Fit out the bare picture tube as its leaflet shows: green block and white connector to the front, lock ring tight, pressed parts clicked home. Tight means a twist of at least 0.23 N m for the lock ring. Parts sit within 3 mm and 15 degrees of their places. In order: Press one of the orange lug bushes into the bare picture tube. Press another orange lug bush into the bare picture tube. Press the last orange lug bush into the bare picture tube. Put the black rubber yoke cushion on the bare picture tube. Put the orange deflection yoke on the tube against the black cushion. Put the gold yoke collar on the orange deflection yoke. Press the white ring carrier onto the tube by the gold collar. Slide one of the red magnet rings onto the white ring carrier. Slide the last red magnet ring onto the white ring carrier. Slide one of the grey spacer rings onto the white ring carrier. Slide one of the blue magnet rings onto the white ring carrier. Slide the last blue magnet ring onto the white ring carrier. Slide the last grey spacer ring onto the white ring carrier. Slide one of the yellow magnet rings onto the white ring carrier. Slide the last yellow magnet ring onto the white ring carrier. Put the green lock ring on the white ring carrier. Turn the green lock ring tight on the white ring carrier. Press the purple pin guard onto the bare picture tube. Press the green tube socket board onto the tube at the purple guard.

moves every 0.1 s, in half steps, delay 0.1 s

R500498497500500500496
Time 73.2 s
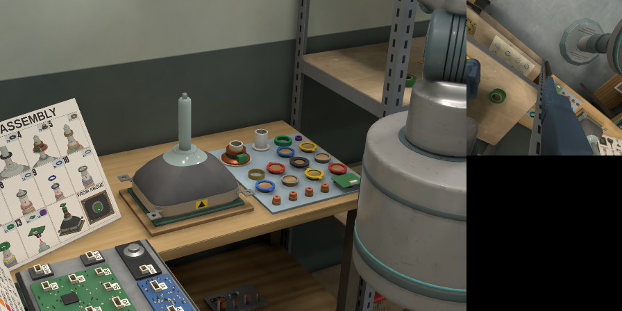C527 R631628643500600500436500423090e609500575

R502496483500498500500
R502496462498496501492
R497492436495494504500
R484488416493490503493
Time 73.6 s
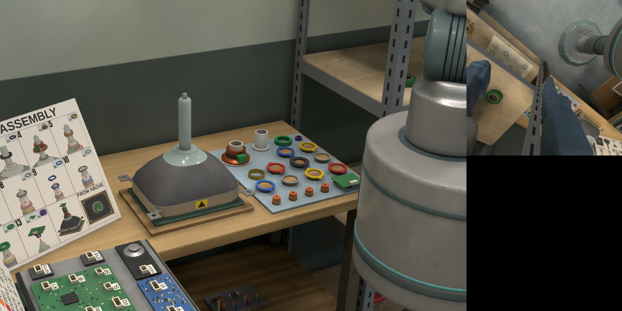C527 R631628638500600499438499422080e609499573

R467484411492488503500
R450480412492488503493
R435478423491488504500
R423476435491488504493
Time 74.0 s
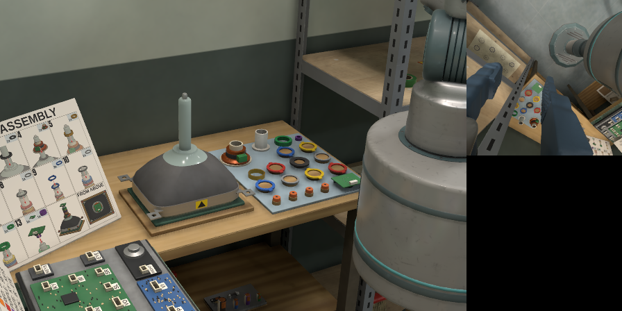C527 R621624619497600494446493416066e603493558

R414478448492488506500
R410478457490488507492
R406480466490488507500
R404480476490488506493
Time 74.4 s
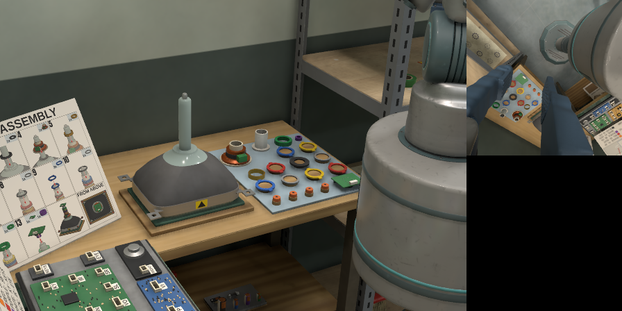C527 R606620611496599488452488413051e599492550

R401482484492488505500
R399482491491488505493
R398486500492488507500
R399488509491488508493
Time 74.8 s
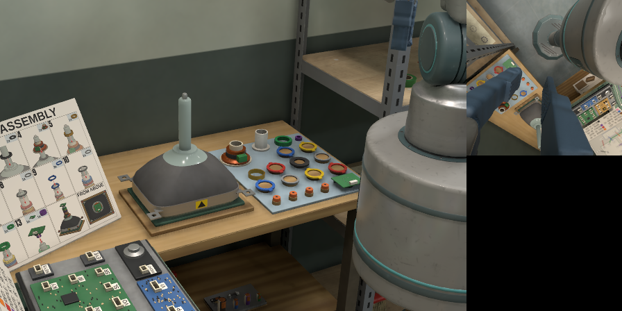C527 R585617608495598482460481410038e595491548

R401490515490488507500
R405492521492488506497
R419494521495492507500
R442496518496494504500
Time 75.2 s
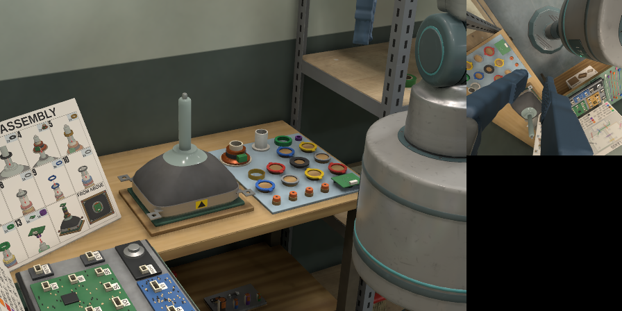C527 R565616612494597476469475408028e590493556

R465496510497496504500
R482498504
hold
R497498499
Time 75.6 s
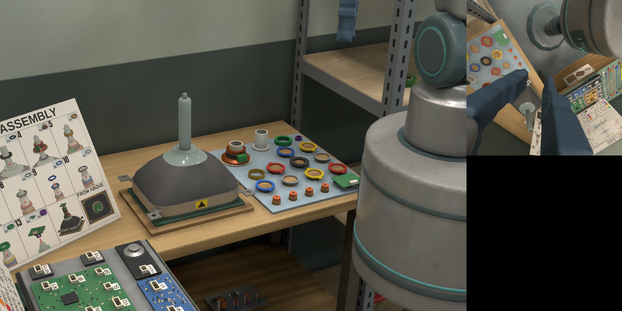C527 R559616615493596474472473408028e587494560

hold
hold
hold
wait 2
R502494495
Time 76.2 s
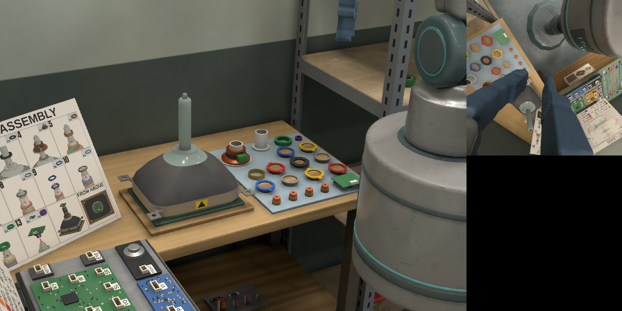C527 R559616615492596474472473408028e587494561

hold
R502496495
hold
hold
B501501500
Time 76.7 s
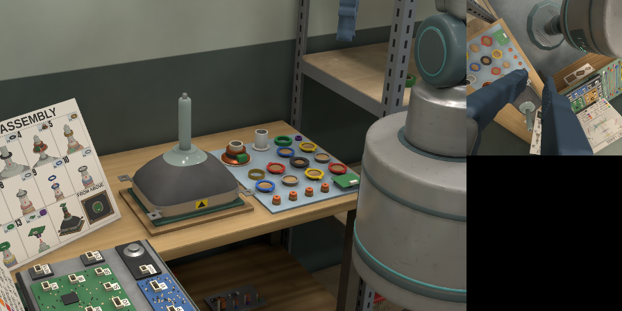C527 R559615614492596474472473408028e587494560

B509506500
B521515500
R492500497500500500500 B533525500
B540530500
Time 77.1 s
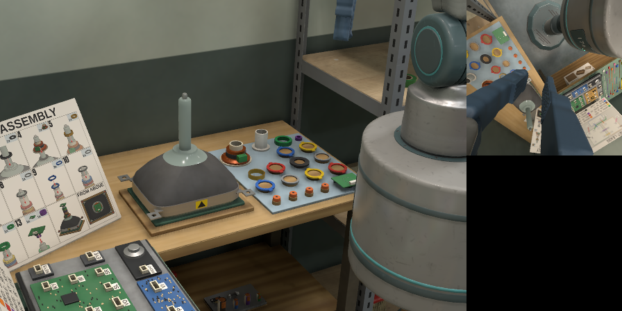C527 R555615615492596474472473408028e582494561

R495498498 B541530500
B534525501
B523517501
hold
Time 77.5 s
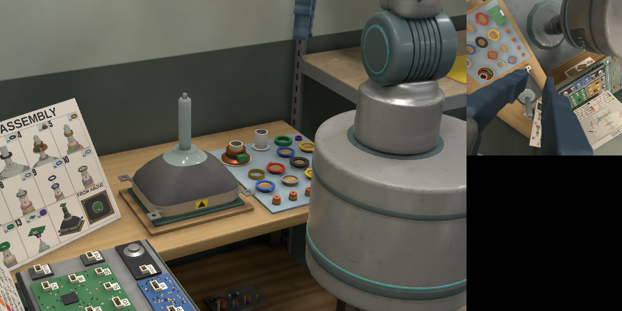C527 R533615616492596474472473408028e563494562

hold
hold
hold
hold
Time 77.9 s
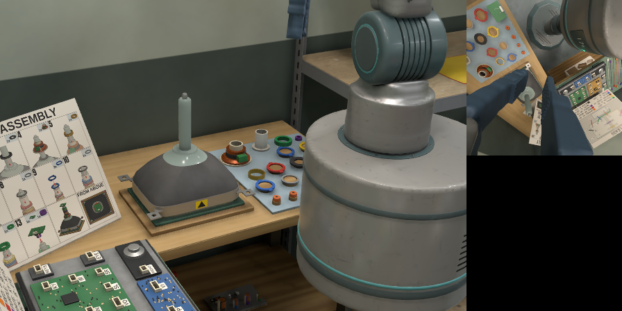C527 R532615615492596474472473408028e560494561

hold
hold
hold
hold
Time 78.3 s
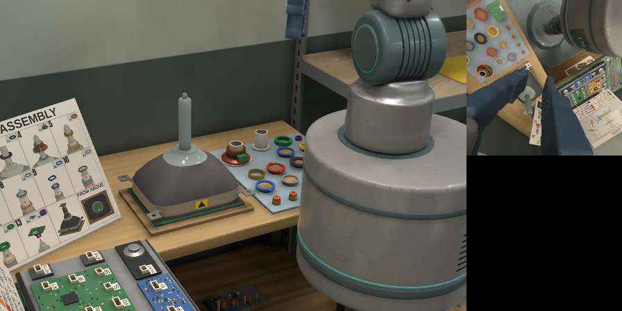C527 R531615616492596474472473408028e560494562

hold
hold
R501502497
R501510497e499514503
R500520496e500524500
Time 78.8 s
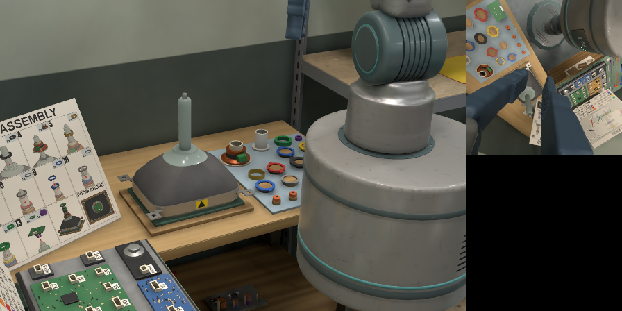C527 R531616616492596474472473408028e560495562

R500526496e500532500
R500532496e500536500
R501540497e499542503
R501546497e498546505
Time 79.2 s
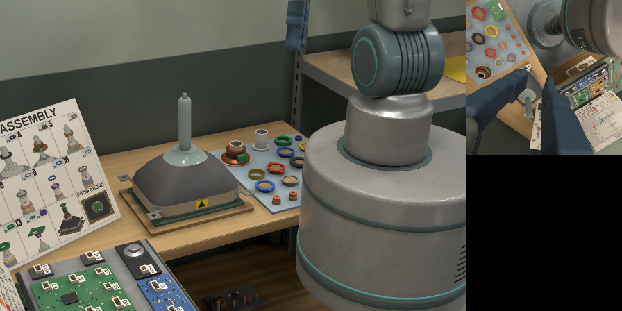C527 R531623616492596474472473408028e560500562

R501552497e497546508
R501548497e498546505
R501544497e499546503
R501542497e499546503
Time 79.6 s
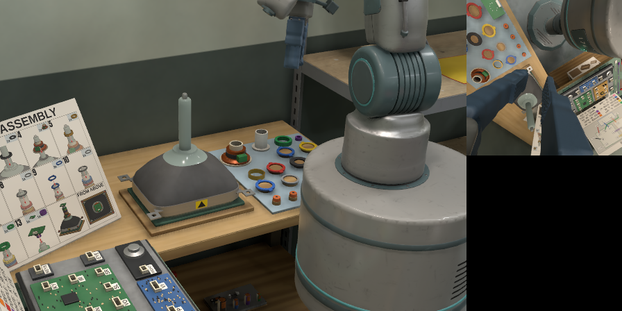C527 R531634616492596474472473408028e559512563

R500540496e498544501
R498540496e498544501
R499542498e499544503
R501540497e499544503
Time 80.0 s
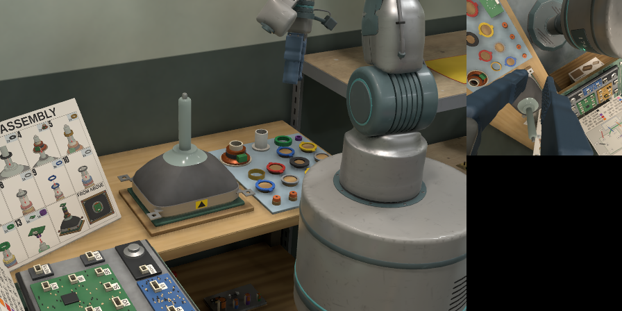C527 R531642616492596474472473408028e559519563

R501540497e499542503
R501540497e499542503
R501540497e499542503
R501538497e500542500
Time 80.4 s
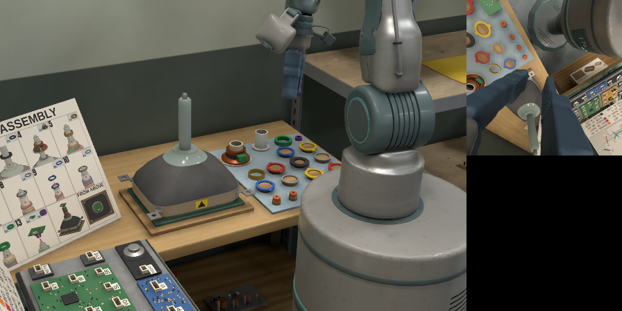C527 R531651616492596474472473408028e559527563

R501538497e500542500
R500538496e500544500
R499542498e499544503
R499542498e499544503
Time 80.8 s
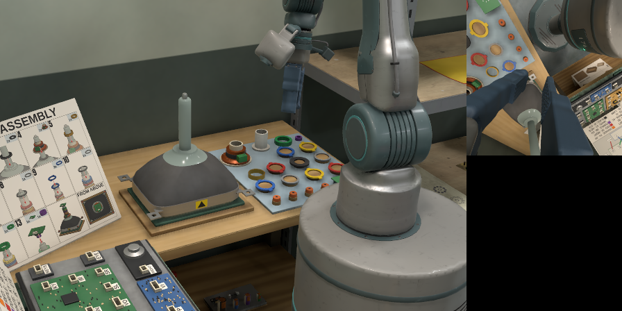C527 R531660616492596474472473408028e559536563

R501540497e498544501
R501540497e500544500
R501542497e499544503
R501540497e499544503
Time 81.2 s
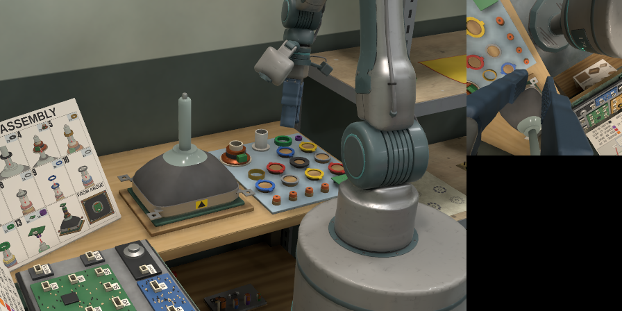C527 R531669616492596474472473408028e559545563

R501540497e498542501
R501538497e500542500
R498538496e500542500
R499540498e498544501
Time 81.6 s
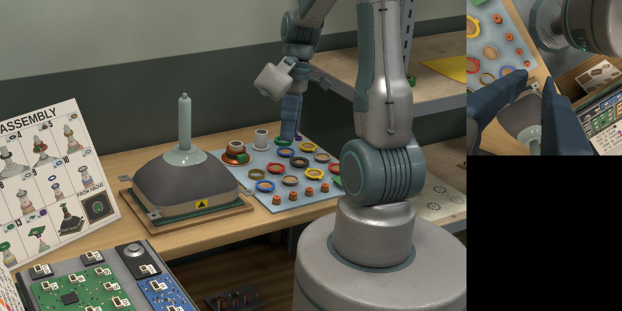C527 R531678616492596474472473408028e559554563

R501542497e499544503
R501542497e499544503
R501538497e500542500
R501540497e498544501
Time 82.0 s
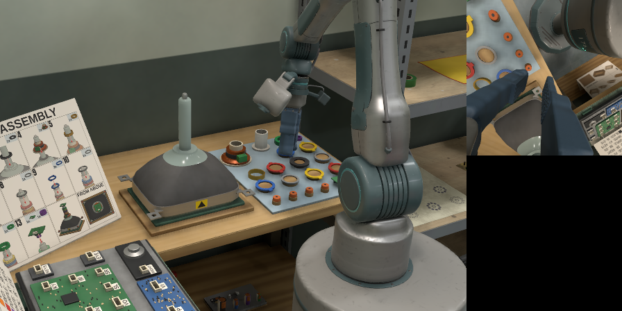C527 R531687616492596474472473408028e559563563

R501540497e500544500
R499538498e500544500
R499532498e500542496
R501524497e502536495
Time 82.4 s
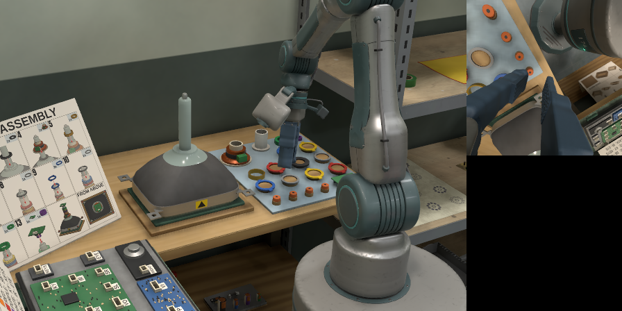C527 R531695616492596474472473408028e559572563

R501518497e501526497
Re500514500
R499502498
hold
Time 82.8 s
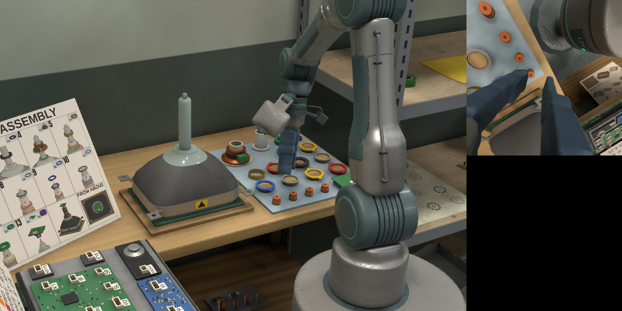C527 R531698616492596474472473408028e560578561

hold
R501500497
hold
R499504498
R493514499
R485526501
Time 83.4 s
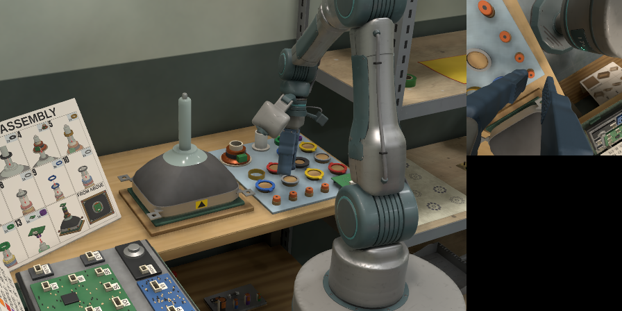C527 R531699616492596474472473408028e560578562

R482542500
R484548499
R490538498
R495522498
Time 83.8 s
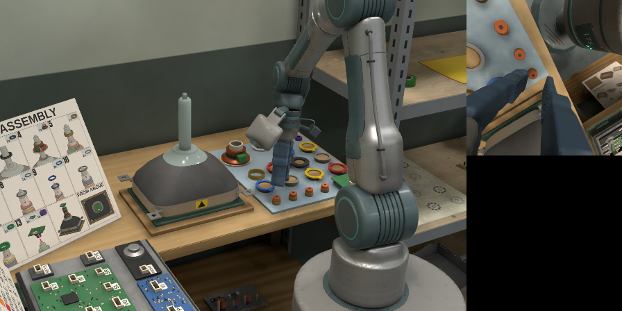C527 R528708616492596473472472408028e557580568

R499512498
R499506498
hold
hold
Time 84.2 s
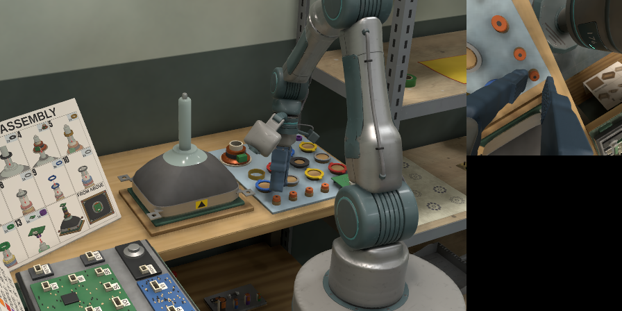C527 R527711616492596474472473408028e555581570

hold
R501516497
R500534496
R498538496
R499528498500502500496
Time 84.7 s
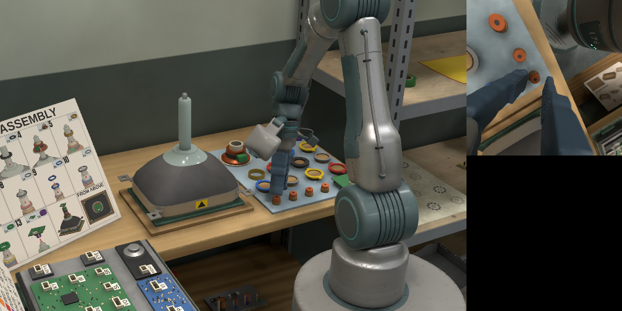C527 R527714616492596474472472408028e554582573

R503516501
R504506503
hold
hold
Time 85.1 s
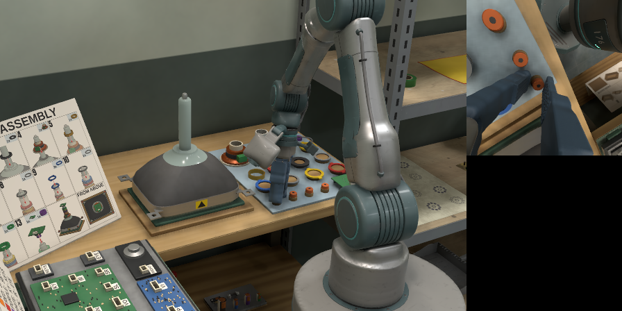C527 R527719617492596473471472408024e553584576

R499498498500500500476
hold
hold
hold
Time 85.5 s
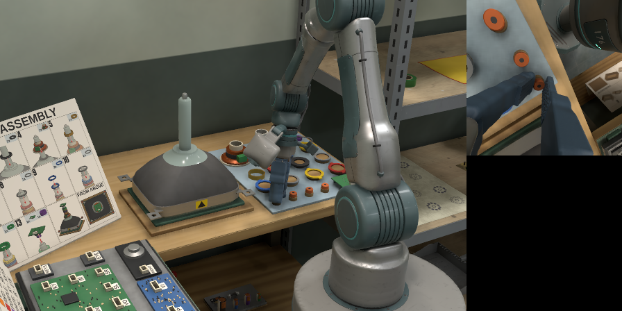C527 R527719617492596473471472408017e553584576

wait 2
R499474498
R492450497
R469428491
R444424485
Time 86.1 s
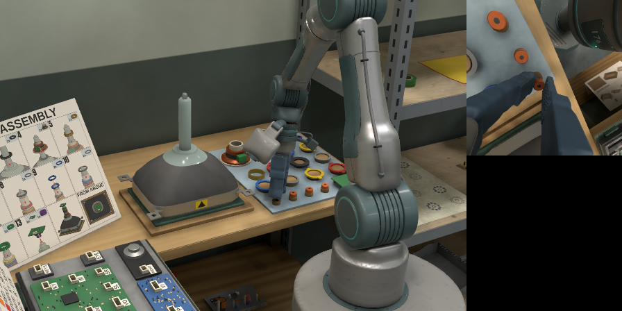C527 R527714617492596474471472408017e554582573

R427438482
R427464482
R449494487
R477514493
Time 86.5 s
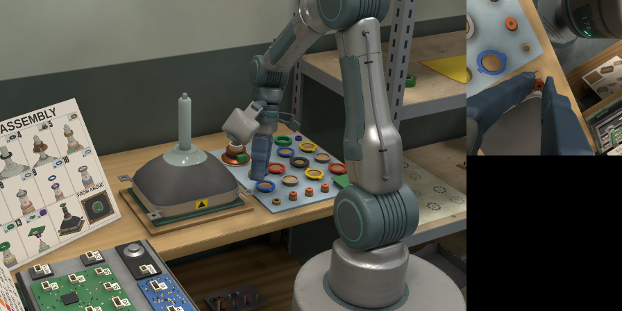C527 R512702613493596474471473408017e551580566

R495516498
R497510499
R499502498
hold
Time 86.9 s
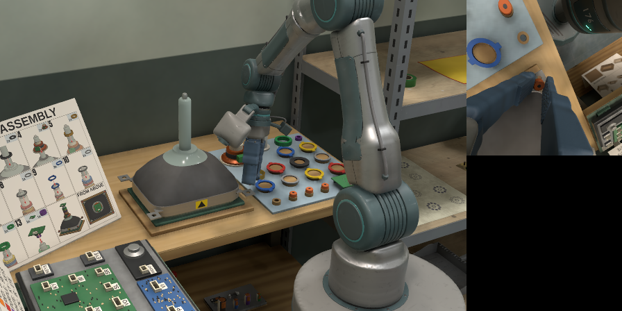C527 R510705613492596473471472409017e550581567

hold
R501498497
R500502496
R498506492
R497508490
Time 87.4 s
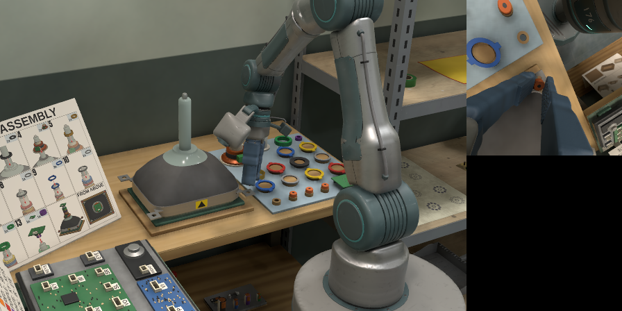C527 R510705613492596473471472408017e550581567

R497506490
R498506492
R499508494
R500508496
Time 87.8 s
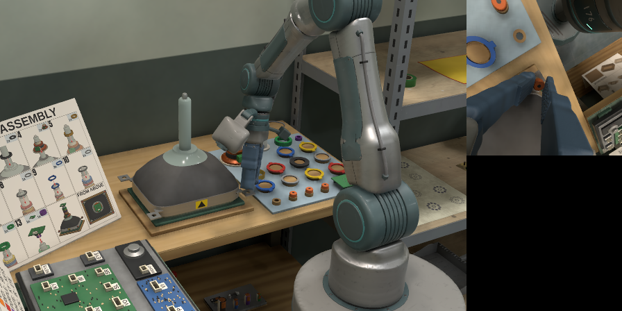C527 R509707612492596473471472408017e550581568

R501508497
R501508497
R499510498
R501508497
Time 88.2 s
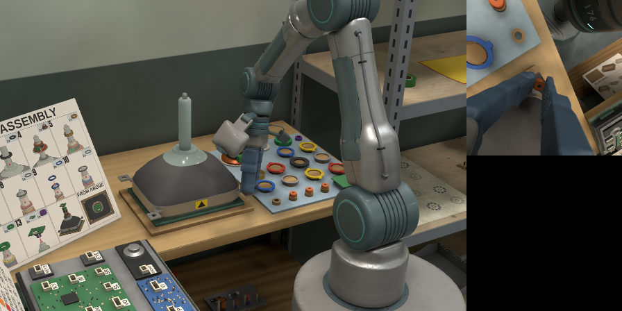C527 R509709611492596473471472409017e549582569

R501506497
R501506497
hold
R501502497
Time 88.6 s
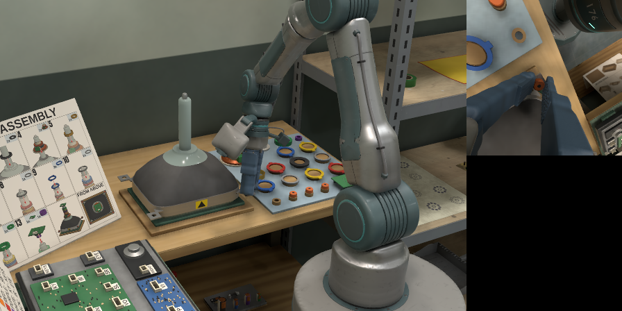C527 R509711611492596473471472409017e548582570

R501498497
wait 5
R501498497502498499514
R501498497502498499511
hold
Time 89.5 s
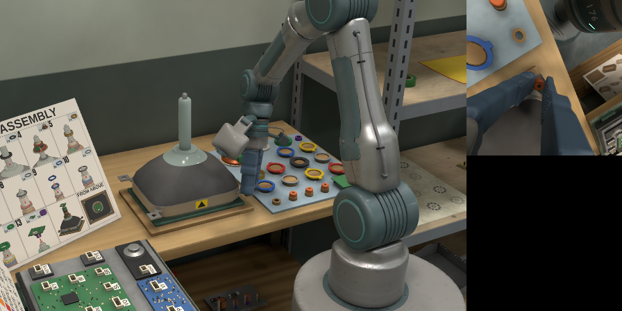C527 R509711611492596474471472408019e548582569

hold
hold
R501504502
hold
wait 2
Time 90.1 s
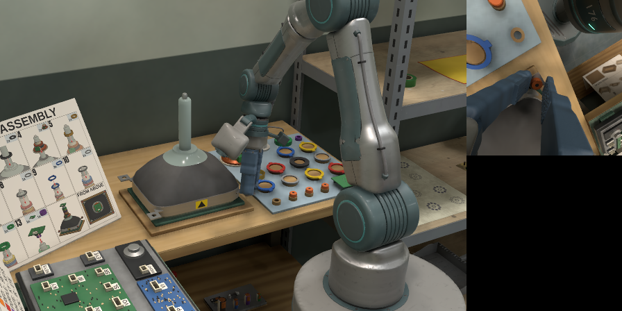C527 R509710611492596474472473408023e548582569

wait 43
R500500500
R499496498
R502480499
R509464500
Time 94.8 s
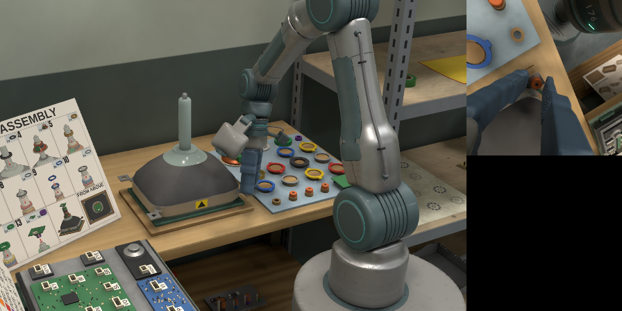C527 R509710611492596474472473408028e549582568

R534458511
R559464523
R582482532
R592500536500500500500
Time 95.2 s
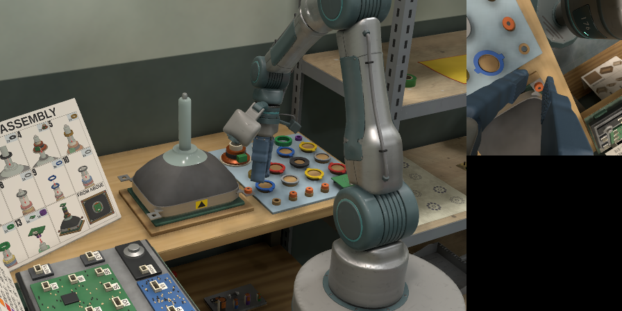C527 R518702614492596474472473408028e553579565

R592522536
R582534532
R556538520
R529532508
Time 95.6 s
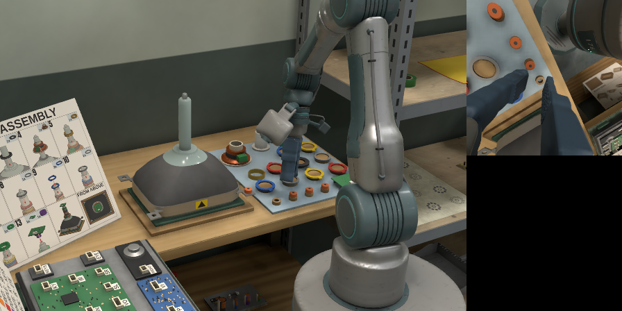C527 R535707621491596473472472408028e559580570

R510520502
R504510500
hold
hold
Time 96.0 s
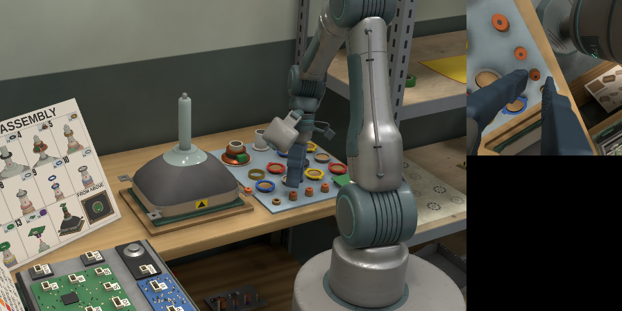C527 R538711622492596474472472408028e559582574

hold
R500516496
R499532494
R500536496
R501526497500500500497
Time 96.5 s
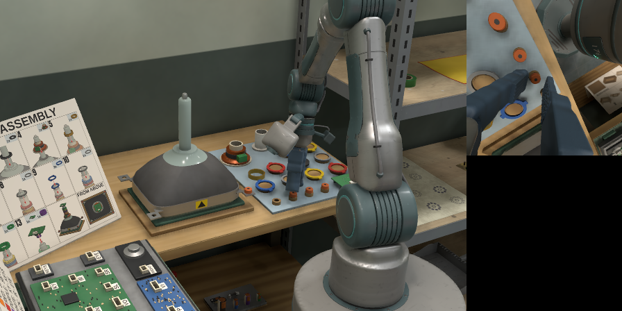C527 R538715622492596474472473408028e558583576

R502514499
R501504502
hold
hold
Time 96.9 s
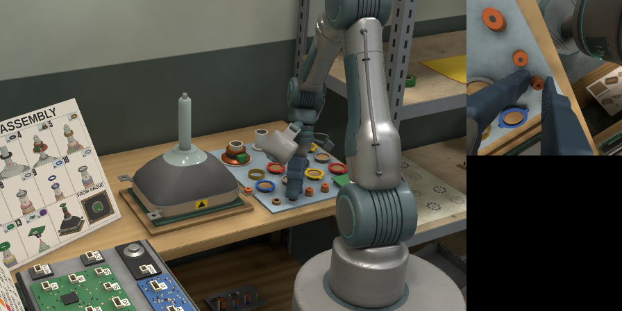C527 R538719622492596473472472408025e558585579

R501498497501500502475
hold
hold
hold
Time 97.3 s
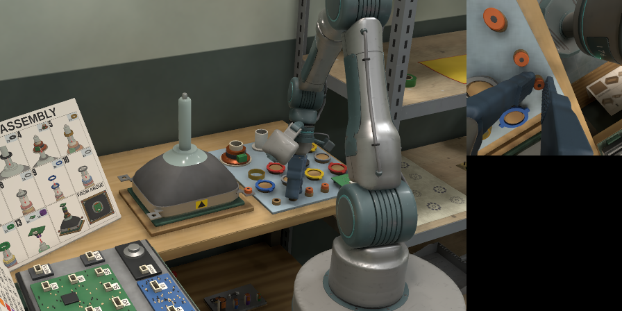C527 R538719622491596474472472408017e558585579

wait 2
R499474498
R496448500
R487418504502498499500
R472404511499496498500
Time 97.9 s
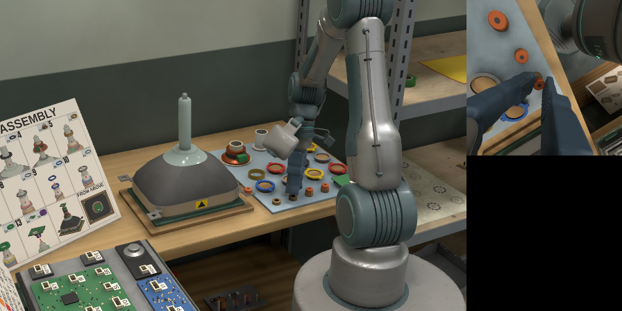C527 R537712622491596474472473408017e559582573

R453400518499494498500
R436408525498494501500
R422418526498494501500
R412430527498492501500
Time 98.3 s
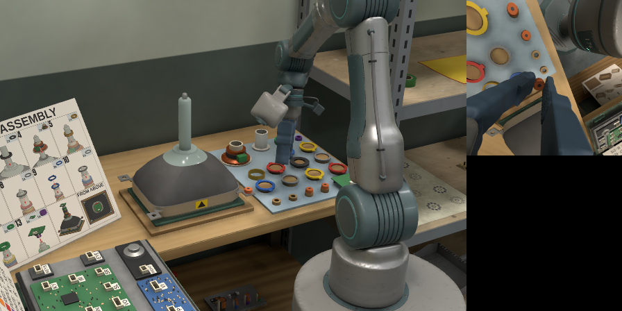C527 R527692627493596474475473407017e557580568

R402442524500492500500
R397450522501492502500
R391458518501492502500
R388466515499494503500
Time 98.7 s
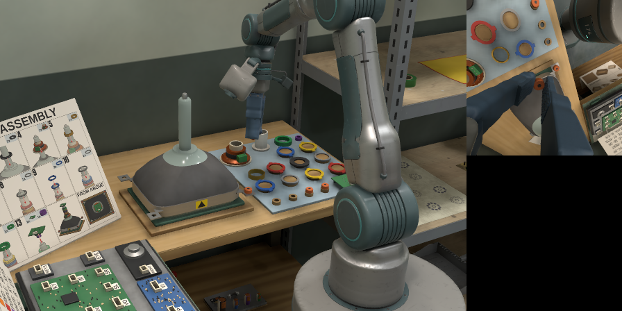C527 R507681633495596473480473406017e548583572

R387476510499494503500
R386482507501492502500
R382490501501492502500
R382498497501494502500
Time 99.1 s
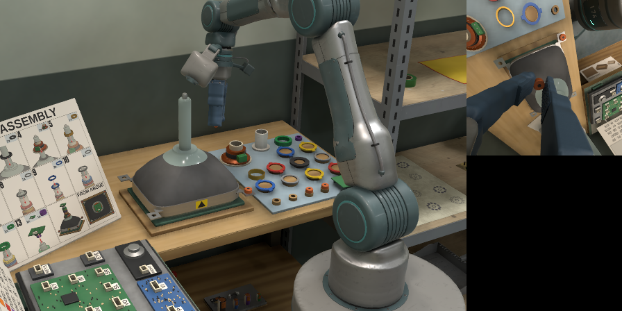C527 R486676635496596473485473405017e540587577

R383508492501494502500
R387514488501494502500
R388526484501492502500
R392536480500492502500
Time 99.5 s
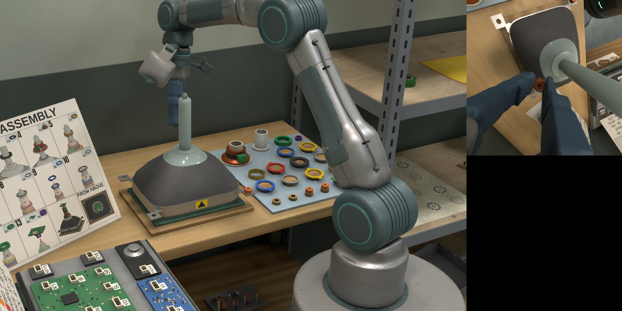C527 R459678634498596473490473404017e522599583

R400552477500494502500
R411564477500494502500
R430582478498494502500
R449590482
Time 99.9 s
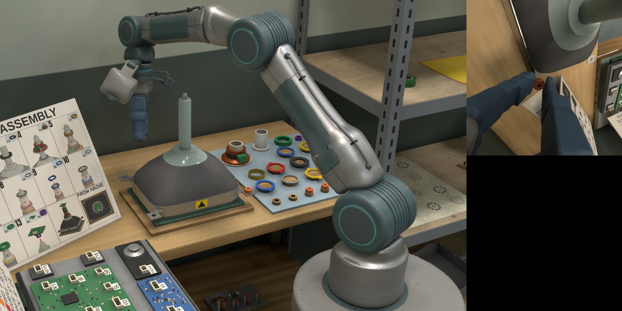C527 R439690629499596473495473404017e508611586

R473576489500498502500
R491552496
R500528498
R502512500
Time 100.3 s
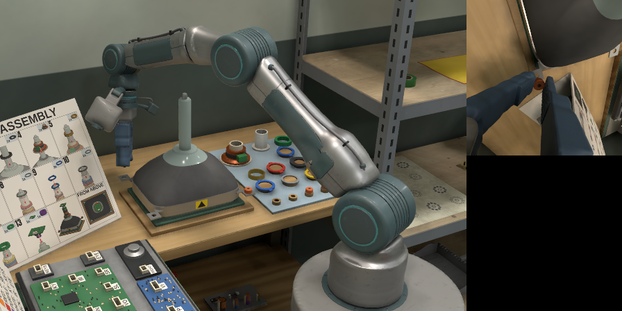C527 R433703628499596473497473404017e505616587

R502502500
hold
hold
hold
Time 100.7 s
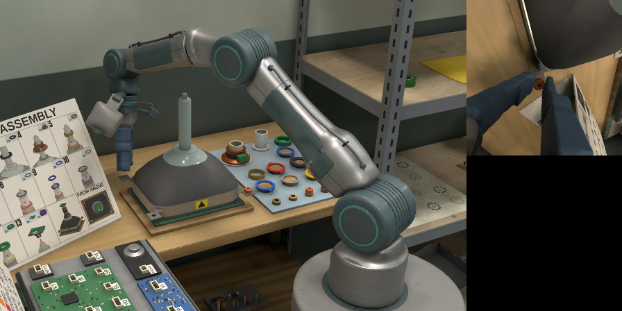C527 R433705628499596473497473404017e505616587

hold
R502496500
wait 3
R502500498
R501504496
R501506494
R501508492
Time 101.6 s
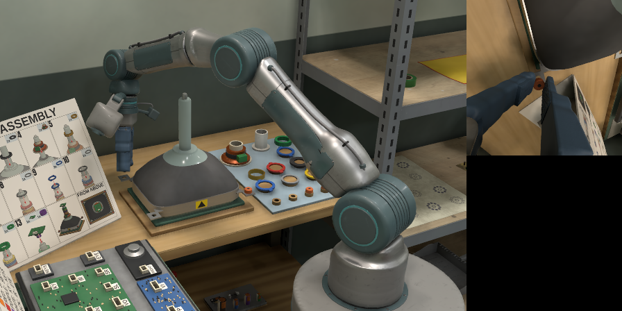C527 R433706627499596473497473404017e505616587

R501508492
R501508494
R502506498
R502508500
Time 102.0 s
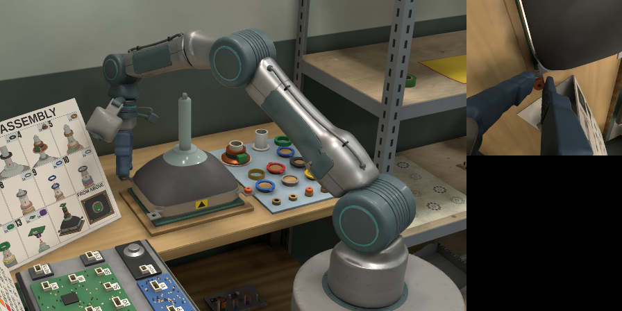C527 R433708626499596473497473404017e504616586

R502508500
R502508498
R502508498
R502506500
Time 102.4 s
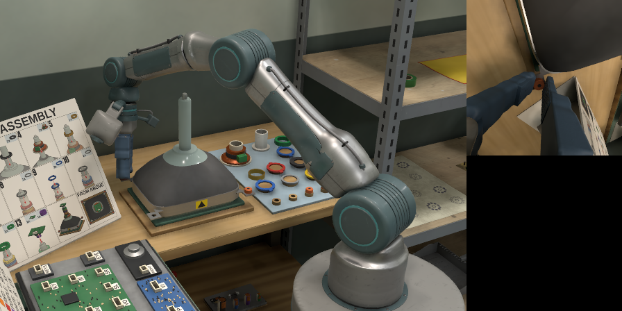C527 R433710626499596473497473404017e504617587

R502504500
hold
R504498499
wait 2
R504496499500500500514
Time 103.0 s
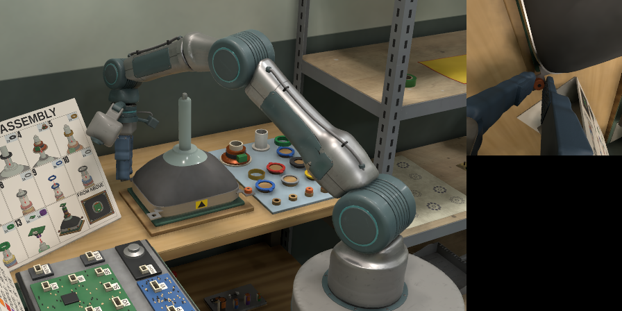C527 R433711626499596473497473404017e504617587

R504496499500500500511
R502498500
hold
hold
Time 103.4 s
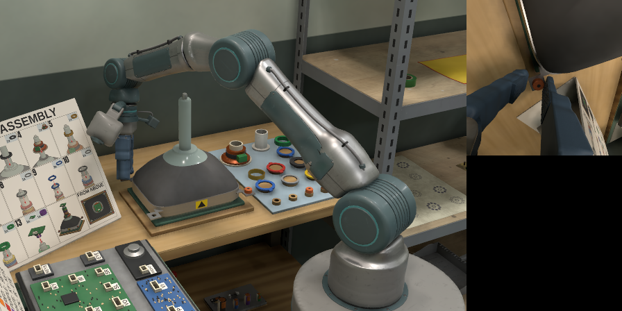C527 R433710626499596472497472404028e504617587

hold
R502494498
R501488496
R501470496
R506452497
R519426505
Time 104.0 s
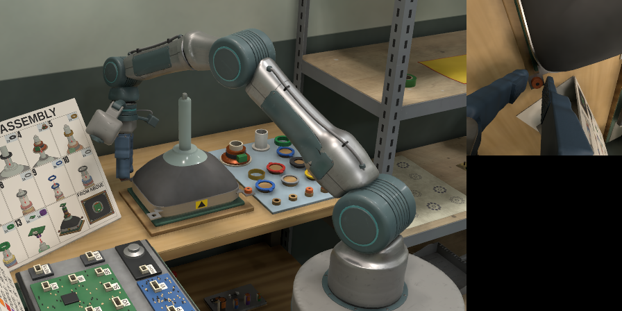C527 R433708626499596472497472404028e504616586

R537410512
R558410520
R577422523
R592438524
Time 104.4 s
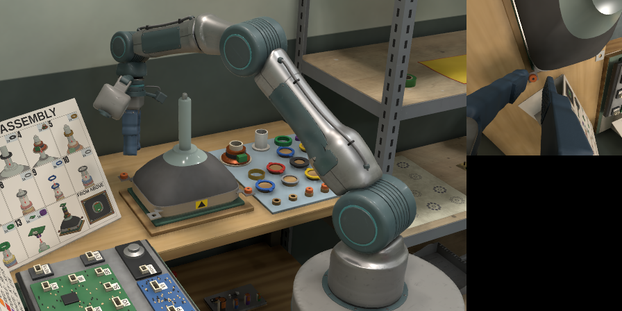C527 R442690629499596473497473404028e514606584

R598448523
R603458520
R607466517
R610476515
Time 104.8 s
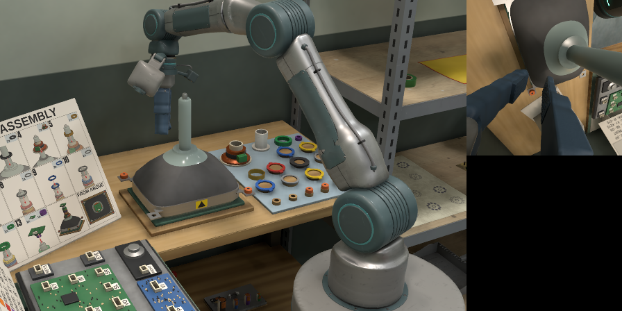C527 R459681633498596473497473404028e524598583

R612482512
R611488508
R613494504
R612502500
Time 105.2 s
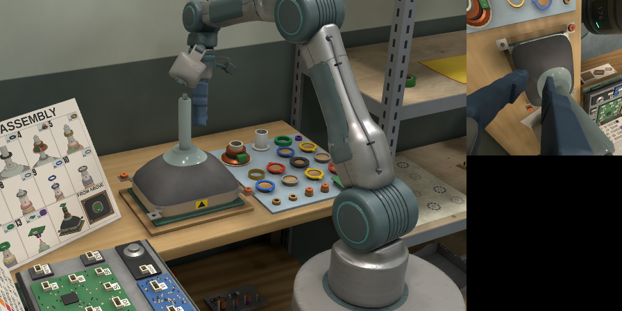C527 R482677636498596473497473404028e537590579

R613506498
R611510494
R610516490
R609522486
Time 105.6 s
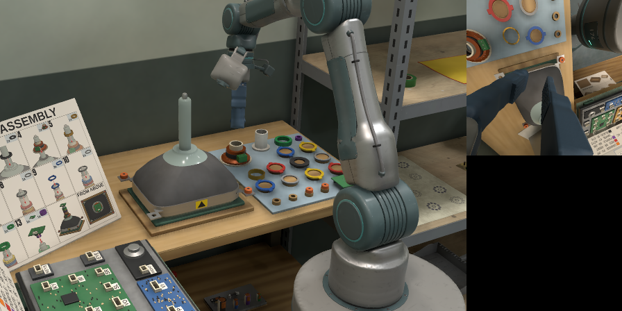C527 R506679636498596473497472404028e548584574

R609530484500502498500
R604538481
R598546478
R591556476
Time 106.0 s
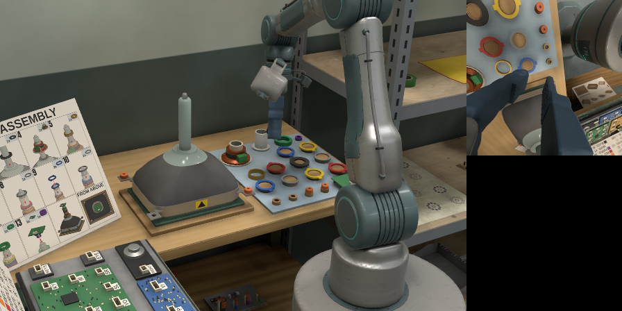C527 R528685633498596472496472404028e556581570

R585566475
R569578478
R551582482
R530568488
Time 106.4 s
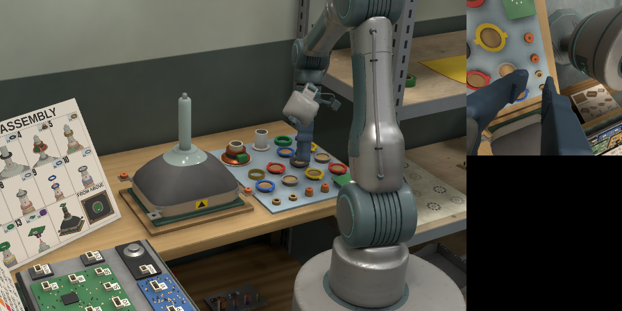C527 R545699629498596472496472404028e561581571

R513546491
R503524495
R502510498
hold
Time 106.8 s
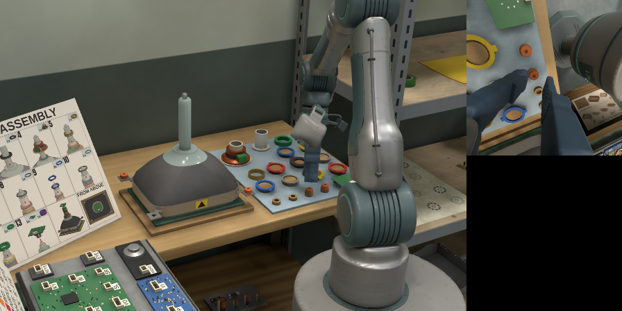C527 R549710627499596472496472404028e561583577

R500498498
hold
hold
hold
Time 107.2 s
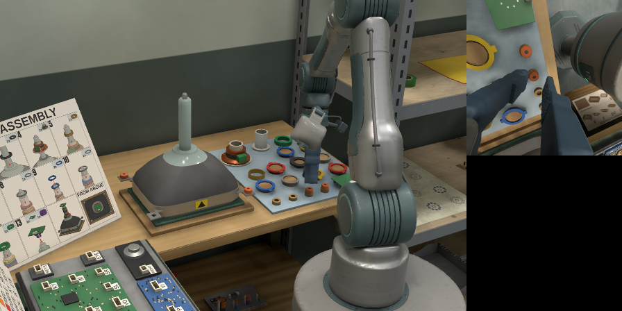C527 R549711627499596472496472404028e561583577

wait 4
R500516498
R499534496
R499538496
R500528498502500500497
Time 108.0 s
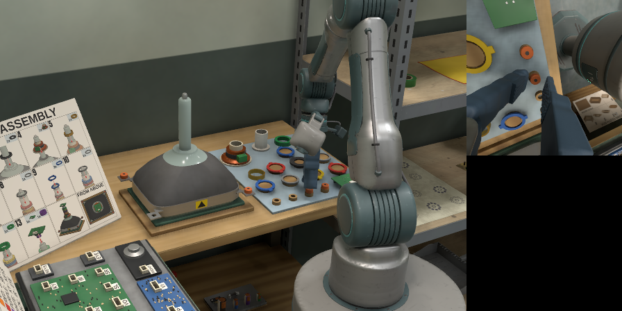C527 R549716627499596472496472404028e561584579

R500516500
R500506502
hold
hold
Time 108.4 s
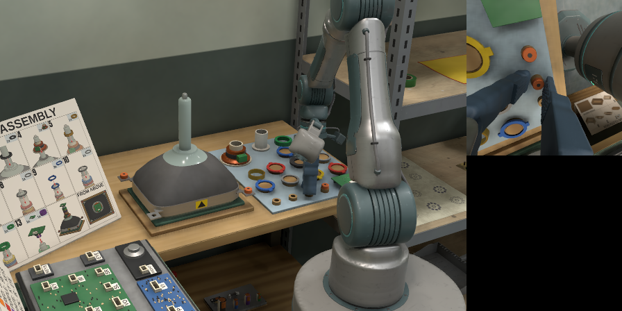C527 R549719628499596473496473404025e560586582

R500498498500500500475
hold
hold
hold
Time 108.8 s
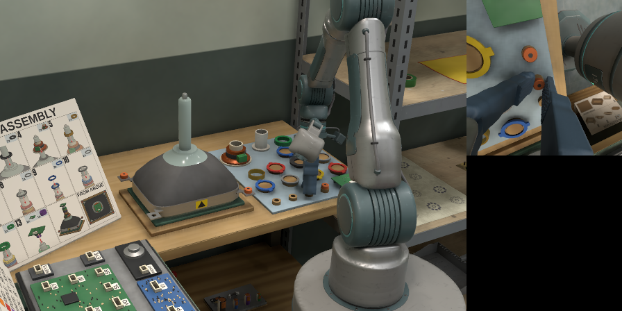C527 R549719628499596473496473404017e560586583

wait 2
R498476498500498500500
R491452504500494500500
R462438515500480502500
R434440529500466500500
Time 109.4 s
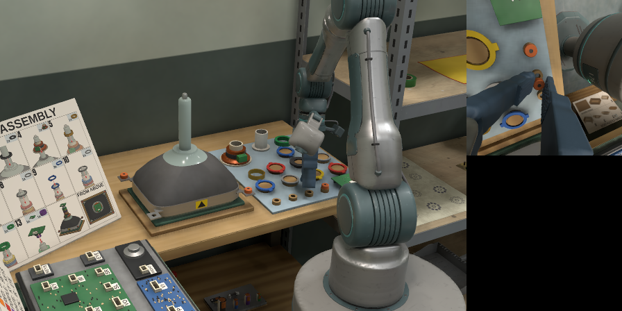C527 R546711629500596473502473404017e560584579

R414450539500454500500
R406460543500450500500
R402468542500448502500
R400474543500448500500
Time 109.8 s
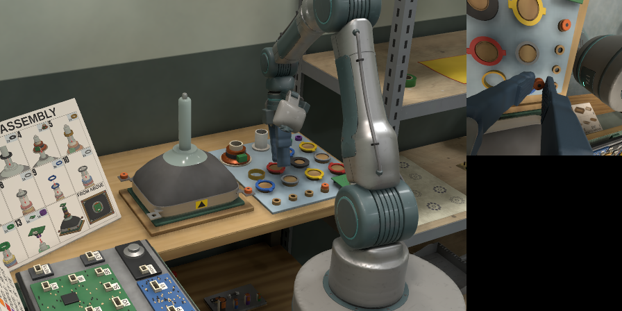C527 R527703638510596474534472410017e550587581

R400480545500448500500
R398484547502448501500
R399490547501448503500
R400494545501448503500
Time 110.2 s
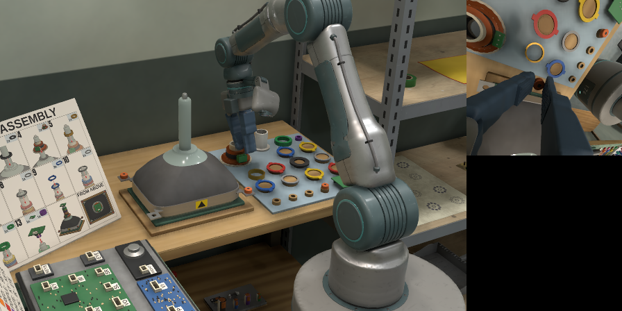C527 R509699647518596479562472427017e540593586

R406504542502456501500
R417514537502466501500
R447522523501480501500
R477524510
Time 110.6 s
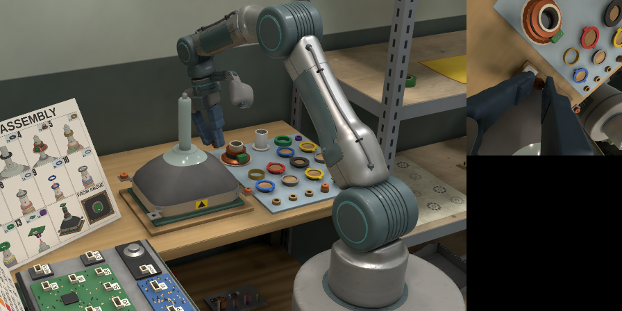C527 R490701656524596485581472448017e527603593

R496516501
R500508500
hold
hold
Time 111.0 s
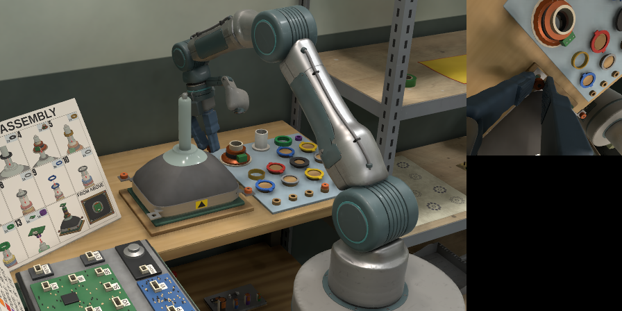C527 R488705657523596485581473449017e525606594

R500498497
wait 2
R502502496
R505506496
R506508495
R506506495
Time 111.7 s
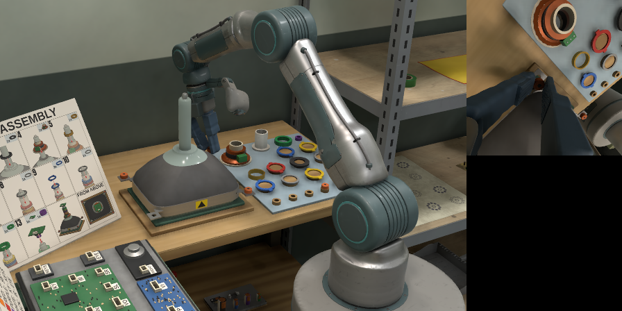C527 R489706656523596485581473449017e525606595

R505506493
R503508495
R502508496
R502508499
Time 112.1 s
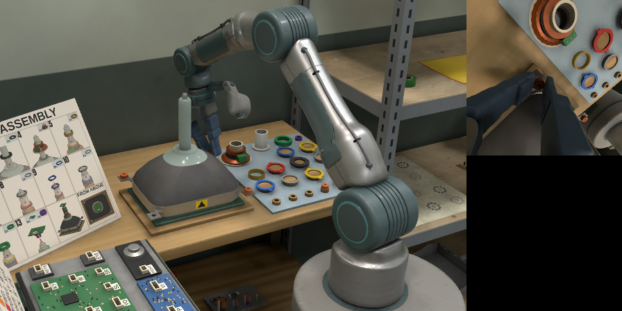C527 R490708656523596485581473449017e525606595

R502508499
R500508497
R500508497
R500506497
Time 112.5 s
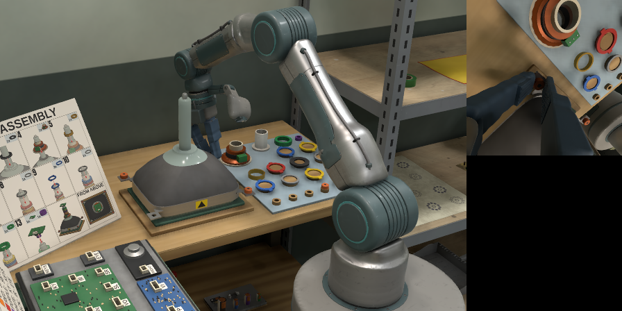C527 R490710656523596485581473449017e525606595

R502504496
hold
R502500496
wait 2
R502498496500500500514
R502498496500500500511
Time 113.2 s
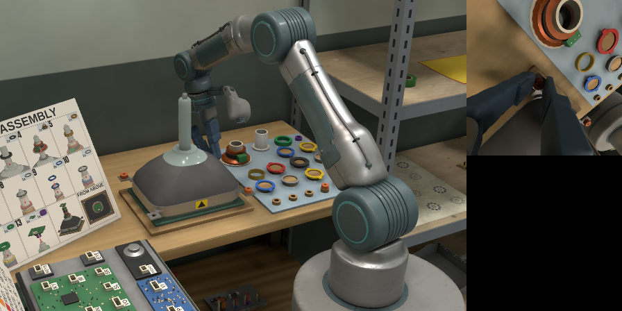C527 R490711656523596486581473449017e525607595

hold
hold
hold
hold
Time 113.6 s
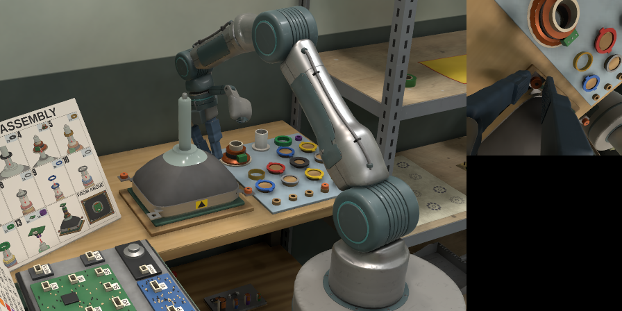C527 R490710655523596486581473449024e525606595

hold
hold
hold
hold
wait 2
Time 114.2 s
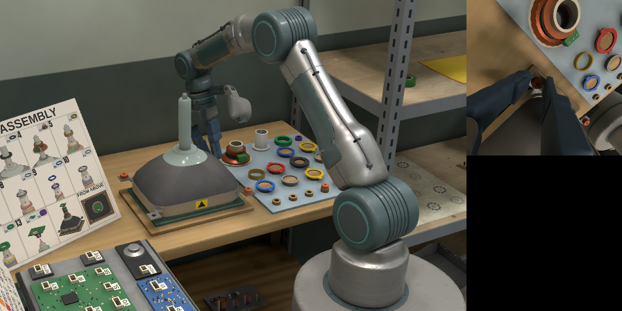C527 R490710656523596486581473449025e525607595

R500502497
hold
hold
R502494496
R505490496
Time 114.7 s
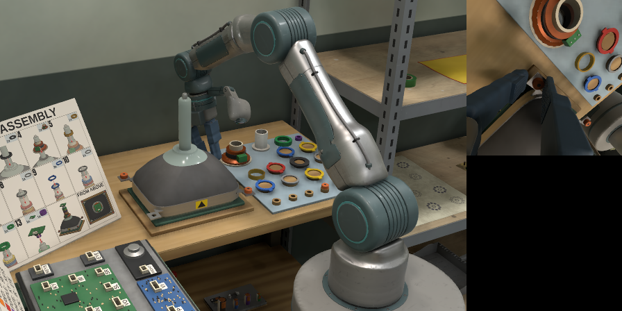C527 R490711656523596485581473449029e525607595

R505474496
R509458495500502500500
R531446487500508500500
R558448479500518500500
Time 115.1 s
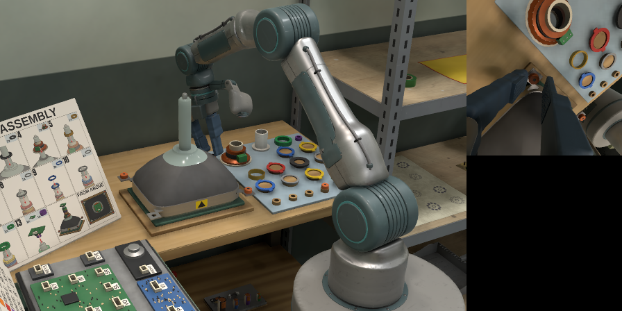C527 R491705655523596485581473448028e526605594

R582458472500526500500
R594474468500530500500
R599488467500532500500
R601496467498534499500
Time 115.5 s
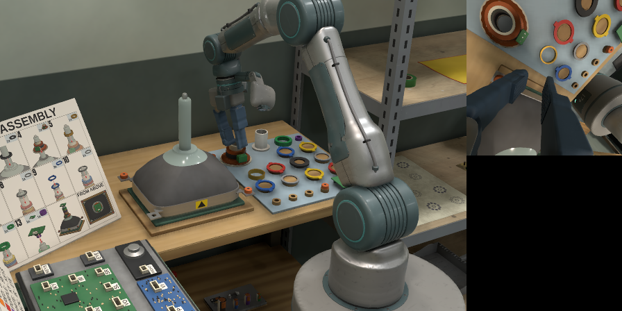C527 R508698649519596482570473434028e537595588

R601502465498534499500
R599504464498534499500
R598508465501534498500
R598512467501532498500
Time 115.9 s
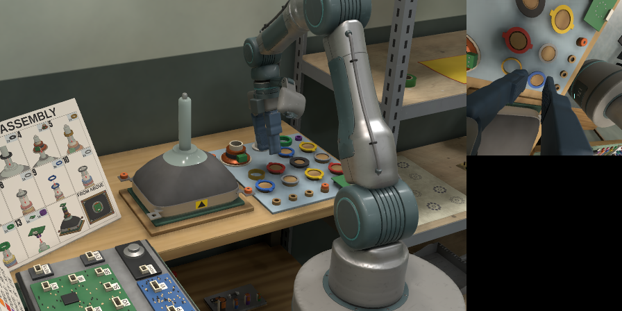C527 R529699643514596477551473419028e549588582

R598518467498532499500
R596522467498532499500
R592528469501530498500
R582530470500526498500
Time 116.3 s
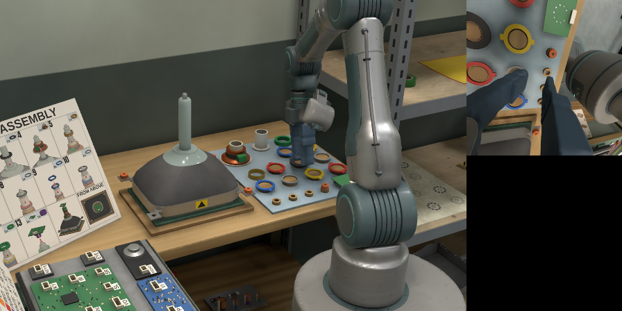C527 R552705636507596474529473408028e560584578

R558530479500516498500
R534526488500506498500
R515516493
R506508496
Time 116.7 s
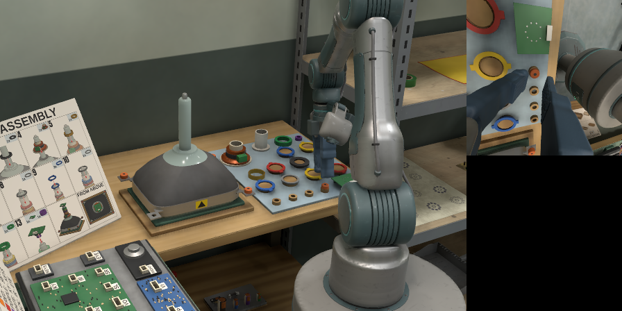C527 R560710633506596473521473406028e564584580

hold
hold
hold
R500516498
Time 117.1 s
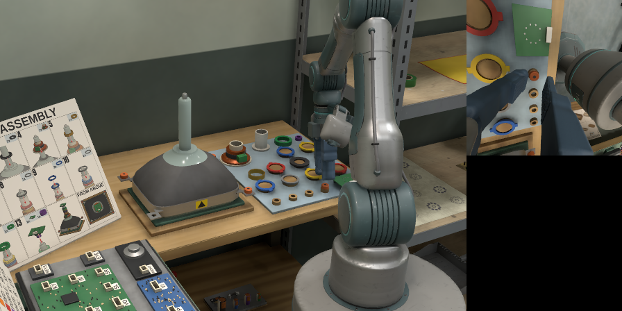C527 R561711633506596473522473406028e564585580

R500532498
R500538498
R500528498500502500496
R500514500
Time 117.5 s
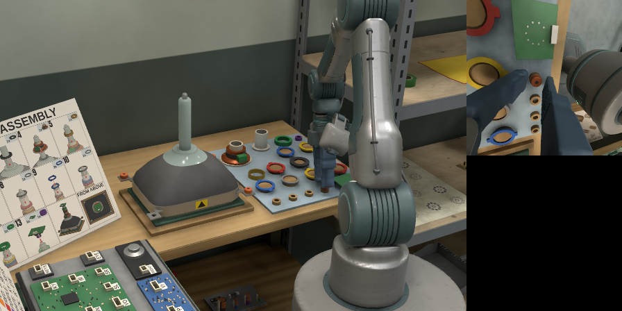C527 R561718633506596473521472406028e563587585

R500504502
R500498502500500500507
R500498500
hold
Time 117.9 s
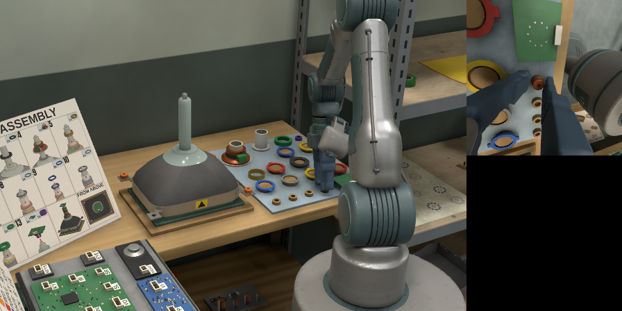C527 R561719633506596473521472406024e563588586

R500498498502498500476
hold
R500498496500500500500
R500498498
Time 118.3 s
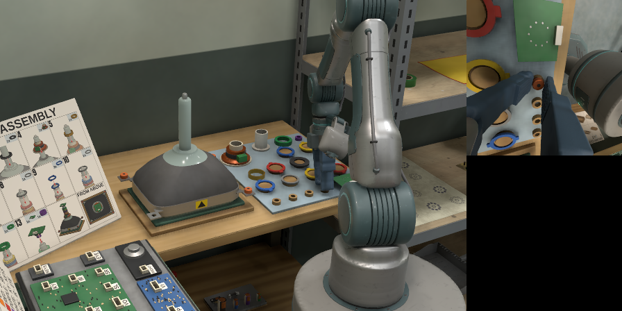C527 R561719633506596473521473406017e563587585

hold
hold
hold
R496478496
R487458491500504500500
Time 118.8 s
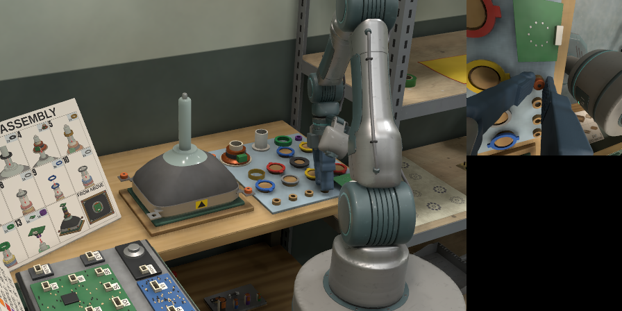C527 R561719633506596473521472406017e563588586

R461444479502514500500
R432446465500526500500
R411452457500538500500
R403458454498550502500
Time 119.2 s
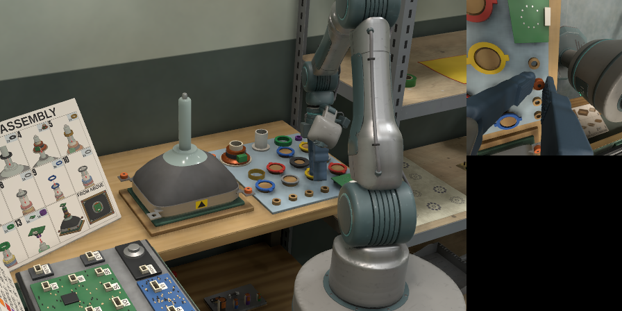C527 R553709630504596473512473404017e562583577

R399464451498556502500
R397470450498556502500
R395474450501556502500
R395476450500556504500
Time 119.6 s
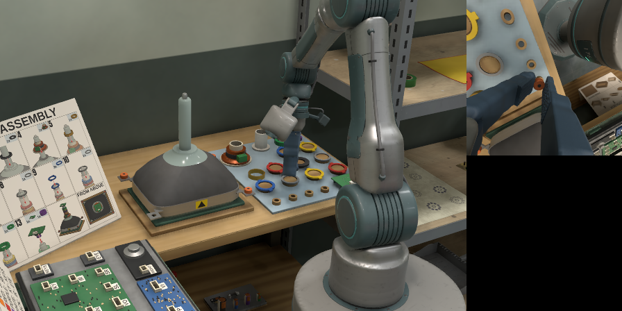C527 R532702620495596474476473407017e558580567

R395478451500556504500
R396480452499556503500
R395482451500556503500
R395484452500556503500
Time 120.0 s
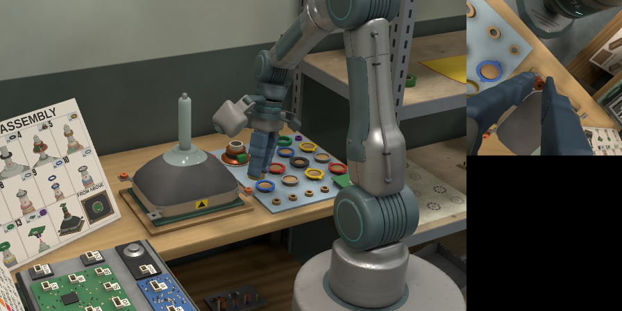C527 R511698611485596478441474423017e556577558

R396488451500558503500
R395490452501558503500
R396492453501556503500
R396496452501556503500
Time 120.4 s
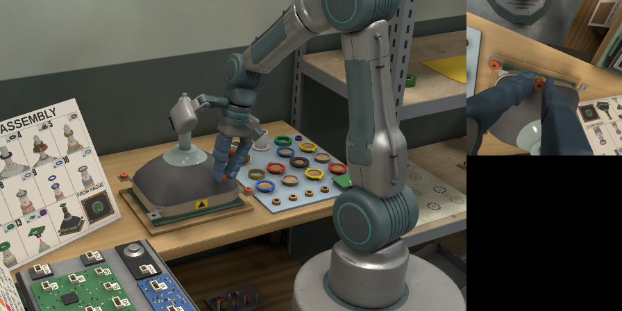C527 R486696600477597488413474457017e552576551

R395502453499556504500
R396508455499554504500
R405518457500544502500
R415528460502532502500
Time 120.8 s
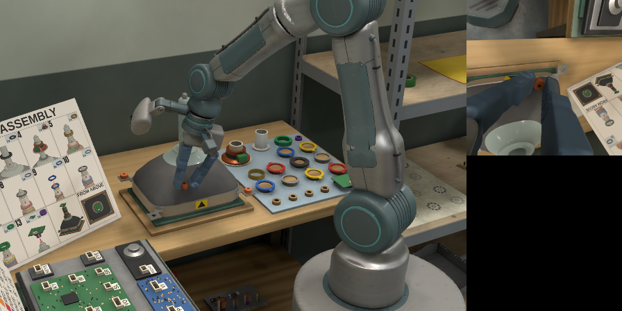C527 R465697590473596498404473493017e544578550

R445536473500518502500
R476536489
R496524499
R500510500
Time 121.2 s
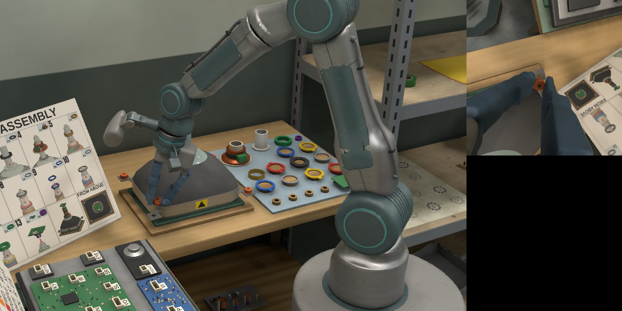C527 R455704586473596501404473504017e537580551

hold
R502500500
hold
hold
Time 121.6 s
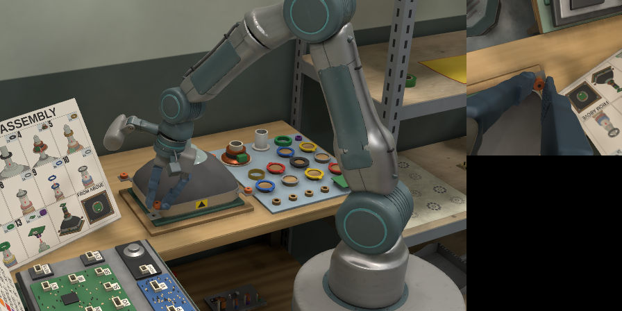C527 R455705586473596501404473504017e536580551

hold
hold
hold
R502498502
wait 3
R500500500
R498502498
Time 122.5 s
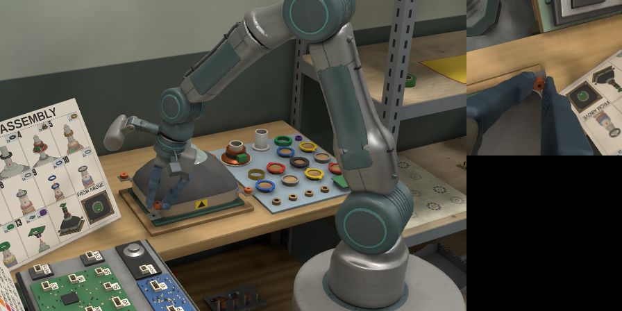C527 R455705586473596501404473504017e536580551

R494506499
R494506499
R494506499
R496506499
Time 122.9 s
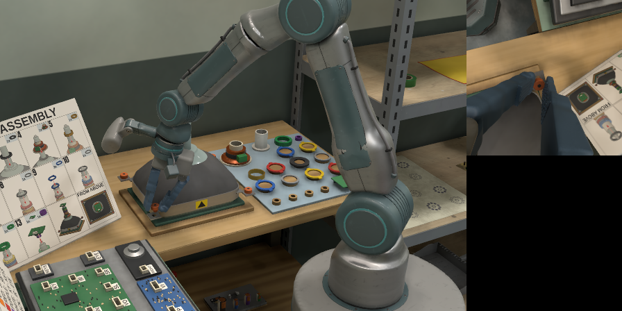C527 R454707586473596501404473504017e535581552

R498508498
R500510500
R502508500
R502508500
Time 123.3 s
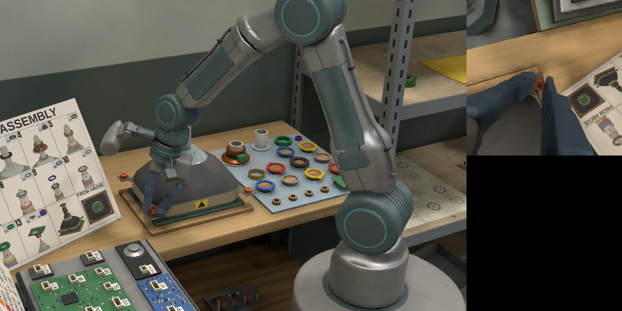C527 R453709586473596501404473504017e533582553

R502508500
R502508500
R502504500
R502502500
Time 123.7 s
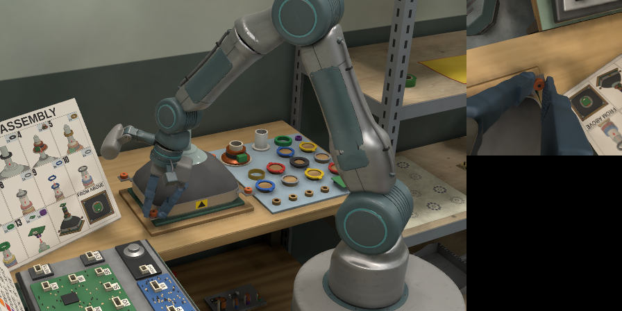C527 R453711586472596501404472504017e532582553

R502500500
R502498500
hold
hold
R502498500500500500514
R502498500500500500511
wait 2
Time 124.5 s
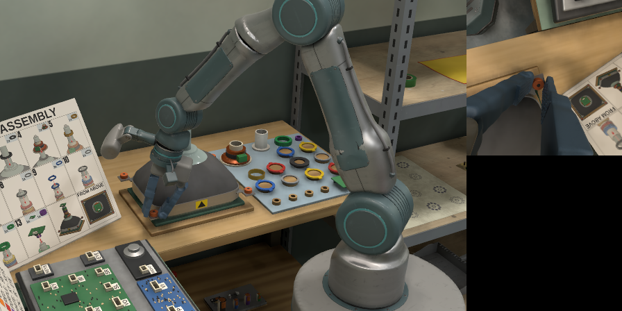C527 R452710586472596501404472504024e532582553

hold
hold
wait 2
R500496500
R498490500
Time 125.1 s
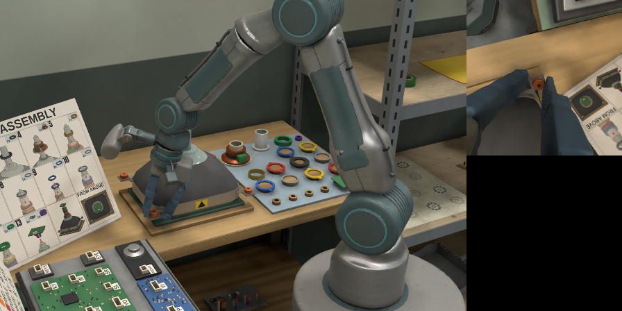C527 R453710586472596501404472504028e532582553

R500478500
R510468498
R536468496502504500500
R566476494501510496503
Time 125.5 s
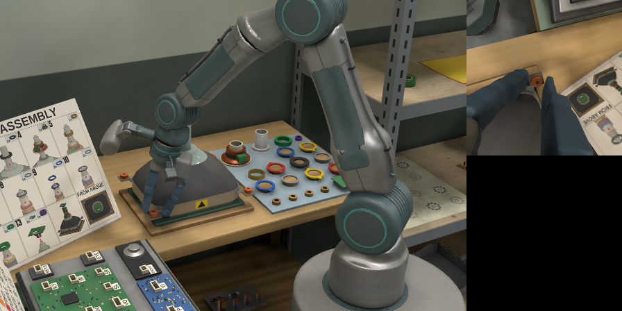C527 R453707586472596501404472504028e534581552

R593482497502520491500
R609486502505530487506
R617488509506538484500
R619490515507542481503
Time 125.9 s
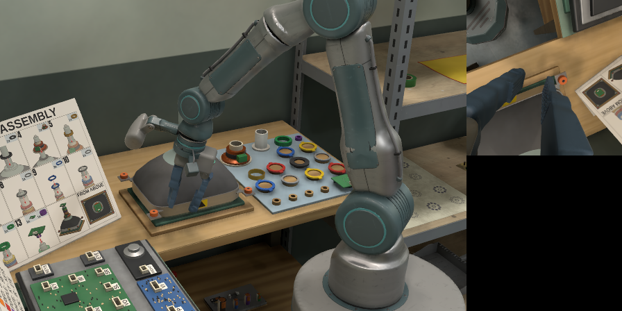C527 R470703585478597506404477516034e546577547

R619494523506544481500
R617496528506544480503
R615496536508544480500
R613496542508544479503
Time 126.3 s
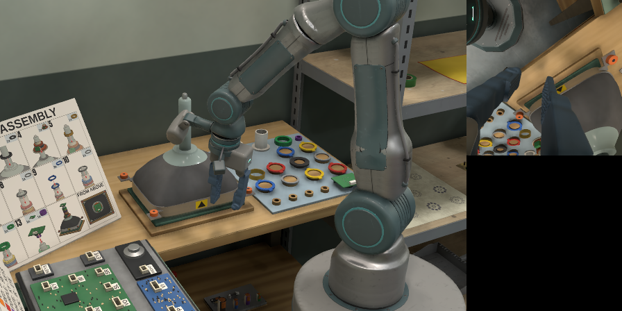C527 R494702589492599514411487544040e558574541

R610496551508544480500
R606496557507544479504
R601498565508544479500
R594500573508544480500
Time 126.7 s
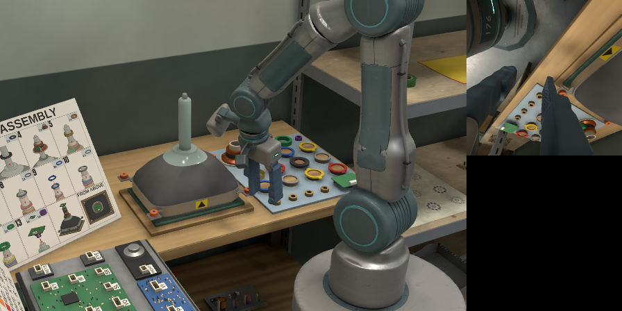C527 R517702599510598518428495569047e562574541

R587500580507544480500
R581500585508544479506
R572502592509544479500
R564502595509544480503
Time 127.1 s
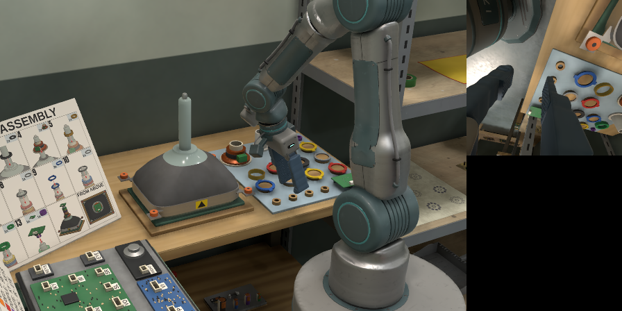C527 R535702615528595515452500588053e557575550

R555504600507544479500
R549506603508544479503
R540506607508542479500
R534506607508542479503
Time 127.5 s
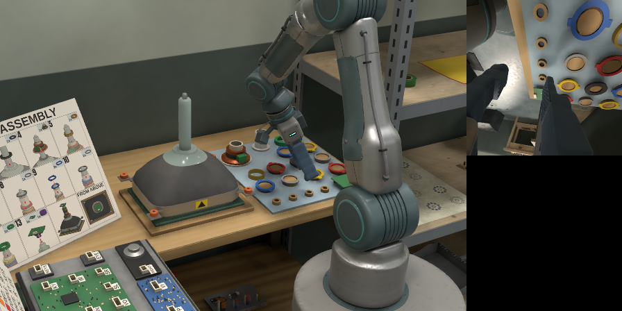C527 R547703636544590507482501598059e551581569

R524508607508542479500
R517512608508540480500
R510514608509534483500
R503516601506526489500
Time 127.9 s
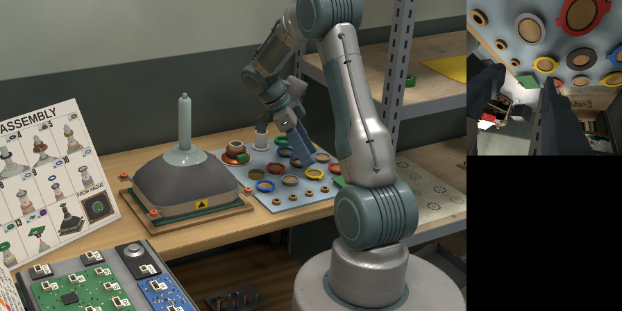C527 R552705658556583495513497599062e545594591

R500518575504514493500
R497518547503504497504
R498512524
R498504511502500499500
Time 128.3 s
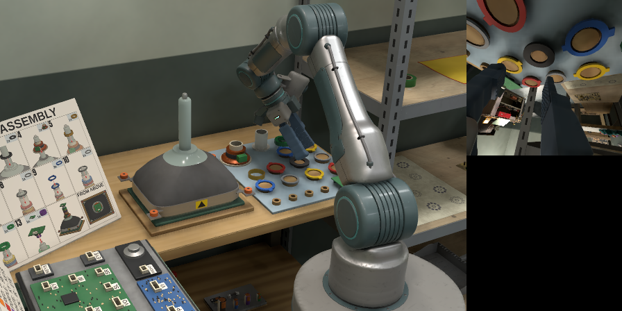C527 R553709674559580490525494597063e542607605

R499500503502500499497
hold
hold
hold
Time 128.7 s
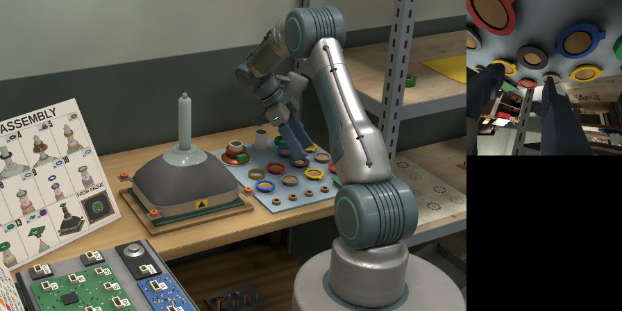C527 R553710676560580490525493597063e542608606

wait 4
R500498496
hold
hold
R499496498
hold
R499500498
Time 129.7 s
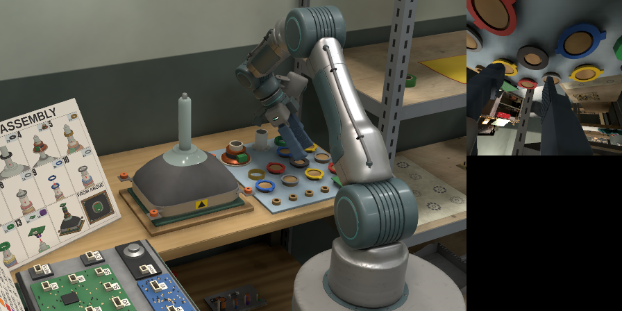C527 R552710676560580491525493597063e542608606

R499516498
R498532501
R498536501
R499528498500500500497
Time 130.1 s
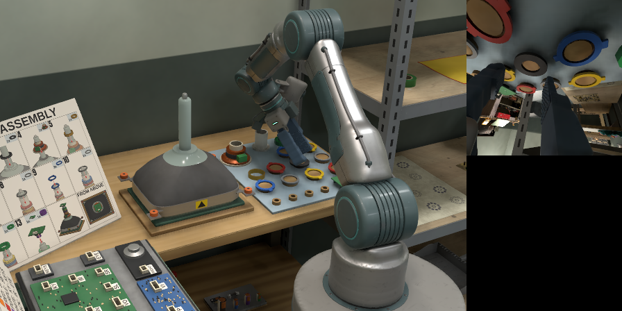C527 R552715676560580491525493597063e541610607

R500514494
R500504494
hold
hold
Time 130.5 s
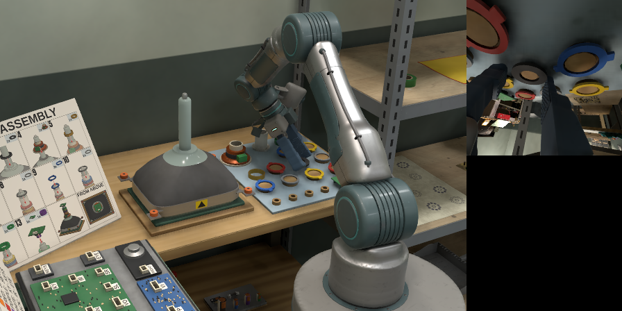C527 R552718675560580490525493597060e540612609

R501498497500500500460
R501496497500500500460
R499496498500500500490
R499496498500500500490
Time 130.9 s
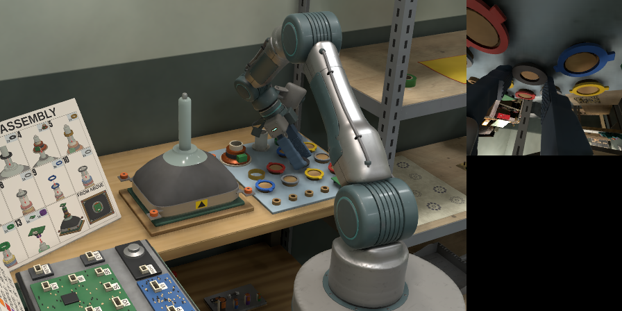C527 R552718675560580490525493597051e540612609

R500498496500500500490
hold
hold
hold
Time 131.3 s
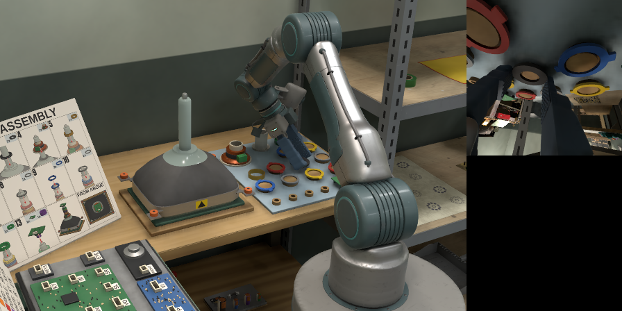C527 R552718675560580490525493597051e540612609

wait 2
R499476498
R497450497500496500500
R488420492502490499500
R476402484501482497500
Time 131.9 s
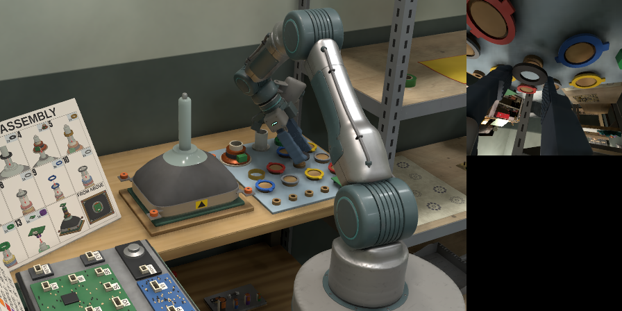C527 R551712675560580491523493597051e541609607

R461396476501474497500
R452400470499466498500
R444406466501464498500
R439412464502464498500
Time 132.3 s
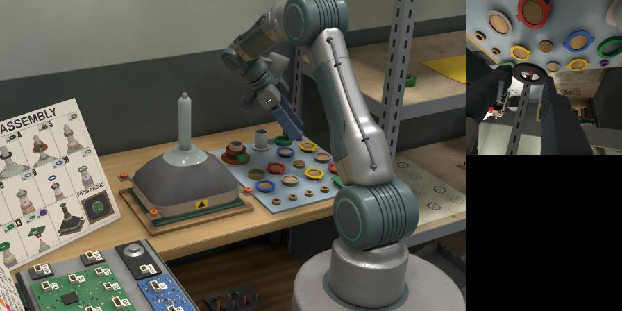C527 R541689670561579507499492600051e540595589

R433418460499464496500
R429422457500464496500
R427424456500464498500
R425428454500464498500
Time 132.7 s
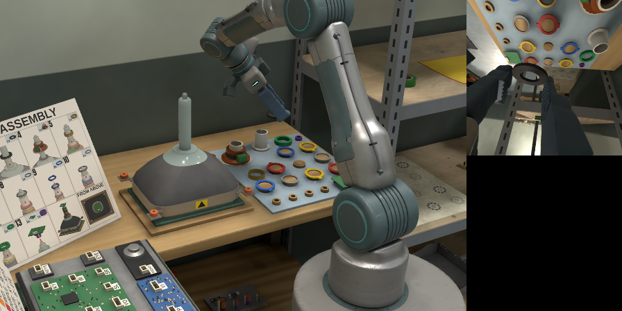C527 R529675663560577522476492597051e539588578

R422432452500464498500
R419436452500464498500
R417438450500464498500
R415442449501462498500
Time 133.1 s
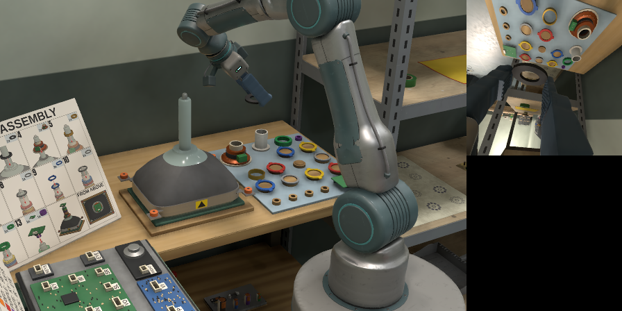C527 R512661653553576537451492587051e540583565

R412444450501462498500
R412448448501464498500
R410452448501464498500
R410458447501464498500
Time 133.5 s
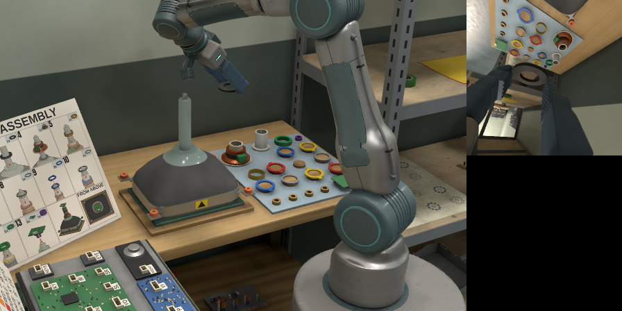C527 R491649641542574553427493568051e540580554

R408464446501464498500
R409474446500468500500
R421496452500478500500
R441518464500488500500
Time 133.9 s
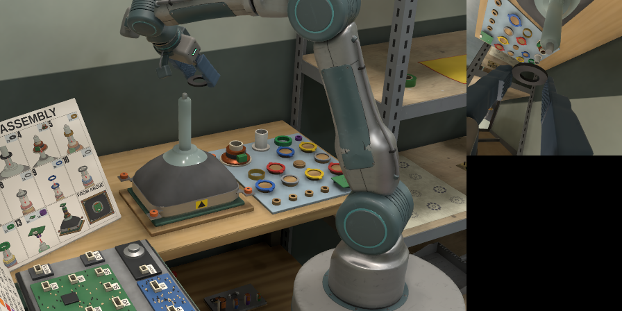C527 R474644631531573561414493551051e538579550

R468532480
R491534492
R503524500
R503510500
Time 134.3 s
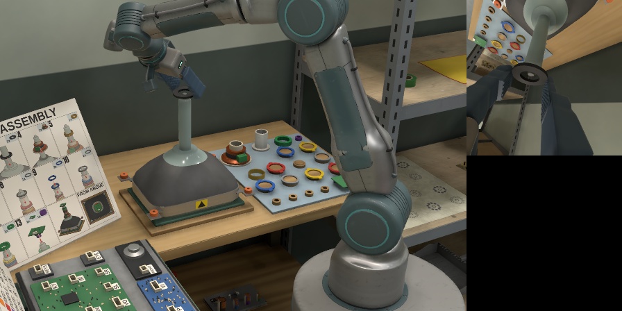C527 R467650628529573562413493548051e534581550

R503502500
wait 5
R503498500
R504498502
hold
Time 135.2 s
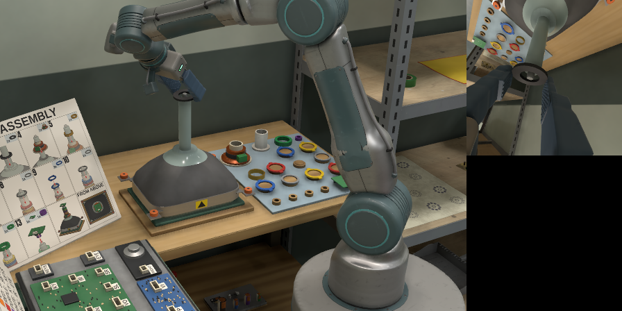C527 R468651628529573562413493548051e533581550

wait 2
R502498499
R500502497
R500504497
R502506499
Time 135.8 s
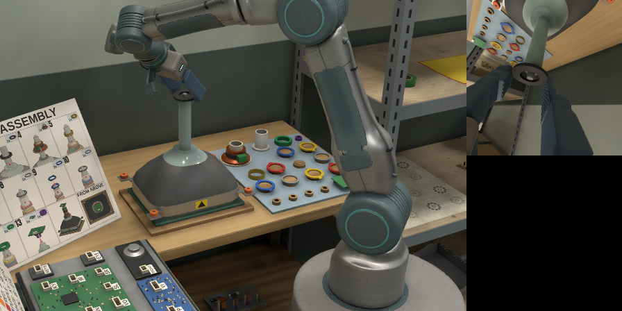C527 R468652628529573562413493548051e533581550

R503506500
R503506503
R501506502497500503500
R503508500493500503500
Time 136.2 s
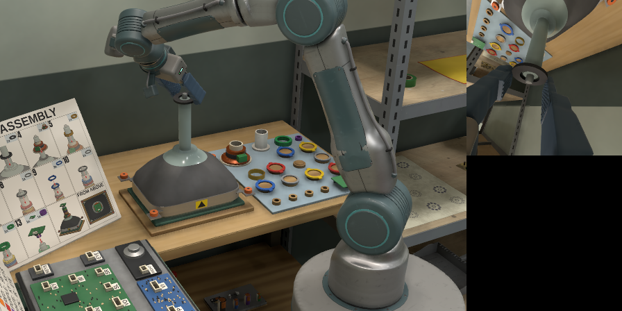C527 R468653628529573562413493548051e533581550

R503508500489500506500
R503506500489500509500
R502506499492500506500
R502506499
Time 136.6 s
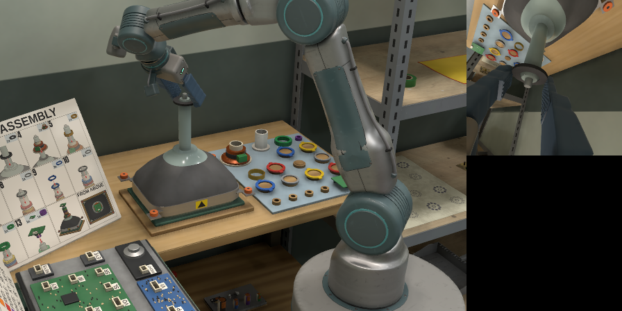C527 R468655628525579556413493549051e534581551

R502506499
hold
hold
hold
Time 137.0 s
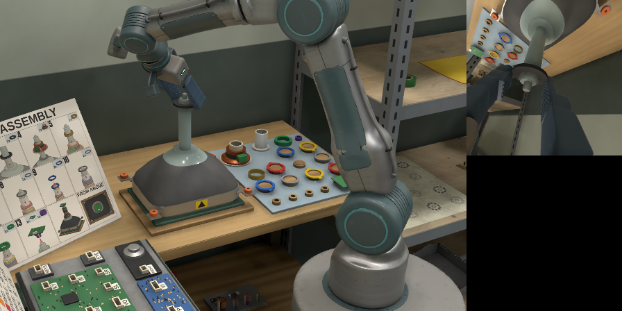C527 R467657628525579556413493549051e534581551

R504514499
R504530499
R503540500
R503542500
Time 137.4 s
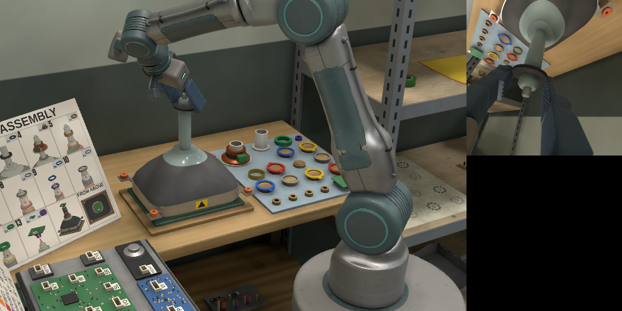C527 R468660628525579556413493549051e533581552

R502542499
R502542499
R502542499
R503542500
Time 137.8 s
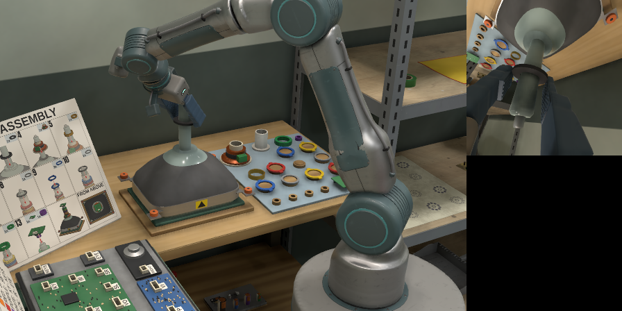C527 R468669628525579556413493549051e531583553

R502542499
R502542499
R502536499
R503530500
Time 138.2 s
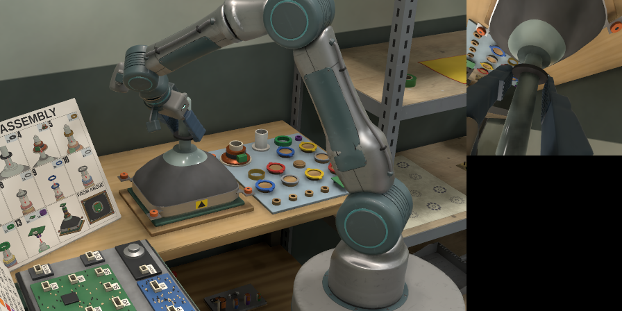C527 R468678628525579556413493549051e528584554

R503516500
R502508499
hold
hold
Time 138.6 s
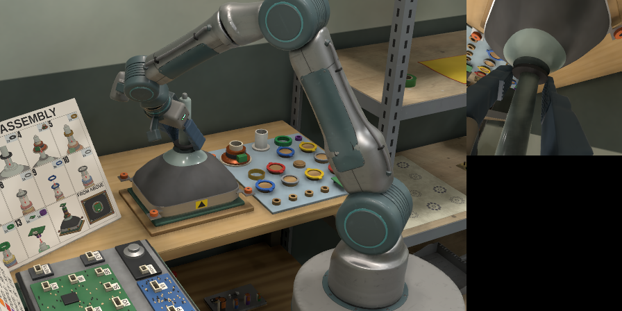C527 R468683628525579556413493549051e526585555

R503498500
hold
R503498500498500501519
hold
hold
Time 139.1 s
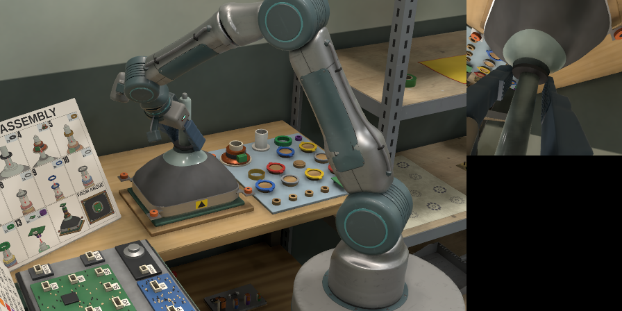C527 R468683628525580555413493549051e526585555

hold
hold
hold
R497494502
R494488505
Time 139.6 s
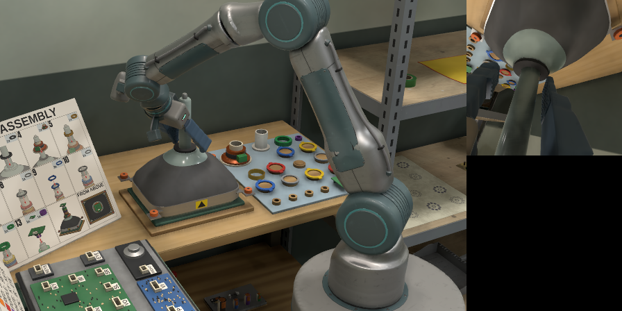C527 R468683628525580555413493549070e526585555

R495474504
R501456502
R506440505
R511430514
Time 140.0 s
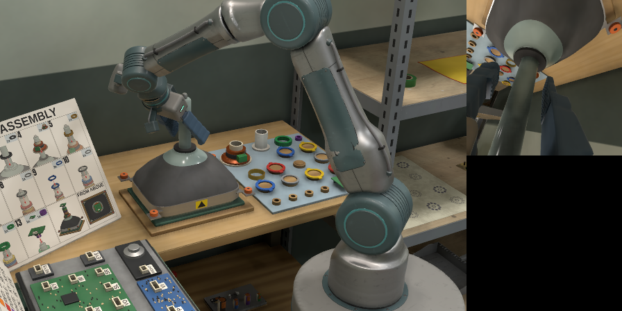C527 R467675629525580555413493549070e528584554

R519420528498500501500
R527414540495500504496
R539420556488500507500
R546438568481500512493
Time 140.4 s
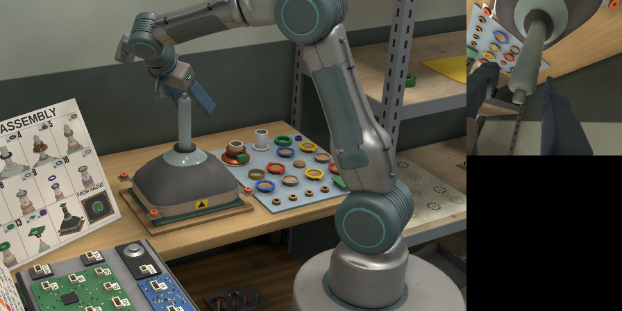C527 R471661635523582553413493549068e533582554

R550472580479500512500
R554502582479500512497
R552532581479500512500
R550548575479502512496
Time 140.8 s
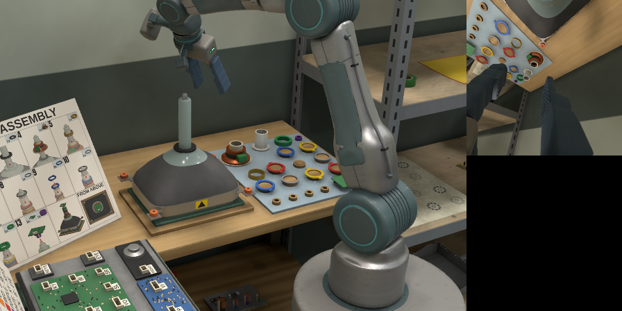C527 R482658654515592537414493550060e539582564

R545562569479502512500
R542572561479500512497
R538578556480500513500
R535582551480500513497
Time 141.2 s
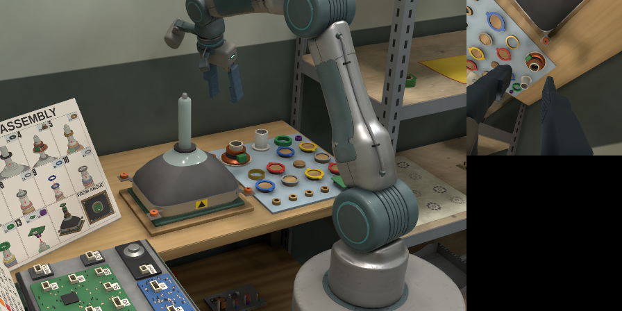C527 R490671666508597524415494552053e539586573

R531586546479500512500
R529588543479500512500
R524590537482500512500
R520586527485500510500
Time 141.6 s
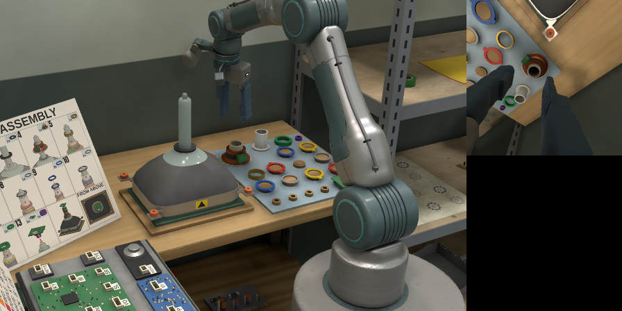C527 R497692678498600507415495553050e539597592

R513566516492500505500
R507544507497502502503
R503522501
R502510499501500502497
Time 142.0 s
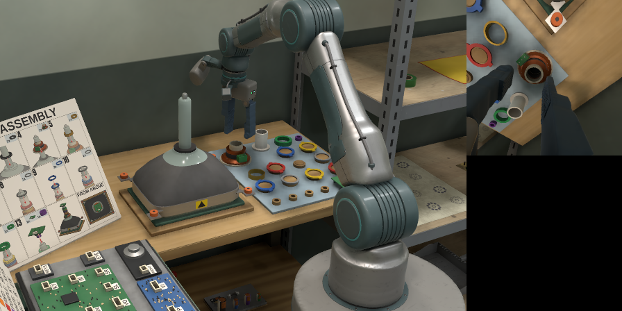C527 R499703680496600503416495554053e539602598

hold
hold
hold
hold
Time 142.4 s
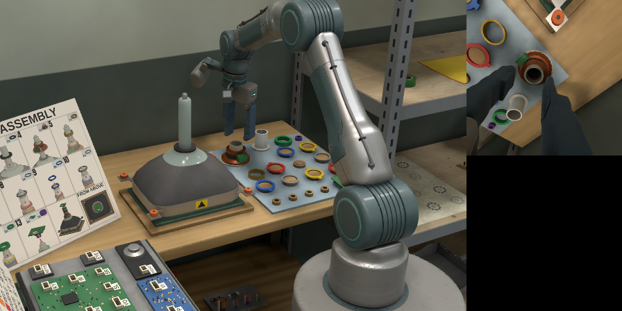C527 R499704680495600503416494553048e539602598

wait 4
R497496495
hold
hold
hold
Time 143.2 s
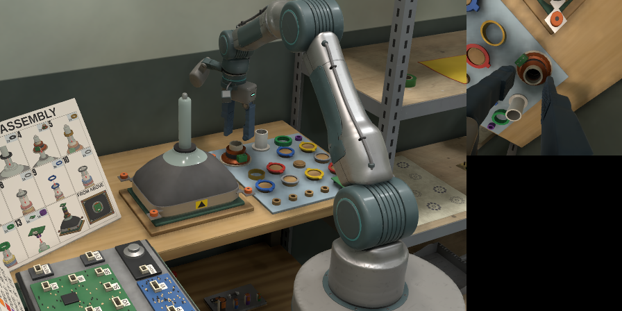C527 R499704680495600503416494553048e539602598

R503516498
R503534498
R502538499
R501528497500500500496
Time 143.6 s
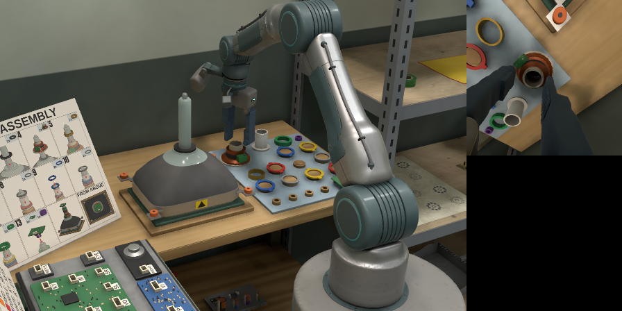C527 R499709680495600503416495553048e538603599

R502514496
R504504495
R504498495
hold
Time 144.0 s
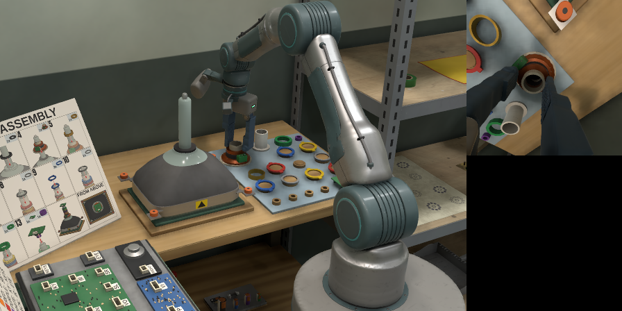C527 R500712680495600503416494553044e538604600

hold
R501498497500500500460
R501498497500500500460
R501498497500500500490
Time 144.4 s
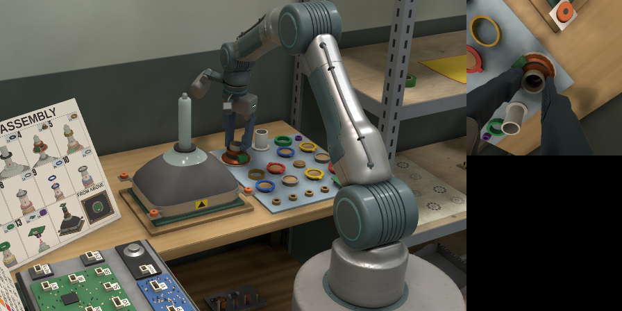C527 R500712680495600503416494553036e538604600

R501498497500500500490
R501498497500500500490
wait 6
R501476497
R499450496
R496416491
R495396482
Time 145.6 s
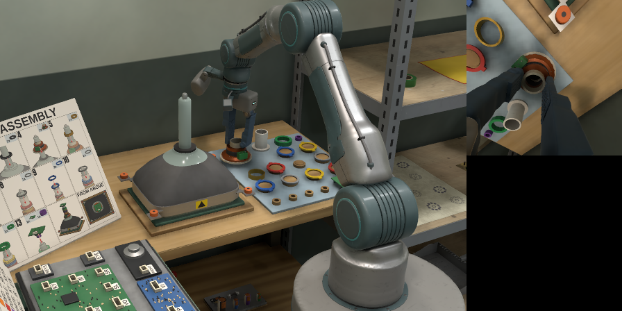C527 R500706679495600503416494553036e539601597

R491386472
R490388463
R486394454
R484396448
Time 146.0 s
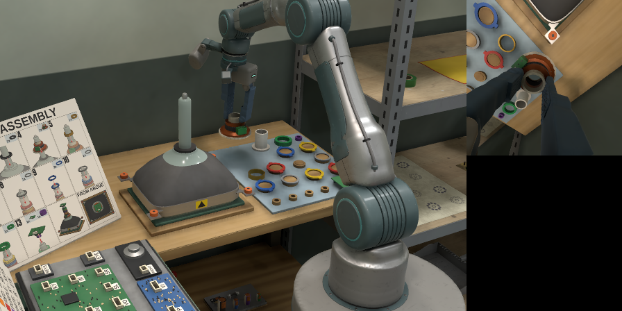C527 R498686675495600503416494553036e541595590

R482400440
R481404436
R479408432
R478410428
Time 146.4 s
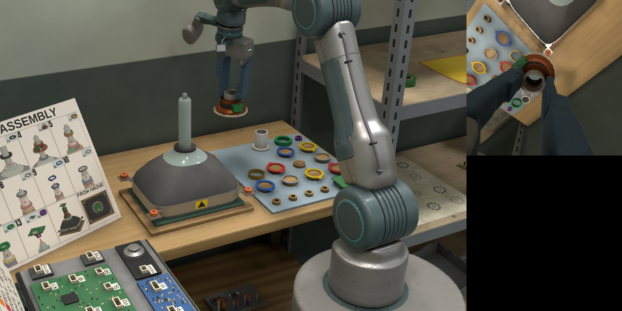C527 R494666663495600503416494553036e544587579

R475414423
R474418418
R474424414
R474430414
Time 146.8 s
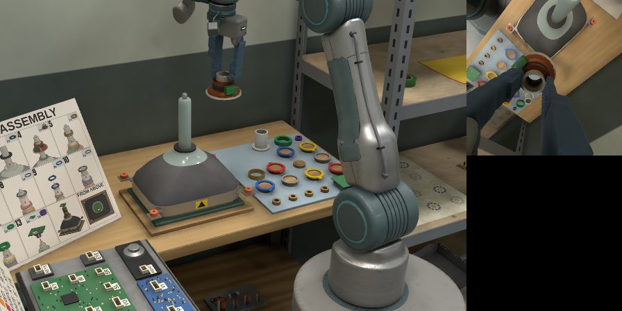C527 R489649648495600503416494553036e546582567

R476442417
R478460428499500498500
R487486451
R493506476
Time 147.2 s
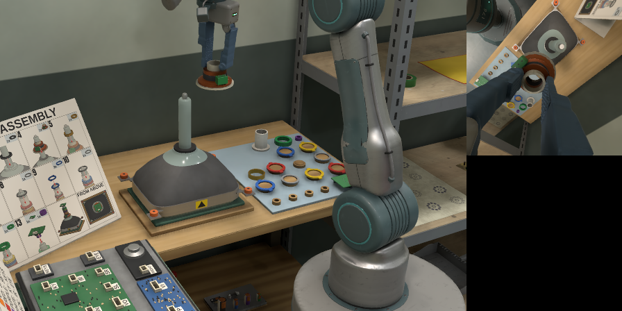C527 R484637630496600503416495553036e549578556

R497512492
R499506496
hold
hold
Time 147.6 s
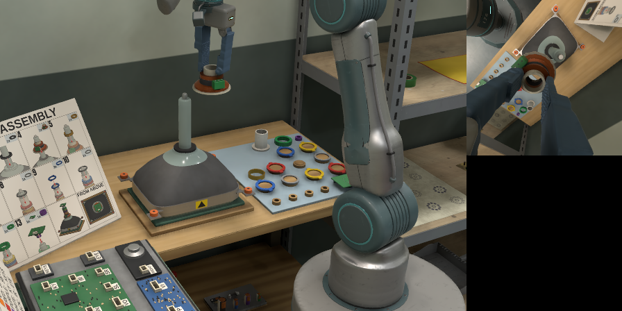C527 R483639628496600503416495554036e549578556

hold
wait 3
R503498498
hold
R502496499
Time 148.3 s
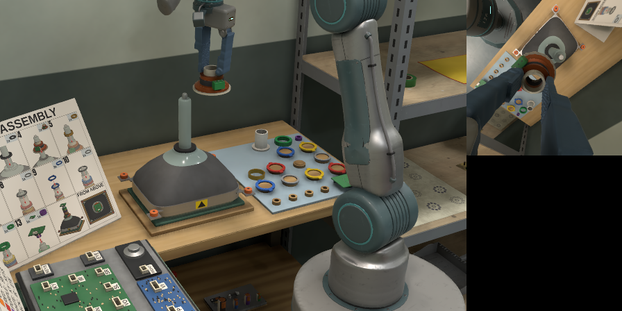C527 R483639628496600503416495553036e549578556

hold
R502496499
R492496496
R477496491500498500500
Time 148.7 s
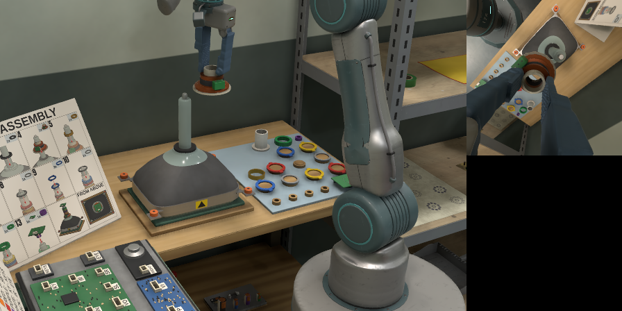C527 R483639628496600503416495554036e549578556

R460498486
R451498484500496500500
R449498483
R450500485
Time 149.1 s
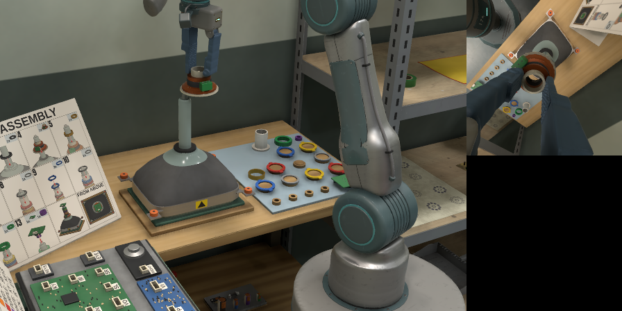C527 R474639626496600503415495552036e546579557

R461510487
R480520494
R496524498
R503518498
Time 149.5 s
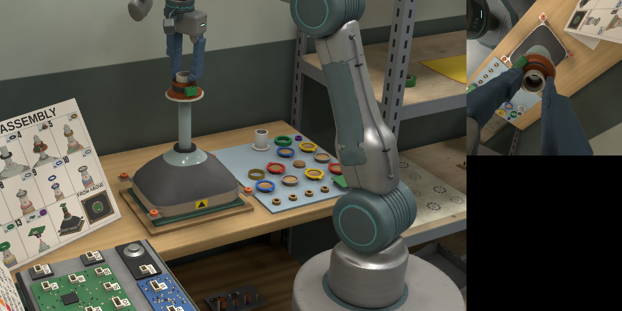C527 R467643624496600503414495552036e541580559

R503510498500498500500
R503506498
R502508499498500501500
R502508499
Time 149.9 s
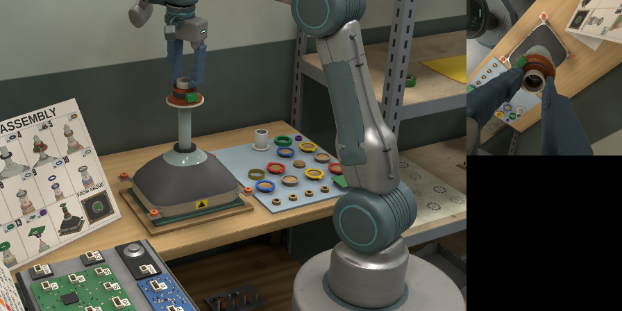C527 R468646624496600503414495551036e541580559

R502510499
R502516499
R502524499
R502530499
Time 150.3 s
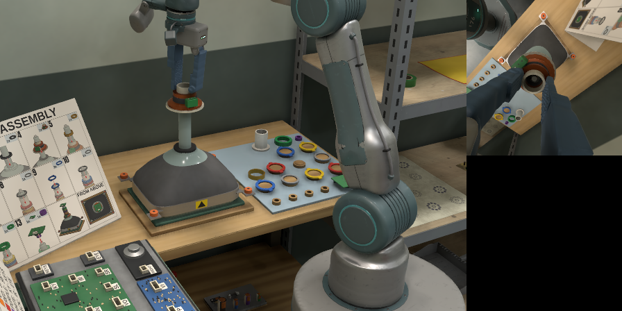C527 R468650624495600502414495551036e541580559

R503532498
R502532499
R502532499
R502532499
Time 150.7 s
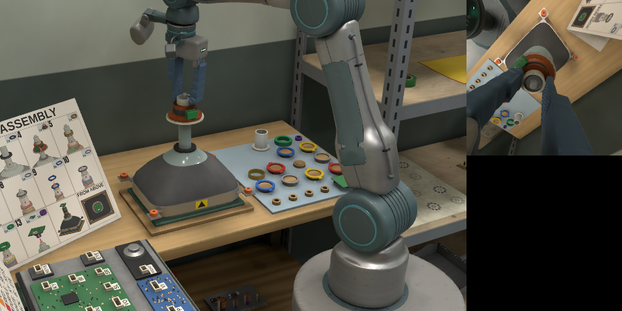C527 R468658624495600502414495551036e541581560

R502534499
R502532499
R502532499
R502532499
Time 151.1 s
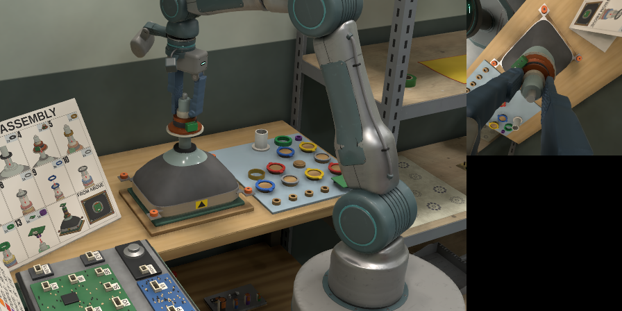C527 R468665624495600502414495551036e540581560

R502534499
R502534499
R502528499
R502520499
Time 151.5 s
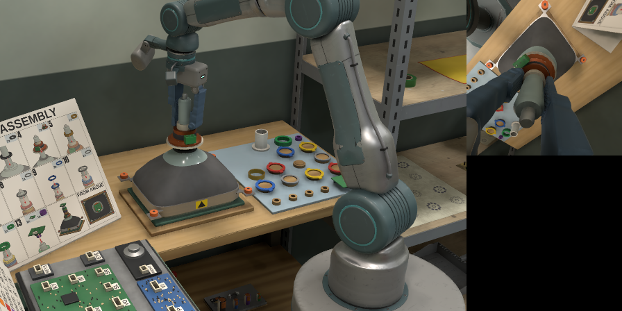C527 R468673624495600502414495551035e539582561

R502510499
hold
hold
R501500497501500502519
hold
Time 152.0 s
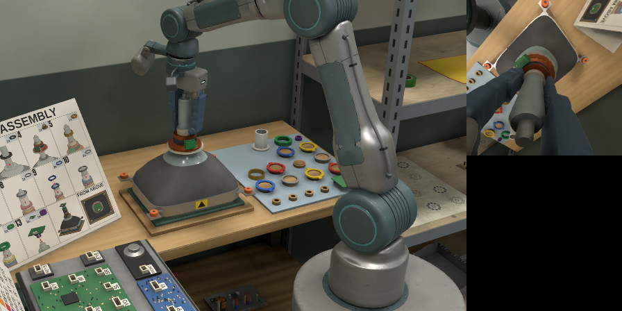C527 R468675624495600502414495551035e538582562

hold
hold
hold
hold
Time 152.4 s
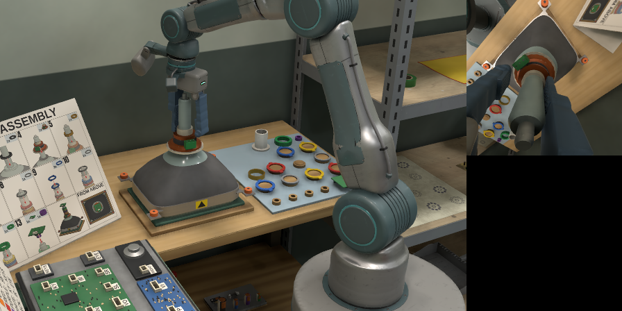C527 R468675624495600502414494551054e538582562

R498494501
R495488503
R495478503
R502468506
R517472523
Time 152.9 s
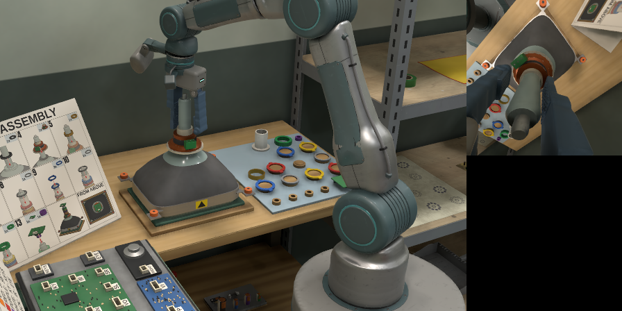C527 R467672625495600502414494551054e538582562

R534484543
R554500563
R567508573
R576520573
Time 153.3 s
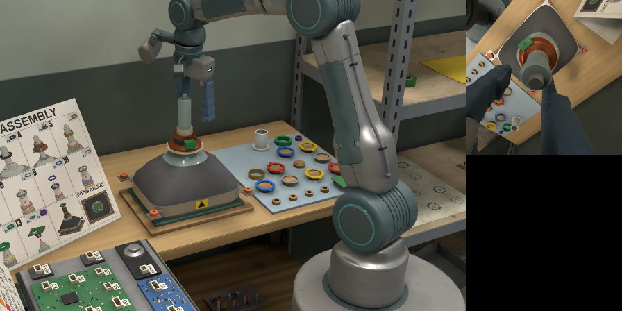C527 R473670633495600502414494551054e540582565

R579530566
R580544556503502501500
R580552549
R577562539
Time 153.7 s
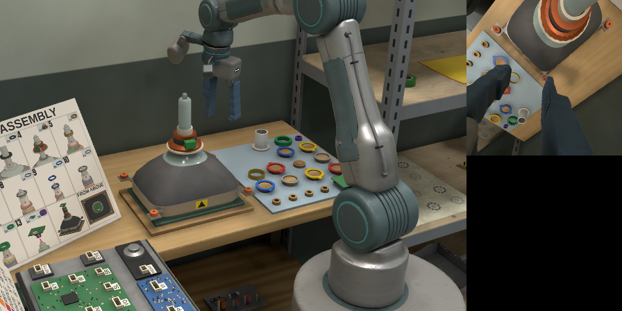C527 R489676647494600502414494551054e544584571

R573572532502502499500
R566582524
R558586519503502501500
R547590512503502501500
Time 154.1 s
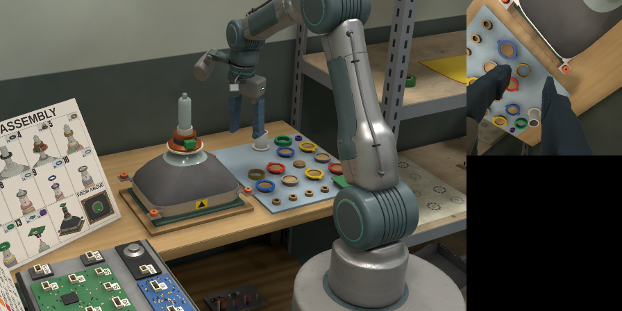C527 R504692655494600503415493552054e547585577

R536588507
R521570503
R510544501
R503522498
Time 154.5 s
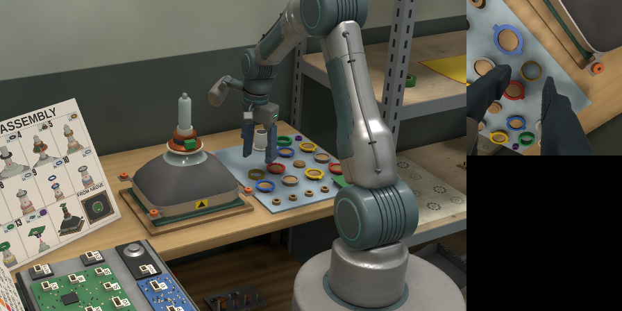C527 R512710657493600503416492553054e547589584

R501508497
R501502497
hold
hold
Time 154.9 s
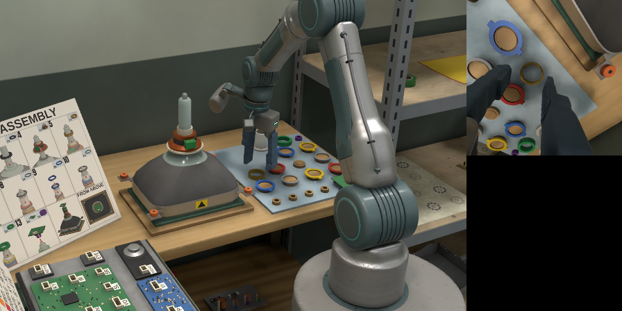C527 R512713657493600504416492553054e546590586

hold
hold
hold
R498496497
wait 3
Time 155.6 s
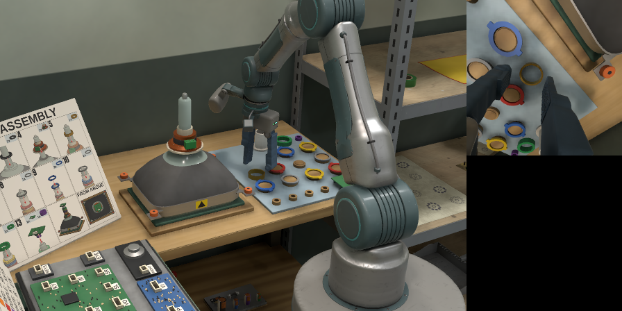C527 R512713657493600504416492553054e546590585

R501516497
R501534497
R501540497502502499500
R502528499503502501496
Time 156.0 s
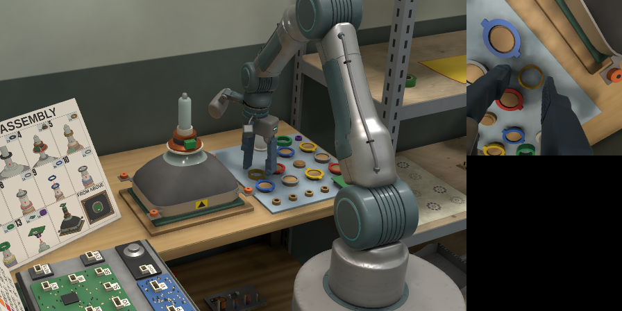C527 R512719657494600504416493553054e545592588

R502516496
R504504495500500500500
R502498496
hold
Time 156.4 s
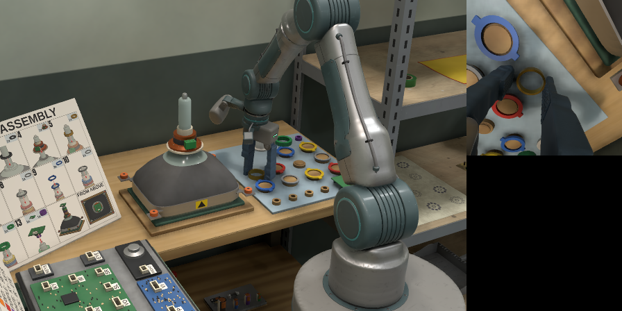C527 R512721657494600504416492554050e545593589

R502498499500500500460
R502498499500500500460
R501498497500500500490
R501498497500500500490
R501498497500500500490
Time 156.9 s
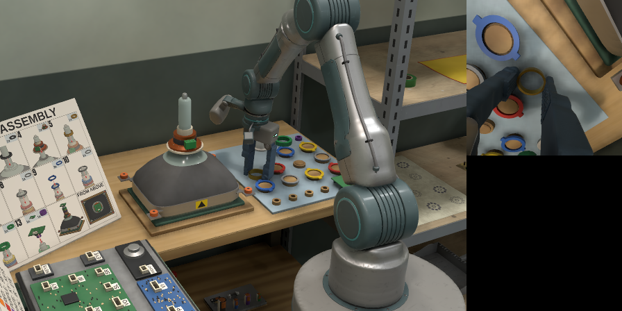C527 R512721657494600504416492554042e545593589

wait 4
R501476497
R498452497
R493420493
R488402489502500499500
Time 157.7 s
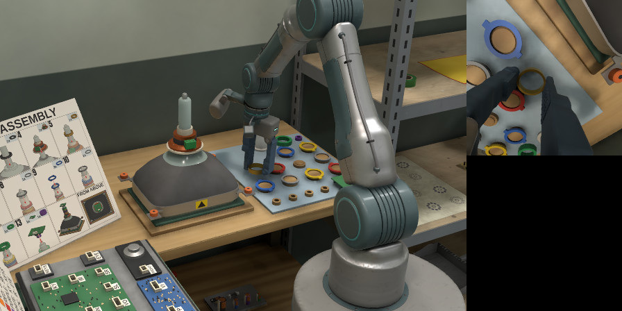C527 R512715657494600504416492554042e546591587

R479392483503500498500
R472392478
R465396473502500499500
R461398468502500499500
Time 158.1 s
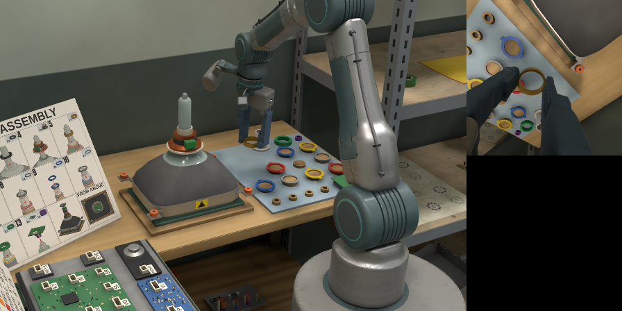C527 R506691653495600507416492553042e549583573

R456402465502500499500
R452404463503500498500
R448408460
R444410458502500499500
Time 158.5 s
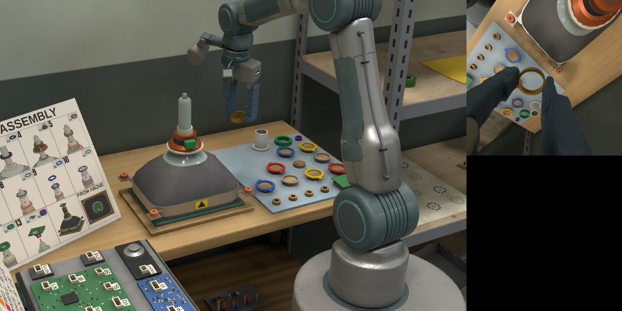C527 R496671645496600509416492553042e549580563

R442414458502500499500
R438416456502500499500
R434422451502500499500
R432428447502498499500
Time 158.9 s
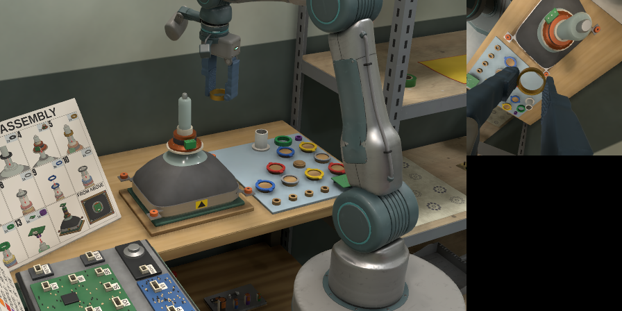C527 R485656638497599510416492553042e548579559

R429438447502498499500
R431454448502500499500
R445488458
R464518472
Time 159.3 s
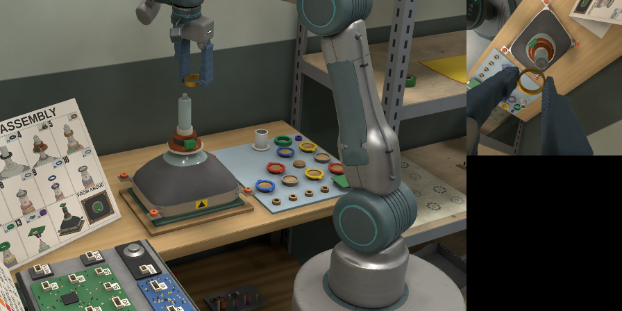C527 R471645627499599512416493553042e544579557

R483540485
R494548495
R502552499
R504552499
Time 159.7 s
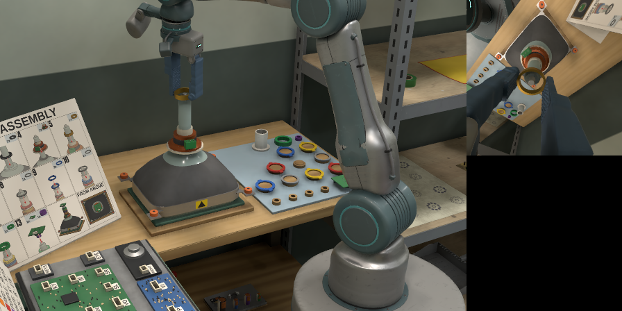C527 R467654624499599511416493553042e541580557

R503554498
R502552499
R500544500
R502534499
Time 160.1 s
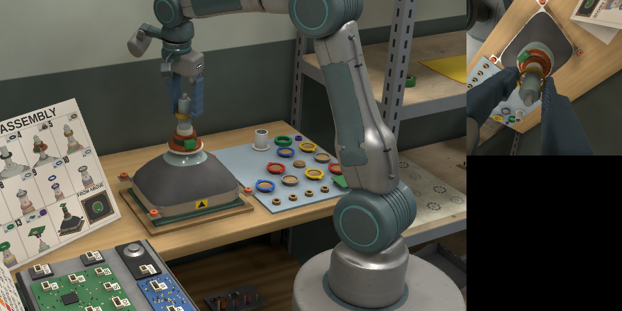C527 R467666625499599511416493553042e539581558

R502520499
R502508499
hold
hold
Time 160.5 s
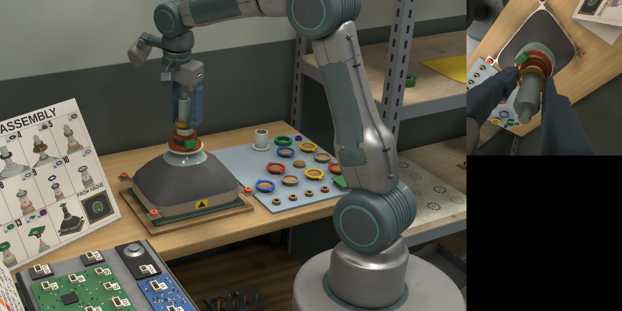C527 R467669625498599511416493553042e539581559

hold
hold
R502498499
R504498499
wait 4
R499500498
R498504497
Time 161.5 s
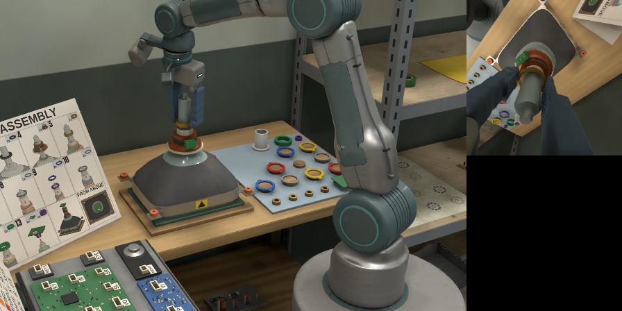C527 R467669625498599511416493553042e539581559

R498506497
R502506499
R503506501
R503506501
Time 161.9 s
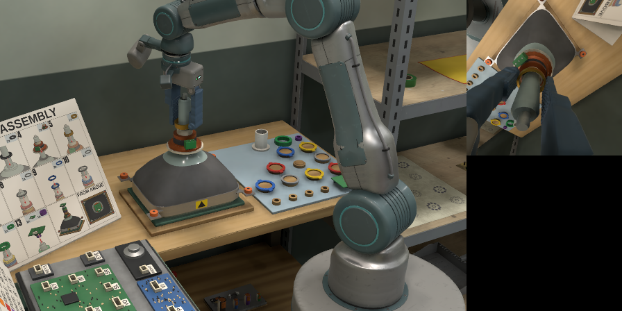C527 R467671625498599511416493553042e539581559

R502508499495500503500
R502508499490500507500
R502508499488500508500
R502506499493500507500
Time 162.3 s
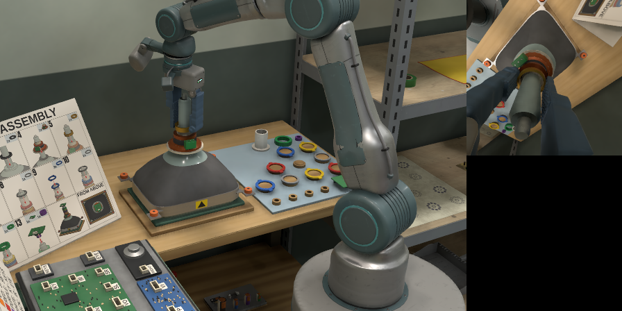C527 R467673625496600507416493553042e539582560

R502506499
R502506499498500501500
hold
R502500499
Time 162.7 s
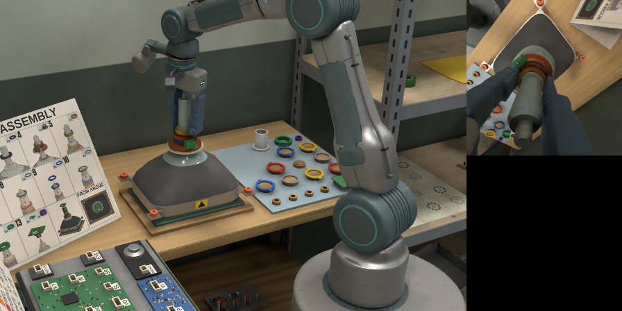C527 R467675625493600505416492553042e539582561

hold
hold
R501498497500500500518
hold
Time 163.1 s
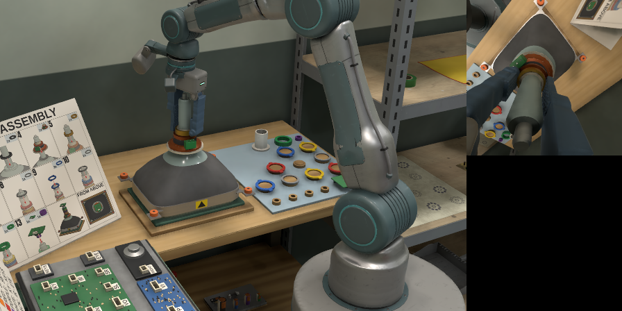C527 R467675625493600504416492553042e539582561

hold
hold
hold
hold
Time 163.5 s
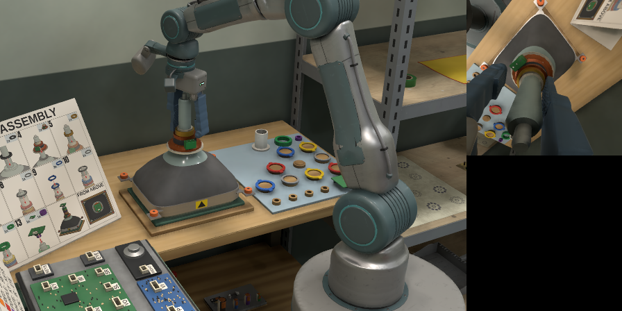C527 R467675625493600504416492553060e539582561

R497494502
R495490506
R497480507
R506472513
R525476534
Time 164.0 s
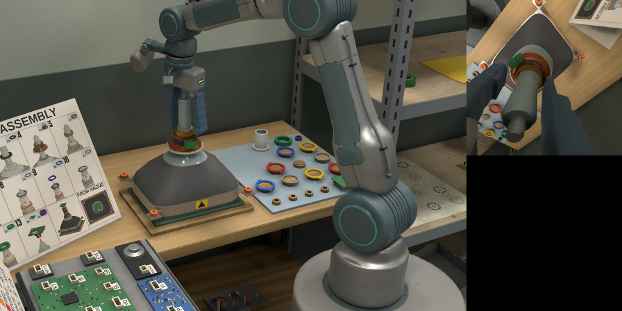C527 R466673626494600504416492553060e538582562

R542488558500498500503
R557502580500494500503
R563510590501488497496
R567516592501482497500
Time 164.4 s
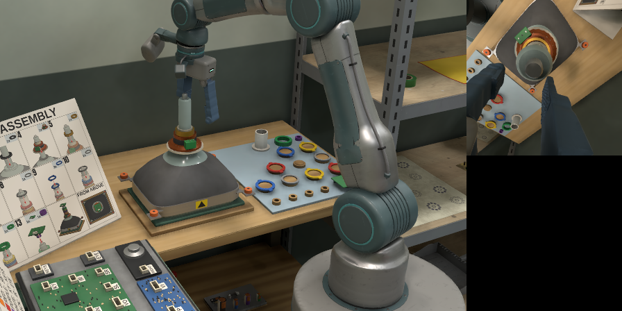C527 R475671639493600504414493551063e540584568

R565520591501480497492
R566524589501480497500
R566528590501478497500
R565530589500478496500
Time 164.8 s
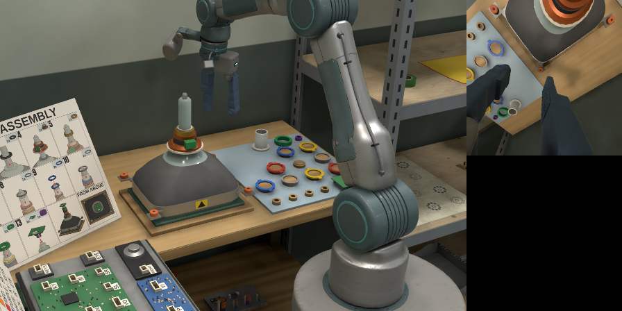C527 R487675656495600502408494540055e541587577

R565534586500478496496
R564538583501480496500
R564542585501480498500
R561548583501478498500
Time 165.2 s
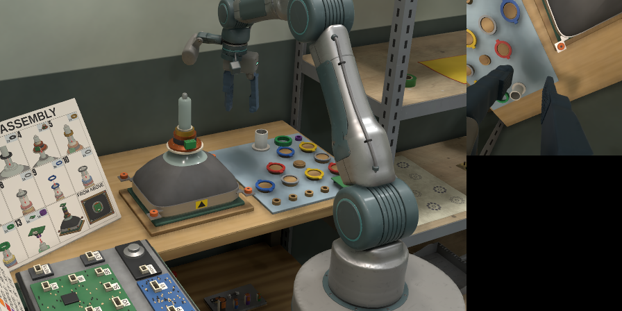C527 R501683675497600501403497525051e542595590

R559554579502478498496
R553562570501480496500
R546568560501484496500
R530560539502490498500
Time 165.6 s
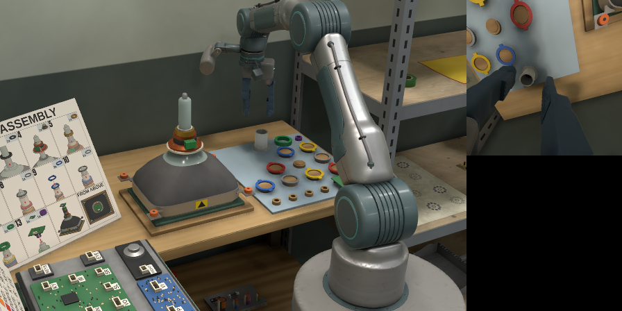C527 R513695692499600500400499509047e544606604

R515544519
R504522504502498500500
R502508500
hold
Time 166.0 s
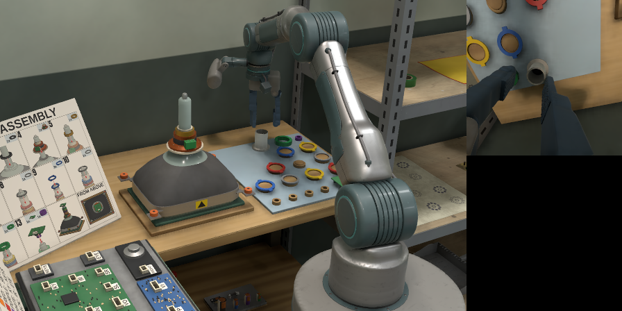C527 R517705697500600500400500504047e545612610

R500498498
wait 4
R500496496
hold
hold
hold
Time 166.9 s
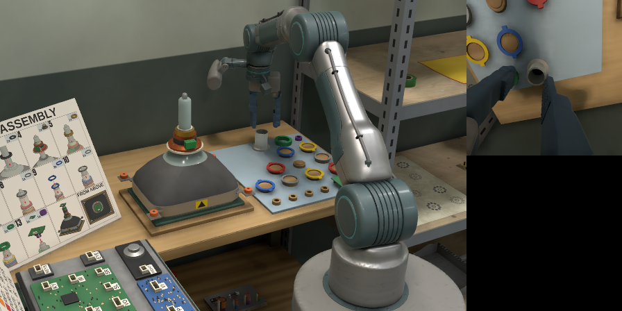C527 R517705698500600500400500504047e545612610

R496508494
R494518492
R496528494
R500526498
R500524498
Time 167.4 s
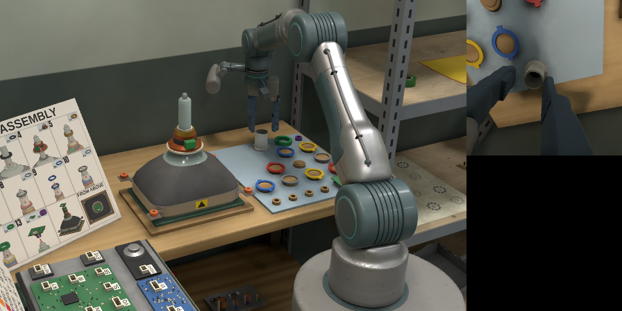C527 R516710697500600500400500504047e544613611

R500516496500500500496
R502508496
R506502498
hold
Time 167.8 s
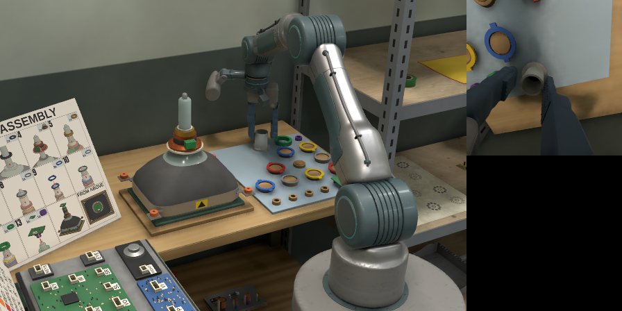C527 R517713697500600500400500504043e544614612

hold
R500496498500500500460
R500496498500500500460
R500498498500500500490
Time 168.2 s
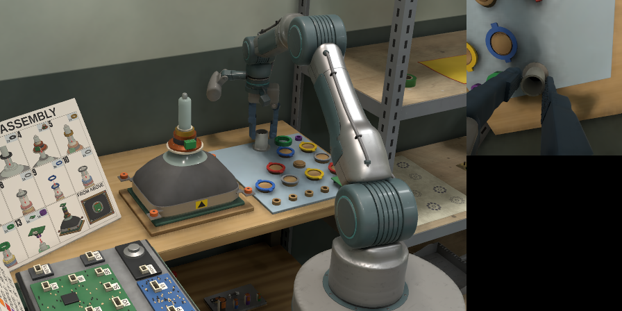C527 R517713697500600500400500504035e544614612

R500498498500500500490
R500496498500500500490
hold
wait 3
R500476496
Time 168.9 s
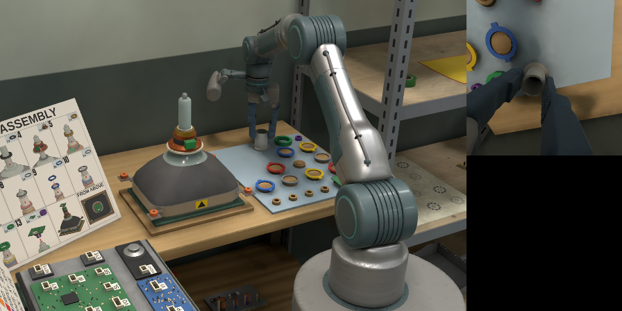C527 R517713697500600500400500504035e544614612

R500452494
R496422488
R489406478
R481398467
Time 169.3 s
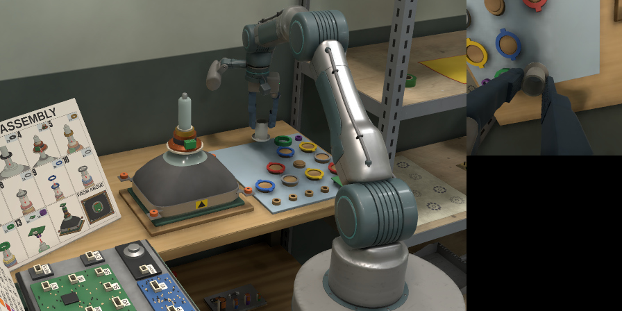C527 R516703696500600500400500504035e544611609

R474400459
R468404451
R466408443
R462414437
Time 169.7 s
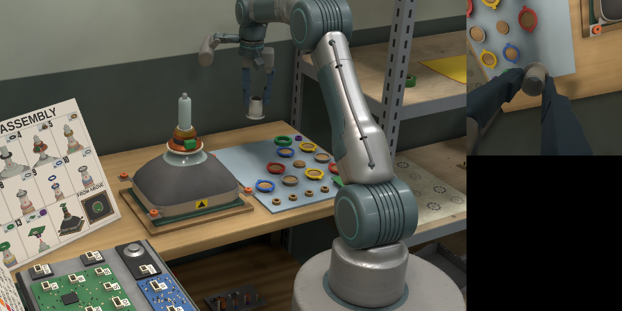C527 R510680686500600500400500504035e544600598

R460418433
R457422432
R455426430
R453430426
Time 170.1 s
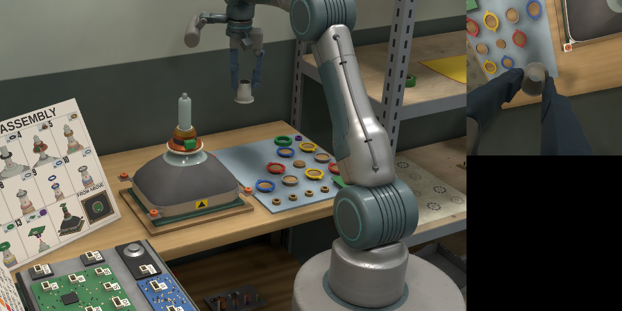C527 R501664672500600500400500504035e543592587

R451432424
R451434422
R451438422
R449442420
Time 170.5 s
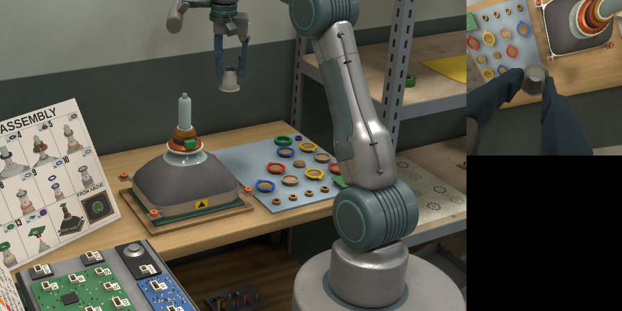C527 R492653659500600500400500504035e542588579

R449444418
R447448416500500500500
R447454414
R449466420
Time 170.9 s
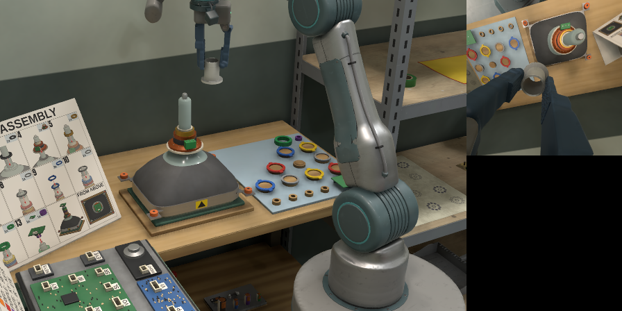C527 R481642642500600501400500504035e541584569

R458478431
R472496457
R489508478
R498512492
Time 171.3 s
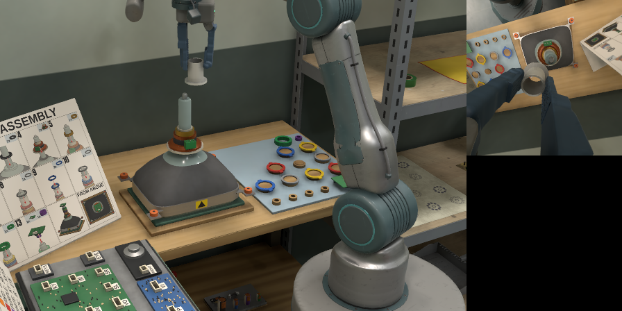C527 R473639630500600501400500504035e540582563

R500506496
hold
hold
R502498498
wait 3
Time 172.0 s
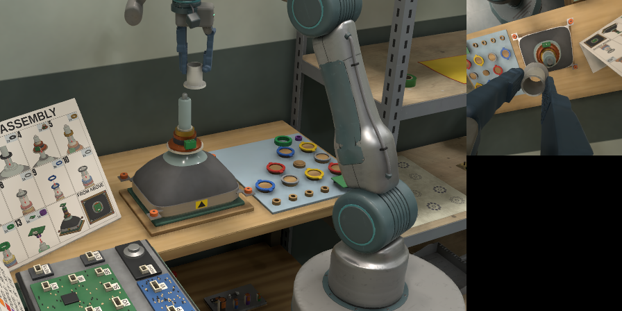C527 R473641630500600500400500504035e540582563

hold
R504498500
hold
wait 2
R489498484
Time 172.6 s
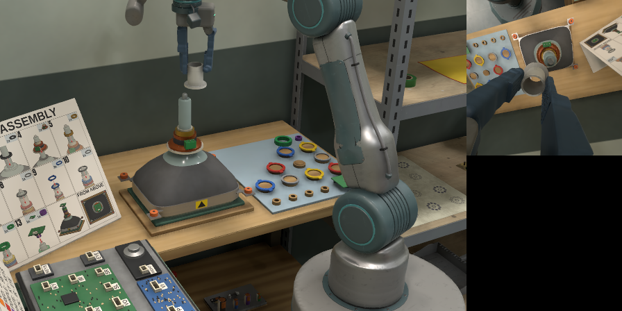C527 R473641630500600500400500504035e540582563

R479498469
R474502459502500502500
R477508461
R485518475
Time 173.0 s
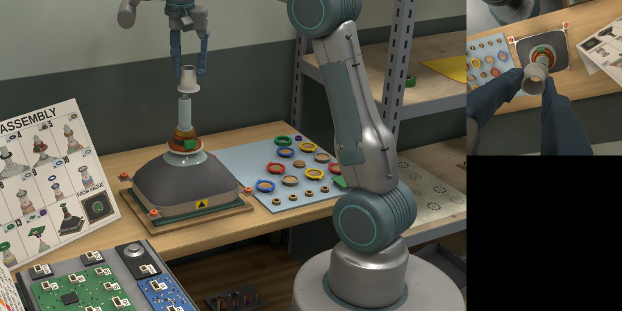C527 R469641624500600501400499504035e540581560

R494524490
R500522500
R502514500
R502512498
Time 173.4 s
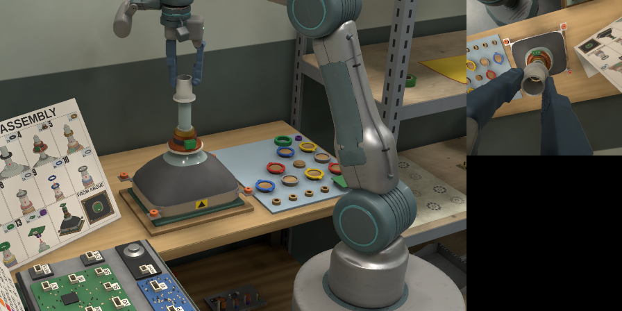C527 R467646622499600501400499504035e540581559

R502516498
R502524500
R502530500
R502534498
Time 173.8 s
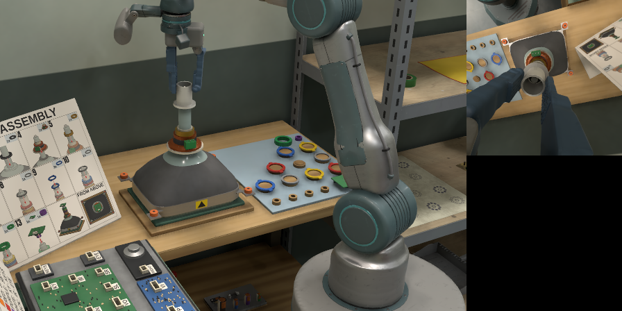C527 R467651622499600501400499504035e540581559

R502534498
R502534498
R502532500
R502536500
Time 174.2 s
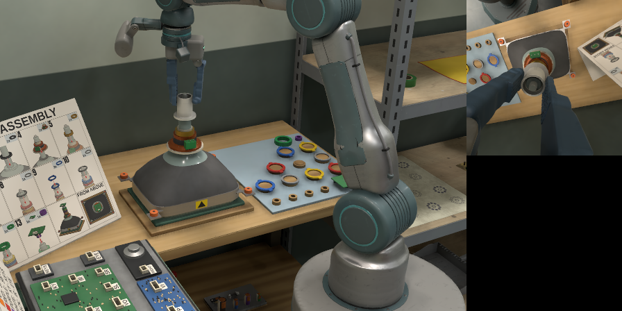C527 R467659622499600501400499504035e539581560

R500538500
R500540500
R502532498
R502520498
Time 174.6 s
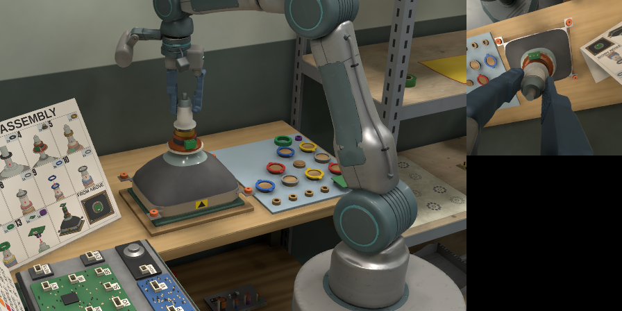C527 R467664622500600501400500504035e538582560

hold
R502504498
R502500498
hold
hold
R502498498
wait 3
R502498498500500500519
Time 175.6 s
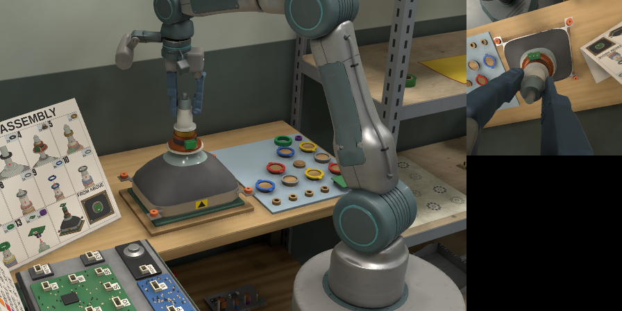C527 R467664622499600501400499504035e538582560

hold
hold
hold
hold
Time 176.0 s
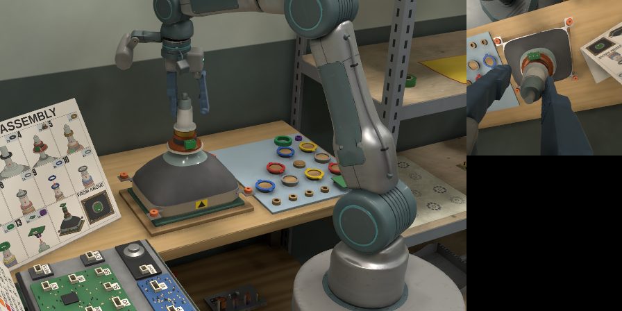C527 R467664622499600501400499504054e538582560

hold
R496496498
R492490498
R492474500
R498458502
R503460516
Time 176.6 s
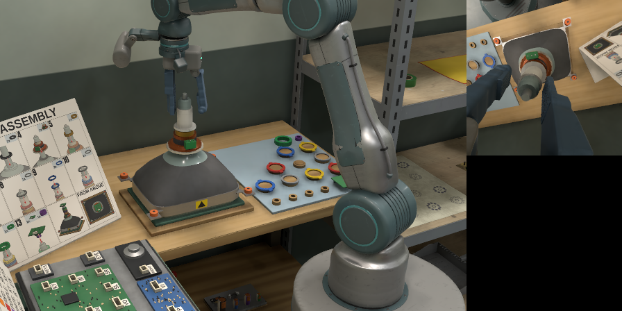C527 R466662622500600501400500504054e538582560

R505474538
R513490570
R524500593500498502504
R540510603500496502500
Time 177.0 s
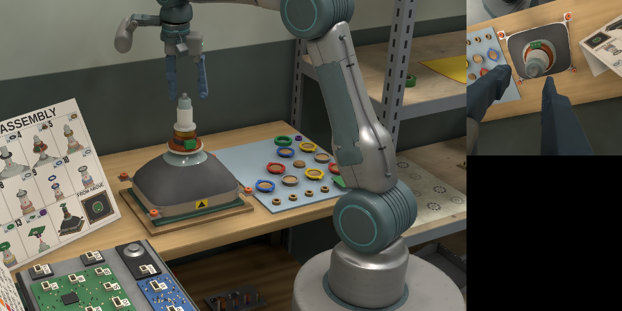C527 R467657630499600501400499504054e536584564

R554520598500496502500
R567532584502494504500
R578542570502494504500
R587550555502494504500
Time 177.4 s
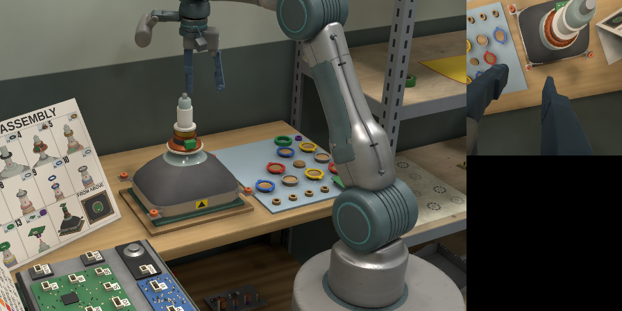C527 R477661650497600500400497501058e537588575

R588558543500494502500
R590564528500494502500
R588570519502494502500
R588574509502494502500
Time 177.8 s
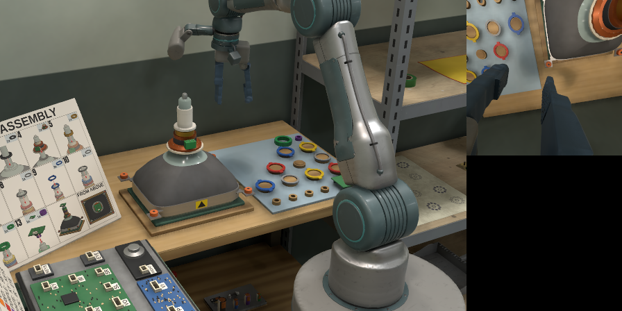C527 R495673660495600499400495496058e544587579

R584578504500494502500
R578582501500496502500
R572588497500496502504
R560592493502494502500
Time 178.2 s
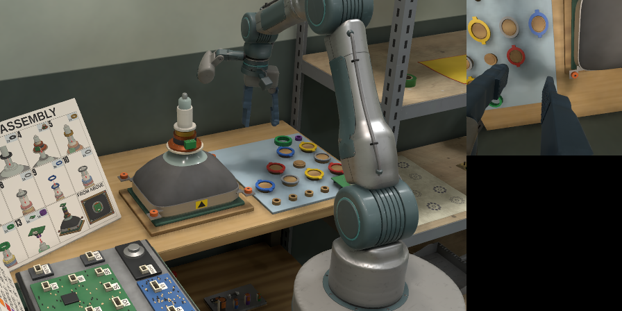C527 R512690662492600499401492492058e550587581

R549592490
R531572492500498500500
R516550497500498500497
R504526498
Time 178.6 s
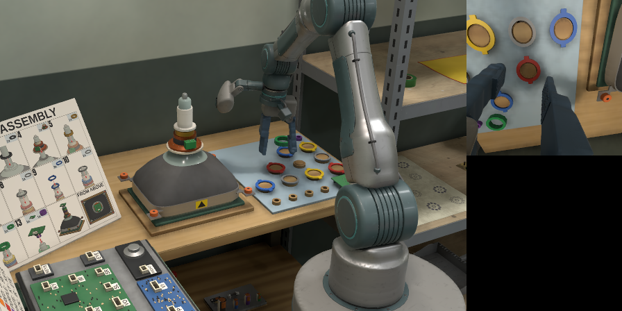C527 R523710661491600499401491489062e552590588

R502510496
R500500496
R500498498
hold
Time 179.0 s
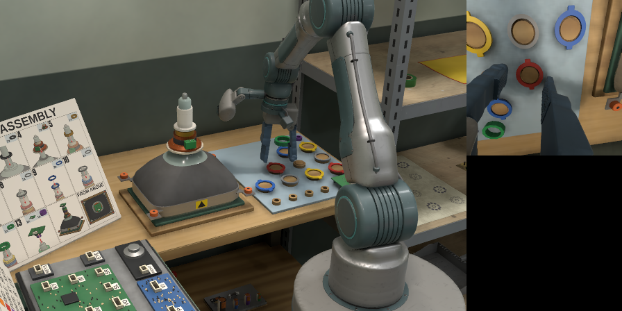C527 R523713661491600499401491488059e552591588

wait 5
R500496496
hold
hold
hold
R498516500
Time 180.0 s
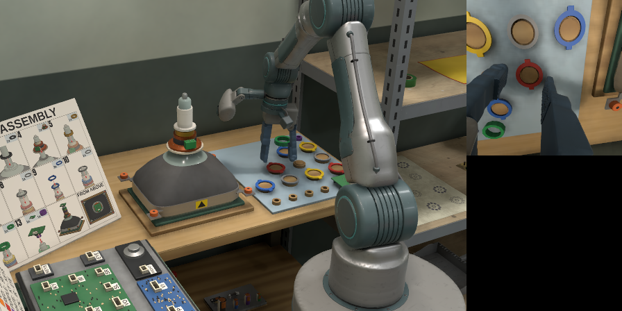C527 R523713660491600499401491488059e552591588

R498532500
R500536500
R502528498500500500497
R504514498
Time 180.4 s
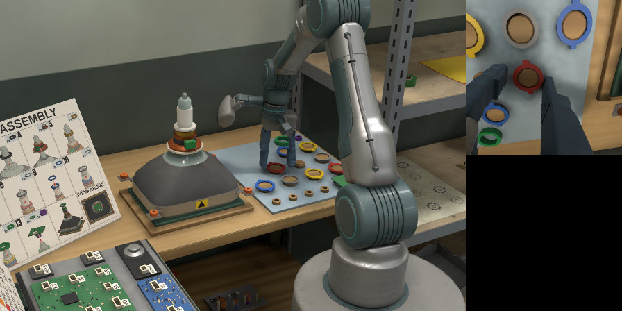C527 R523718661491600499401491488059e551593591

R504504498
hold
hold
R500498498502500500460
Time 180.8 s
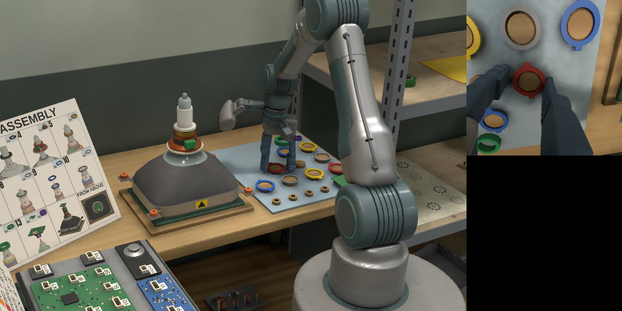C527 R524721661491600499401491488056e551594593

R500498498502500500460
R500496498500500500490
R500496498500500500490
R500498498500500500490
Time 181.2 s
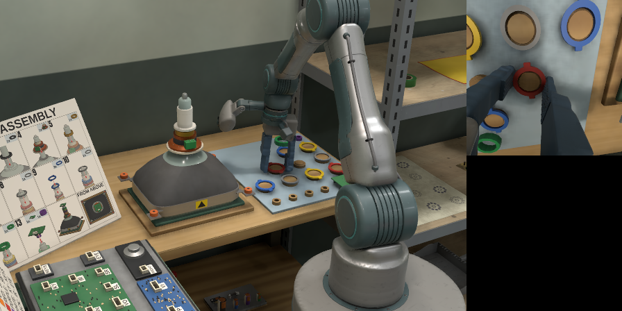C527 R524721661491600499401491488048e551594592

hold
hold
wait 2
R500476498
R500452496
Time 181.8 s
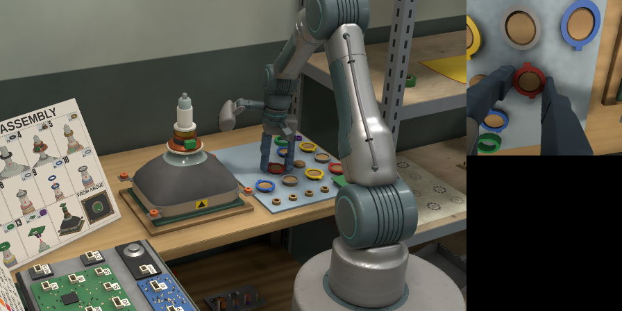C527 R524720661491600499401491488048e551594592

R494422494502500500500
R489406489502498500500
R479394484502496500500
R472396478502496500500
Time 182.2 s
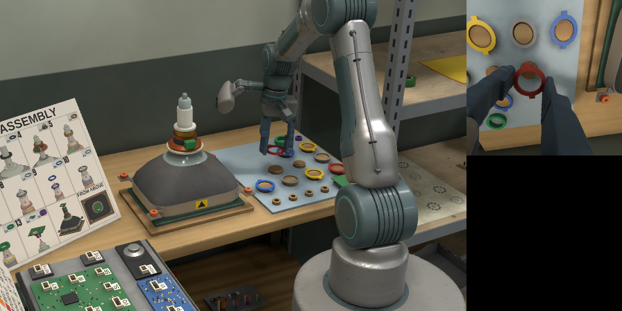C527 R522704660491600500401491487048e552588585

R462398473502496500500
R457402468502496500500
R449406463504496500500
R446412460504496502500
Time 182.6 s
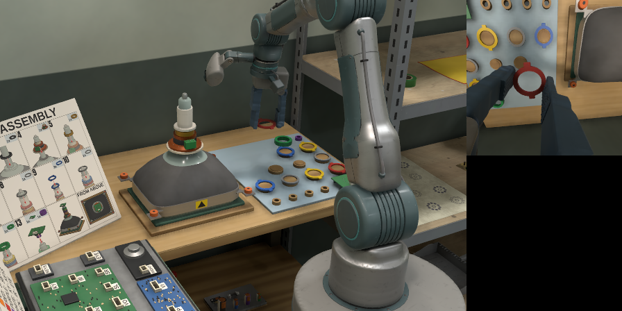C527 R514684654491600503402492485048e553582573

R443416457502494502500
R439420456502494502500
R436424453502496500500
R432428450504496501500
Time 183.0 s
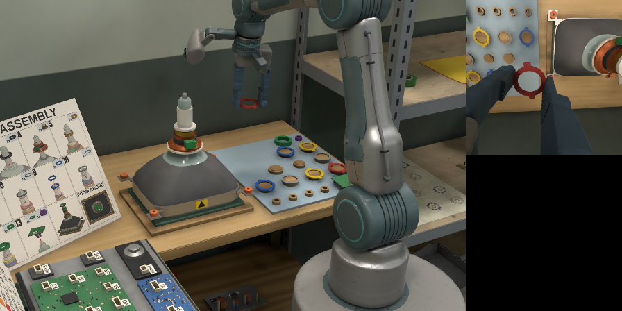C527 R502667646490599505402491481048e553579563

R429432447504496503500
R426436446504496503500
R424442445502496502500
R421450442502494500500
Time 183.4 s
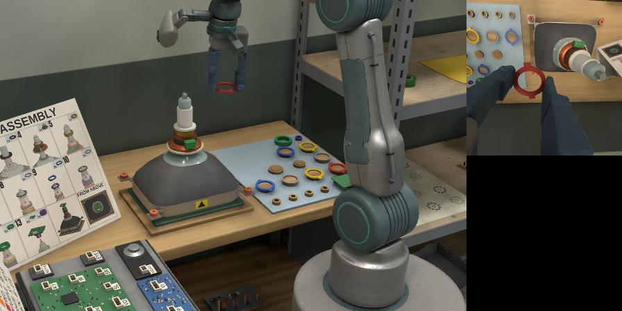C527 R484652634490599508403492478048e551577556

R419462441
R419474442502496502500
R436502453
R456526466502498502500
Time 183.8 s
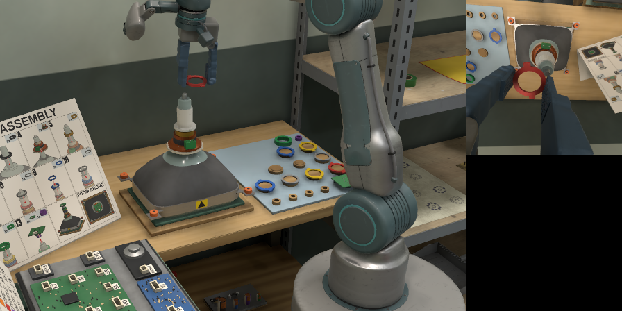C527 R469646623490599509403492475048e547578554

R479540483
R493536494
R502524498
R502510498
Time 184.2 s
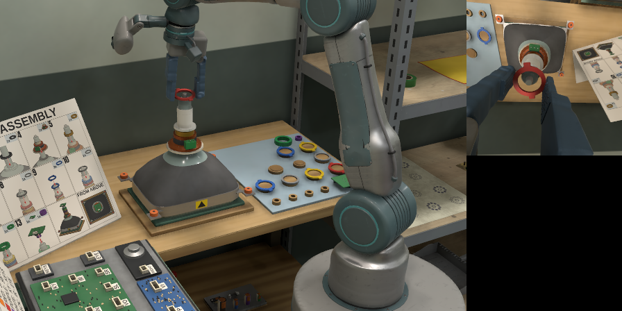C527 R465655620489599509404492475048e545578554

hold
hold
R502498500
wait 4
R502498498
hold
hold
hold
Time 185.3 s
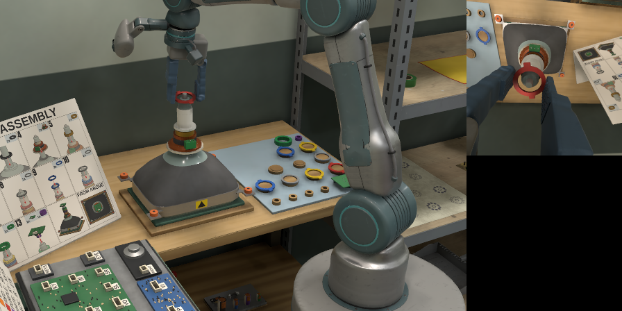C527 R465655621489599509404492475048e545578554

R502500498
R502504498
R502506498
R502506498
R502508498
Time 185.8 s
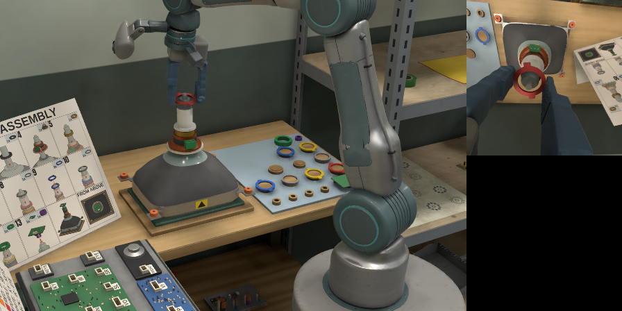C527 R465656621489599509404492475048e545578554

R502508498
R502508498
R502508498
R502508498
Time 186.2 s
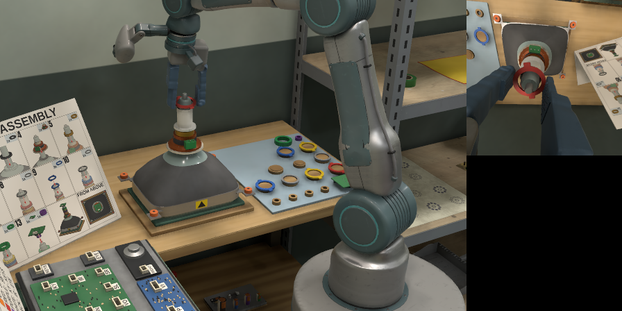C527 R466658620489599509404492475048e545578554

R500506500
R500504500
R502504498
R502502498
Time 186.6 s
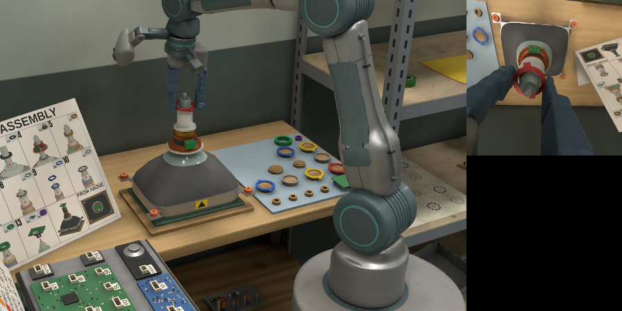C527 R465660621489599509404492475048e544579555

R502502500
R500502502
R502504500498500500500
R502504498490500498500
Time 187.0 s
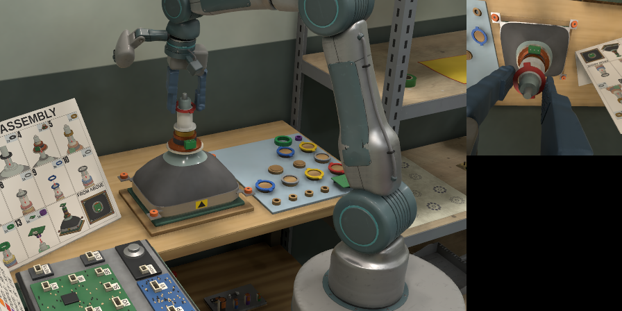C527 R465661621489599509404492475048e544579555

R503508496482500496500
R500508498482500496500
R502508498490500498500
R503508496
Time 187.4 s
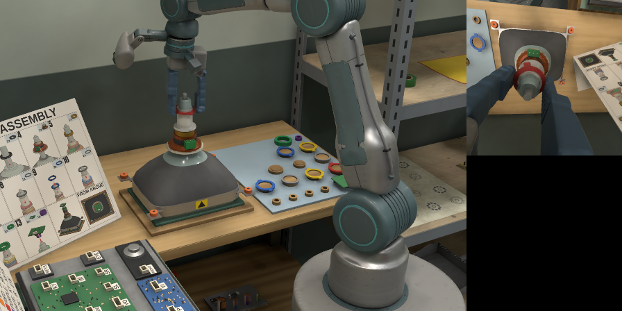C527 R465663621491600499403491476048e541580559

R502510498
R500508498
R500508498
R502508498
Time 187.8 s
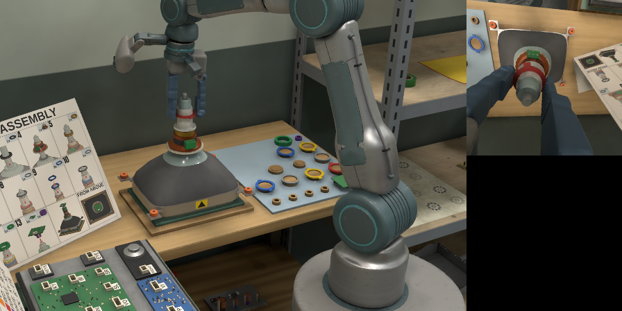C527 R465665620491600498403491476048e540581559

R502508498
R502508498
R502508498
R502510498
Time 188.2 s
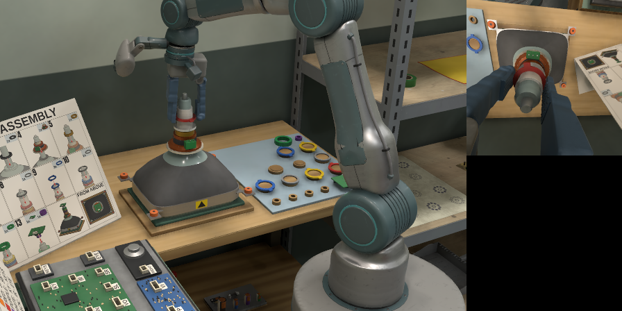C527 R466668620491600498403491476048e540581560

R500508500
R500508500
R502508498500500500500
hold
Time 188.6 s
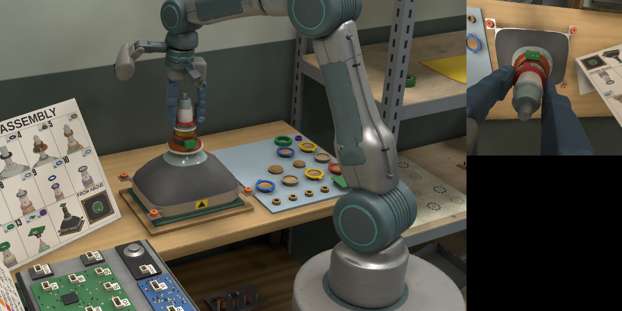C527 R465670621491600498403491476048e540581560

R502500498
hold
hold
R500498498500500500518
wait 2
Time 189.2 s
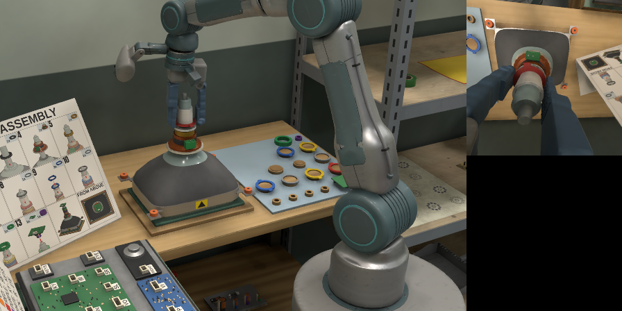C527 R465671621491600498403491476048e540581560

hold
hold
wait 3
R496494497
R492490498
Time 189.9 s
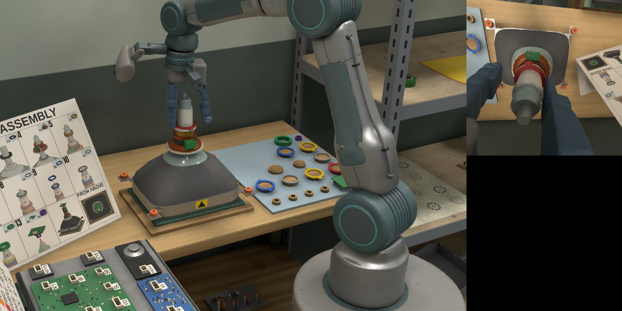C527 R465671620491600498403491476066e540581560

R493484507
R494478519
R500476551
R506478579
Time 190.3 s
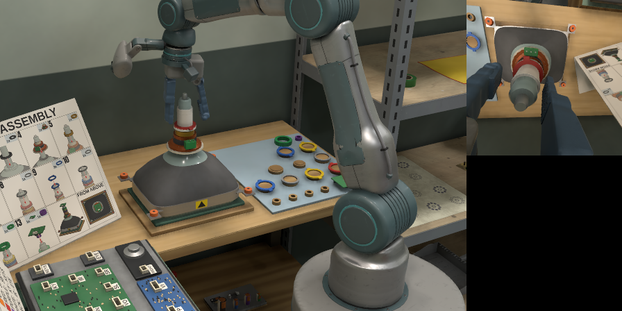C527 R464668622491600498403491476066e538582561

R527486598
R547492596500498500503
R572502585
R587512570500498500496
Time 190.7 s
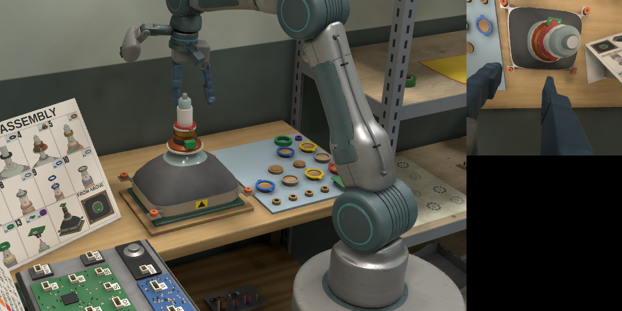C527 R469665640492600498404491475068e536586571

R598520556
R603524545502500500494
R605528534
R607530526502498498500
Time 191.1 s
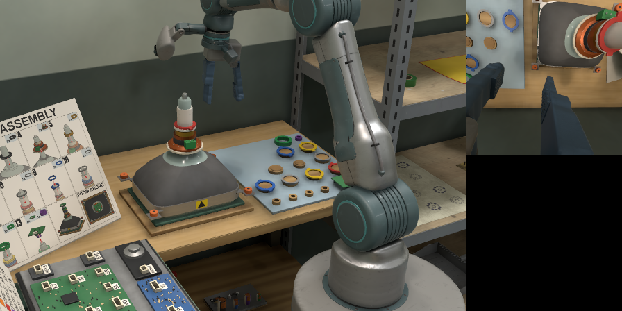C527 R488669654491600497404490474063e543586576

R608534521
R607536518500498498500
R607538515
R606540510500498498503
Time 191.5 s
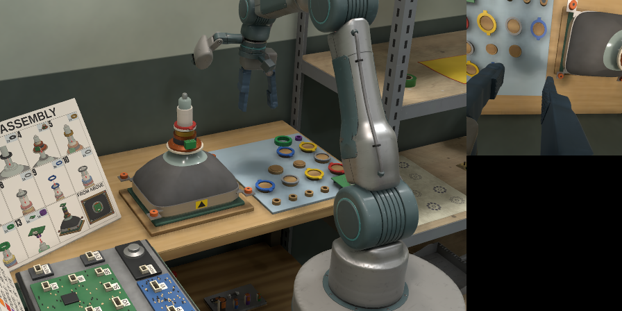C527 R513678659491600497404490473063e553584577

R607542507
R606544505500498498496
R604548503
R603552501502498499496
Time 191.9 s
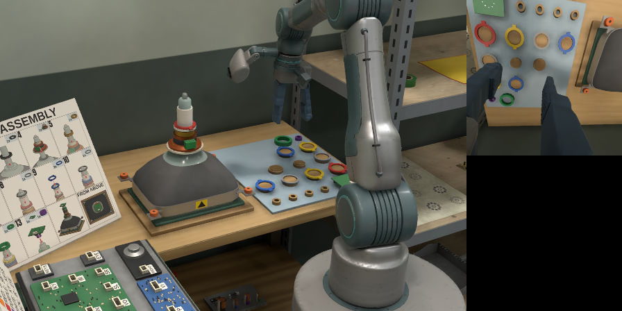C527 R533686661491600497405490471063e558584578

R599556498
R596558498
R587566498
R578570495501500498500
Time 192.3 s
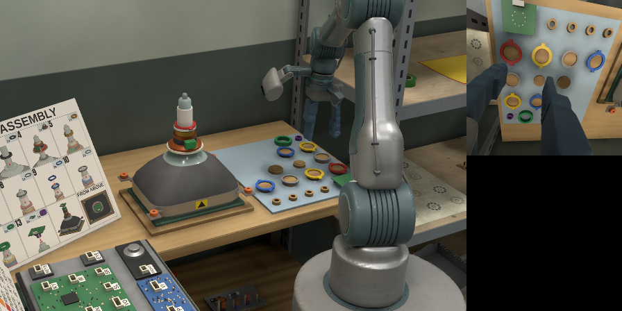C527 R553698661491600498405491470059e565585581

R553560495
R528544497
R509524498
R503510497
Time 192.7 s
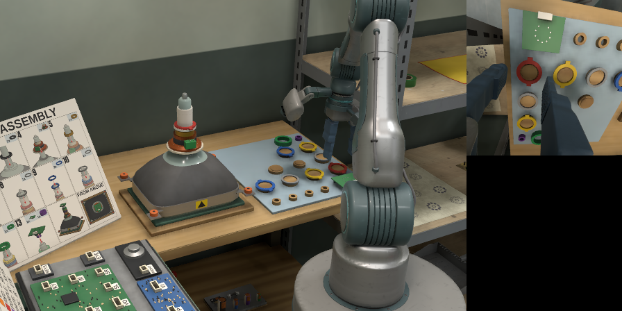C527 R565711661491600498405491470059e569588587

hold
hold
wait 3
R499496498
hold
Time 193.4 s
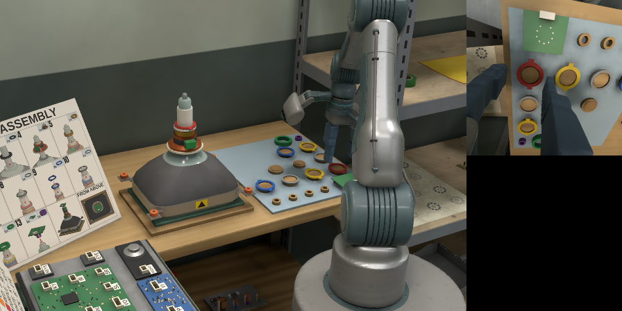C527 R566713661492600498405491470059e570589588

hold
R501498498
hold
R501500498
R499516498500498500500
R499534498
R499538498
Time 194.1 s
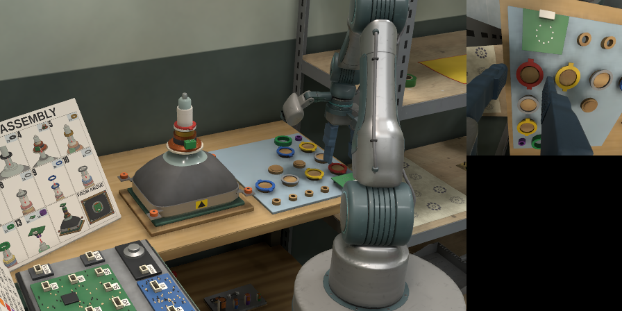C527 R565714661492600498405491470059e569589588

R501528498500500500496
R502514499
R504504499
hold
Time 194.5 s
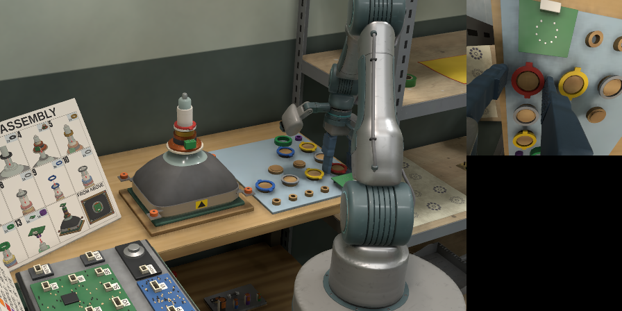C527 R565721661492600497405491469055e570592592

R502498499
R500498500500500500460
R501498498500500500460
R501496498500500500490
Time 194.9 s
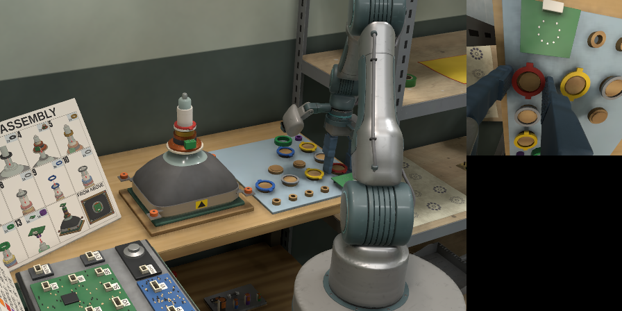C527 R566721661492600497405491469048e570592593

R501496498500500500490
R501498498500500500490
hold
hold
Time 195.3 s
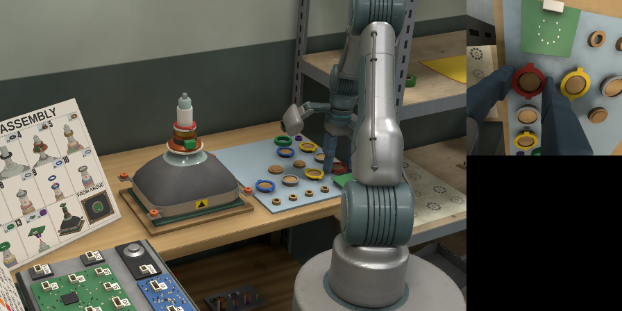C527 R566721661492600497405491469048e570592593

hold
hold
hold
R499474498
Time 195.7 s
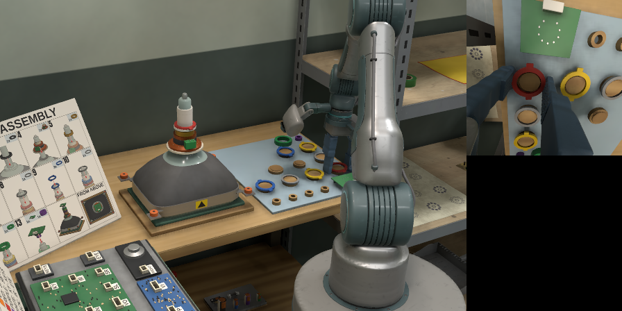C527 R566721661492600497405491469048e570592593

R497450497
R486422492502500501500
R473408486502498501500
R456400478502496501500
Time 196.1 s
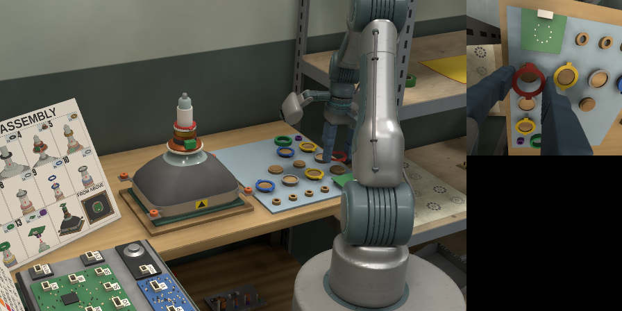C527 R564710660492600498405491469048e569589587

R445404474502496501500
R436410471501496502500
R430416469501496502500
R425422465
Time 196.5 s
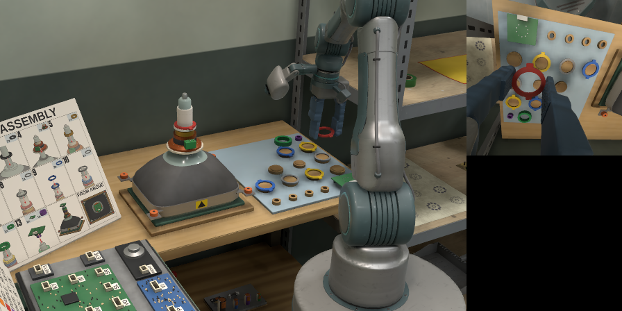C527 R552690655491600500406492467048e566582574

R419426462501498503500
R417428463503496503500
R415432463503496503500
R414436461501496503500
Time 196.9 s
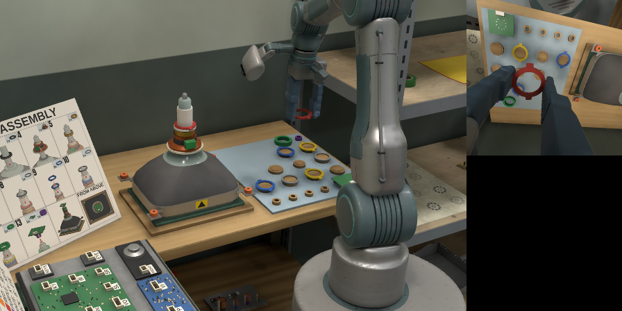C527 R535675648491600501407492464048e562578562

R412440460501496503500
R410442461501496503500
R408444459501496503500
R407446458503496503500
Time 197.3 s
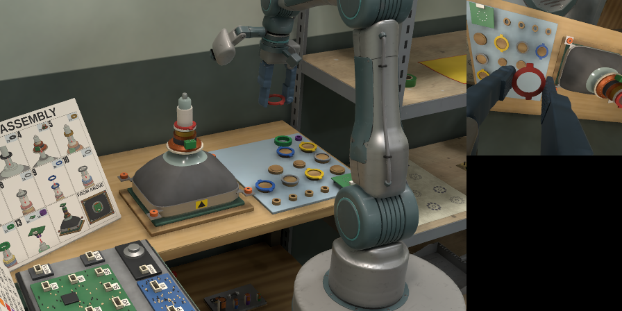C527 R514662640490599503408492462048e560576554

R405450457
R405454456503496503500
R404456460
R403460456501496503500
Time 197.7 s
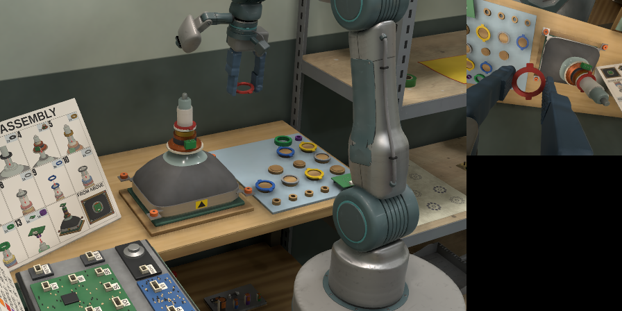C527 R497653632489599505409492459048e558576551

R401466457501496503500
R399474455501496503500
R401482457501498503500
R420504464501498503500
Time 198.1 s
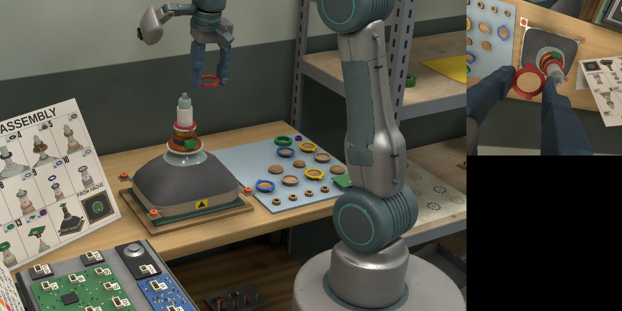C527 R476647623489599506410492457048e552576552

R442524473
R471536486
R492536494
R503524499
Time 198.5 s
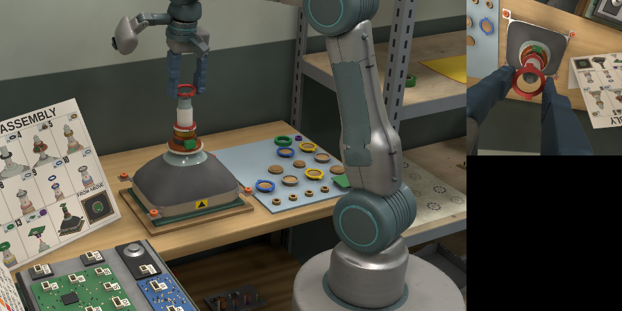C527 R466653619488599506410492457048e546578553

R502512501
hold
hold
hold
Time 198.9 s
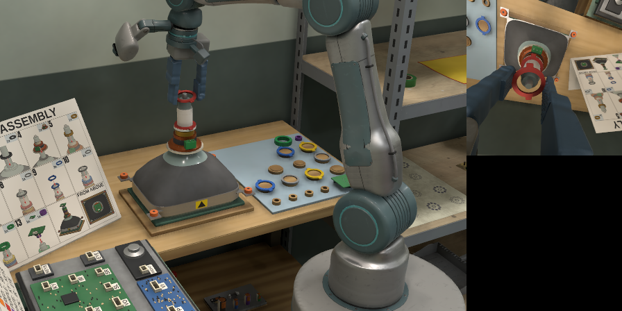C527 R466655619488599506410492457048e546578554

hold
hold
R503498499
hold
hold
R503498499
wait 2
R501498498
R498502499
R497506501
R500508500
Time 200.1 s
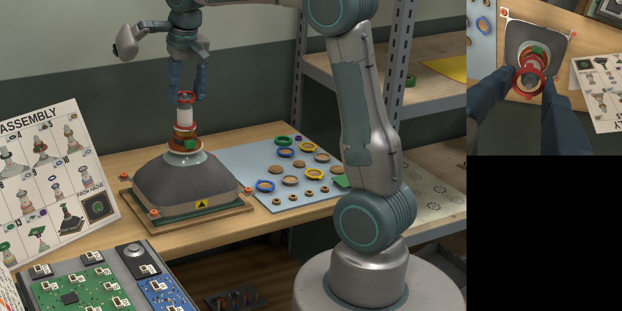C527 R466656619488599506410491457048e546578554

R501508498
R503508499
R503508499
R503508499
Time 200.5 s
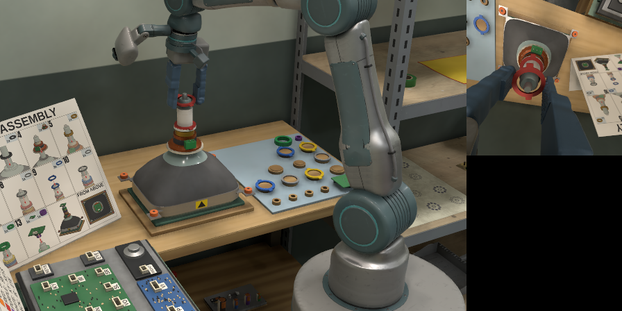C527 R466658619488599506410492457048e545578554

R501508498
R501510498
R501508498
R503504499
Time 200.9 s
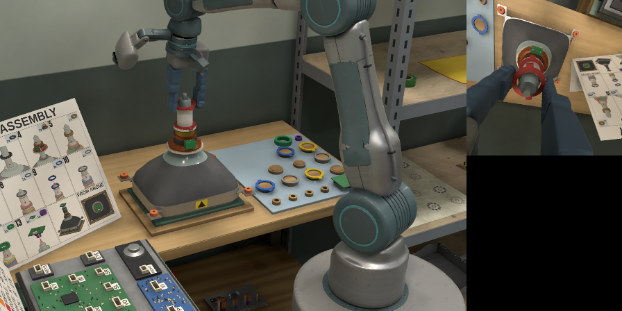C527 R466660619488599506410492457048e545578554

R503502499
R502504501
R502504501
R502504501
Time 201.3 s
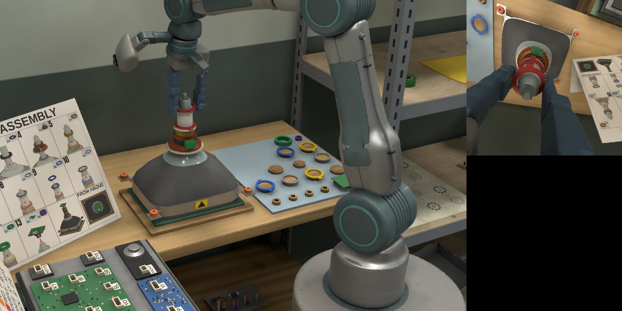C527 R466662619488599506410492457048e545579555

R503504499496500498500
R502506496487500495500
R502508496483500493500
R501510498487500495500
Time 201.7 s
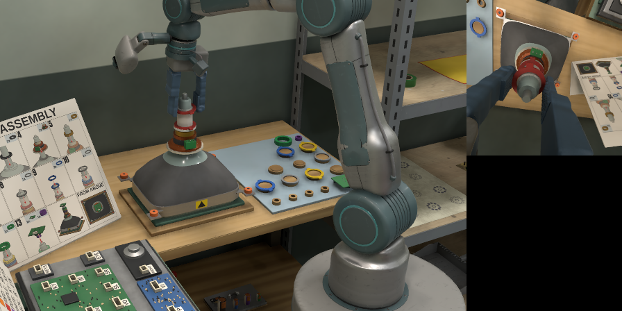C527 R466663619490599501410491457048e543579556

R501508498493500497500
R503508497
R501508498
R501508498
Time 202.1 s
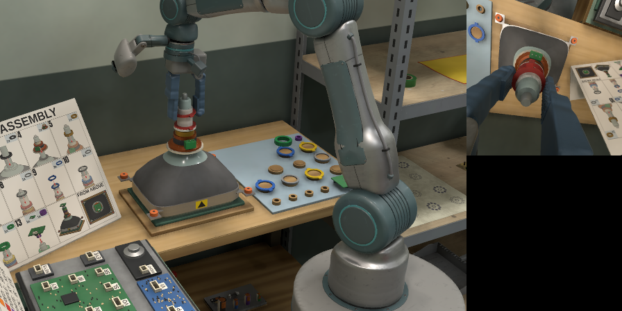C527 R466665619492600496410491458048e540581560

R501508498
R503508499
R503508499
R501510498
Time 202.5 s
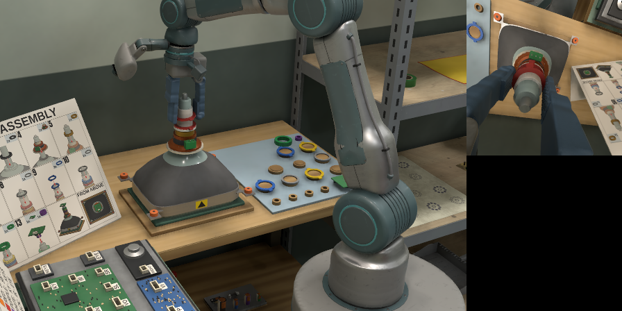C527 R466668619492600496410491458048e540581560

R501510498
R501508498
R503504499
R503502499
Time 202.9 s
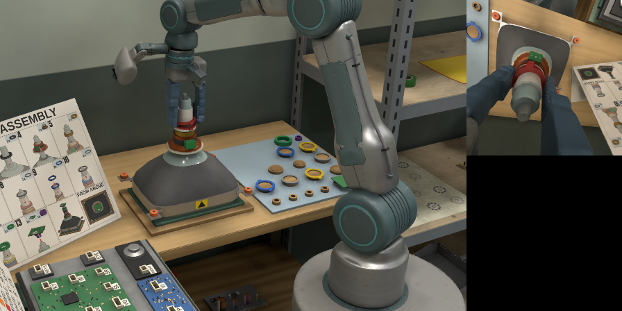C527 R466670619492600496410491458048e540581560

R501500498
hold
hold
R501500498500500500518
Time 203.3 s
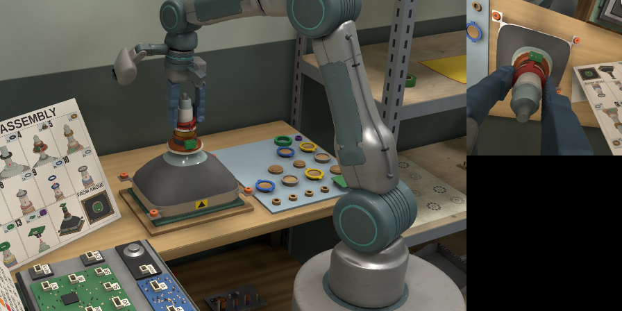C527 R466670619492600496410491458048e539581560

hold
hold
hold
hold
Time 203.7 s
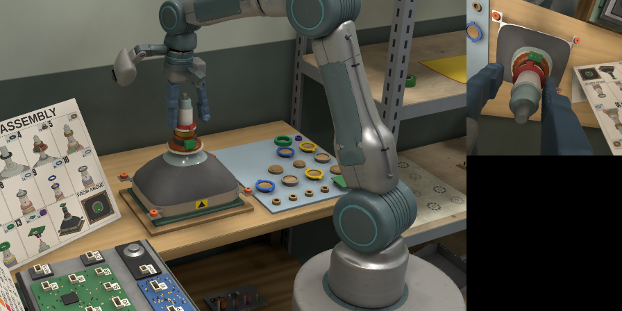C527 R466670619493600496410492458066e539581560

R503496499
hold
hold
R497494497
R492490494
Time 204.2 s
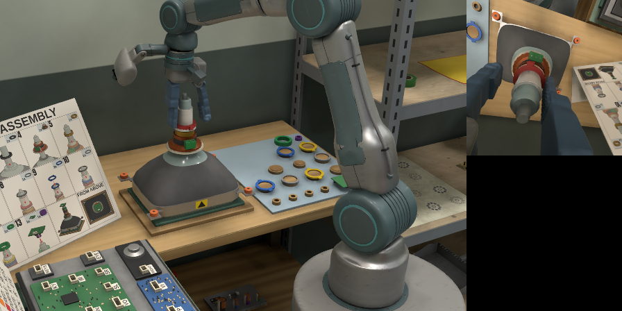C527 R466670619492600496410492458066e539581560

R490484502
R491478516
R490476544
R491478568
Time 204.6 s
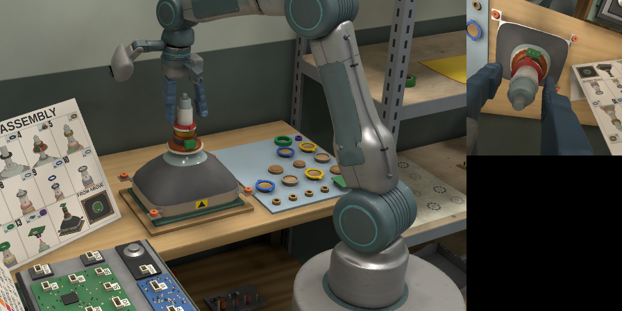C527 R464668620493600496410492458066e538582561

R512488579499508502500
R541500572499514502503
R574514551502520501503
R593526531502524501497
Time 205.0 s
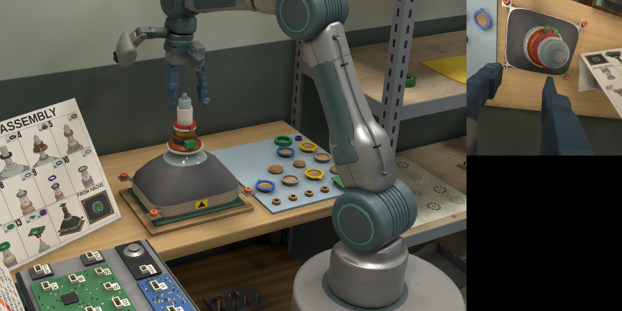C527 R468666636492600496407491464068e538585569

R601534518502528501500
R602540513501528498500
R600546509500528498500
R598548507502528498497
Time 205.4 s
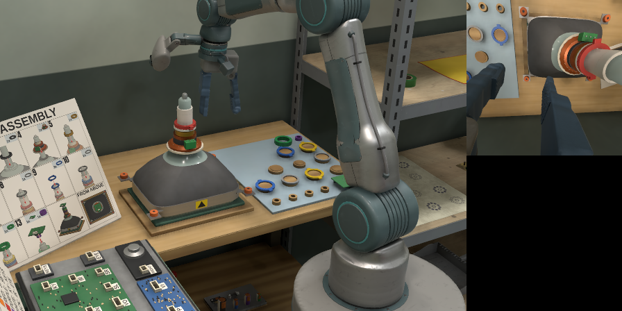C527 R489674640491600498402491482063e547581567

R598550506502528498500
R594552507500528498500
R592556508500526498500
R589560512502526498500
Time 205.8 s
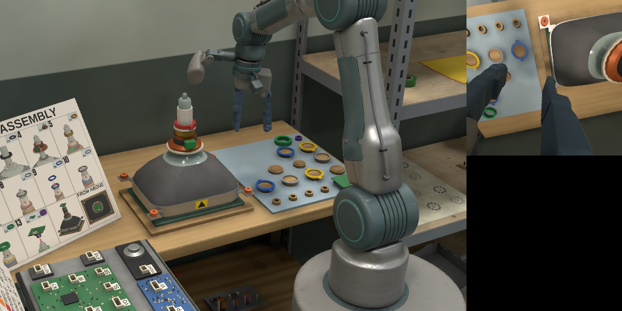C527 R506684642490600499400490500060e552580566

R586566514502528498500
R579570515502528498497
R568576515502524498500
R555576515501520498500
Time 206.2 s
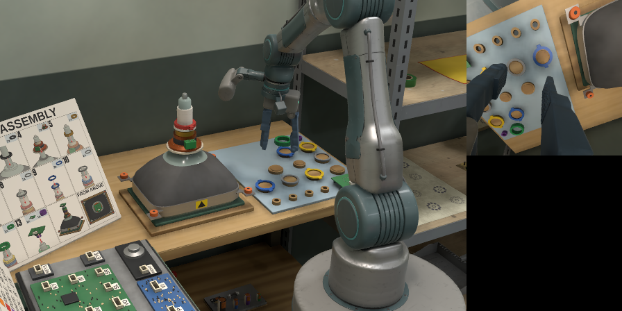C527 R524698645491600501402491520058e556581569

R536564510500512500500
R518544503502506499500
R506522500
R501508497
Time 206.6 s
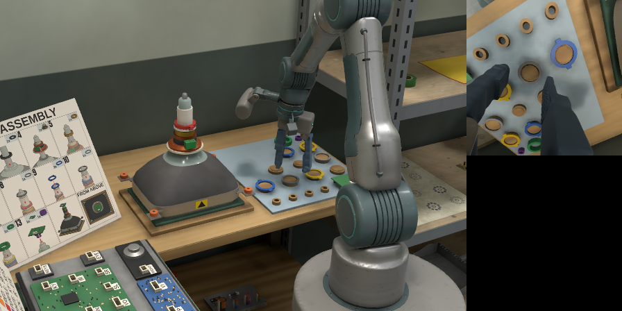C527 R532711648491600502405490529057e557584577

hold
hold
R499498498
hold
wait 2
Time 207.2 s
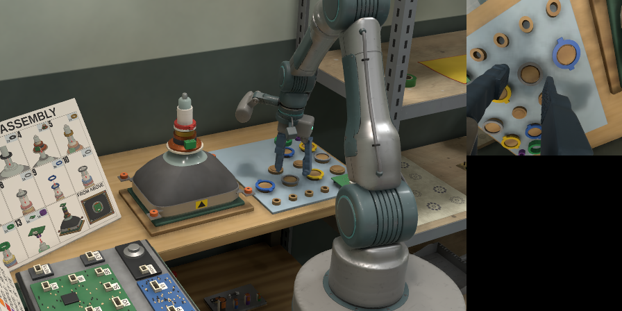C527 R532713648491600503405491529057e556584578

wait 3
R499516496
R499532496
R499538496
R501526497500500500496
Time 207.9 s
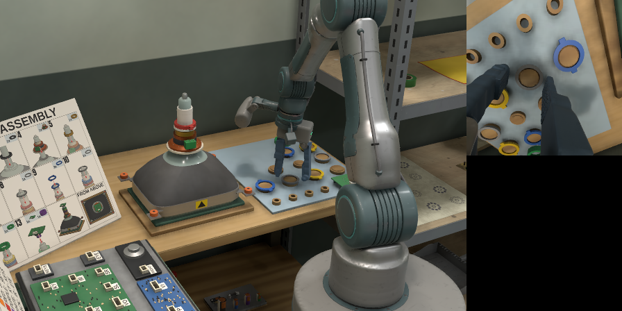C527 R532717648491600503405491529057e556585580

R503514497
R505504496
R503498497500500500507
hold
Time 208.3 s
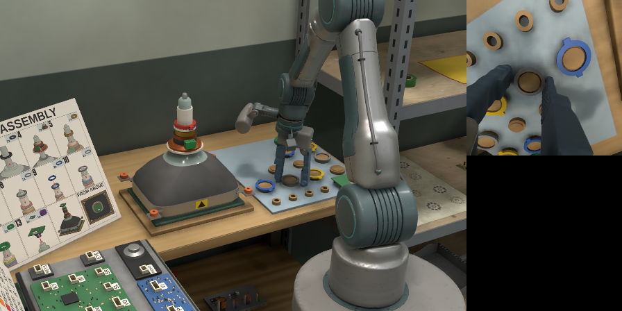C527 R533721647491600503405491529053e555587583

R501498497
R501498497500500500460
R501498497500500500460
R499498498500500500460
R499498498500500500460
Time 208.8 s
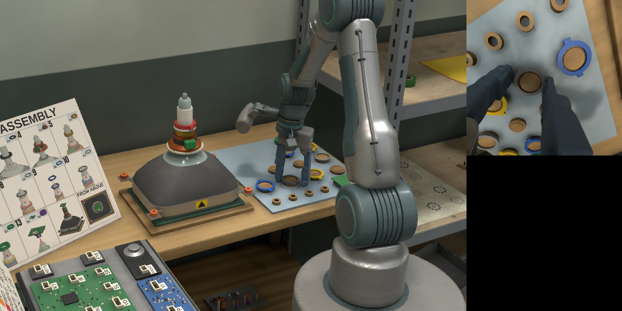C527 R533721647491600502405491529047e555587583

R499498498500500500490
R501496497500500500490
R501496497502500499490
hold
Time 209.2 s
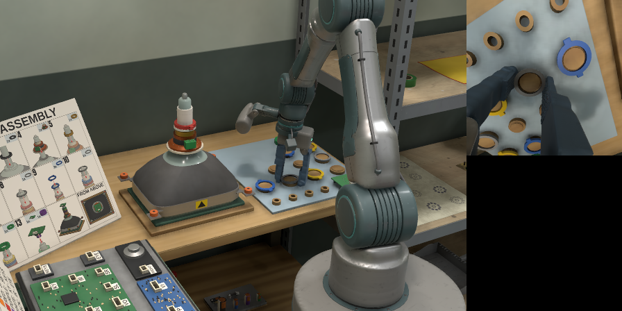C527 R533721647492600502405491529045e555587583

R499498498
hold
hold
hold
R501476497
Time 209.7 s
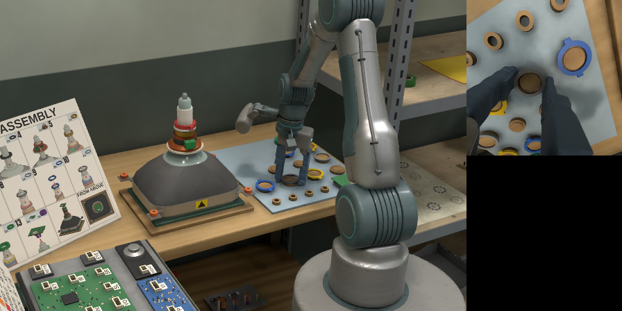C527 R533721647492600503405491529045e555587583

R499452496
R494422496
R487406492
R475396490502500499500
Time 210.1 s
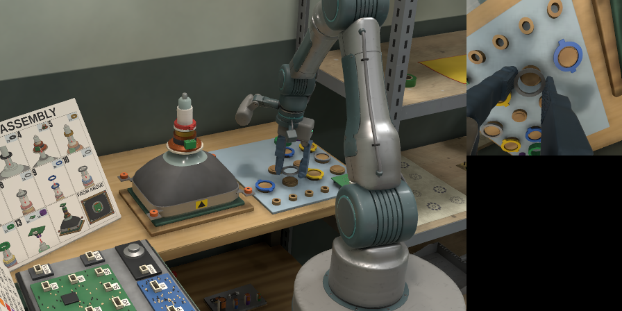C527 R532712647492600503405491530045e557584577

R467396486504500499500
R458398483
R450402480502500499500
R443408478502500499500
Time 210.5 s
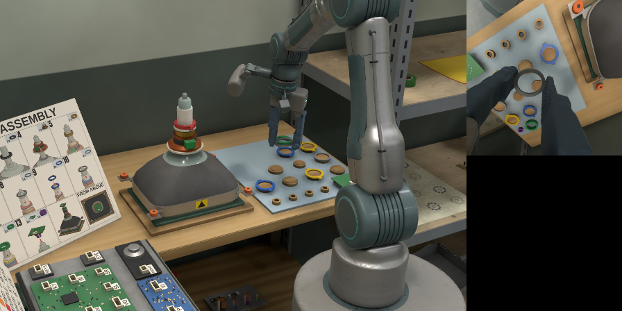C527 R526691645493600505405491529045e558579564

R438412475502500499500
R434416475504500501500
R430418472
R425422470503498501500
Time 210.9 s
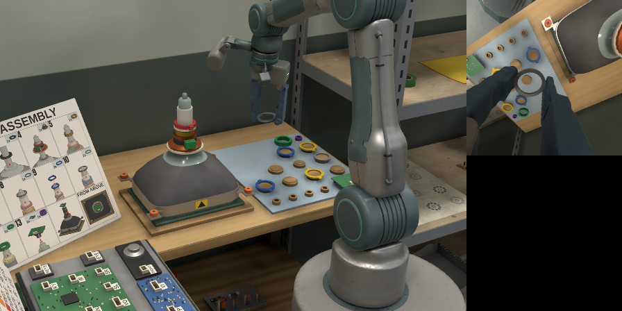C527 R513673640494599508405492530045e558576555

R423428471502498499500
R419434470502500499500
R415438469503500501500
R411442466504500501500
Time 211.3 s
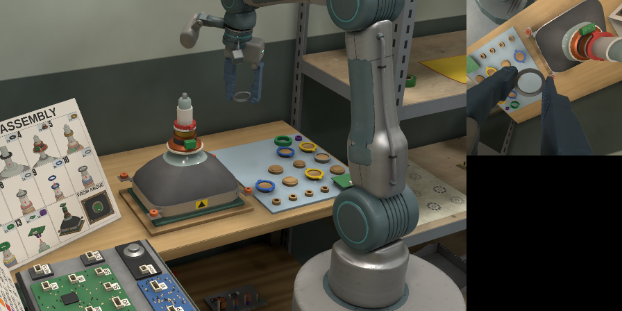C527 R497658635494599510405492529045e555576552

R411448464
R406460463502500499500
R407476466502500499500
R424504472503498501500
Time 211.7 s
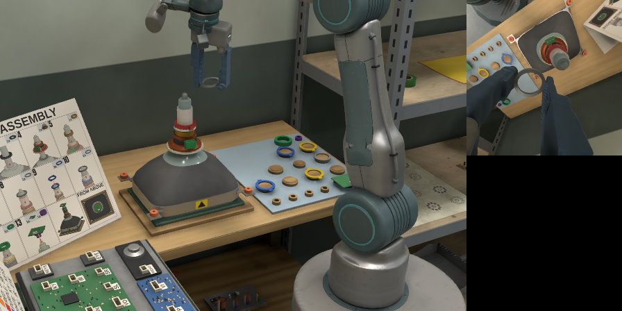C527 R478647628495599512405492529045e549577553

R450526479
R477536489501500502500
R494536496
R502526499
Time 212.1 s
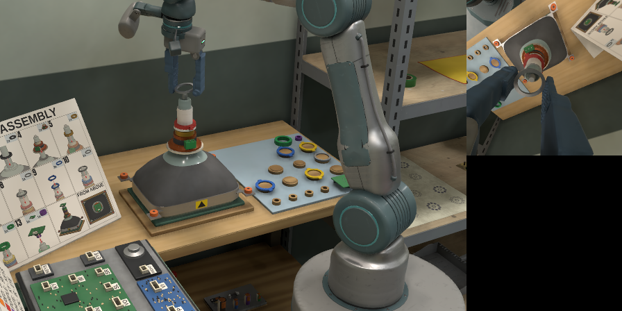C527 R466651623495599513405491529045e543579555

R503510501
R502502499
hold
hold
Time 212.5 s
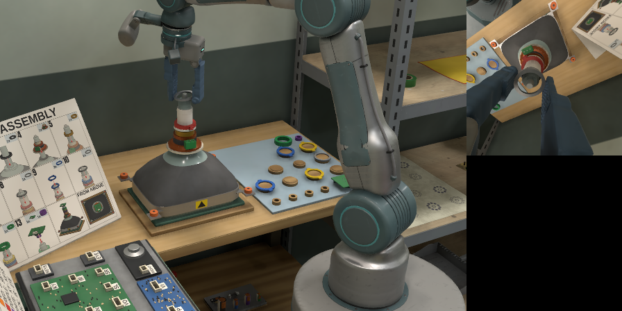C527 R466655623495599513405491529045e542579555

R502496499
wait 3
R504498501
hold
hold
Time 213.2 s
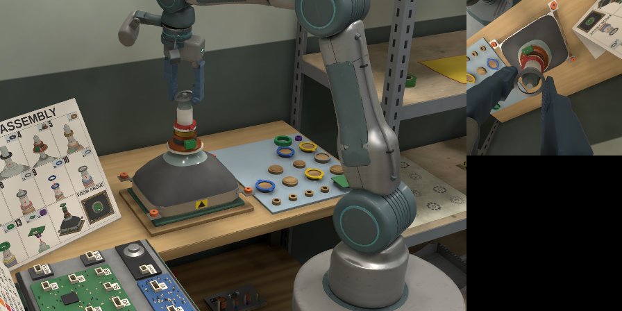C527 R466655623495599513405491529045e543579555

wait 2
R499500498
R497504499
R497508499
R500508500
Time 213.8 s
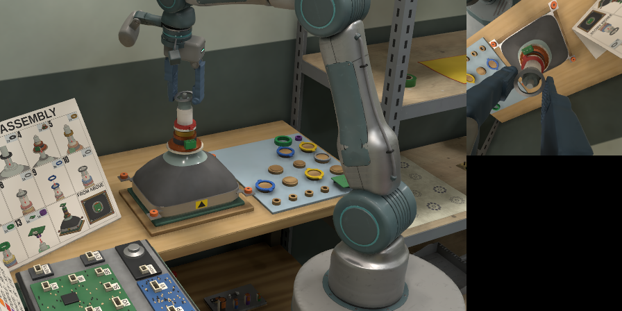C527 R466656624495599513405491529045e542579556

R502508499
R504508499
R503508497
R501508497
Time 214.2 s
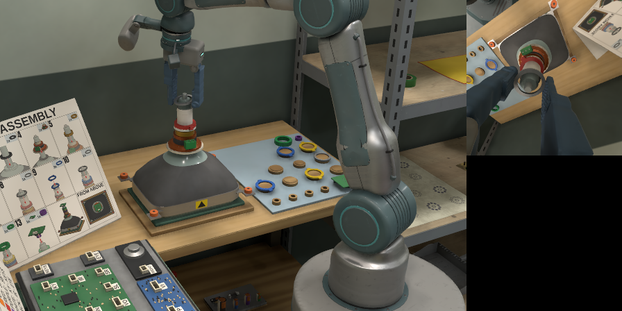C527 R466658624495599513405491529045e542579556

R502508499
R502510499
R502506499
R502504499
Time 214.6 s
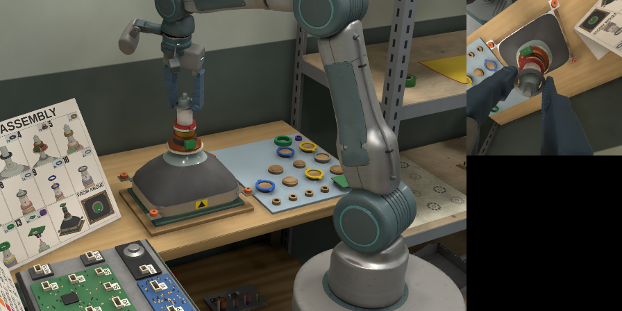C527 R466660624495599513405491529045e542580556

R502504499
R504504501
R504504499
R502504499498500501500
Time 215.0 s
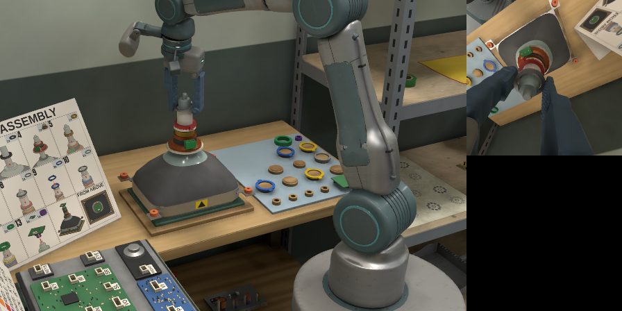C527 R466661624495599513405491529045e542580556

R499506498491500503500
R499506496481500507500
R501508496483500506500
R501508497491500503500
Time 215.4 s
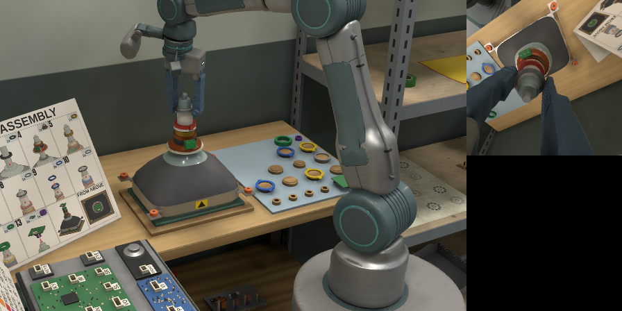C527 R466663623493600507405491529045e541580558

R501510497
R501508497
R502508499
R502508499
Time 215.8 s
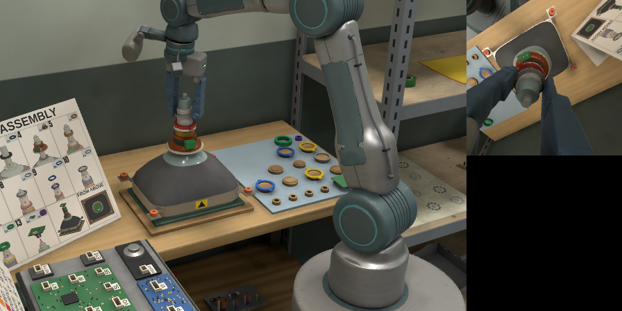C527 R466666623492600503405491530045e540581559

R502510499
R501510497
R501508497
R501508497
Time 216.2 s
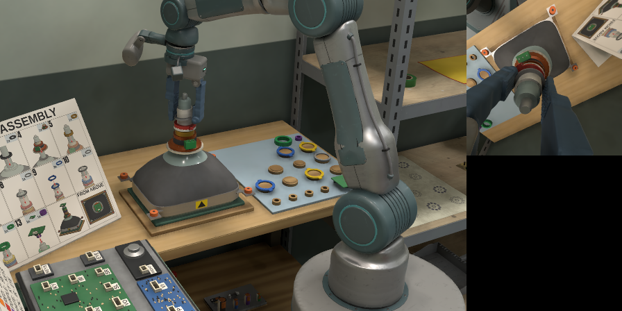C527 R466668623492600503405491530045e540581560

R502504499
hold
hold
R502498499
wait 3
R501498497500500500518
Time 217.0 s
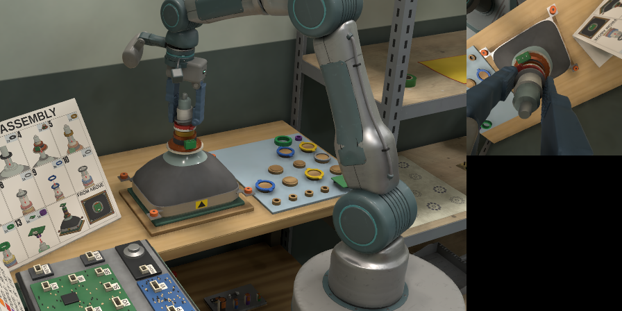C527 R466669623492600503405491530045e540581560

hold
hold
hold
hold
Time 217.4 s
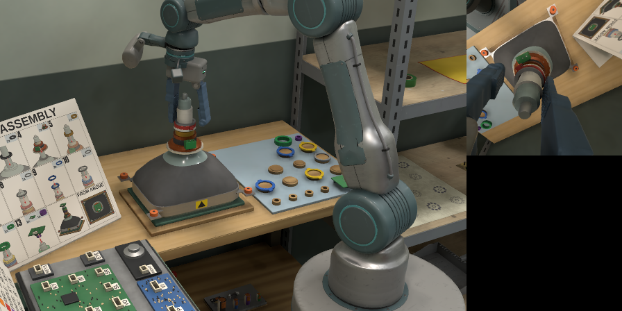C527 R466669623492600503405491530063e540581560

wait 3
R501500497
hold
hold
R496498499
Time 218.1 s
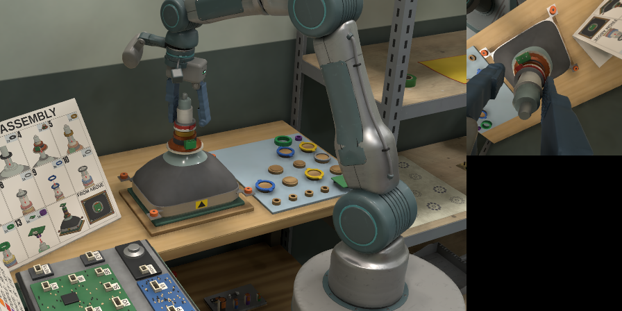C527 R466669623492600503405491530063e540581560

R492494503
R494484508
R504474518
R522474543
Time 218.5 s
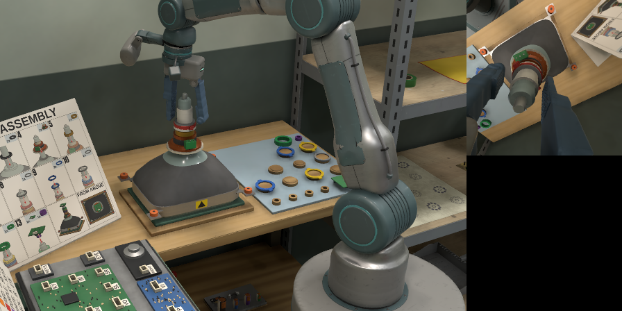C527 R464667624492600503405491530063e539582561

R539482567
R556502580500498500500
R569520575500498500503
R579542561500498500503
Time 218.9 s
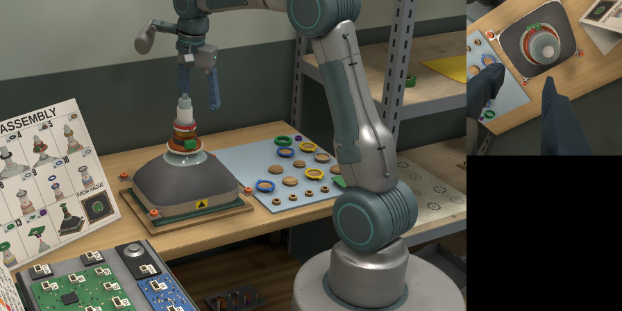C527 R473666638492600502405491529063e540583565

R583554545500498500503
R585564526502498499503
R584570510502496499495
R583574496
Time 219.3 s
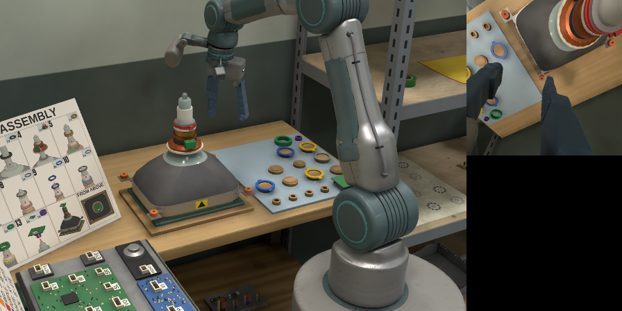C527 R492680647491600502404491527065e546583570

R579578485502498499495
R574580476502498499500
R568582470
R559584467499498498500
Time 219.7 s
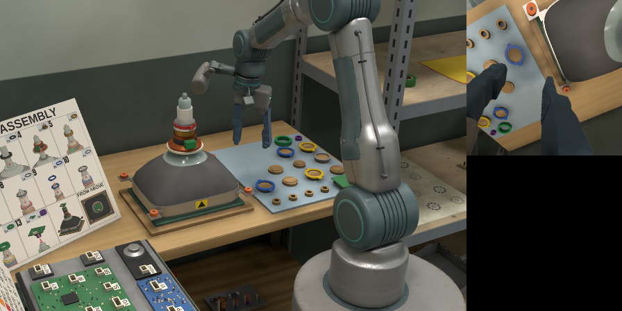C527 R508697643491600502404490525060e550582570

R547582469499496498500
R531566478499498498503
R515546487
R505524494502500499500
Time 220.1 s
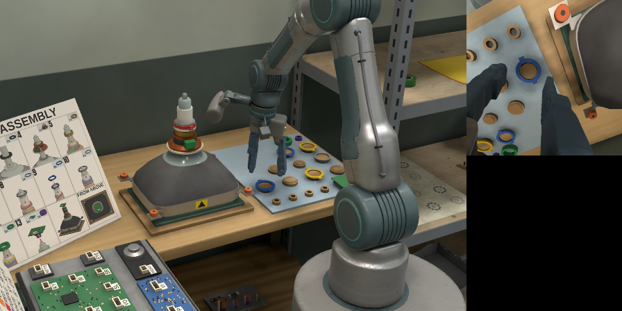C527 R515711639491600501403491524061e551583573

R501510498502500499496
hold
hold
hold
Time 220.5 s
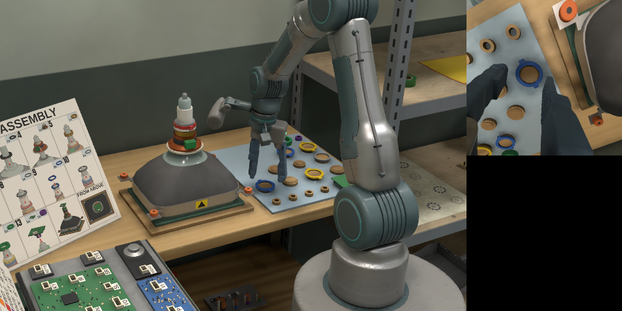C527 R515713639491600502403491524059e550584574

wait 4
R499496496
hold
hold
hold
R501514498
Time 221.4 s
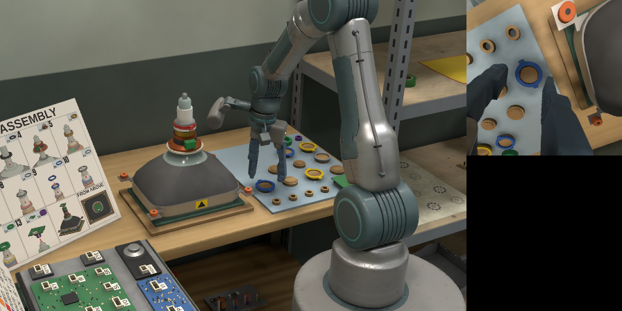C527 R515713639492600502403491524059e550584574

R503532497
R503536497
R501526498500500500497
R501514498
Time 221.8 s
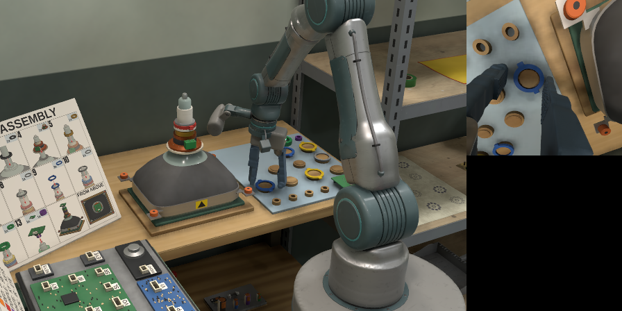C527 R515719639492600502403491524059e548586578

R503504497
R504498499
hold
R501498498
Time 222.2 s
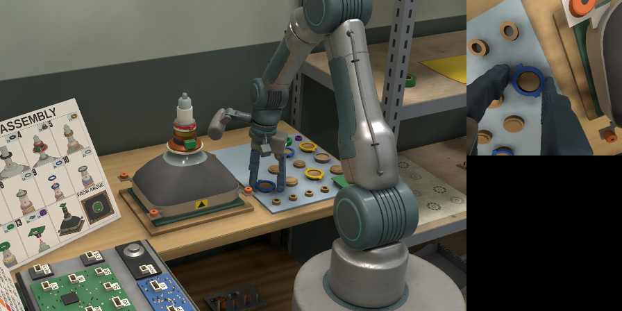C527 R516721638492600502403491524056e548586579

R501498498500500500460
R501498498500500500460
R499498498500500500490
R499496498500500500490
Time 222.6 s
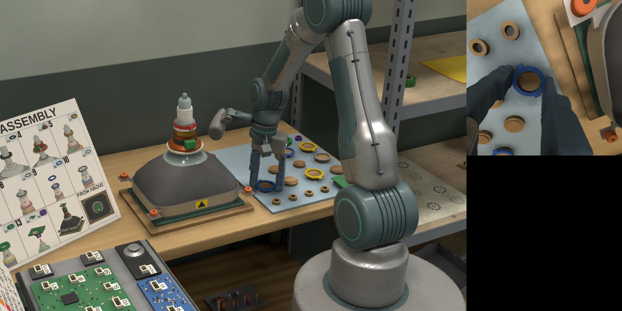C527 R516721638492600502403491524050e548586579

R499496498500500500490
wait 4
R499478498
R498454499
R492424500502498501500
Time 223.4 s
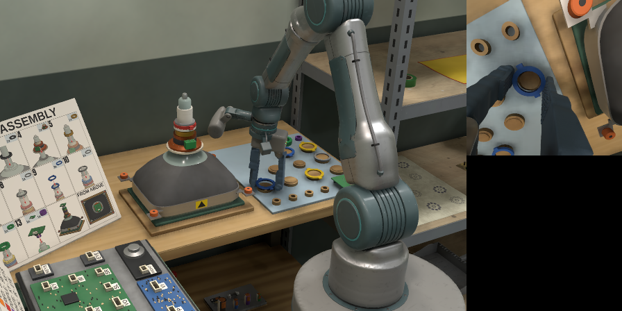C527 R516716639492600502403491524050e549585576

R483406505504496501500
R473396508504496499500
R463396510504496499500
R455400510502496499500
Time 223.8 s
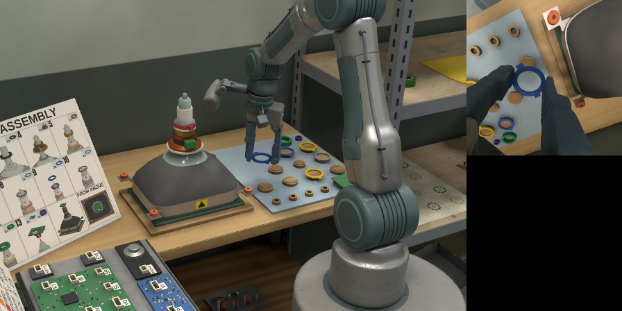C527 R511699640492600504403491521050e552581568

R448402508502494499500
R443406504504494499500
R438408501
R435410494504496501500
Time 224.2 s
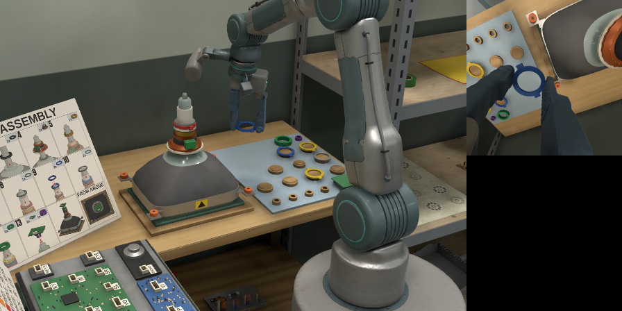C527 R499677642492599507402491517050e551579562

R432412491504496501500
R432414480504494499500
R431418474504494499500
R428424465504494501500
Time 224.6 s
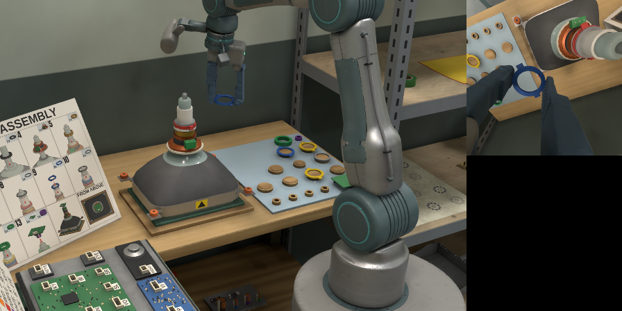C527 R486661639493599509401492514050e549579560

R429430456504496501500
R431442443502496500500
R436458438502496500500
R450492443
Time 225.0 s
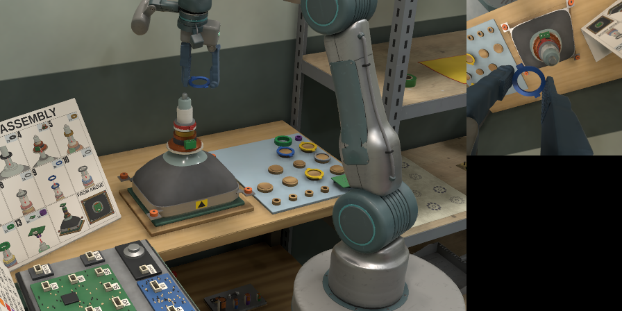C527 R472648630493599512401492511050e545579557

R469520456500498502500
R486536478
R497534492
R502524500
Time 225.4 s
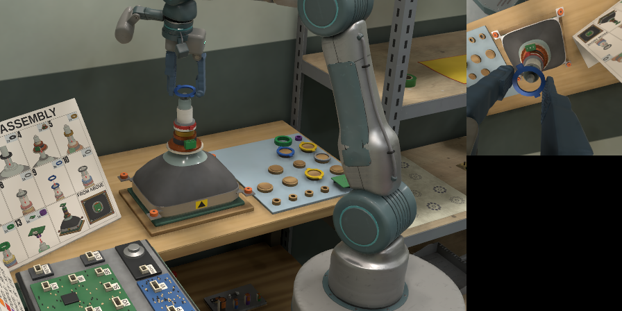C527 R465653623492599512401491510050e544579555

R502510500
R502500498
R502498498
hold
hold
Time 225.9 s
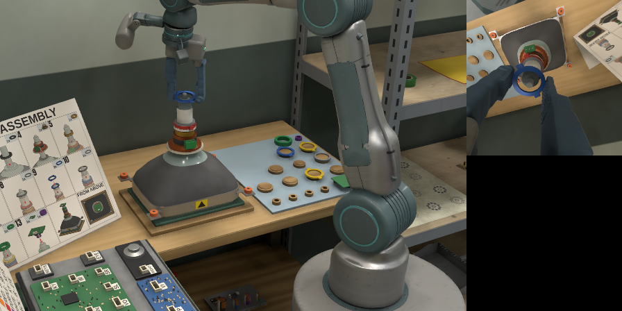C527 R465655623492599512401491510050e543579555

hold
hold
R504498499
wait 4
R500500498
R498504498
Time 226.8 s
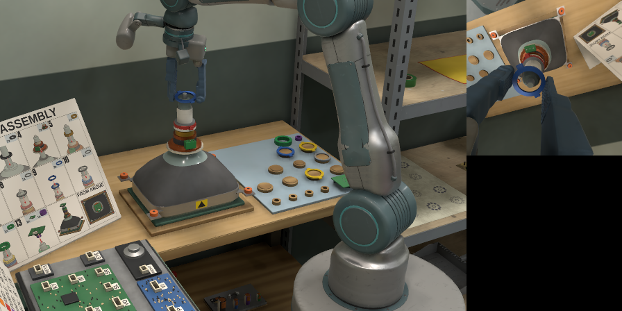C527 R466655623492599512401491510050e544579555

R498506498
R500508500
R502508500
R502510500
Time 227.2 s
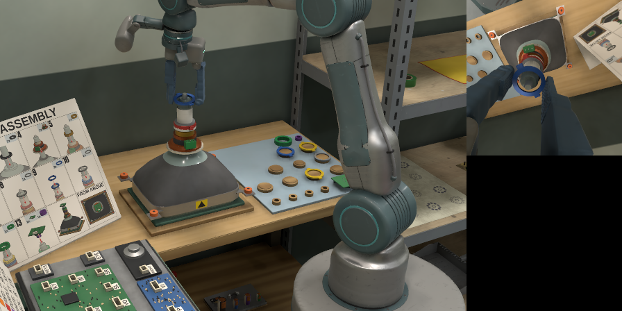C527 R465657623492599512401491510050e543579555

R502510498
R502508498
R502508498
R502508498
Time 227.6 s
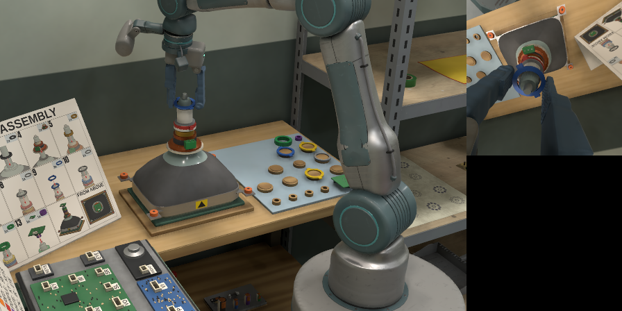C527 R465659623492599512401491510050e543579555

R502506500
R502502500
R502502500
R502502500
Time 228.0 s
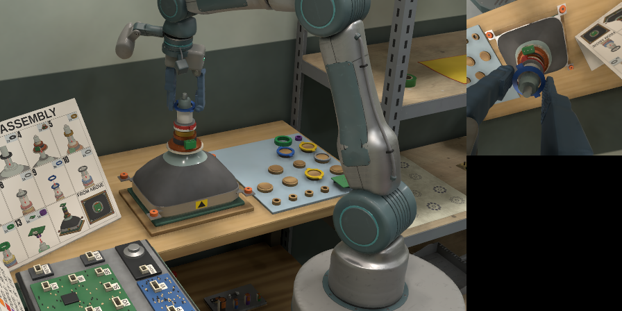C527 R465660623492599512401491510050e543579556

R502502502
R502502500
R500506498490500502500
R499508496480500503500
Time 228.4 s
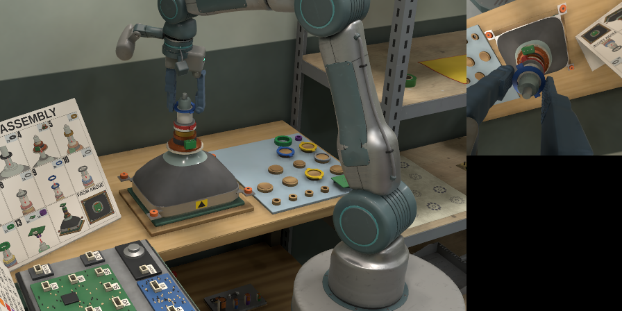C527 R465662623492599511401491510050e542579556

R502510498482500503500
R502510498490500501500
R502508498
R502508498
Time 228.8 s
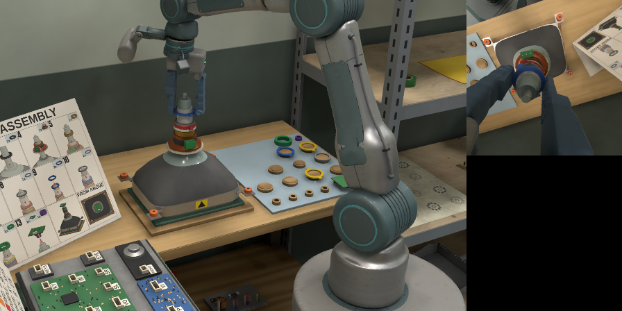C527 R465664623491600501401491511050e541581559

R502508498
R502510498
R502510500
R502508500
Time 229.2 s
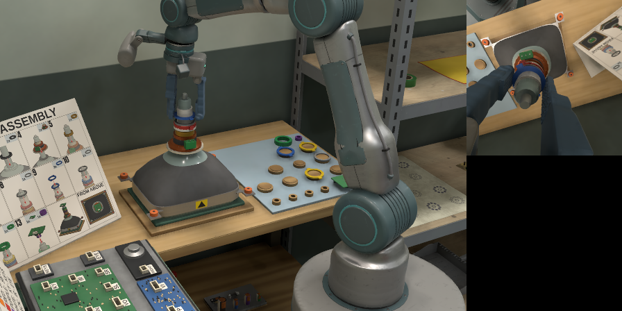C527 R465667623491600501401491511050e540581560

R502504498
hold
hold
hold
R500498500500500500516
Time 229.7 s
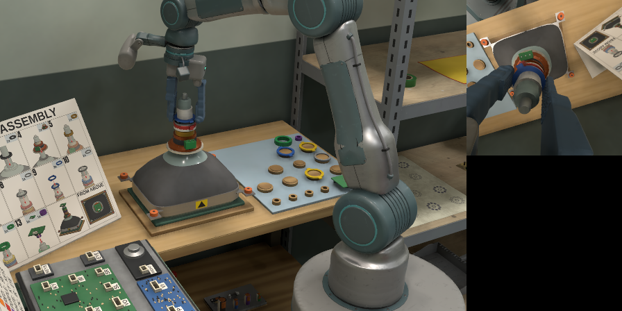C527 R465668623491600501401491511050e540581560

hold
hold
hold
hold
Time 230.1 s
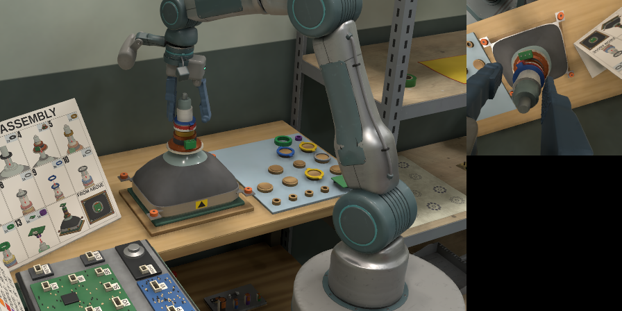C527 R465668623491600501401491511066e540581560

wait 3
R498494498
R492490501
R496484513
R504478528
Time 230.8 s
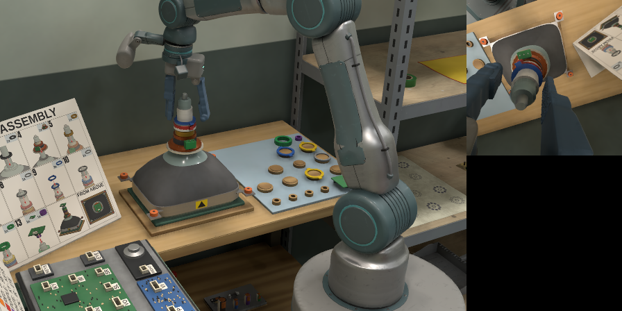C527 R464666624491600501401491511066e539582561

R521476558
R535480584
R553494595500502500500
R563504594500504500503
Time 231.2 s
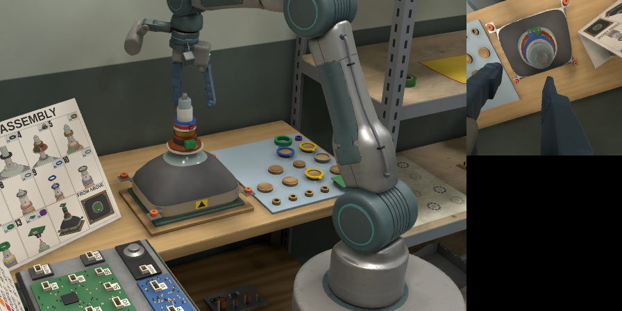C527 R469663637491600501401491511066e538583566

R572514588
R576524583502504500500
R580532576502504500495
R581538571502504500494
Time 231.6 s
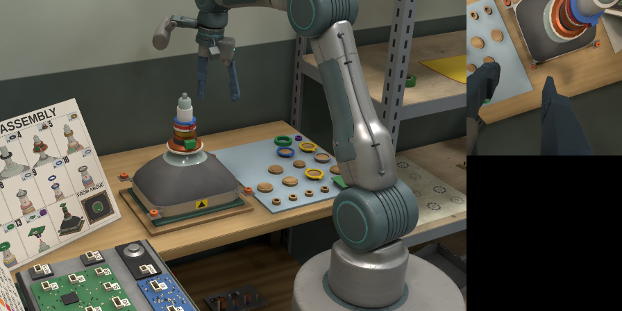C527 R484667655491600501401491514069e541586575

R583542566502504498500
R583546564502506498500
R583550559
R583556556502504500500
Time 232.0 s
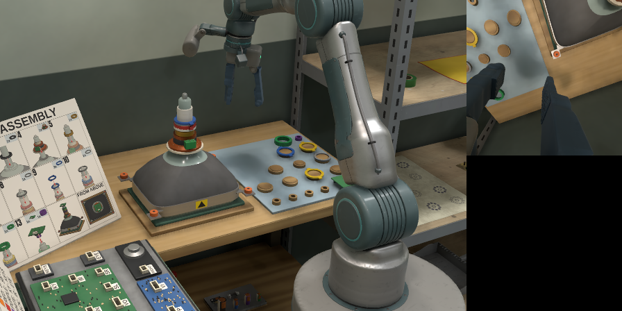C527 R501677669491600501402491517063e545589583

R581560552502506500500
R579564550502506500497
R576568546
R574574542502504500500
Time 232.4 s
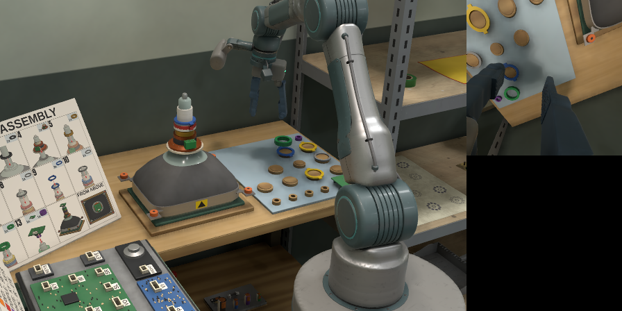C527 R518690681491600501402491520063e550594592

R566580535
R555584527501504498500
R536570517
R517548508
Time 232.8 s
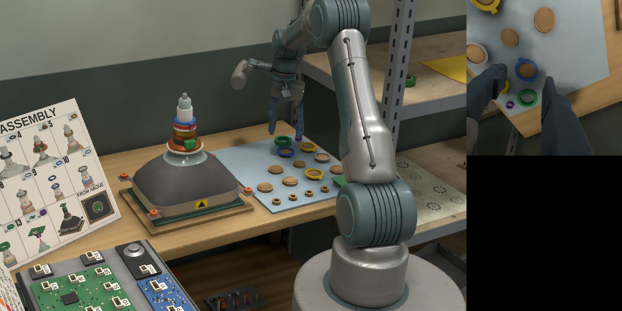C527 R531707688491600501403491522060e554600602

R506522500
R501510498
hold
hold
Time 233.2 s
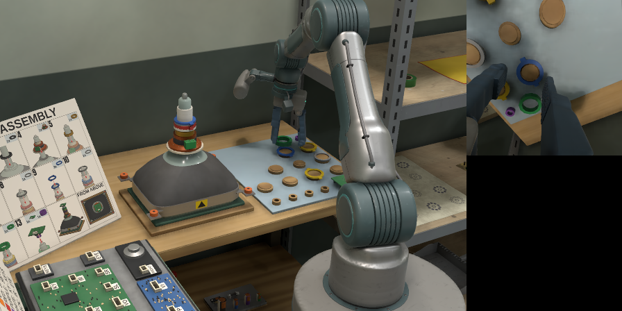C527 R532713689492600502403491522060e554603605

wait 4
R499496496
hold
hold
hold
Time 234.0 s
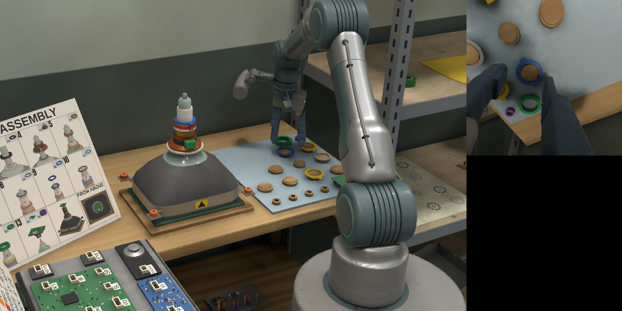C527 R532713688492600502403491522060e554603605

R500514494
R500532492
R500538494
R501528498500500500496
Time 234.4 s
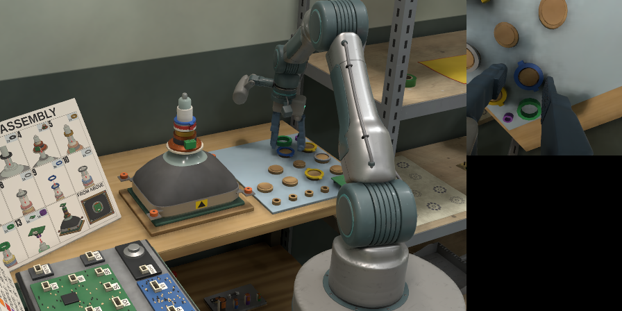C527 R532717688492600502403492522060e554604605

R503514497
R505504497
hold
hold
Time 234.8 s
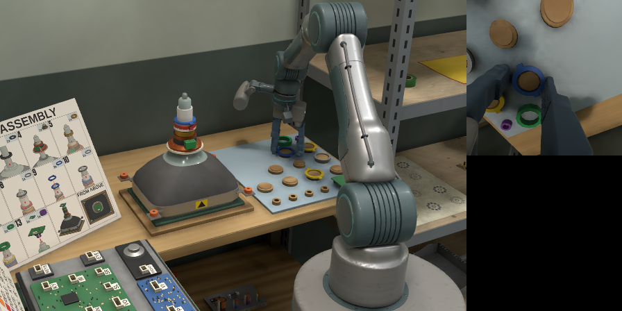C527 R532720688492600502403492522056e554606607

hold
R499498498500500500460
R499498498500500500460
R501496498500500500490
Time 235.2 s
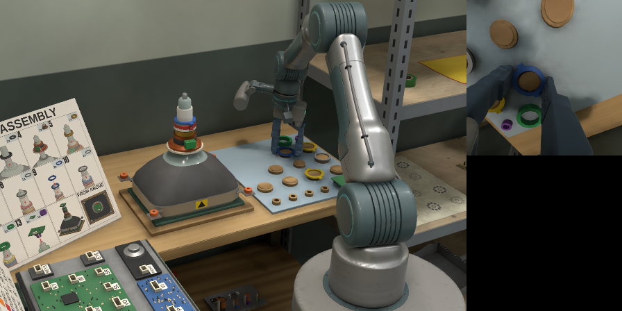C527 R532720688492600502403492522050e554606607

R501496496501500502490
R499496498501500502490
R499498498
hold
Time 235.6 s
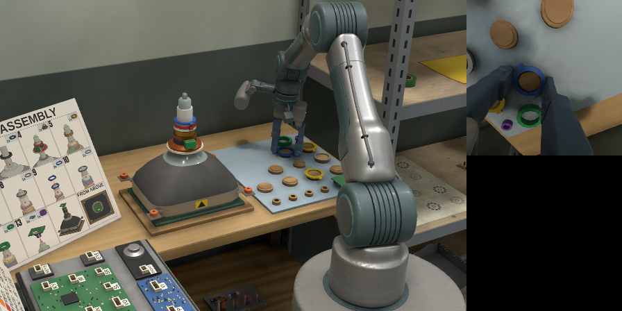C527 R532720688491600502403491522050e554605607

hold
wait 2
R501476496
R498450494
R491420488502500499500
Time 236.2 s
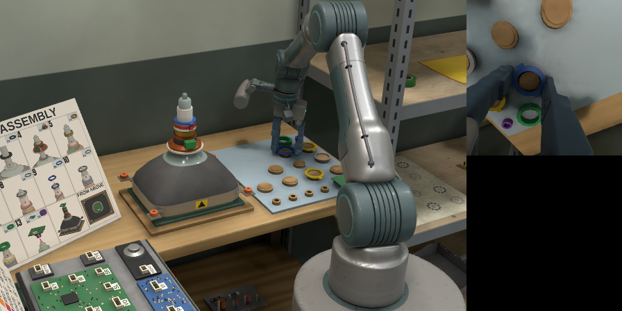C527 R532718687491600502403491522050e554605606

R480404479502498499500
R471398469502498499500
R462400460502496499500
R454408452502496499500
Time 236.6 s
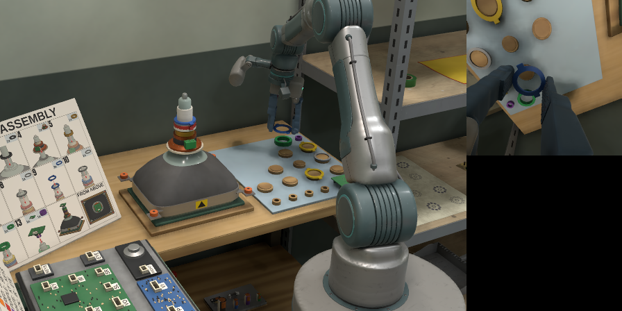C527 R526696682491600504403491520050e553594594

R449412447502496500500
R445416444502496500500
R443420442504496499500
R438424438502496500500
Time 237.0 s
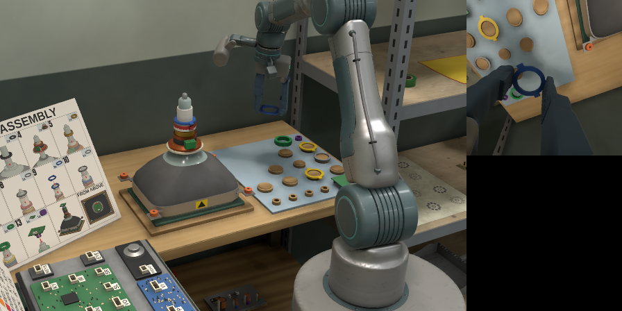C527 R517681672492600506402491518050e552588585

R436428435502496500500
R434430435502496502500
R435434432502496502500
R433436432502496500500
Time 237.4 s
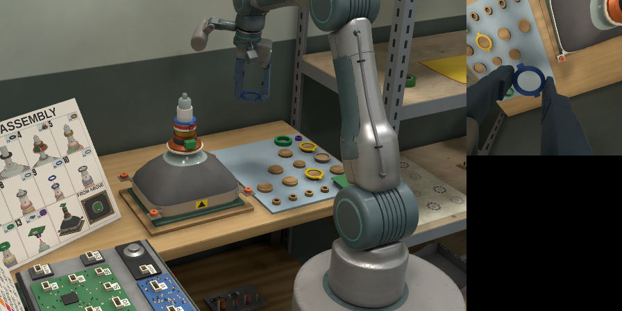C527 R502665658492599508401491515050e550582570

R431440430502496500500
R430444430502496500500
R430448427502496502500
R428452425502496502500
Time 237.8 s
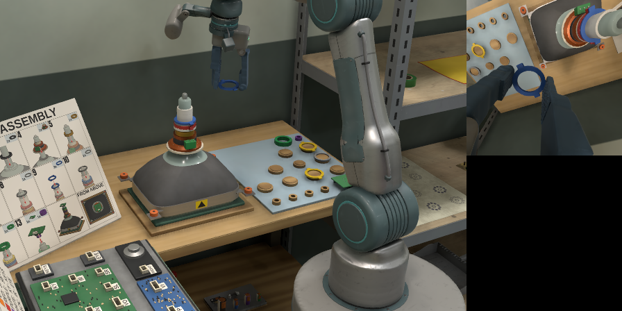C527 R489655645493599510401492512050e549580563

R426456425502494502500
R427466425502496500500
R428476426502496500500
R440500438
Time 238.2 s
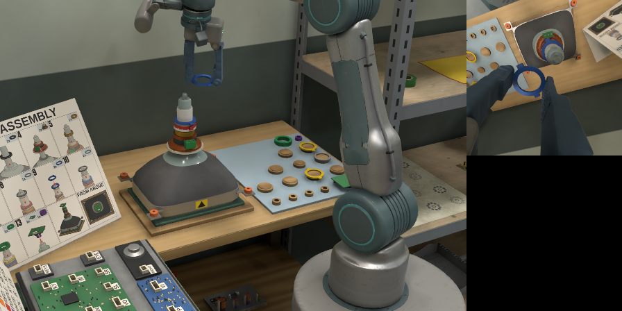C527 R473647630493599512401492509050e547579557

R456520456
R479536477
R495536491
R502524500
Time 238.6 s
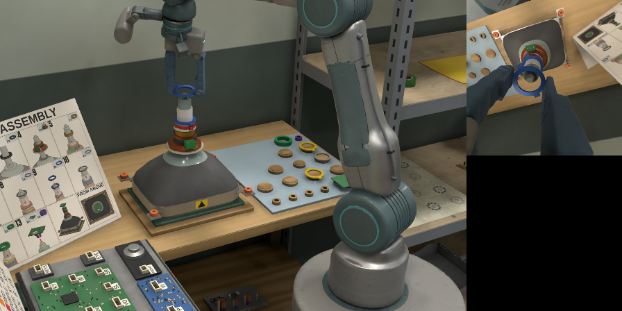C527 R465653622493599512401492508050e543579555

R502510500
R502502500
hold
hold
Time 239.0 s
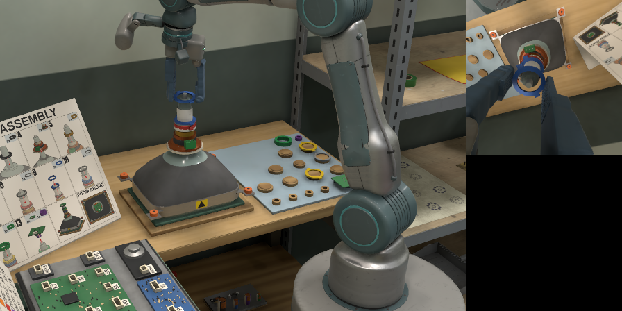C527 R465655622492599512401491508050e543579555

hold
hold
hold
R504498499
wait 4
R500500498
R498504498
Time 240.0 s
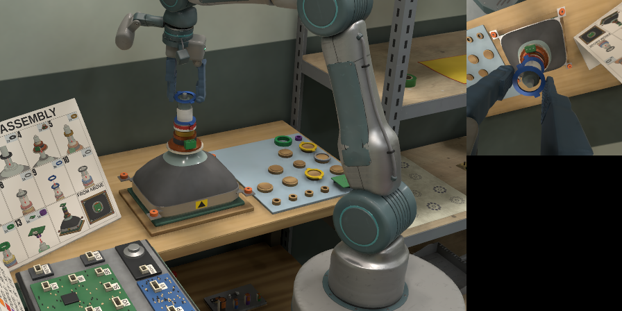C527 R466655622492599512401491508050e544579555

R498508500
R500508500
R502508500
R504508497
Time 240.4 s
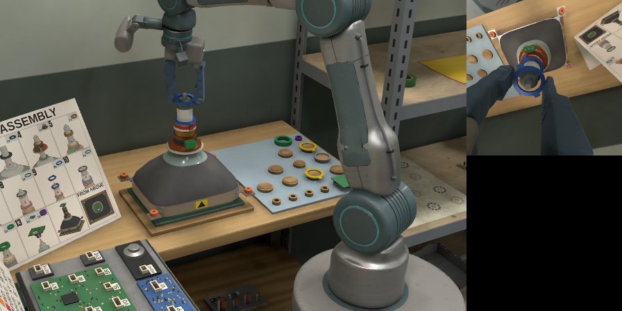C527 R465657623492599512401491508050e543579555

R502508498
R502508498
R502508500
R502508500
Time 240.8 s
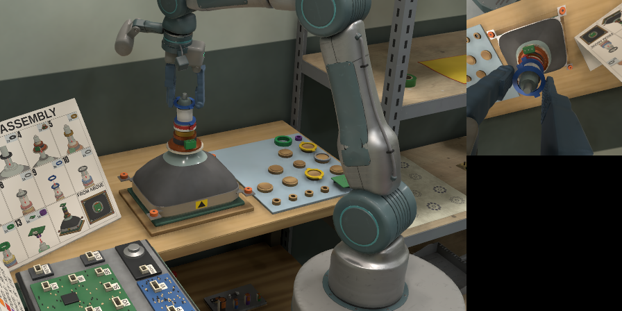C527 R465659622492599512401491508050e543579555

hold
R502502498
R502502500
R502504502
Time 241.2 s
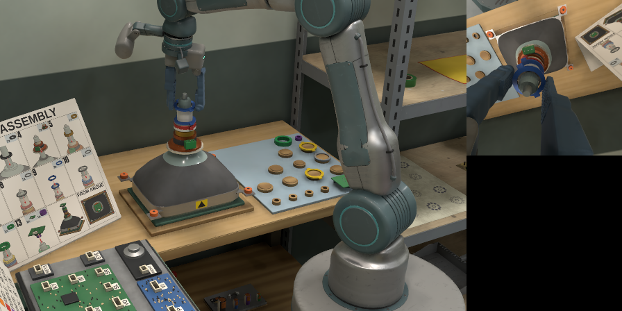C527 R465660623492599512401491508050e543579555

hold
R502502500
R502504498492500501500
R501508496482500502500
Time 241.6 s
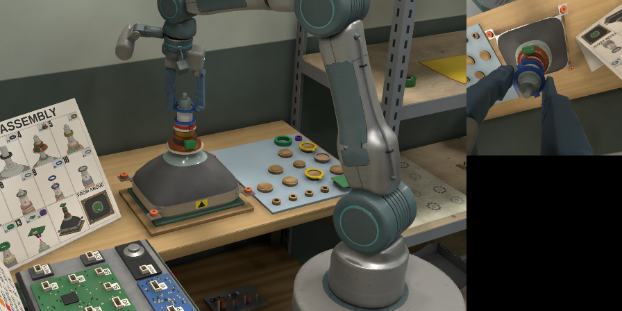C527 R465661623492599512401491508050e542579556

R500508498482500502500
R500508498488500502500
R501508496
R502508498
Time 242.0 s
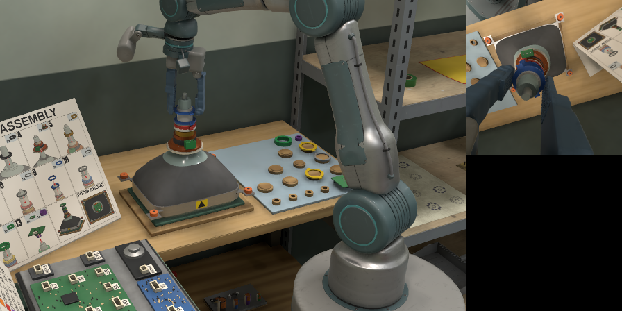C527 R465663623491600501401491509050e540581559

R502506498
R502506500
R502508500
R502508498
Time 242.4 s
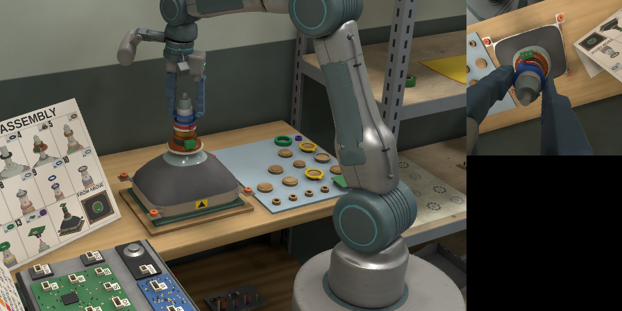C527 R465665622491600501401491509050e540581560

hold
hold
hold
R502498500500500500516
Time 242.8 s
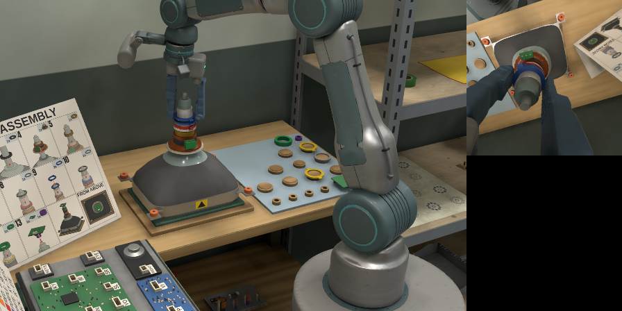C527 R465667622491600501401491509050e540581560

hold
hold
hold
hold
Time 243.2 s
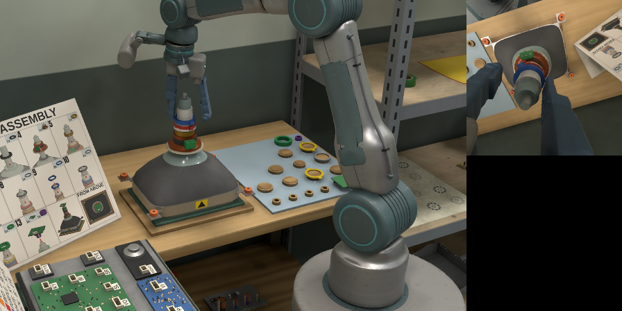C527 R465667623491600501401491509066e540581560

hold
R496494499
R492490501
R496484513
R506478527
R526478555500498500500
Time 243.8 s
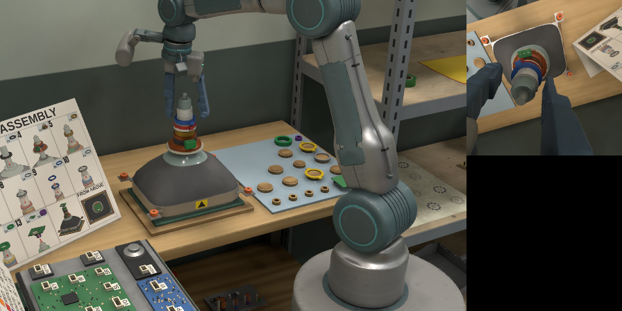C527 R464665624491600501401491509066e539582561

R545482579
R565492586500492500500
R581504581500488500503
R592514571502484500503
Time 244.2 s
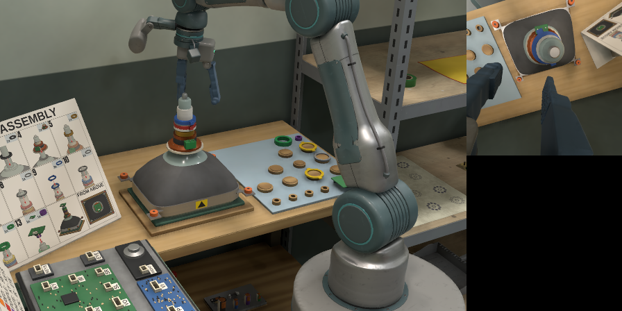C527 R474662640491600500401491505066e541584569

R595522563502482500497
R597528555502482500500
R599532552500482500494
R601534548500482500500
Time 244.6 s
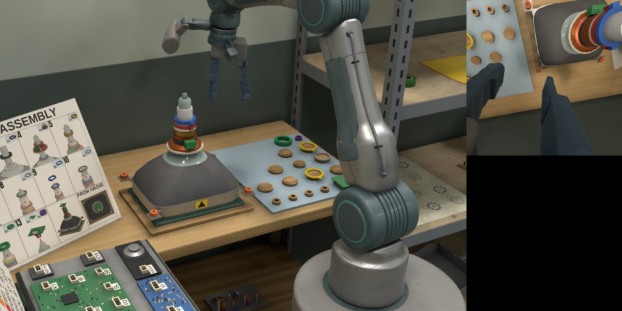C527 R491667652491600499401491494063e546584572

R600538543500482498500
R599542538502484498500
R598546537502484498497
R600548535502482498500
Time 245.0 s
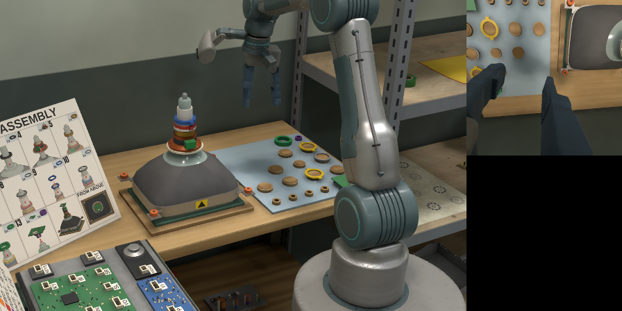C527 R512675662491600498402490481062e552585578

R598552531500482498500
R596554529500482498500
R594558527500482498500
R593564524502482499500
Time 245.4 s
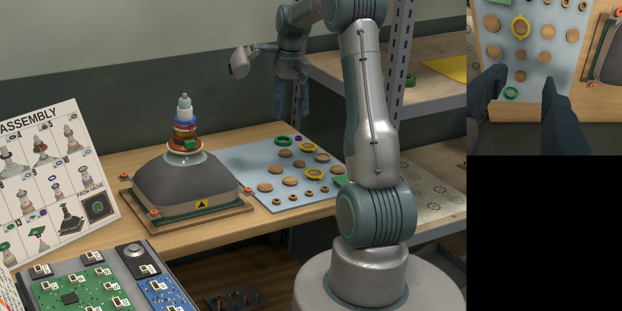C527 R535688670491600497406491467059e559588586

R589568524503484499497
R580574520501486498500
R569578516501488498500
R544566508501492498500
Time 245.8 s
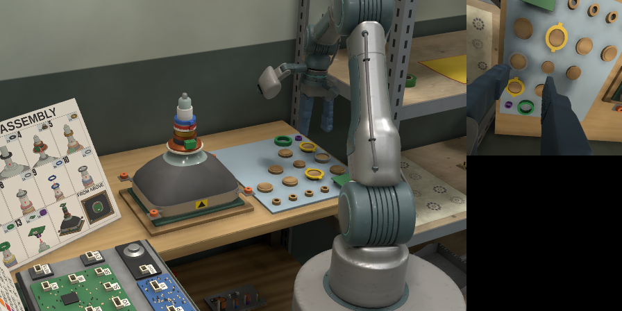C527 R551701674492600496410491457056e564592593

R523546502
R507524499
R503510499502500501500
hold
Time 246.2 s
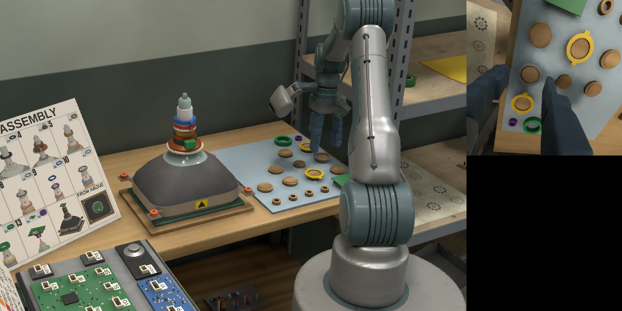C527 R558712676492600496412491454056e566596598

hold
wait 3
R499496497
R497496496
hold
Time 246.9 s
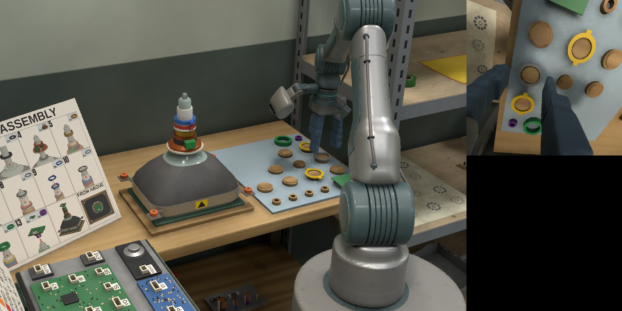C527 R558713676492600496412491454056e566596598

hold
hold
R502516496
R503534499
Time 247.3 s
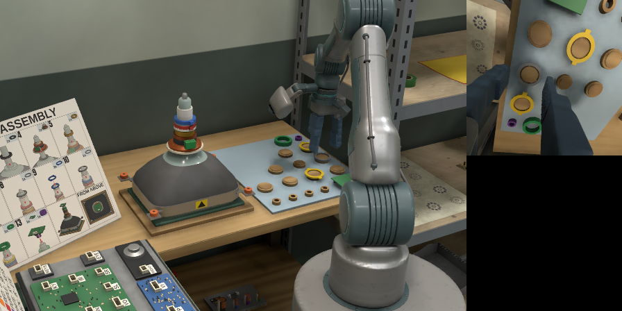C527 R557713676492600496412491454056e566597599

R503538499
R501528498501500498497
R502514496
R504504500
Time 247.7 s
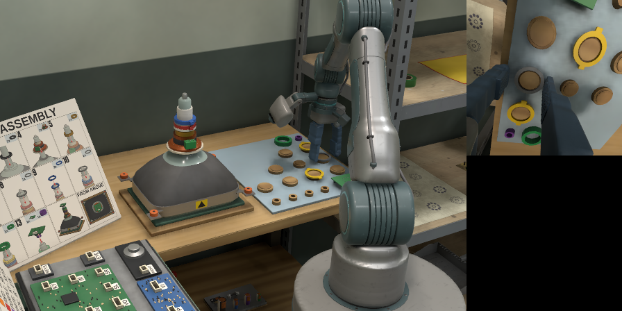C527 R558720676492600496412491454056e566599601

hold
hold
hold
R499496497500500500460
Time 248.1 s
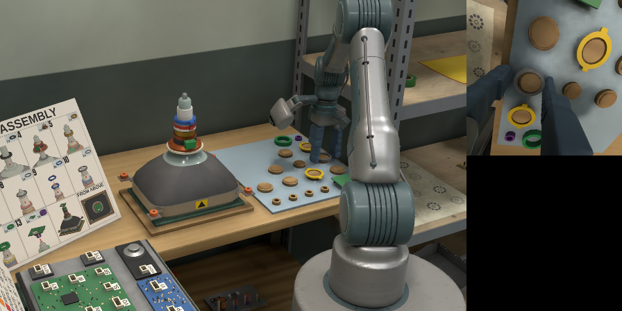C527 R558721676493600496412492454053e566599602

R499496497500500500460
R501498498500500500490
R501498498500500500490
R501498498500500500490
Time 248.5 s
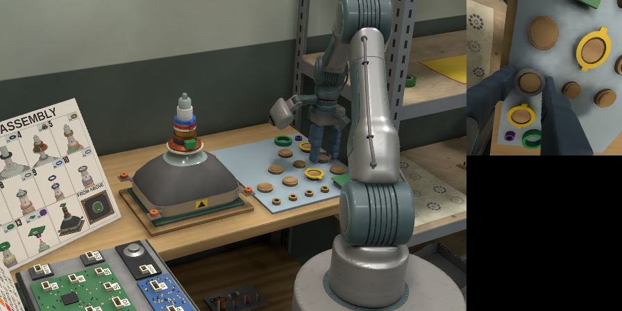C527 R558721676493600496412492454046e566599602

R499496497500500500490
hold
hold
R501498498
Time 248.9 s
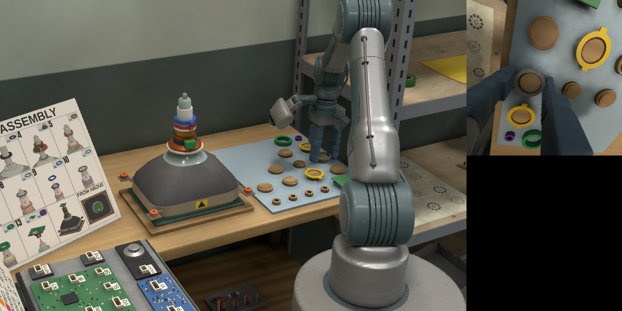C527 R558721676493600496412491454046e566599602

hold
hold
hold
R499474497
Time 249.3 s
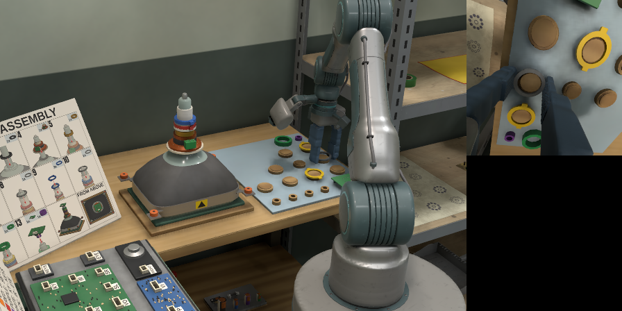C527 R558721676493600496412491454046e566599602

R497448496
R489418490502500501500
R479404483
R467396476502500501500
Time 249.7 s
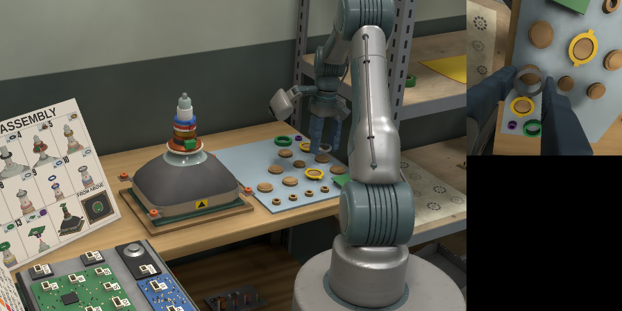C527 R557709675492600497412492454045e565593595

R456400471502500501500
R446404464501500503500
R439410460501500503500
R433416455
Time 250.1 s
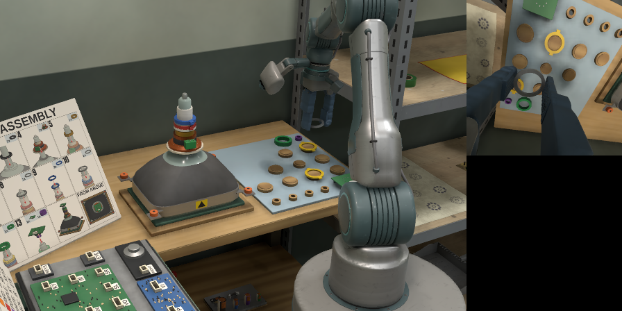C527 R547689669492600498412492454045e562586582

R427422453502498501500
R425426452503498504500
R423430448503500504500
R421434447
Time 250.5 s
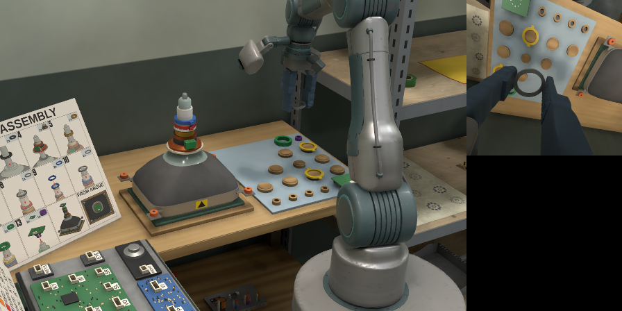C527 R534675661491600500412492453045e560581573

R417438445501500503500
R415442446503500504500
R416446445
R414448444
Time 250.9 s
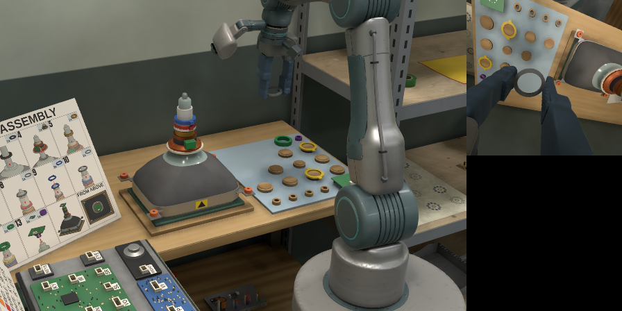C527 R517662650490599502412492453045e557578562

R412452443501498503500
R410456442503498504500
R409460439503500504500
R409464439
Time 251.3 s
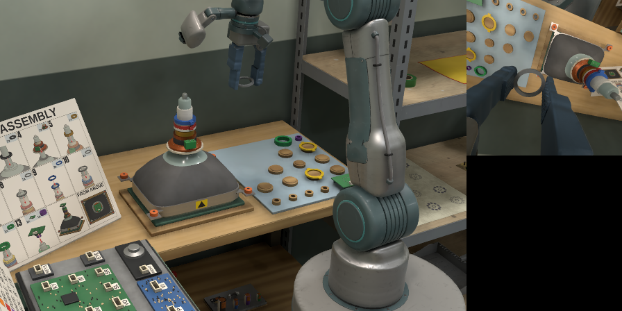C527 R498653639489599504412492453045e555577556

R407470440501500503500
R407478440501500503500
R408488441503500504500
R424508451
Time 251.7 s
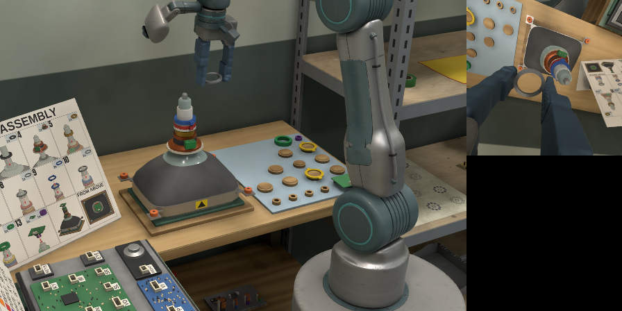C527 R479647627488599505412492453045e551577554

R445528463
R472540480
R490538493
R503524499
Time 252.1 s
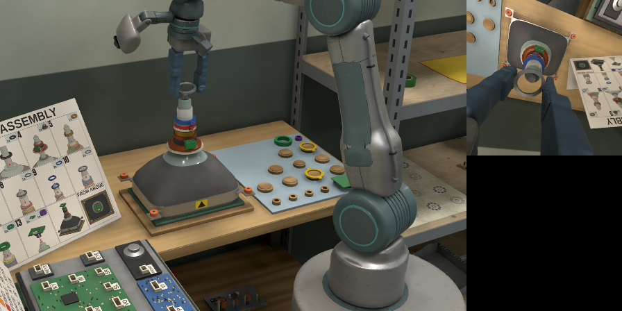C527 R466651619488599506412492453045e546578553

R504512500
R503502499
hold
hold
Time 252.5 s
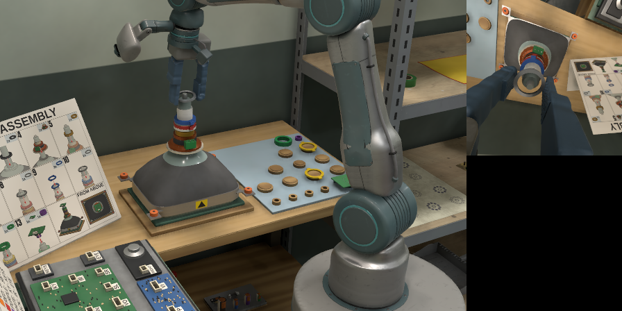C527 R466655619487599506412491453045e546578553

hold
hold
R504498502
hold
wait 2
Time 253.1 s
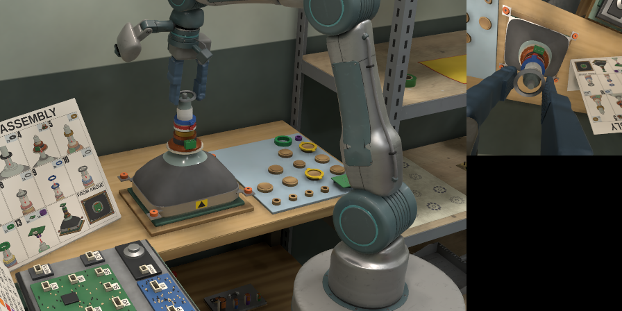C527 R467655619487599506412491453045e546578554

hold
R499500497
R497504496
R497508496
R501508498
R504508497
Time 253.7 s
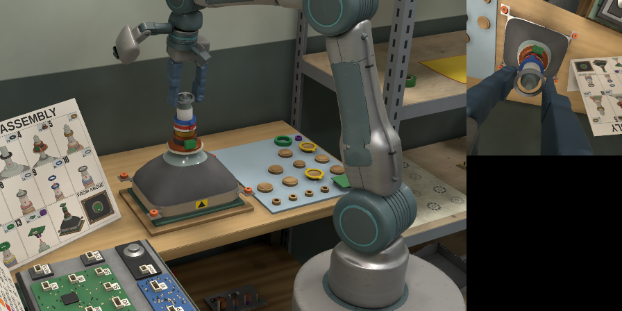C527 R466657619487599506412491453045e546578554

R503508499
R501508498
R501510498
R501510498
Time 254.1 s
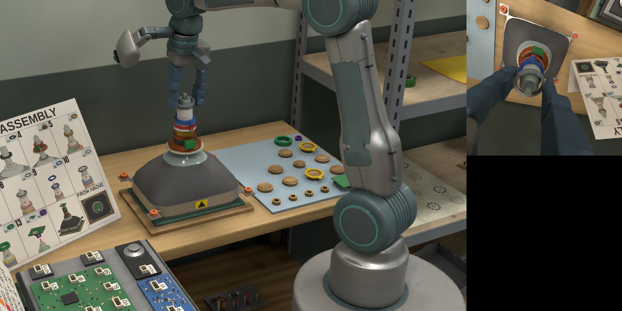C527 R466659619487599506412491453045e546578554

R503508499
R503506499
R503504499
R502504501
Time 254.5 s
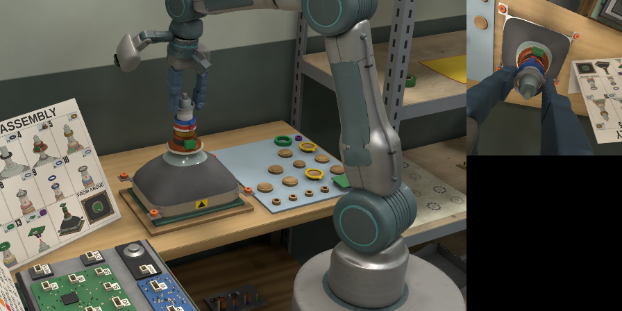C527 R466661619487599506412491453045e545578554

R502504501
R502504501
R503504499
R502504496493500497500
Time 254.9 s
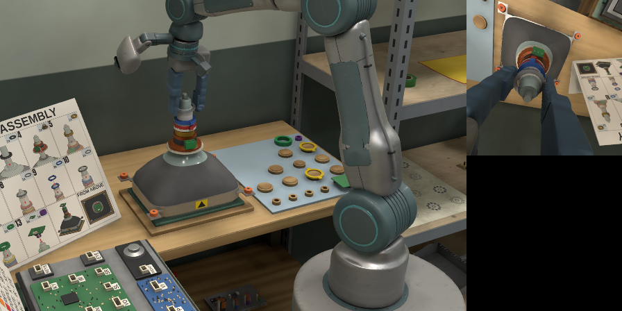C527 R466662619487599506412491453045e545578554

R502506496485500493500
R501508498484500492500
R502508496489500495500
R502506496495500497500
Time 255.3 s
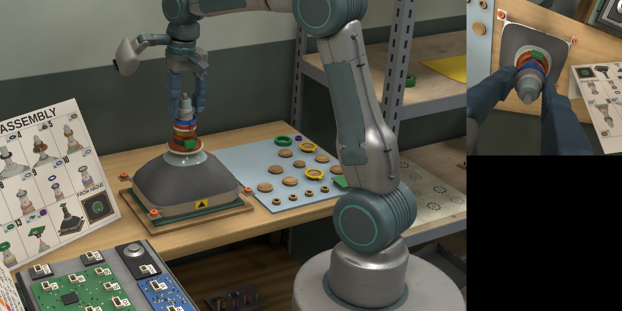C527 R466664619491600497412491454045e542580558

R502506496
R501506498
R501506498
hold
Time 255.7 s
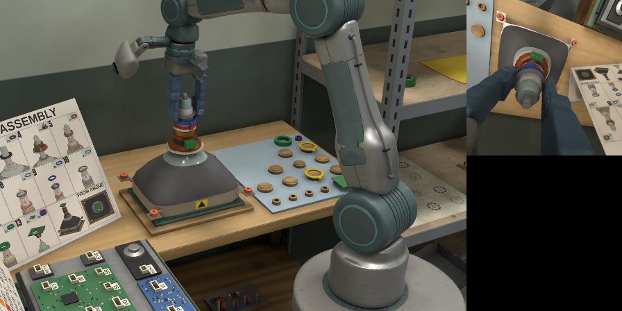C527 R466666619492600496412491454045e541581559

hold
R501498498
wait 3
R503498499500500500518
hold
hold
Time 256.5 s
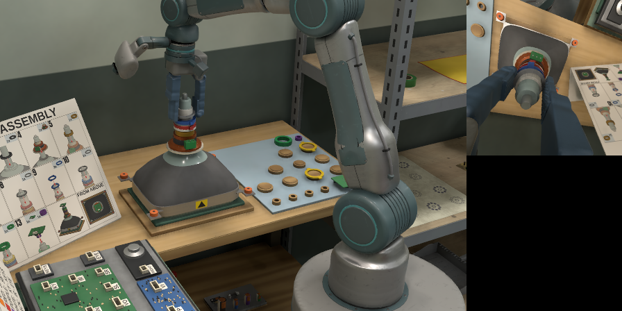C527 R466666619492600496412491454045e541581559

hold
R501498498
hold
hold
hold
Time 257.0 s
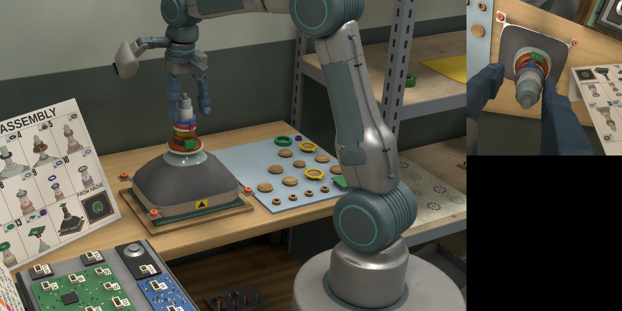C527 R466666619492600496412491454064e541581559

R497498496
R494496493
R498488486
R510480478
R533482458
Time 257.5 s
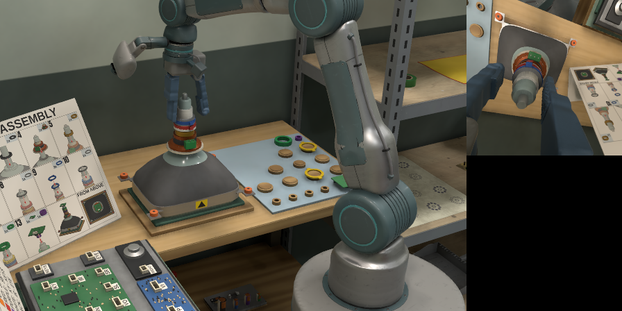C527 R465665617492600496412491454064e540581559

R557490440
R583498440
R600504456500500500503
R609514485500500500503
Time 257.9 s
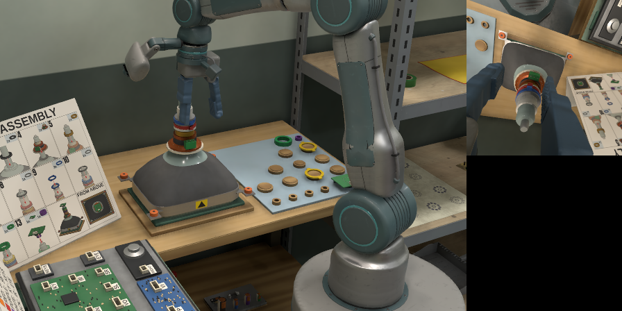C527 R476663607492600496412491454064e551576549

R609520507499500497503
R607526530499500497496
R603530544499500497495
R597534552
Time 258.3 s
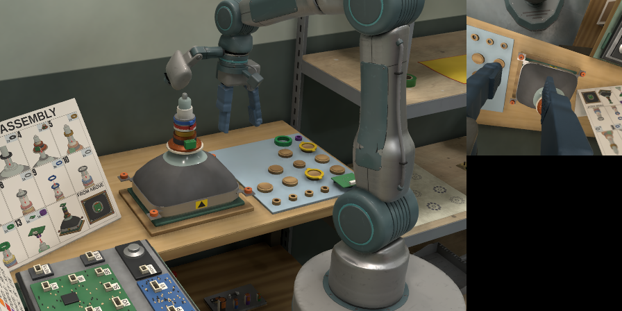C527 R498667607492600496412491454067e562574542

R592536558501500498500
R589540565
R585542568
R582546571
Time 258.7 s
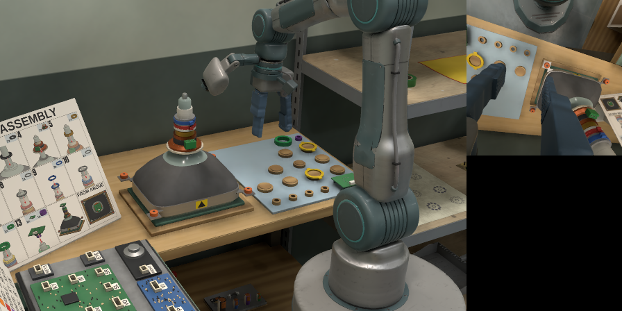C527 R517675619491600495412490454062e563574544

R577550571501500498503
R575554572
R571560570
R565566570503500497495
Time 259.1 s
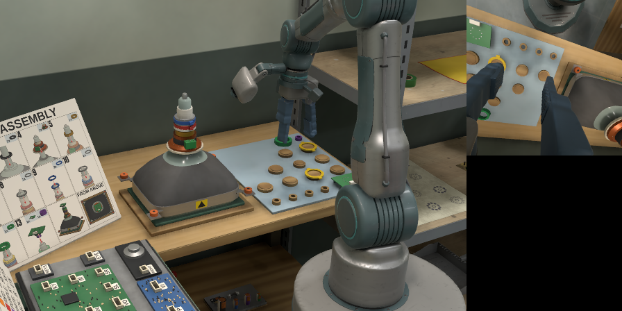C527 R533686634491599495412490454064e562576557

R559572567
R551580557
R541584545
R524570529
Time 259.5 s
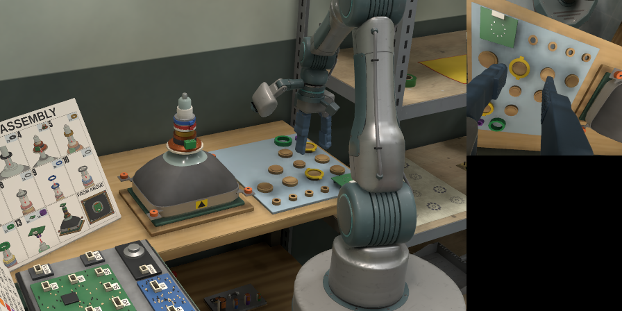C527 R546701647492600495412491454060e563581573

R511550514
R503528504
R502512501
R500502500
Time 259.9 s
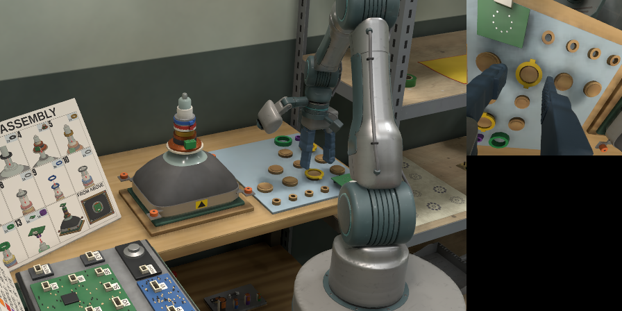C527 R549713651492600496412491454059e563586582

hold
hold
hold
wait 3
R499514497
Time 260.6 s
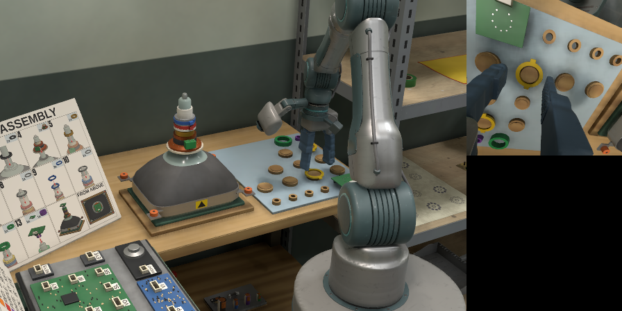C527 R549713651493600496412492454059e563586582

R499530497499502502500
R499534497
R501526498500500500496
R503514499
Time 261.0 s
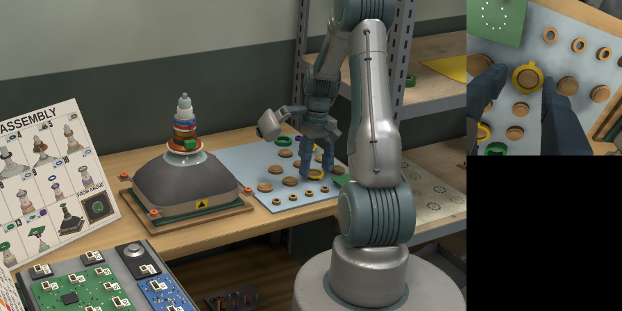C527 R549719651492600495411491454059e562588586

R504504500
R504498500502500501506
R501498498500500500514
hold
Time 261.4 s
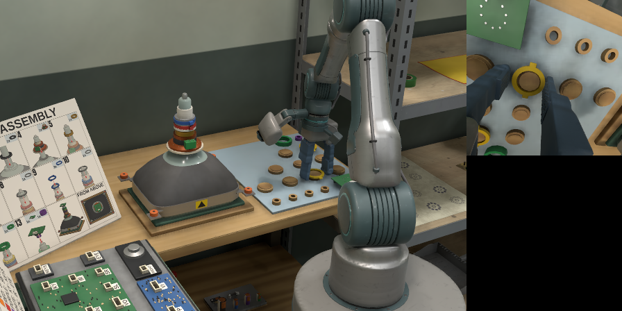C527 R549720651492600496412491454055e562589587

R499498497500500500460
R501498498502500501460
R503500499500500500460
R497502496499500502460
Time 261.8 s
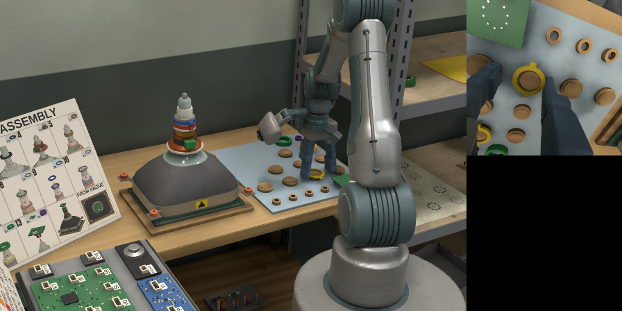C527 R550720652493600497411492454053e562588587

R497502496499500502490
R497502496499500502490
R497502496499500502490
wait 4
R497480496
R495456496
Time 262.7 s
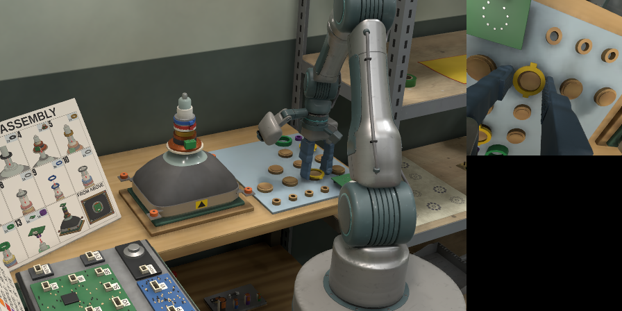C527 R550720652493600496411492454050e562588587

R488424492
R477406487502498501500
R464398483502496501500
R455402479501496503500
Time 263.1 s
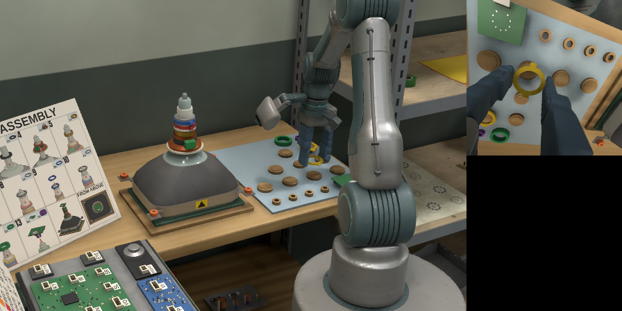C527 R547707650492600497412491454050e562584578

R445408476501496503500
R437412474501496503500
R432416471502496501500
R428420469504496502500
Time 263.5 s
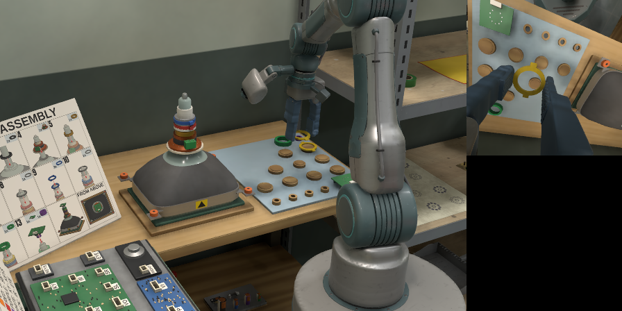C527 R534686645491600498413491451050e561578563

R425424466503496504500
R423426466503496504500
R420430467501494503500
R417434464501494503500
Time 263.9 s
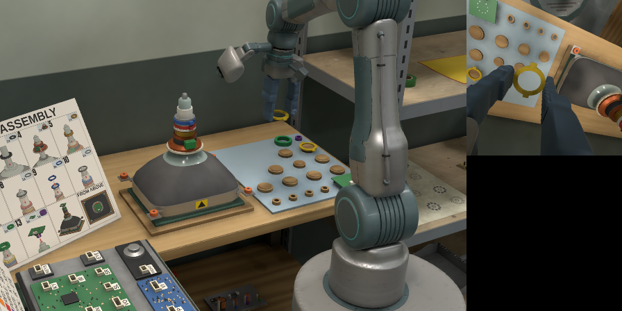C527 R520672640490600501414492449050e560576556

R415436464501496503500
R413438462502496504500
R411444463502496504500
R408448463502496504500
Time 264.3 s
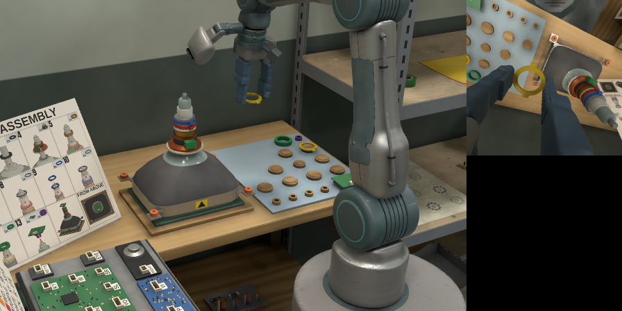C527 R503659633489599502416492446050e558576552

R409452462502496504500
R407456460502496504500
R405464460502496504500
R407476461501496503500
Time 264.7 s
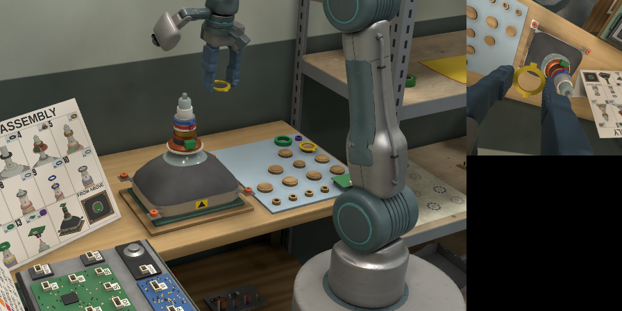C527 R481648624488599504418492443050e552576552

R425502469
R447524478
R474536488
R493534493
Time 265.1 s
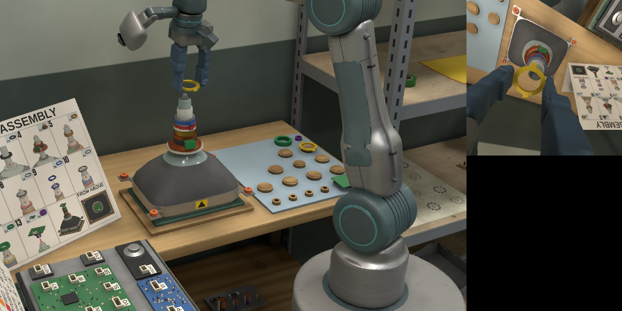C527 R467649619487599504419492442050e547578554

R501522498
R503510499
hold
R503500499
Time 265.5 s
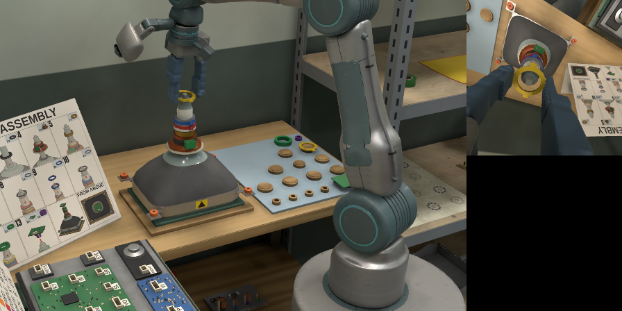C527 R466654618487599504419491442050e546578554

hold
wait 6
R504500498
R504502498
R502504497
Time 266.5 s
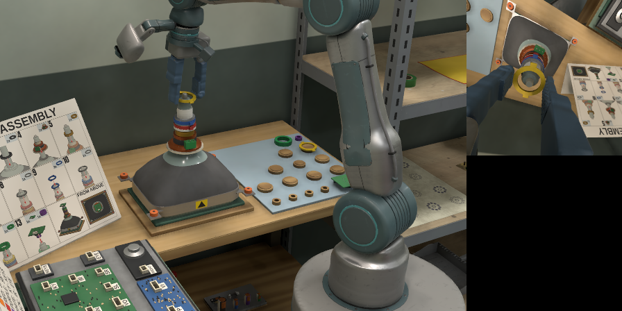C527 R466655618487599504419491442050e546578554

R502506497
R501508498
R501508498
R501508498
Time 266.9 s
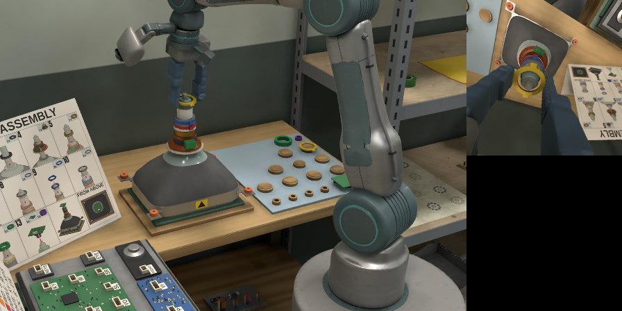C527 R466657618487599504419491442050e546578554

R501508498
R503508499
R503510499
R501508498
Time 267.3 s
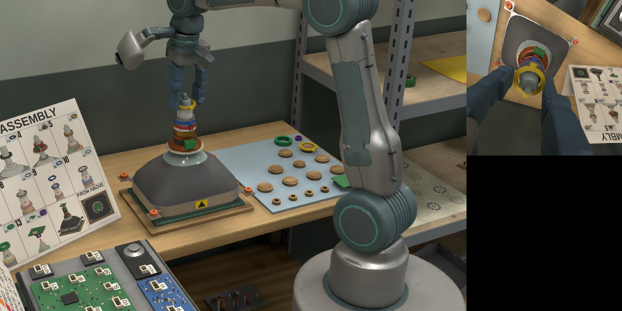C527 R466659618487599504419491442050e546578554

R501504498
R500502500
R500502500
R500502500
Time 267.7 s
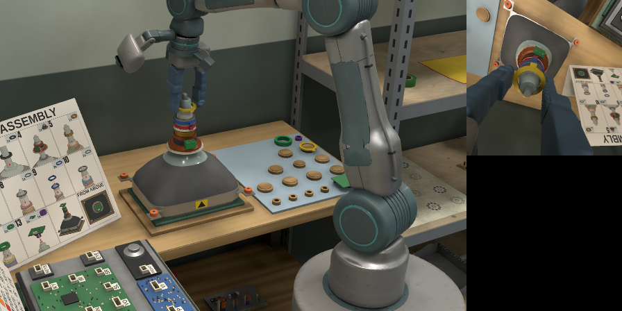C527 R466660618487599504419491442050e546578554

R501502498
R503504499497500498500
R504506498487500491500
R501508498483500489500
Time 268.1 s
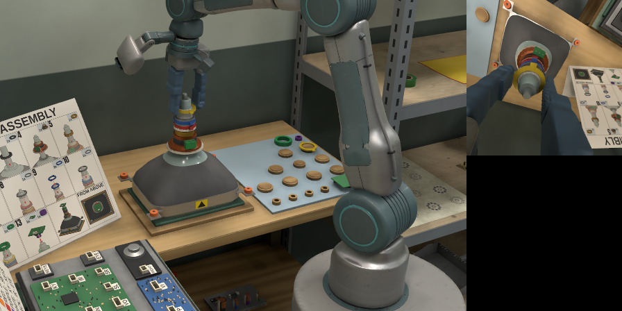C527 R466661618488599502419491442050e545579555

R501510498489498491500
R502508497
R502508497500500500500
R501506498
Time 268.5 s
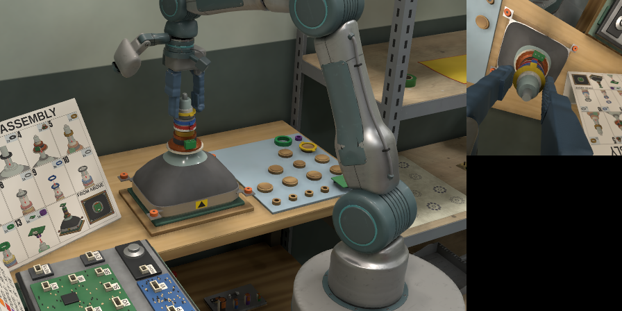C527 R466664618493600495419492442050e541581559

hold
hold
R503498499
hold
R501498498500500500516
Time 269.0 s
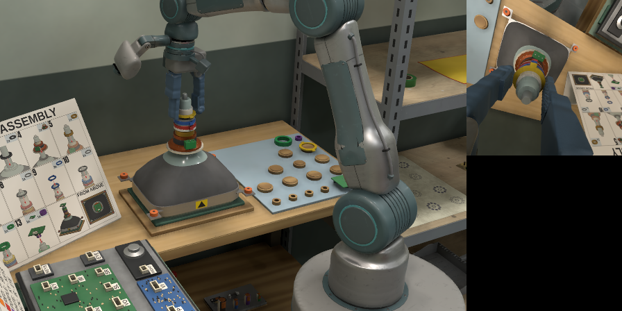C527 R466665618493600495419491443050e540581559

hold
hold
hold
hold
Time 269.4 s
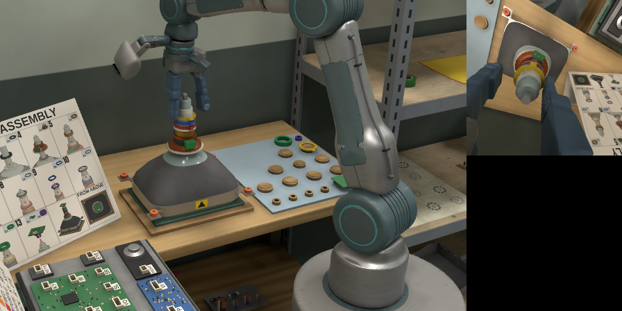C527 R466664618493600495419491443066e540581559

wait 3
R498494496
R493490496
R488484504
R486482522
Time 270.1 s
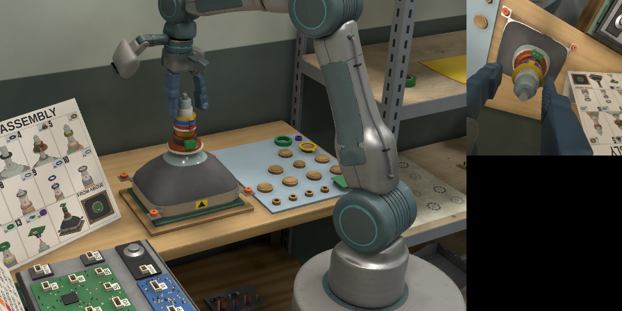C527 R465663618493600495419491443066e540581559

R485480557
R491482584
R516492596500502500500
R547504593500502500503
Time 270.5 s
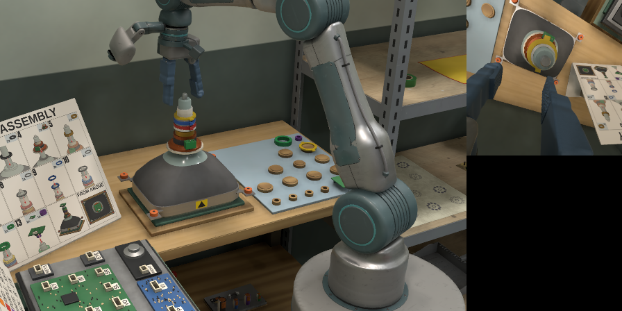C527 R462660631493600495419491443066e535585566

R575512584502504501503
R586520573502504501503
R592526564502504501497
R593530559500504500495
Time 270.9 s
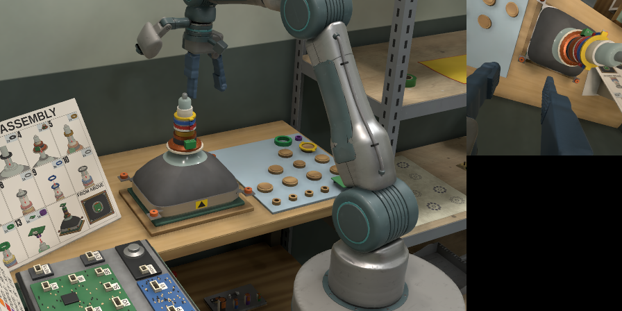C527 R478663648492600495417491445069e538587574

R595532555501504498500
R595536551501504498500
R594538550503504499500
R593540551503504499500
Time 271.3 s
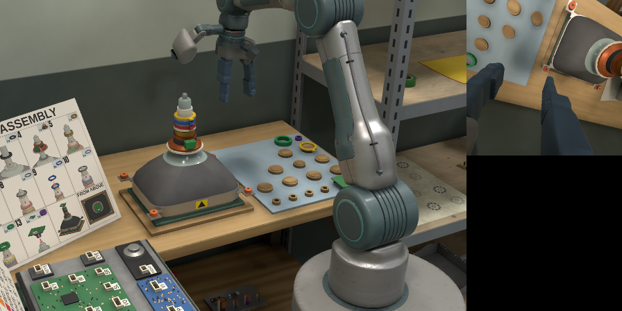C527 R500672661492600495416490447064e546588581

R593540550501504498500
R591544550501504498497
R590546549501504498500
R589548550503506499500
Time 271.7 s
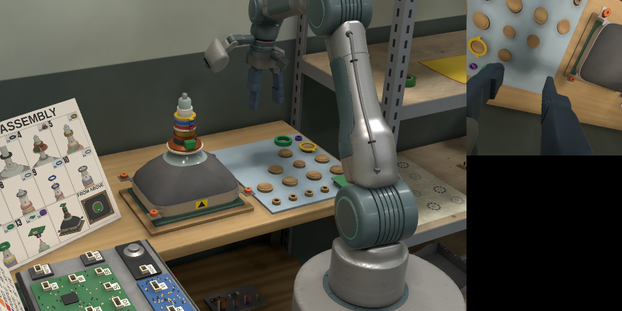C527 R516681671492600495414490449064e550590586

R587550550
R584554552501504498500
R580560551501504498500
R575566551501504498500
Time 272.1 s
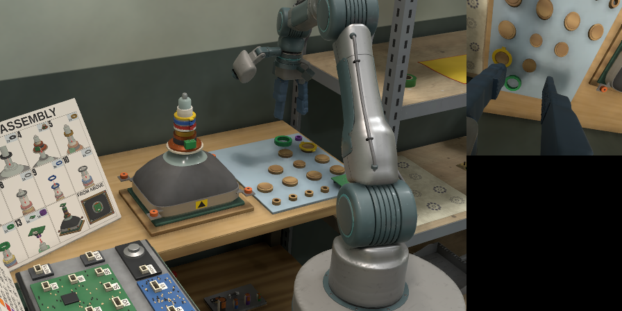C527 R537694683492600495413490452061e557597598

R566572548503504499500
R555576542503504499503
R536562528
R516544512
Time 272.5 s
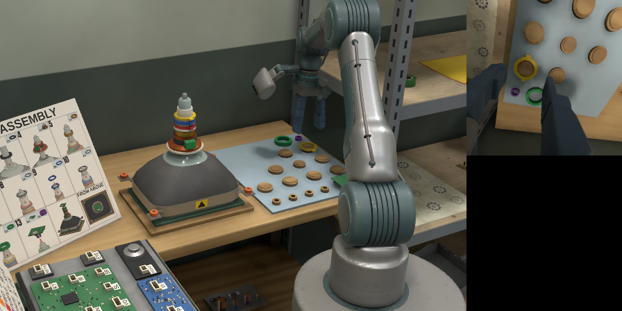C527 R548709692492600496412491454062e562605608

R504522502
R501510498503500499495
R501502498500500500500
hold
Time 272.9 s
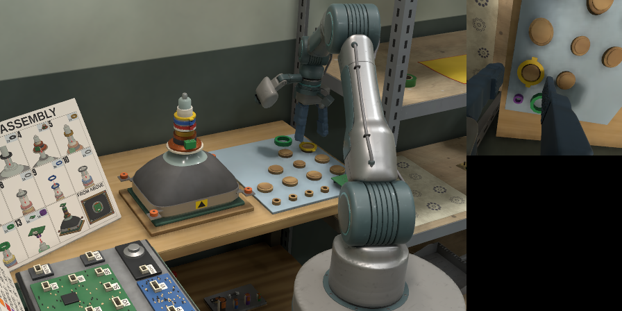C527 R549713693492600496412491454060e562607609

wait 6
R499496497
hold
hold
R499496497
hold
R500500496
R502514492
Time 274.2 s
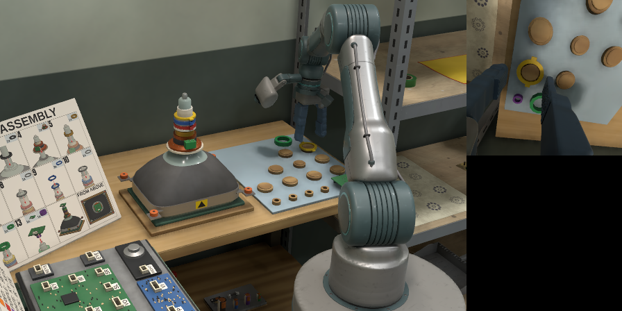C527 R549713693492600496412491454059e562607609

R502530490
R502536492
R502528496502500501497
R503514499
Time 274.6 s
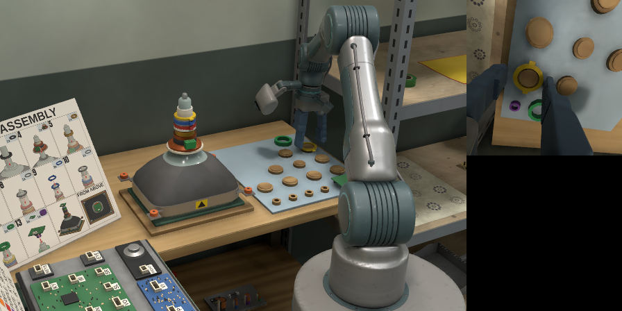C527 R549718691492600496412491454059e562608611

R504504500
hold
hold
R501498498500500500460
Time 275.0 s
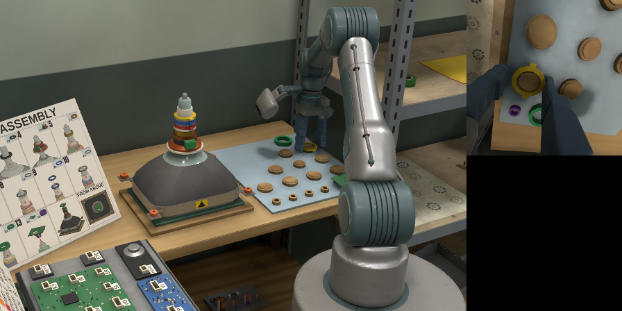C527 R549720692492600496412491454056e562609611

R501498498500500500460
R501496498500500500490
R500496496500500500490
R500496496500500500490
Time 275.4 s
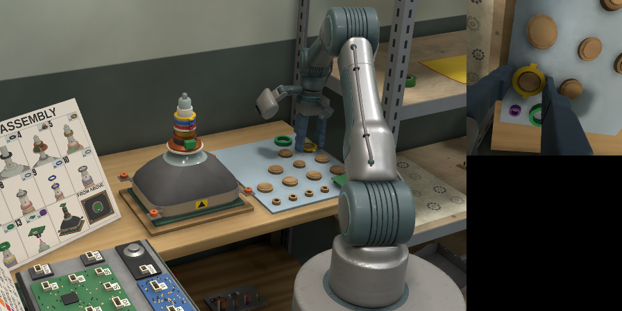C527 R549720692492600496412491454050e562609611

R499498497
hold
hold
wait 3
R500474496
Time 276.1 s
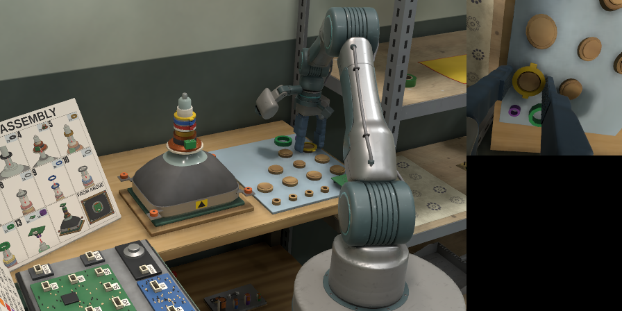C527 R549720692492600496412491454050e562609611

R498450495
R489420486
R476404476502498501500
R463398465502496501500
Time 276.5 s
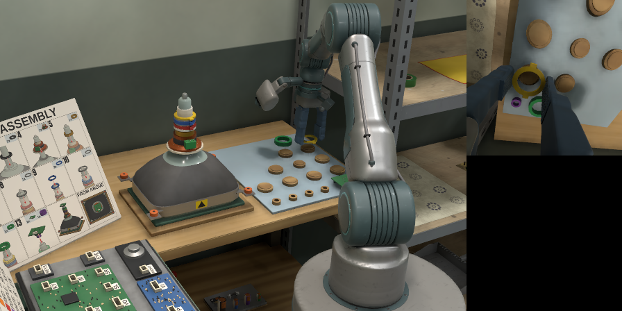C527 R548709690491600497412491454050e561602605

R455402455502496501500
R446410450502496501500
R440416444502496501500
R438422440501496503500
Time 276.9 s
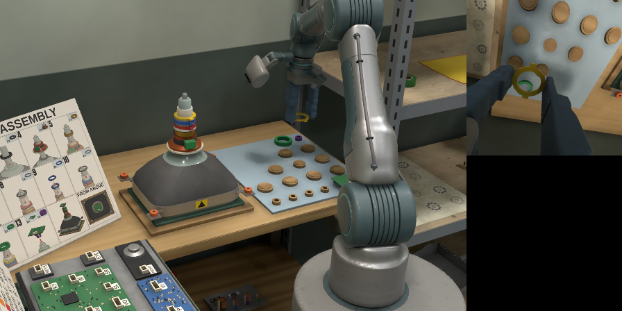C527 R538690681491600499413492451050e558592592

R435426438501496503500
R432428436501496503500
R430432434501496503500
R429436433501496503500
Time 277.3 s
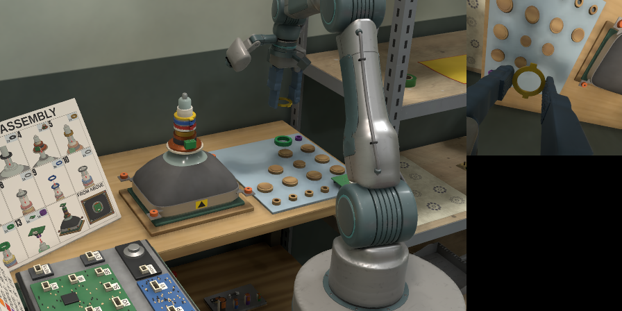C527 R526677670490600500414492449050e556586582

R428440432501496503500
R425442432502496501500
R426444431502496501500
R426446428501496503500
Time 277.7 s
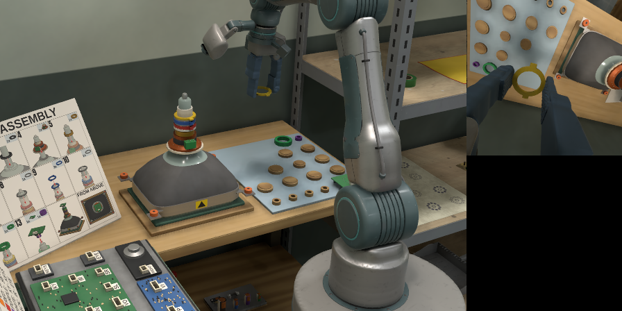C527 R510664657489599501416492447050e553581570

R424450428502496504500
R422454427502496504500
R420456427501496503500
R419458425501496503500
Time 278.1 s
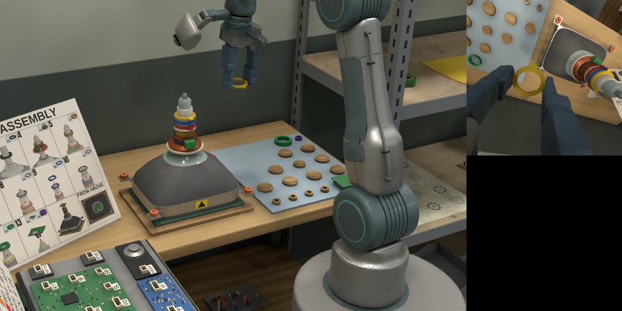C527 R494654642488599503417492444050e552578561

R419464425501496503500
R420472424502496504500
R421482427502496504500
R433502438
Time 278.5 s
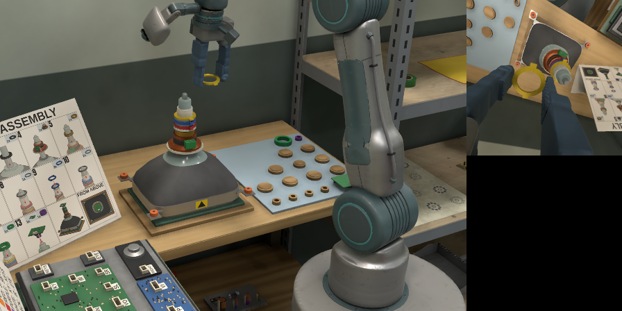C527 R477647627487599504419492442050e550577555

R450522456499498502500
R475536476
R493536493
R503524499
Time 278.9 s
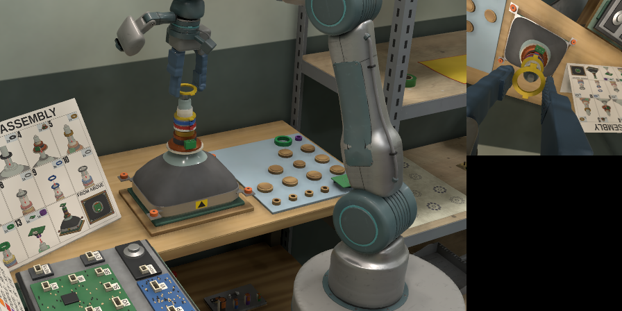C527 R466651618487599504420492441050e547578553

R503512499
hold
hold
hold
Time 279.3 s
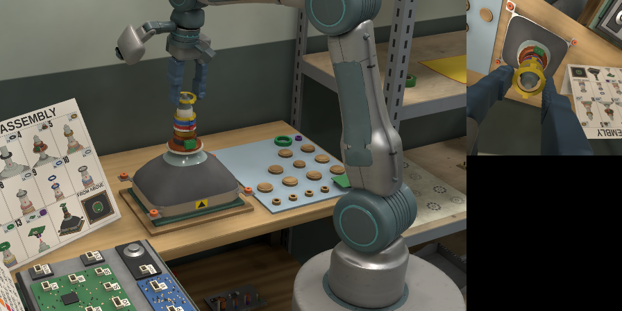C527 R466655617486599504420491441050e547578553

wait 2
R502498501
hold
R503498499
hold
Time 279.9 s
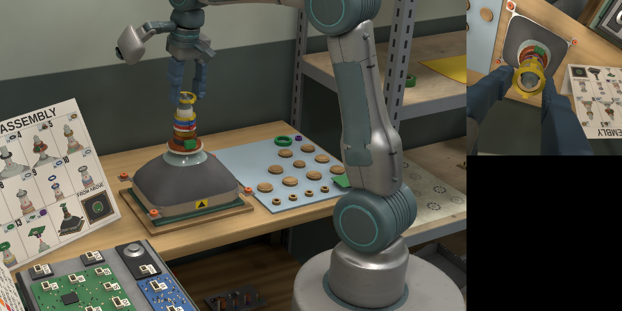C527 R466655618486599504420491441050e547578553

hold
hold
R500500500
R499504502
R500506500
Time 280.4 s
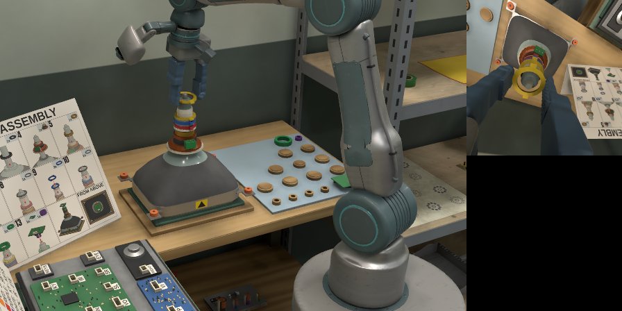C527 R466655618486599504420491441050e546578553

R501508498
R501508498
R501508498
R501508498
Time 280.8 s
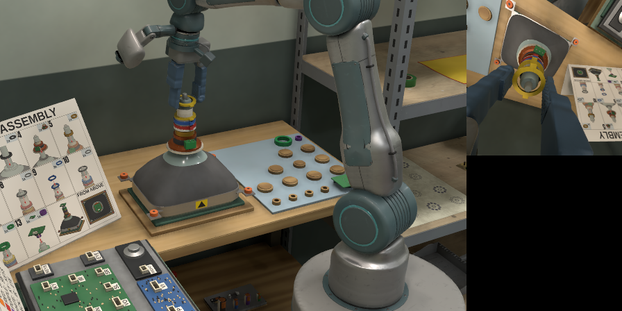C527 R466658618486599504420491441050e546578554

R503508499
R503508499
R501508498
R501506498
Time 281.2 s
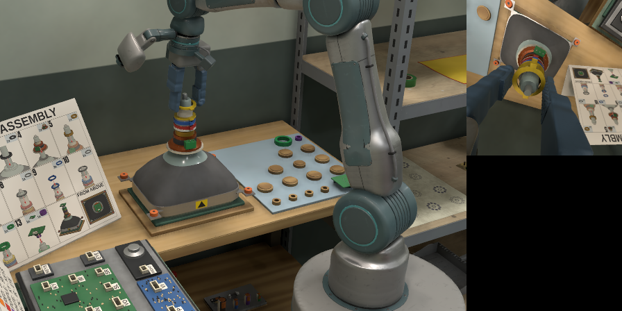C527 R466659618486599504420491441050e546578554

hold
R502500501
R500502500
R500502500
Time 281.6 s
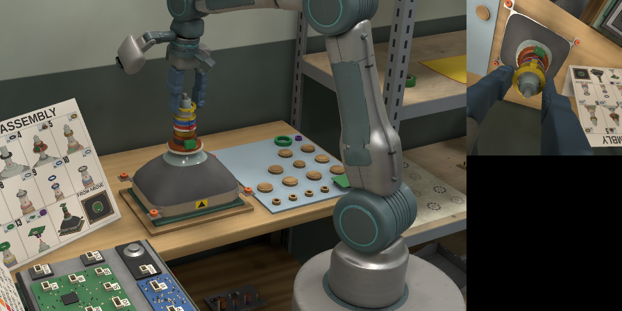C527 R466660618486599504420491441050e546578554

R501502498498500499500
R501504498492500495500
R502508497485500490500
R501510498488500490500
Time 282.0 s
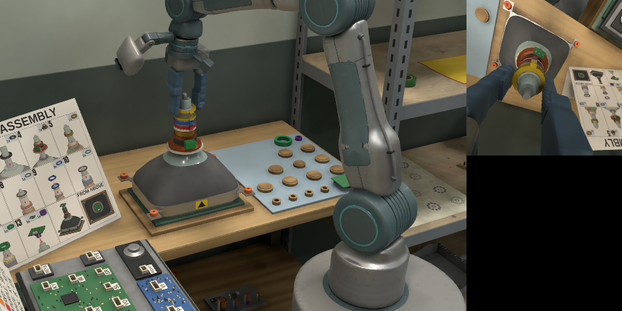C527 R466662618489599500420491441050e544579556

R504508498493500493500
R502504497
hold
hold
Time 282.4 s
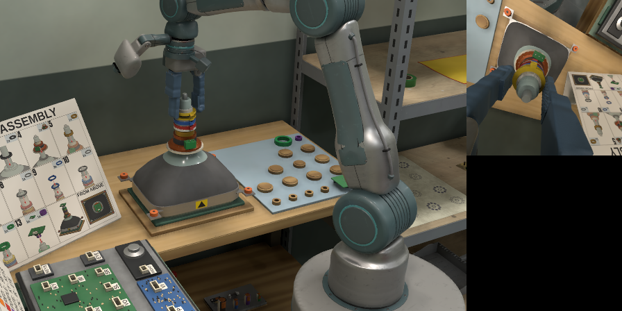C527 R466664618493600495419492442050e541581559

hold
R503496499500500500516
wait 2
R501498498
hold
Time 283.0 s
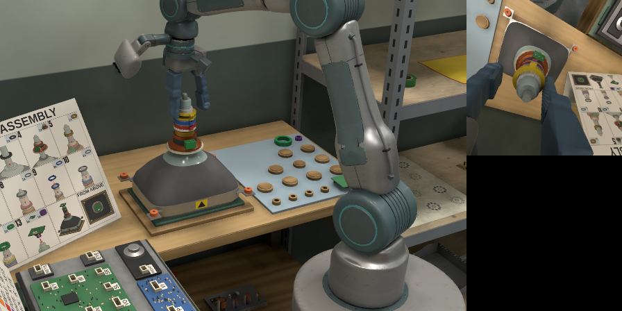C527 R466664618493600495419492442066e541581559

hold
hold
hold
R498494496
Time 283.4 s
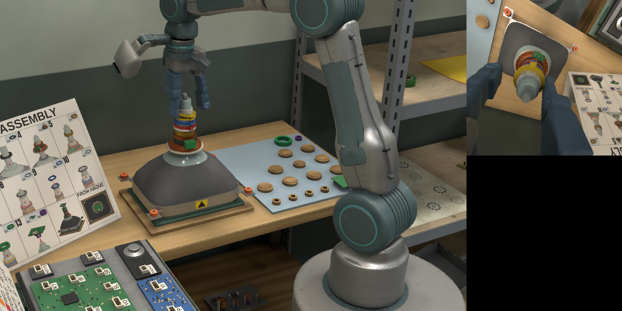C527 R466664618493600495419492442066e541581559

R492490494
R488486504
R485482523
R482478556499498502500
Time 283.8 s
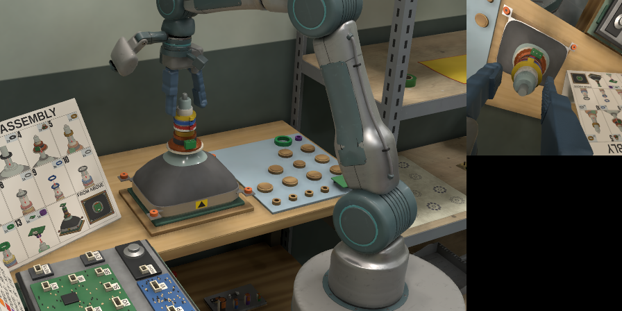C527 R464661620493600496419492442066e539582560

R486482582499496502500
R509492598500488500500
R538502598500480500503
R563512590502472501503
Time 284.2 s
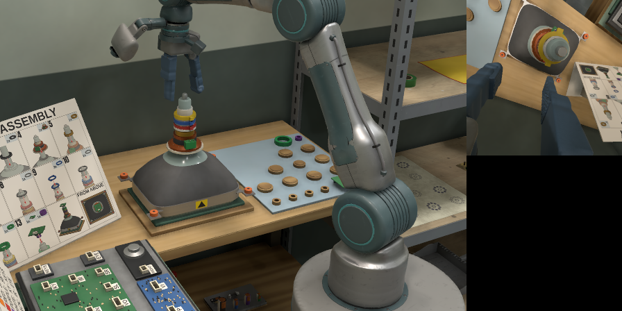C527 R464659636493600494423491437066e534586569

R577520581502468501503
R583526572503466500496
R585530567501466499500
R586534563501468499500
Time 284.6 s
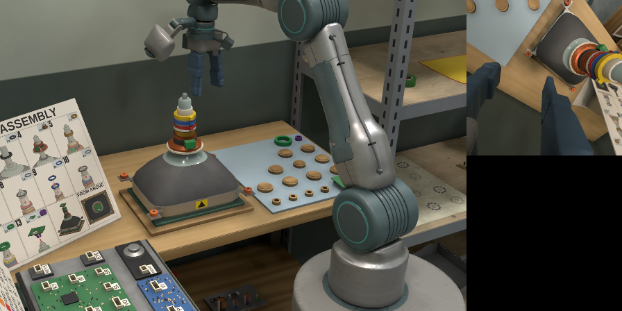C527 R482665654494600493442491419064e538590580

R588536561502468499500
R587538559502466499500
R586540557502466499500
R586542557502468499500
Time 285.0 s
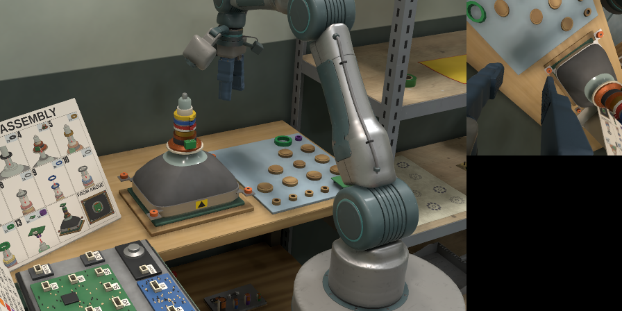C527 R497672666496600492461491408064e542592586

R584546557502468499503
R583548556502466499500
R580552557501466497497
R580554557501468498500
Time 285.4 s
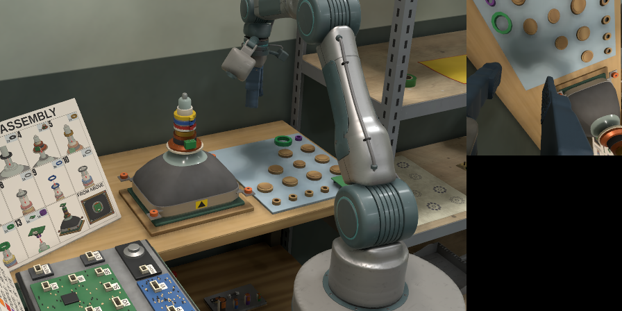C527 R515683678498600492484492402067e547596594

R577558558502468500493
R573562558502468500500
R567566556502468498500
R556574550502472498500
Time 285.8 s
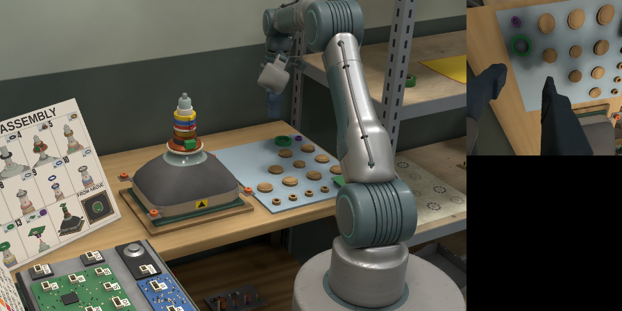C527 R532698692500600492511492401060e552607608

R547576543502478500500
R531564528502486500500
R514544512
R504522503
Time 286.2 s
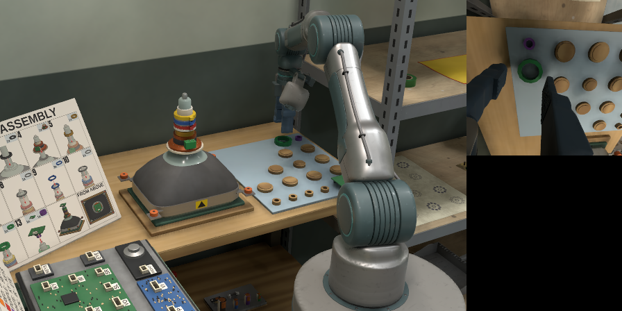C527 R539711699501600492522492403060e554614615

R502508500
hold
R500498498
hold
hold
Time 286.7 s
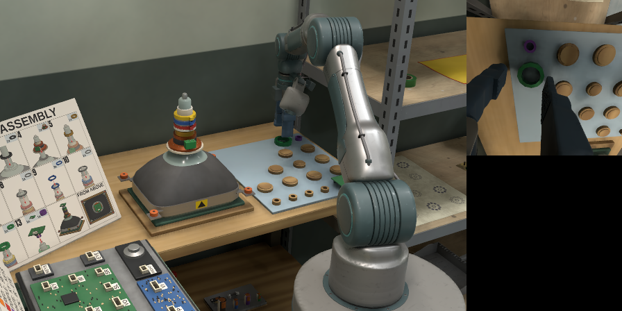C527 R540713699501600492522492403060e554616616

hold
hold
R499496496
hold
R499496496
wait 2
R501514496
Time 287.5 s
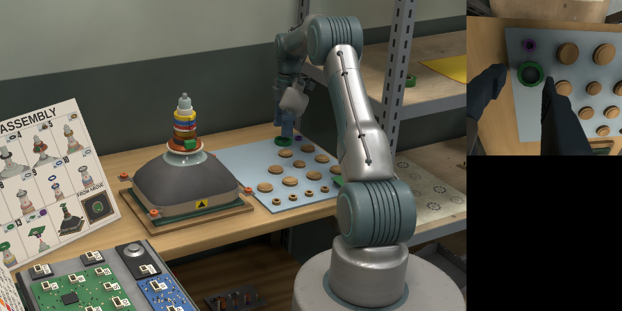C527 R539713699501600492522492403060e554616616

R501532494500498498500
R501538494
R498528498500500500497
R500516500
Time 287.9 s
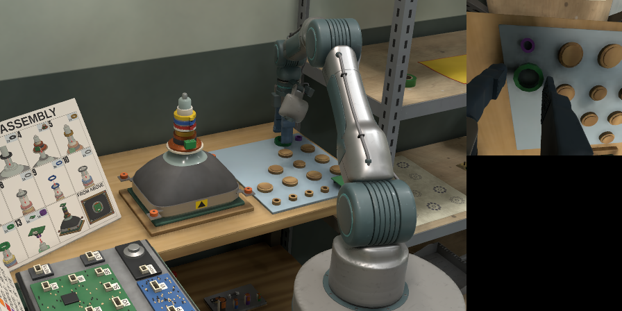C527 R539718699502600492522492403060e554617617

R500504502
hold
hold
R500498498502500500460
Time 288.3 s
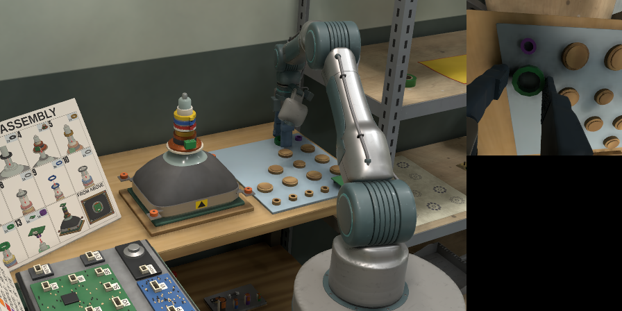C527 R539721699502600492522492403057e554619618

R500498498502500500460
R500496498500500500490
R500496498500500500490
R500498498500500500490
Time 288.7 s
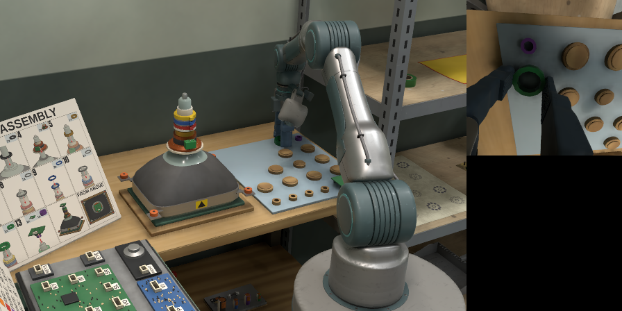C527 R539721699502600493522492403049e554619618

hold
hold
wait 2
R499474496500498500500
R497448493500496500500
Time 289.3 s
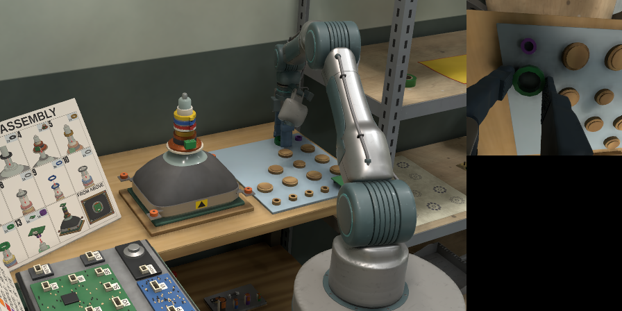C527 R539721699502600492522492403049e554619618

R490416486500486500500
R482402476500472500500
R472394463498460501500
R464398452498452501500
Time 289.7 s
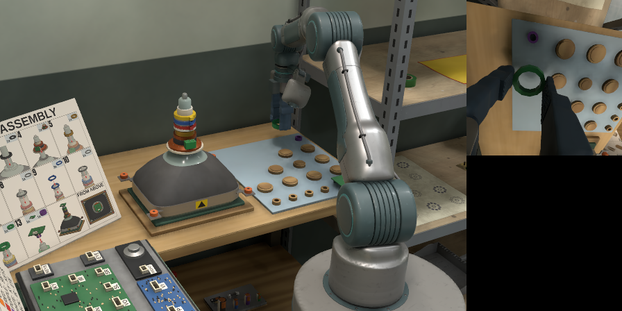C527 R537704696502600493536492407049e553612613

R457404445497448501500
R452410439496446500500
R450414436496446500500
R448420433497446500500
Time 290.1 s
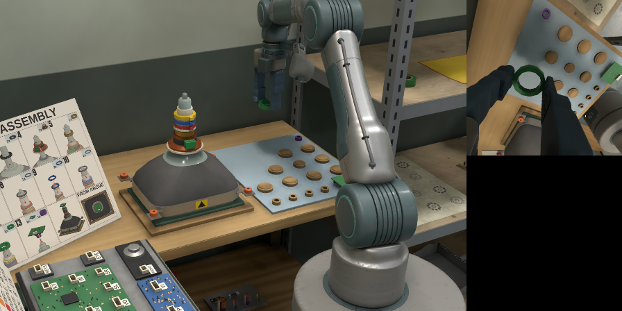C527 R527685685505600492568491427049e550601602

R444422429496448502500
R442426426496448501500
R440430425497446502500
R441434424497446502500
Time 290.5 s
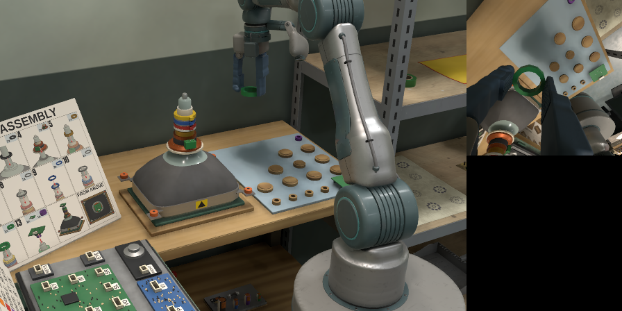C527 R514668669508599493592490463049e546591586

R440436422496448502500
R437440422496448501500
R435444419496448501500
R434446419496446501500
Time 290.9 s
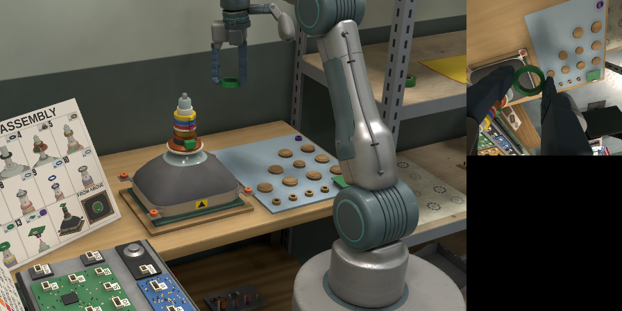C527 R503657655510599494599490496049e544587578

R434450417496446502500
R432454414496448502500
R431464412496452501500
R431474416497458503500
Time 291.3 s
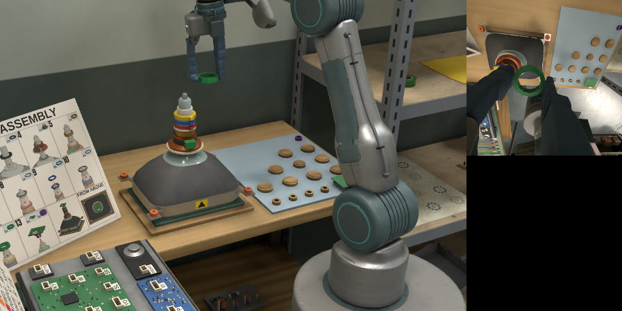C527 R486646635512599496592490538049e541583566

R442498429497470503500
R460520447497484501500
R479534471
R494536490
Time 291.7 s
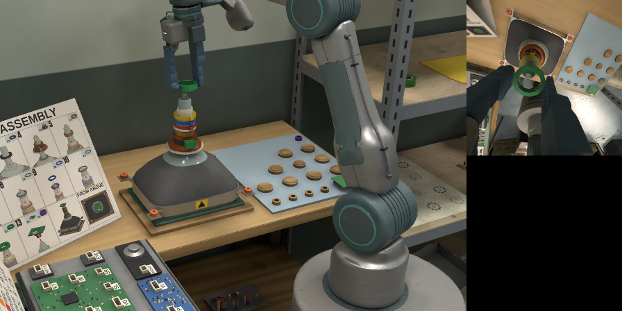C527 R477649624512599497585491551049e539582562

R501526498
R502512501
hold
hold
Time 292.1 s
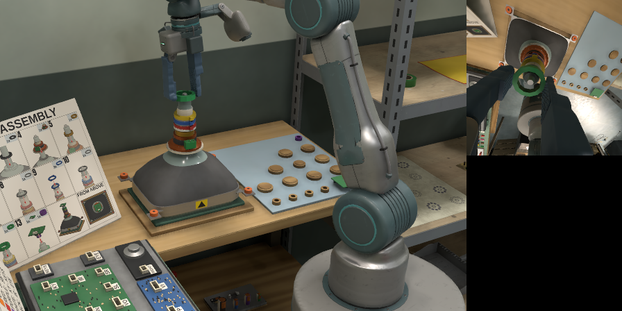C527 R477653624512599496586492551049e539582562

hold
hold
hold
R503498499
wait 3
R503500499
R502502501
R502504501
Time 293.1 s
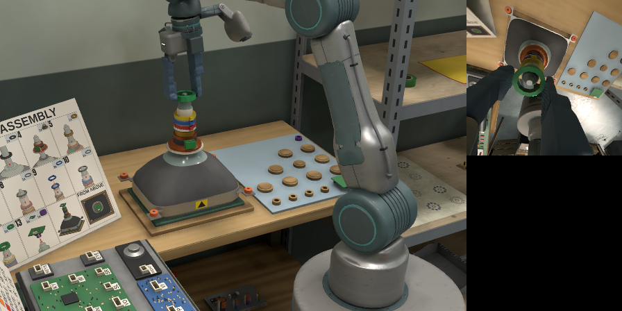C527 R477653625512599497586492551049e539582562

R503506499
R503508499
R501508498
R501508498
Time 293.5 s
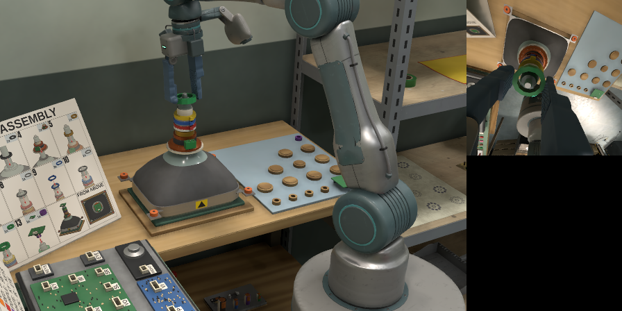C527 R477655625512599497586492551049e539582562

R501508498
R501508498
R501508498
R502508496
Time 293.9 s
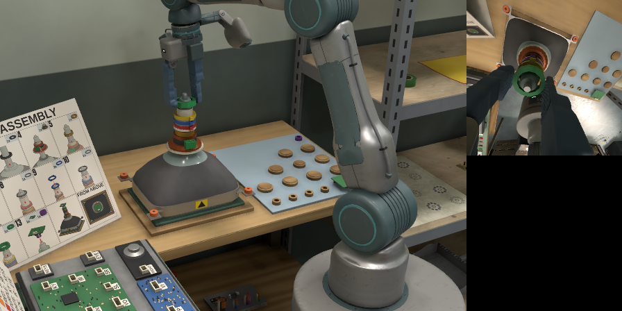C527 R477657625512599497586492551049e539582562

R502506496
R502506496505500503500
R504506497510500507500
R504506497511500508500
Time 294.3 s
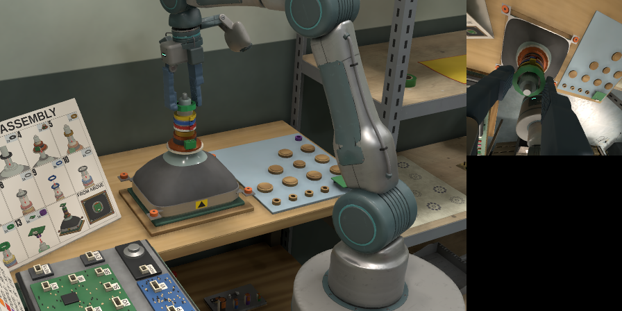C527 R477660625511599499586492551049e539582562

R501508498509500505500
R500508500505500503500
hold
R501498498500500500500
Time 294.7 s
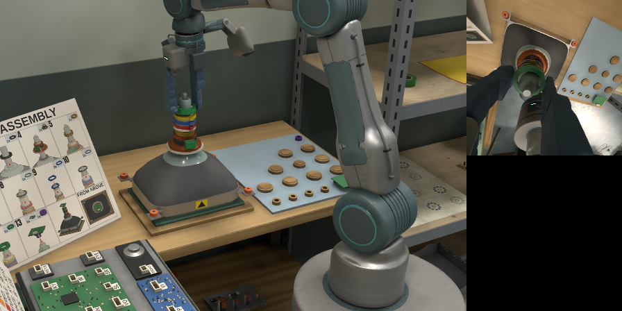C527 R477661625507600504586492551049e542580559

R503498499
hold
hold
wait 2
R505500496500512500500
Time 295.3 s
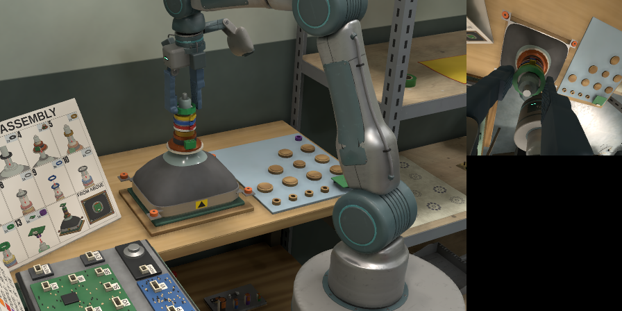C527 R477661625507600504586492551049e542580559

R506500494500530500500
R506500487500552500500
R507500483498570499500
R504500478498590499500
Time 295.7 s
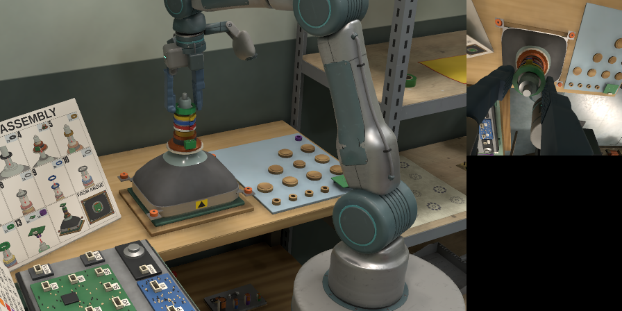C527 R478661623507600501598493519049e542580558

R500500476500604498500
R496500474500612498500
R491500475498614500500
R487500480498614501500
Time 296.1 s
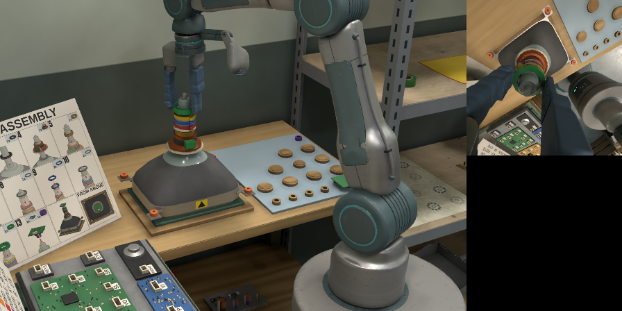C527 R477661618506600497588493453049e542580558

R483500483497614500500
R480500487499614501500
R479500492500614500500
R478500497500614500500
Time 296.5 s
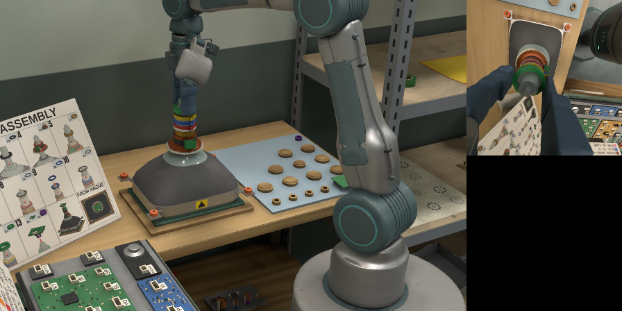C527 R473661615501600493526493404049e542580558

R478500501500616500500
R479500508500616502500
R481500512501614502500
R484500516501614502500
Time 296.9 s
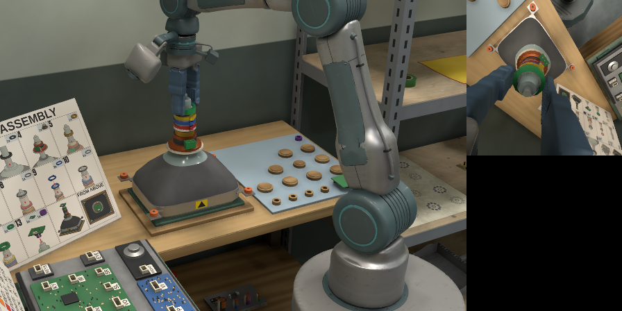C527 R468661616495600494446493416049e541580558

R489500520501614502500
R493500522502614501500
R498500523502614501500
R504500524500614500500
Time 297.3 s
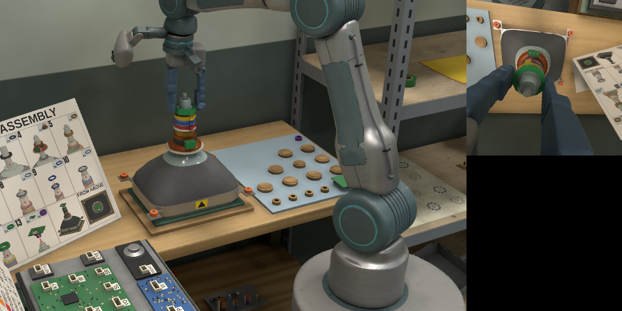C527 R465661621492600500402492482049e541581559

R509500524500616500500
R514500522502616498500
R518500519501614497500
R522500514502614499500
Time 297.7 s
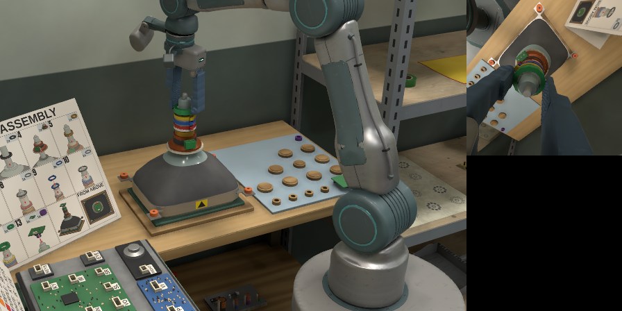C527 R467661626494600505421492561049e541581559

R526500511501614499500
R527500506499614497500
R527500502499612497500
R525500498500598498500
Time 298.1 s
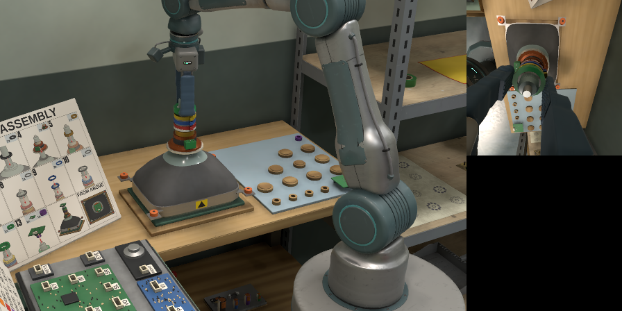C527 R471661628499600508491492599049e541581559

R522500495500582498500
R515500495500560498500
R511500496499542498500
R507500496499522498500
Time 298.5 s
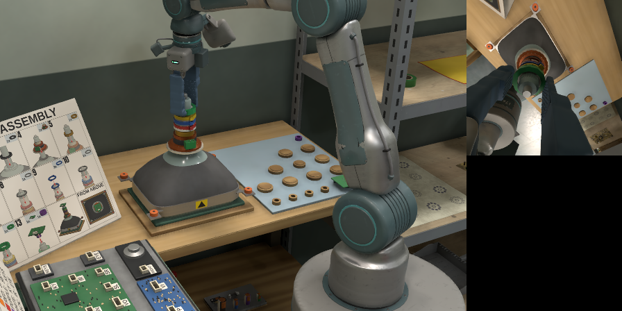C527 R474661627503600507544492590049e541580559

hold
hold
R503500498499498498515
R503500498499498498512
hold
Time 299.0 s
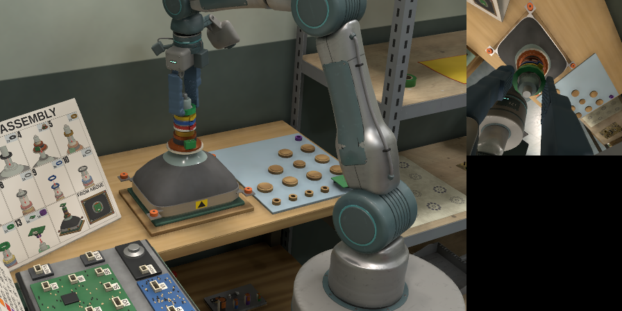C527 R475661627504600507549492587049e541581559

hold
R500498500500496500500
R499496503500486500500
R497492507500472500500
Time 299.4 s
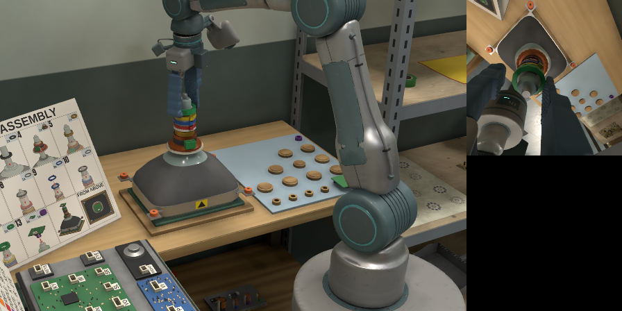C527 R475662627505600506547492588062e541581560

R491492509500450500500
R485494510501430502505
R479496506501410502500
R475496497500394500500
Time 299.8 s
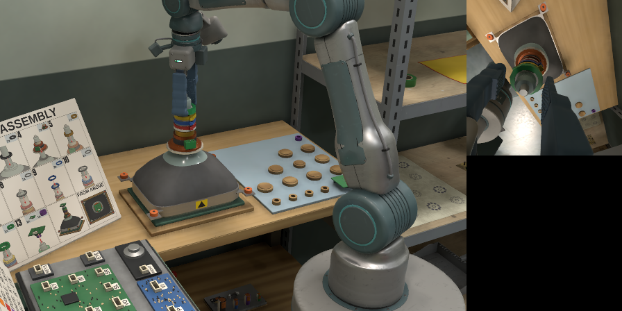C527 R473661629502600508517492598062e540581560

R472498491500386500497
R472498487500386502500
R477498482499386502500
R482498476501386503500
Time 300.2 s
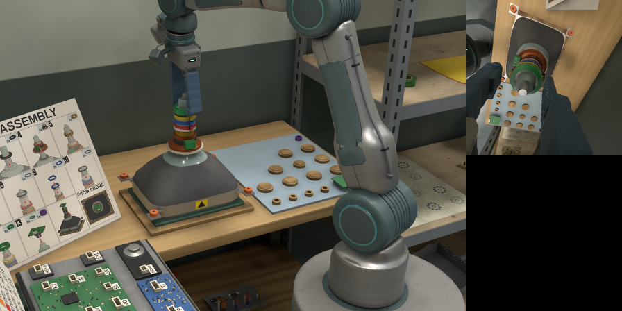C527 R467661628497600507442492581064e539581561

R486498472500386503500
R492496469498386501500
R499498468498386501500
R505498469498388500500
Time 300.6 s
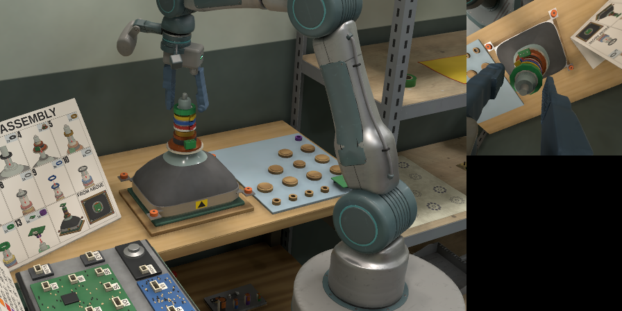C527 R464661622493600502400493502063e540581559

R511498471500388502500
R516496471500386502500
R521496475500386500500
R525498481498386499500
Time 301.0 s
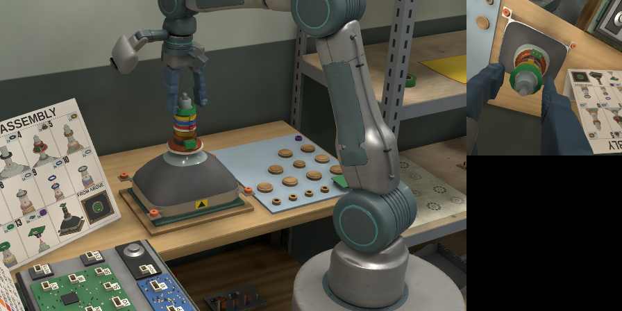C527 R466661616493600496431492428063e542580557

R528498487499386498500
R530498493499386498500
R532498497499386498500
R532498503498386500500
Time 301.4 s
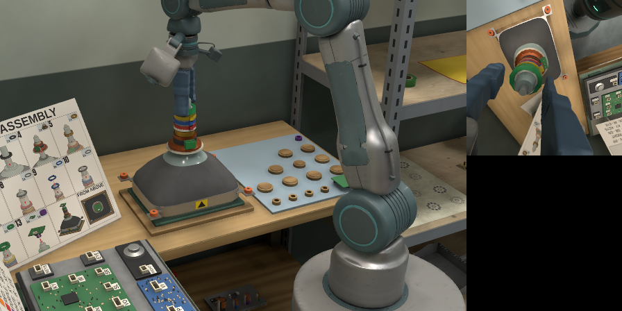C527 R471661614498600493496493400063e543580557

R531498510498386500500
R526498515500388500500
R521498520501388498500
R518498525501386499500
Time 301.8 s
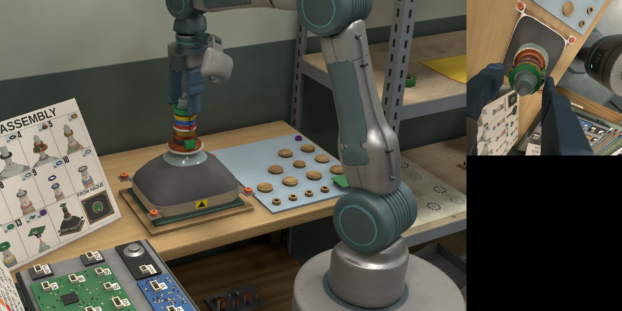C527 R477661617504600494577493437063e543579557

R513498528502386499500
R508498527500388500500
R501496524500402500500
R498498520502418500494
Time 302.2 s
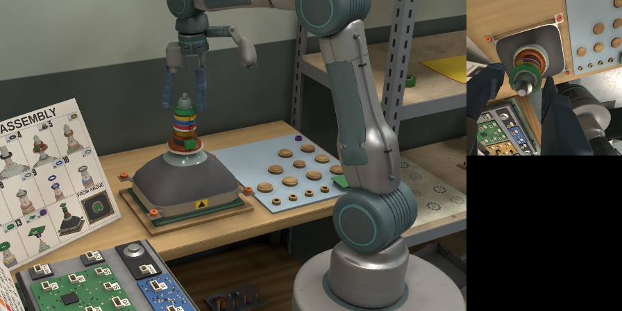C527 R479661622508600499600492503063e543580558

R494500513502440500500
R491500503502458501500
R493500501502480501500
R498498499500494500500
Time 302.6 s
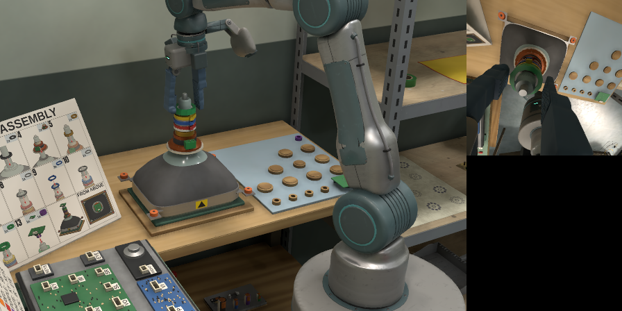C527 R478661625507600503587492548057e542580559

R503498499500500500500
hold
hold
R501498498
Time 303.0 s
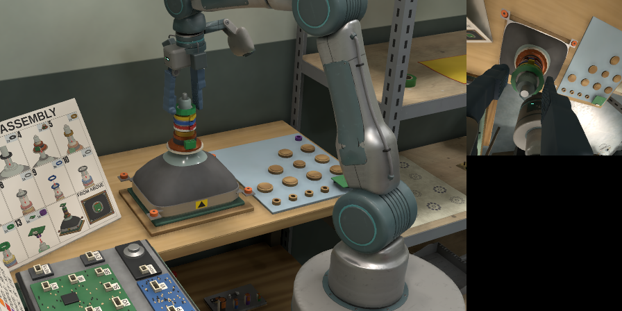C527 R478661625507600503586492551057e542580559

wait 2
R499498497500500500460
R499498497500502500460
R501498494500514500460
R504500493500530500490
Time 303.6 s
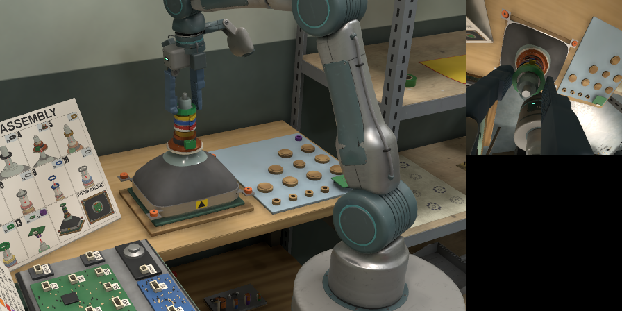C527 R477661625507600503586492550050e542580559

R506500487500550500490
R506500485500570500490
R504500478500590500500
R500500476500604500500
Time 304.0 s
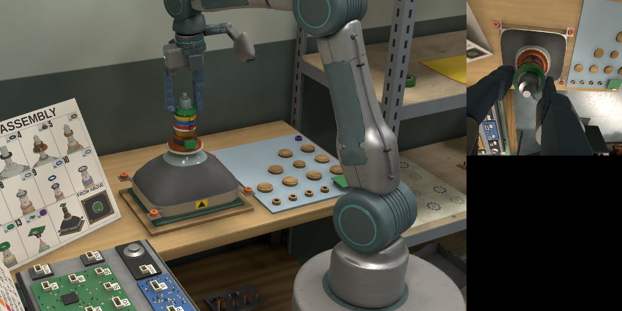C527 R478661623508600501598492519049e542580559

R496500476500612498500
R491500477500614498500
R487500480500614500500
R483500483498614501500
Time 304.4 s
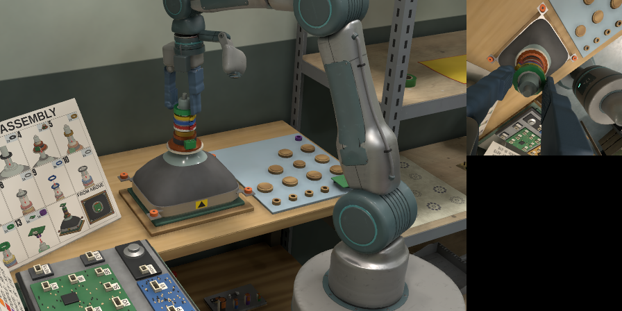C527 R477661618506600496583492444049e542580558

R481500488499614501500
R479500492499614502500
R478500497499616502500
R478500501500616500500
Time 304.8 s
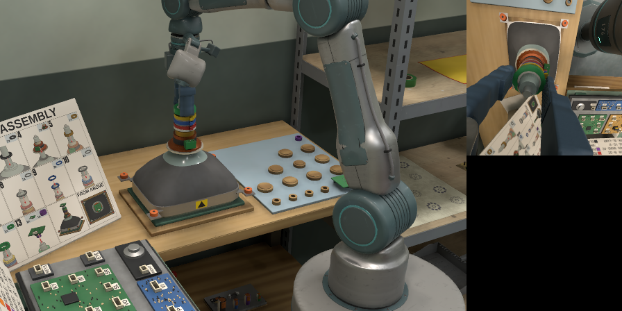C527 R472661615501600493515493401049e542580558

R481500508500614500500
R483500512501614502500
R485500515501614502500
R489500520501614502500
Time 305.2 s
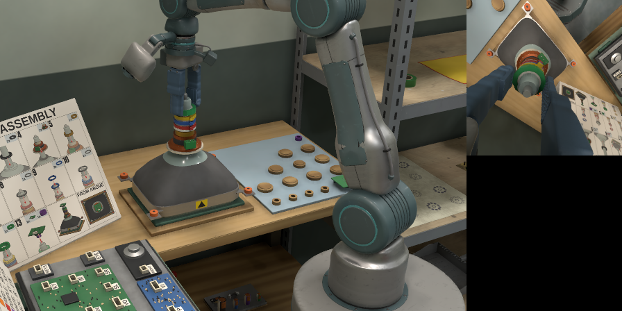C527 R467661617494600495430492429049e541580559

R493500522502614501500
R498500523502614501500
R503500523502614500500
R507500522502614498500
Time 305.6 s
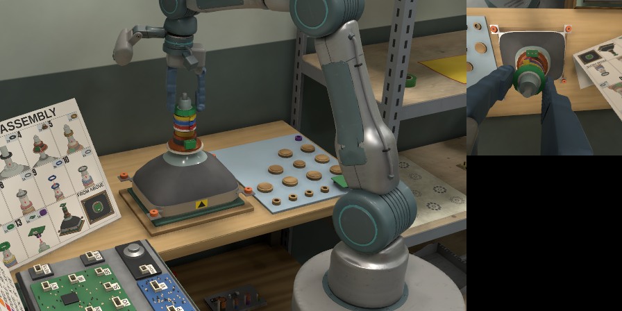C527 R465661621492600500401492493049e541581559

R514500522502614498500
R518500519502616499500
R522500515502616499500
R524500510501614499500
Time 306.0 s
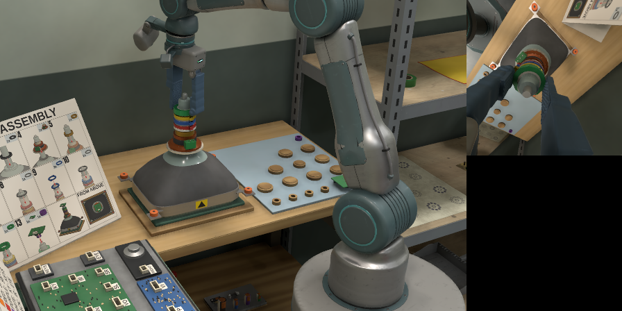C527 R467662626494600506428492569049e541581559

R527500505501612498500
R527500502501612498500
R525500498500600498500
R520500495500582498500
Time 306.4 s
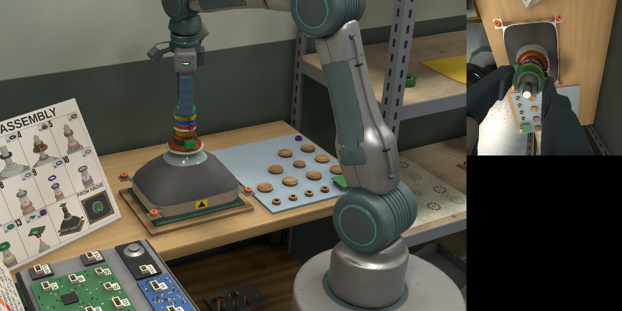C527 R472662628500600508501492600049e541581559

R515500495500560498500
R511500496499542498500
R507500496499522498500
hold
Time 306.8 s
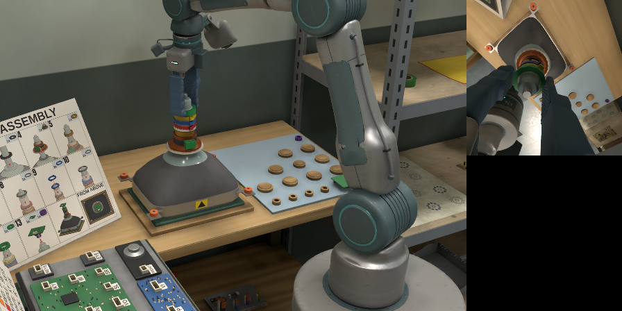C527 R475662627504600507546492588049e541580559

hold
R502500499499498498514
R502500499499498498512
hold
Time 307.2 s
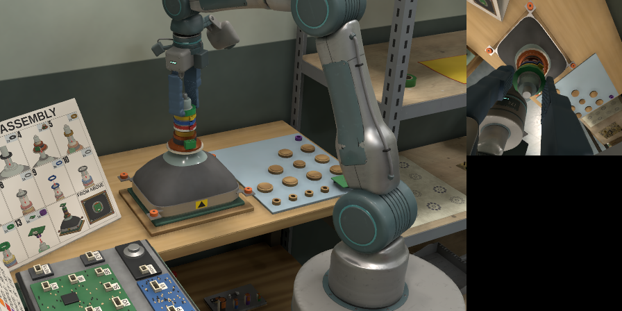C527 R475662627504600507549492587050e541581559

R502498499
R502496499500498500500
R499494503500486500500
R497492507500470500500
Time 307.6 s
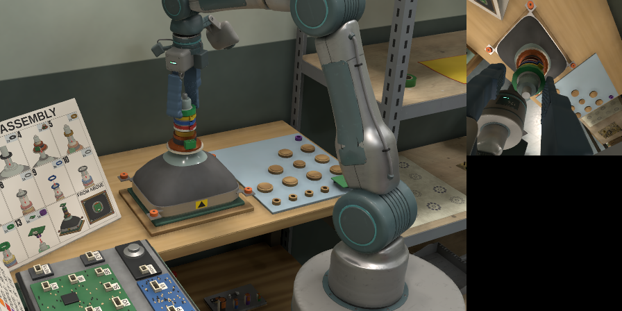C527 R475662627505600507546492589061e541581560

R492494509500450500500
R486494509501432502505
R481496505501410502500
R475496499500394500500
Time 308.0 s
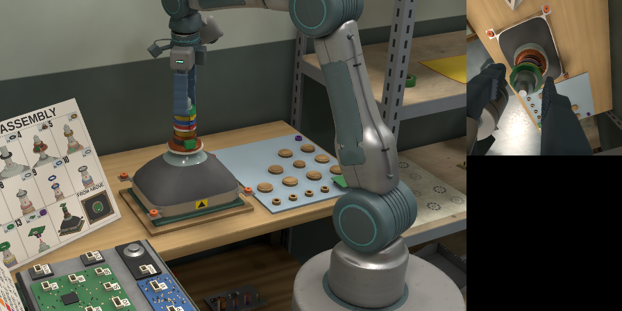C527 R472661629501600508500492600062e540581560

R472498491500386500500
R472498485500386502505
R478498480499386502505
R482498476499386502500
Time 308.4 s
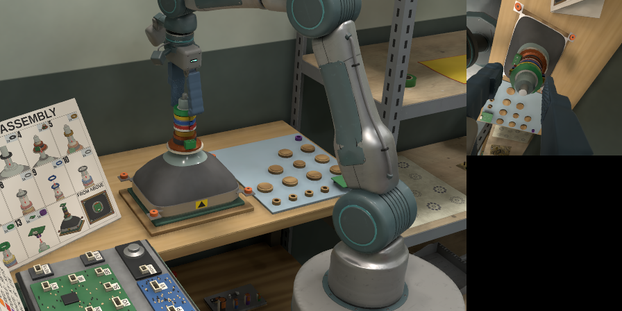C527 R467661628496600507434492575066e539581560

R485498473499386501497
R491498470499386503500
R499498468499386503500
R505496467498388500500
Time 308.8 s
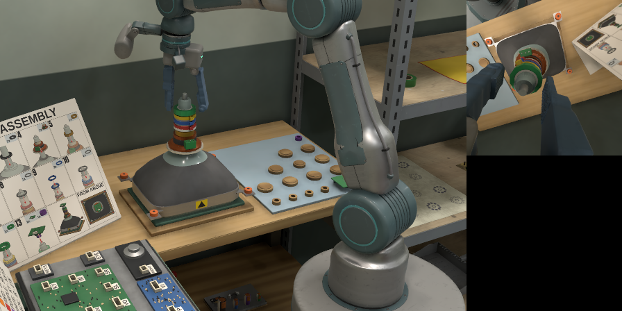C527 R464661622492600502400492502064e540581559

R511496471500388500500
R515498473500386500500
R522498477497386501500
R526498480497386500500
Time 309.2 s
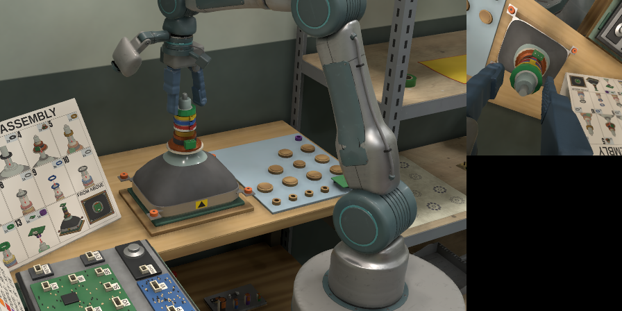C527 R466661616494600496431493428064e541580558

R530498486499386498500
R531498490500386500500
R531498499500386500500
R531496506500386500500
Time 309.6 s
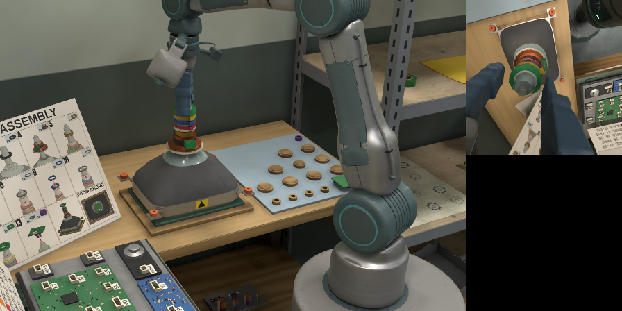C527 R473661614499600493516493402064e543579557

R529498510500386498500
R527498514499386497500
R523498521499388497500
R518498525500388500500
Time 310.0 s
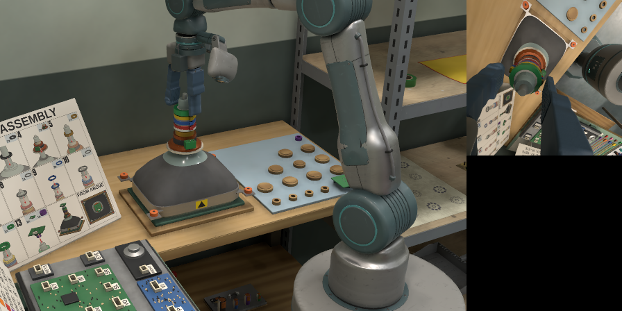C527 R478661617506600495583492445064e543580557

R511498526500386500500
R508498527502388499500
R501498524502402500500
R498498520502418500494
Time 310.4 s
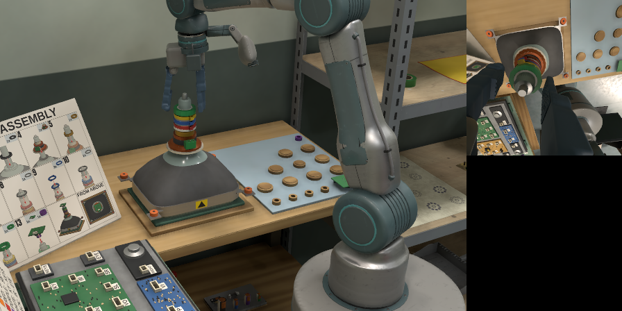C527 R479661622508600500599492512064e543580558

R494498513502440500500
R492500506502458501500
R494500499500478500500
hold
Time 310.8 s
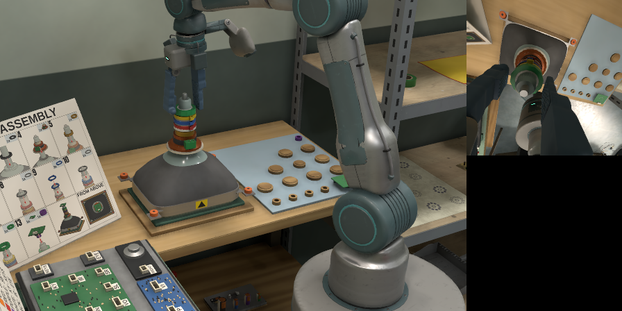C527 R478661625507600503586492550058e542580559

hold
hold
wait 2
R501498498502500501460
R499500497502502501460
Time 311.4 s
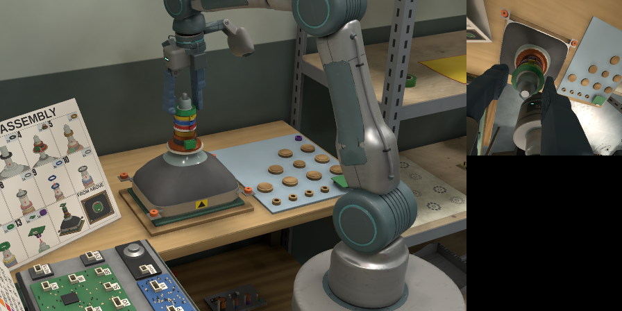C527 R478661625507600503586492551058e542580559

R500500496500514500460
R504500493500530500460
R505502489500550500490
R506502485500570500490
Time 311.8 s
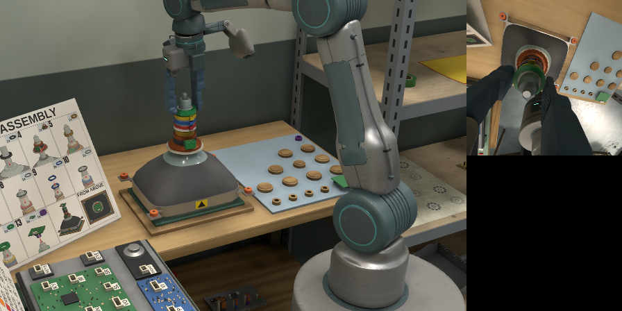C527 R477661624507600503590492542049e542580559

R504502480500592500490
R500502476498608500500
R496502476498614500500
R491502477498614500500
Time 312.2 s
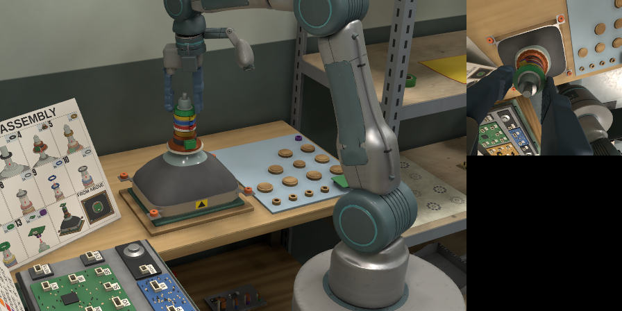C527 R477662619507600498596493472049e542580558

R487502480498614501500
R484502485498616501500
R481502488500616500500
R479502492500614500500
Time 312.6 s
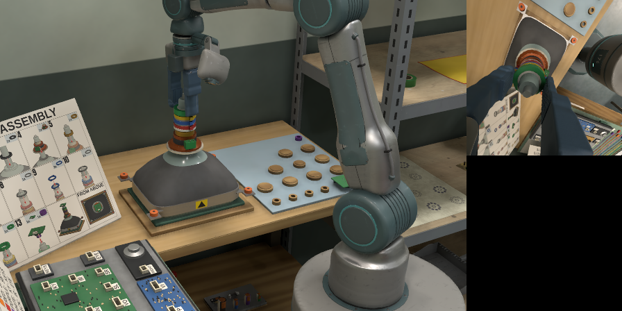C527 R475662616503600494554493416049e542580558

R480502497499614502500
R480502502500616502500
R481502508500616502500
R483502512501616502500
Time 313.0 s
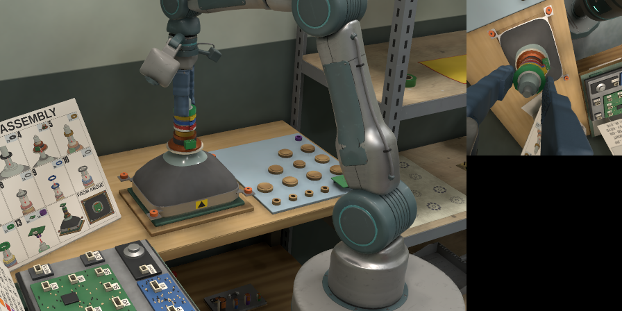C527 R470662616498600493475493403049e542580558

R485502515500616500500
R490502519500616500500
R494502521502614501500
R498502523502614501500
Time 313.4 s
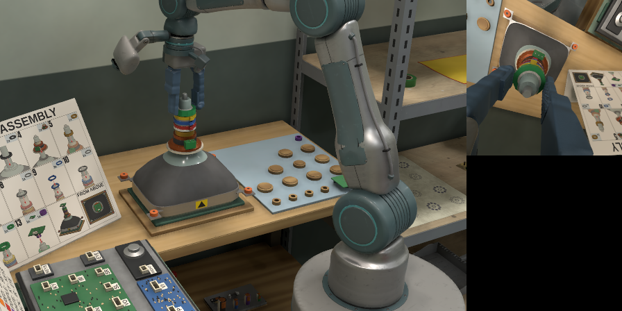C527 R466662619493600497412492454049e541581559

R504502524502616499500
R509502522502616498500
R514502520502616500500
R518502519502616499500
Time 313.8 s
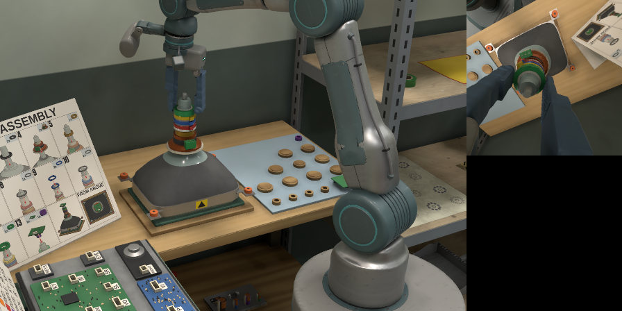C527 R466662625493600504410492543049e541581559

R522502514501614497500
R523502511500614497500
R526502505501614498500
R527502502501612498500
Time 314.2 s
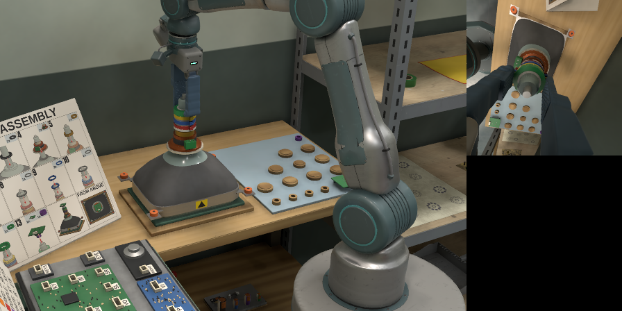C527 R469662628497600507461492592049e541581560

R525502498500600498500
R520502495500584498500
R515502495500562498500
R511502496499542498500
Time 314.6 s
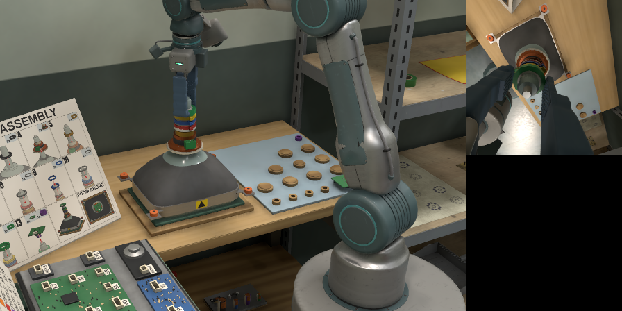C527 R474662628502600508531492595049e541581559

R507502497499522498500
R503502498499510498500
hold
hold
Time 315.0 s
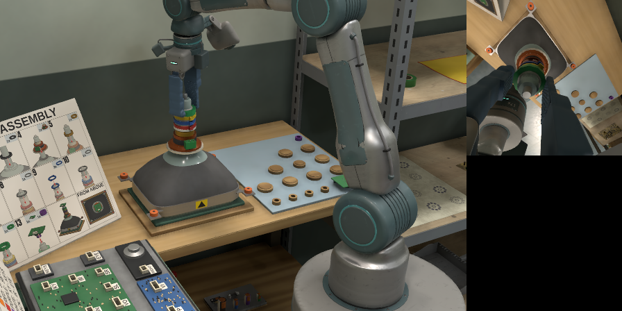C527 R475662627504600507549492587049e541581559

R502498499500500500500
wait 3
R502498499500500500515
R502498499500500500512
hold
hold
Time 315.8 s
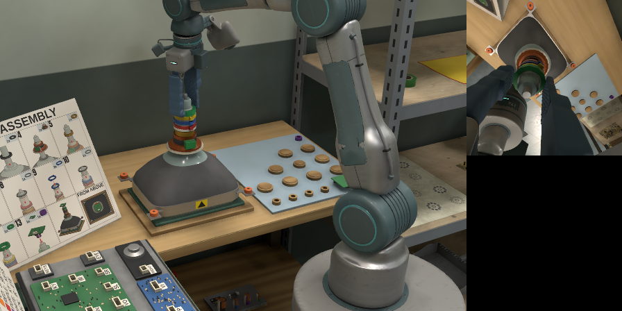C527 R475662627504600507549492587055e541581559

hold
R501496502500488500500
R499496506499474498500
R493496508500454500500
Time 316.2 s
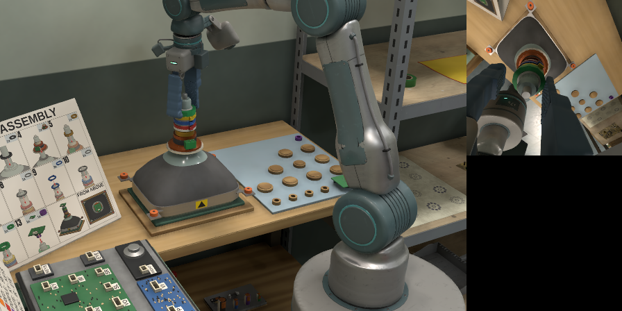C527 R475662627504600507546492588061e541581559

R487496511500436500505
R481494507500418500500
R476496502500406500500
R473498494500400502500
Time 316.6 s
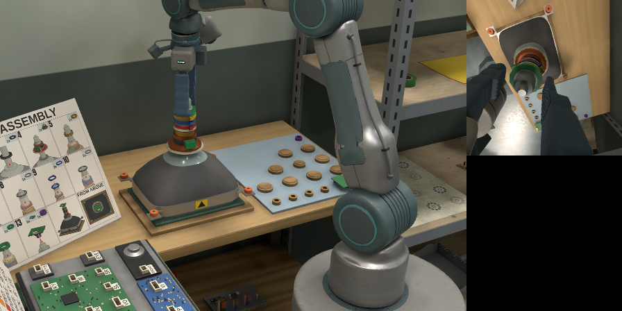C527 R472661629502600508505492600063e540581561

R475498489500400502497
R479498486499400502500
R480498481501400503500
R484498478500400503500
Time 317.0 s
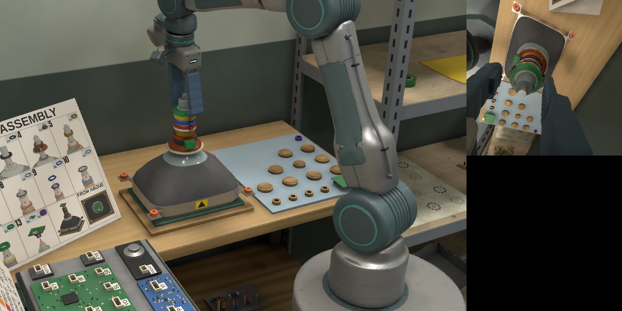C527 R467661628497600507437493578065e539582561

R488496475500400500500
R493498474498400501500
R497498471498402501500
R503498473498408502500
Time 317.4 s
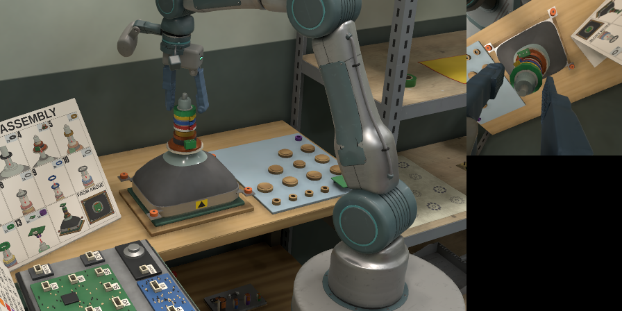C527 R464661623493600503402492516063e539581560

R505498476500418502494
R508498485500436500500
R511500491498456499500
R510500497498476499500
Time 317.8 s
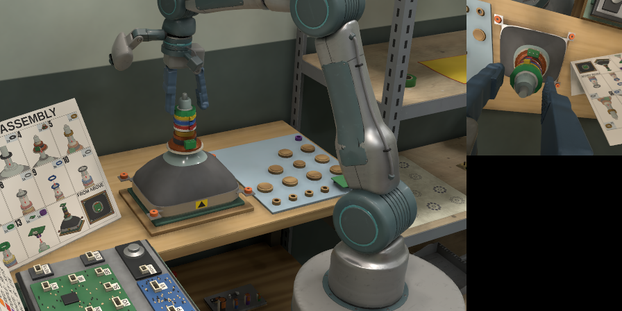C527 R465661619492600499409492459062e541580558

hold
hold
R501498498
hold
hold
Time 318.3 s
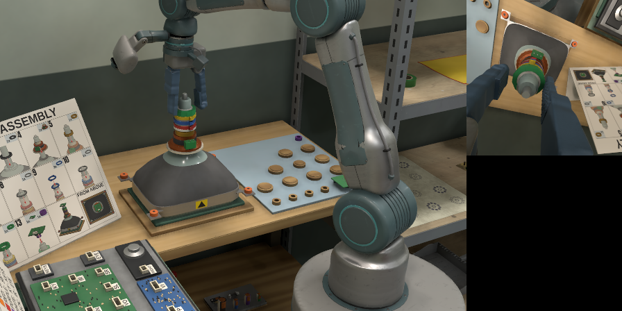C527 R466662619493600497414492449057e541580559

R503500499500500500460
R504500500500502500460
R504500502500514500460
R502500505500530500490
R501502507500538500490
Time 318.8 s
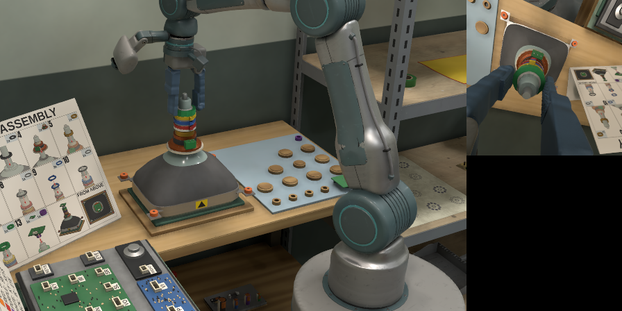C527 R466662619493600497412492452049e541580559

R501502507500538500490
R502502507500538500500
R502502507500538500500
R503502507500538500500
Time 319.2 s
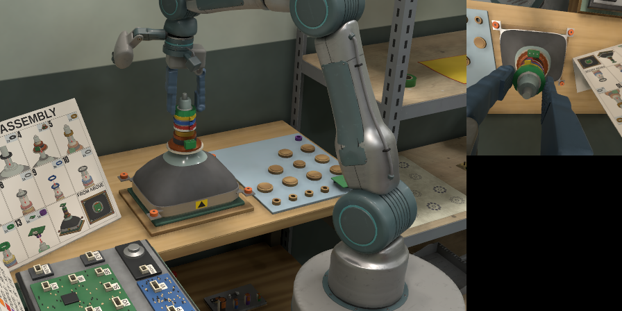C527 R465662621492600500402492481049e541581559

R503502508500540500500
R504502508500540500500
R504502508500538500500
R505502508500538500500
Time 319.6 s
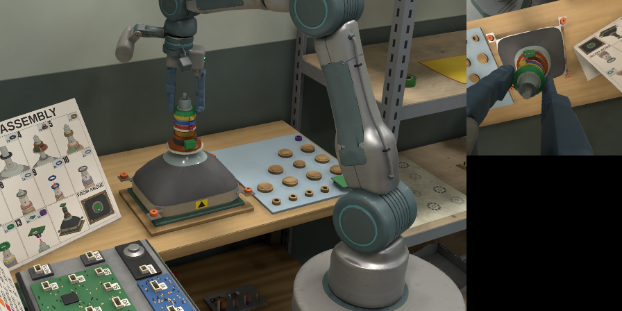C527 R465662622492600501400492505049e541581559

R505502507500538500500
R508504506500538500500
R510508505500538500500
R512512504500538500500
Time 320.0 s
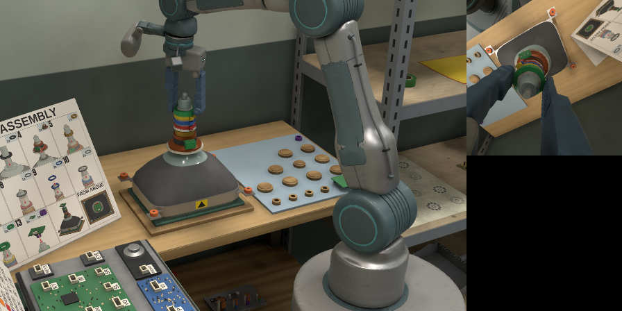C527 R466662624492600504405492532049e540581559

R514516502500538500500
R516520500499538498500
R516522499499536498500
R515524497499532498500
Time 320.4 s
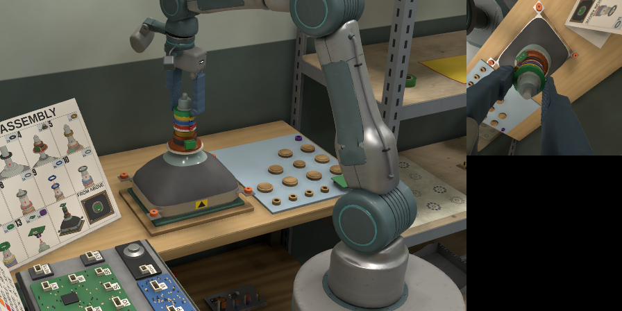C527 R466662625493600506417491556049e541581559

R515524496500530497500
R514524495500528497500
R514524494499524499500
R514524493498520499500
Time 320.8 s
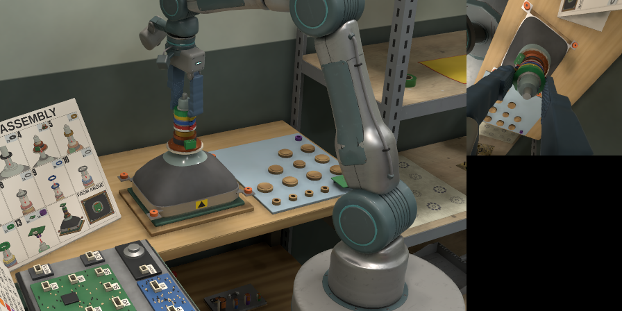C527 R467662626495600507432491572049e541581559

R513524493498516499500
R512522491500510497500
hold
hold
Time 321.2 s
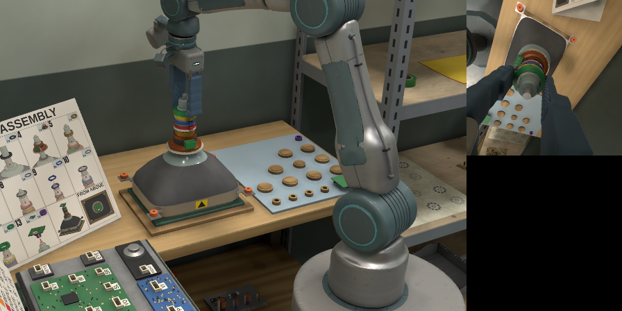C527 R468662627495600507440491580049e541581559

R511522491499508497500
R513522492499516497500
R513522492498520499500
R512522491498520499500
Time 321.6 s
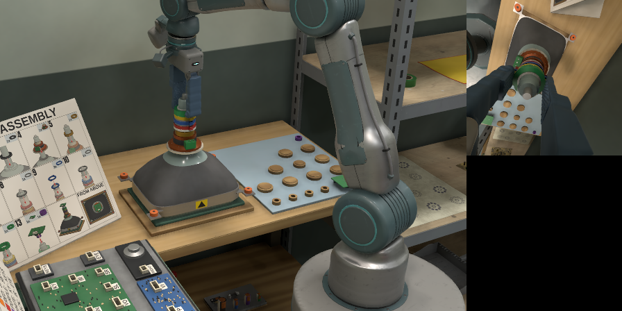C527 R468662627496600508445491583049e541581559

R512522491499520497500
R512522490499520497500
R511522490499520497500
R511522490499520497500
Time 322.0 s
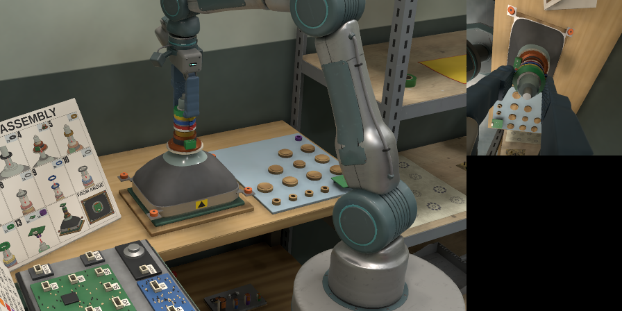C527 R469662627496600508458491590049e541581559

R511522489499514497500
hold
hold
hold
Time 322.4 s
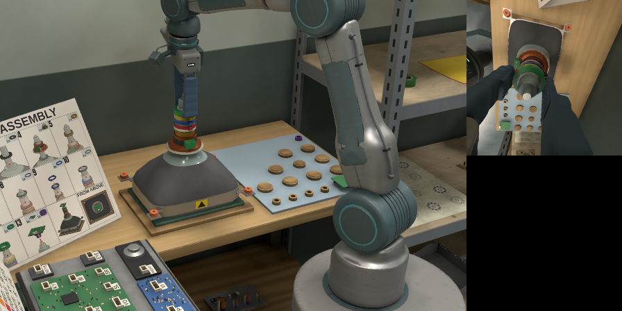C527 R469662628497600509464491593049e541581559

hold
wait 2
R508522488499508497500
R510522489499514497500
R510522489499518497500
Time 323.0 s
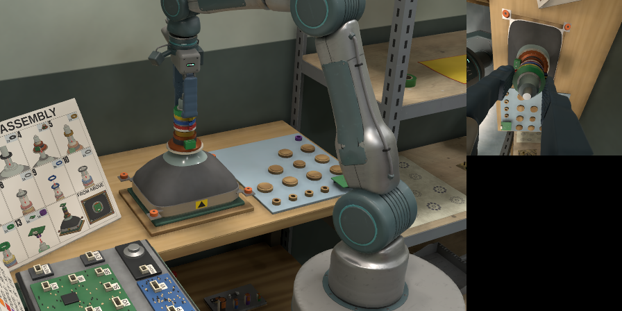C527 R470662628497600509468491594049e541581559

R510522488499516498500
R509522488499512498500
hold
hold
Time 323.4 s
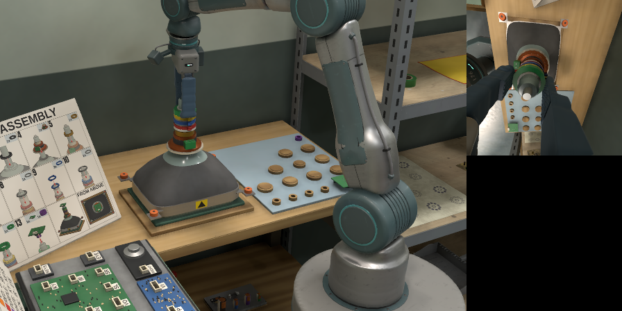C527 R470662628498600509475491596049e541581559

R506516491498500498500
R503508495498498498500
R503504497
R502500498
hold
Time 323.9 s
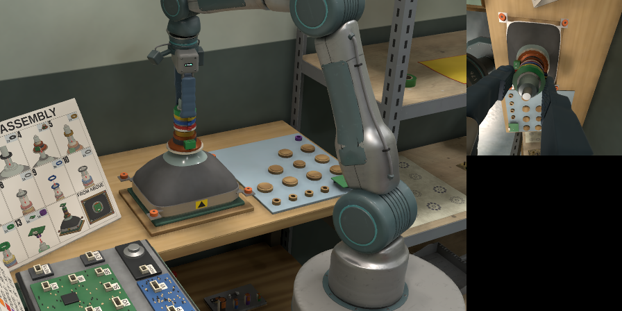C527 R470662628498600508475492596049e541581560

hold
R502500498500498500518
hold
hold
hold
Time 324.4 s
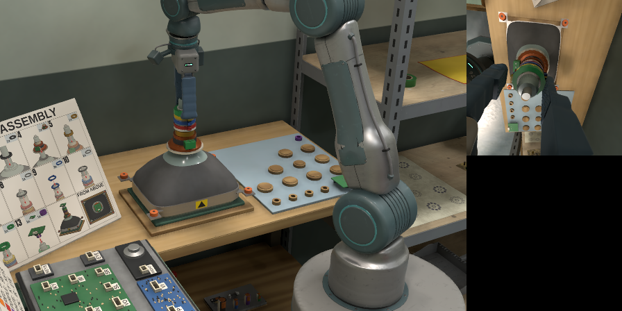C527 R470662628498600508474492596067e541581560

hold
hold
R502494502
R498490508
R498476508
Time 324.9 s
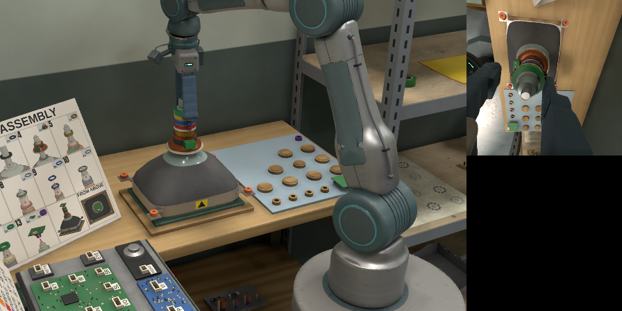C527 R470662628499600508474492596067e540581560

R496464501
R484452498
R469448501
R466448523
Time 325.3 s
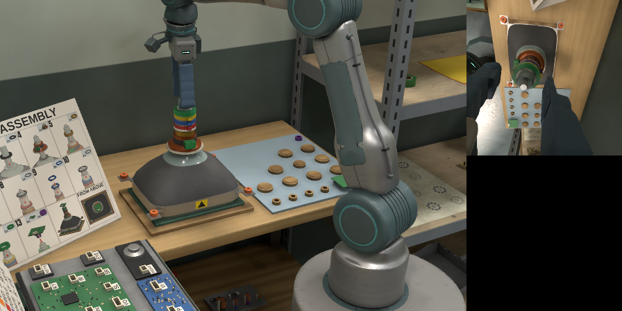C527 R468654629498600508474492596067e540581560

R477454548500498498496
R501474576502498498500
R526496592504496499495
R547512597504496499500
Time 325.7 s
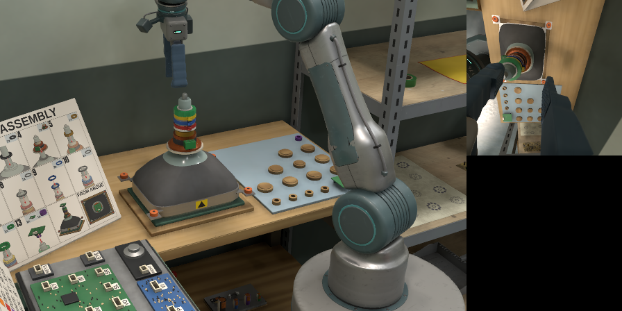C527 R464647641500600509473491596061e533586567

R558522592504494499496
R563530586504494499500
R566534581506494500497
R566538578506494500500
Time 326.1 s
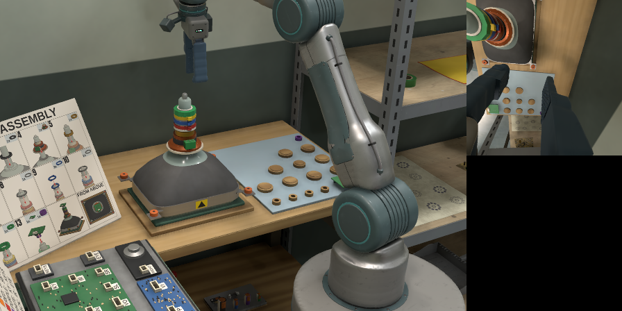C527 R476653660500599511469489594054e534589577

R568540575506496500497
R571542572507496498500
R574544567507494498496
R575544563507494498500
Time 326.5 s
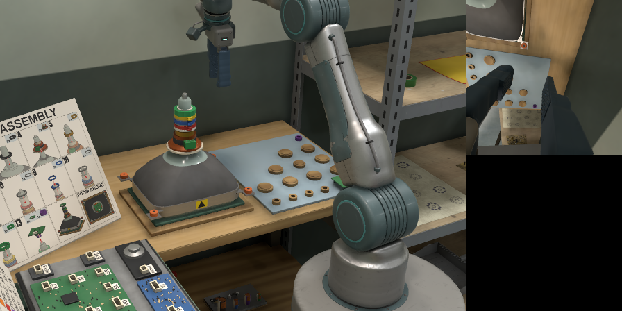C527 R491662676500599515465486593048e538592584

R575546562505494497497
R576548561505496497500
R576548559507496498496
R577550556507494498500
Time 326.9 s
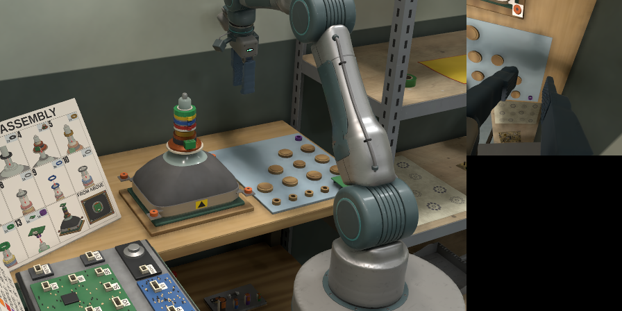C527 R506672689501598518461484591041e543594590

R578550552507494498497
R578554551505494497500
R578554550505496497496
R579556548505496498500
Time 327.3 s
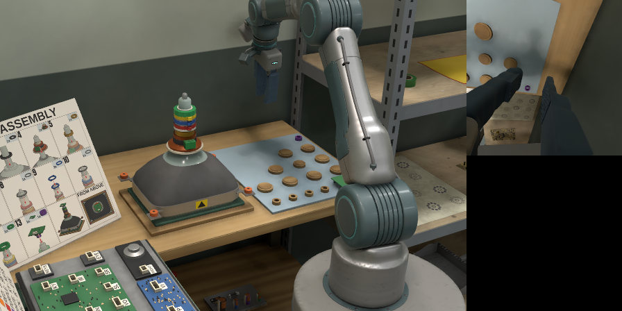C527 R525685702501598521457481588033e550599599

R578558544507494498497
R577562540507494498500
R576566538505496498500
R569572532504496500500
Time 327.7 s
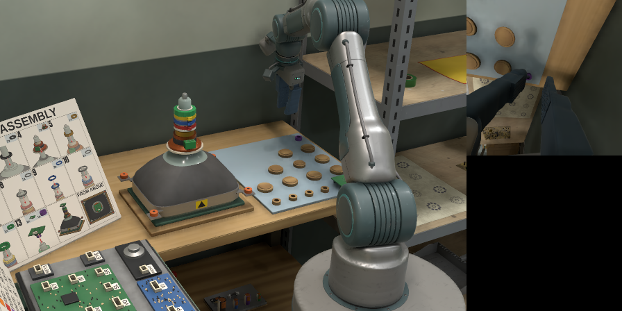C527 R541699712501597525453479586030e556605607

R559570526
R539556515503498499500
R521540508503500499503
R506522500
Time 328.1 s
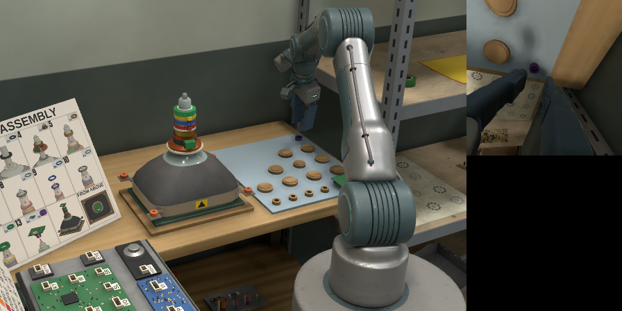C527 R550711716501597526452478585030e559610612

R503508499
R501498498500500500496
hold
hold
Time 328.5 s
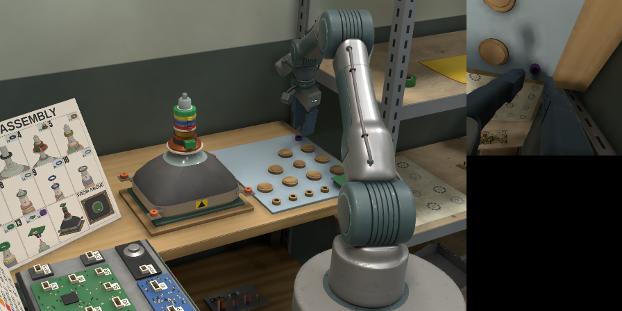C527 R550713716501596526452477585033e559611613

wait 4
R500496496
hold
hold
hold
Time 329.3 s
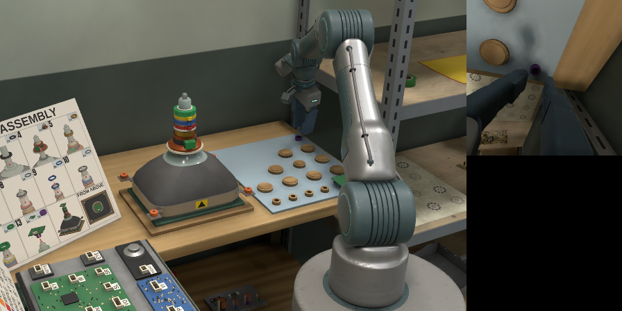C527 R550713716501596526452477585029e559611612

R501516498
R501534496
R501540496
R501528496501500498496
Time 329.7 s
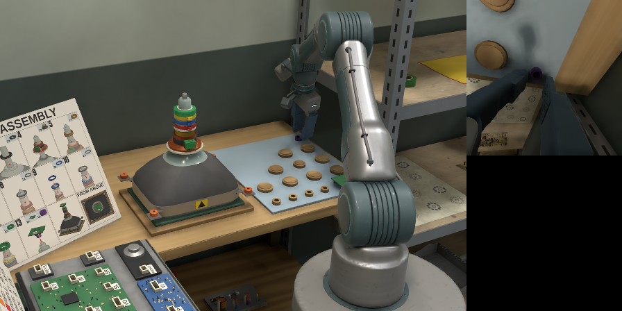C527 R550718716501597526452478585029e559612614

R502514494
R502504494
hold
hold
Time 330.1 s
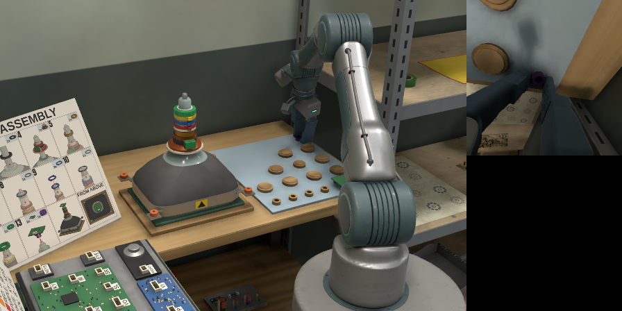C527 R551720715502597526452478585025e559613614

R498502499502500501475
hold
hold
hold
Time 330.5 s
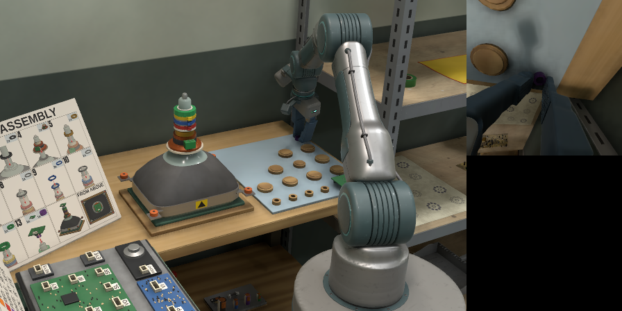C527 R550721715502596526452478585019e559613614

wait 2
R500476496
R498450495
R488414491500498500500
R478398485500496500500
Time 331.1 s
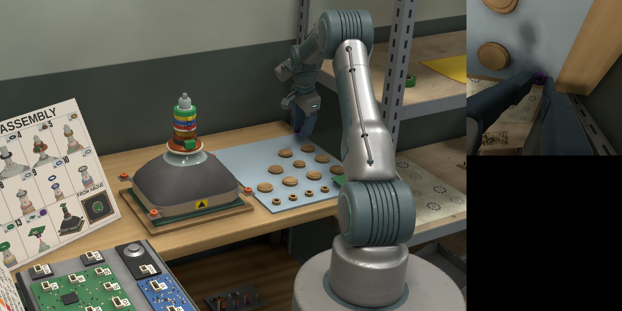C527 R550715715502596527452478585019e559611613

R466388478500494500500
R459390473500494500500
R456392471499492502500
R453394467499490502500
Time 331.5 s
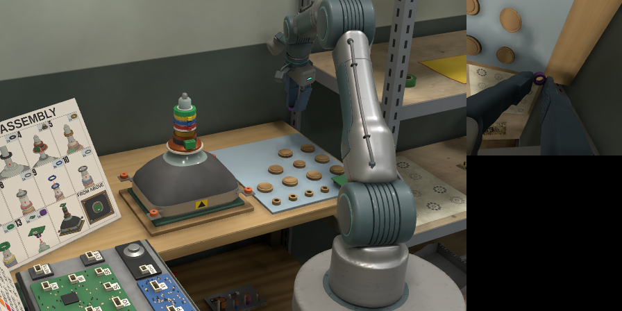C527 R541690710500596527448477582019e557600602

R452396464500490500500
R449398461500490500500
R448400460500490500500
R447402458499490502500
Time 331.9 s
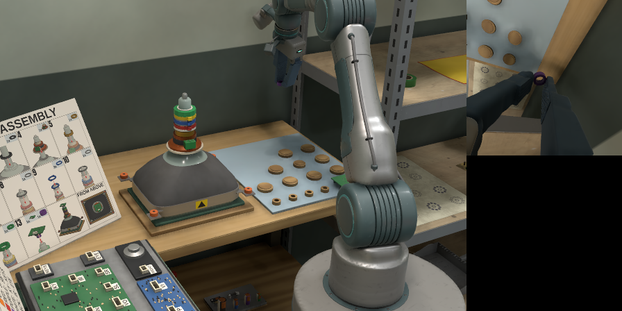C527 R532671704499596527442477579019e555595595

R447402454498492499500
R444404452498492499500
R444406448500490500500
R445408447499490502500
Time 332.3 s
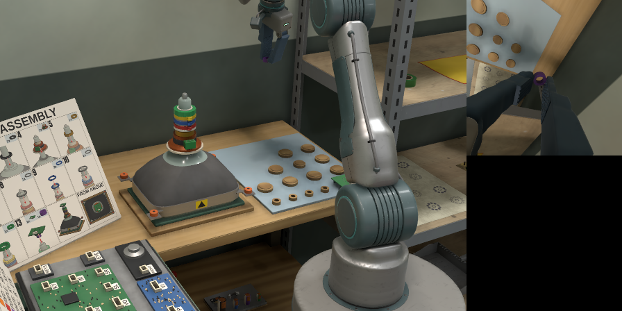C527 R519649693497596527437478574019e551589585

R445408445499490502500
R444412443499490502500
R444414439500490500500
R445416435500490500500
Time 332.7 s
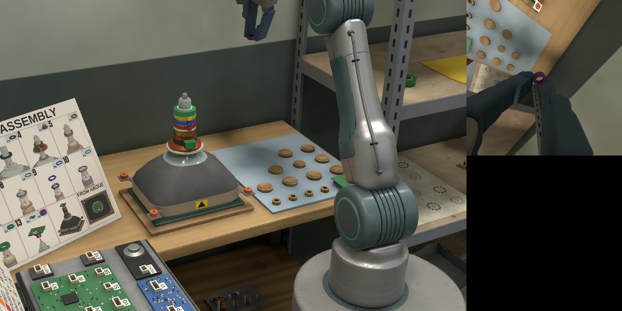C527 R509633683495596526432477570019e549587581

R443418432500490500500
R442422430499490502500
R442426425499492502500
R442430423499492502500
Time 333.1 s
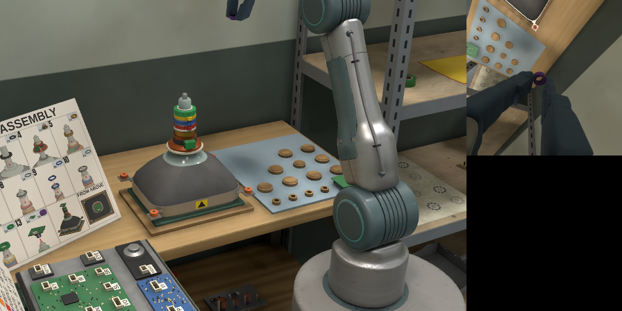C527 R497617670493596526428477565019e546585575

R442438416500490500500
R441448411500490500500
R440464405500490500500
R441480401499490501500
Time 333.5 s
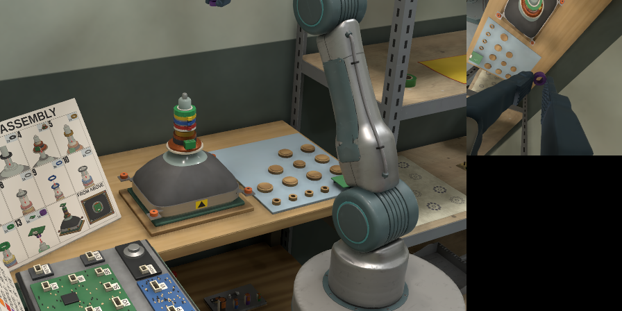C527 R483604650492596526423477560019e543582566

R447512401497490500500
R455540409499490501500
R464570423499490501500
R476590440499490501500
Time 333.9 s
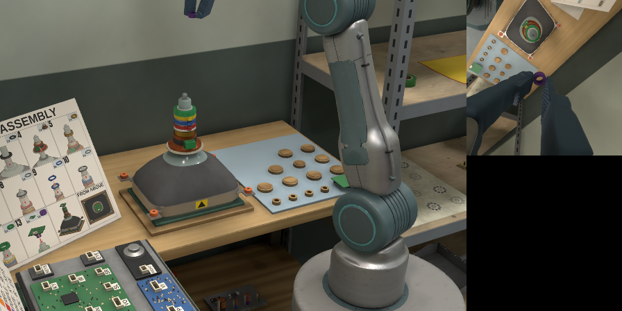C527 R474610633490596525419477555019e545579557

R485606460499492501500
R490610471499494501500
R494610481500494500500
R498604488
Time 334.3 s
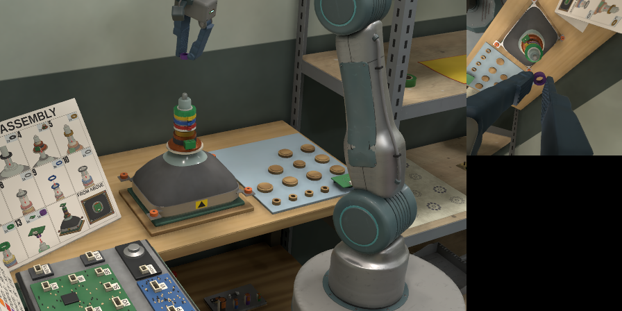C527 R470632625489596524417478550019e550576550

R502580493
R503552497
R503526497
R502512499
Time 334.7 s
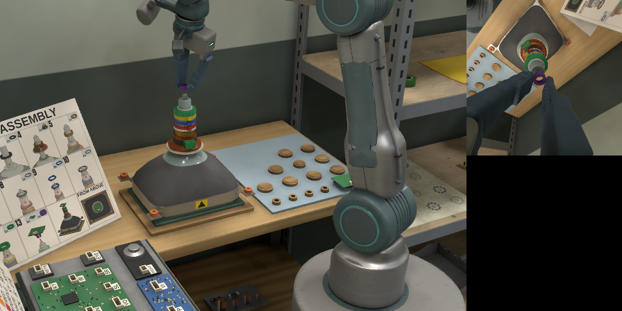C527 R470647624488596524416478549019e551576549

hold
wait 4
R503498500
hold
hold
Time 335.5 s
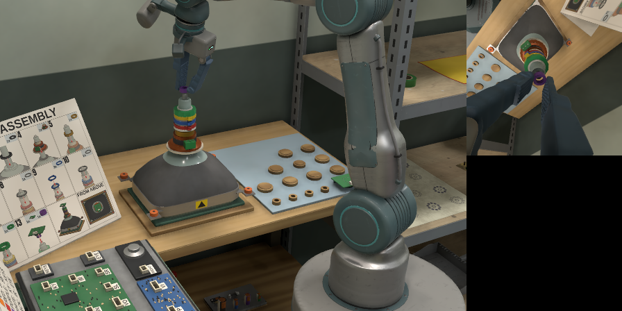C527 R470648624488596524416477549019e551576549

hold
R502500499
R504502502
R504504502
R503506500
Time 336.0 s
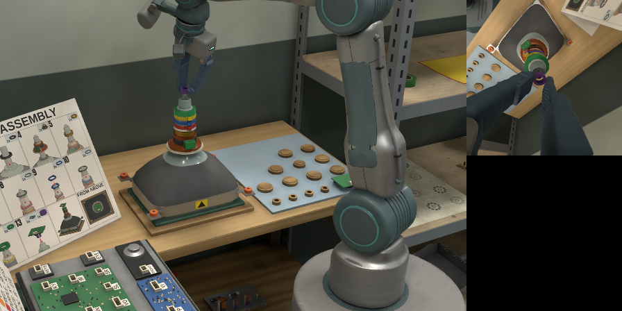C527 R470649625488596524416478549019e551576549

R502508499
R500508500
R502506499
R502508499
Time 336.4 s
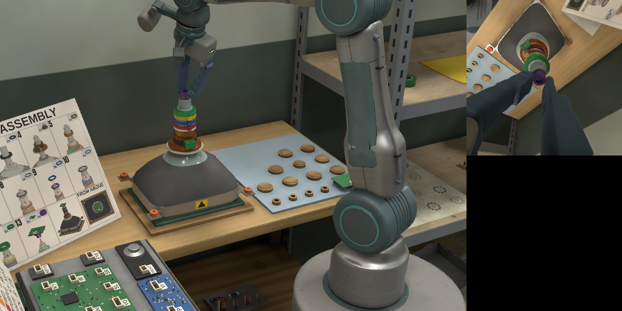C527 R470651625488596524416477549019e551576549

R502506499
R502506499
R502504499
R502504499
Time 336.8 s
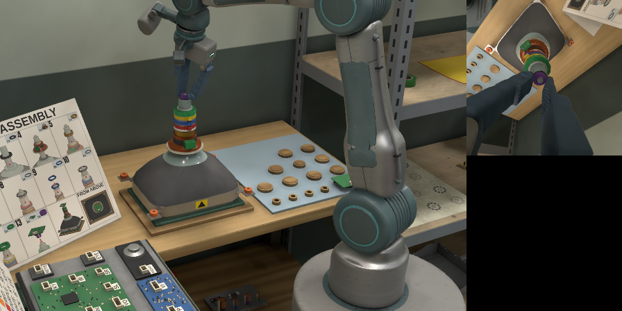C527 R470653625488596524416477549019e550576549

hold
R503502497
hold
R503500497
hold
hold
R502498499500500500500
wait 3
R502498499500500500516
hold
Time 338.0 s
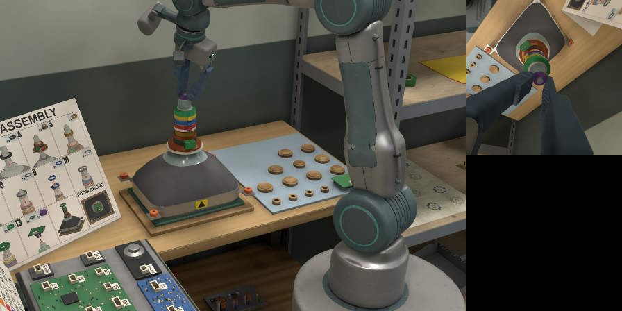C527 R470653625488596524416477549019e550576549

hold
hold
hold
hold
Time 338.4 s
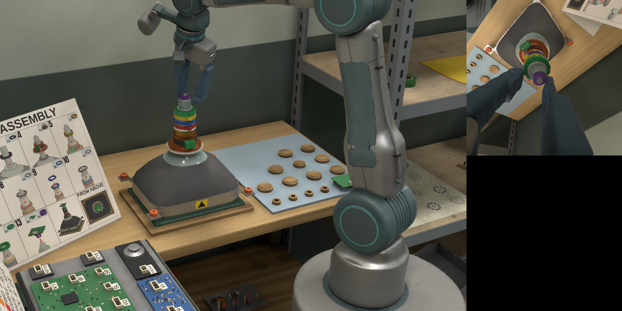C527 R470653625488596524416477549035e550576549

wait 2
R498496501
R497492503
R498478501
R508466501
R538470505500496500500
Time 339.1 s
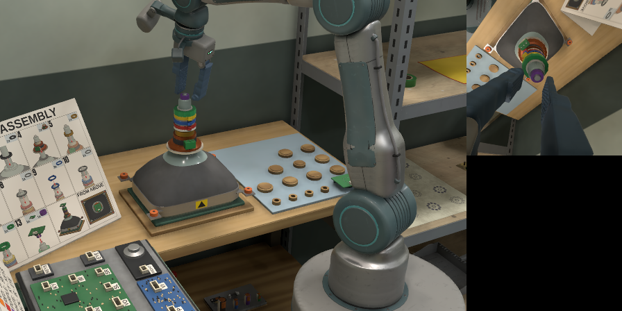C527 R470650626488596524416477549035e550577550

R570488510499492498505
R595510513496484498500
R605526515496476498510
R609538516496472498500
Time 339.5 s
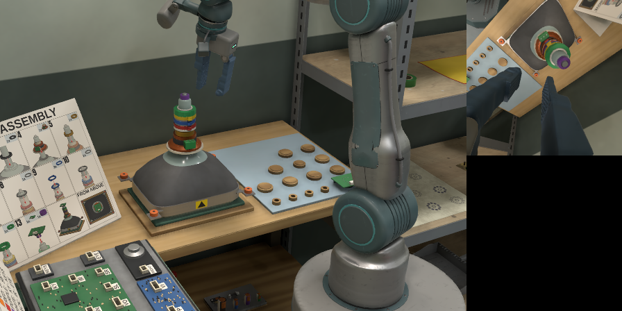C527 R485650628487597521412479542044e557575546

R607542512496470498505
R605546512495468496500
R604550512496466495505
R602552513494468496500
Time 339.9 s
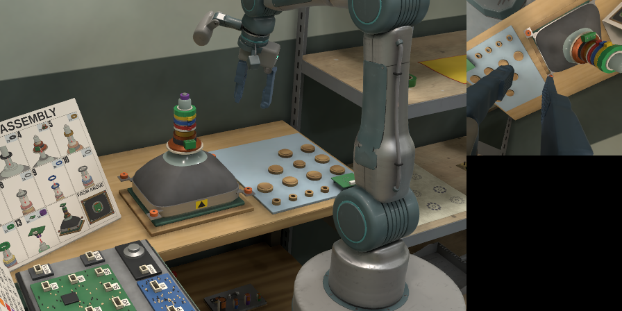C527 R507659631484598515404481522054e564574542

R601554513494468496505
R601556513495468495500
R600558511495468497505
R598560510496468497500
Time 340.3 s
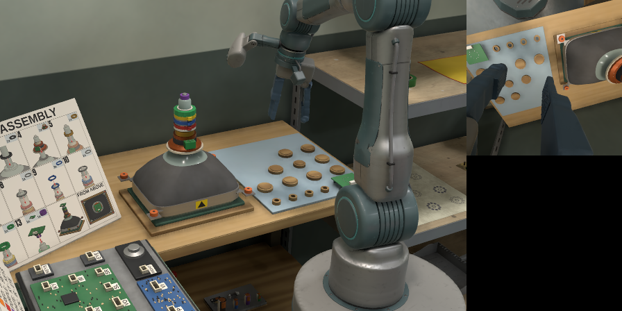C527 R528671634483598507401483500063e565574544

R595564511496468494505
R592568511496468494500
R592572511496468496505
R589576510496468496500
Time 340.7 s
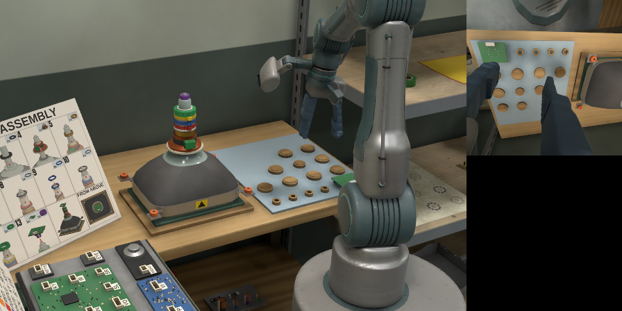C527 R547685637484599500404484477073e566575552

R583580510497468495503
R572584509497472495500
R561586506497476495500
R539572503499486496500
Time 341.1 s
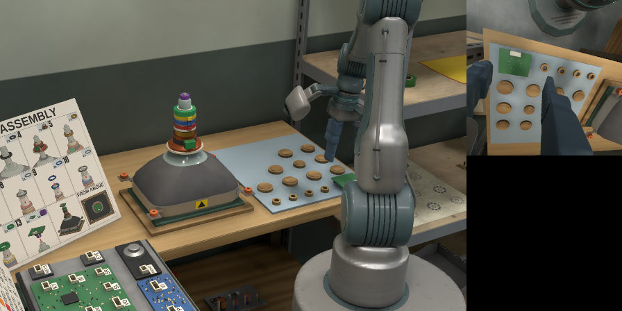C527 R564703639486599494411484458078e570579566

R519550501
R505526498501498498500
R501510498
hold
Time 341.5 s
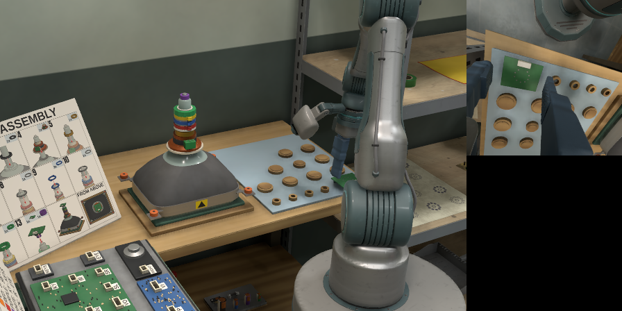C527 R568712639487599493413485453078e571582575

hold
R501498498
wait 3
R499498497
R497498497
hold
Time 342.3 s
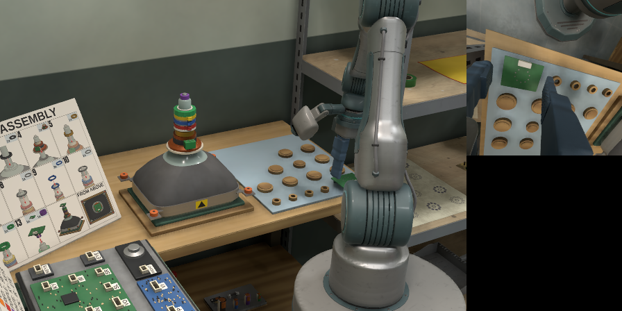C527 R568713639487599493413485453078e571582576

hold
hold
R503512503
R504528506501502498500
R503534503
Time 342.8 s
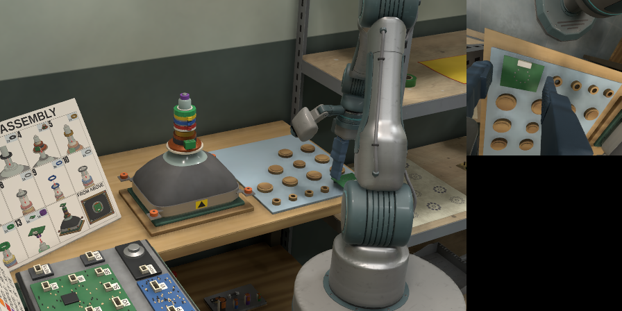C527 R568714640487599493413486454078e571583576

R500528500500502500497
R503516499
R504504500
R504498500
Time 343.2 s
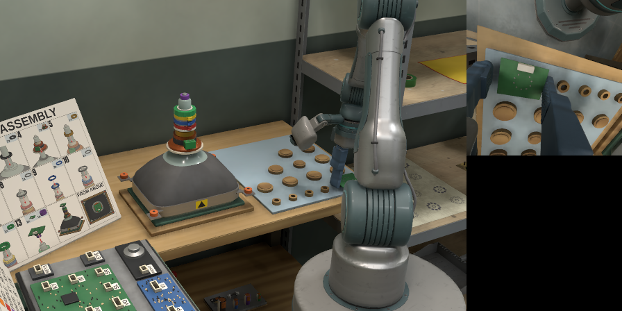C527 R568720641488599493412486455075e572585581

hold
R501498498
R499498497502500501460
R499498497502500501460
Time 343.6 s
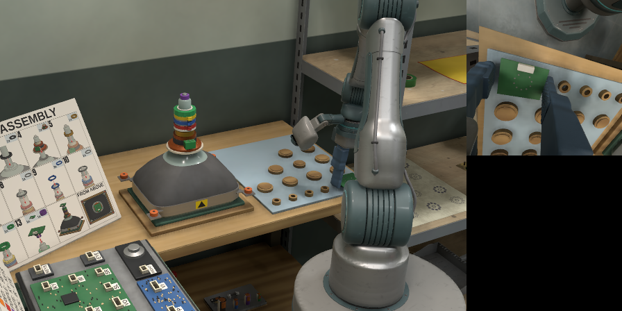C527 R568720641488599493412486455070e572585582

R501496498500500500490
R501496498500500500490
R501498498500500500490
hold
hold
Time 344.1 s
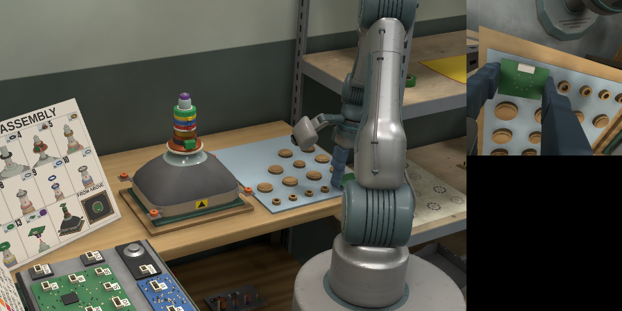C527 R568720641487599493412486455066e572585581

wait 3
R499476497
R498450495
R489420491
R478406484
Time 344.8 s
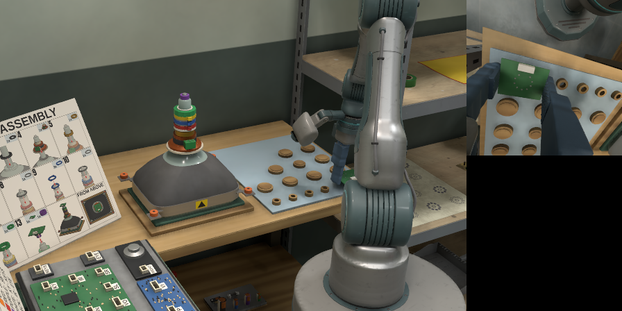C527 R568715641487599493412486455066e572584578

R466398479
R455402472
R442408469
R434414467
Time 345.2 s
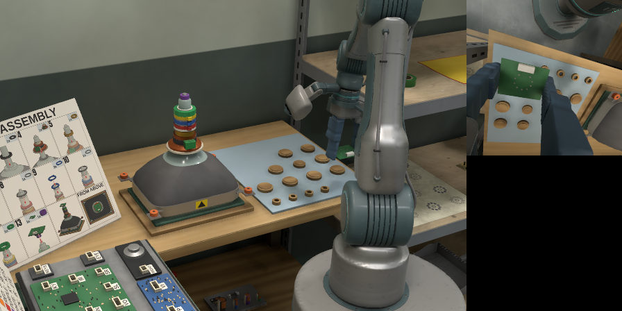C527 R562696637488599494412486455066e569578563

R427418467
R423424467
R416430468
R412434471
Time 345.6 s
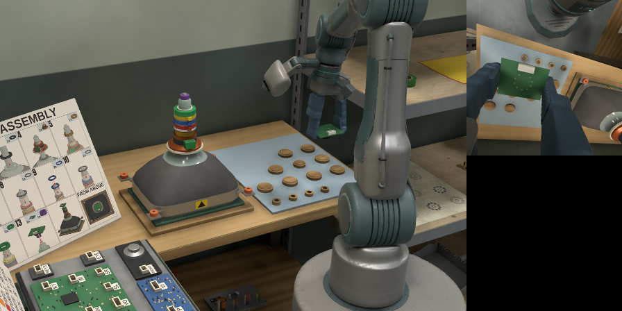C527 R545677630488599494412487455066e566574547

R410438472
R407440473
R404444476
R400448479
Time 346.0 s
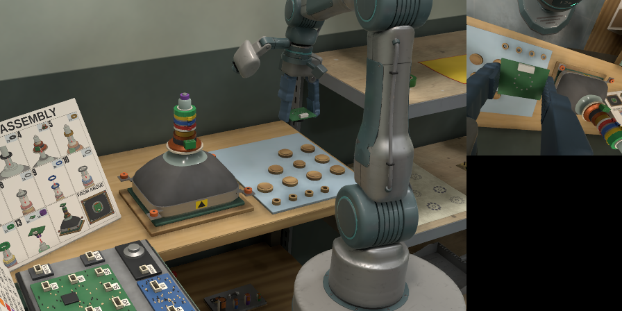C527 R526665624488599494412487455066e565574543

R399452482
R397454486
R396456490
R392460493500498500500
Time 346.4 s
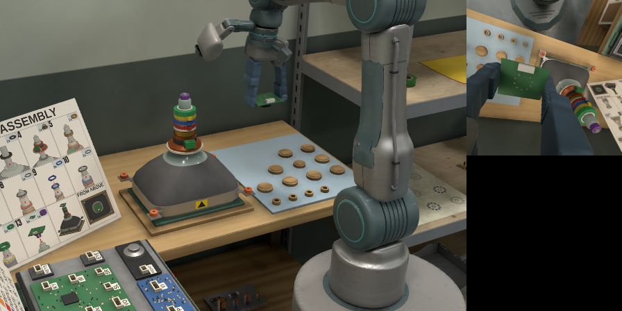C527 R508656622488599494412487455066e562574545

R391464494
R391466500499500502500
R391470504
R391476509
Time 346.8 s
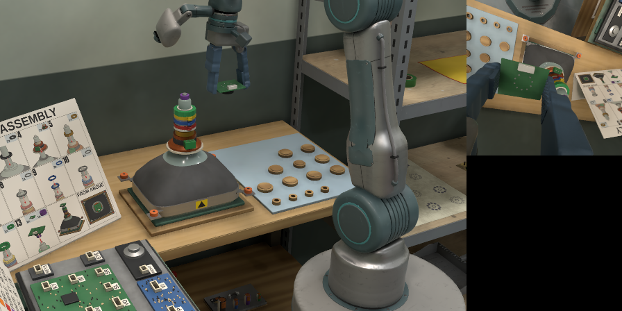C527 R485648621489599494412487454066e553576552

R399486512
R411494513
R443504510
R473512506
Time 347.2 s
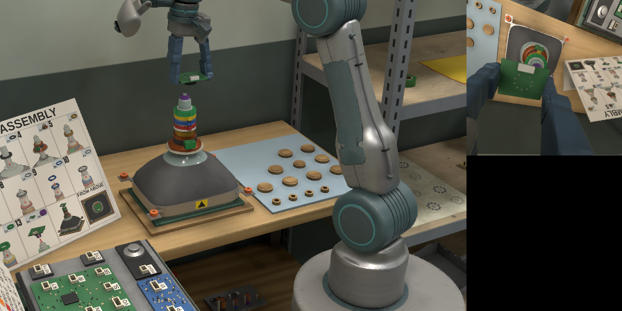C527 R464645623489599493412487454066e540581562

R493512501
R498508499
hold
hold
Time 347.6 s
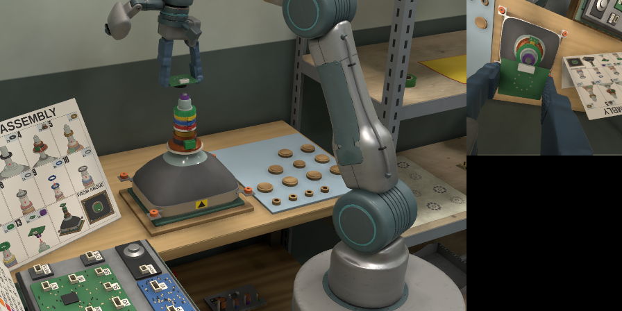C527 R461647624488599493412486455066e538583563

hold
hold
hold
R503498499
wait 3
R508500486
R514502473
R516500468
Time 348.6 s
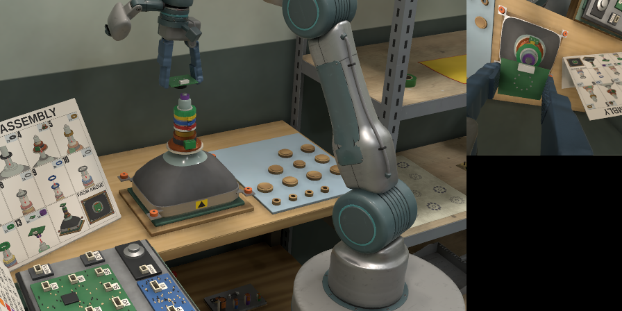C527 R461648624488599493412486455066e538582563

R515500471
R510500482
R507500490
hold
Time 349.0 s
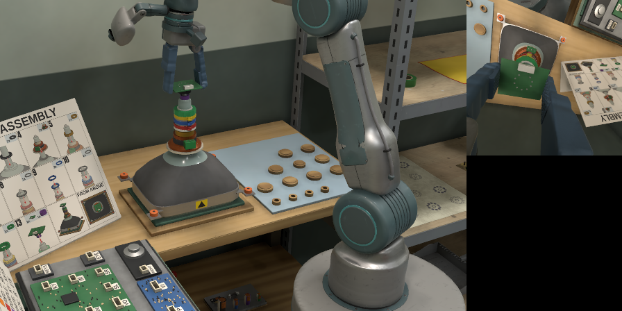C527 R464648618488599494412486454066e542580558

hold
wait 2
R503502499
R503506499
R501508498
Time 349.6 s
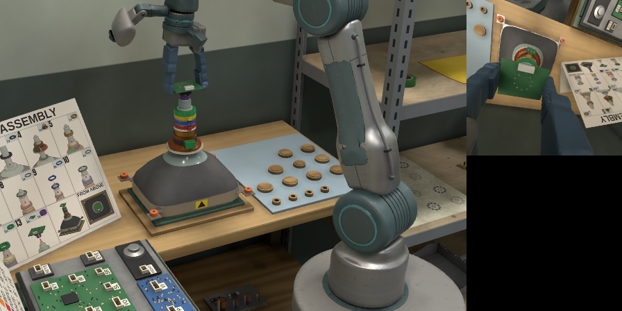C527 R464649618488599493412486454066e542580558

R501508498
R501508498
R503508499
R503508499
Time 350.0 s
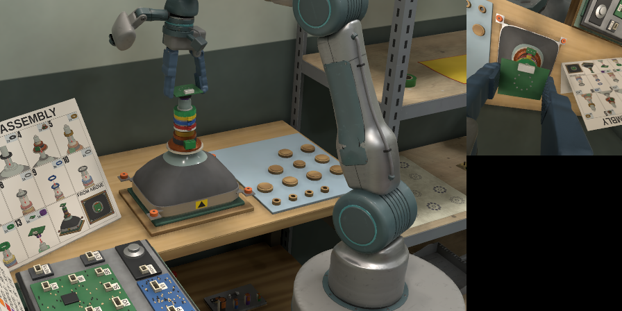C527 R464652618488599493412486454066e542580558

R503506499
hold
hold
R503498499
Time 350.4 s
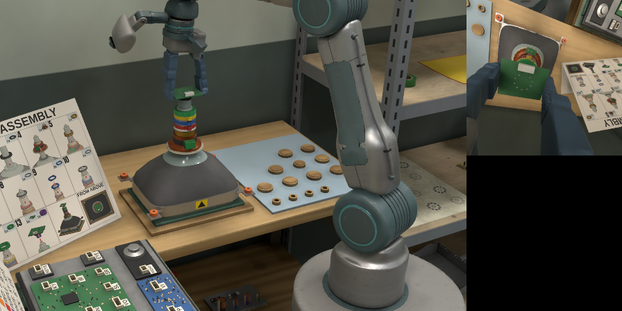C527 R464652618488599493412486454066e542580558

hold
R503496499
hold
hold
R503496499500500500519
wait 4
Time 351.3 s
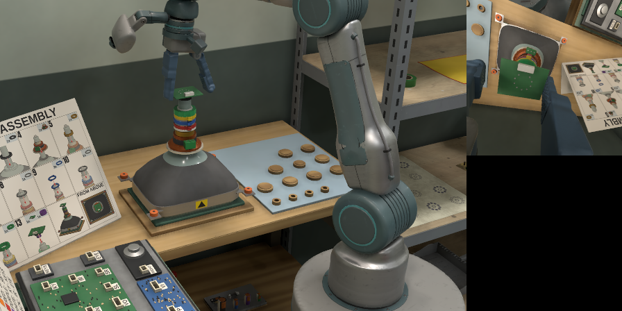C527 R464652618488599493412486454085e542580558

hold
R497472497
R493448495
R494438498
R495442502
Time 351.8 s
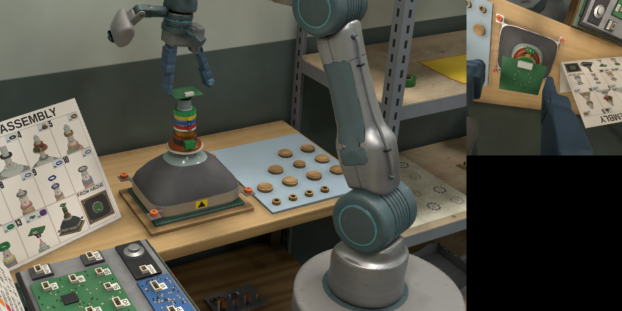C527 R463646617488599494412486455086e542580558

R492436514
R488430523
R490438524
R493454517
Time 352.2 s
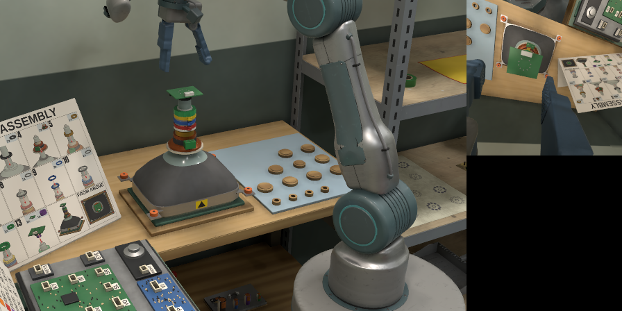C527 R461634620488599494412486455086e539582561

R497472507
R498486504
hold
hold
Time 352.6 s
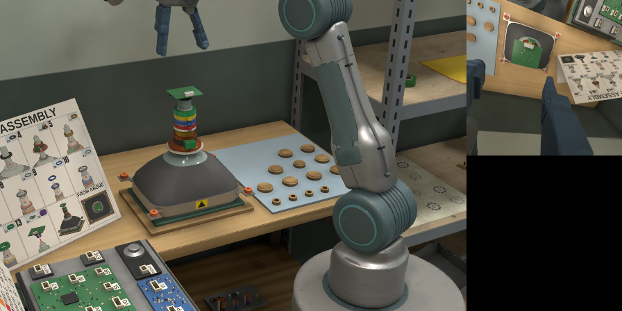C527 R460628623488599493412486455086e536584564

hold
hold
hold
hold
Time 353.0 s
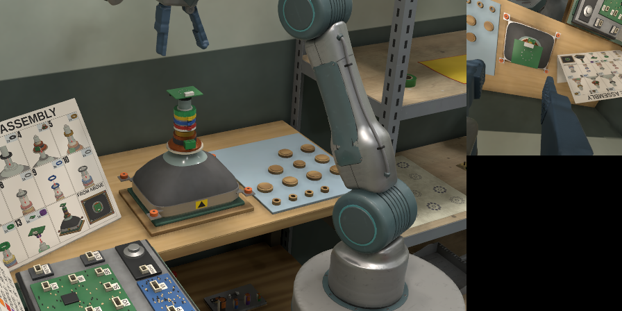C527 R460628623488599493412486455086e536584564

hold
hold
hold
hold
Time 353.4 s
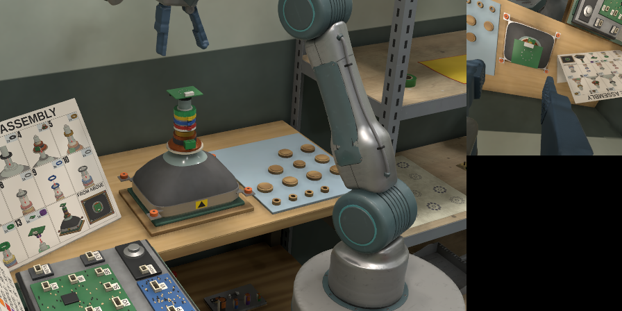C527 R460628623488599493412486455086e536584564

done
